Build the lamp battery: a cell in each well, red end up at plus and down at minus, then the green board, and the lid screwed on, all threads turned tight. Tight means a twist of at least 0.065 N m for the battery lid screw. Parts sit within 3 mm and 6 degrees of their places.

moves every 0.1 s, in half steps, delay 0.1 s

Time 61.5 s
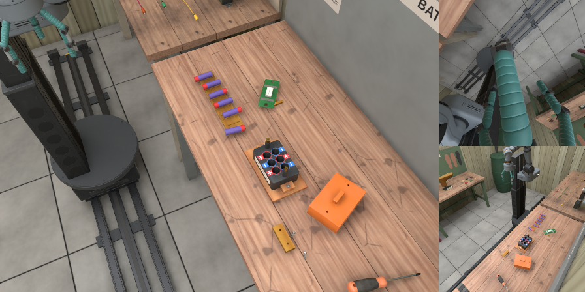C556 R386673435500600501542501409128e377588493

hold
B500498501
B500494503
B500488505
B500481508
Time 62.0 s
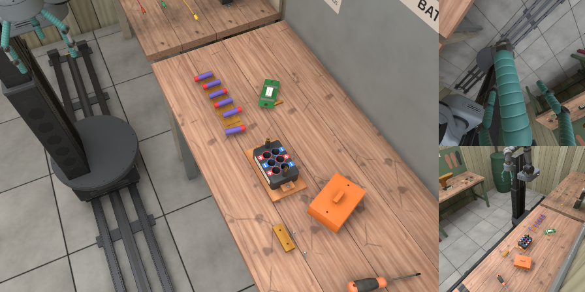C556 R387673435500600500542500409128e377588492

B500475511
B499469513
B499464515
B499458518
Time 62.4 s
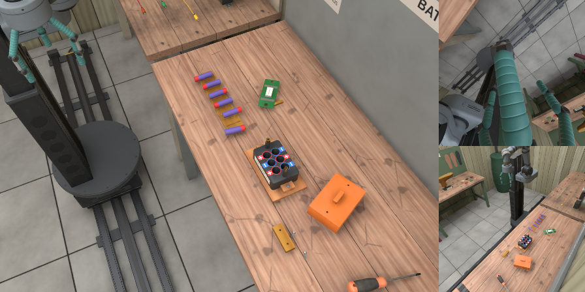C556 R395673426500600500545500411128e382588485

B498453520
B497448522
B496443524
B494439526
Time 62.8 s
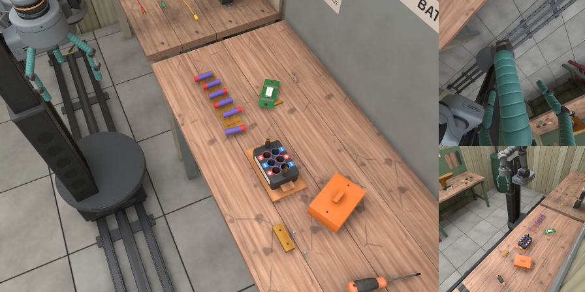C556 R408673411500600500551500414128e392588470

B493437527
B492434528
B489431529
B487430530
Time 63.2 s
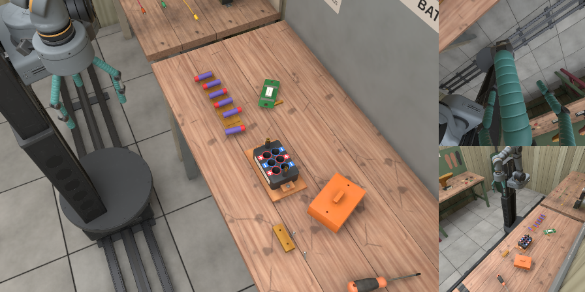C556 R426673391500600500558500418128e404588449

B486428530
B484428531
B482428531
B481429531
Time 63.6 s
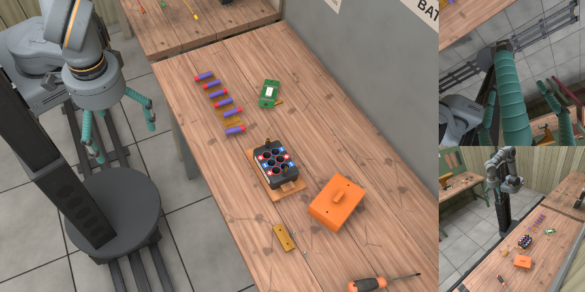C556 R445673369500600500565500424128e418588425

B480431530
B478433530
B477435529
B477438527
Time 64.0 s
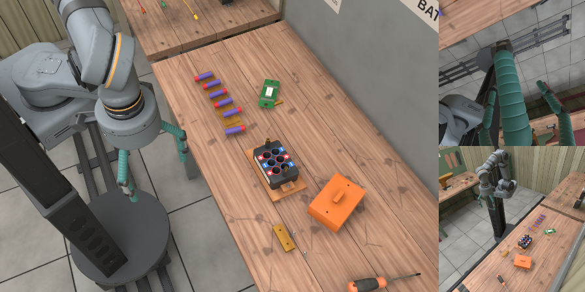C556 R463673348500600501572501430128e432588401

B477441526
B478446525
B478450523
B478455521
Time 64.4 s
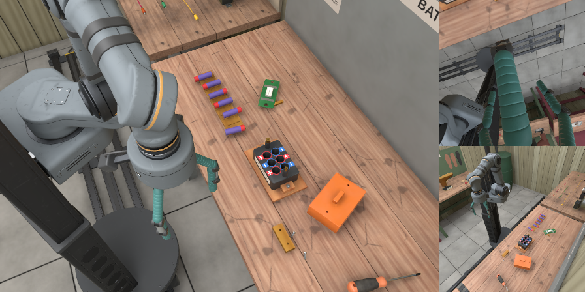C556 R479673331500600501577501436128e444588381

B480459519
B483464517
B484470515
B486475513
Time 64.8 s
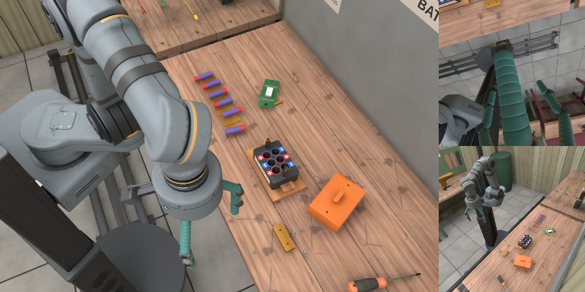C556 R489673318500600501580501440128e452588366

B489480510
B492486507
B495492504
hold
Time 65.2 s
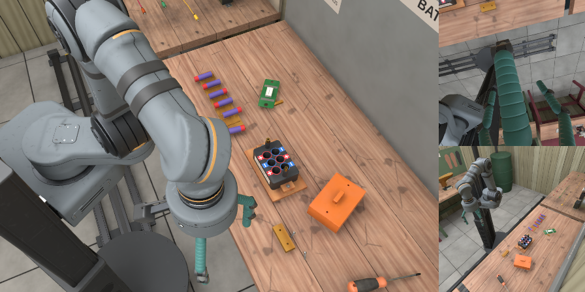C556 R494673312500600501582501442128e456588358

hold
hold
hold
hold
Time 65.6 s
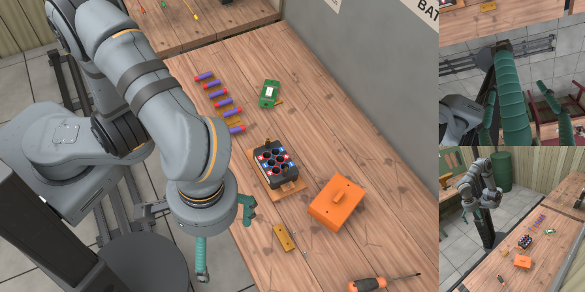C556 R493673313500600501582500442128e456588358

hold
hold
hold
R500508500e500508500
R500522500e500522500
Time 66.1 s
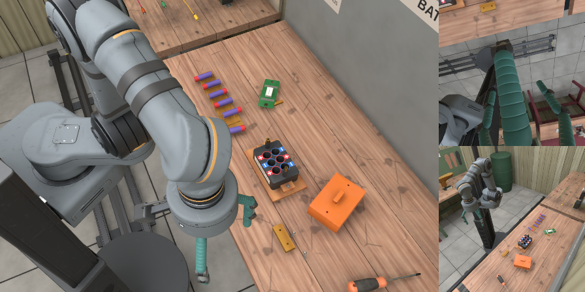C556 R493673313500600501582500442128e456588358

R500538500e500536500
R500548500e500542500
R500550500e503544499
R500548500e500542500
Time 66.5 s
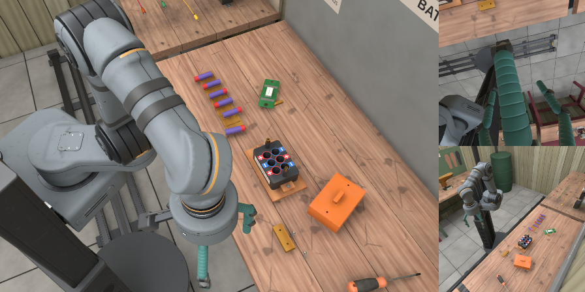C556 R493682313500600501582501442128e456594357

R500542500e500542500
R500540500e500542500
R500540500e500542500
R500542500e500542500
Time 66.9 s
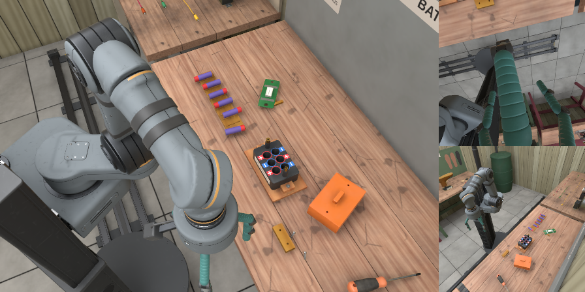C556 R493692313500600501582501442128e457603357

R500542500e500542500
R500536500e497542501
R500522500e497536501
hold
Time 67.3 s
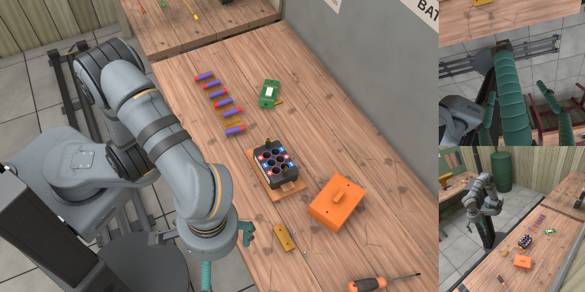C556 R493700313500600501582501442128e456612357

hold
hold
hold
hold
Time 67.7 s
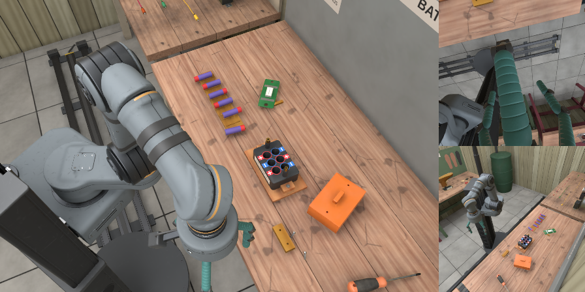C556 R493700312500600501582500442128e456615358

R503506518500500500460
R505514537500500500460
R511522563500502500460
R516530587502502501460
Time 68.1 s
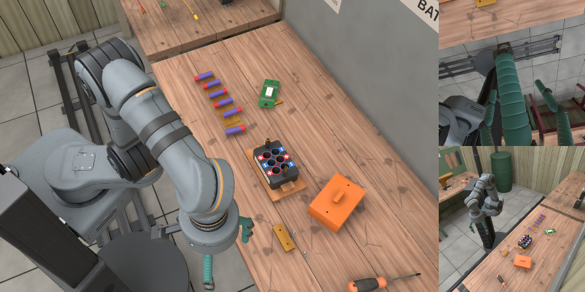C556 R494702318500600501582501442117e456614360

R518536607504502501460
R520542620504504501460
R522542625504506499460
R522542627506506500460
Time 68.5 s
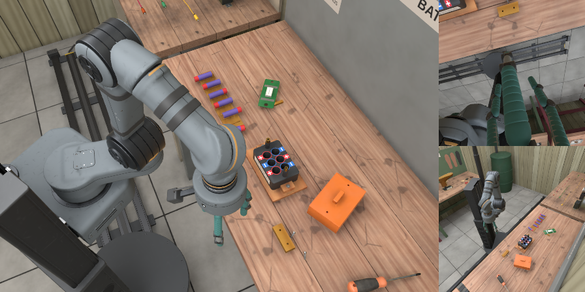C556 R498710341499600503580503440081e454614371

R520542624506504500460
R520544624506504502500
R522542625506504502500
R522542625506506500500
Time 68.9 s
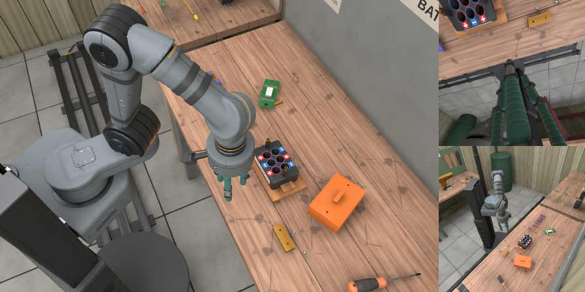C556 R502720369497600506578506437045e455615380

R522542625506506500500
R522542627506504500500
R524542626506504500500
R525540624506506500500
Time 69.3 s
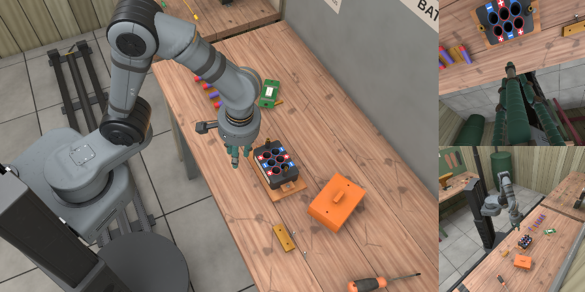C556 R506729396496600509575509435037e461617390

R524540626507506498500
R523540623505504497500
R521536610504504499500
R520530593
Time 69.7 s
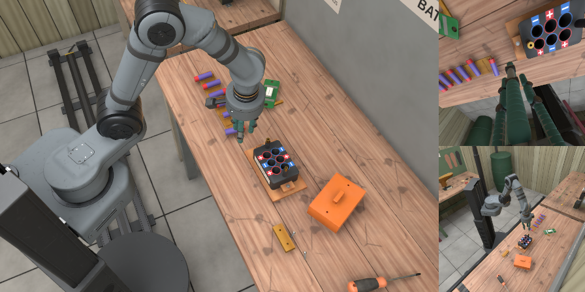C556 R510738423496599511573511432037e470623403

R517522564
R512512542
R506504519
R503502505
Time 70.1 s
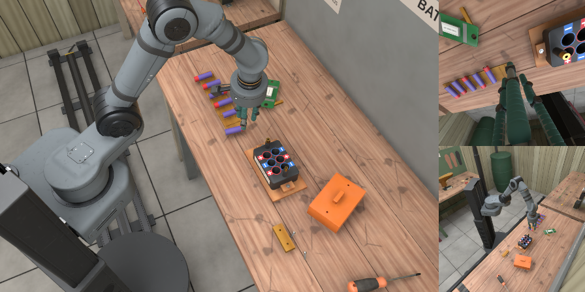C556 R512742436496599512572511432037e474628412

hold
hold
hold
hold
R503500499
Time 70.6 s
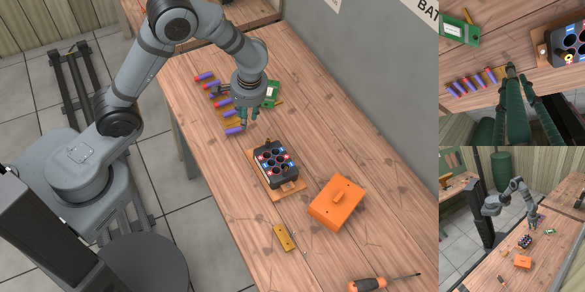C556 R512743436496599513572512432037e474628412

hold
hold
hold
R500506506502500501500
R500512513502498501500
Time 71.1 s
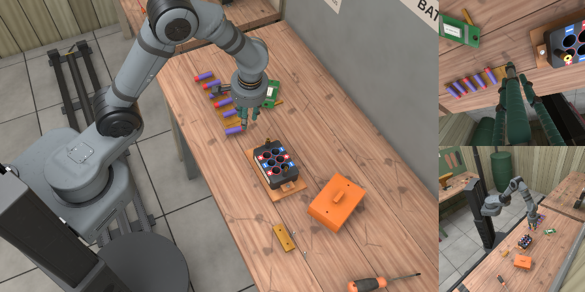C556 R513743436496599513572512432037e474628412

R501512517
R499510515500498500500
R499506508
hold
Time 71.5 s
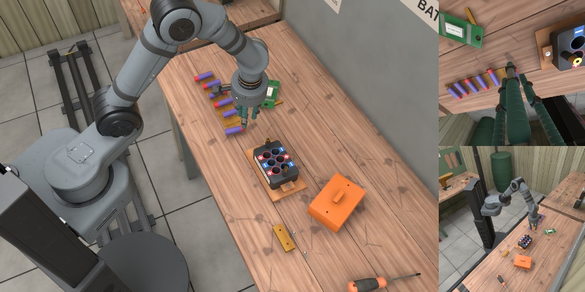C556 R513745438496599513573512433037e476630413

hold
hold
hold
R501516498
R501532498499500502500
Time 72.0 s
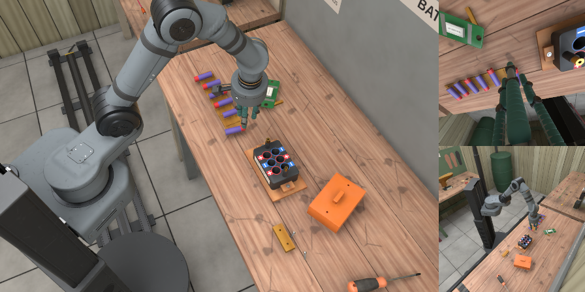C556 R513745439496599514573512433037e476630414

R499540497
R501538498
R501532498
R500522500
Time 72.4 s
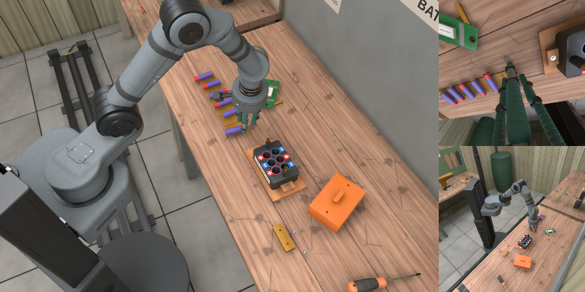C556 R513753438495599513573513433037e480634415

R500512500
hold
hold
R500498500500500500484
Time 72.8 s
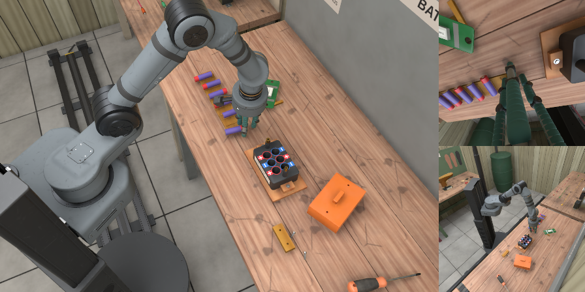C556 R513756438495599513573513433037e482636416

hold
hold
hold
hold
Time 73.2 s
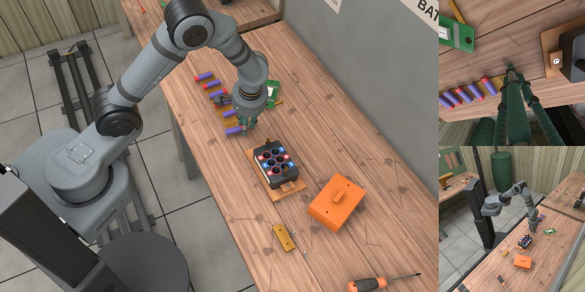C556 R513756438495599513573513433025e481635416

hold
R500500500500500500496
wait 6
R499500502
hold
hold
hold
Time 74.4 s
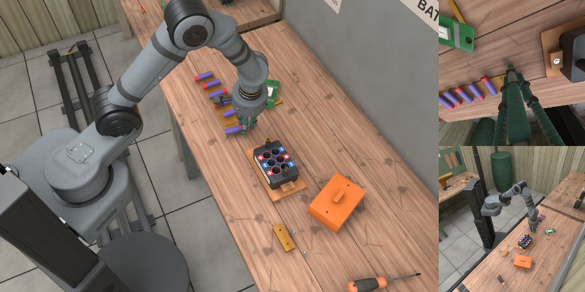C556 R512756438495599513573513433024e481635416

R500484500
R501466498500502500500
R504450489494508498500
R507444479485518495500
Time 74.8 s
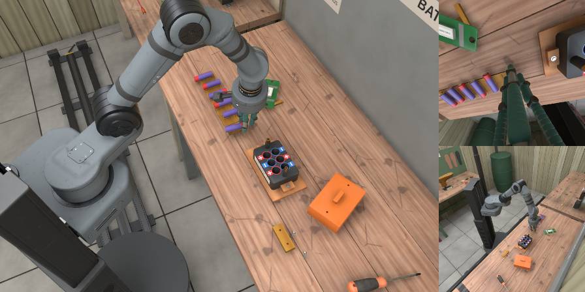C556 R513751438495599513572512432024e479633415

R514444465471532491500
R520448452461546485500
R528450440454556474500
R533450433452560467500
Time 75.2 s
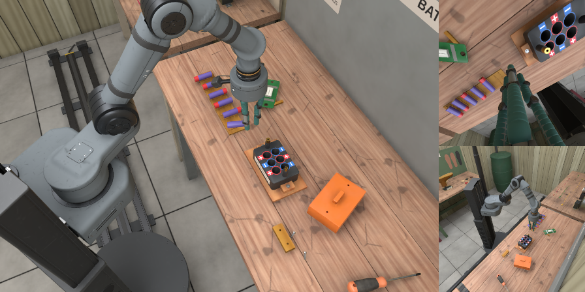C556 R516739430505600491552490415024e471628416

R533450431454560462500
R533454431455558456500
R534458429457554450500
R533462426459550446500
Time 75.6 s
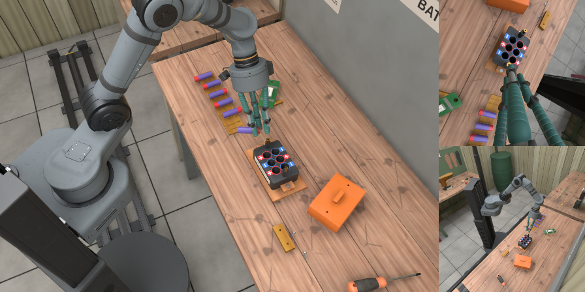C556 R523729415521587455504453412024e465630424

R533464425462546441500
R535470425464542438500
R533480431467536439500
R530492440473526443500e526562523
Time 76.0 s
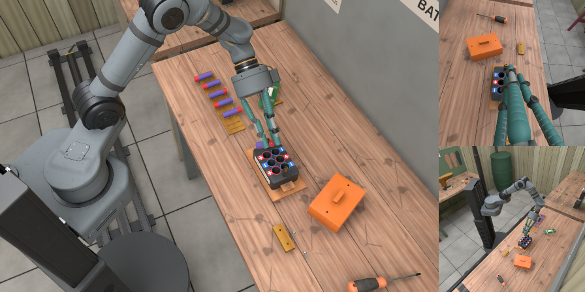C556 R530722399533559426454442433024e467637430

R523510451480518453500
R514526465486512466500
R509534480491506482500
R505532491496502492500
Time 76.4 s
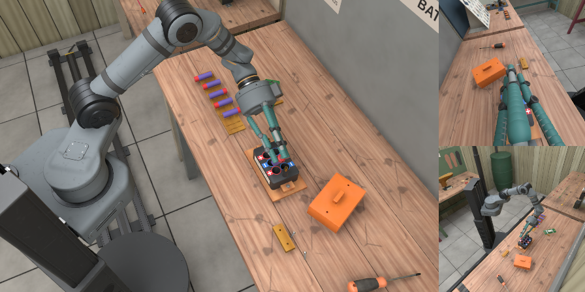C556 R534725390538538415430452447024e473649434

R501518498
hold
hold
hold
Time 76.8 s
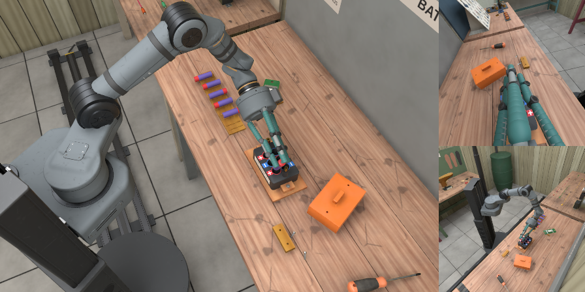C556 R535729389538536415429453448024e475654435

R497510501498500499500
R495518503496500499500
R498516499494498498500
R501508496493500496500
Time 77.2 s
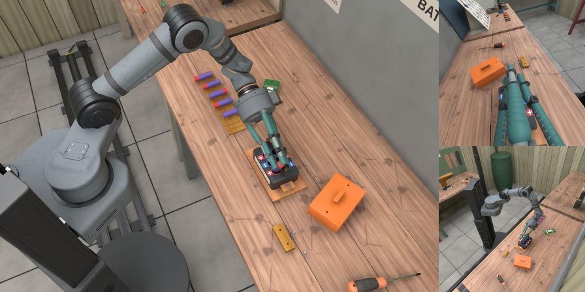C556 R534731389539534414429452449024e476655436

R501504498489500494500
R498504506485500493500
R496504511482500492500
R496504513484500492500
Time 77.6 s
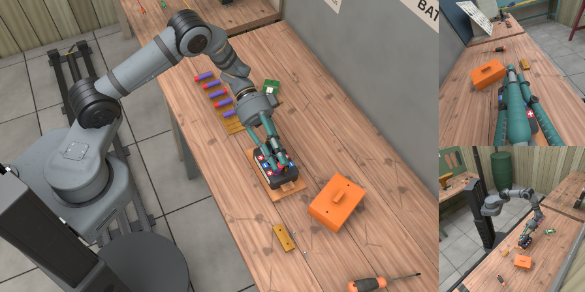C556 R534732390540525412426451453024e477661438

R493504515
R492504518502500501500
R493508515515500507500
R496512507525500513500
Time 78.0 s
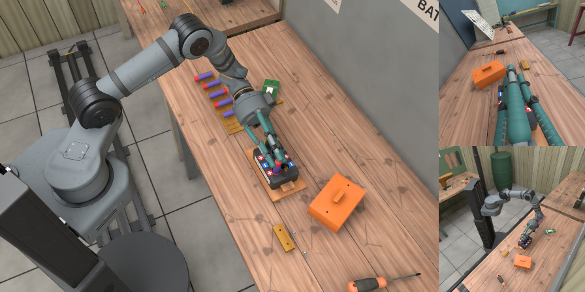C556 R533733393540521411426451455024e477667442

R498514499534508513500
R501516498534516513500
R503520499524514510500
R502522501513506504500
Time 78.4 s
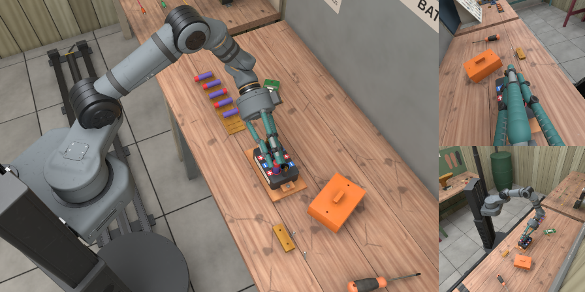C556 R533736393531544416427454450024e477658438

R500518500
R500514500502500501500
hold
hold
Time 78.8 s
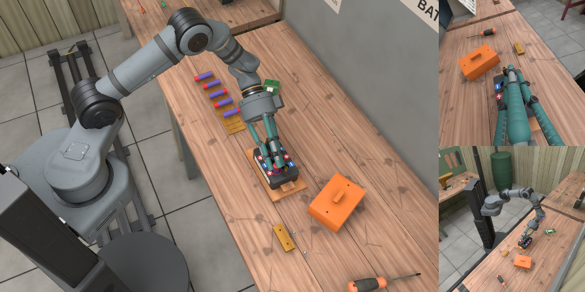C556 R533740393529547417426455449024e478658436

R500504500
hold
R500504500500500500510
R500504500500500500505
hold
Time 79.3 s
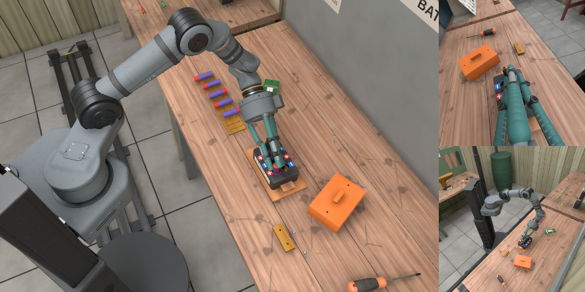C556 R533740393529547417426455449025e479658436

hold
R500498500
hold
hold
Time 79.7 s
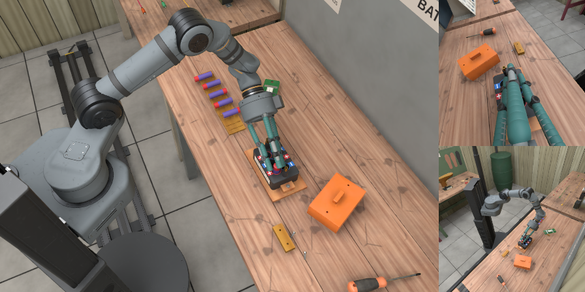C556 R533740393529547417427455449029e479659436

hold
R500482500
R500464500
R497450503501498503500
R494446513504496508508
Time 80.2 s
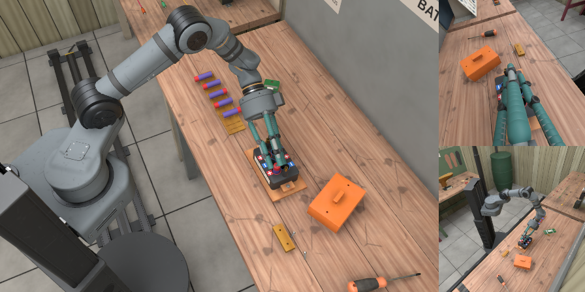C556 R533737393529547417427455449029e477656436

R486456535506490519500
R477472558510484533500
R468488580516472547500
R463502593521462559500
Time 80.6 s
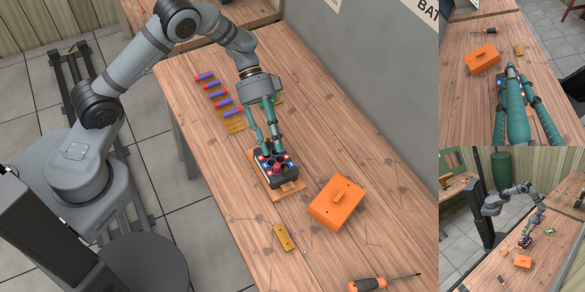C556 R530727400528555422437449441037e471646435

R461514601526454563500
R461522605528448562500
R459526606530444556500
R459530606531440552500
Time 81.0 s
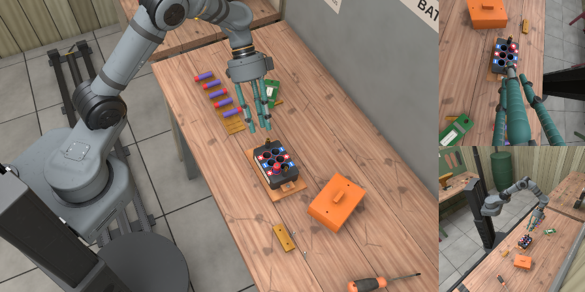C556 R521729421521578441486443419037e466638435

R459534605535436547500
R459536605536434543500
R460536603538434538500
R460538603541434530500
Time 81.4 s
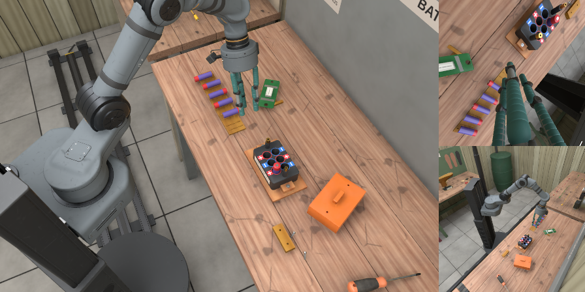C556 R512736443511594469542467416037e464634434

R466538592537442523500
R469538580530452516500
R479534558520470509500
R486526535510486503500
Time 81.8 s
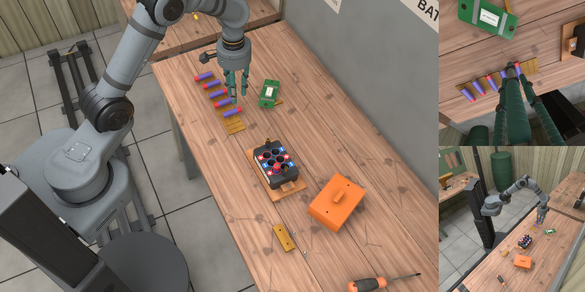C556 R504744463501600496578497438037e466635435

R492514516
R498506506502500501500
hold
hold
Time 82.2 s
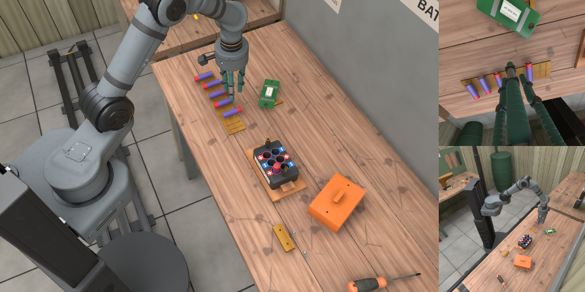C556 R502747468499600500582500443037e467637437

hold
hold
R500512500
R499524502500502500500
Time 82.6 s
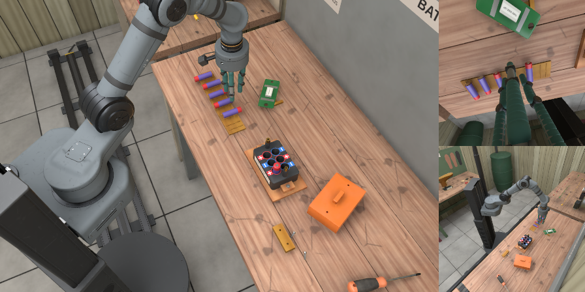C556 R502747468499600500582501442037e467637436

R499530502
R499528502
R500524500
R500518500
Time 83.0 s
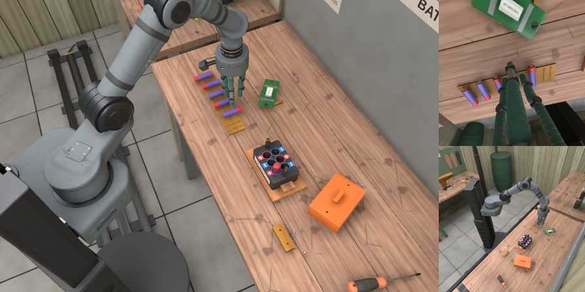C556 R502754468499600500581501442037e468640438

hold
hold
hold
R500500500500500500484
hold
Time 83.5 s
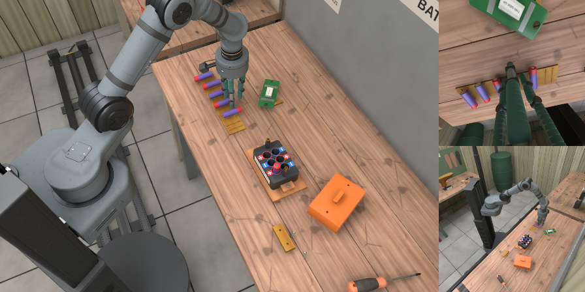C556 R502755468499600500581501442037e469641439

hold
hold
R500500500
hold
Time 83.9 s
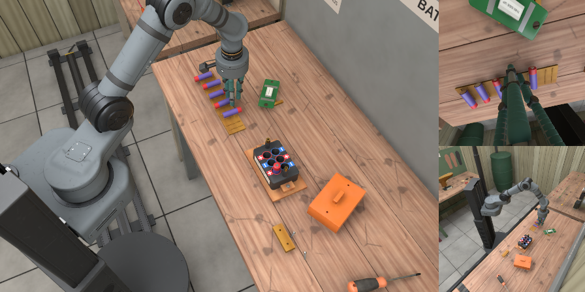C556 R502755468499600500581501442024e469641439

R500500500500500500495
hold
hold
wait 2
R500482500
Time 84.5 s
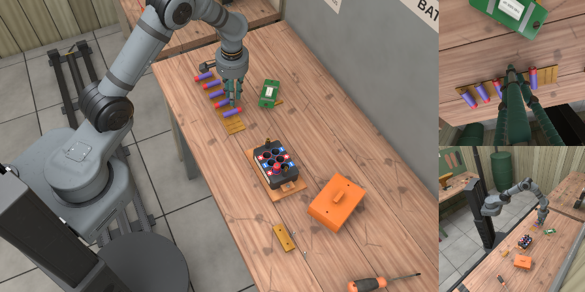C556 R502755468499600500581501442024e469641439

R503464499
R506452487498504499500
R513446473493510496500
R526440447481526487500
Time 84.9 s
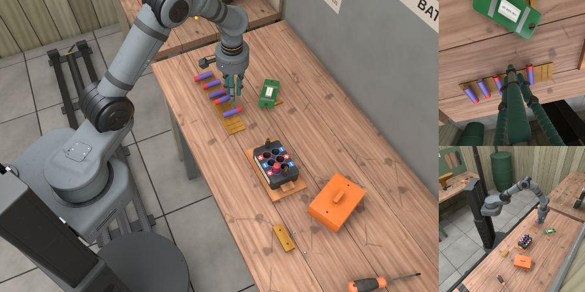C556 R503749467500600500581500441024e467638437

R536436421471544480500
R546436404464556469500
R554438393461562460500
R557442390462564454500
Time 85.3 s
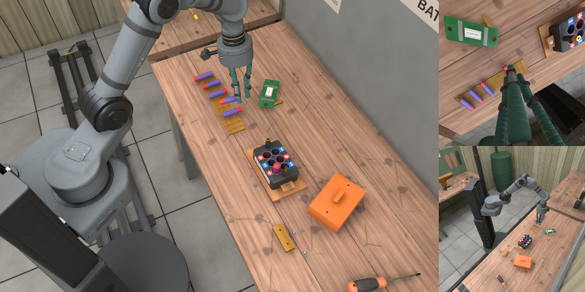C556 R510736452511597481559478423024e463632433

R558446386464562448500
R559452383466558443500
R559456383470554438500e503524509
R559464383472548432500
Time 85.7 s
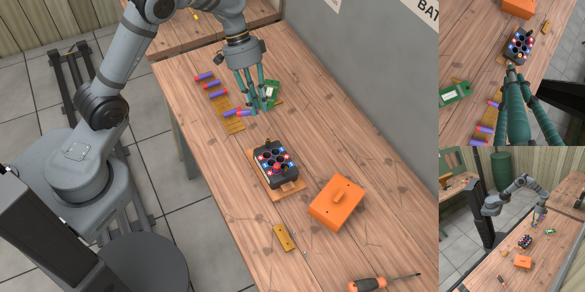C556 R523724428529581449507445417024e461633434

R559472383475544429500
R556490392478536432500
R548508404482528439500
R535528432488516454500
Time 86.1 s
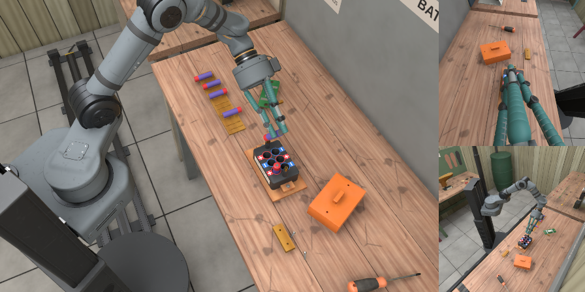C556 R535718404542553426453443433024e466640434

R523544457493508470500
R511546478497504484500
R505538491
R501522498
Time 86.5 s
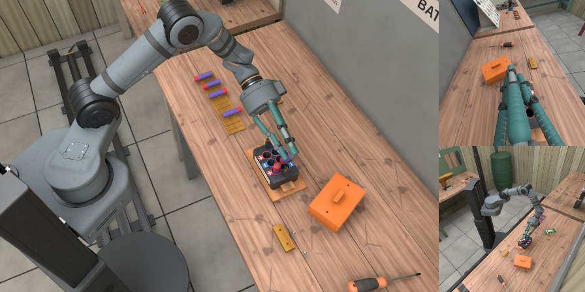C556 R541726393546537419434453441024e474652435

R498508499500500500500
hold
hold
R503510505498500499500
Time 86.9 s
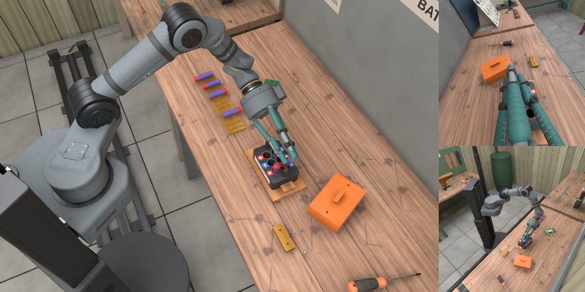C556 R541729393546536419434453442024e475654435

R504516506496500499500
R503514503493500496500
R503508499491500495500
R500506500489500494500
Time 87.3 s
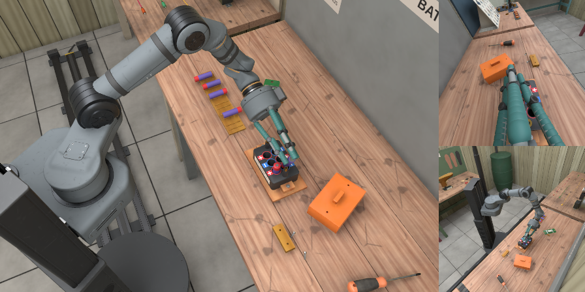C556 R542731393546533418433453443024e477658437

R498504506485498493500
R494504511484498491500
R492506512484500491500
R489504513
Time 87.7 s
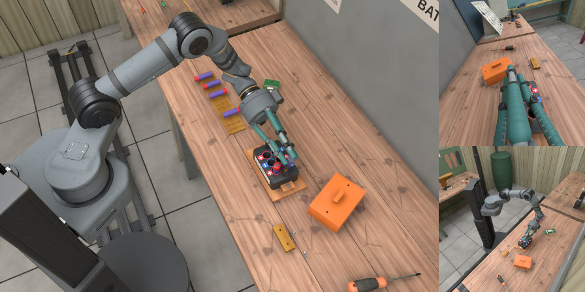C556 R541732394548523415431451447024e478665440

R487504515502500501500
R490506511516500509500
R494506504527500515500
R499504497537494523500
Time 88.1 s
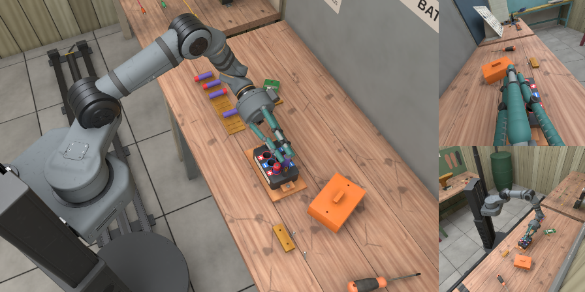C556 R539733397548523415431451447024e476666442

R501502496543486529500
R499500496548480533500
R499502496550478535500
R501502496546474538500
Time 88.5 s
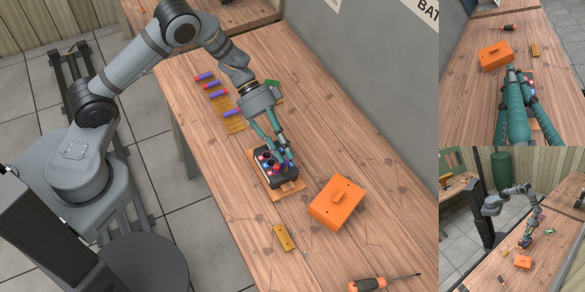C556 R539734396547555432446457428024e471646431

R503502497541470541500
R505500497538468540500
R506502496534466537500
R508502496529462533500
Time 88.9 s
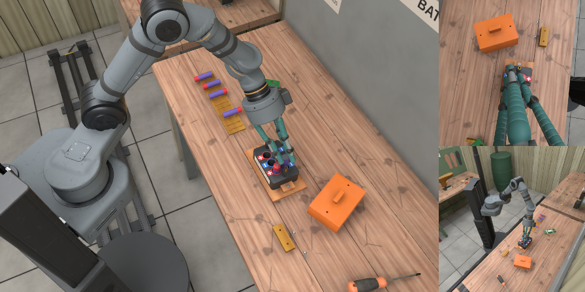C556 R540734395538585462473471408024e470630413

R507502498525458533500
R506502500520452534500
R506502502517446533500
R503502503513442530500
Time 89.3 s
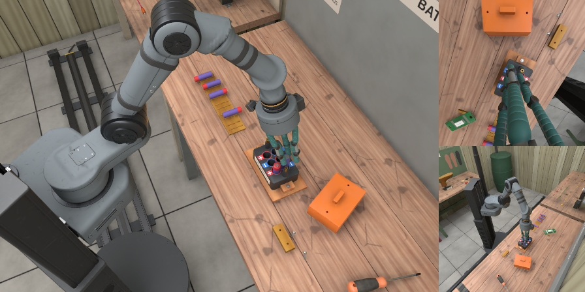C556 R541734395522597487508486401024e478625397

R500504506508440526500
R498504508504436520500
R498504508501436517500
R498504506500436513500
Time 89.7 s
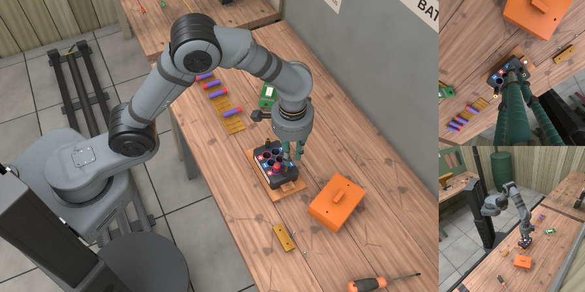C556 R542734396506600500551496414024e487628389

R498506506499436508500
R496510505501438504500
R496512505499442502500
R497514503499460502500
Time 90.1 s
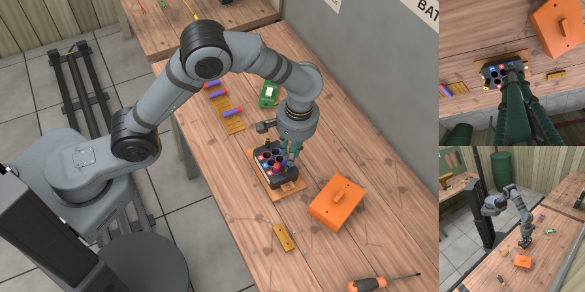C556 R542736397500600501585500447024e491630388

R497518501499482502500
R498520499
R498518499
R498512499
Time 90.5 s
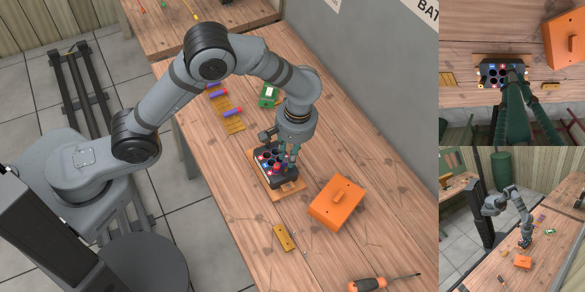C556 R542739397500600500593500464024e493631388

hold
hold
R500504500499500502510
R500504500500500500505
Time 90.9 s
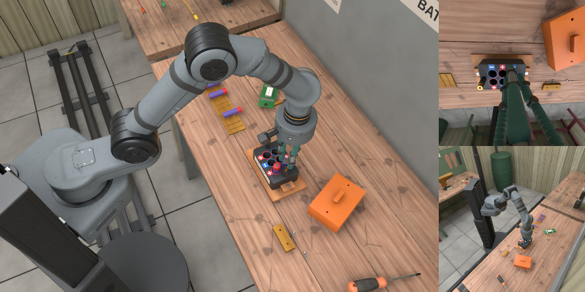C556 R542740397500600500593500464024e494632388

R500504500500500500500
hold
hold
hold
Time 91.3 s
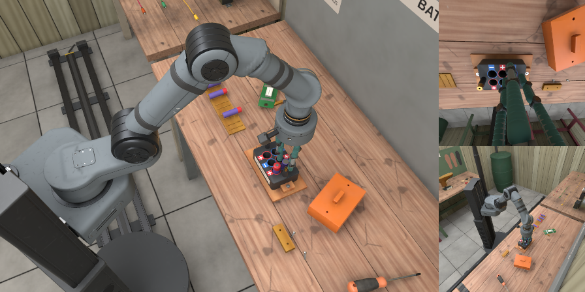C556 R541741397500600500593501464034e494632388

hold
hold
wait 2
R500484500
R499466502
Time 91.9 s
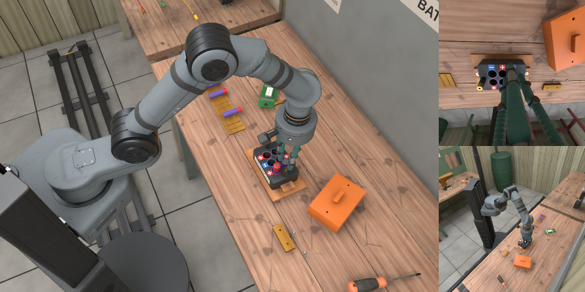C556 R541741397500600500593501464029e494632388

R499456504
R494458511500500500508
R484470530500502500500
R471482556
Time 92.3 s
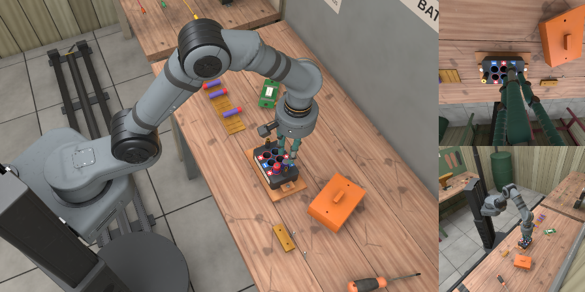C556 R541733398500600500593500464030e490629388

R456492582499506502500
R447500603499508502500
R442508614500508500500
R439512615500510500500
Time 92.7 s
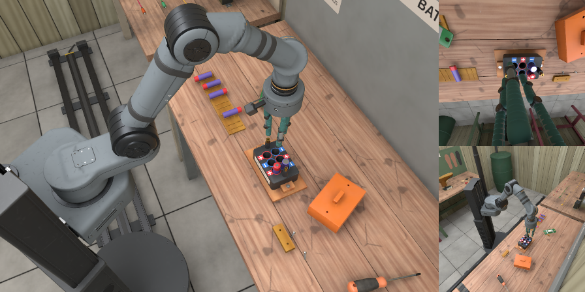C556 R532730415499600500592501460037e484626397

R437516614500510500500
R439518615500510500500
R439520615502510501500
R439522615502508501500
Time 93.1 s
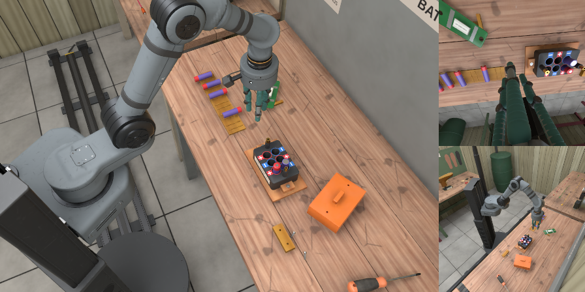C556 R519734439500600499589500453037e476627413

R442524614502508501500
R441524615502510501500
R442526614500510500500
R443528610500508500500
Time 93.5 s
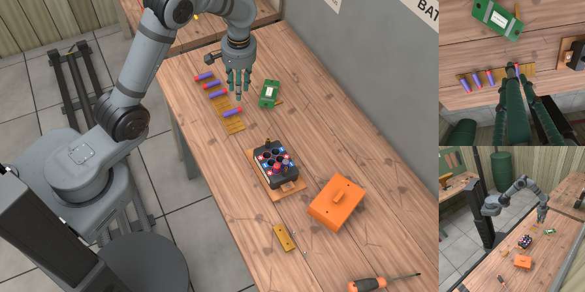C556 R505739464499600500585501447037e470632429

R447530596503506499500
R457528581503506499500
R472522554
R485518533
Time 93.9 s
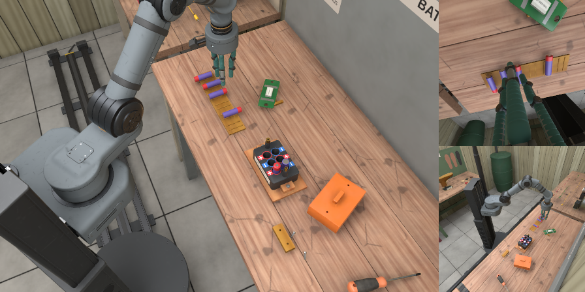C556 R494745485499600499582500443037e465639444

R496510513
R499502504
hold
hold
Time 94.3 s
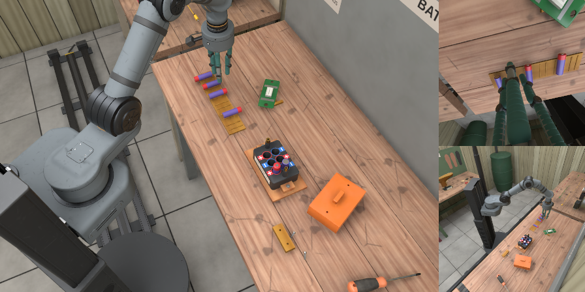C556 R491748489499600500582500442037e464642447

hold
hold
R502512501
R501524503500502500500
R501530503
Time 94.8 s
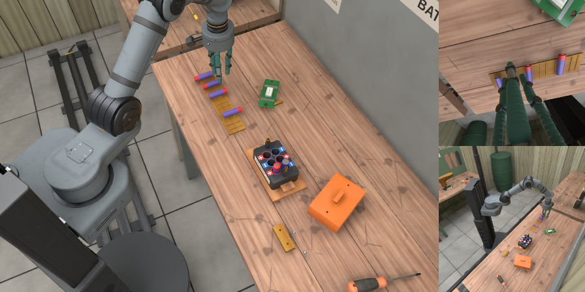C556 R492748489499600500582500442037e464642447

R501528503
R500524500
R500516500
R500508500
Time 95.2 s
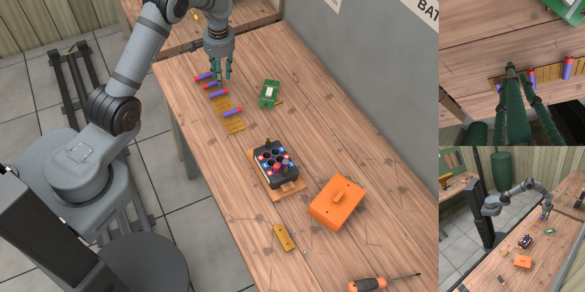C556 R492754489499600500581500442037e465645449

hold
R500500500
R500500500500500500484
hold
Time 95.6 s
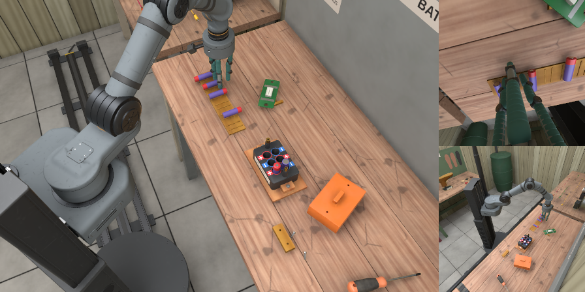C556 R492755489499600500581500442037e465646449

hold
hold
hold
hold
R500500500500500500496
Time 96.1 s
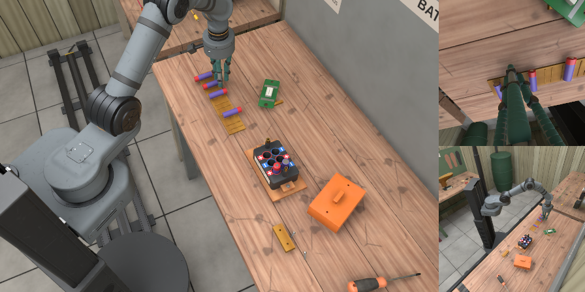C556 R492755489499600500581500442024e465646449

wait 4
R500484500
R501466498
R504454489498502499500
R511450474495506496500
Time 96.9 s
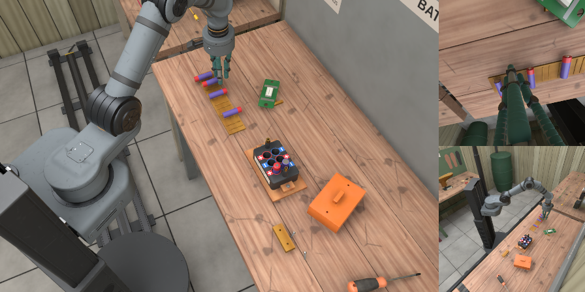C556 R492751489500600500581500441024e465644448

R521446448488518492500
R532444422480530485500
R541442400472542476500
R547442387467550466500
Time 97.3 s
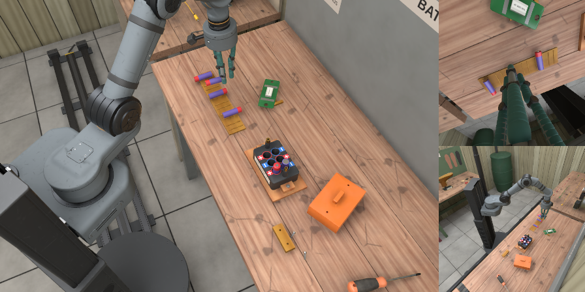C556 R498739476507599490570487430024e462637442

R549446381465554459500
R550450380468554456500
R551452376471552453500
R552456374473548449500
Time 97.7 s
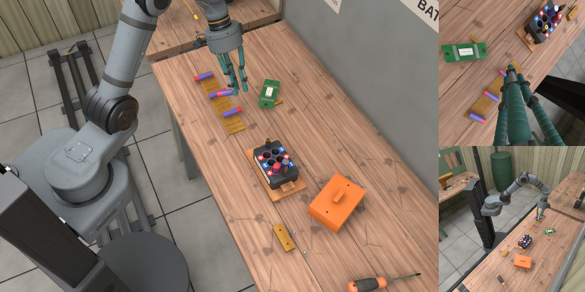C556 R508728451526589462531455416024e458631438

R554460374476544444500
R554464374478542440500
R551472376480538439500
R552482374483536437500
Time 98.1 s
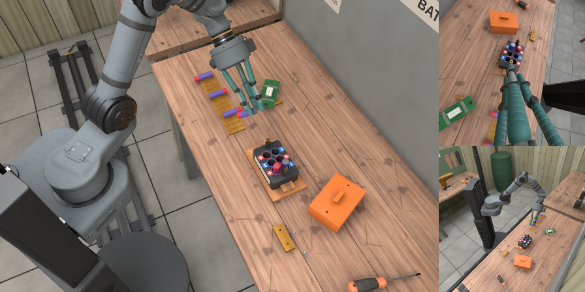C556 R520719425542567439481440422024e458630436

R549496383486528441500
R544512397488522448500
R531530424492514461500
R519544449495508475500
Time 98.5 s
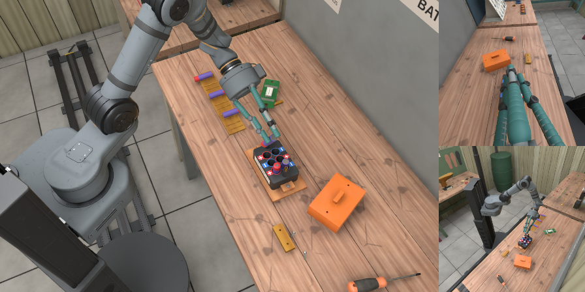C556 R530720401551541424444449435024e468636436

R508544475
R503536490499500496500
R501520498
hold
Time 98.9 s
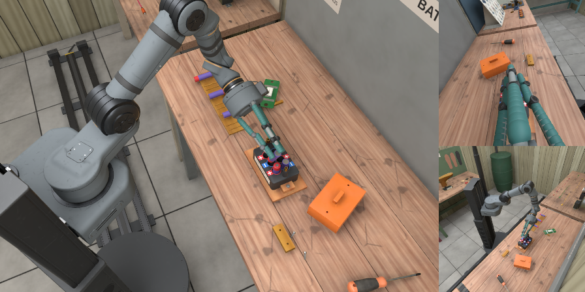C556 R532728396553535423439453436024e476645438

hold
hold
R499510502498500499500
R499518504496500499500
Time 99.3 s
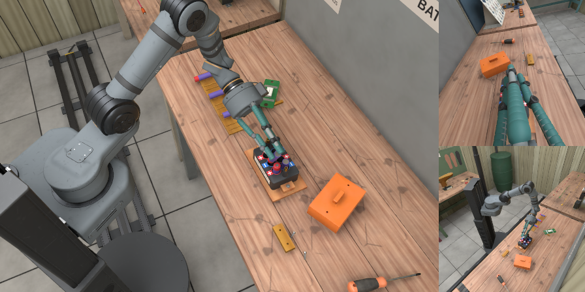C556 R532728396553536423439453436024e476646439

R501516503495500496500
R503508499493500496500
R500504500490500492500
R496504505486500491500
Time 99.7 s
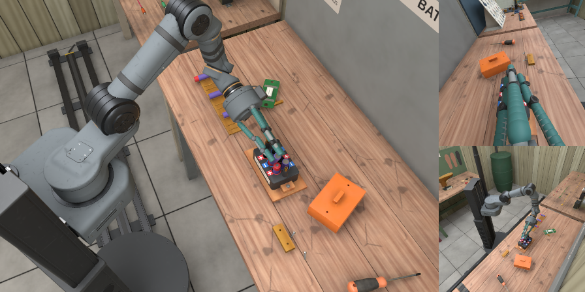C556 R532731396554530421437452439024e478651441

R492506510484500491500
R492506512484500491500
R489504513
R488504517502500501500
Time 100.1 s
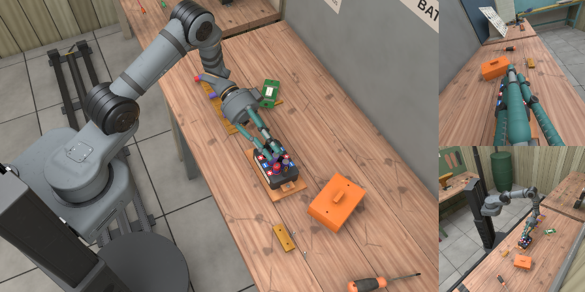C556 R531732398555518419434450444024e479660447

R490506511516500509500
R494510504524500516505
R501510498533508521500
R501508496537516523500
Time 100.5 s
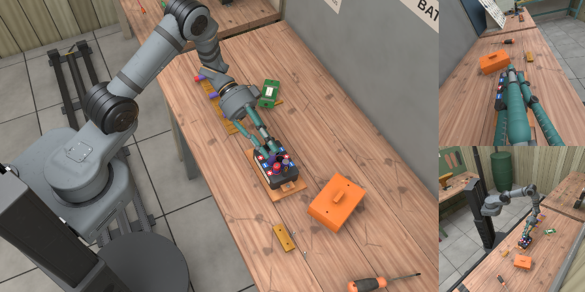C556 R529734400553532421437452438024e476655446

R501508496539520523500
R503510499537520521500
R503514499529516514500
R503518499518508508500
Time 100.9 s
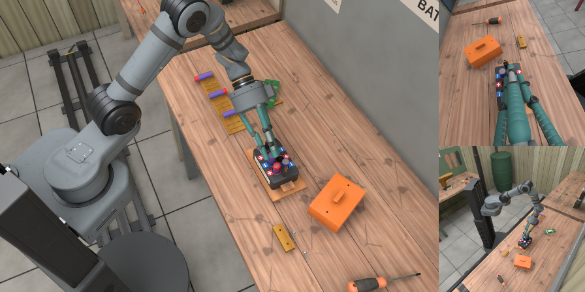C556 R530736399534559427435459436024e477643434

R500516500510502503500
R500514500
hold
hold
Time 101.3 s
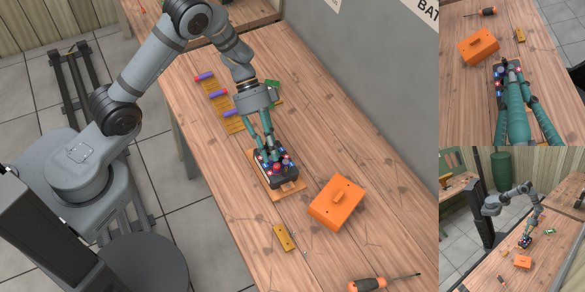C556 R530739399532564430435461435024e479642431

hold
R500504500499500502510
R500504500500500500505
hold
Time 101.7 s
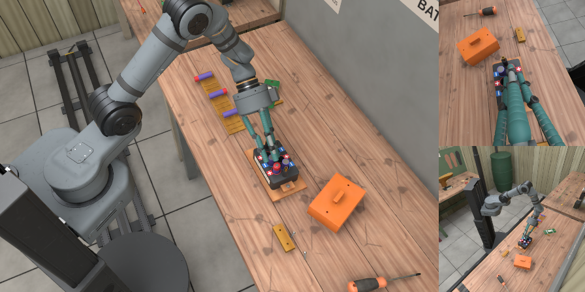C556 R530739399532564430435461435028e479642431

hold
hold
hold
hold
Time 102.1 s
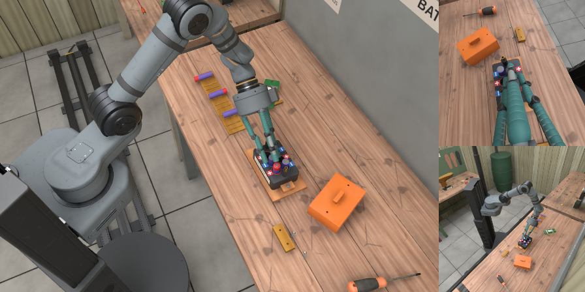C556 R530740399532564430435461435029e479642431

hold
R500484500
R499468502
R498456508501498504500
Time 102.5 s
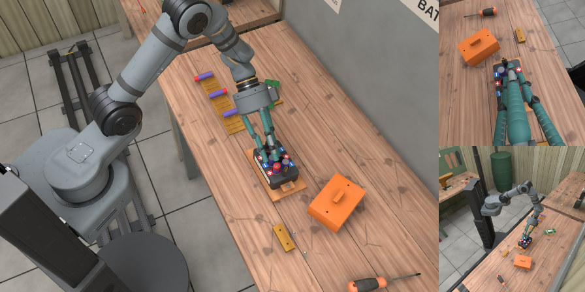C556 R530737399532564430435461435029e479641431

R492456516501496509508
R486464537503488516500
R476478561506478527500
R466494586510466541500
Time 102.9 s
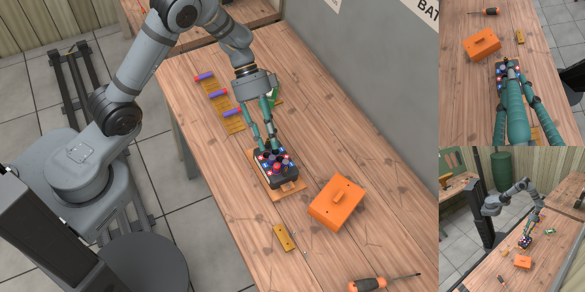C556 R528729405530569434443457430037e473635429

R461508601514456549500
R458518608517448552500
R457524612519442552500
R454530613522438549500
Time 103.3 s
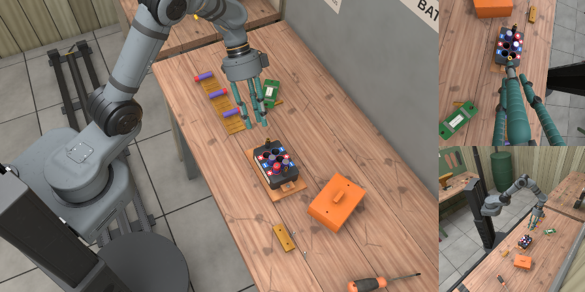C556 R519731427523584450487452413037e468632431

R457532612526438544500
R458534610527436540500
R458536610528434537500
R458538610530432531500
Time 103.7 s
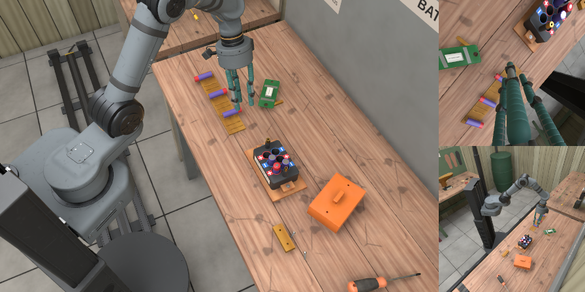C556 R509737450512596474542471414037e466632433

R459538605532436525500
R463534593527446519500
R470528579521460513500
R479522556513478506500
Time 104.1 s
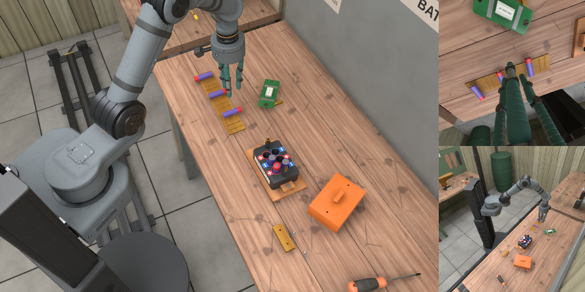C556 R500745471501600495578496437037e468635437

R486516535508490502500
R494508517
hold
hold
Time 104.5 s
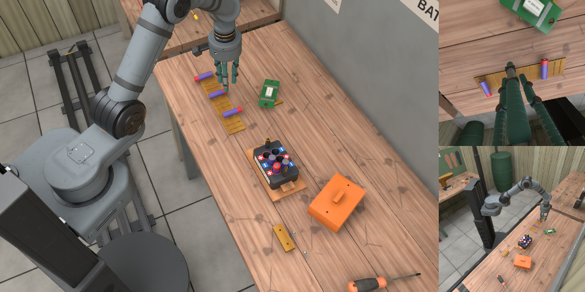C556 R497747478499600500582500443037e468638440

hold
hold
R500512500
R499524502
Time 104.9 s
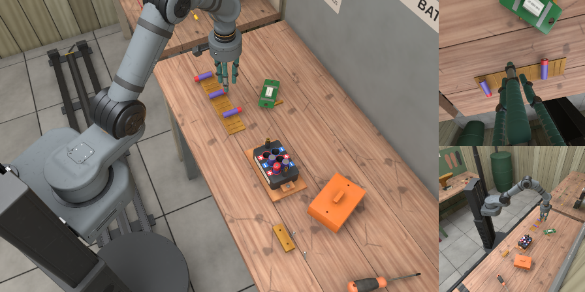C556 R497748478499600500582501443037e468638440

R499532502
R499530502
R500524500
R500516500
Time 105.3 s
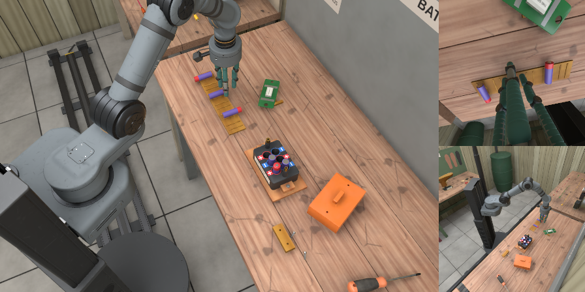C556 R497754478499600500582501443037e469641442

R500508500
hold
hold
R500500500500500500484
hold
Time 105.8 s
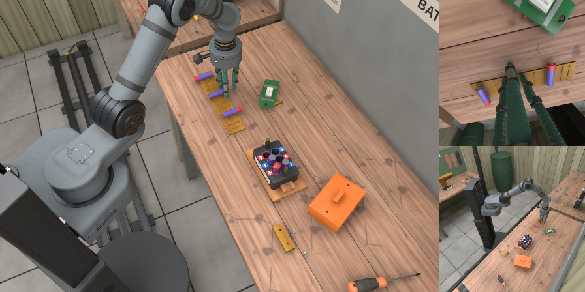C556 R497755478499600500582501443037e470642442

hold
hold
hold
hold
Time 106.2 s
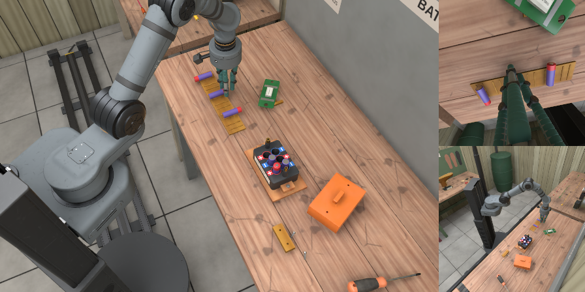C556 R497756478499600500582501443024e470642442

R500500500500500500495
hold
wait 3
R500482500
R501464498
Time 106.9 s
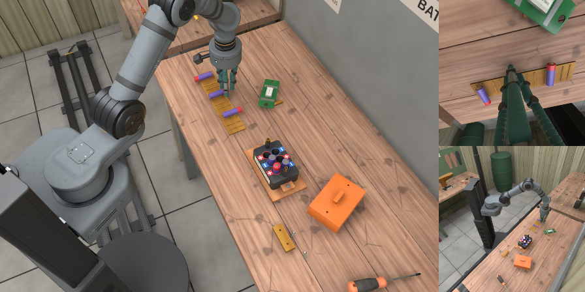C556 R497756478499600500582501443024e470642443

R504450489496506499500
R510444476492514499500
R520438452480530496500
R527432429469548492500
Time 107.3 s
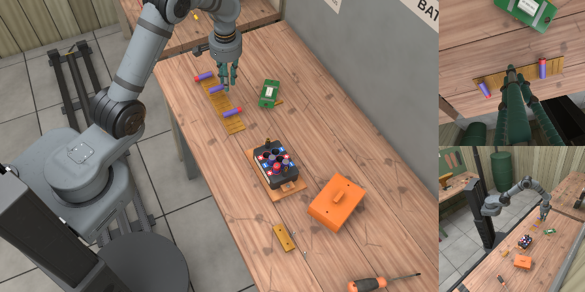C556 R498746476500600498579499439024e468637439

R532432414461562485500
R534436408456566479500
R536440404454568472500
R537444401456568469500
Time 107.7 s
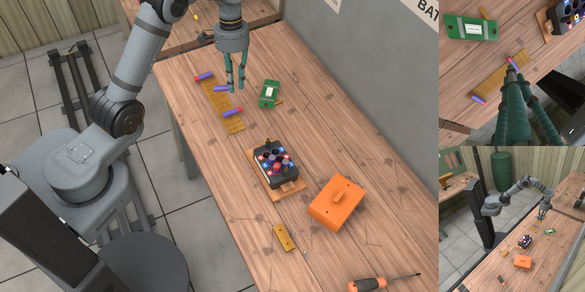C556 R505731459504596472548474416024e467636438

R537448399456564462500
R540452397455560456500
R540458397457556450500
R541464395459554446500
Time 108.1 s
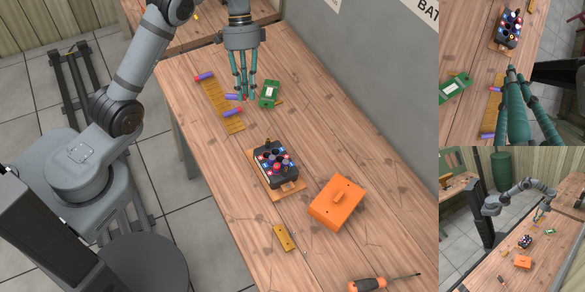C556 R513720438508581442495442419024e470639439

R540474391460550443500
R541486394460544441500
R537506407464534444500
R529528423468526450500
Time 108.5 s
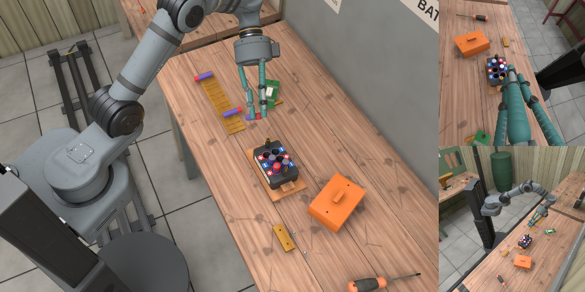C556 R522714415510557419442437448024e476644439

R520550446475518460500
R514562465484512472500
R508556484493506483500
R504540495498502493500
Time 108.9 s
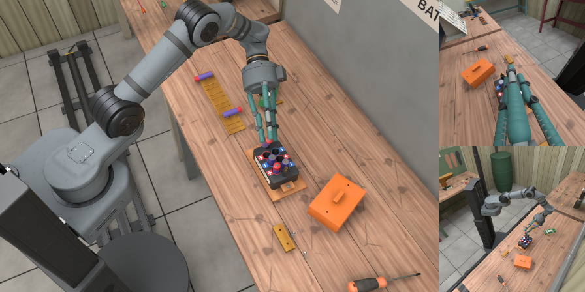C556 R527723403511537408419450470024e484657441

R500522500
hold
hold
R500498500500500500500
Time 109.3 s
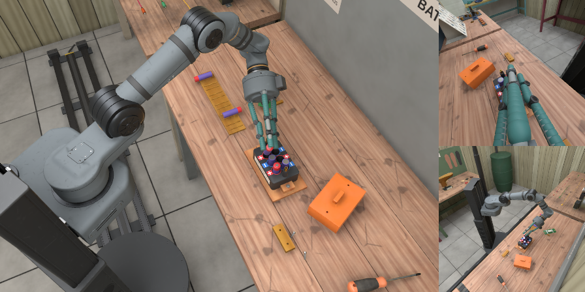C556 R527729402512536407417453471024e485662442

R500500500
R499510502498500499500
R499518502496500499500
R500514500492500499500
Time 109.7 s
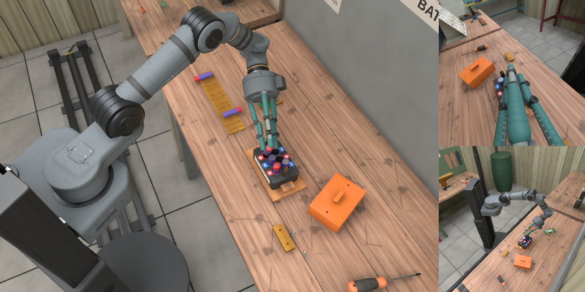C556 R527729402512536407417453471024e486662442

R501506498490500499500
R501504503488500498500
R500504506484498499500
R501506511482498498500
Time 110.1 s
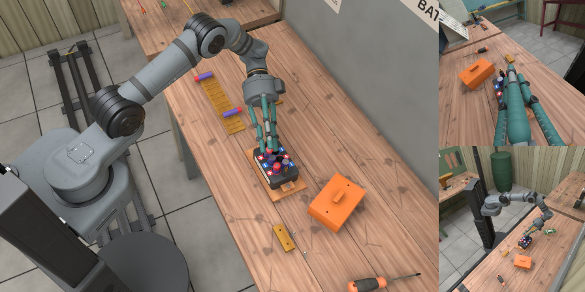C556 R527732402512529405416452475024e487669444

R498506514482500498500
R496504518
R498504518502500501500
R498506514516500501500
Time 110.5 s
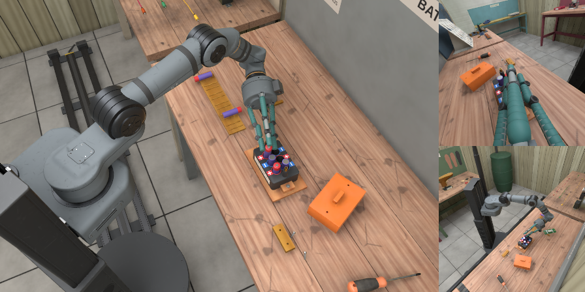C556 R527733405512518402416450480024e486679447

R498510506528500503500
R500510500539508502500
R500510500546520502500
R501508498546528502500
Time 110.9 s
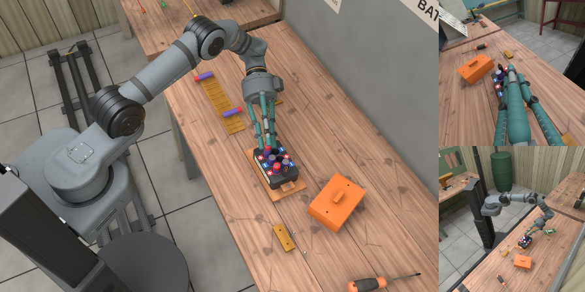C556 R527735407510535407416453473024e486670445

R501510496544528500500
R501514498534520499500
R500518500520510498500
R500518500509504499500
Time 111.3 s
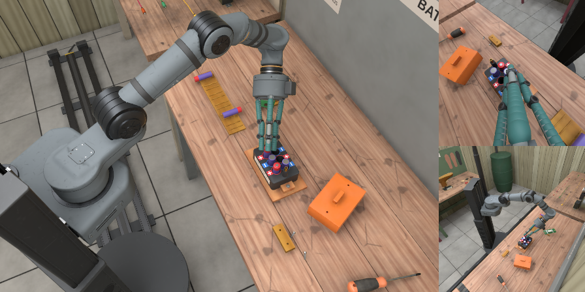C556 R527737406493561421412460476024e490660435

R500514500
R500508500
hold
hold
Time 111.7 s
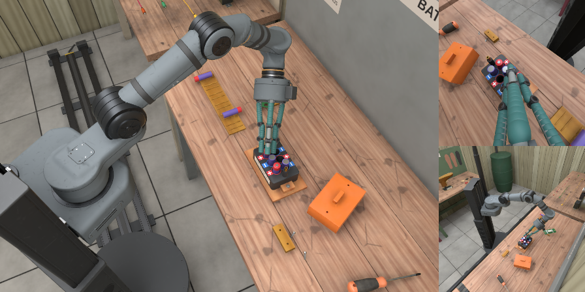C556 R527740405492564424411461476024e491660434

R500502500500500500510
R500502500500500500505
hold
hold
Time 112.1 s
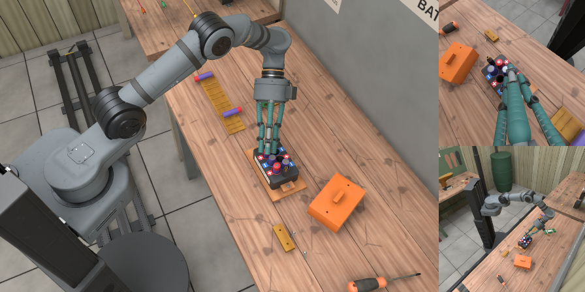C556 R527740406492564424411461476028e491660434

hold
hold
R500482500
R500464500
R500450500
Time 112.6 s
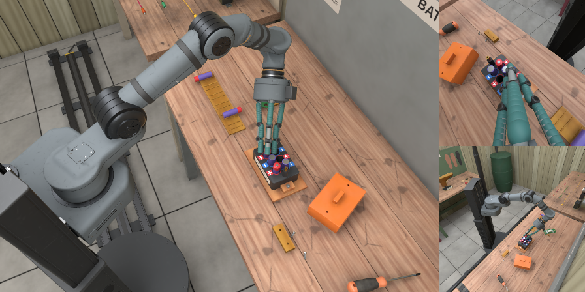C556 R527739406492564424411461476029e491659434

R499448504499500502508
R492460518503496505500
R483476539506492508500
R469492563512480521500
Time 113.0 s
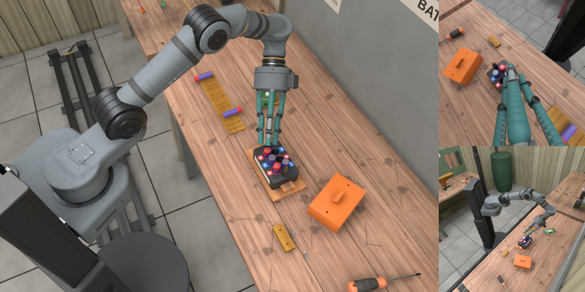C556 R526729407492565425412460475033e488653433

R462502584523466533500
R456512597531454542500
R454516601534448543500
R454520603535442541500
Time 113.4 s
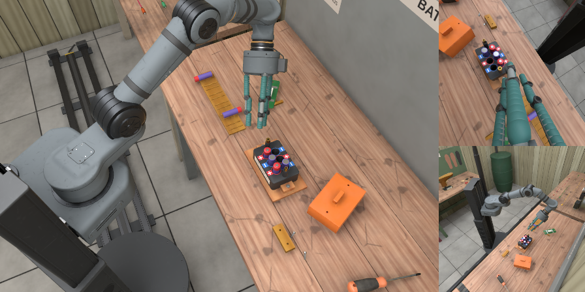C556 R519729424494574434431449449037e482649437

R453522605536438539500
R453524605536436537500
R456524603536434533500
R456526603535432528500
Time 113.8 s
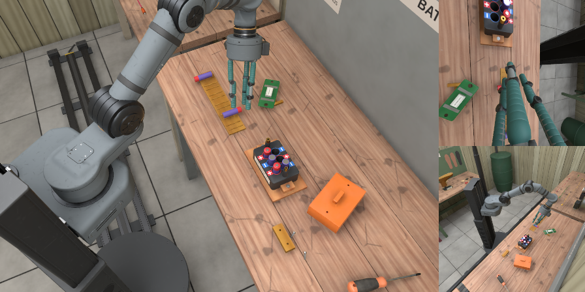C556 R508733446495587452478452415037e474645441

R453526605536430524500
R453526605536430520500
R456526603535428516500
R458528604534428511500
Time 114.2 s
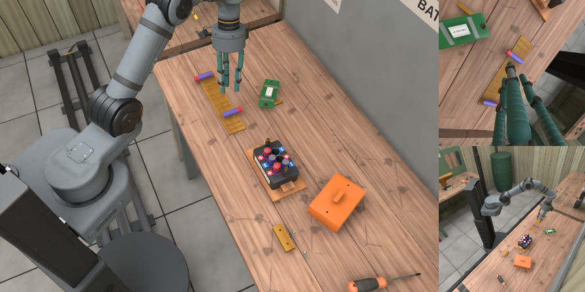C556 R498739468497596473533475409037e467642445

R456528601533430509500
R459526594528442505500
R465522581521456501500
R476516560513476498500
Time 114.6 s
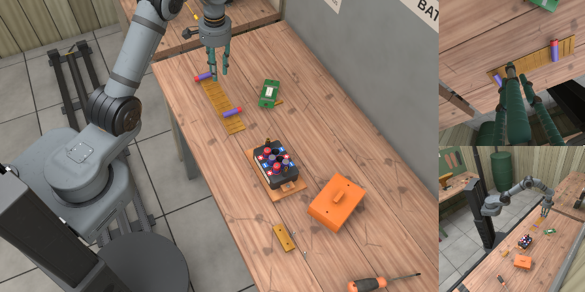C556 R488745489499600494574497433037e462642448

R486510537506490500500
R494506517
hold
R500500500
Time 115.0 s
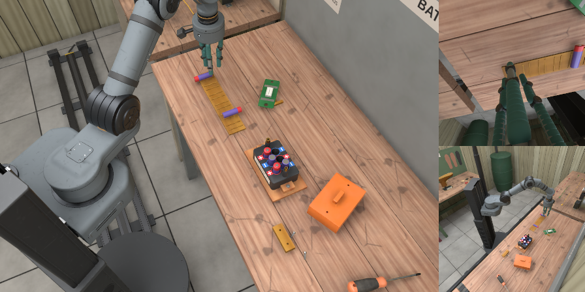C556 R484747498499600499582500442037e460645452

hold
R500502500
R502512501
R501524503
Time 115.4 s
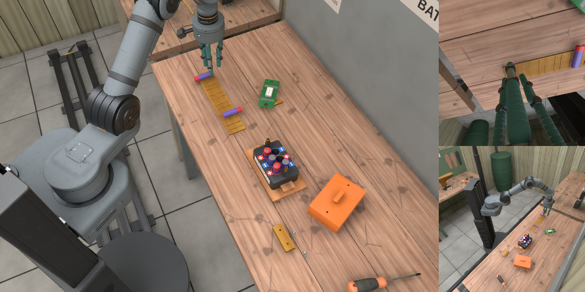C556 R484748498499600500582500442037e460645452

R501530503
R499528502
R500522500
R500518500
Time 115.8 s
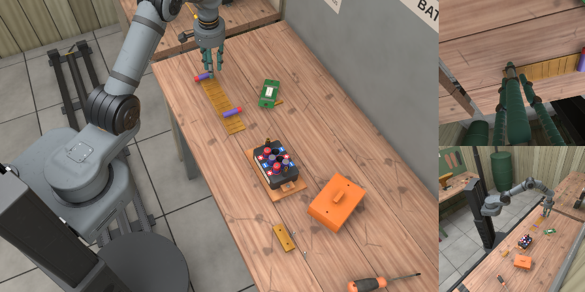C556 R484753499499600499581500442037e460648454

hold
hold
hold
R500500500500500500484
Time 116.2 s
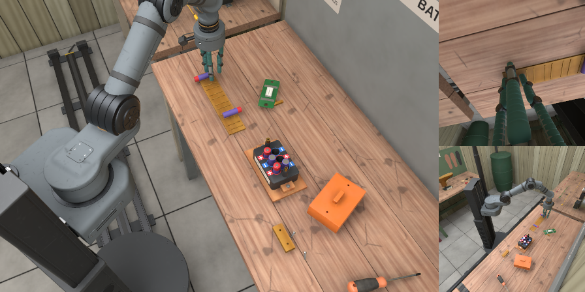C556 R484755499499600500581500442037e461649454

hold
hold
hold
hold
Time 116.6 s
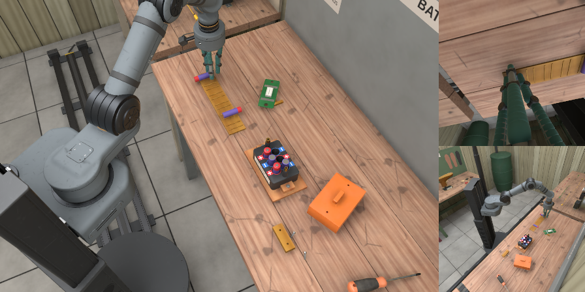C556 R484756499499600500581500442024e461649454

hold
R500500500500500500496
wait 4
R500484500
R500464500
R501438498
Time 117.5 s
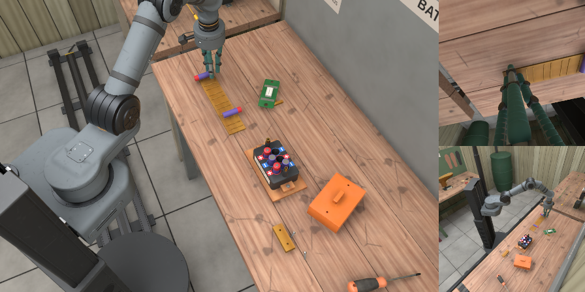C556 R484753499499600500581500442024e461649454

R501418496498502499500
R507410485495506496500
R516412470492512493500
R529412442483524486500
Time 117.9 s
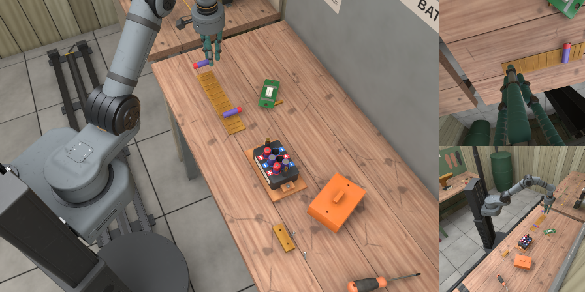C556 R485736497501600498580498440024e458641450

R543414421476534477500
R549422407473540472500
R554430398475542469500
R559440391476542465500
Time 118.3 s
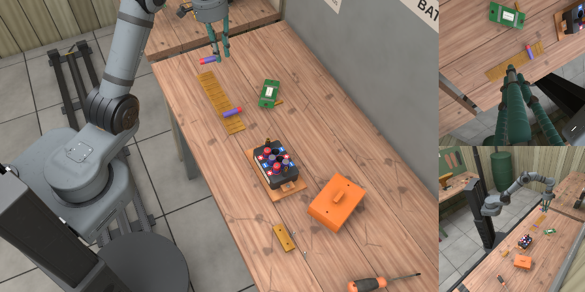C556 R495718480516597482560476424024e455634444

R562446388476542463500
R563454386477540461500
R563460384478538457500
R562468381481536456500
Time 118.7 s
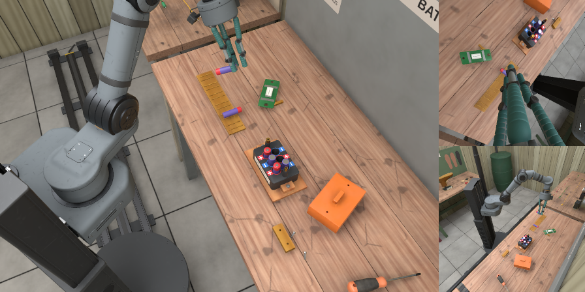C556 R508707457532586461526452416024e453628437

R563476380483534455500
R565488380486532451500
R564500382487530449500
R561518385489528450500
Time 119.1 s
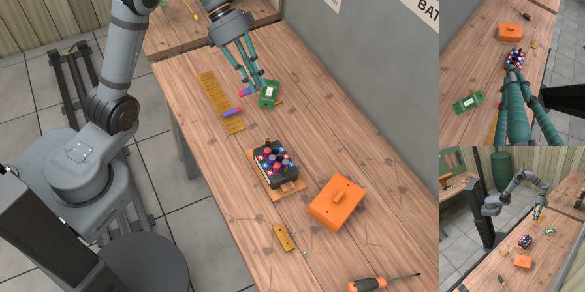C556 R522703431547567443487441420024e454625432

R558536395491524451500
R548556412492520453500
R536570434494516460500
R523578457497510470500
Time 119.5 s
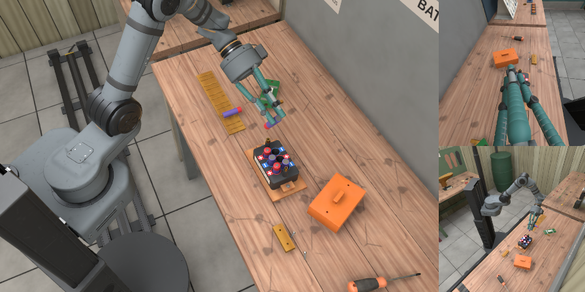C556 R533712411557544431454447429024e463631433

R513580475498506480500
R504566489501502490500
R501544496501500496500
R499522497
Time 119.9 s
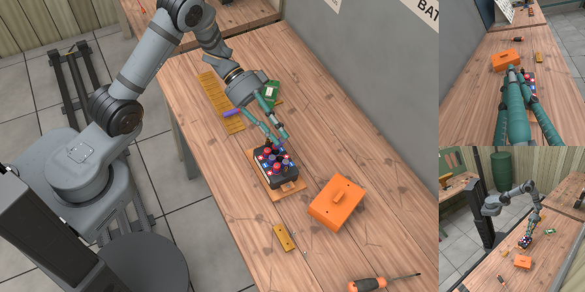C556 R536727406559536428444453431024e474645441

hold
hold
hold
R499508502498500499500
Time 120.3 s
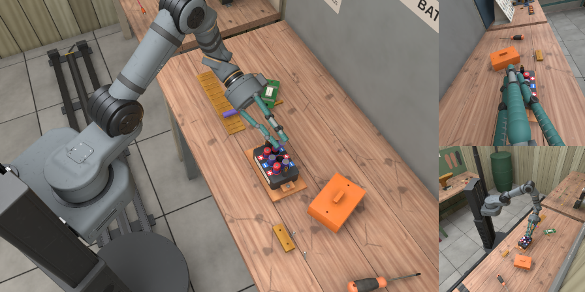C556 R536728406559536428445453431024e475647442

R499518502496500499500
R502516501495500496500
R503508499494500494500
R498504499490500491500
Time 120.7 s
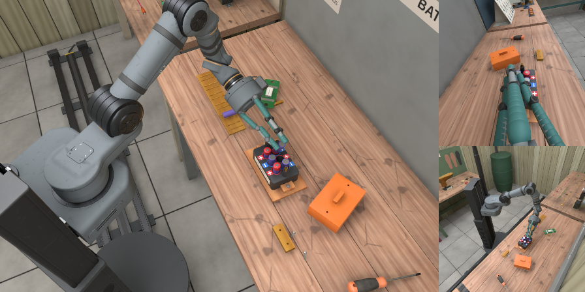C556 R536731406560533427444452433024e476650444

R494504506487500489500
R492506510485500489500
R492506512487498489500
R487504513
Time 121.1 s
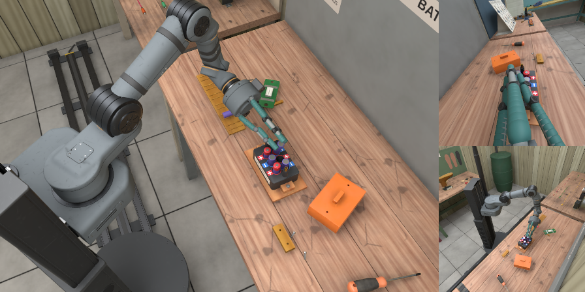C556 R535732407562521424440451437024e477658448

R487502515501500503500
R490506511511502510500
R496510505521498519505
R503510499529488528500
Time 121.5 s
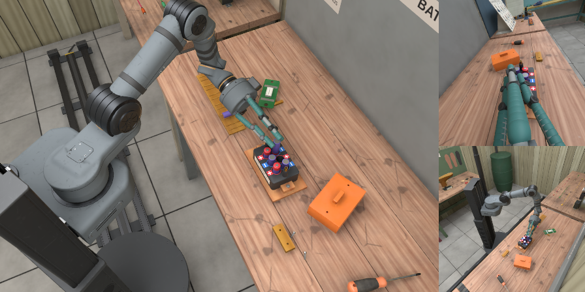C556 R532733410561525425441451436024e475659450

R504504495533478534500
R502502494536472539500
R501502496535468541500
R501504496534468543500
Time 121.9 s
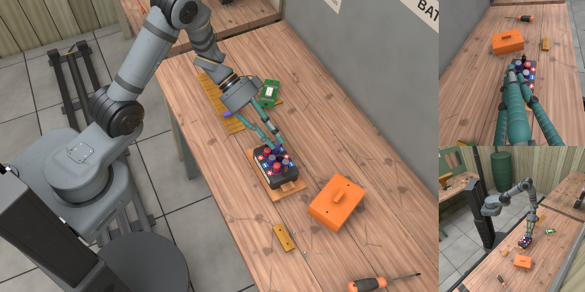C556 R534734409562557446467457416024e472639436

R501504496532468544500
R501504498524466544500
R503506499516462541500
R504506501512464535500
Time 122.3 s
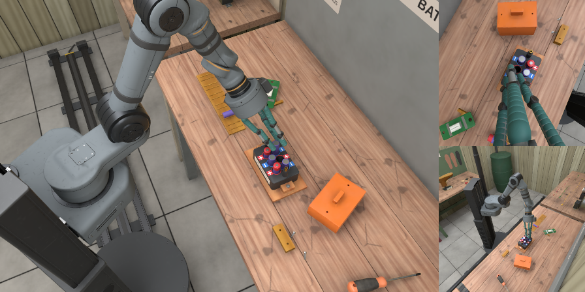C556 R534735408550583474501470405024e469624413

R504504499509468530500
R504502499508472528500
R504504499507472530500
R504506499510468533500e549510434
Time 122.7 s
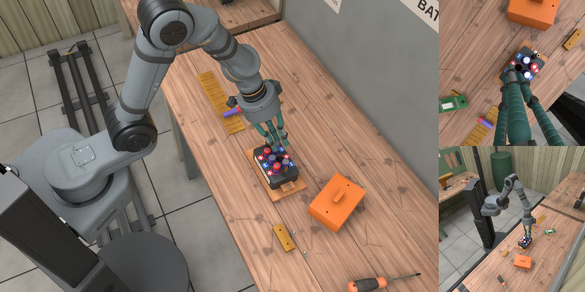C556 R535735408534594489528479406024e473621401

R503508499512466535500
R500514500510468541500
R499522504503474543500
R498524506500484532500
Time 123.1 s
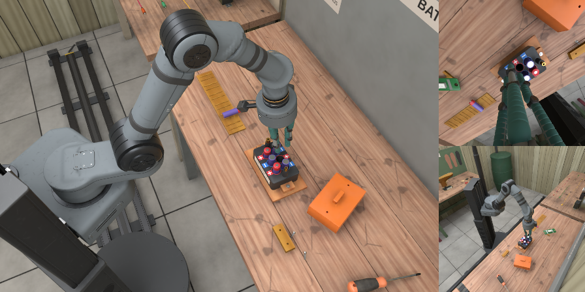C556 R536737408509600500552496415024e484625390

R499522504
R496512501
hold
hold
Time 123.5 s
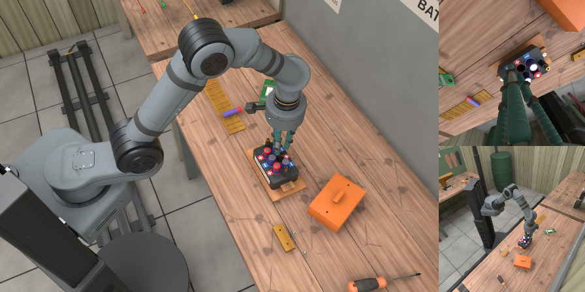C556 R536740408500600501556500417024e492630390

R499504502
R499504502499500502510
R499504502500500500505
hold
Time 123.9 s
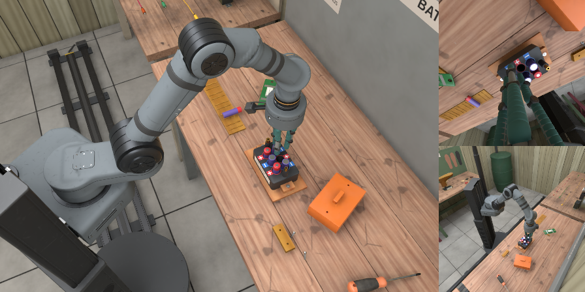C556 R536740409499600500556501417026e492631390

hold
hold
hold
R500484500
R500468500
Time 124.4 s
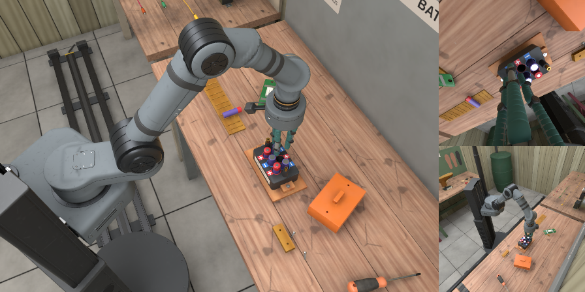C556 R536740409499600500556501417029e492631390

R499456502
R496456507499498502508
R487468525499496502500
R476484547500492500500
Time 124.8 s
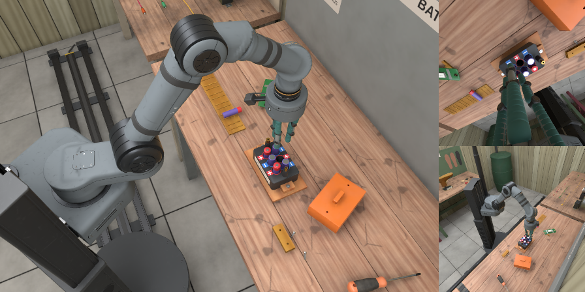C556 R536731410499600500557501418031e488628389

R462500572500486500500
R451512591500482500500
R446526602500478500500
R444534606500476500500
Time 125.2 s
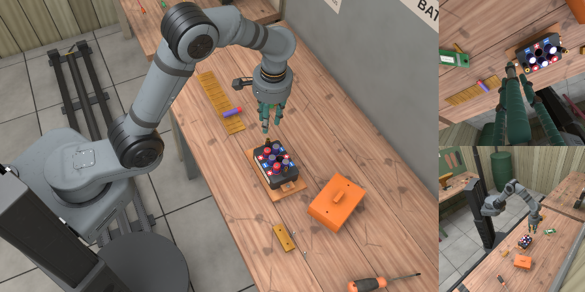C556 R527732426499600500566501425037e484627397

R444540606500476500500
R446544602500476500500
R452544589500480500500
R462540572502486501500
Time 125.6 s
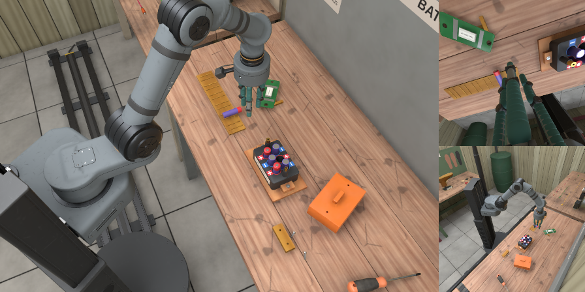C556 R514741448499600499578500438037e480631413

R476532547502492501500
R487522525
R494512511503498499500
hold
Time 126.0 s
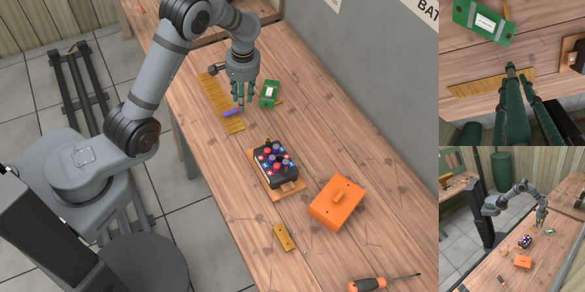C556 R510747457499600499581500442037e479635423

hold
hold
R501512503
R501524503
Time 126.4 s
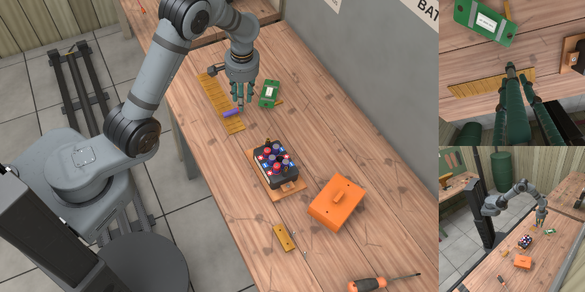C556 R509748457500600500582500442037e479635423

R501530503
R500528500
R500524500
R500516500
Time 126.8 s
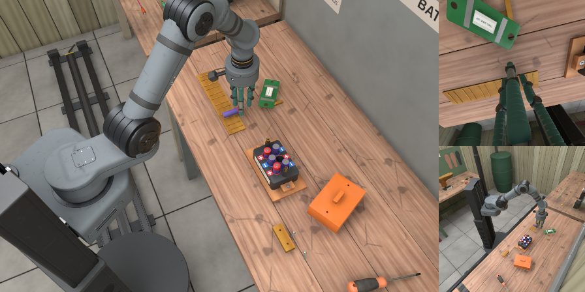C556 R509754457499600500582501442037e481638425

R500508500
hold
R500500500
R500500500500500500484
hold
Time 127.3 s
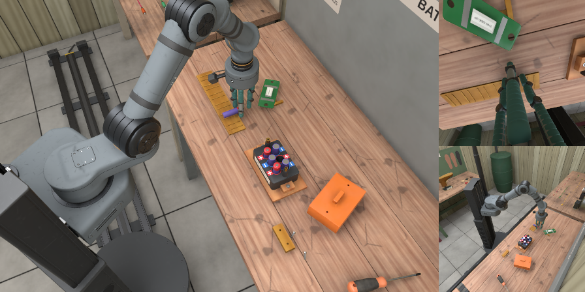C556 R509755457500600500582500442037e481639425

hold
hold
hold
hold
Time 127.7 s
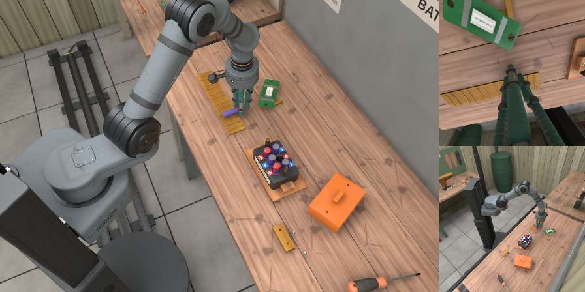C556 R509755457500600500582500442024e481639425

hold
R500500500500500500496
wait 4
R500484500
R501466498498502499500
R503450490496506499500
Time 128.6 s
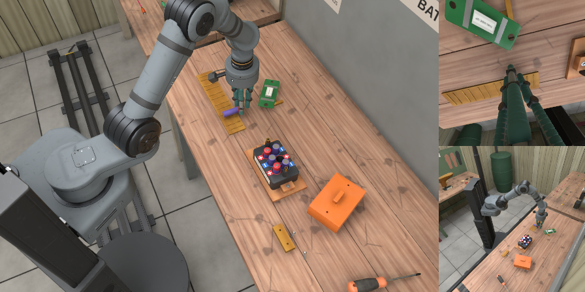C556 R509753457500600500581500442024e481638425

R511442478491512495500
R521436456479530487500
R529436438468548477500e474482502
R534438427463558467500e475490511
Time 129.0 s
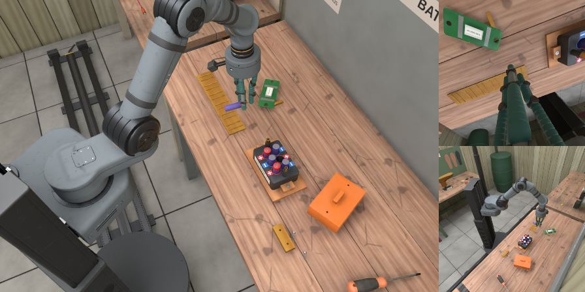C556 R513740451506599490571489430024e477633422

R539440420461560460500
R543442415462560454500
R543446413466558449500
R544450411468556443500
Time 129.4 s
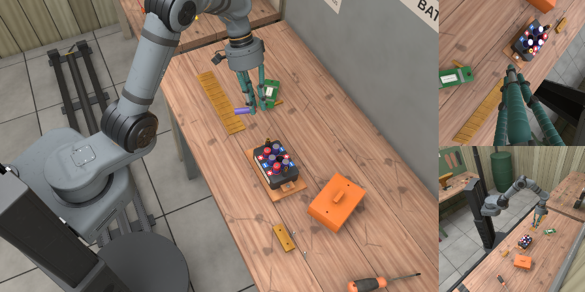C556 R521728434523588459527453416024e472631424

R543456409472552438500
R543464407473546434500
R543472407476542433500
R540488416479534436500
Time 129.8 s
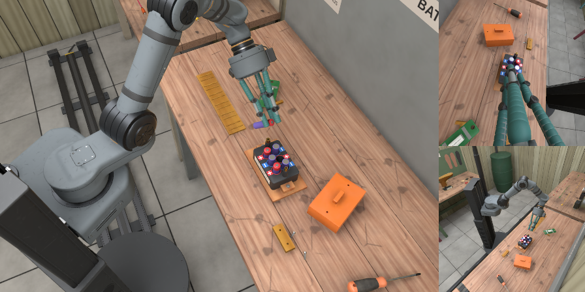C556 R531719414538564433471439426024e473633427

R534508427483526442500
R526530445488518454500
R518544464492512468500
R508546482494506481500
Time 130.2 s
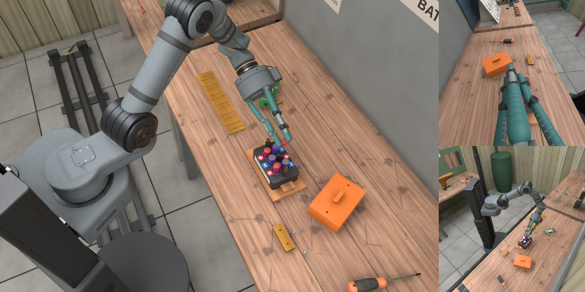C556 R537722400545540420437450440024e480642432

R502538492
R500520500501500498500
R500506500
hold
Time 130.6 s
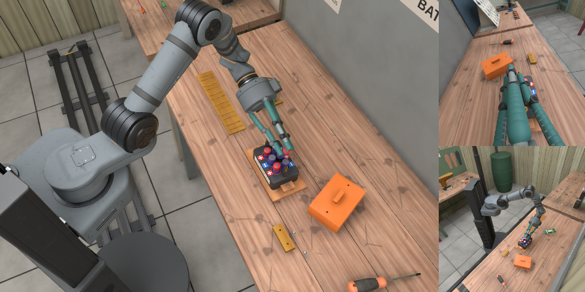C556 R538728399546535418433453443024e484651436

hold
R498510499498500499500
R496518501496500499500
R498516499495498496500
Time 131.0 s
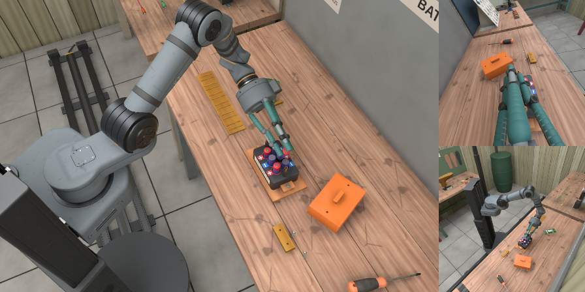C556 R538730399545535418433453443024e484652436

R501508498493498496500
R500504500489500494500
R498504508485500493500
R494506511482500490500
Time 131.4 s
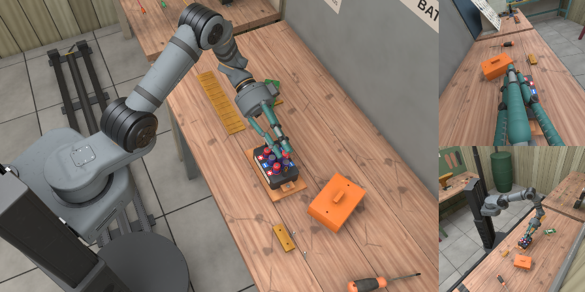C556 R538731399547527416432452446024e485657439

R494506513484500491500
R491504516
R491504516504500501500
R494506513516500509500
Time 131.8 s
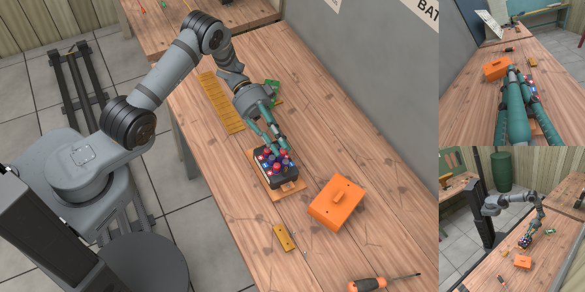C556 R536733402548518414429450450024e485666444

R498510506527498515500
R503508499536490524505
R504504495543480531500
R502502494548476535500
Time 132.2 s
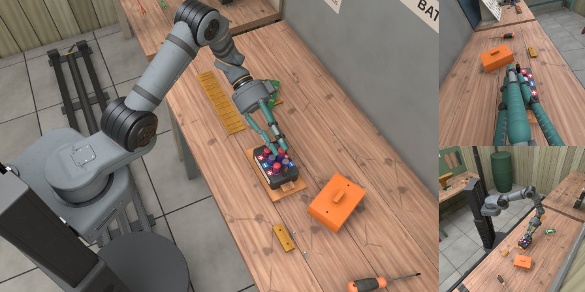C556 R536734403549541423439453436024e483654439

R501504496551474538500
R501506496548472541500
R503504497543470543500
R503504499536468543500
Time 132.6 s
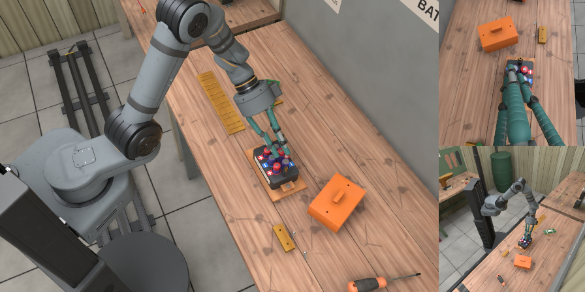C556 R537735402544577454466466412024e479631416

R503504499532466542500
R505506497529466539500e520490414
R505506497527468538500e534504416
R505508497527470538500
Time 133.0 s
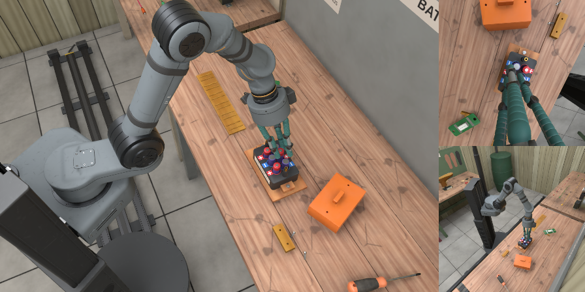C556 R538736401525595482497482402024e480624395

R505516497524474542500
R502524501520480536500
R499524502512488523500
R499518502
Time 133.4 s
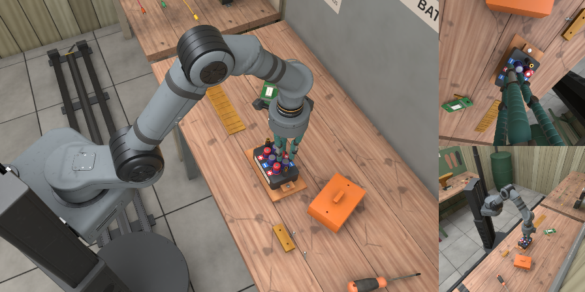C556 R539739401501600500516499401024e491630384

hold
R497504501
hold
hold
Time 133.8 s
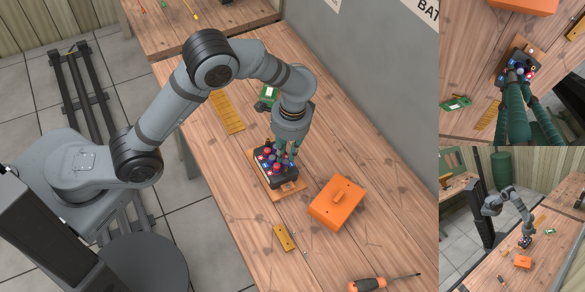C556 R539741401500600500517500401024e494631384

R497502501500500500510
R497502501500500500505
hold
hold
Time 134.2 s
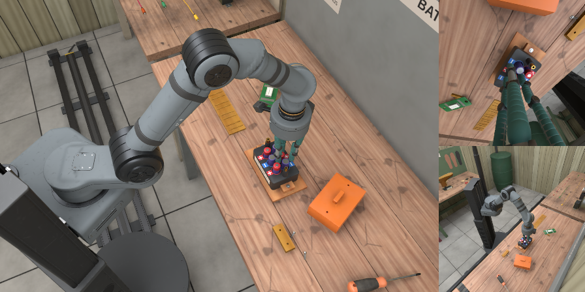C556 R539741401500600500517500401029e493631384

hold
hold
hold
R500484500
R500466500
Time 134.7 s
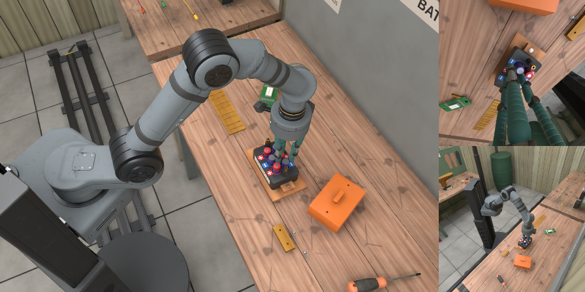C556 R539741401500600500517500401029e493632384

R499460508
R498466520499494502510
R499478548499478502500
R496492577500460500500
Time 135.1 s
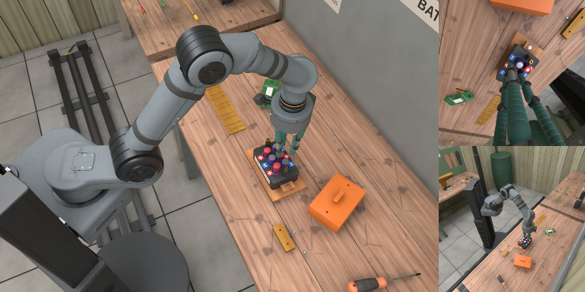C556 R539733403500600500518500402031e491629384

R494506601500440500500
R494516616500424500500
R496524623500416500500
R495526625501414498500
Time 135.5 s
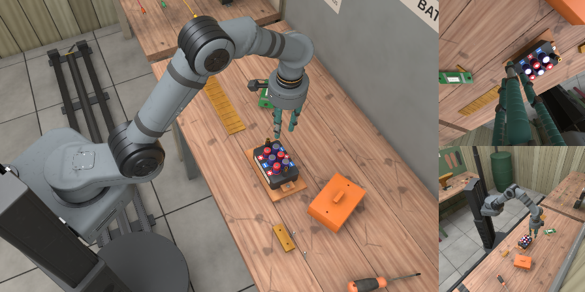C556 R537734423499600500557501418039e492633396

R494528622501414498500
R494530620501416498500
R494532622503416499500
R495534618502418501500
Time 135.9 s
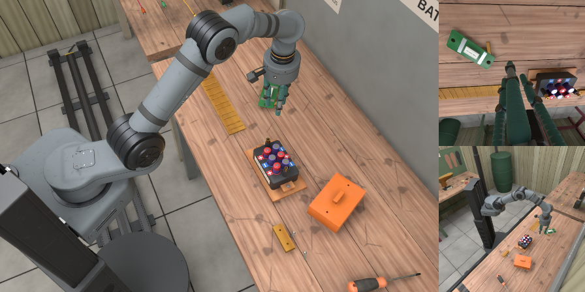C556 R536740449499600499595501468039e493644414

R497530606501428498500
R497526594503444499500
R498520569503466499500
R503514543501486498500
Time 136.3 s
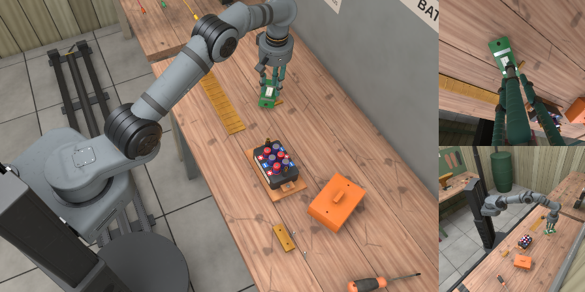C556 R534747472499600499598502520039e493660431

R503504522
R502500507503500499500
hold
hold
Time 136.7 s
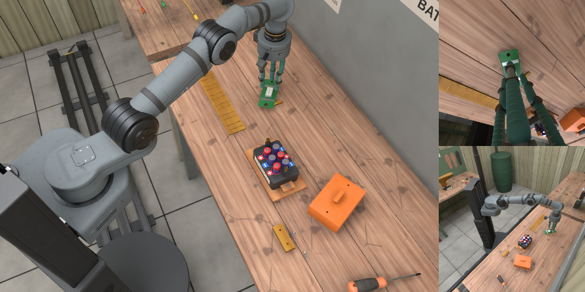C556 R533749478499600500596501526039e493667436

hold
hold
R500516500
R500530500500498500500
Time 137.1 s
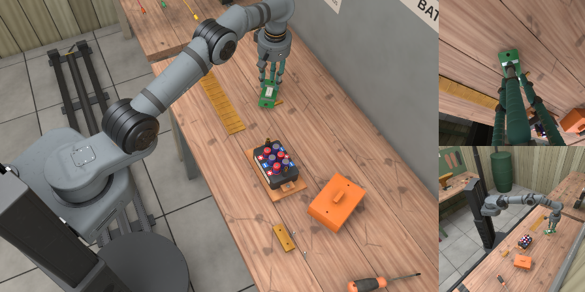C556 R533748478499600500596501526039e493666436

R500534500
R502526501
R500516500
hold
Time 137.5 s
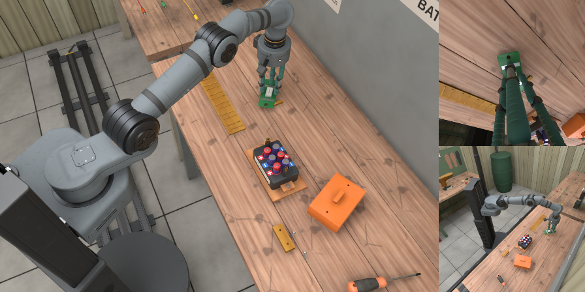C556 R533755478499600500596501527039e493669436

hold
R500498500500500500483
hold
hold
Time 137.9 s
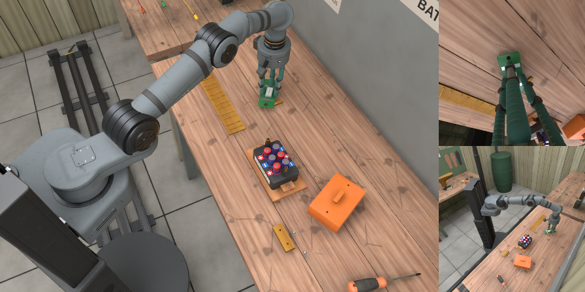C556 R533755478499600500596501527038e493669436

hold
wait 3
R500500500500500500495
hold
hold
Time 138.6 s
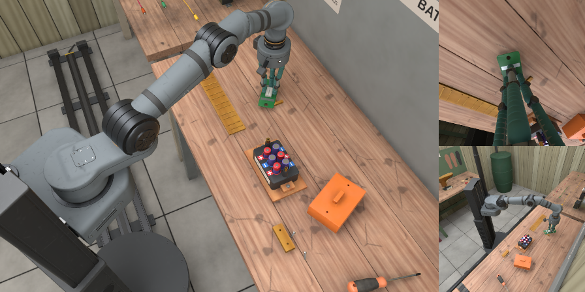C556 R533755478499600500596501527025e493669436

hold
hold
hold
R501486498
R500468494499506502500
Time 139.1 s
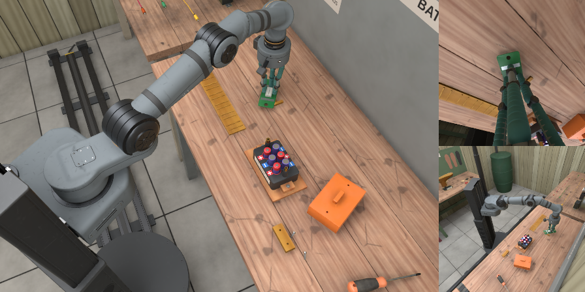C556 R533755478499600500596501527025e493669436

R500456473499520504500
R500452449498536506500
R502454429496558507500
R501458420493574508500
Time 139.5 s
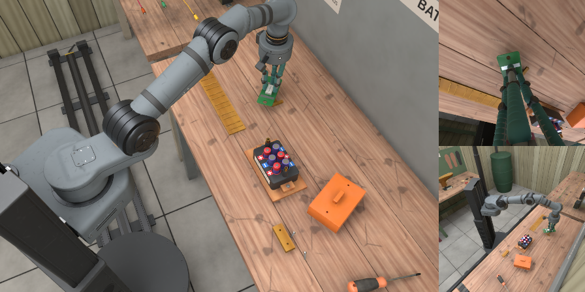C556 R534747473497600500599503513025e494662432

R498464415489582509500e509458448
R499466413487584508500e511466447
R501468412487586506500
R501470412485586506500
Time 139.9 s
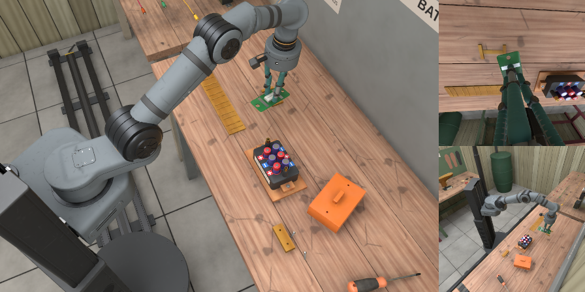C556 R534739455491600496590506456025e496652421

R499472413484584505500
R499474413484584505500
R500478410482584505500
R501480408480584504500
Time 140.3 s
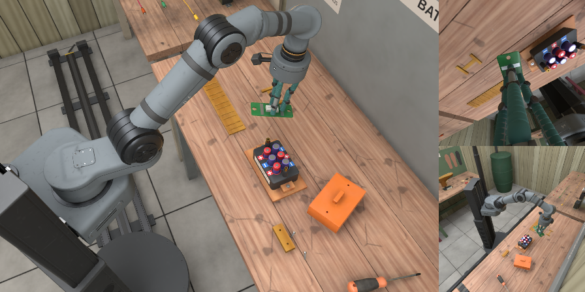C556 R535732437485599493545501411025e497644410

R500482410478584503500
R501482412476582503500
R501488412477578501500
R501494414477570499500
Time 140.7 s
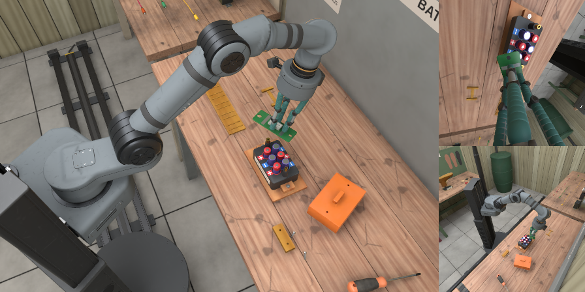C556 R535728417477597490485486402025e499641401

R500504424481552500500
R500514441489532501500
R501524465494516500500
R501524485
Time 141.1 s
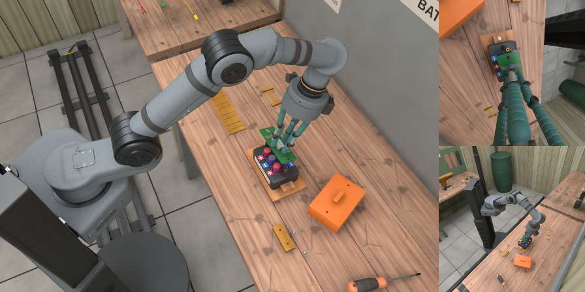C556 R536729401473595488448475418025e501640393

R501516498
hold
hold
hold
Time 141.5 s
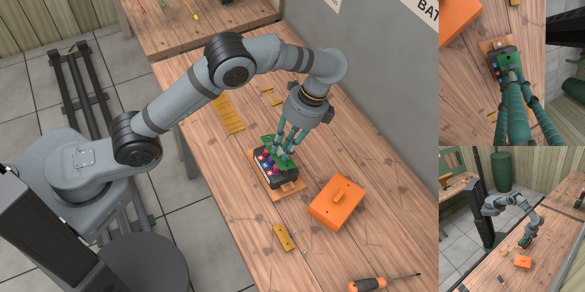C556 R536732399473595487446474420025e502641393

R500506500
R500512500
R498510499
R496504499501500498500
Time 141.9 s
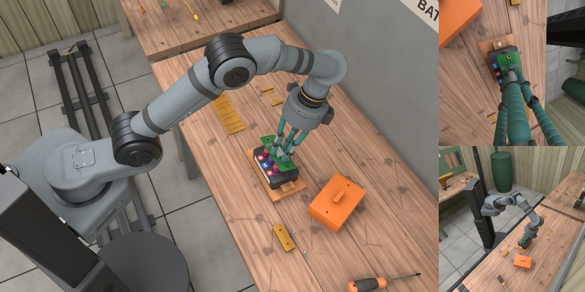C556 R536734399473595487446474420025e502642393

R494502498507500485500
R494502498513500473500
R492500498516500463500
R494502498516502465500
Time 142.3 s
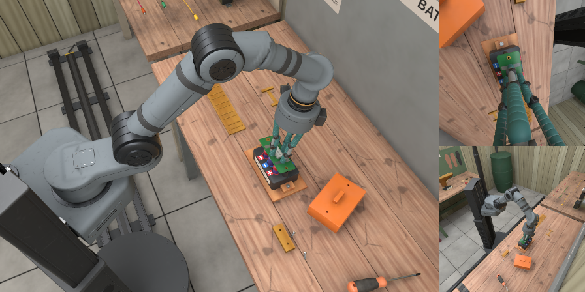C556 R535734398486599493443487419025e496634391

R496506499509500480500
R498510499
R500512500499500502500
R500510500
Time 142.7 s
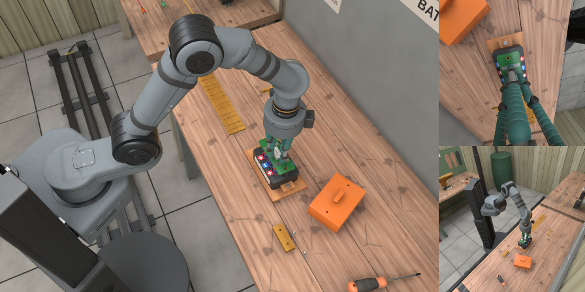C556 R534736398499600499442499418025e487626388

R500504500
hold
R500502500500500500500
hold
hold
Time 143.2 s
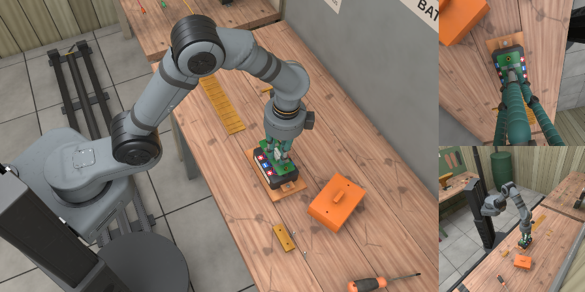C556 R534736398499600499442499419025e488627388

R500502500500500500510
R500502500500500500508
hold
hold
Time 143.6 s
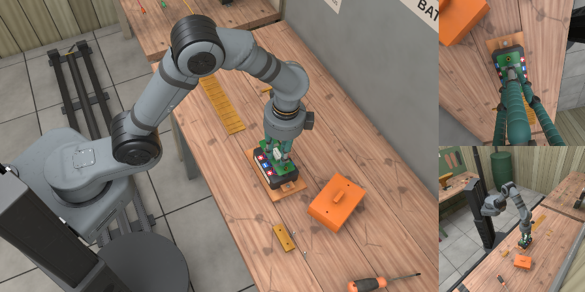C556 R534737398500600499442499419033e488627388

hold
hold
R500486500
R503472499
R508464494500498500500
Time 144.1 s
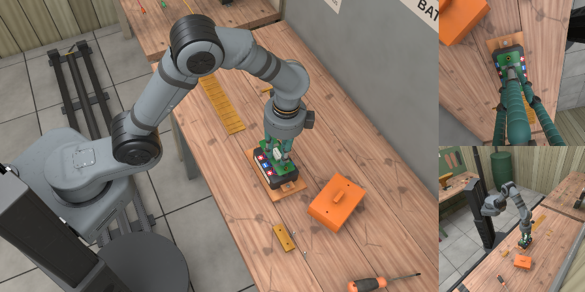C556 R535735398500600499442499419033e487626388

R517468487500494500503
R537480472499488502500
R557492460499482502500
R579506446500474500500
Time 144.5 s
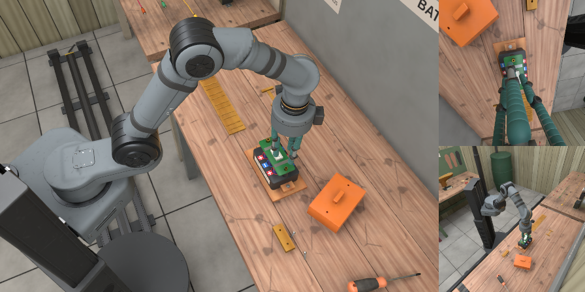C556 R540729394499600499447499415036e488626385

R590516437503470499500
R595524430503466499500
R591528433501468498500
R582528443501472498500
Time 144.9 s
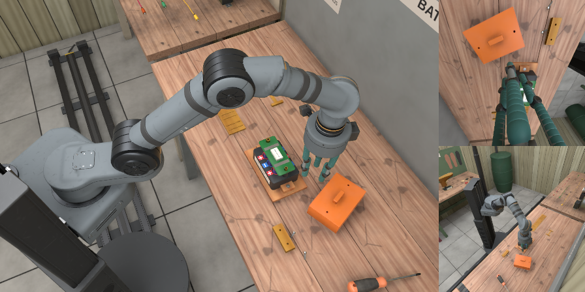C556 R559733381499600500468500405036e502637377

R567524455501478498500
R549518467501486498500
R532512481
R516504490
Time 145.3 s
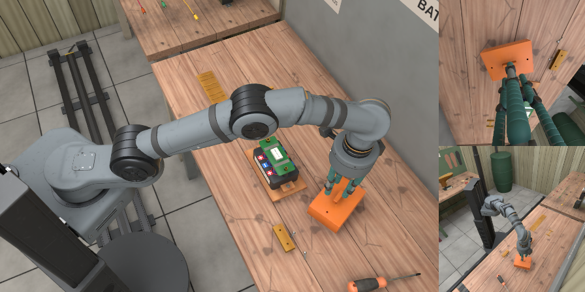C556 R571738372498600501481500402036e513653370

hold
hold
hold
R501512503
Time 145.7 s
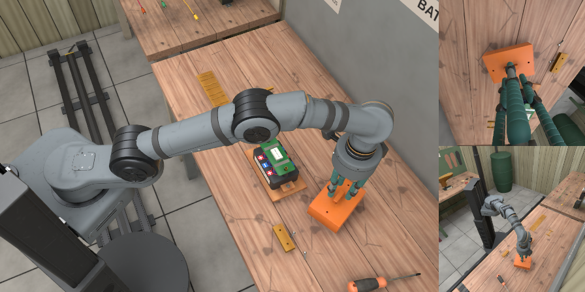C556 R573738371499600501481500402036e514656369

R501524503
R499530502
R500528500
R500522500
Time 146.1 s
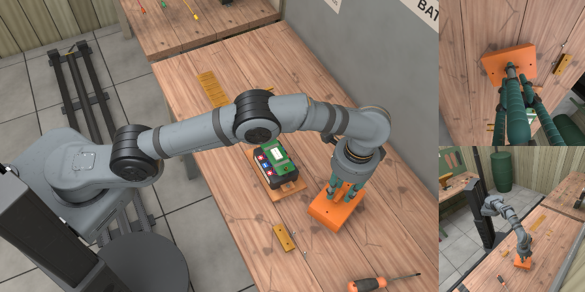C556 R573743372499600501481500402036e515657369

R500516500
hold
R500504500
hold
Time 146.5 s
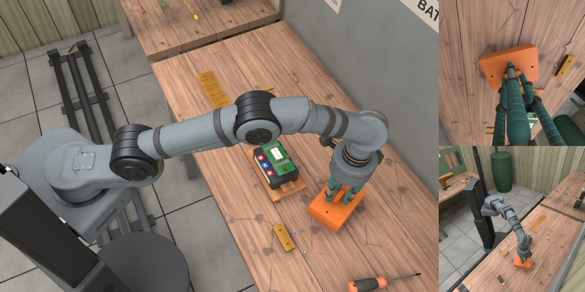C556 R573746371499600501481500402036e515658369

R500500500500500500478
hold
hold
hold
hold
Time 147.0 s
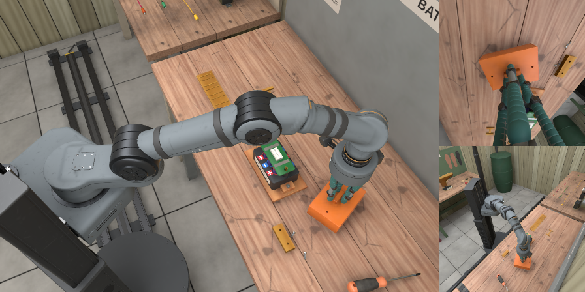C556 R572746371499600501481500402023e515658369

hold
hold
hold
R500500500500500500490
hold
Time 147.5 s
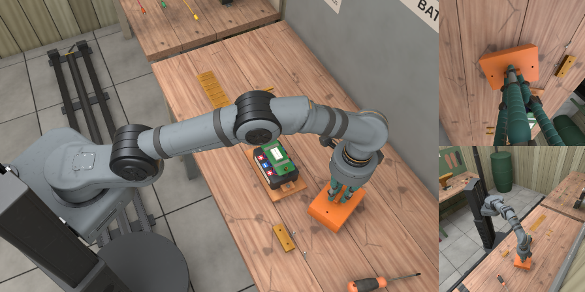C556 R573746371499600500481500402022e515658369

hold
hold
hold
R499482502500498500500
R497462503500494500500
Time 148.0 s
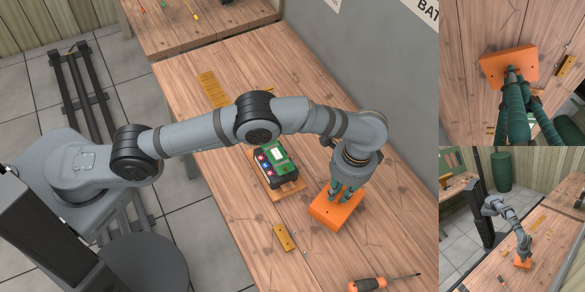C556 R572746371499600500481500402021e515658369

R481438513500478500500
R462422525500460500500
R439414545500440500500
R417420559499426502500e428408521
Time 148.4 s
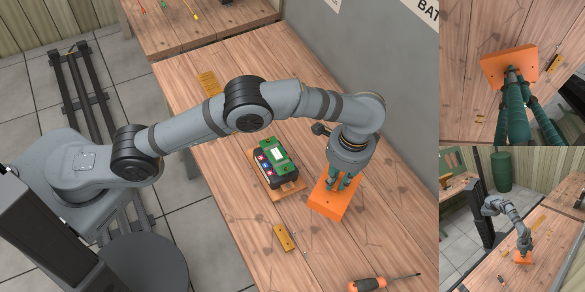C556 R568731375500600501503501400021e510648371

R404430568499420502500e419416522
R400442568499420502500e419430524
R399460570499424504500e423444523
R404476569499432504500
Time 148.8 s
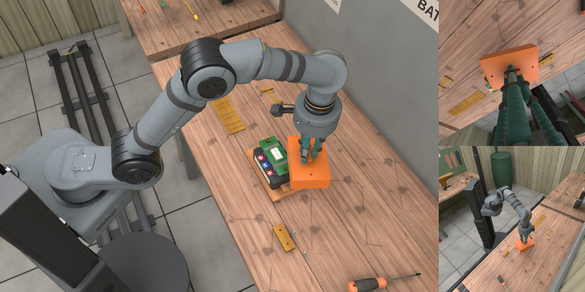C556 R548717389501600500557500418021e493629375

R423494555501448504500
R445510539501468504500
R472524522501484503500
R489526509
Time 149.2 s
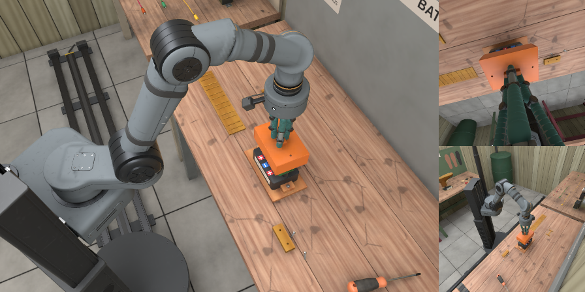C556 R533717400499600500581500441021e481622379

R497516501
R500506500500500500500
hold
hold
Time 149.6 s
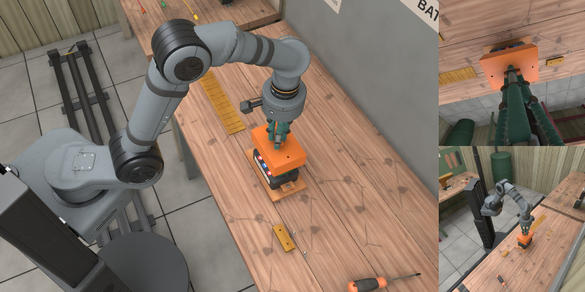C556 R532720400499600500581501442021e481622380

R500506500
R500514500
R500520500
R500522500
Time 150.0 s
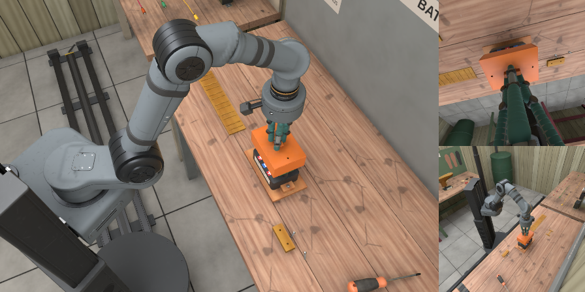C556 R532722400499600500581501442021e482623380

R500524500
R500528500
R500530500
R500530500
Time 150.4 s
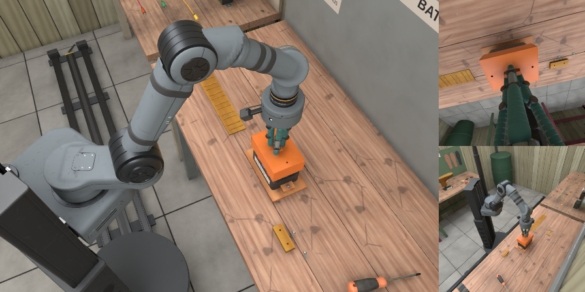C556 R532728400499600500581501442021e484624381

R500524500
R500516500
R500512500
R500508500
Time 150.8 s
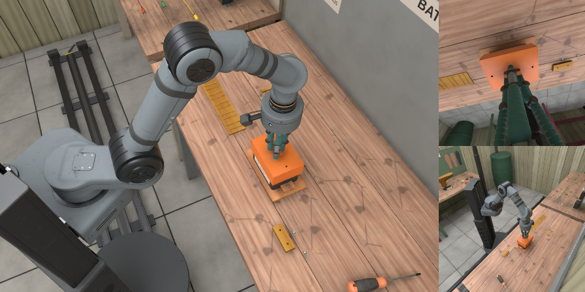C556 R532732400499600500581501442021e486626381

R500504500
hold
hold
R500500500500500500510
R500500500500500500508
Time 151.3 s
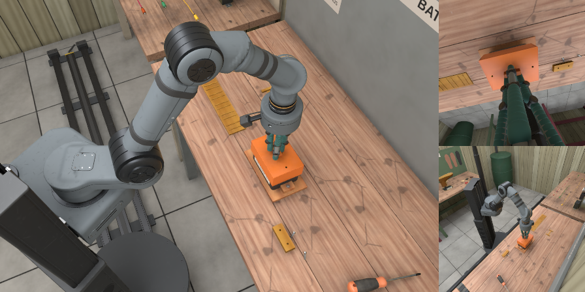C556 R532733400499600500581501442021e486626382

hold
hold
hold
hold
R500486500
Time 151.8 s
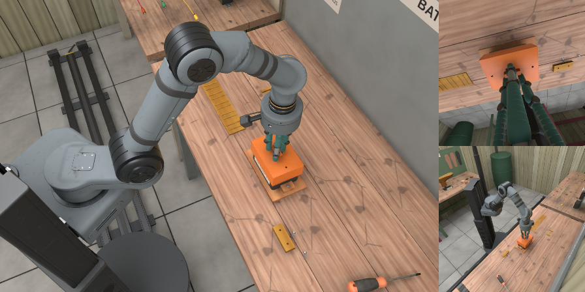C556 R532733400499600500581500442029e486626382

R501470498
R502460492500498500500
R504460482500496500488
R510472463500490500500
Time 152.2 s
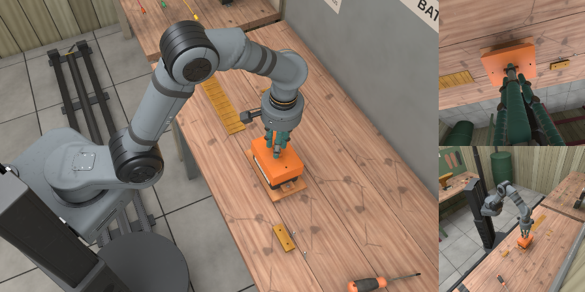C556 R532728400499600500582500442029e484624381

R514492444499484502500
R519516422500478500500
R524536407500474500500
R525550397500470500500
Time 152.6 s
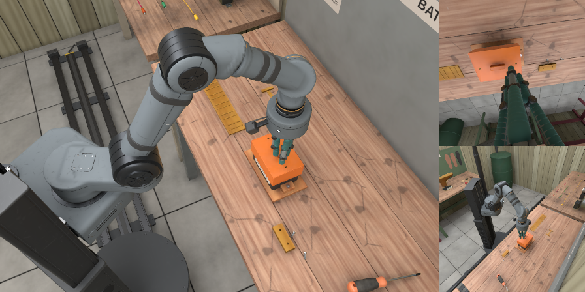C556 R535726388499600500588501452017e485624374

R527558397500468500500
R524564401500468500500
R524566407501470498500
R520562420499474497500
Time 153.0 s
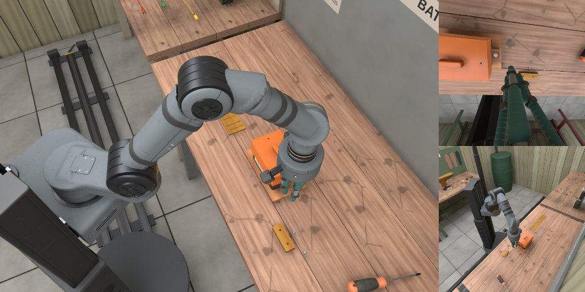C556 R541738367499600501596502473017e493630362

R516554438499482497500
R510540463499490497500
R505528478
R502512492500498500500
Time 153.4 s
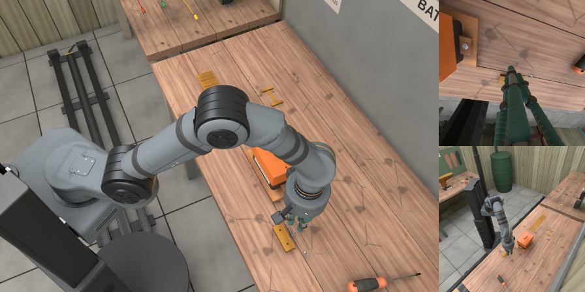C556 R545750353499600501599501487017e500636353

hold
hold
R500500500
R500502500
R499516502
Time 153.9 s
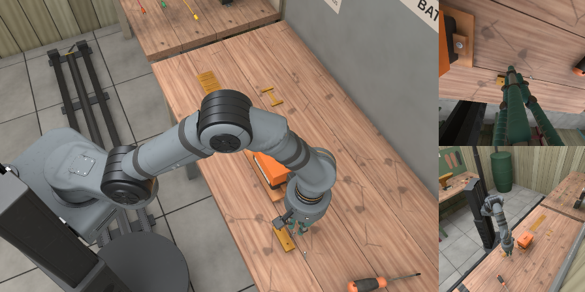C556 R545751352499600501599501488017e501638352

R499530504
R501534504
R499528502
R500516500
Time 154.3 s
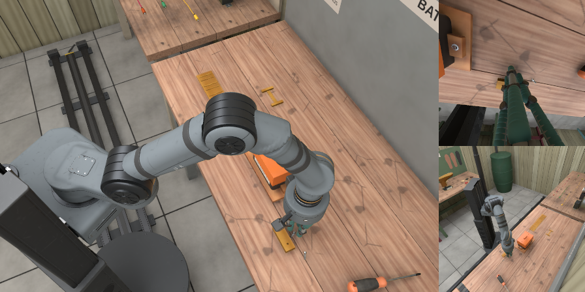C556 R545757352499600501599501488017e503640353

hold
R500502500
R500502500500500500491
R500502500500500500489
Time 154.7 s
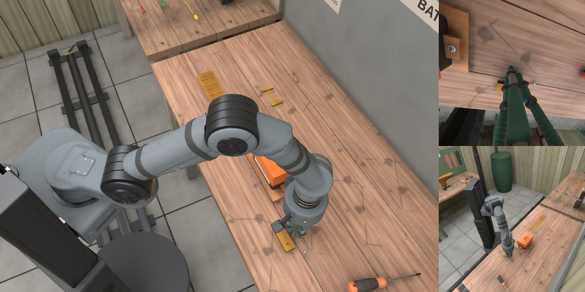C556 R545758352499600500599501488017e504641353

hold
hold
hold
hold
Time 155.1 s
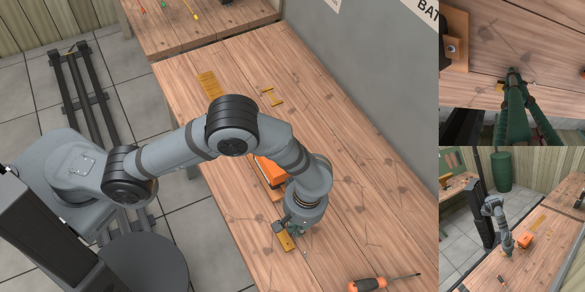C556 R545758352499600500599501488011e504641353

hold
hold
R500484500500502500500
R499468502502508501500
R500462506508530502500
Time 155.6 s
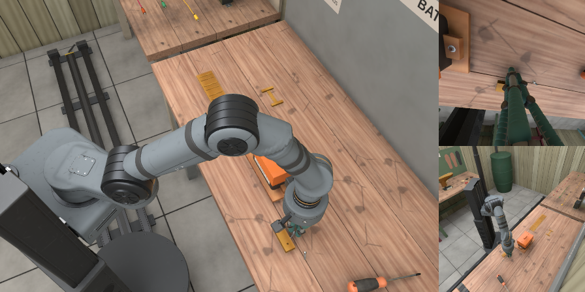C556 R545757352499600500599501488010e503640353

R499468510513554504500
R498474512518570508500
R498478512520576511500
R498480512518580514500
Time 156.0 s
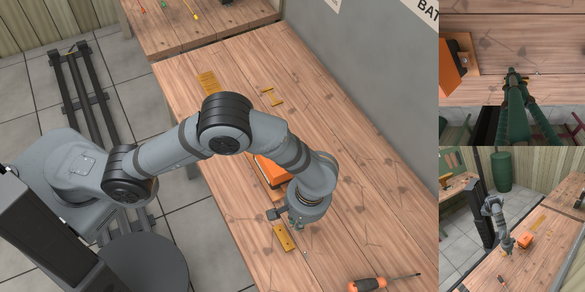C556 R544750354498600509589506454010e500637350

R498482514520580517500
R499484515518580521500
R499484515519580525500
R497482516518578527500
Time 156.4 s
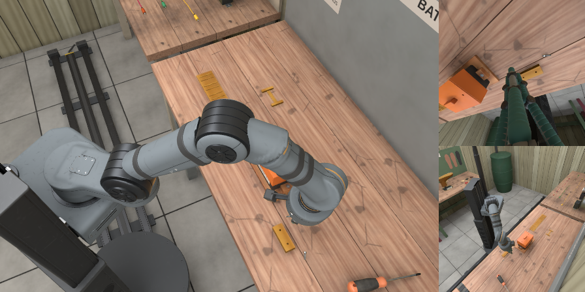C556 R544746357495597525546524414010e500638346

R497484516518576529500
R497484516517576533500
R499484516515576537500
R497484516514574540500
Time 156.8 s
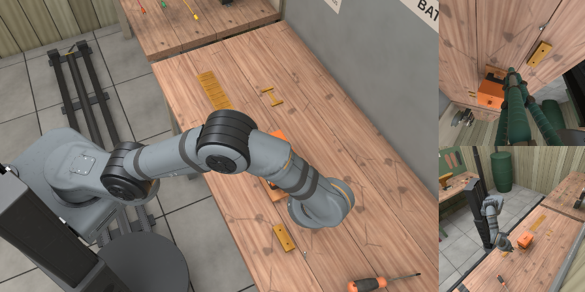C556 R543742360493591540485539409010e501640342

R496484518515572543500
R498484518515570545500
R498484518516568547500
R497484516514566549500
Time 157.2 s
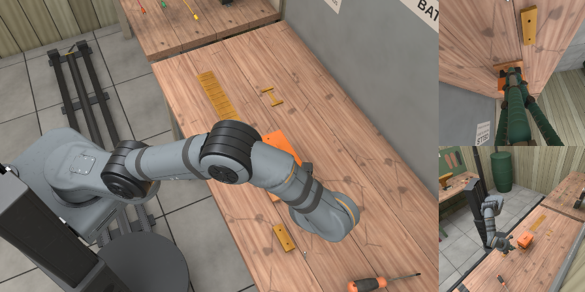C556 R543739364490584554430533437010e503643339

R497484516514566553500
R498484518513562557500
R496484518512560559500
R498486518512558561500
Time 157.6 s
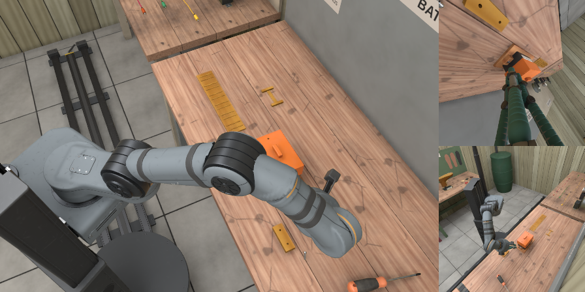C556 R542735368488574567402502481010e505647336

R496484518513556563500
R496484518512554565500
R498486518510552566500
R498486518511548569500
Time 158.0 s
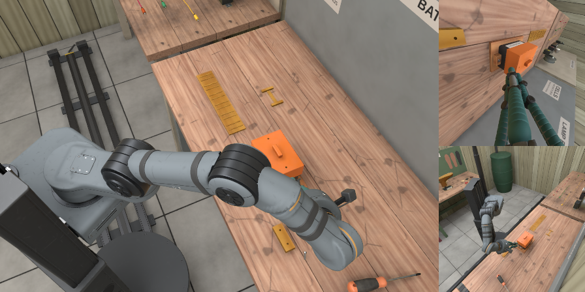C556 R542732372487562578412456520010e506652333

R498486520510544571500
R496486518510542573500
R496486518511540575500
R496488520511536575500
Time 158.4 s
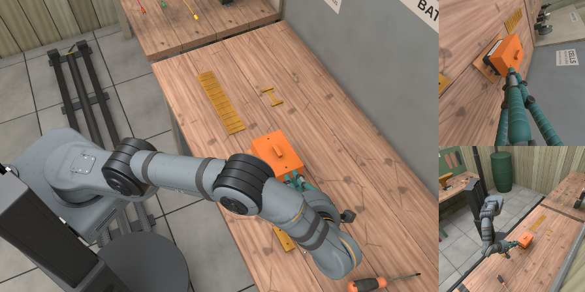C556 R541729376485549586457419539010e508657331

R498488520511534577500
R498488520508530578500
R498488520509528581500
R497492522509524581500
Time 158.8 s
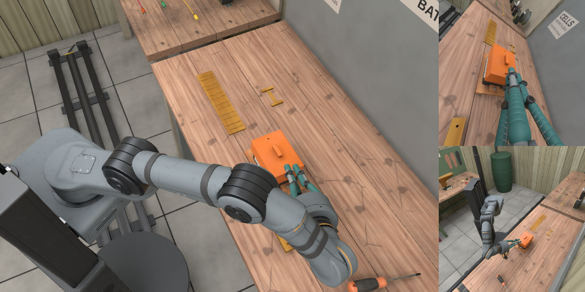C556 R540726380484534593518409536010e510663330

R498494520510520579500
R497500522508516572500
R495506522505512561500
R497516516503508541500
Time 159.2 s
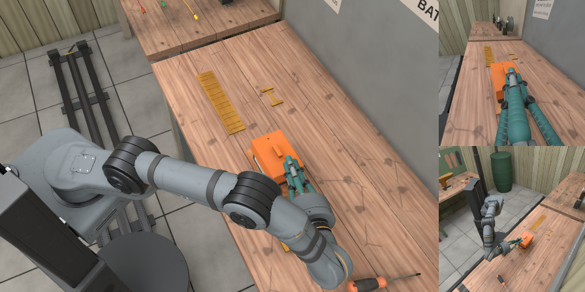C556 R540725384483519597570434525010e512670331

R498522508503504524500
R499516502
hold
R500500500498500499500
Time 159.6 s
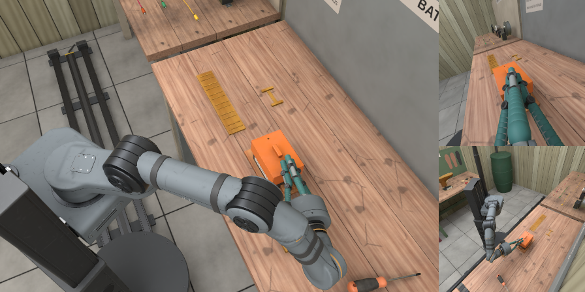C556 R539728387483513598584450521010e513675331

hold
hold
R500502500
R500506500
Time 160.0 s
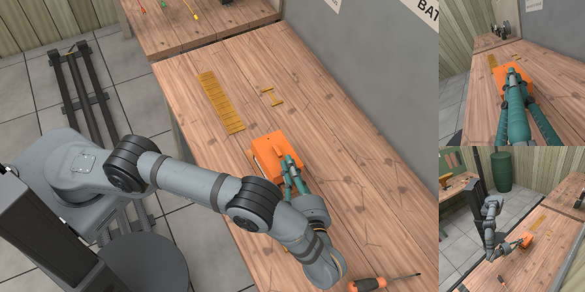C556 R539728387484514598584450521010e513675331

R500508500
R500510500
R500510500
R500508500
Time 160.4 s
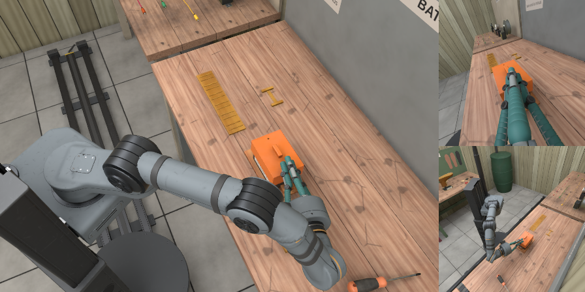C556 R539730387483514598584450521010e513676331

R500506500
hold
hold
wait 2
R500502500
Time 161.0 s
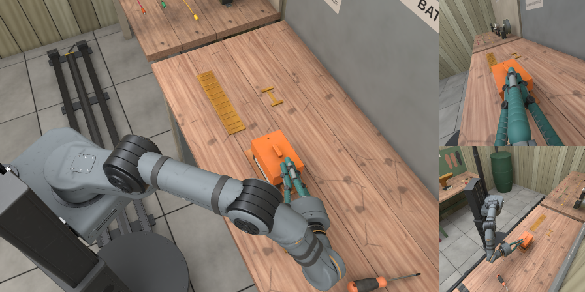C556 R539731387484514598584450521010e513677331

R500504500
R501506498
hold
R500502500
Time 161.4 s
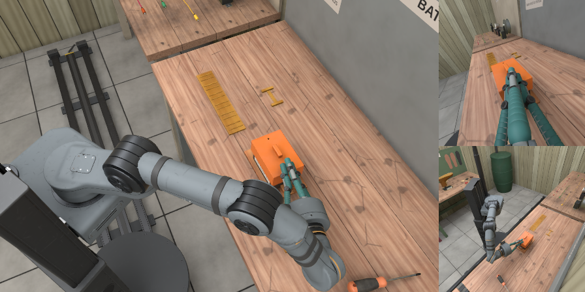C556 R539732387483513598584450521010e514678331

hold
hold
R500500500499500502510
R500500500499500502506
hold
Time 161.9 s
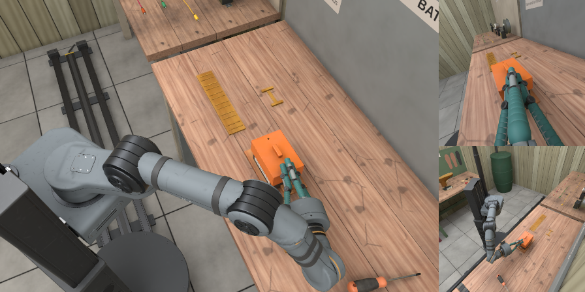C556 R539732387484514598584450521012e514678331

hold
hold
hold
R501486498500500494500
R500472494500498487500
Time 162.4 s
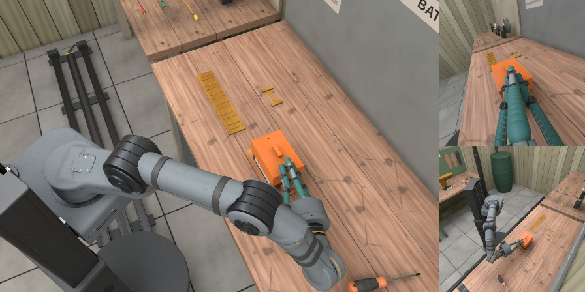C556 R539732387483514598584451521016e514678331

R502476486497494470500
R505488478497492451500
R506496477496486434500e492470485
R504502476493482424500e492466487
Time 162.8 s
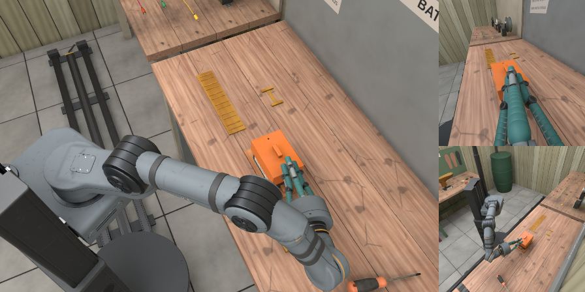C556 R540728384484519597571434524016e512672330

R504506476492480422500
R505508478494476422500
R504510480494472422500
R504510480492470422500
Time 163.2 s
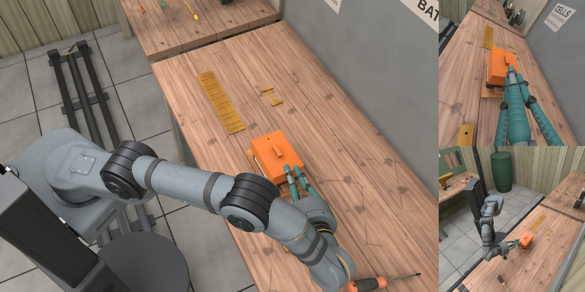C556 R541729379484532593519408534016e511666328

R502510480492468422500
R504510480493466424500
R505510478493462426500
R505510478492460428500
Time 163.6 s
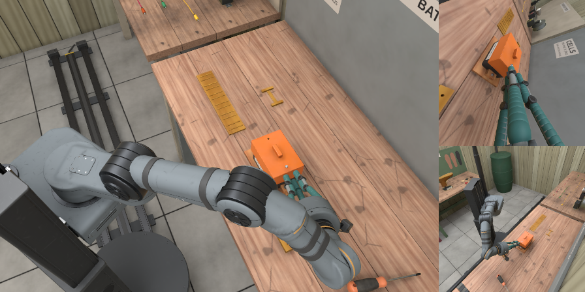C556 R542731375485545588458417535016e509661328

R504512480492458428500
R504512480491456430500
R504510480491452432500
R504510480490450434500
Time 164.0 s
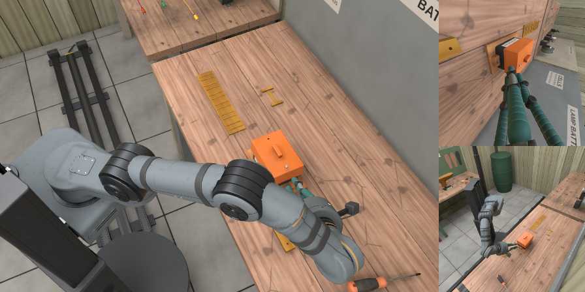C556 R543733370486557581413454518016e508656329

R502512480490448436500
R503512478491446438500
R505512478490442440500
R505512478490440442500
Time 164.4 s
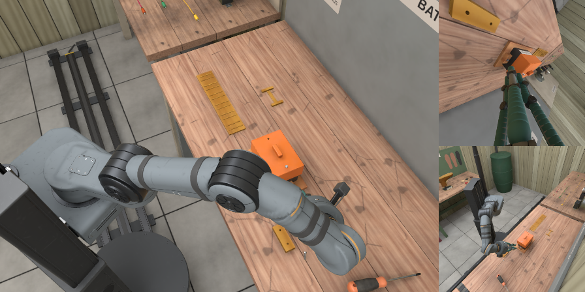C556 R543736366488569572402501482016e506652331

R504512480489440444500
R504510480488438446500
R504512480490434448500
R505512478489434450500
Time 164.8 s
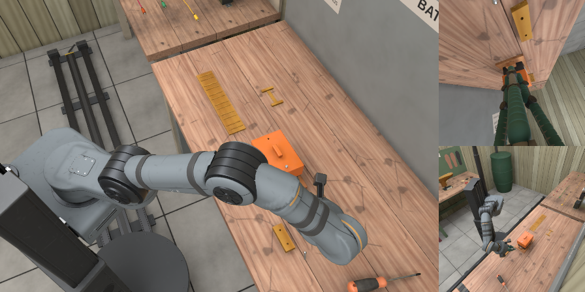C556 R545738361489579561428536441016e505648333

R505512478488434452500
R502510480488430454500
R502512480486428458500
R504512480485428461500
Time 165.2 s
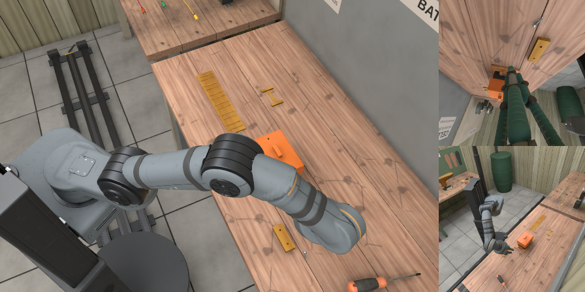C556 R545741357492587549481547414016e503645335

R506512481487428464500
R504512480486424466500
R503512478485424468500
R505510478485424470500
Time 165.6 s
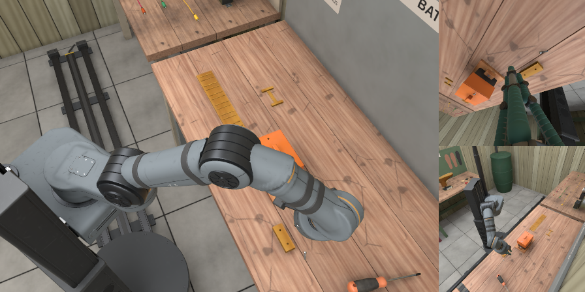C556 R546743353493593537542536416016e502643338

R504512480485422474500e494494506
R504512480484420478500e496498507
R503512478483420480500
R504512480483422482500
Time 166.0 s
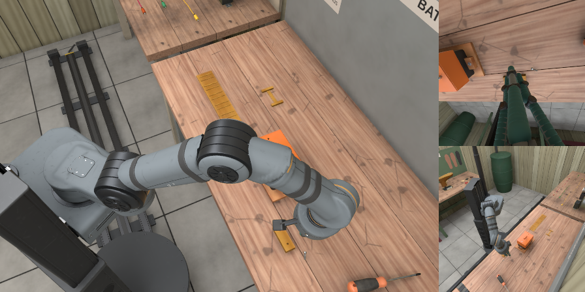C556 R547746348495597523587515452016e501641340

R504510480482422486500
R503510478483422488500
R506512477484430491500
R506514477487440494500
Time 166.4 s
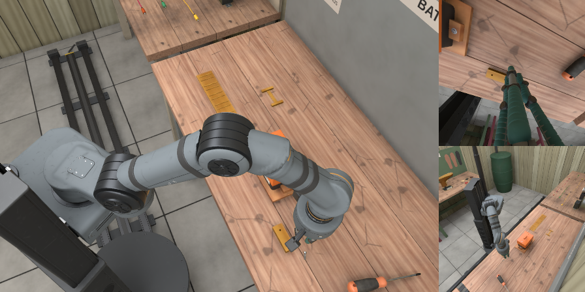C556 R548748344498600509600501508016e501641342

R504514480490456497500
R504512480492474499500
R502508488496488499500
hold
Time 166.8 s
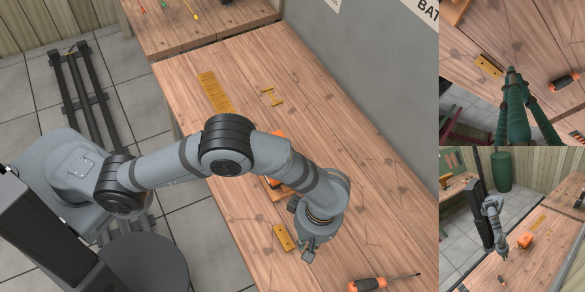C556 R549751339499600501591500541016e502642343

hold
hold
R499516502
R499532502
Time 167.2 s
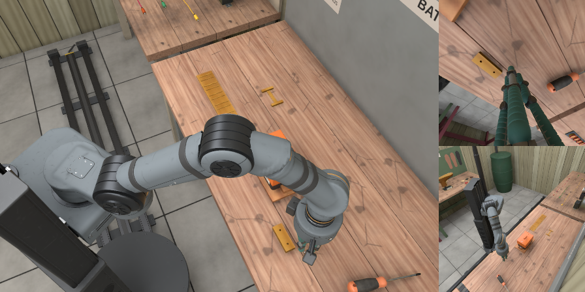C556 R549752339500600501590500543016e501642342

R499534502
R500526500
R500514500500500500500
hold
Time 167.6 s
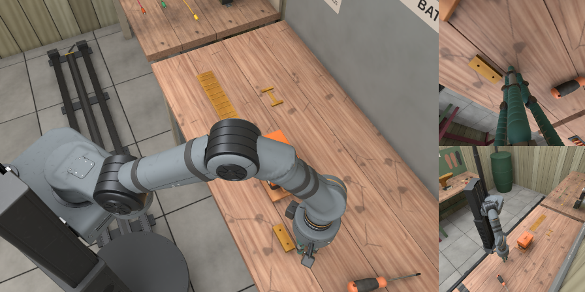C556 R549758339500600501590500543016e504645342

hold
R500502500500500500490
hold
hold
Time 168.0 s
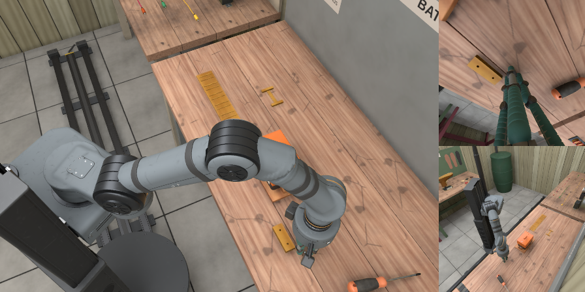C556 R549758339499600500590500543016e504645342

hold
hold
hold
hold
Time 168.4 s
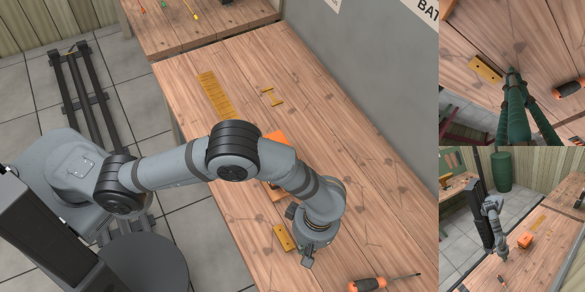C556 R549758339500600500590500543010e504646342

hold
R500484500
R499468504498502499500
R494454519493512496500
R490450537489524490500
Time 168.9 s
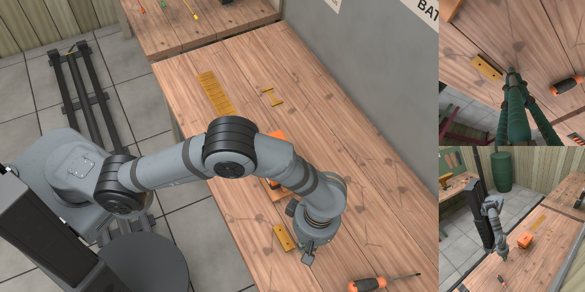C556 R549754339500600499591500541010e503643343

R488452549485538482500
R485460552482548479500
R485466552481552475500
R486468550482552471500
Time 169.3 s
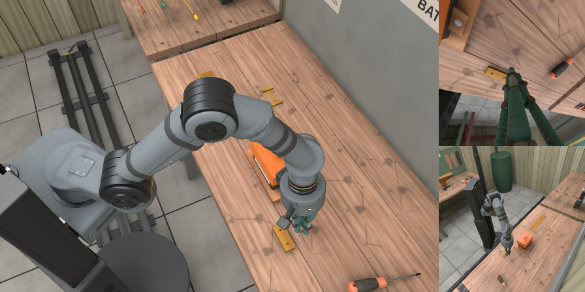C556 R546744349512598486599490514010e494632354

R486470550484552472500
R486472550487550468500
R488476551488548465500
R486476550491548463500
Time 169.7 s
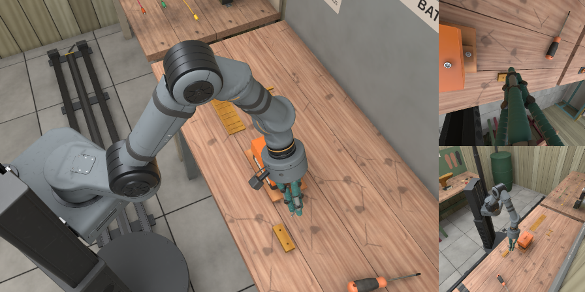C556 R543738360526591469592467481010e487626369

R486472556493550458500e479504565
R483468564493554449500e479512577
R479468569495558439500e482522595
R480468575496556434500
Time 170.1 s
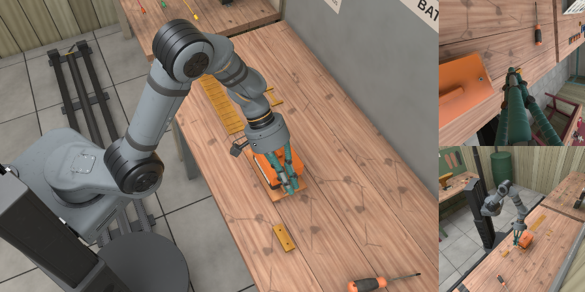C556 R539731373540578451563438453010e482626384

R479470577500550430500
R477472577503546427500
R476474579504542423500
R476478580505536422500
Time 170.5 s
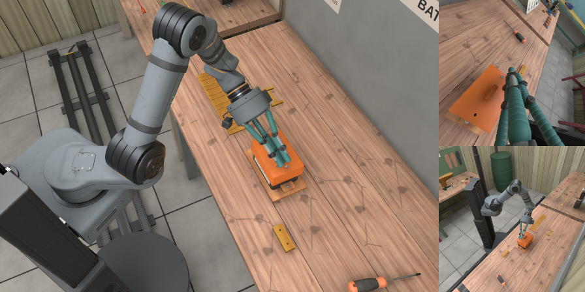C556 R534725389554553435504420440010e477633408

R476486579507530422500
R477492577508524423500
R478504568509516435500
R481518559505510453500
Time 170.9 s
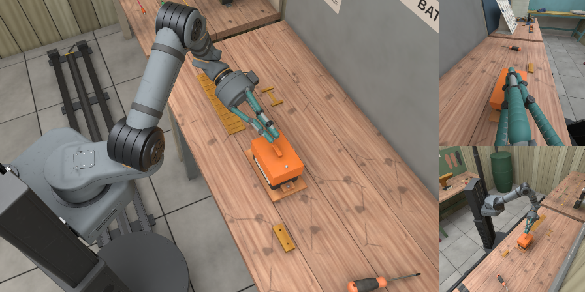C556 R529722407562524425451438440010e473650432

R487528540503504472500
R494532519502502488500
R499526504501500496500
hold
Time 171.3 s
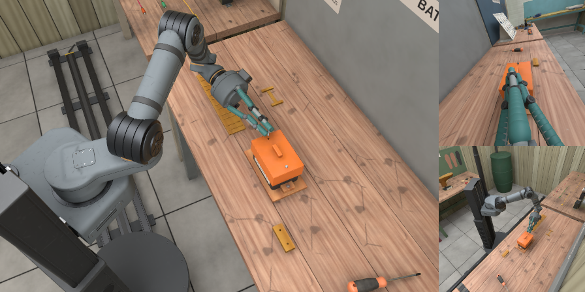C556 R526728414563513423438449441010e471664443

hold
hold
hold
R500502500
R500504500
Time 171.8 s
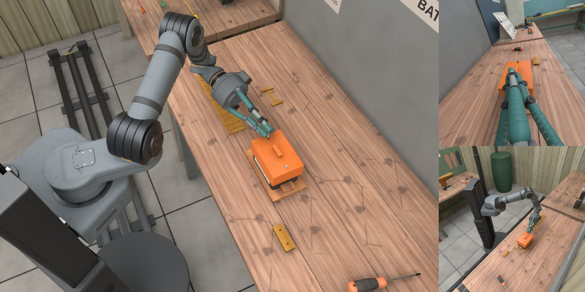C556 R526728414563514423438450440010e471665444

R500508500
R500510500499500502500
R500510500
R500510500
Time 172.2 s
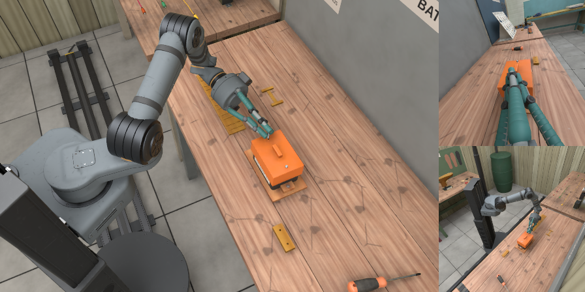C556 R526730414563514423438449440010e471666444

hold
hold
hold
R500502500
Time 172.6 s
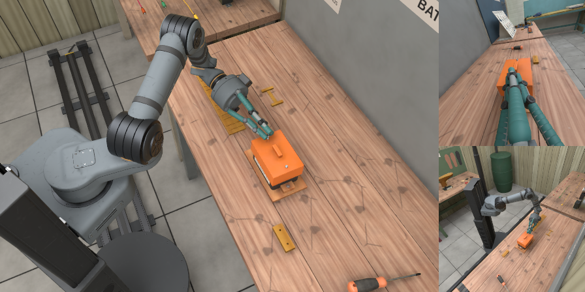C556 R526731414563514423438449440010e471667444

hold
R500504500
R500506500
hold
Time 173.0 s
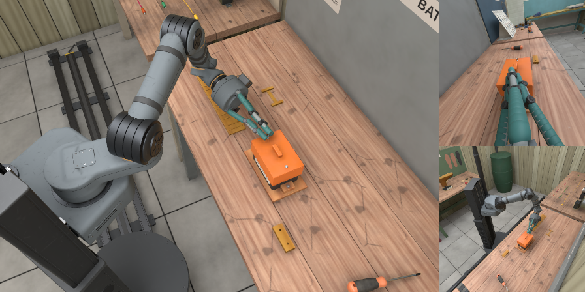C556 R526732413563514423438449440010e471668445

hold
hold
R500500500500500500510
R500500500500500500505
hold
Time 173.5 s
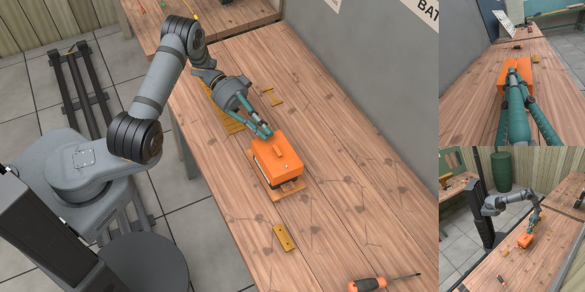C556 R526732413563514423438449440011e471668445

hold
hold
hold
R500484500
R500468500499498504500
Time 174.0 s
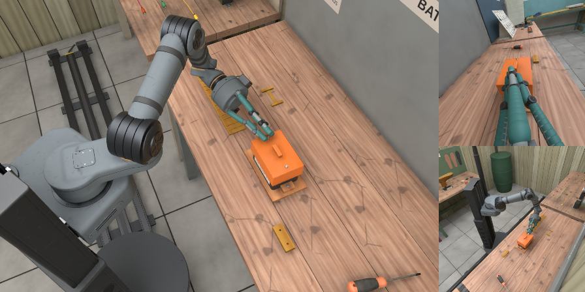C556 R526732414563514423438449440016e471668445

R500472500492494531500
R500486500483488560500
R503494499476480580500
R501496498473474590500
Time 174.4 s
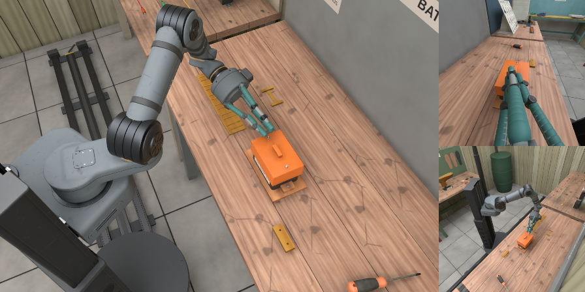C556 R526727414562526426461428442016e471658441

R501496498474466592500
R501498498476458591500
R501498496479450590500
R503498497480446588500
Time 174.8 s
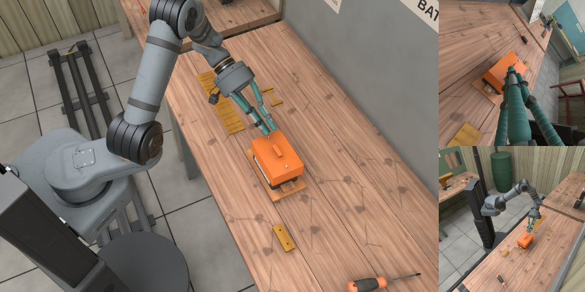C556 R527726413554552434531415458016e471642431

R503500497481440584500
R503502497485434579500
R503502497490428577500
R504502495493424573500
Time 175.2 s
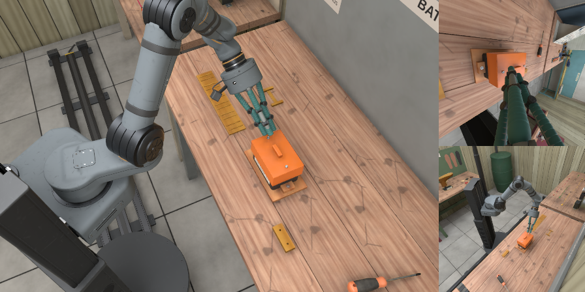C556 R527726413542575449586449496016e472630417

R503504497495420566500
R503504499500418559500
R503506499503418554500
R501506498507416551500
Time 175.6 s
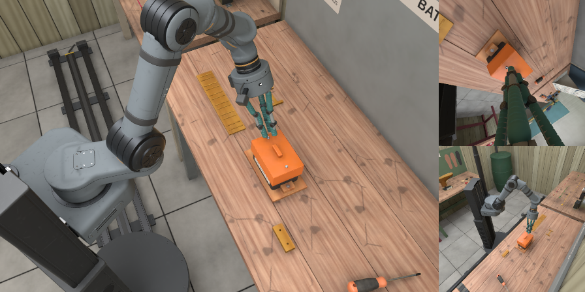C556 R528727413527591468586493550016e474625403

R501508498510414545500
R500508500514412540500
R498510499517416533500
R497510501518424527500
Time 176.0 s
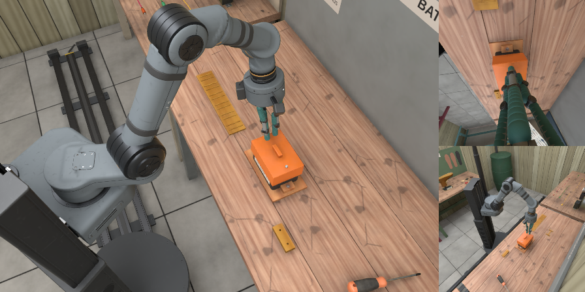C556 R528729412510599487539508592016e479624393

R499508502515442520500
R499506502511460512500
R497506501506476506500
hold
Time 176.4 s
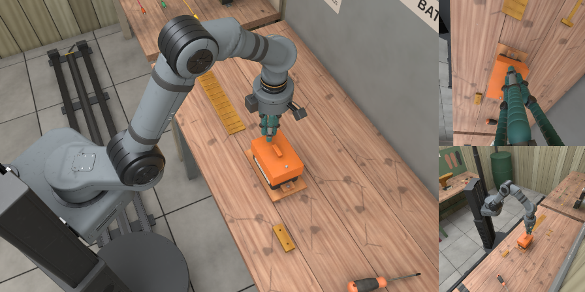C556 R528730413500600499502501600016e483626387

hold
hold
R500506500500500500500
R500512500500498500500
R500514500
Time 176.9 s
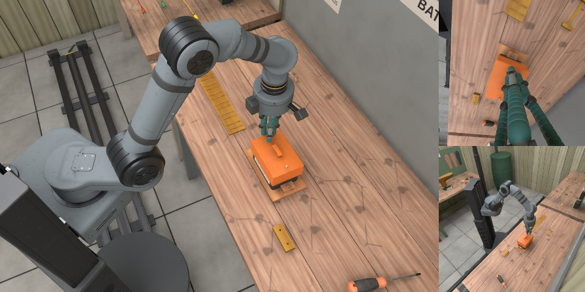C556 R528731413499600500499500600016e484626386

R500512500500498500500
R500508500
hold
hold
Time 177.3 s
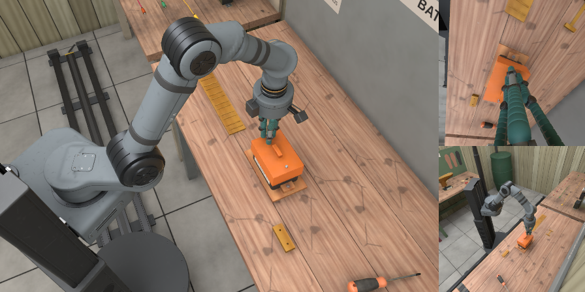C556 R528734413499600500498500600015e485627387

R500500500500500500484
hold
hold
hold
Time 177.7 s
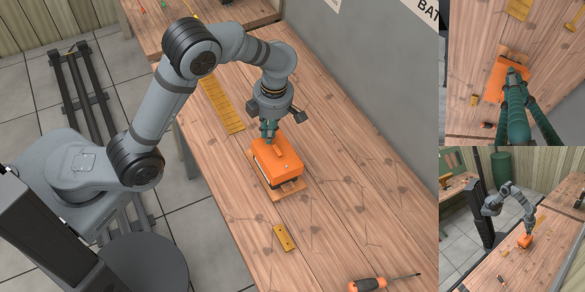C556 R528734413499600500498500600009e485627387

hold
hold
hold
hold
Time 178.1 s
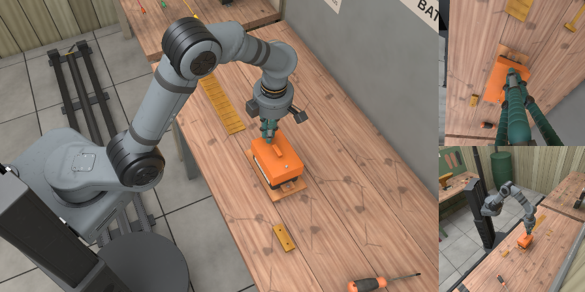C556 R528734413499600500498500600007e485627387

R500498500500548500500
R500500500500596500500
R500500500500616500500
R500500500500618500500e500498500
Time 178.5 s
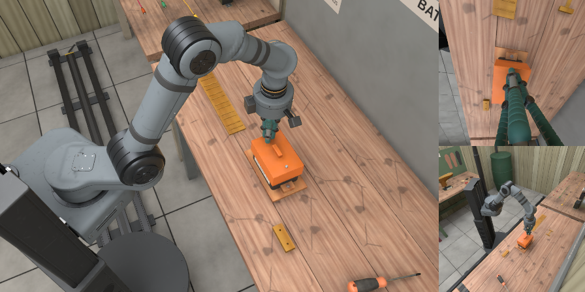C556 R528734413499600500532500595007e485627387

R500500500500618500500
R500500500500618500500
R502500501500618500500
R502500501500618500500
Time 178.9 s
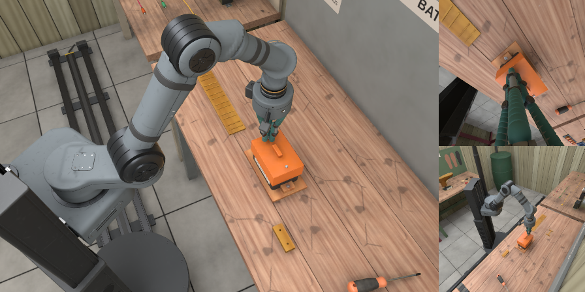C556 R528734413500600500593500536007e485626388

R502500501500618500500
R502500501500620500500
R502500501500618500500
R502500501500618500500
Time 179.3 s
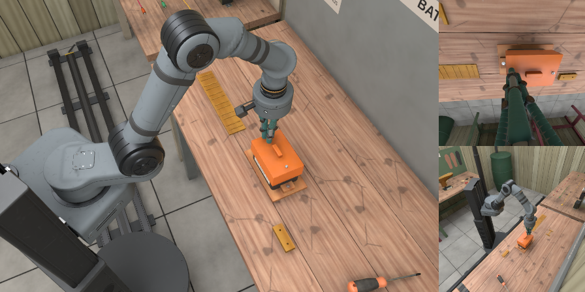C556 R528734413499600500587500451007e484626390

R502500501500618500500
R502498501500618500500
R502498501500618500500
R502498501501618498500
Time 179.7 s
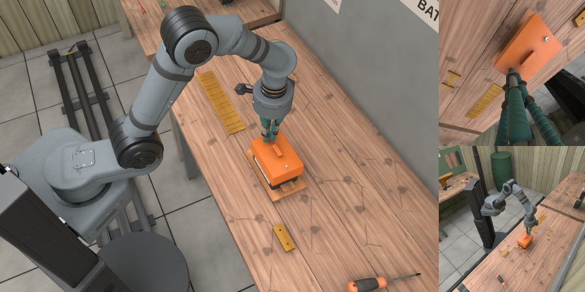C556 R528734413499600500519500402007e484625393

R502498501501618498500
R502498501500618500500
R502498501500618500500
R502498501501618498500
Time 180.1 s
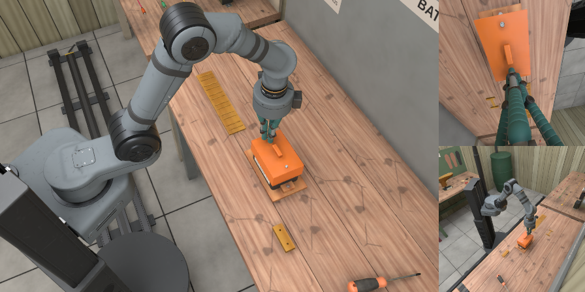C556 R528734413499600500436499423007e483625395

R502498501501618498500
R502498501500618500500e496500505
R502498501500618500500
R502498501500618500500
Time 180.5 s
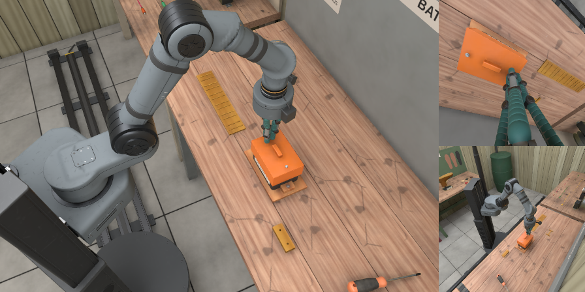C556 R528734413499600500400499500007e482625397

R502498501498618499500
R502498501498618499500
R502498501500618500500
R502498501500602500510
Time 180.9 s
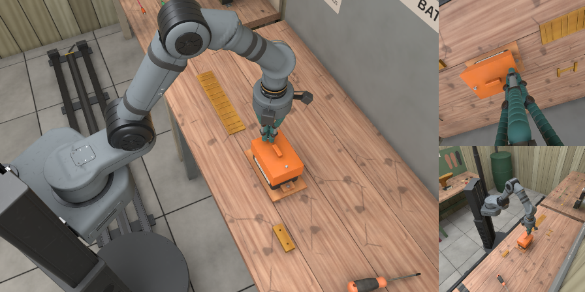C556 R528734413499600500436499577007e481626399

R502498501500520500508
R502498501500432500500
R500500500500390500500
R498502499500382500500
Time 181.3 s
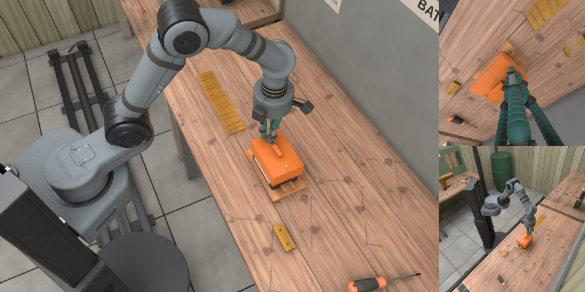C556 R528733413499600500451499587015e481626400

R498500499500382500500
R500500500500382500500
R500500500500382500500e506496481
R500500500500382500500
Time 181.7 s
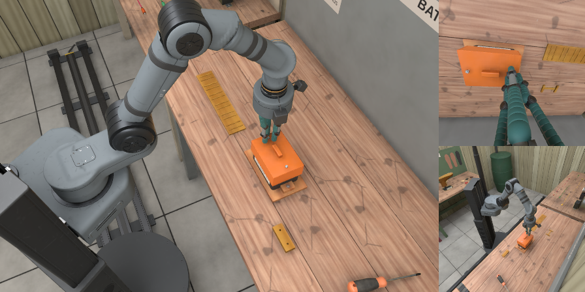C556 R528734413499600500402499518015e481625398

R501500498502382501500
R500500500502382501500
R500500500500382500500
R500500500500380500500
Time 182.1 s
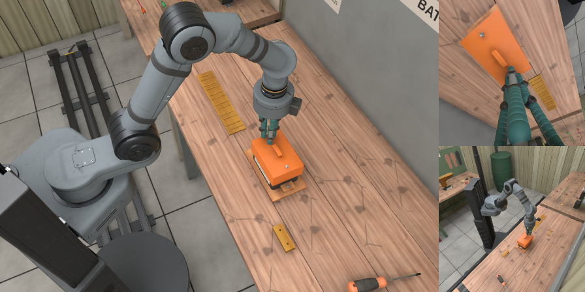C556 R528734413499600500423500436015e483625395

R500500500500382500500
R500500500502382501500
R498500499500382500500
R500500500500382500500
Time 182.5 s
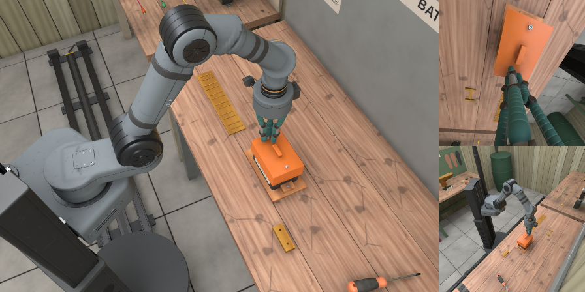C556 R528734413500600500501500400015e483625392

R500500500499382502500
R500500500499382502500
R500500500500382500500
R500500500500382500500
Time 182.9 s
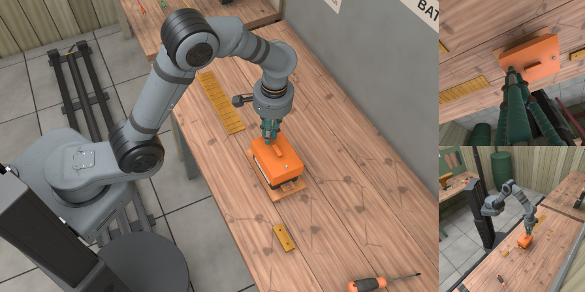C556 R528734413499600500578500437015e484626391

R500500500500382500500
R500500500500382500500
R500500500500382500500
R500500500500382500500
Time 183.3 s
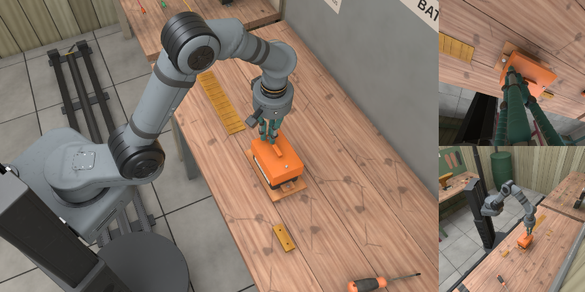C556 R528734413500600500598500519015e485626389

R500500500500382500500
R500500500500380500500
R500500500500382500500
R500500500500390500500
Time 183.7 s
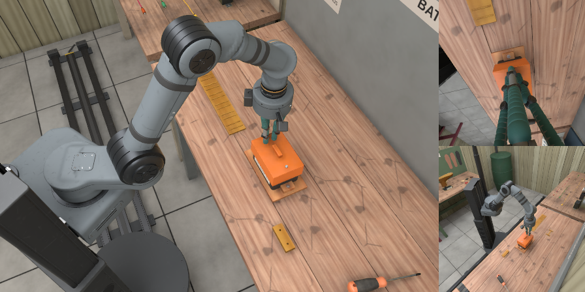C556 R528734413500600500548500588015e485627387

R500500500500432500500
R500500500500474500500
hold
hold
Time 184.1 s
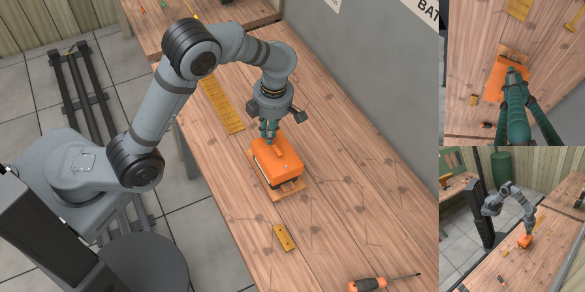C556 R528734413500600500497500600015e485627386

R500500500500550500485
R500500500500598500500
R500500500500616500500
R500500500500616500500
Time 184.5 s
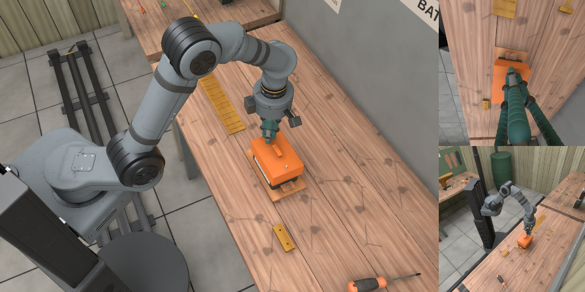C556 R528734413499600500532500595009e485627387

R500498500500618500500
R500498500500618500500
R500498500500620500500
R500498500502618501500e502500501
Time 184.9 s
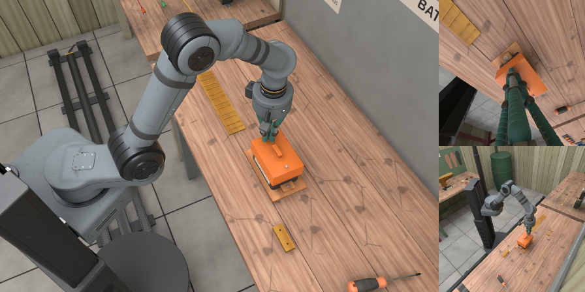C556 R528734413500600500593500537007e484626389

R500498500502618501500
R500498500500618500500
R500498500500618500500
R500498500500618500500
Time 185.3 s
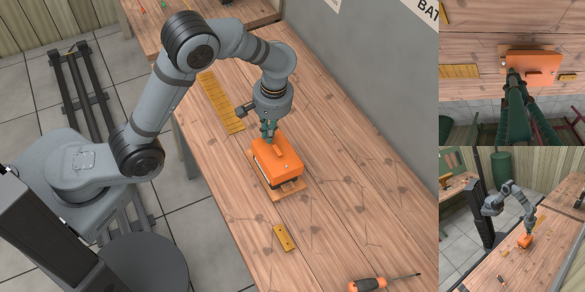C556 R528734413499600500588500452007e484626390

R500498500500618500500
R500498500500618500500
R502498501500618500500
R502498501500618500500
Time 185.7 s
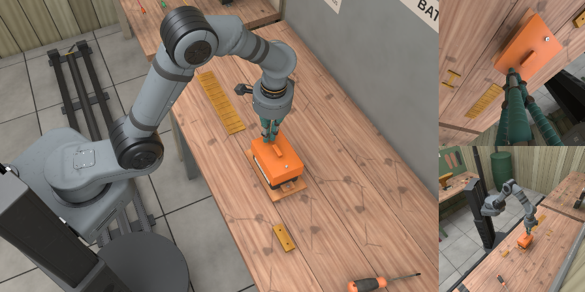C556 R528734413499600500520500402007e484625392

R502498501500618500500
R502498501500618500500
R502498501500618500500
R502498501500618500500
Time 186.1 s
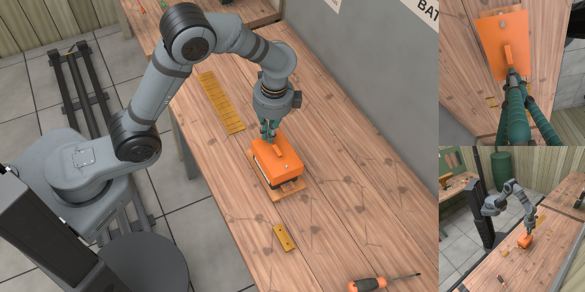C556 R528734413499600500437499422007e483625395

R502498501500618500500
R502498501500618500500
R502498501498618499500e496500505
R502498501498616499500
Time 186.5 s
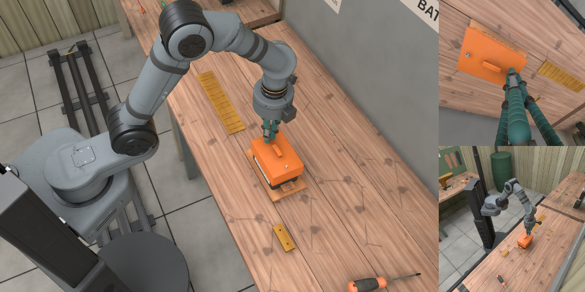C556 R528734413499600501400499499007e482625397

R502498501500618500500
R502498501500618500500
R502498501500618500500
R502498501500602500510
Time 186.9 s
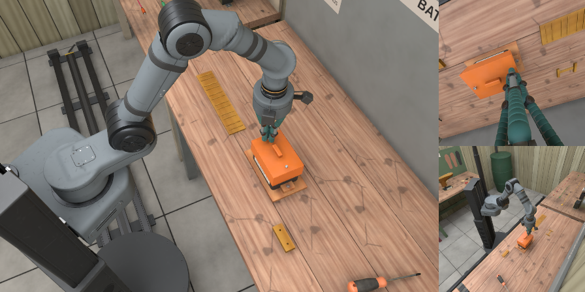C556 R528734413499600500435499576007e481626399

R502498501500522500507
R502498501500434500500
R498500499500390500500
R498500499500380500500
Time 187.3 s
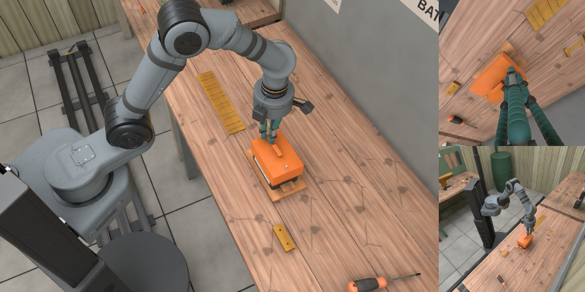C556 R528734413499600500450499587015e481626399

R498500499500380500500
R500500500500382500500
R500500500500382500500
R500500500500382500500
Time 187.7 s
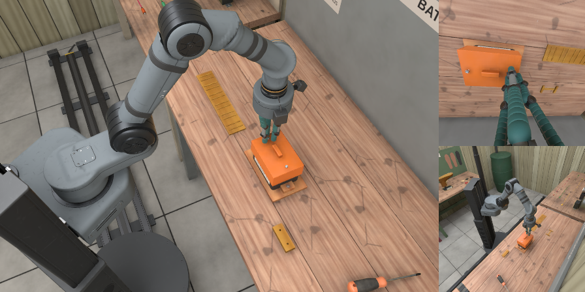C556 R528734413499600500401499517015e482625398

R500500500502382501500
R500500500502382501500
R501500498500382500500
R500500500500382500500
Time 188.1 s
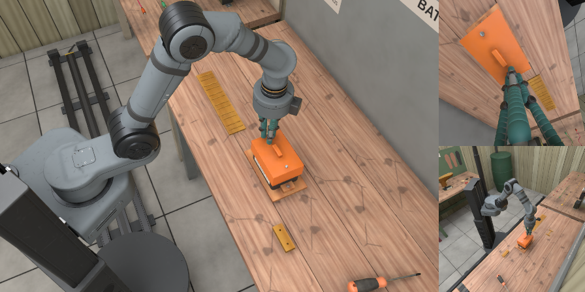C556 R528734413499600500424499434015e483625395

R500500500502382501500
R500500500502382501500
R500500500500382500500
R500500500500384500500
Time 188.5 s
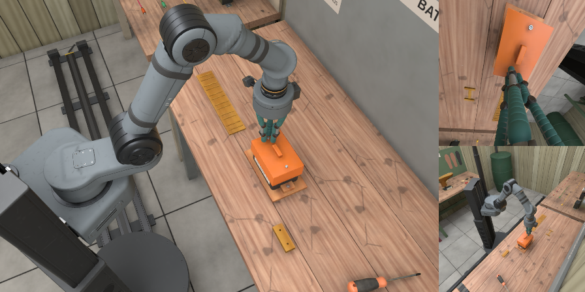C556 R528734412499600500502500400015e483625393

R500500500500384500500
R500500500500382500500
R500500500500380500500
R500500500500382500500
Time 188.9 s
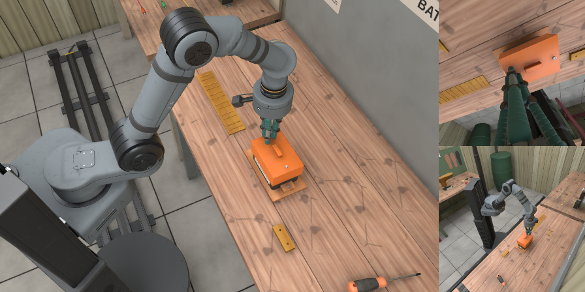C556 R528734413500600500578500437015e484625391

R500500500500382500500
R500500500500382500500
R500500500500382500500
R500500500500382500500
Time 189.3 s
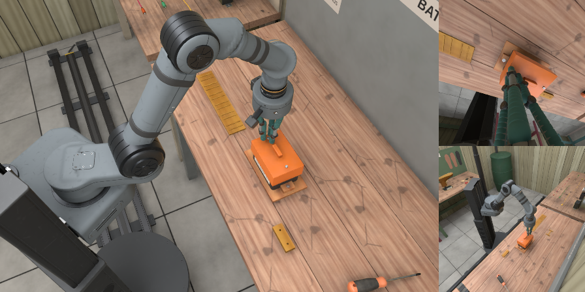C556 R528734413500600500598500520015e484626389

R500500500500382500500
R500500500500382500500
R500500500500382500500
R500500500500390500500
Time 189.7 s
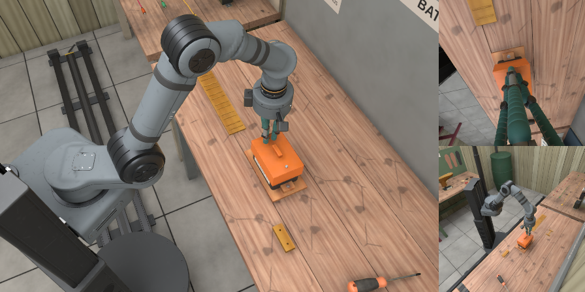C556 R528734413500600500547500588015e485627387

R500500500500430500500
hold
hold
hold
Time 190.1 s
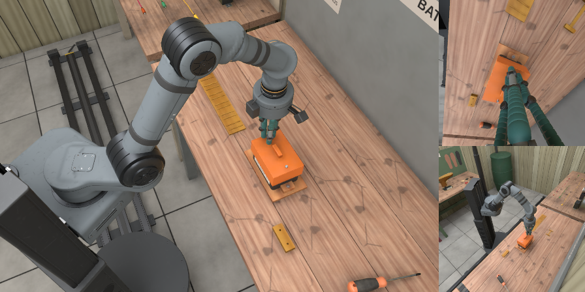C556 R528734413499600500496500600015e485627386

R500500500500548500485
R500500500500598500500e500500500
R500500500500618500500
R500500500500618500500
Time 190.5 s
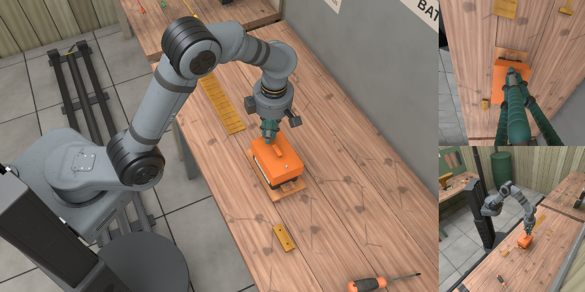C556 R528734413500600500531500595009e485627387

R500500500500618500500
R500500500499620502500
R500500500499620502500
R500500500500618500500
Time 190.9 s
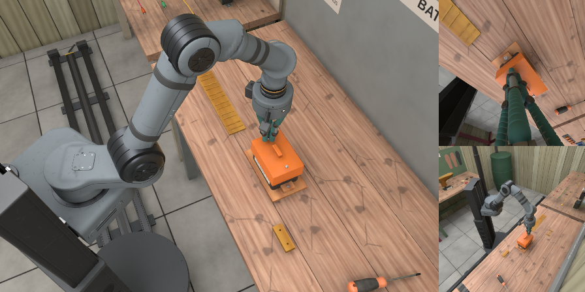C556 R528734413499600500593501537007e485626388

R500500500501618498500
R500500500500618500500
R500500500500618500500
R500500500500618500500
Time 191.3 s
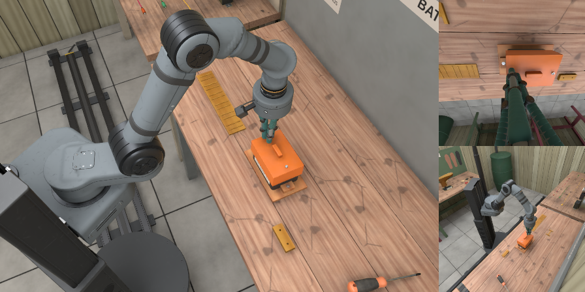C556 R528734413499600500588501452007e484626390

R500500500500618500500
R500500500500618500500
R500500500500618500500
R500500500500618500500
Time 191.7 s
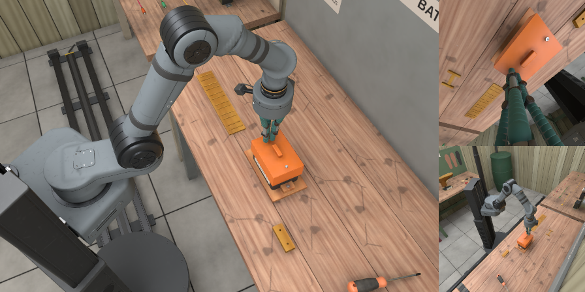C556 R528734413499600500519500402007e484625393

R500500500500618500500e499500504
R500500500500618500500
R500500500500618500500
R500500500500620500500
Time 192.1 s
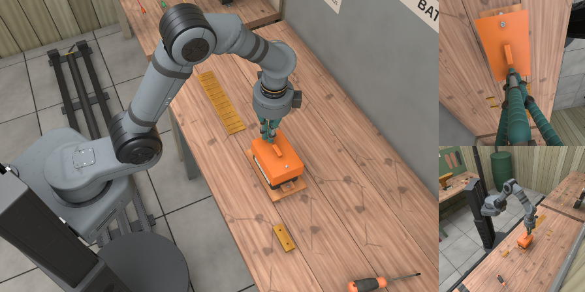C556 R528734413499600500437500422007e483625394

R500500500500620500500
R502500501500618500500
R502500501500618500500
R502500501500618500500
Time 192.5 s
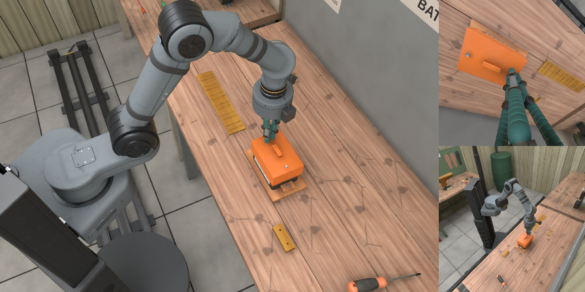C556 R528734413500600500400500499007e482625397

R502498501500618500500
R502498501500618500500
R502498501500618500500
R500498500500602500510
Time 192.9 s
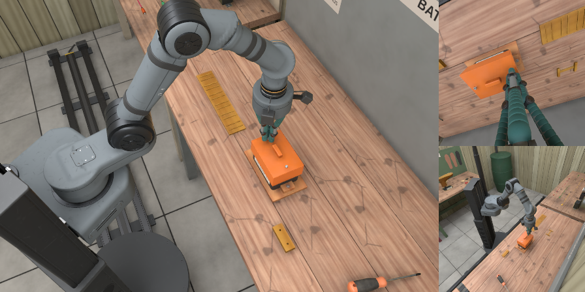C556 R528734413499600500436500577007e481626399

R502500501500520500508
R502500501500434500500
R503500499500390500500
R498502499500382500500e508494482
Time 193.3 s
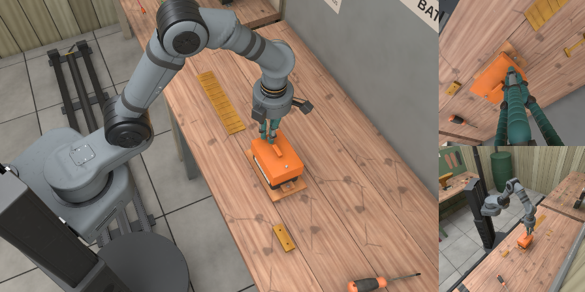C556 R528734413500600500451500587015e480626400

R498500499500380500500
R501500498500382500500
R500500500502382501500
R499500502502382501500
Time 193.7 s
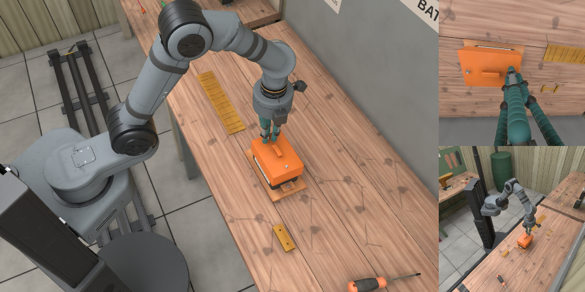C556 R528734412500600500402500518015e482625397

R500500500500382500500
R500500500500382500500
R500500500500382500500
R500500500500382500500
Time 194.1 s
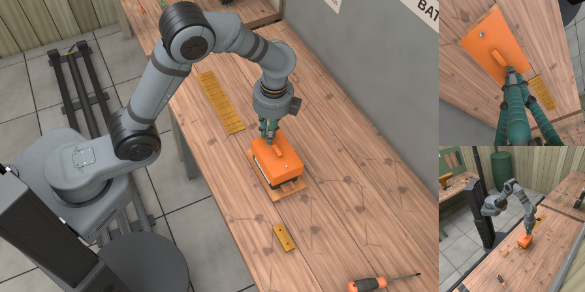C556 R528734413499600500424499435015e483625395

R500500500502382501500
R500500500502382501500
R500500500500382500500
R500500500500382500500
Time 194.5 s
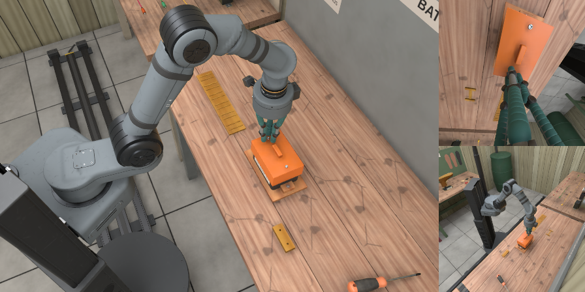C556 R528734413499600500501500400015e484625392

R500500500500382500500
R500500500500382500500
R500500500500382500500
R500500500500382500500
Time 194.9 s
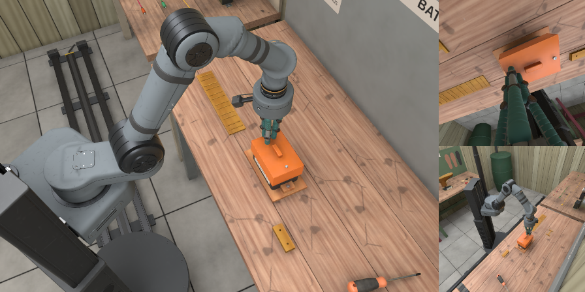C556 R528734413500600500578500437015e484626391

R500500500500382500500
R500500500500382500500
R500500500500382500500
R500500500500380500500
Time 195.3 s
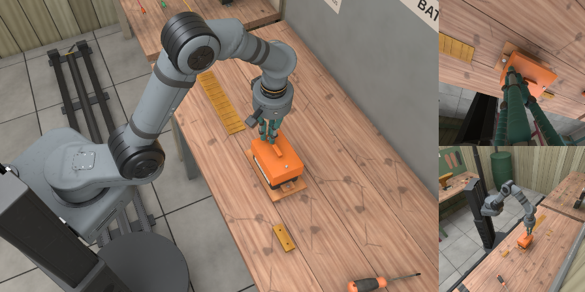C556 R528734413500600500598500519015e485626389

R500500500500382500500
R500500500500382500500
R501500498500382500500
R500500500500390500500
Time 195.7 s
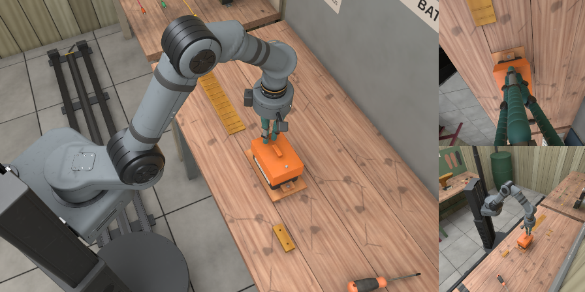C556 R528734413499600500548500588015e485627387

R500500500500430500500
R500500500500474500500
hold
hold
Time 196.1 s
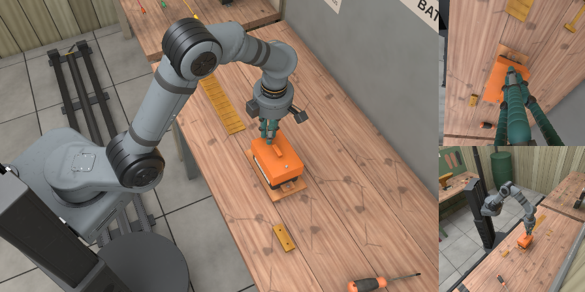C556 R528734413499600500496500600015e485627386

R500500500500550500485
R500500500500598500500
R500500500500618500500
R500500500500618500500
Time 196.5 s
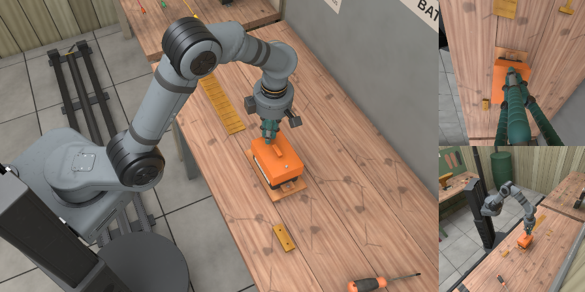C556 R528734413499600500531500595009e485627387

R500498500500618500500
R500498500500618500500e499500502
R500498500500618500500
R500498500502618501500
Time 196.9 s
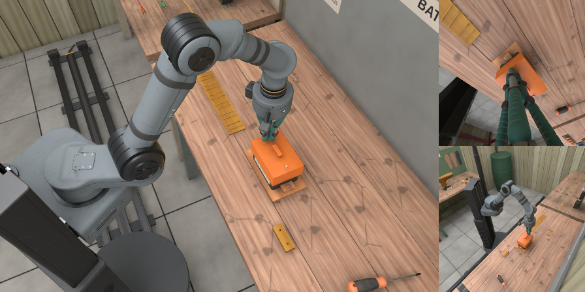C556 R528734413500600500593501537007e485626388

R500498500502618501500
R500498500500618500500
R500498500500618500500
R500498500500618500500
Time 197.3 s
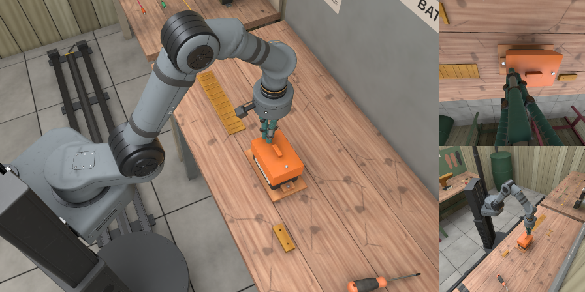C556 R528734413499600500588501452007e484626390

R500498500500618500500
R500498500500618500500
R500498500500618500500
R500498500500618500500
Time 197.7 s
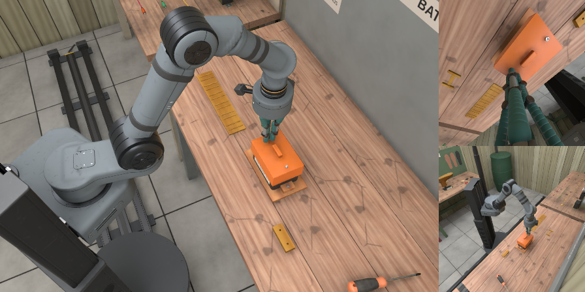C556 R528734413499600500519500402007e484625392

R500498500500618500500
R500498500500618500500
R500498500500618500500
R500498500500618500500
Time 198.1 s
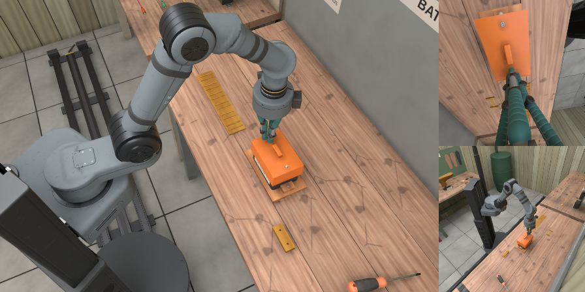C556 R528734413499600500437500423007e483625395

R500498500500618500500
R500498500500618500500e499500504
R500498500500618500500
R500498500500618500500
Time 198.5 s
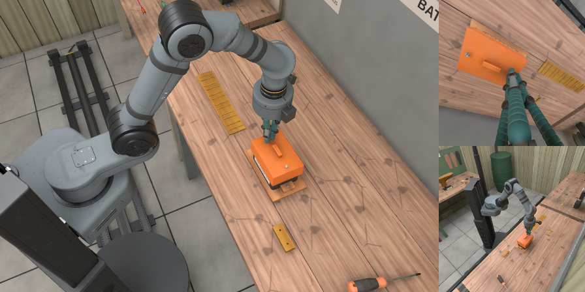C556 R528734413499600500400499499007e482625396

R500498500500618500500
R500498500500618500500
R500498500499616502500
R500498500499602502510
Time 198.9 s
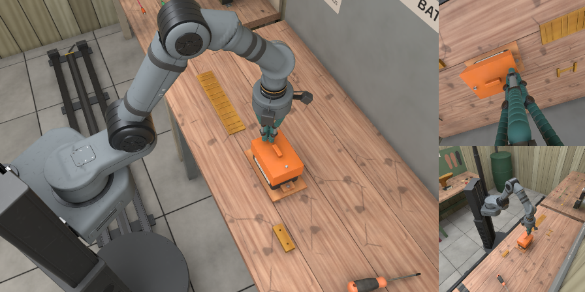C556 R528734413500600500435500576007e481626399

R500498500500520500508
R500498500500432500500
R500500500500390500500
R500500500500382500500
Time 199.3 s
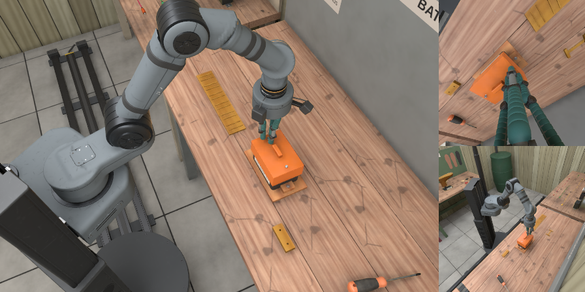C556 R528733413499600500450500587015e481626399

R500500500500382500500
R500500500500382500500
R500500500500382500500
R500500500500382500500
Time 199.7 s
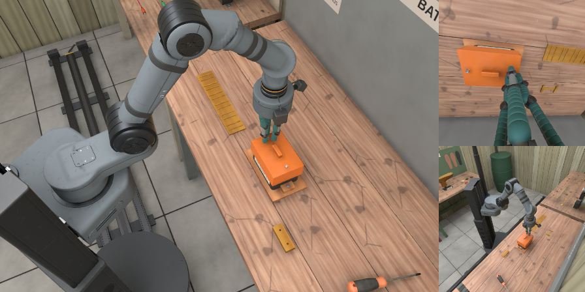C556 R528733413499600500401499517015e482625398

R500500500502380501500
R500500500502382501500
R501500498500382500500
R500500500500382500500e506500481
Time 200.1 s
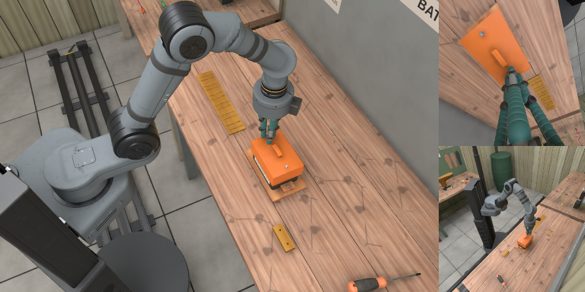C556 R528733413499600500424499435015e482625395

R499500502500382500500
R501500498502382501500
R500500500502382501500
R499500502500384500500
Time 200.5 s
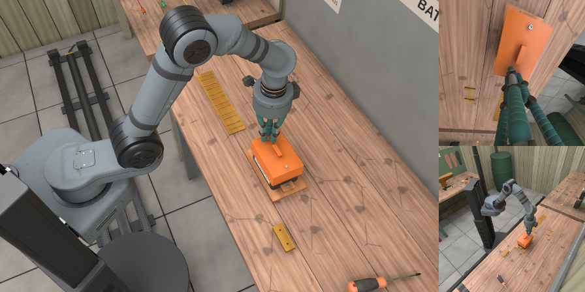C556 R528733412500600500502500400015e484625392

R500500500500382500500
R500500500500382500500
R501500498500382500500
R500500500500382500500
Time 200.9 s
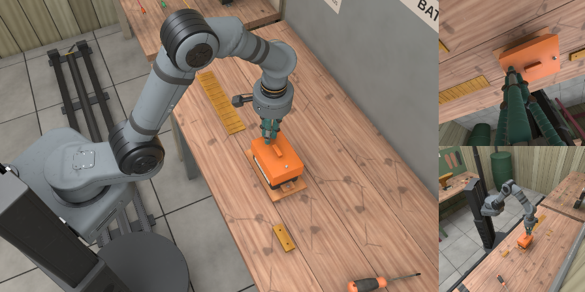C556 R528733413500600500578500437015e484626390

R500500500500382500500
R500500500500382500500
R500500500500382500500
R498500499500382500500
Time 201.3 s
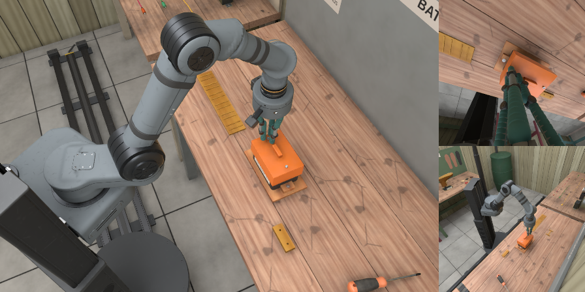C556 R528733413500600500598500520015e484626388

R498500499500382500500
R500500500500382500500
R502500501500382500500
R500500500500390500500
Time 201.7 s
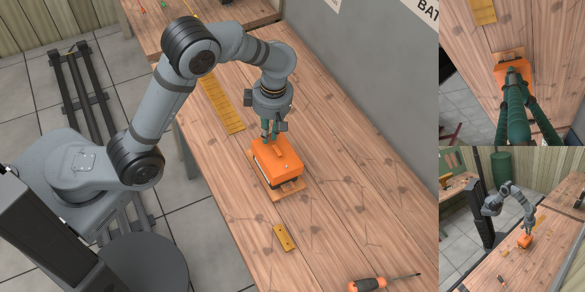C556 R528733413500600500547500588015e485627387

R500500500500430500500
R500500500500474500500
hold
hold
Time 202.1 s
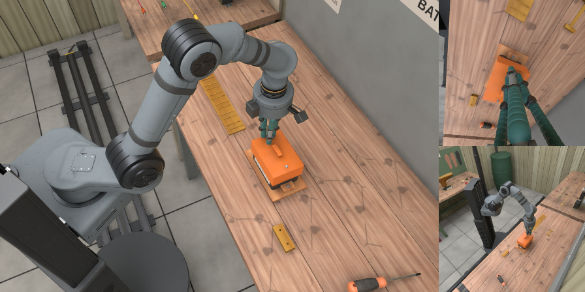C556 R528734413499600500496500600015e485627386

hold
R500502500500500500485
hold
hold
hold
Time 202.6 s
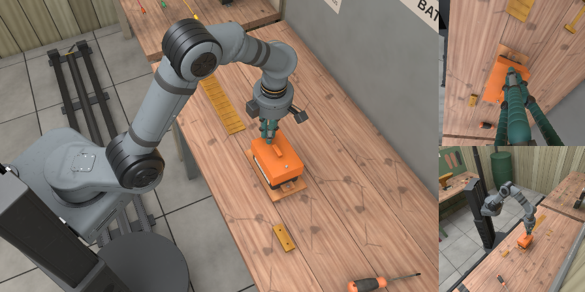C556 R528734413499600500496500600009e485627386

hold
hold
hold
hold
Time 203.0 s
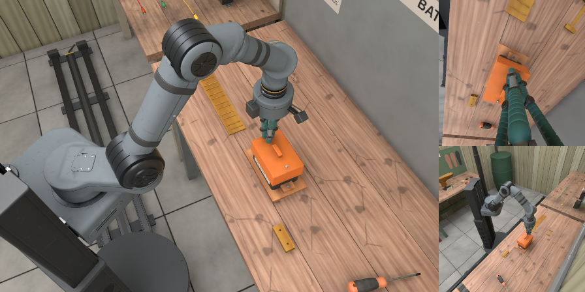C556 R528734413499600500496500600007e485627386

R500500500500548500500
R500500500500594500500
R500500500500612500500
R500500500500612500500
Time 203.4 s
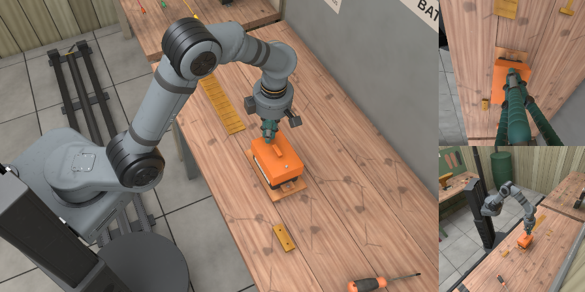C556 R528734413499600500529500596007e485627387

R500500500500612500500
R500500500500612500500
R500500500500612500500
R500500500502612501500
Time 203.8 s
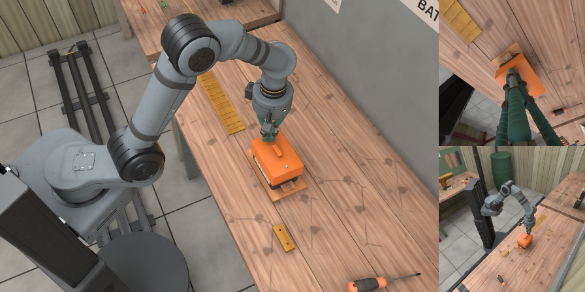C556 R528734413500600500590500543007e485626388

R500500500502612501500
R500500500499612502500e502500501
R500500500499612502500
R500498500502612501500
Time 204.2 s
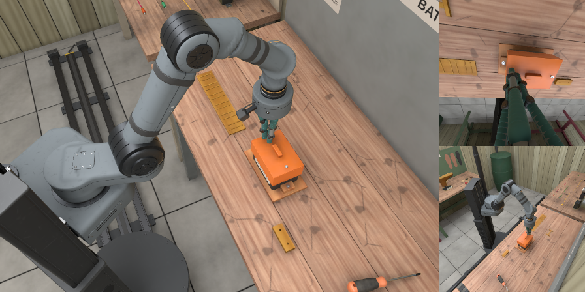C556 R528734413500600500592500462007e484626390

R500496500500606500500
R500492500500598500500
R500492500500594500500
R500492500500594500500
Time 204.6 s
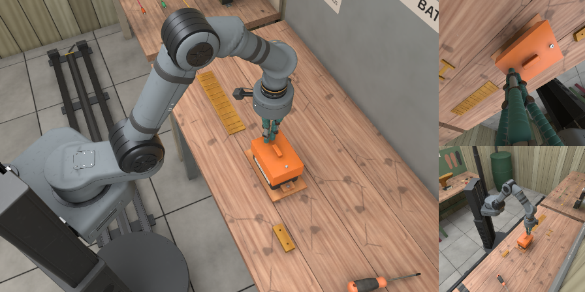C556 R528734413499600500539500408007e484625391

R500492500501596498500
R500492500501596498500
R500494500500594500500
R500494500500588500500
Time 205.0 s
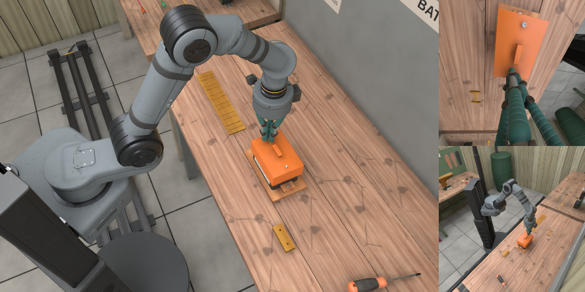C556 R528734413499600500470500404007e483625393

R500494500500554500500
R500494500501520498500
R500494500500504500500
hold
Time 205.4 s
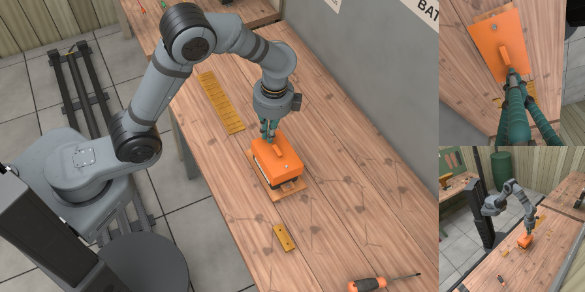C556 R528734413499600500434500425007e483625394

hold
R500500500501548498500
R500504500500598500500
R500506500500618500500
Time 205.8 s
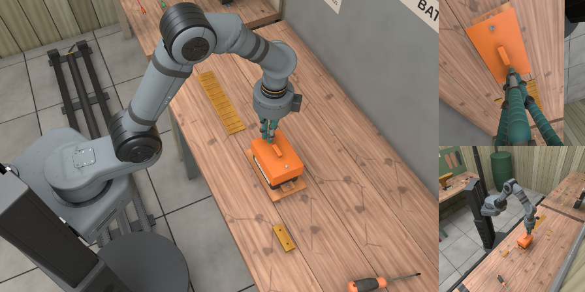C556 R528734413499600501424500435007e483625394

R502506501499620502500
R502506501499620502500
R502504501497622501500
R502504501498620499500
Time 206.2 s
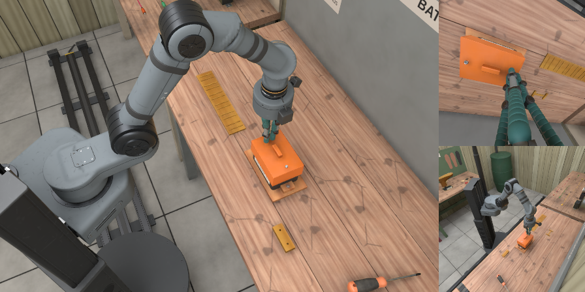C556 R528734413499600501401499516007e482625397

R500504500500620500500
R500504500500620500500
R500504500500612500500
R500504500498572499500
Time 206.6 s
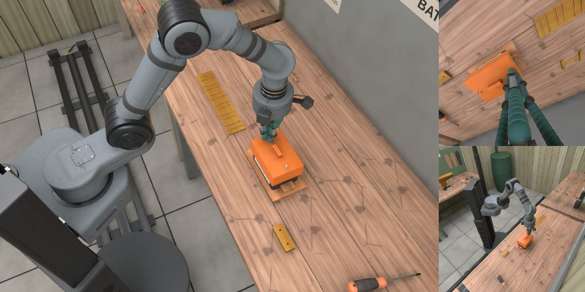C556 R528734413499600501450499587007e481626400

hold
R502504501499504502500
hold
hold
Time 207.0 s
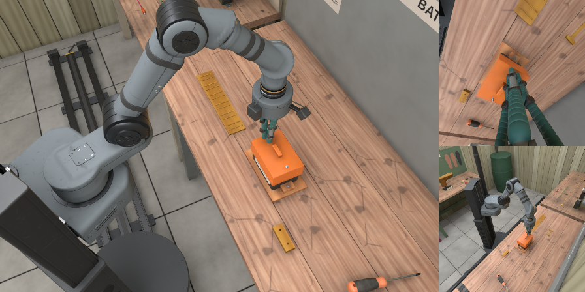C556 R528734413500600500480500598007e480626401

R502500501500450500510e504496487
R502498501500400500508
R500498500502378501500
R498500499502380501500
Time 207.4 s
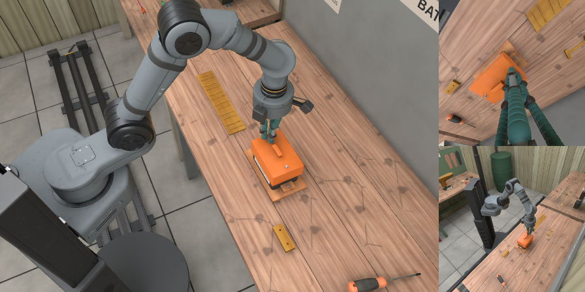C556 R528734413499600500448500585013e481626399

R498500499500380500500
R498500499500380500500
R500500500502380501500
R500500500502380501500
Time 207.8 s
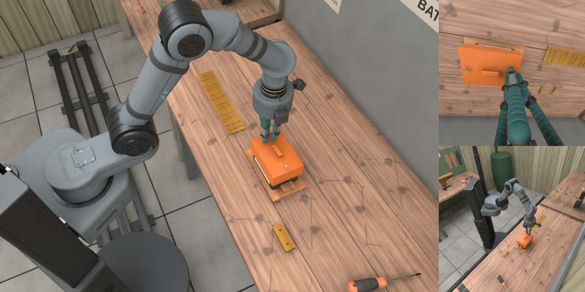C556 R528734413499600500401499513015e482625397

R500500500500380500500
R500500500500380500500
R500500500500380500500
R500500500502380501500
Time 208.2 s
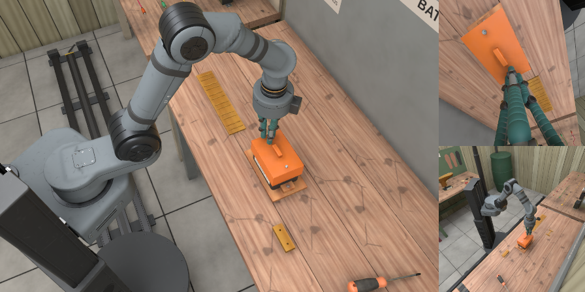C556 R528733413499600500428499431015e483625395

R500500500502380501500
R500500500500382500500
R500500500500380500500
R500500500500380500500
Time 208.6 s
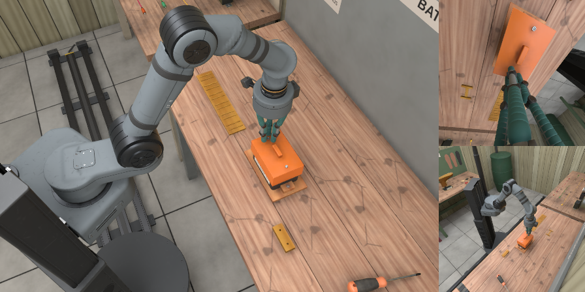C556 R528733413499600500509500400015e483625392

R501500498500380500500
R500500500500390500500
R500500500502430501500
R500500500502474501500
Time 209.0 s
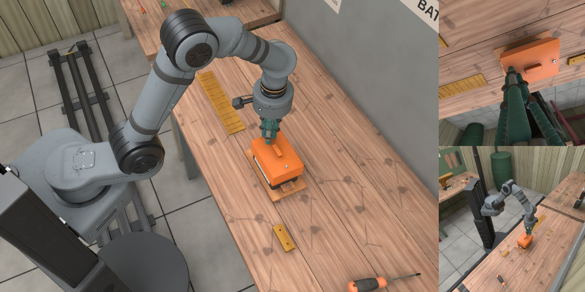C556 R528733413500600500581500442015e484626390

R500500500500496500500
hold
hold
R500502500
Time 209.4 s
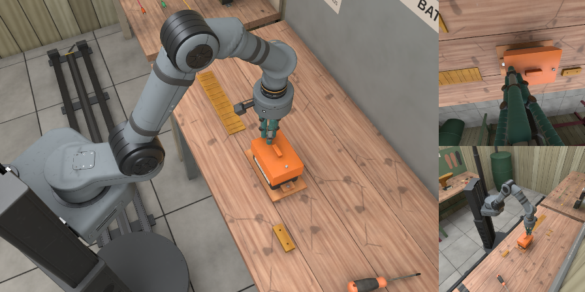C556 R528733413500600500588500452015e484626390

R500502500500500500485
R498502499
hold
R500500500
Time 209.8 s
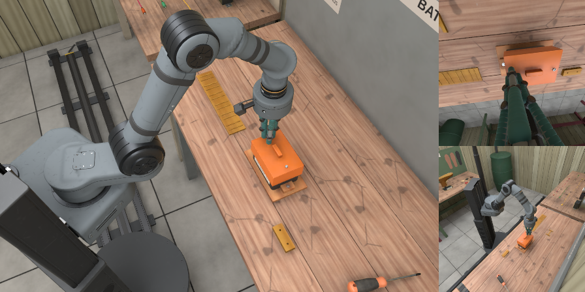C556 R528734413500600500588500452009e484626390

hold
hold
hold
hold
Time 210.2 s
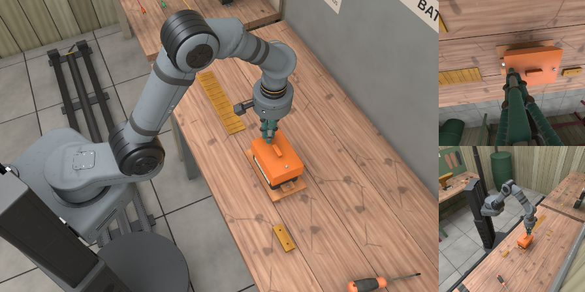C556 R528734413500600500588500452007e484626390

R500500500500544500500
R500500500500586500500
R500496500500598500500
R500494500500596500500
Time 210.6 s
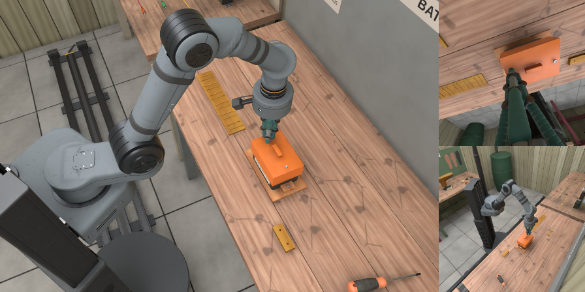C556 R528734413500600500569500428007e484626391

R500492500500596500500
R500492500500596500500e498498499
R500494500500594500500e498498499
R500494500503594499500
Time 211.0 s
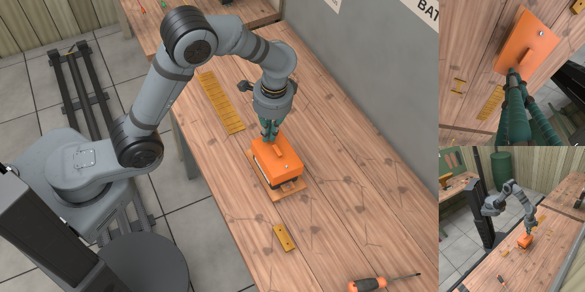C556 R528734413499600500506500400007e484625392

R500494500501596498500
R500494500500588500500
R500494500500556500500
R500494500500522500500
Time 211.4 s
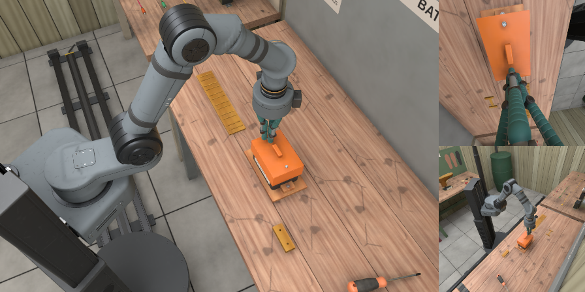C556 R528734413499600500442500419007e483625393

hold
hold
R500500500500548500500
R500504500500598500500
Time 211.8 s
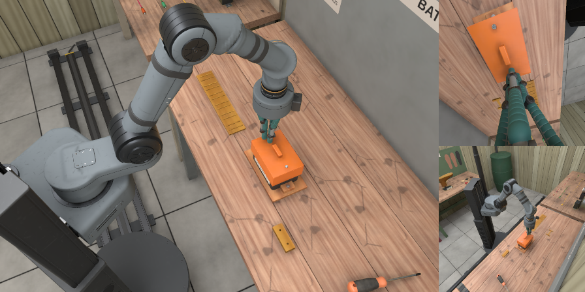C556 R528734413499600500434500425007e483625394

R500506500500618500500
R500506500500620500500
R500506500499620502500
R500506500499620502500
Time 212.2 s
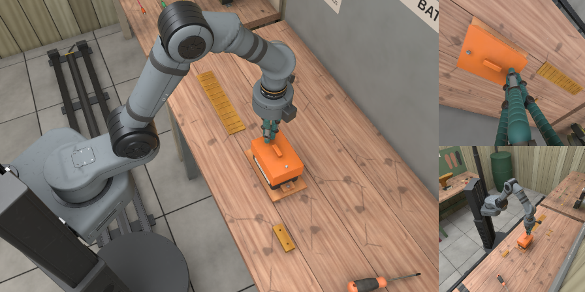C556 R528734413500600501400500494007e482625396

R500506500499620502500
R500504500497620501500
R500504500497620501500
R500504500500612500500
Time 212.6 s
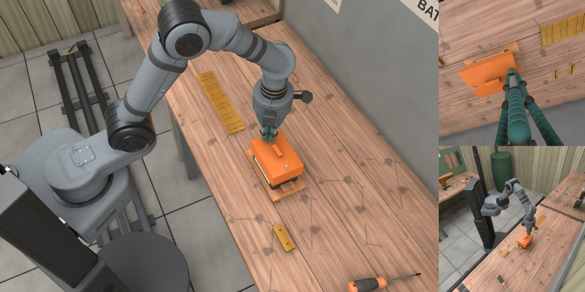C556 R528734413499600501432499574007e481626399

R500504500500572500500
R500504500500528500500
hold
hold
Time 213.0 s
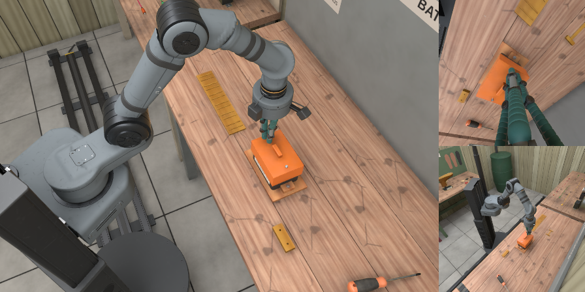C556 R528734413500600500480500598007e480626401

R500500500500498500510
R500498500500498500508
R500498500
hold
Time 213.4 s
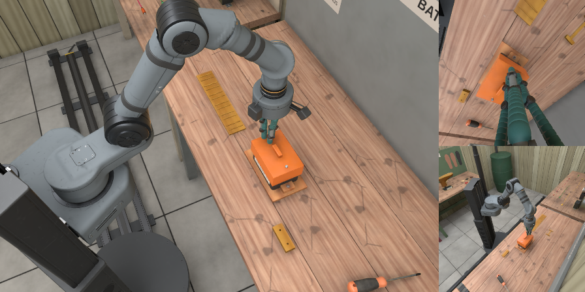C556 R528734413500600500479500598014e480626400

hold
hold
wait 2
R500502500500454500500e508496490
R500502500500406500500
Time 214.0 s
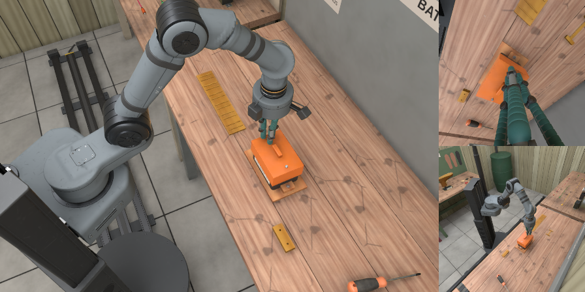C556 R528734413500600500479499598015e480626400

R501502498500388500500
R500500500500386500500
R501500503500384500500
R500500500500386500500
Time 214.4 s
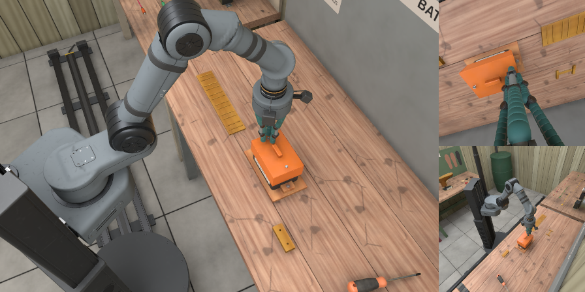C556 R528734413500600500418500557015e481625398

R500500500500386500500
R500500500500386500500
R500500500500386500500
R500500500502386501500
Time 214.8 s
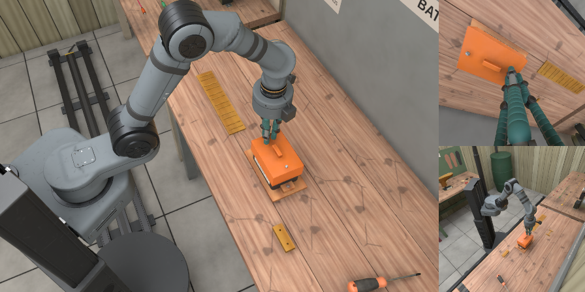C556 R528734413499600500403499476015e482625396

R500500500502384501500
R500500500500386500500
R500500500500386500500
R500500500500394500500
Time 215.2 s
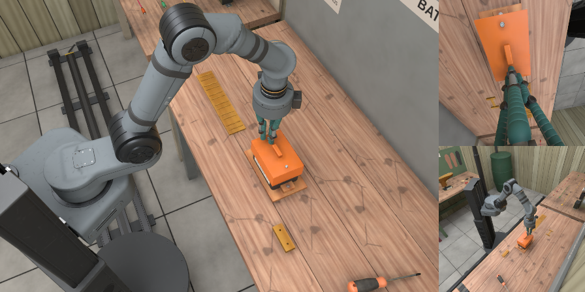C556 R528734413500600500454500411015e483625394

R500500500502434501500
R500500500500476500500
hold
hold
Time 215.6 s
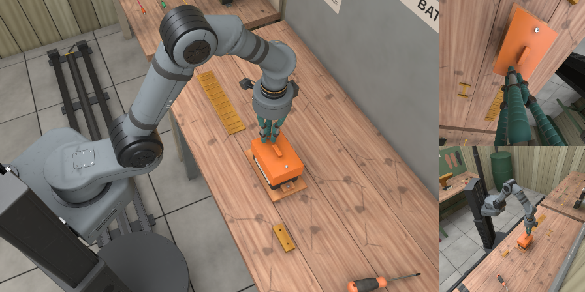C556 R528734413500600500503500400015e483625393

R500500500502500501485
hold
hold
hold
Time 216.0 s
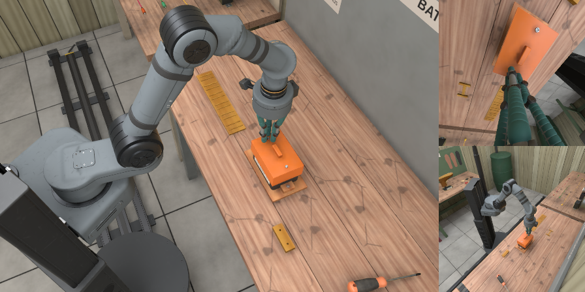C556 R528734413499600501504501400011e484625392

hold
hold
hold
hold
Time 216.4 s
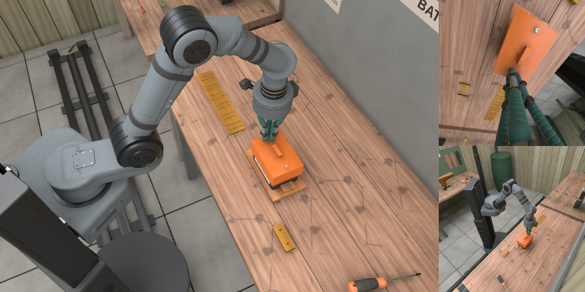C556 R528734413499600501504501400007e484625392

R500502500500548500500
R500504500500594500500
R500504500499612502500
R500504500499614502500
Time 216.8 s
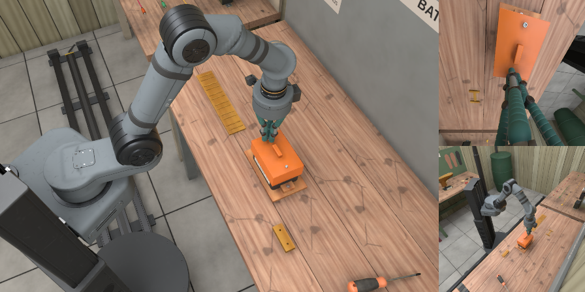C556 R528734413500600501471501404007e483625393

R500504500500614500500e498500506
R500504500498614499500
R500504500500612500500
R500504500499612502500
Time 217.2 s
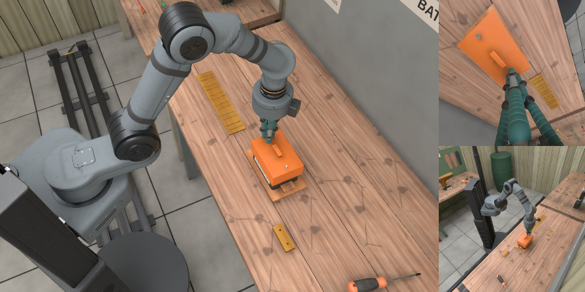C556 R528734413500600500409500458007e483625395

R500504500500602500500
R500504500500588500500
R500502500500572500500
R500502500499556502500
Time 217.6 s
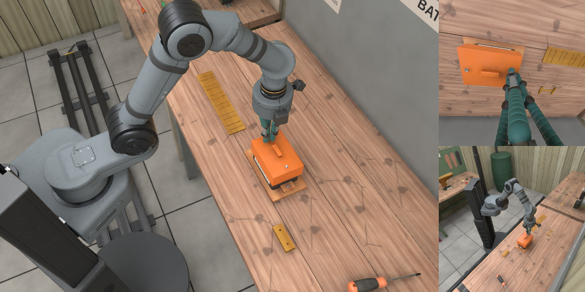C556 R528734413500600500405500530007e482625397

R500502500499540502500
R500502500500528500500
R500502500500518500500
R500502500500512500500
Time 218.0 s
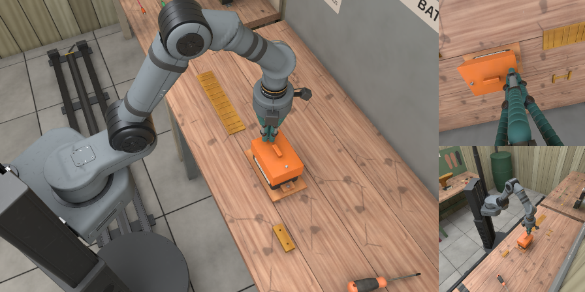C556 R528734413499600500419499559007e481626398

hold
hold
R500502500500512500500
R500502500500524500500
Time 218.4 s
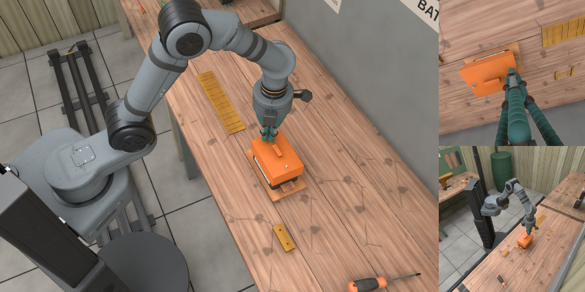C556 R528734413499600500422499563007e481626399

R500502500500528500500
R500502500500526500500
R500502500500520500500
R500502500500514500500
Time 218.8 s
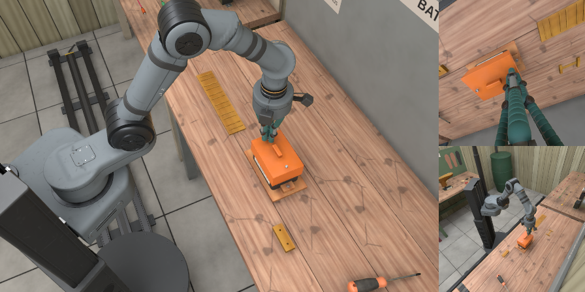C556 R528734413499600500435499576007e481626399

R500502500500508500500
hold
hold
R500502500500514500500
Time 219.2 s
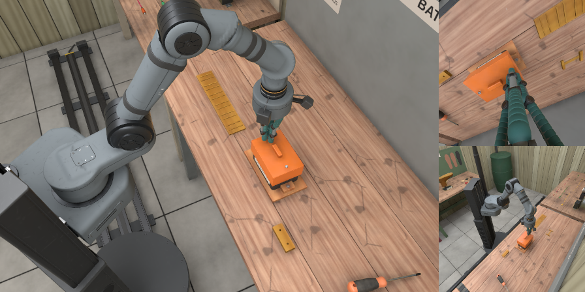C556 R528734413499600500441499580007e481626399

R500500500500528500500
R500500500500534500500
R500500500499532502500
R500500500499522502500
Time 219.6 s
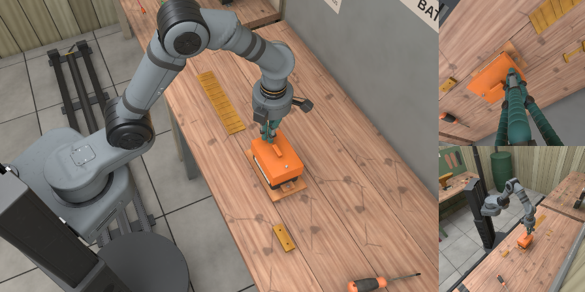C556 R528734413500600501454499589007e480626400

R500500500500514500500
hold
R500500500500504500500
hold
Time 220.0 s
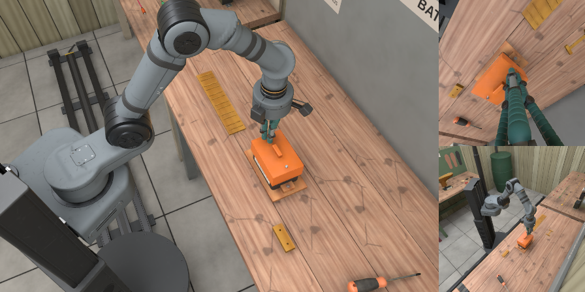C556 R528734413499600500465499594007e480626400

hold
R500498500500500500510
R500498500500500500508
hold
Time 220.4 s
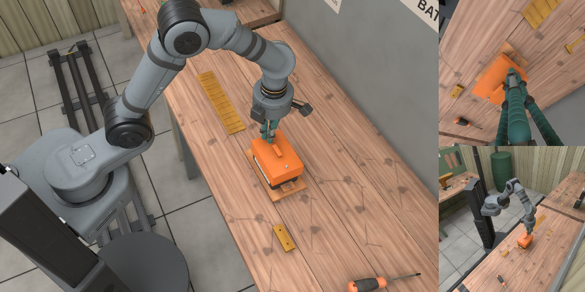C556 R528734413499600500466500594007e481626400

hold
hold
hold
hold
R500486500500494500500
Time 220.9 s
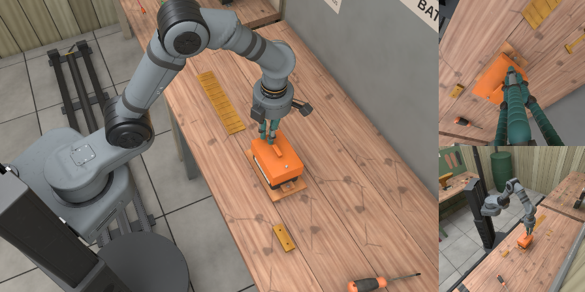C556 R528734413499600500466500594015e480626400

R501474498500482500500
R501472496500458500500
R502478492500434500500
R505484491500414500500
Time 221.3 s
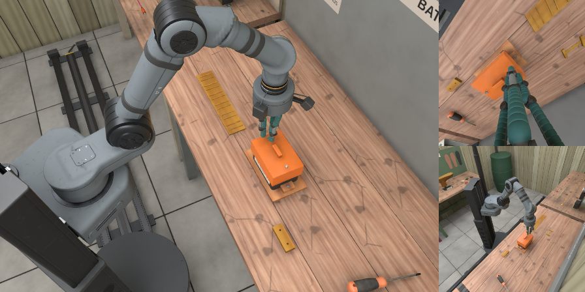C556 R528729412499600500452500588015e479625399

R508486488500402500500e504494474
R507488485500398500500
R506492483502396501500
R507494485502394501500
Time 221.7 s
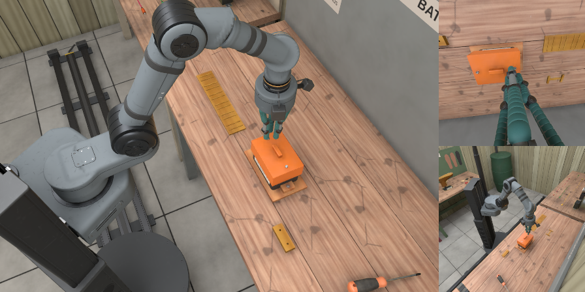C556 R529726410499600500407500537015e479623394

R507494485500394500500
R508496484500396500500
R508498484500396500500
R508498482500396500500
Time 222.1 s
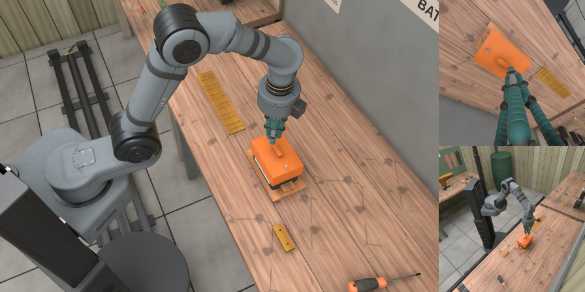C556 R531725406499600500408499460015e481623390

R508498482500394500500
R508500484502394501500
R508502484502394501500
R508502484500396500500
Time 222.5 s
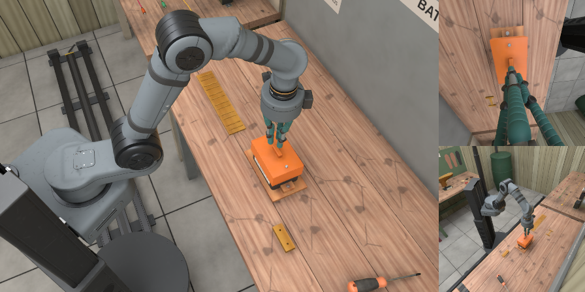C556 R532725403499600500463500407015e482623386

R508500484500396500500
R508502484500396500500
R508502482500394500500
R506504481500394500500
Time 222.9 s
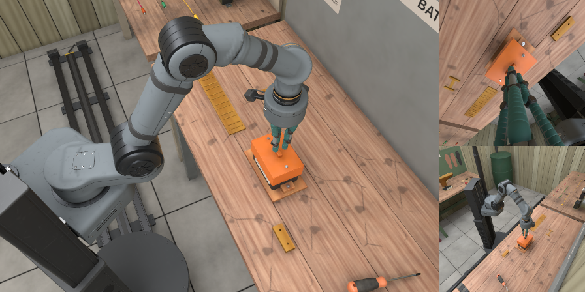C556 R534725399499600500538500408015e484624382

R506504483500396500500
R508504484500396500500
R508504484500394500500
R508506484500394500500
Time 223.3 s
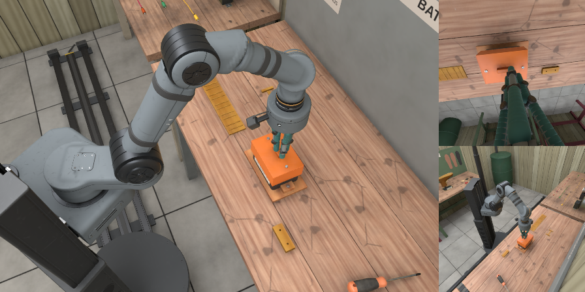C556 R536726395499600500592500462015e485625378

R508506484500396500500
R507508485500396500500
R507508485500398500500
R507508485500410500500
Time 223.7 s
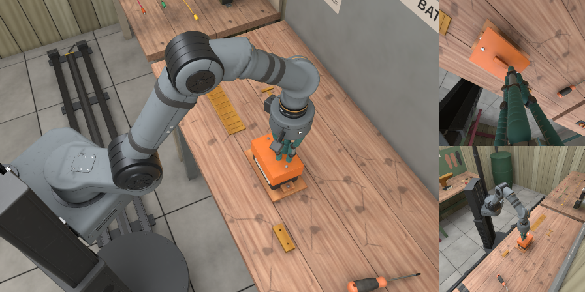C556 R537727392499600500593501537015e487626375

R507510485500424500500
R506512489500446500500
R504514493500464500500
R501508496
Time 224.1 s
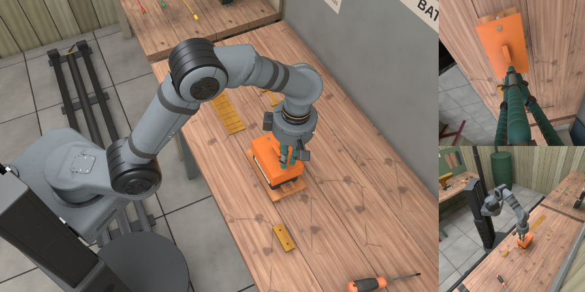C556 R539729389499600500558501581015e489627373

R499504497500496500500
R500500500
hold
R500500500500496500500
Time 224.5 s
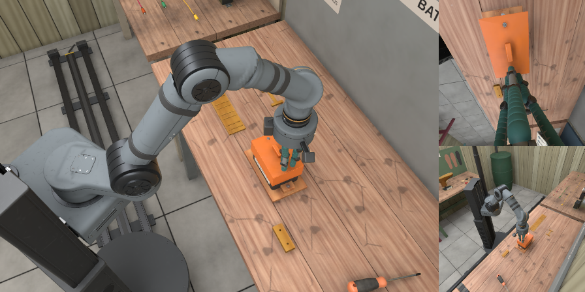C556 R539731388499600500552500585015e489628372

R500506500500480500500
R500512500500462500500
R500514500500456500500
R500512500500460500485
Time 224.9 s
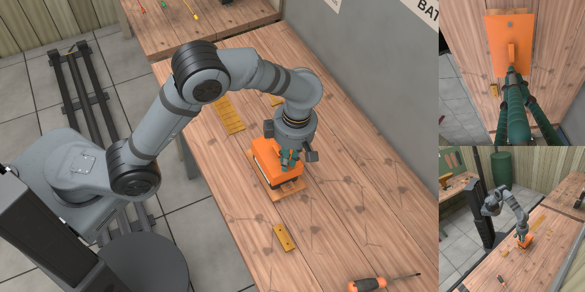C556 R539732389499600500539500592015e490628372

R500506500500476500500
R500502500
hold
hold
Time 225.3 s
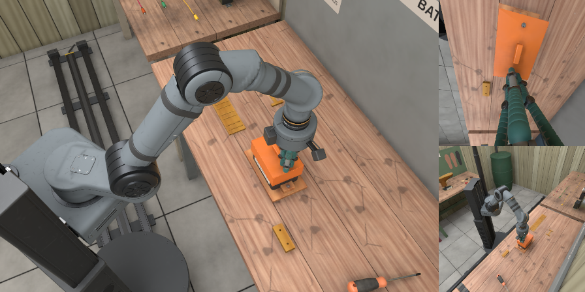C556 R539734388499600500521500598008e490629372

hold
hold
hold
R500500500500548500500
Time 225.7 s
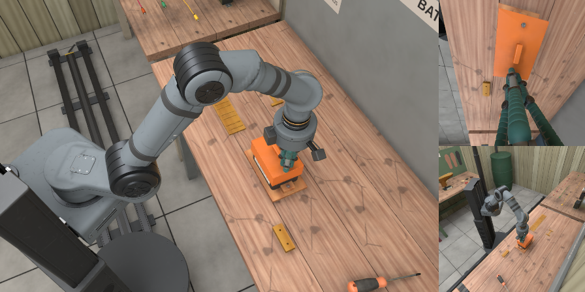C556 R539734388499600500521500598007e490629372

R500500500500596500500
R500500500500616500500
R500500500500618500500e500498500
R500500500500618500500
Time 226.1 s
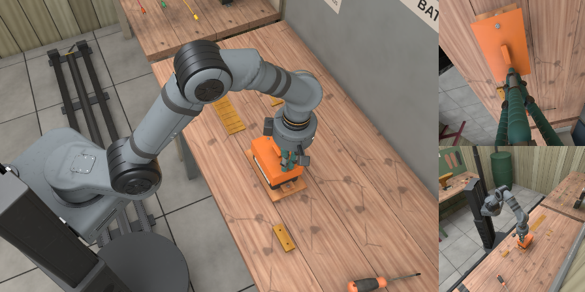C556 R539734388499600500570501572007e490629373

R500500500500618500500
R500500500500618500500
R500500500500618500500
R500500500500616500500
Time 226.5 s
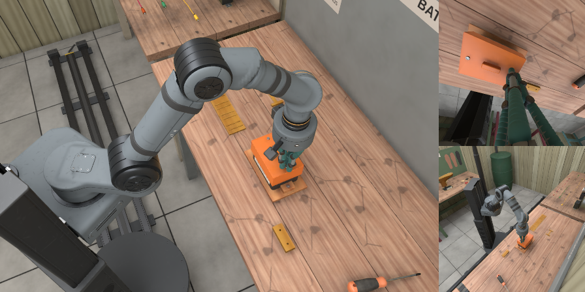C556 R539734388499600500600501492007e490628374

R500500500500618500500
R500500500500618500500
R500500500500618500500
R500500500500618500500
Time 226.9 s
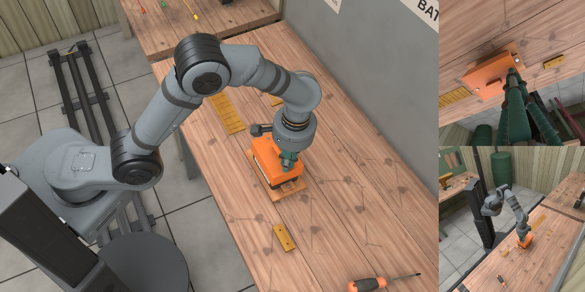C556 R539734388500600500558501419007e490627376

R500500500500618500500
R500500500499618502500
R502500501499618502500
R502500501500616500500
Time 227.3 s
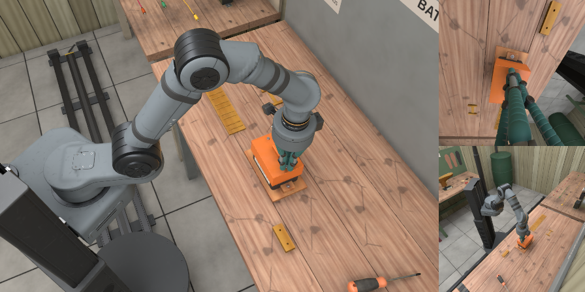C556 R539734388499600500474500403007e490627379

R502500501500618500500e499500504
R502500501500618500500
R502500501500618500500
R502500501498618499500
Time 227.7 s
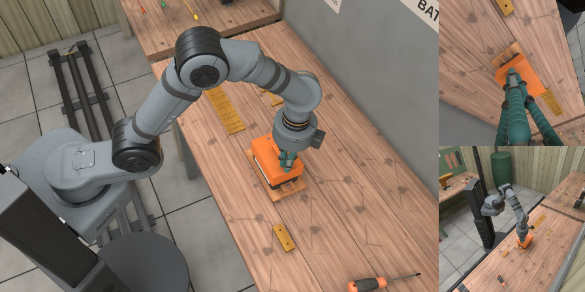C556 R539734388499600500409499458007e490627380

R502500501498618499500
R502500501500616500500
R502500501500618500500
R502500501498618499500
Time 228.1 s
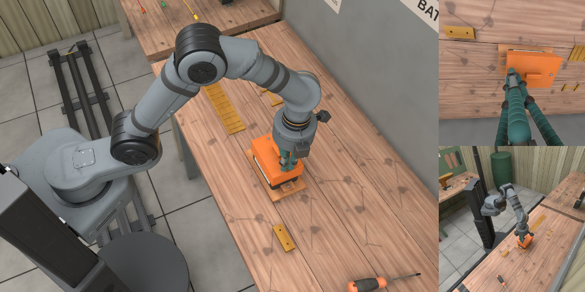C556 R539734388499600501409499542007e489628383

R502500501498616499500
R502500501500618500500
R502500501500602500510
R502500501500522500507
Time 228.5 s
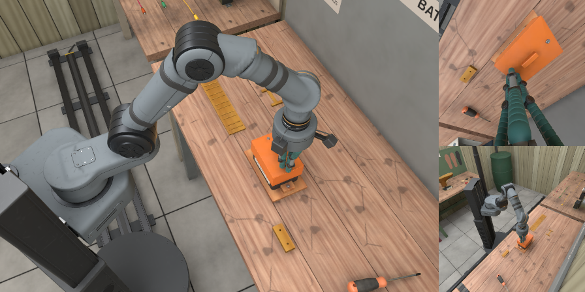C556 R539734388499600501474499597007e489628386

R502500501498432499500
R500500500500388500500e503492484
R498500499500382500500
R499500497500384500500
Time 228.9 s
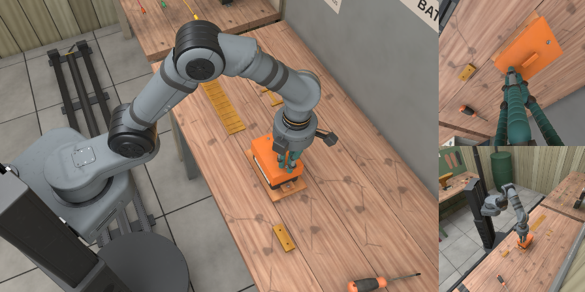C556 R539734389499600500450500587015e489628385

R499500502500382500500
R499500502502382501500
R500500500502382501500
R501500498502382501500
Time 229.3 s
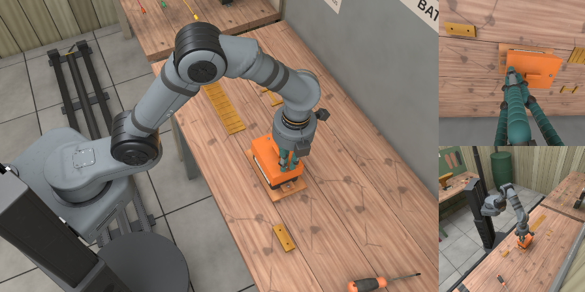C556 R539734389499600500402499518014e489627383

R500500500500382500500
R500500500500382500500
R500500500500380500500
R500500500502382501500
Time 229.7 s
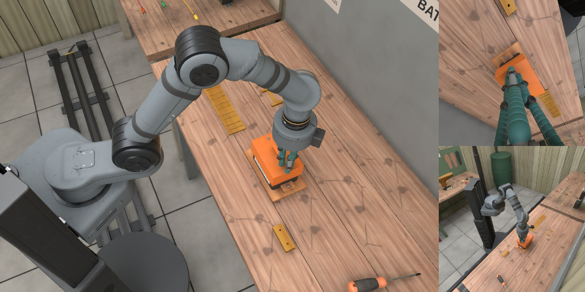C556 R539734389499600500423499436014e490627380

R500500500502382501500
R500500500500382500500
R500500500500382500500
R500500500500382500500
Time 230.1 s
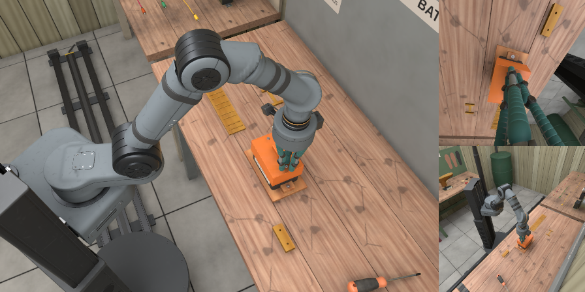C556 R539734389499600500500500400014e490627378

R500500500500382500500
R500500500500382500500
R500500500500384500500
R500500500500384500500
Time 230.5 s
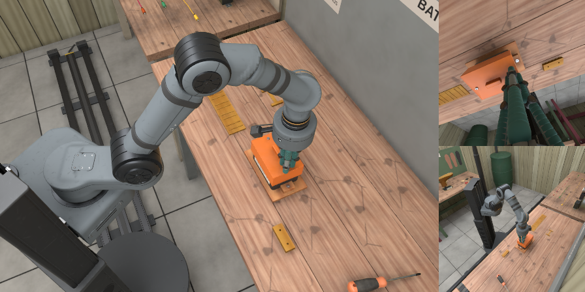C556 R539734389500600500577500437014e490627376

R498500499500382500500
R498500499499382502500
R500500500499382502500
R502500501500382500500
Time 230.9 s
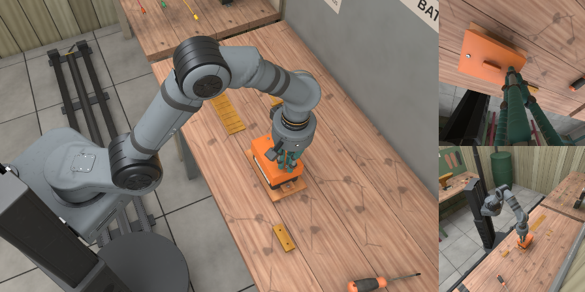C556 R539734388499600500598501519014e490628374

R500500500500382500500
R501500498500382500500
R500500500502390501500
R500500500502432501500
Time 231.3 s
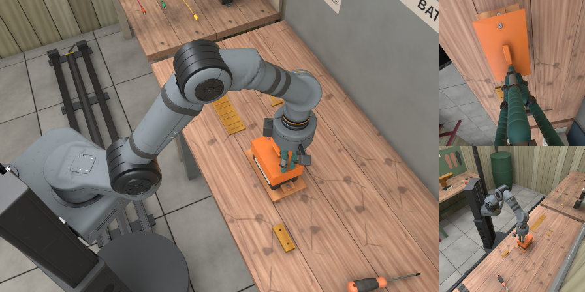C556 R539734388499600500548501587014e490629373

R500500500500476500500
hold
hold
R500500500500550500485e499502496
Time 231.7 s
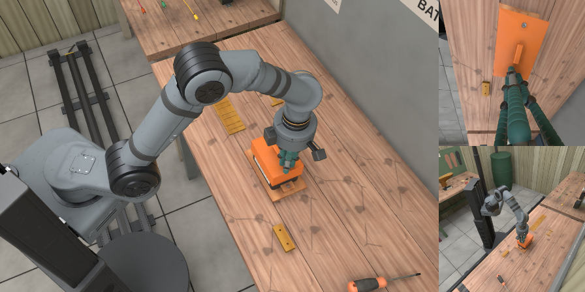C556 R539734389499600500520500598014e490629372

R500500500500598500500
R500500500500616500500
R499500502500618500500
R499500502500618500500
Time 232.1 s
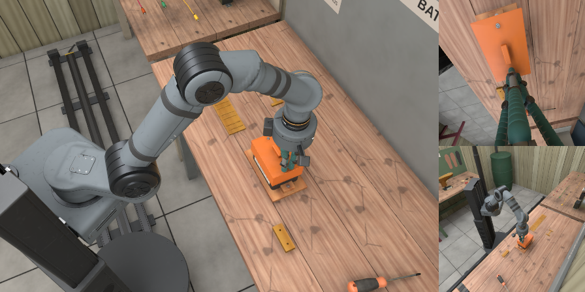C556 R539734388499600500569500572008e490629372

R499500502500618500500
R500500500500618500500
R500500500500618500500
R500500500500618500500
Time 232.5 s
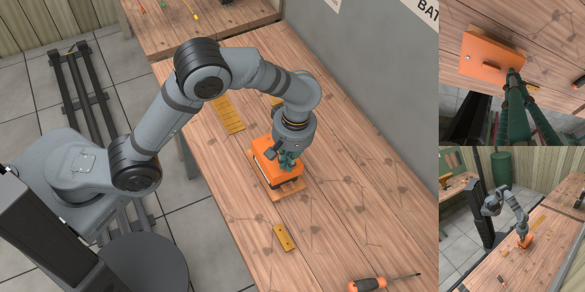C556 R539734388499600500600501493007e490628374

R499500502500618500500
R499500502500618500500
R500500500500618500500
R500500500500618500500
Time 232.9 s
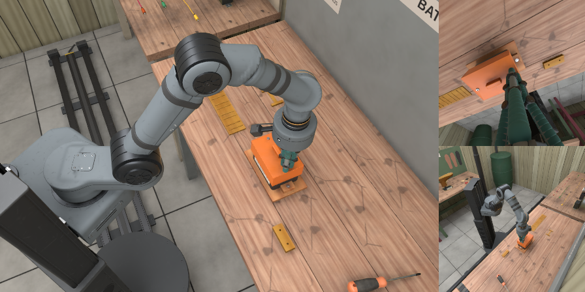C556 R539734388499600500558500419007e490627376

R500500500500618500500
R500500500500618500500
R499500502500618500500e499500504
R499500502500618500500
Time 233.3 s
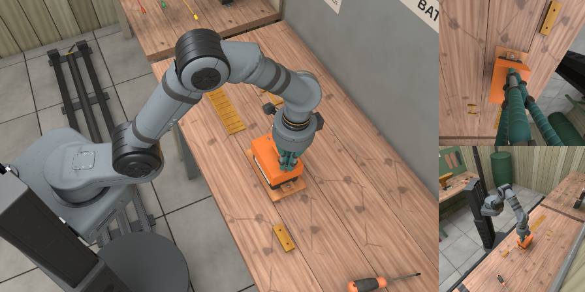C556 R539734388499600500475500403007e490627379

R500500500500618500500
R500500500500618500500
R499500502500618500500
R499500502500618500500
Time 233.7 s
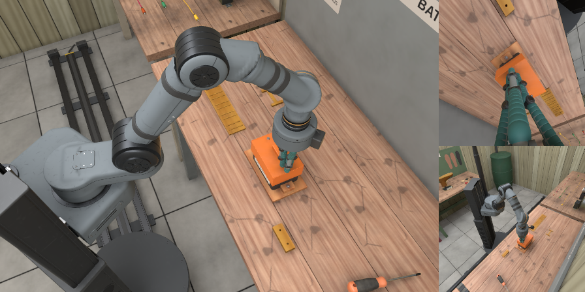C556 R539734388499600500409499458007e490627380

R499500502500618500500
R499500502500618500500
R499500502500618500500
R499500502500618500500
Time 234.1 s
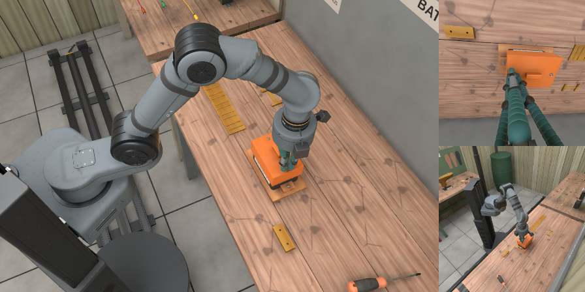C556 R539734388500600500409499542007e489627383

R499500502500616500500
R499500502500618500500
R499500502499602502510
R501500503500520500507
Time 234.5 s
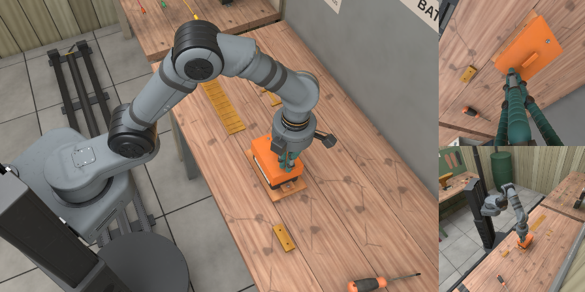C556 R539734388500600500475500597007e488628386

R500500500500432500500e504496487
R501500498500390500500
R501500496500382500500
R500500500502382501500
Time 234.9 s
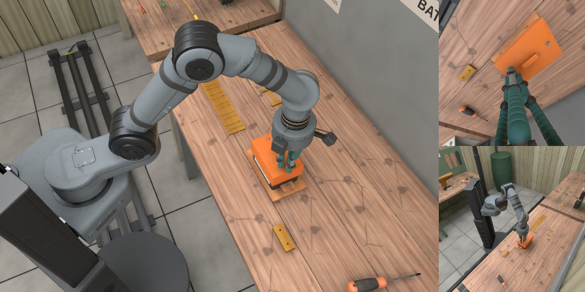C556 R539734388500600500451500587015e489628385

R499500502500382500500
R500500500500382500500
R500500500500382500500
R500500500500382500500
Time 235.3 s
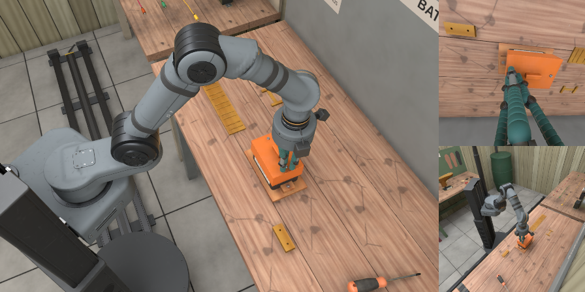C556 R539734389500600500402500518014e489627383

R500500500500382500500
R500500500502382501500
R500500500502382501500
R501500498500382500500
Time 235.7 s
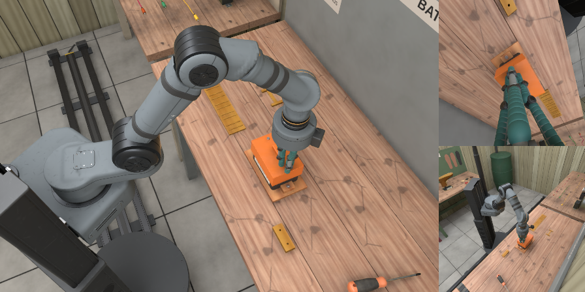C556 R539734389500600500423500436014e490627380

R500500500500382500500
R500500500500382500500
R500500500500382500500
R500500500500382500500
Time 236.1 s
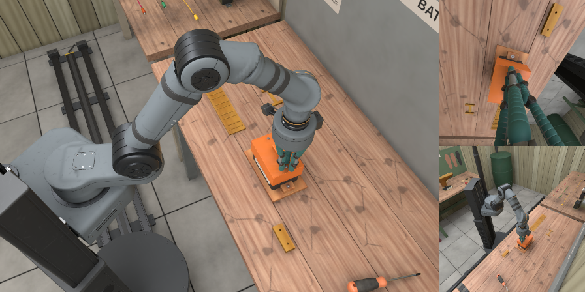C556 R539734389500600500500500400014e490627378

R500500500500384500500
R500500500500382500500
R500500500500382500500
R500500500500382500500
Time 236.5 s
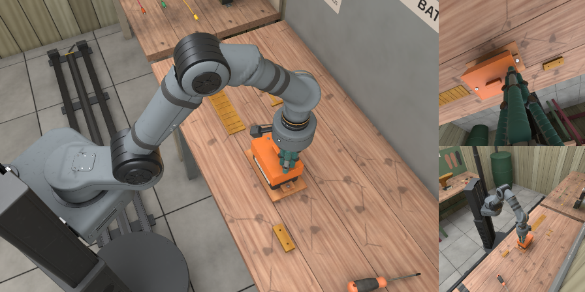C556 R539734389500600500577500436015e490627376

R500500500499382502500
R500500500499382502500
R500500500500382500500
R500500500500384500500
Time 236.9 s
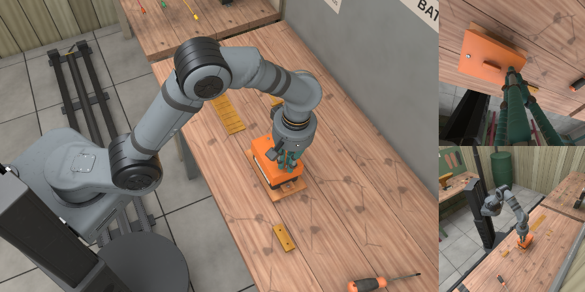C556 R539734389499600500598501519014e490628374

R500500500500384500500
R500500500500382500500
R500500500502390501500
R500500500500430500500
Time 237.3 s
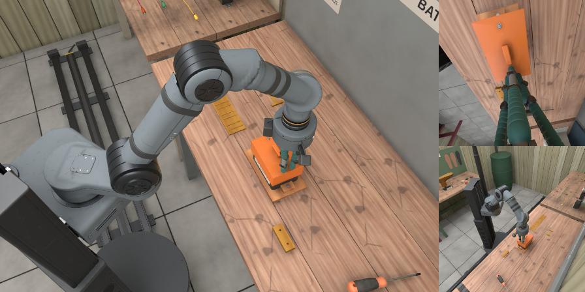C556 R539734389499600500549501587014e490629373

R500500500500474500500
hold
hold
R501500498500550500485
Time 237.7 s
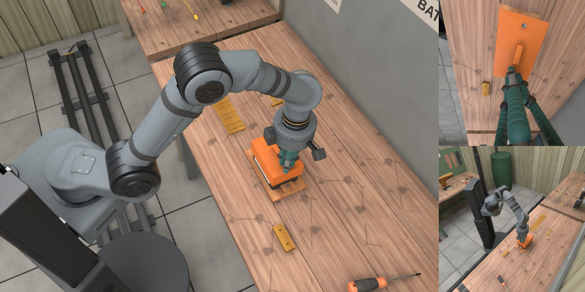C556 R539734389499600500519500598015e490629372

R501500498500598500500e499500497
R500500500500618500500
R500500500500618500500
R500500500500618500500
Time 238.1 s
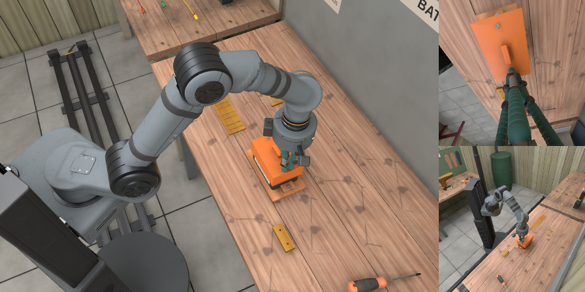C556 R539734388499600500569500572008e490629372

R500500500500618500500
R500500500500620500500
R500500500500618500500
R500500500500618500500
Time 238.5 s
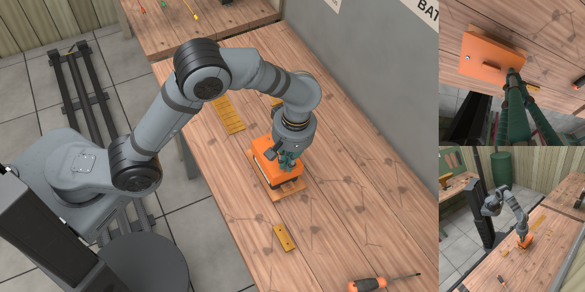C556 R539734388500600500600500492007e490628374

R500500500500618500500
R500500500500618500500
R500500500500618500500
R500500500500618500500
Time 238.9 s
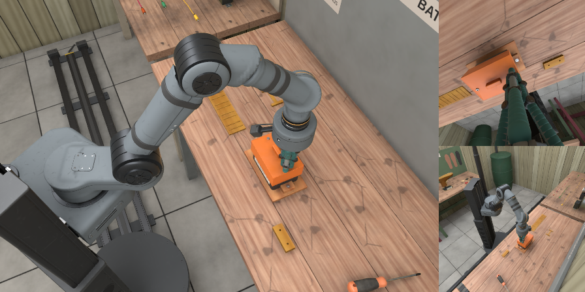C556 R539734388500600500558500419007e490628376

R500500500500618500500
R500500500500618500500e501498503
R500500500500618500500
R500498500500618500500
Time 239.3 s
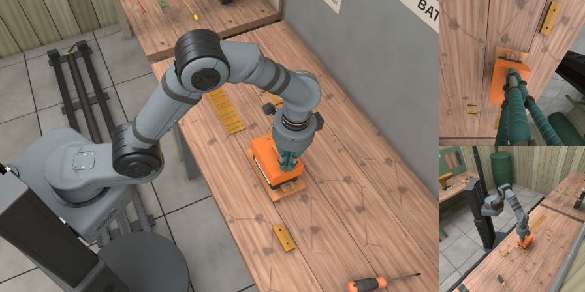C556 R539734388499600500475500403007e490627378

R500498500500618500500
R500498500500618500500
R500498500500618500500
R500498500500618500500
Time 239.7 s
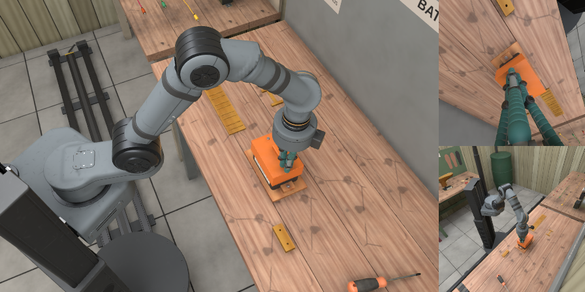C556 R539734388499600500410499457007e490627380

R500498500500618500500
R500498500500618500500
R500498500500618500500
R500498500500618500500
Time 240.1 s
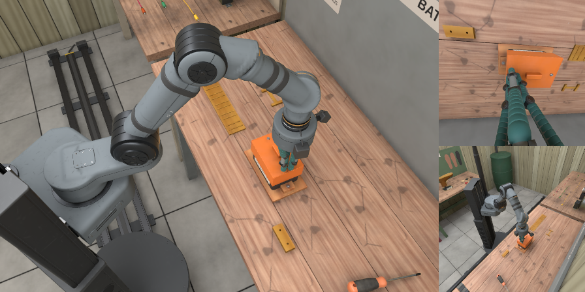C556 R539734388499600501409499542007e489627383

R500498500500618500500
R500498500500618500500
R500498500499600502510
R500498500499520502507
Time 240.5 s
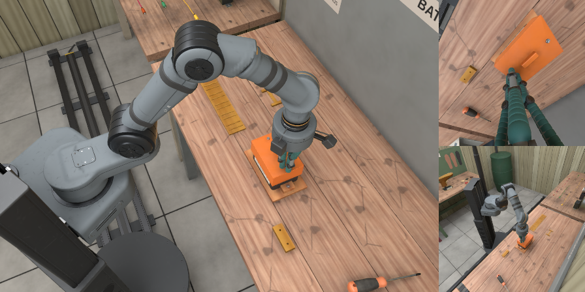C556 R539734388500600501475499597007e488628386

R500500500500434500500e504496489
R500502500500390500500
R501500498500382500500
R500500500500382500500
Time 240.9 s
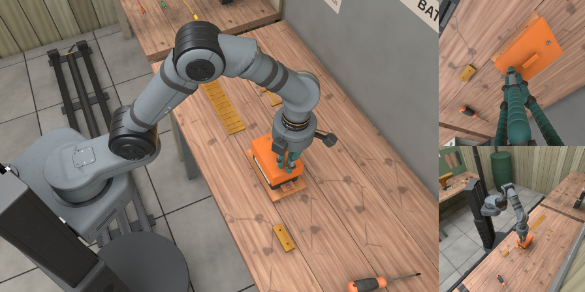C556 R539734388499600500451499587015e489628384

R499500502500380500500
R500500500500382500500
R500500500502382501500
R500500500502382501500
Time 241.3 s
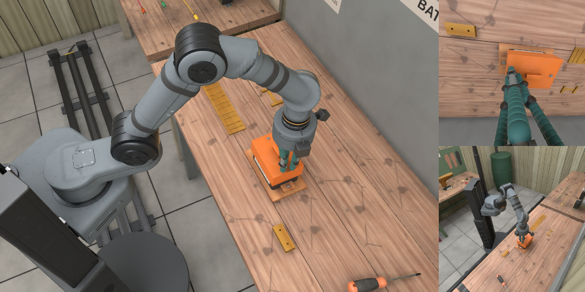C556 R539734388499600500402500518015e489627383

R500500500500382500500
R500500500500382500500
R500500500502382501500
R500500500502382501500
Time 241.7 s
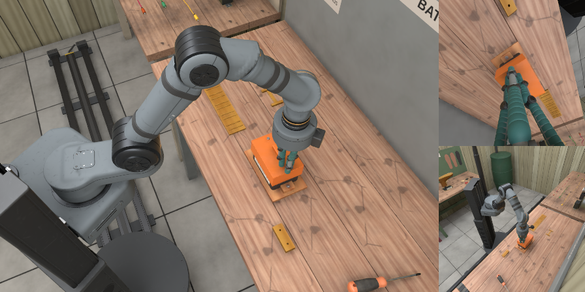C556 R539734389499600500423499436015e490627380

R500500500500382500500
R500500500500382500500
R500500500500382500500
R500500500500382500500
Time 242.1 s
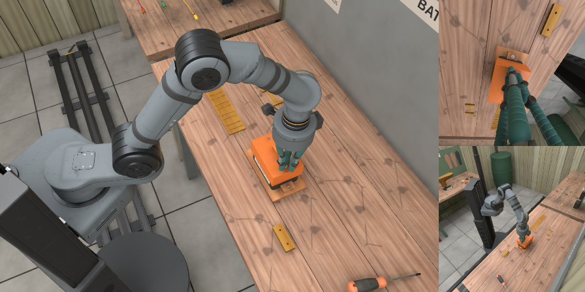C556 R539734389499600500500500400015e490627378

R500500500500382500500e502504482
R500500500502384501500
R499500497502384501500
R500500500500382500500
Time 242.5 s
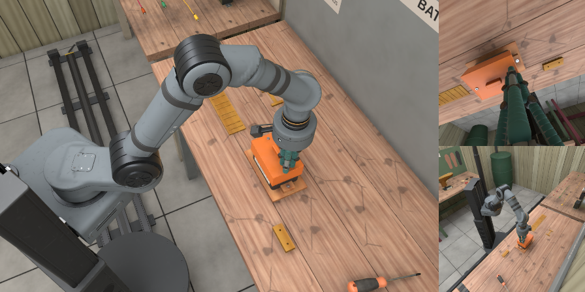C556 R539734388500600500577500436015e490628375

R499500502500382500500
R500500500500382500500
R501500498500382500500
R501500498500382500500
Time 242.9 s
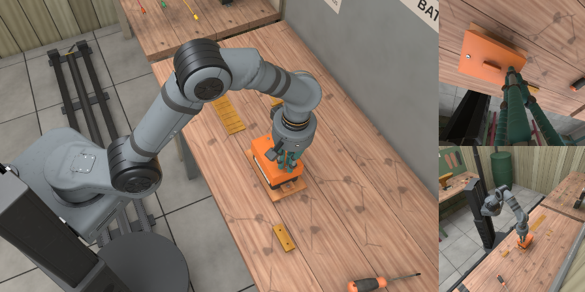C556 R539734389499600500598501518015e490628373

R500500500500382500500
R499500502500382500500
R500500500500390500500
R500500500500430500500
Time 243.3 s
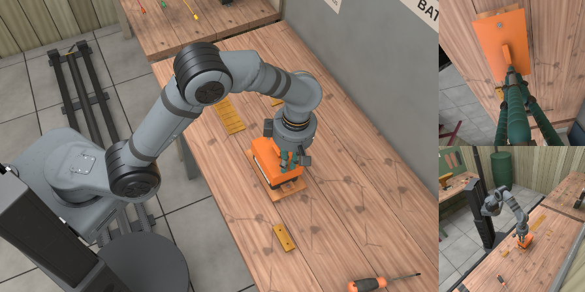C556 R539734388499600500549500587015e490629372

hold
hold
hold
R500500500500548500485
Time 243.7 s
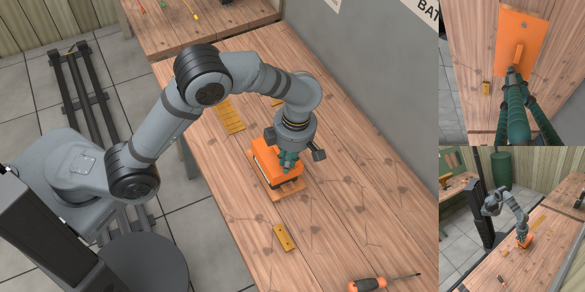C556 R539734388499600500520500598015e490629371

R500500500500596500500
R499500502500616500500
R499500502500618500500
R500500500500618500500
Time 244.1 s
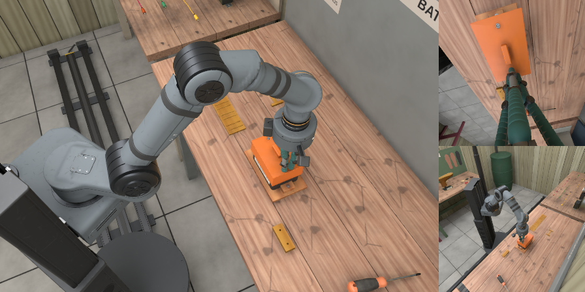C556 R539734388499600500569500572008e490629372

R502500501500618500500
R502500501500616500500
R502500501500618500500
R502500501500618500500
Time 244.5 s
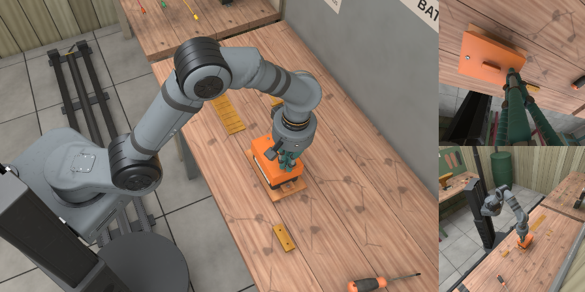C556 R539734388499600500600501493007e490628375

R502500501500616500500e500500500
R502500501501616498500
R502500501501618498500
R502500501500618500500
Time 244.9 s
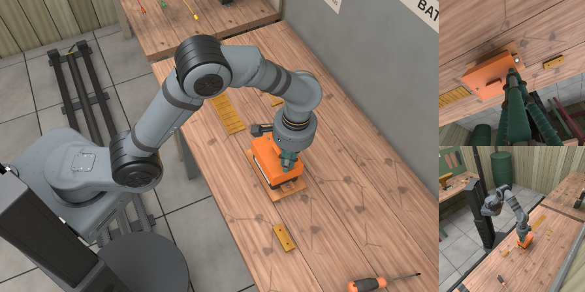C556 R539734388499600500559500419007e491628376

R502500501500618500500
R502500501500616500500
R502500501500616500500
R502500501500618500500
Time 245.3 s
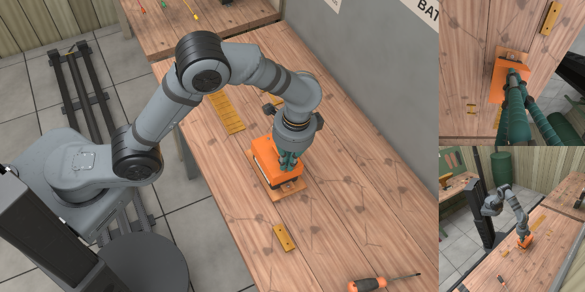C556 R539734388499600500476500403007e490627378

R502500501500618500500
R502500501500618500500
R502500501498618499500
R502500501498618499500
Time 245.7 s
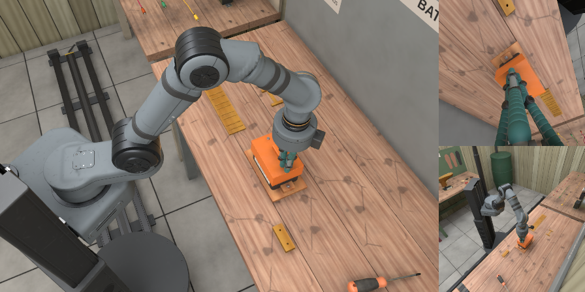C556 R539734388499600501410499456007e490627380

R502500501500618500500
R502500501500616500500
R502500501500616500500
R502500501500618500500
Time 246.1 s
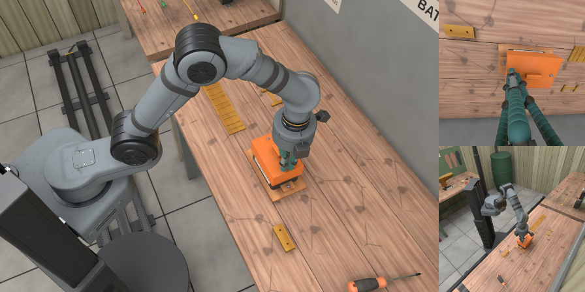C556 R539734388499600500409499540007e489628383

R502500501500618500500e498502506
R502498501500618500500
R502498501500602500510
R502498501500520500508
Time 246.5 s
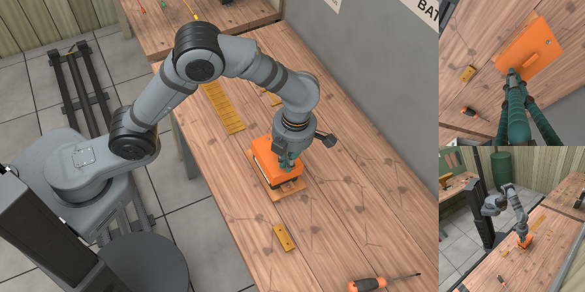C556 R539734388499600500473499596007e489628385

R502498501500432500500
R501500498500390500500
R499500497500382500500
R498500499500382500500
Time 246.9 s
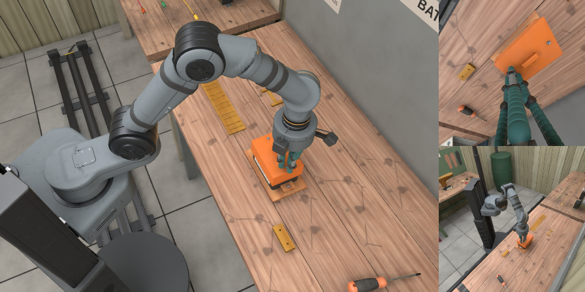C556 R539734388500600500449499586015e489628385

R500500500500382500500
R500502500500382500500
R500502500500382500500
R500500500500382500500
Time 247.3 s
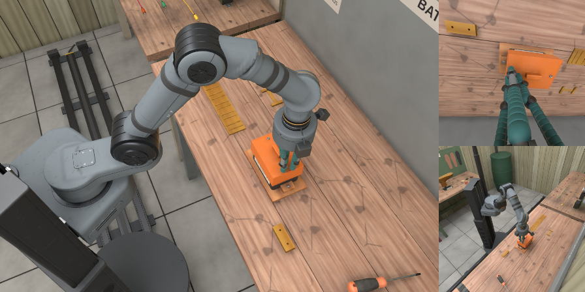C556 R539734388500600500401500516015e489627383

R500498500500382500500
R500500500502384501500e502498480
R500500500502384501500
R501500498500382500500
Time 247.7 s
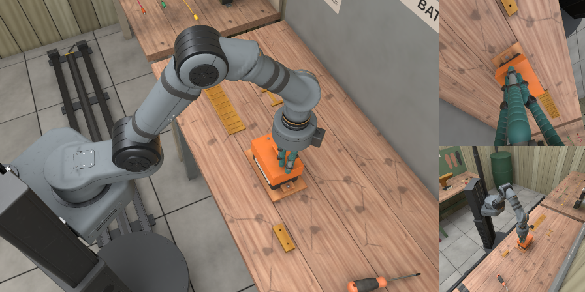C556 R539734389500600500424500435015e490627380

R499500502500382500500
R499500502500382500500
R500500500500382500500
R501500498500382500500
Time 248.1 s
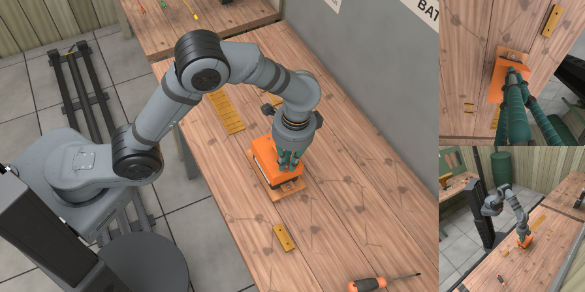C556 R539734389500600500502500400015e490627377

R500500500500382500500
R500500500500384500500
R500500500500382500500
R500500500499382502500
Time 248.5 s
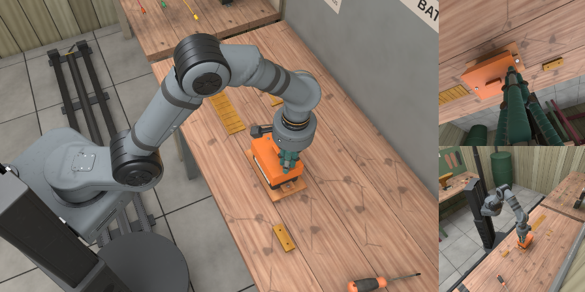C556 R539734388500600500578500437015e490627375

R500500500499382502500
R500500500500382500500
R500500500500382500500
R500500500500382500500
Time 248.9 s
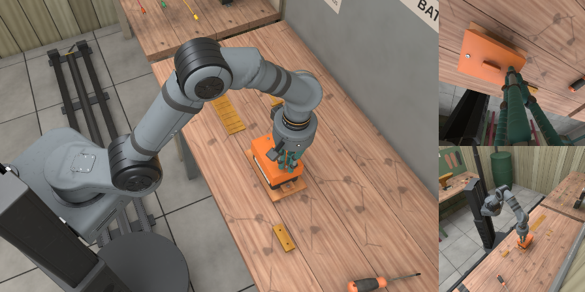C556 R539734388499600500598501519015e490628374

R500500500500382500500
R500500500502382501500
R500500500500390500500
R500500500500432500500
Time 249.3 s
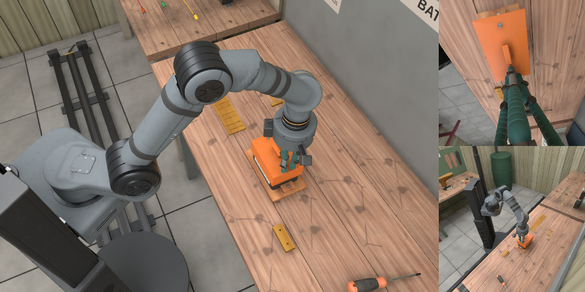C556 R539734389499600500548500588015e491629372

R499500502500476500500
R500500500500496500500
hold
hold
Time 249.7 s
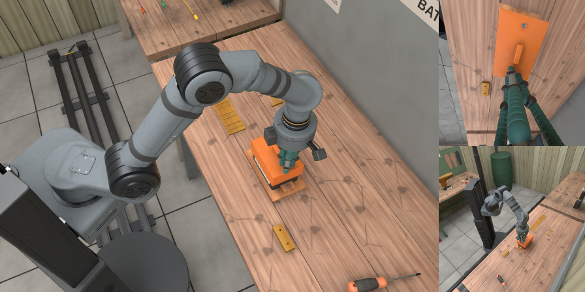C556 R539734389499600500519500598015e490629372

hold
R500502500500500500485
hold
hold
hold
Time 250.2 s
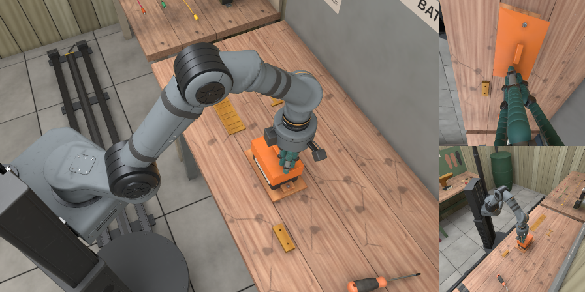C556 R539734388499600500519500598012e491629372

R500500500
hold
hold
hold
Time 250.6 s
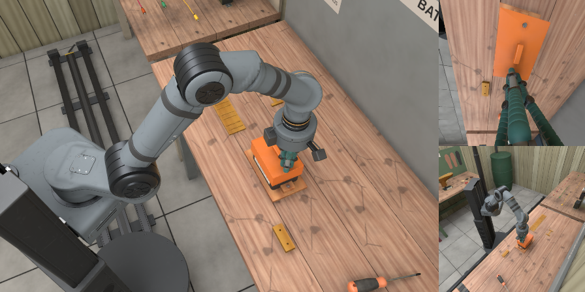C556 R539734388499600500519500598007e491629372

R500500500500548500500
R500500500500594500500
R500500500500610500500e500500500
R500500500500610500500
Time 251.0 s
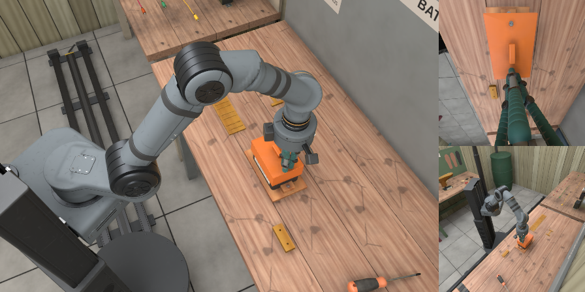C556 R539734388499600500550500586007e491629372

R500500500500614500500
R500500500500612500500
R500500500500612500500
R500500500500612500500
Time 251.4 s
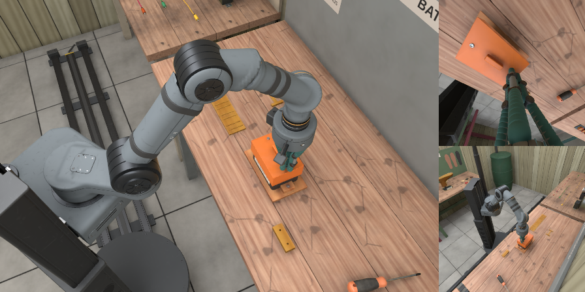C556 R539734388499600500598501521007e490628373

R500500500500612500500
R500500500500612500500
R500500500500612500500
R500498500500610500500
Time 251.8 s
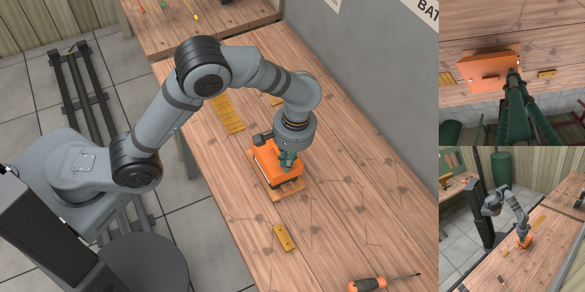C556 R539734388499600500581500442007e490628375

R500496500500604500500
R502492501501598498500
R502492501501594498500
R502492501501594498500
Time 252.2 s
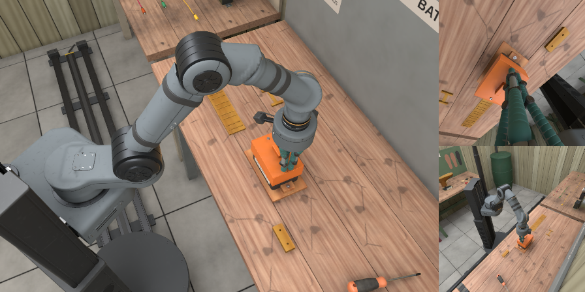C556 R539734388499600500517500401007e490627377

R502492501501594498500
R502492501500594500500
R502492501500594500500e497498501
R502492501501588498500
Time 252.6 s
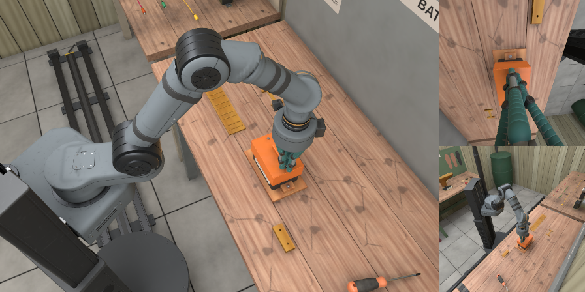C556 R539734388499600500450499413007e490627379

R500492500501556498500
hold
hold
hold
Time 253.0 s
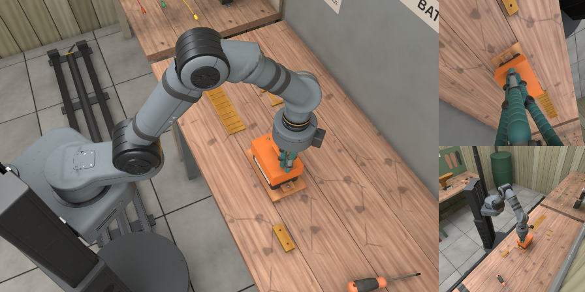C556 R539734388499600500419499441007e490627379

R502490501500550500500
R502490501500600500500
R502490501499620497500
R502490501499612497500
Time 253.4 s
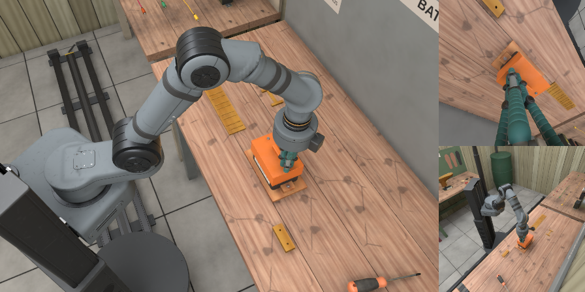C556 R539734388498600501404498473007e490627380

R502490501501572498500
hold
hold
hold
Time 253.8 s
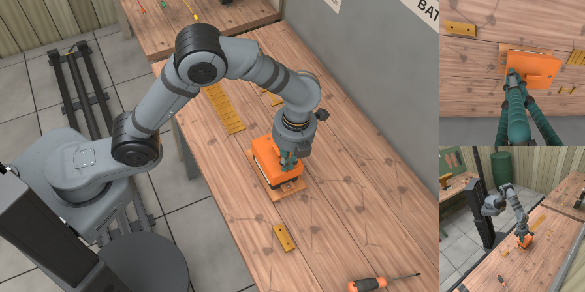C556 R539734388499600501404499526007e489627382

R502498501500534500500
R502504501500568500500
R502506501498582499500
R502506501498582499500
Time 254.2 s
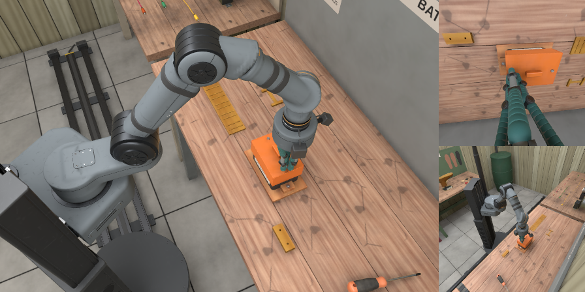C556 R539734388499600501413499549007e489628383

R502506501500582500500
R502506501500582500500
R502504501500576500500
R502504501500568500500
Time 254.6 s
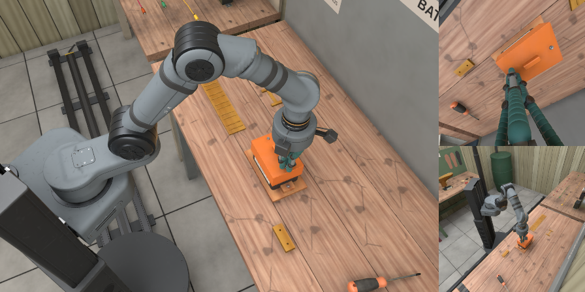C556 R539734388499600500456499590007e489628385

R502504501500554500500
R502504501500540500500
R502504501500524500500
R500504500500514500500
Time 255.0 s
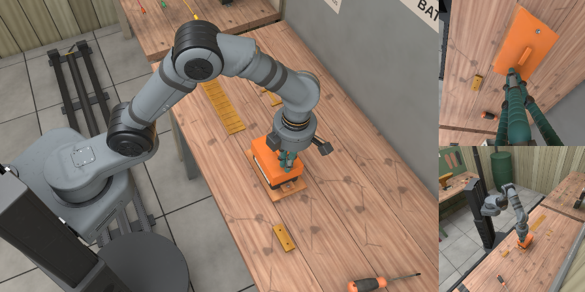C556 R539734388499600500495500600007e488629386

R500502500500508500500
hold
hold
R502500501500500500510
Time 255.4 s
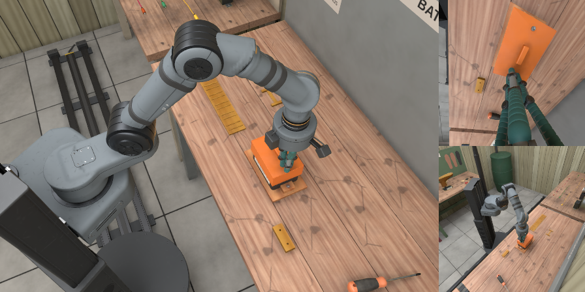C556 R539734388499600500502500600007e488629386

R502500501500500500508
R500500500
hold
hold
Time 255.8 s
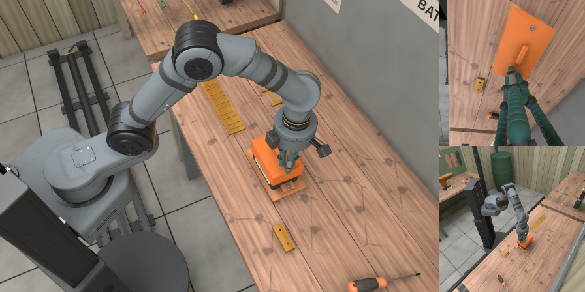C556 R539734388500600500502500600015e488629386

hold
hold
hold
R500484500e496492492
R500468500
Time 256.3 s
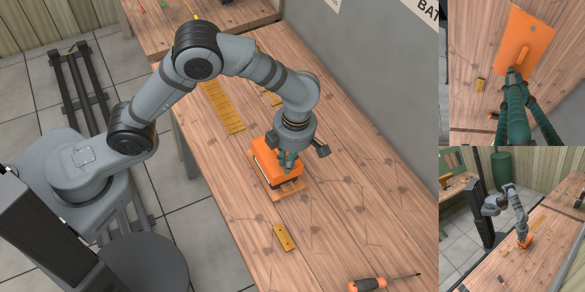C556 R539733388499600500502500600015e488629386

R500448500
R499432502500500500525
R500418500
R501414498
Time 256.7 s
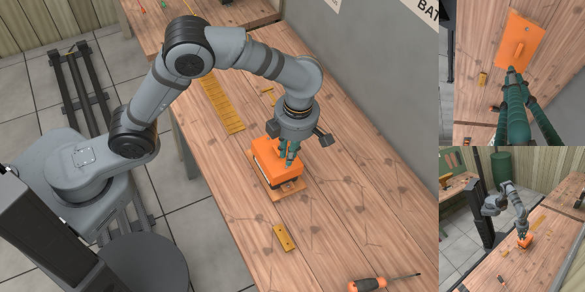C556 R539721389500600500502500600019e484625385

R500426500
R500444500
R500470500
R500492500
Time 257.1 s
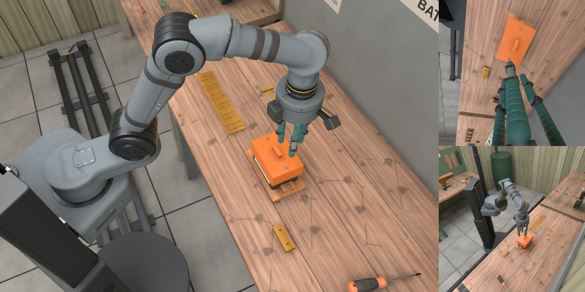C556 R539706388500600500502500600040e480622384

hold
hold
hold
hold
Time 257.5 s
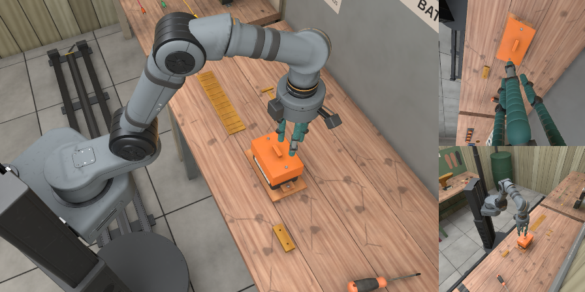C556 R539706389500600500502500600040e480622384

hold
hold
hold
hold
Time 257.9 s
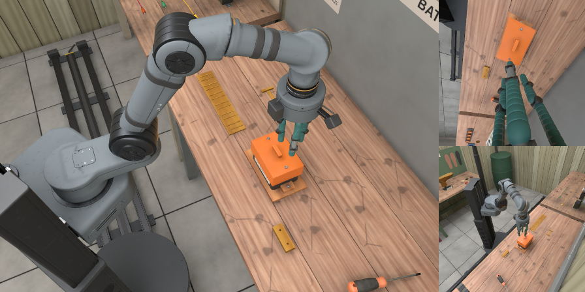C556 R539706389500600500502500600040e481622384

hold
hold
hold
hold
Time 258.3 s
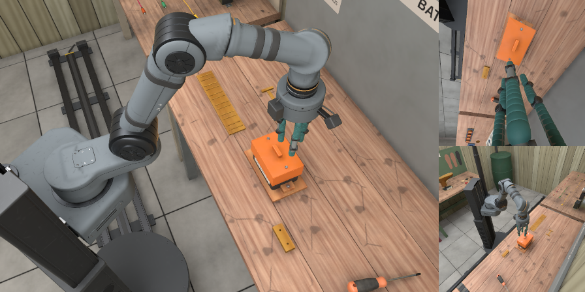C556 R539706389500600500502500600040e481622384

done
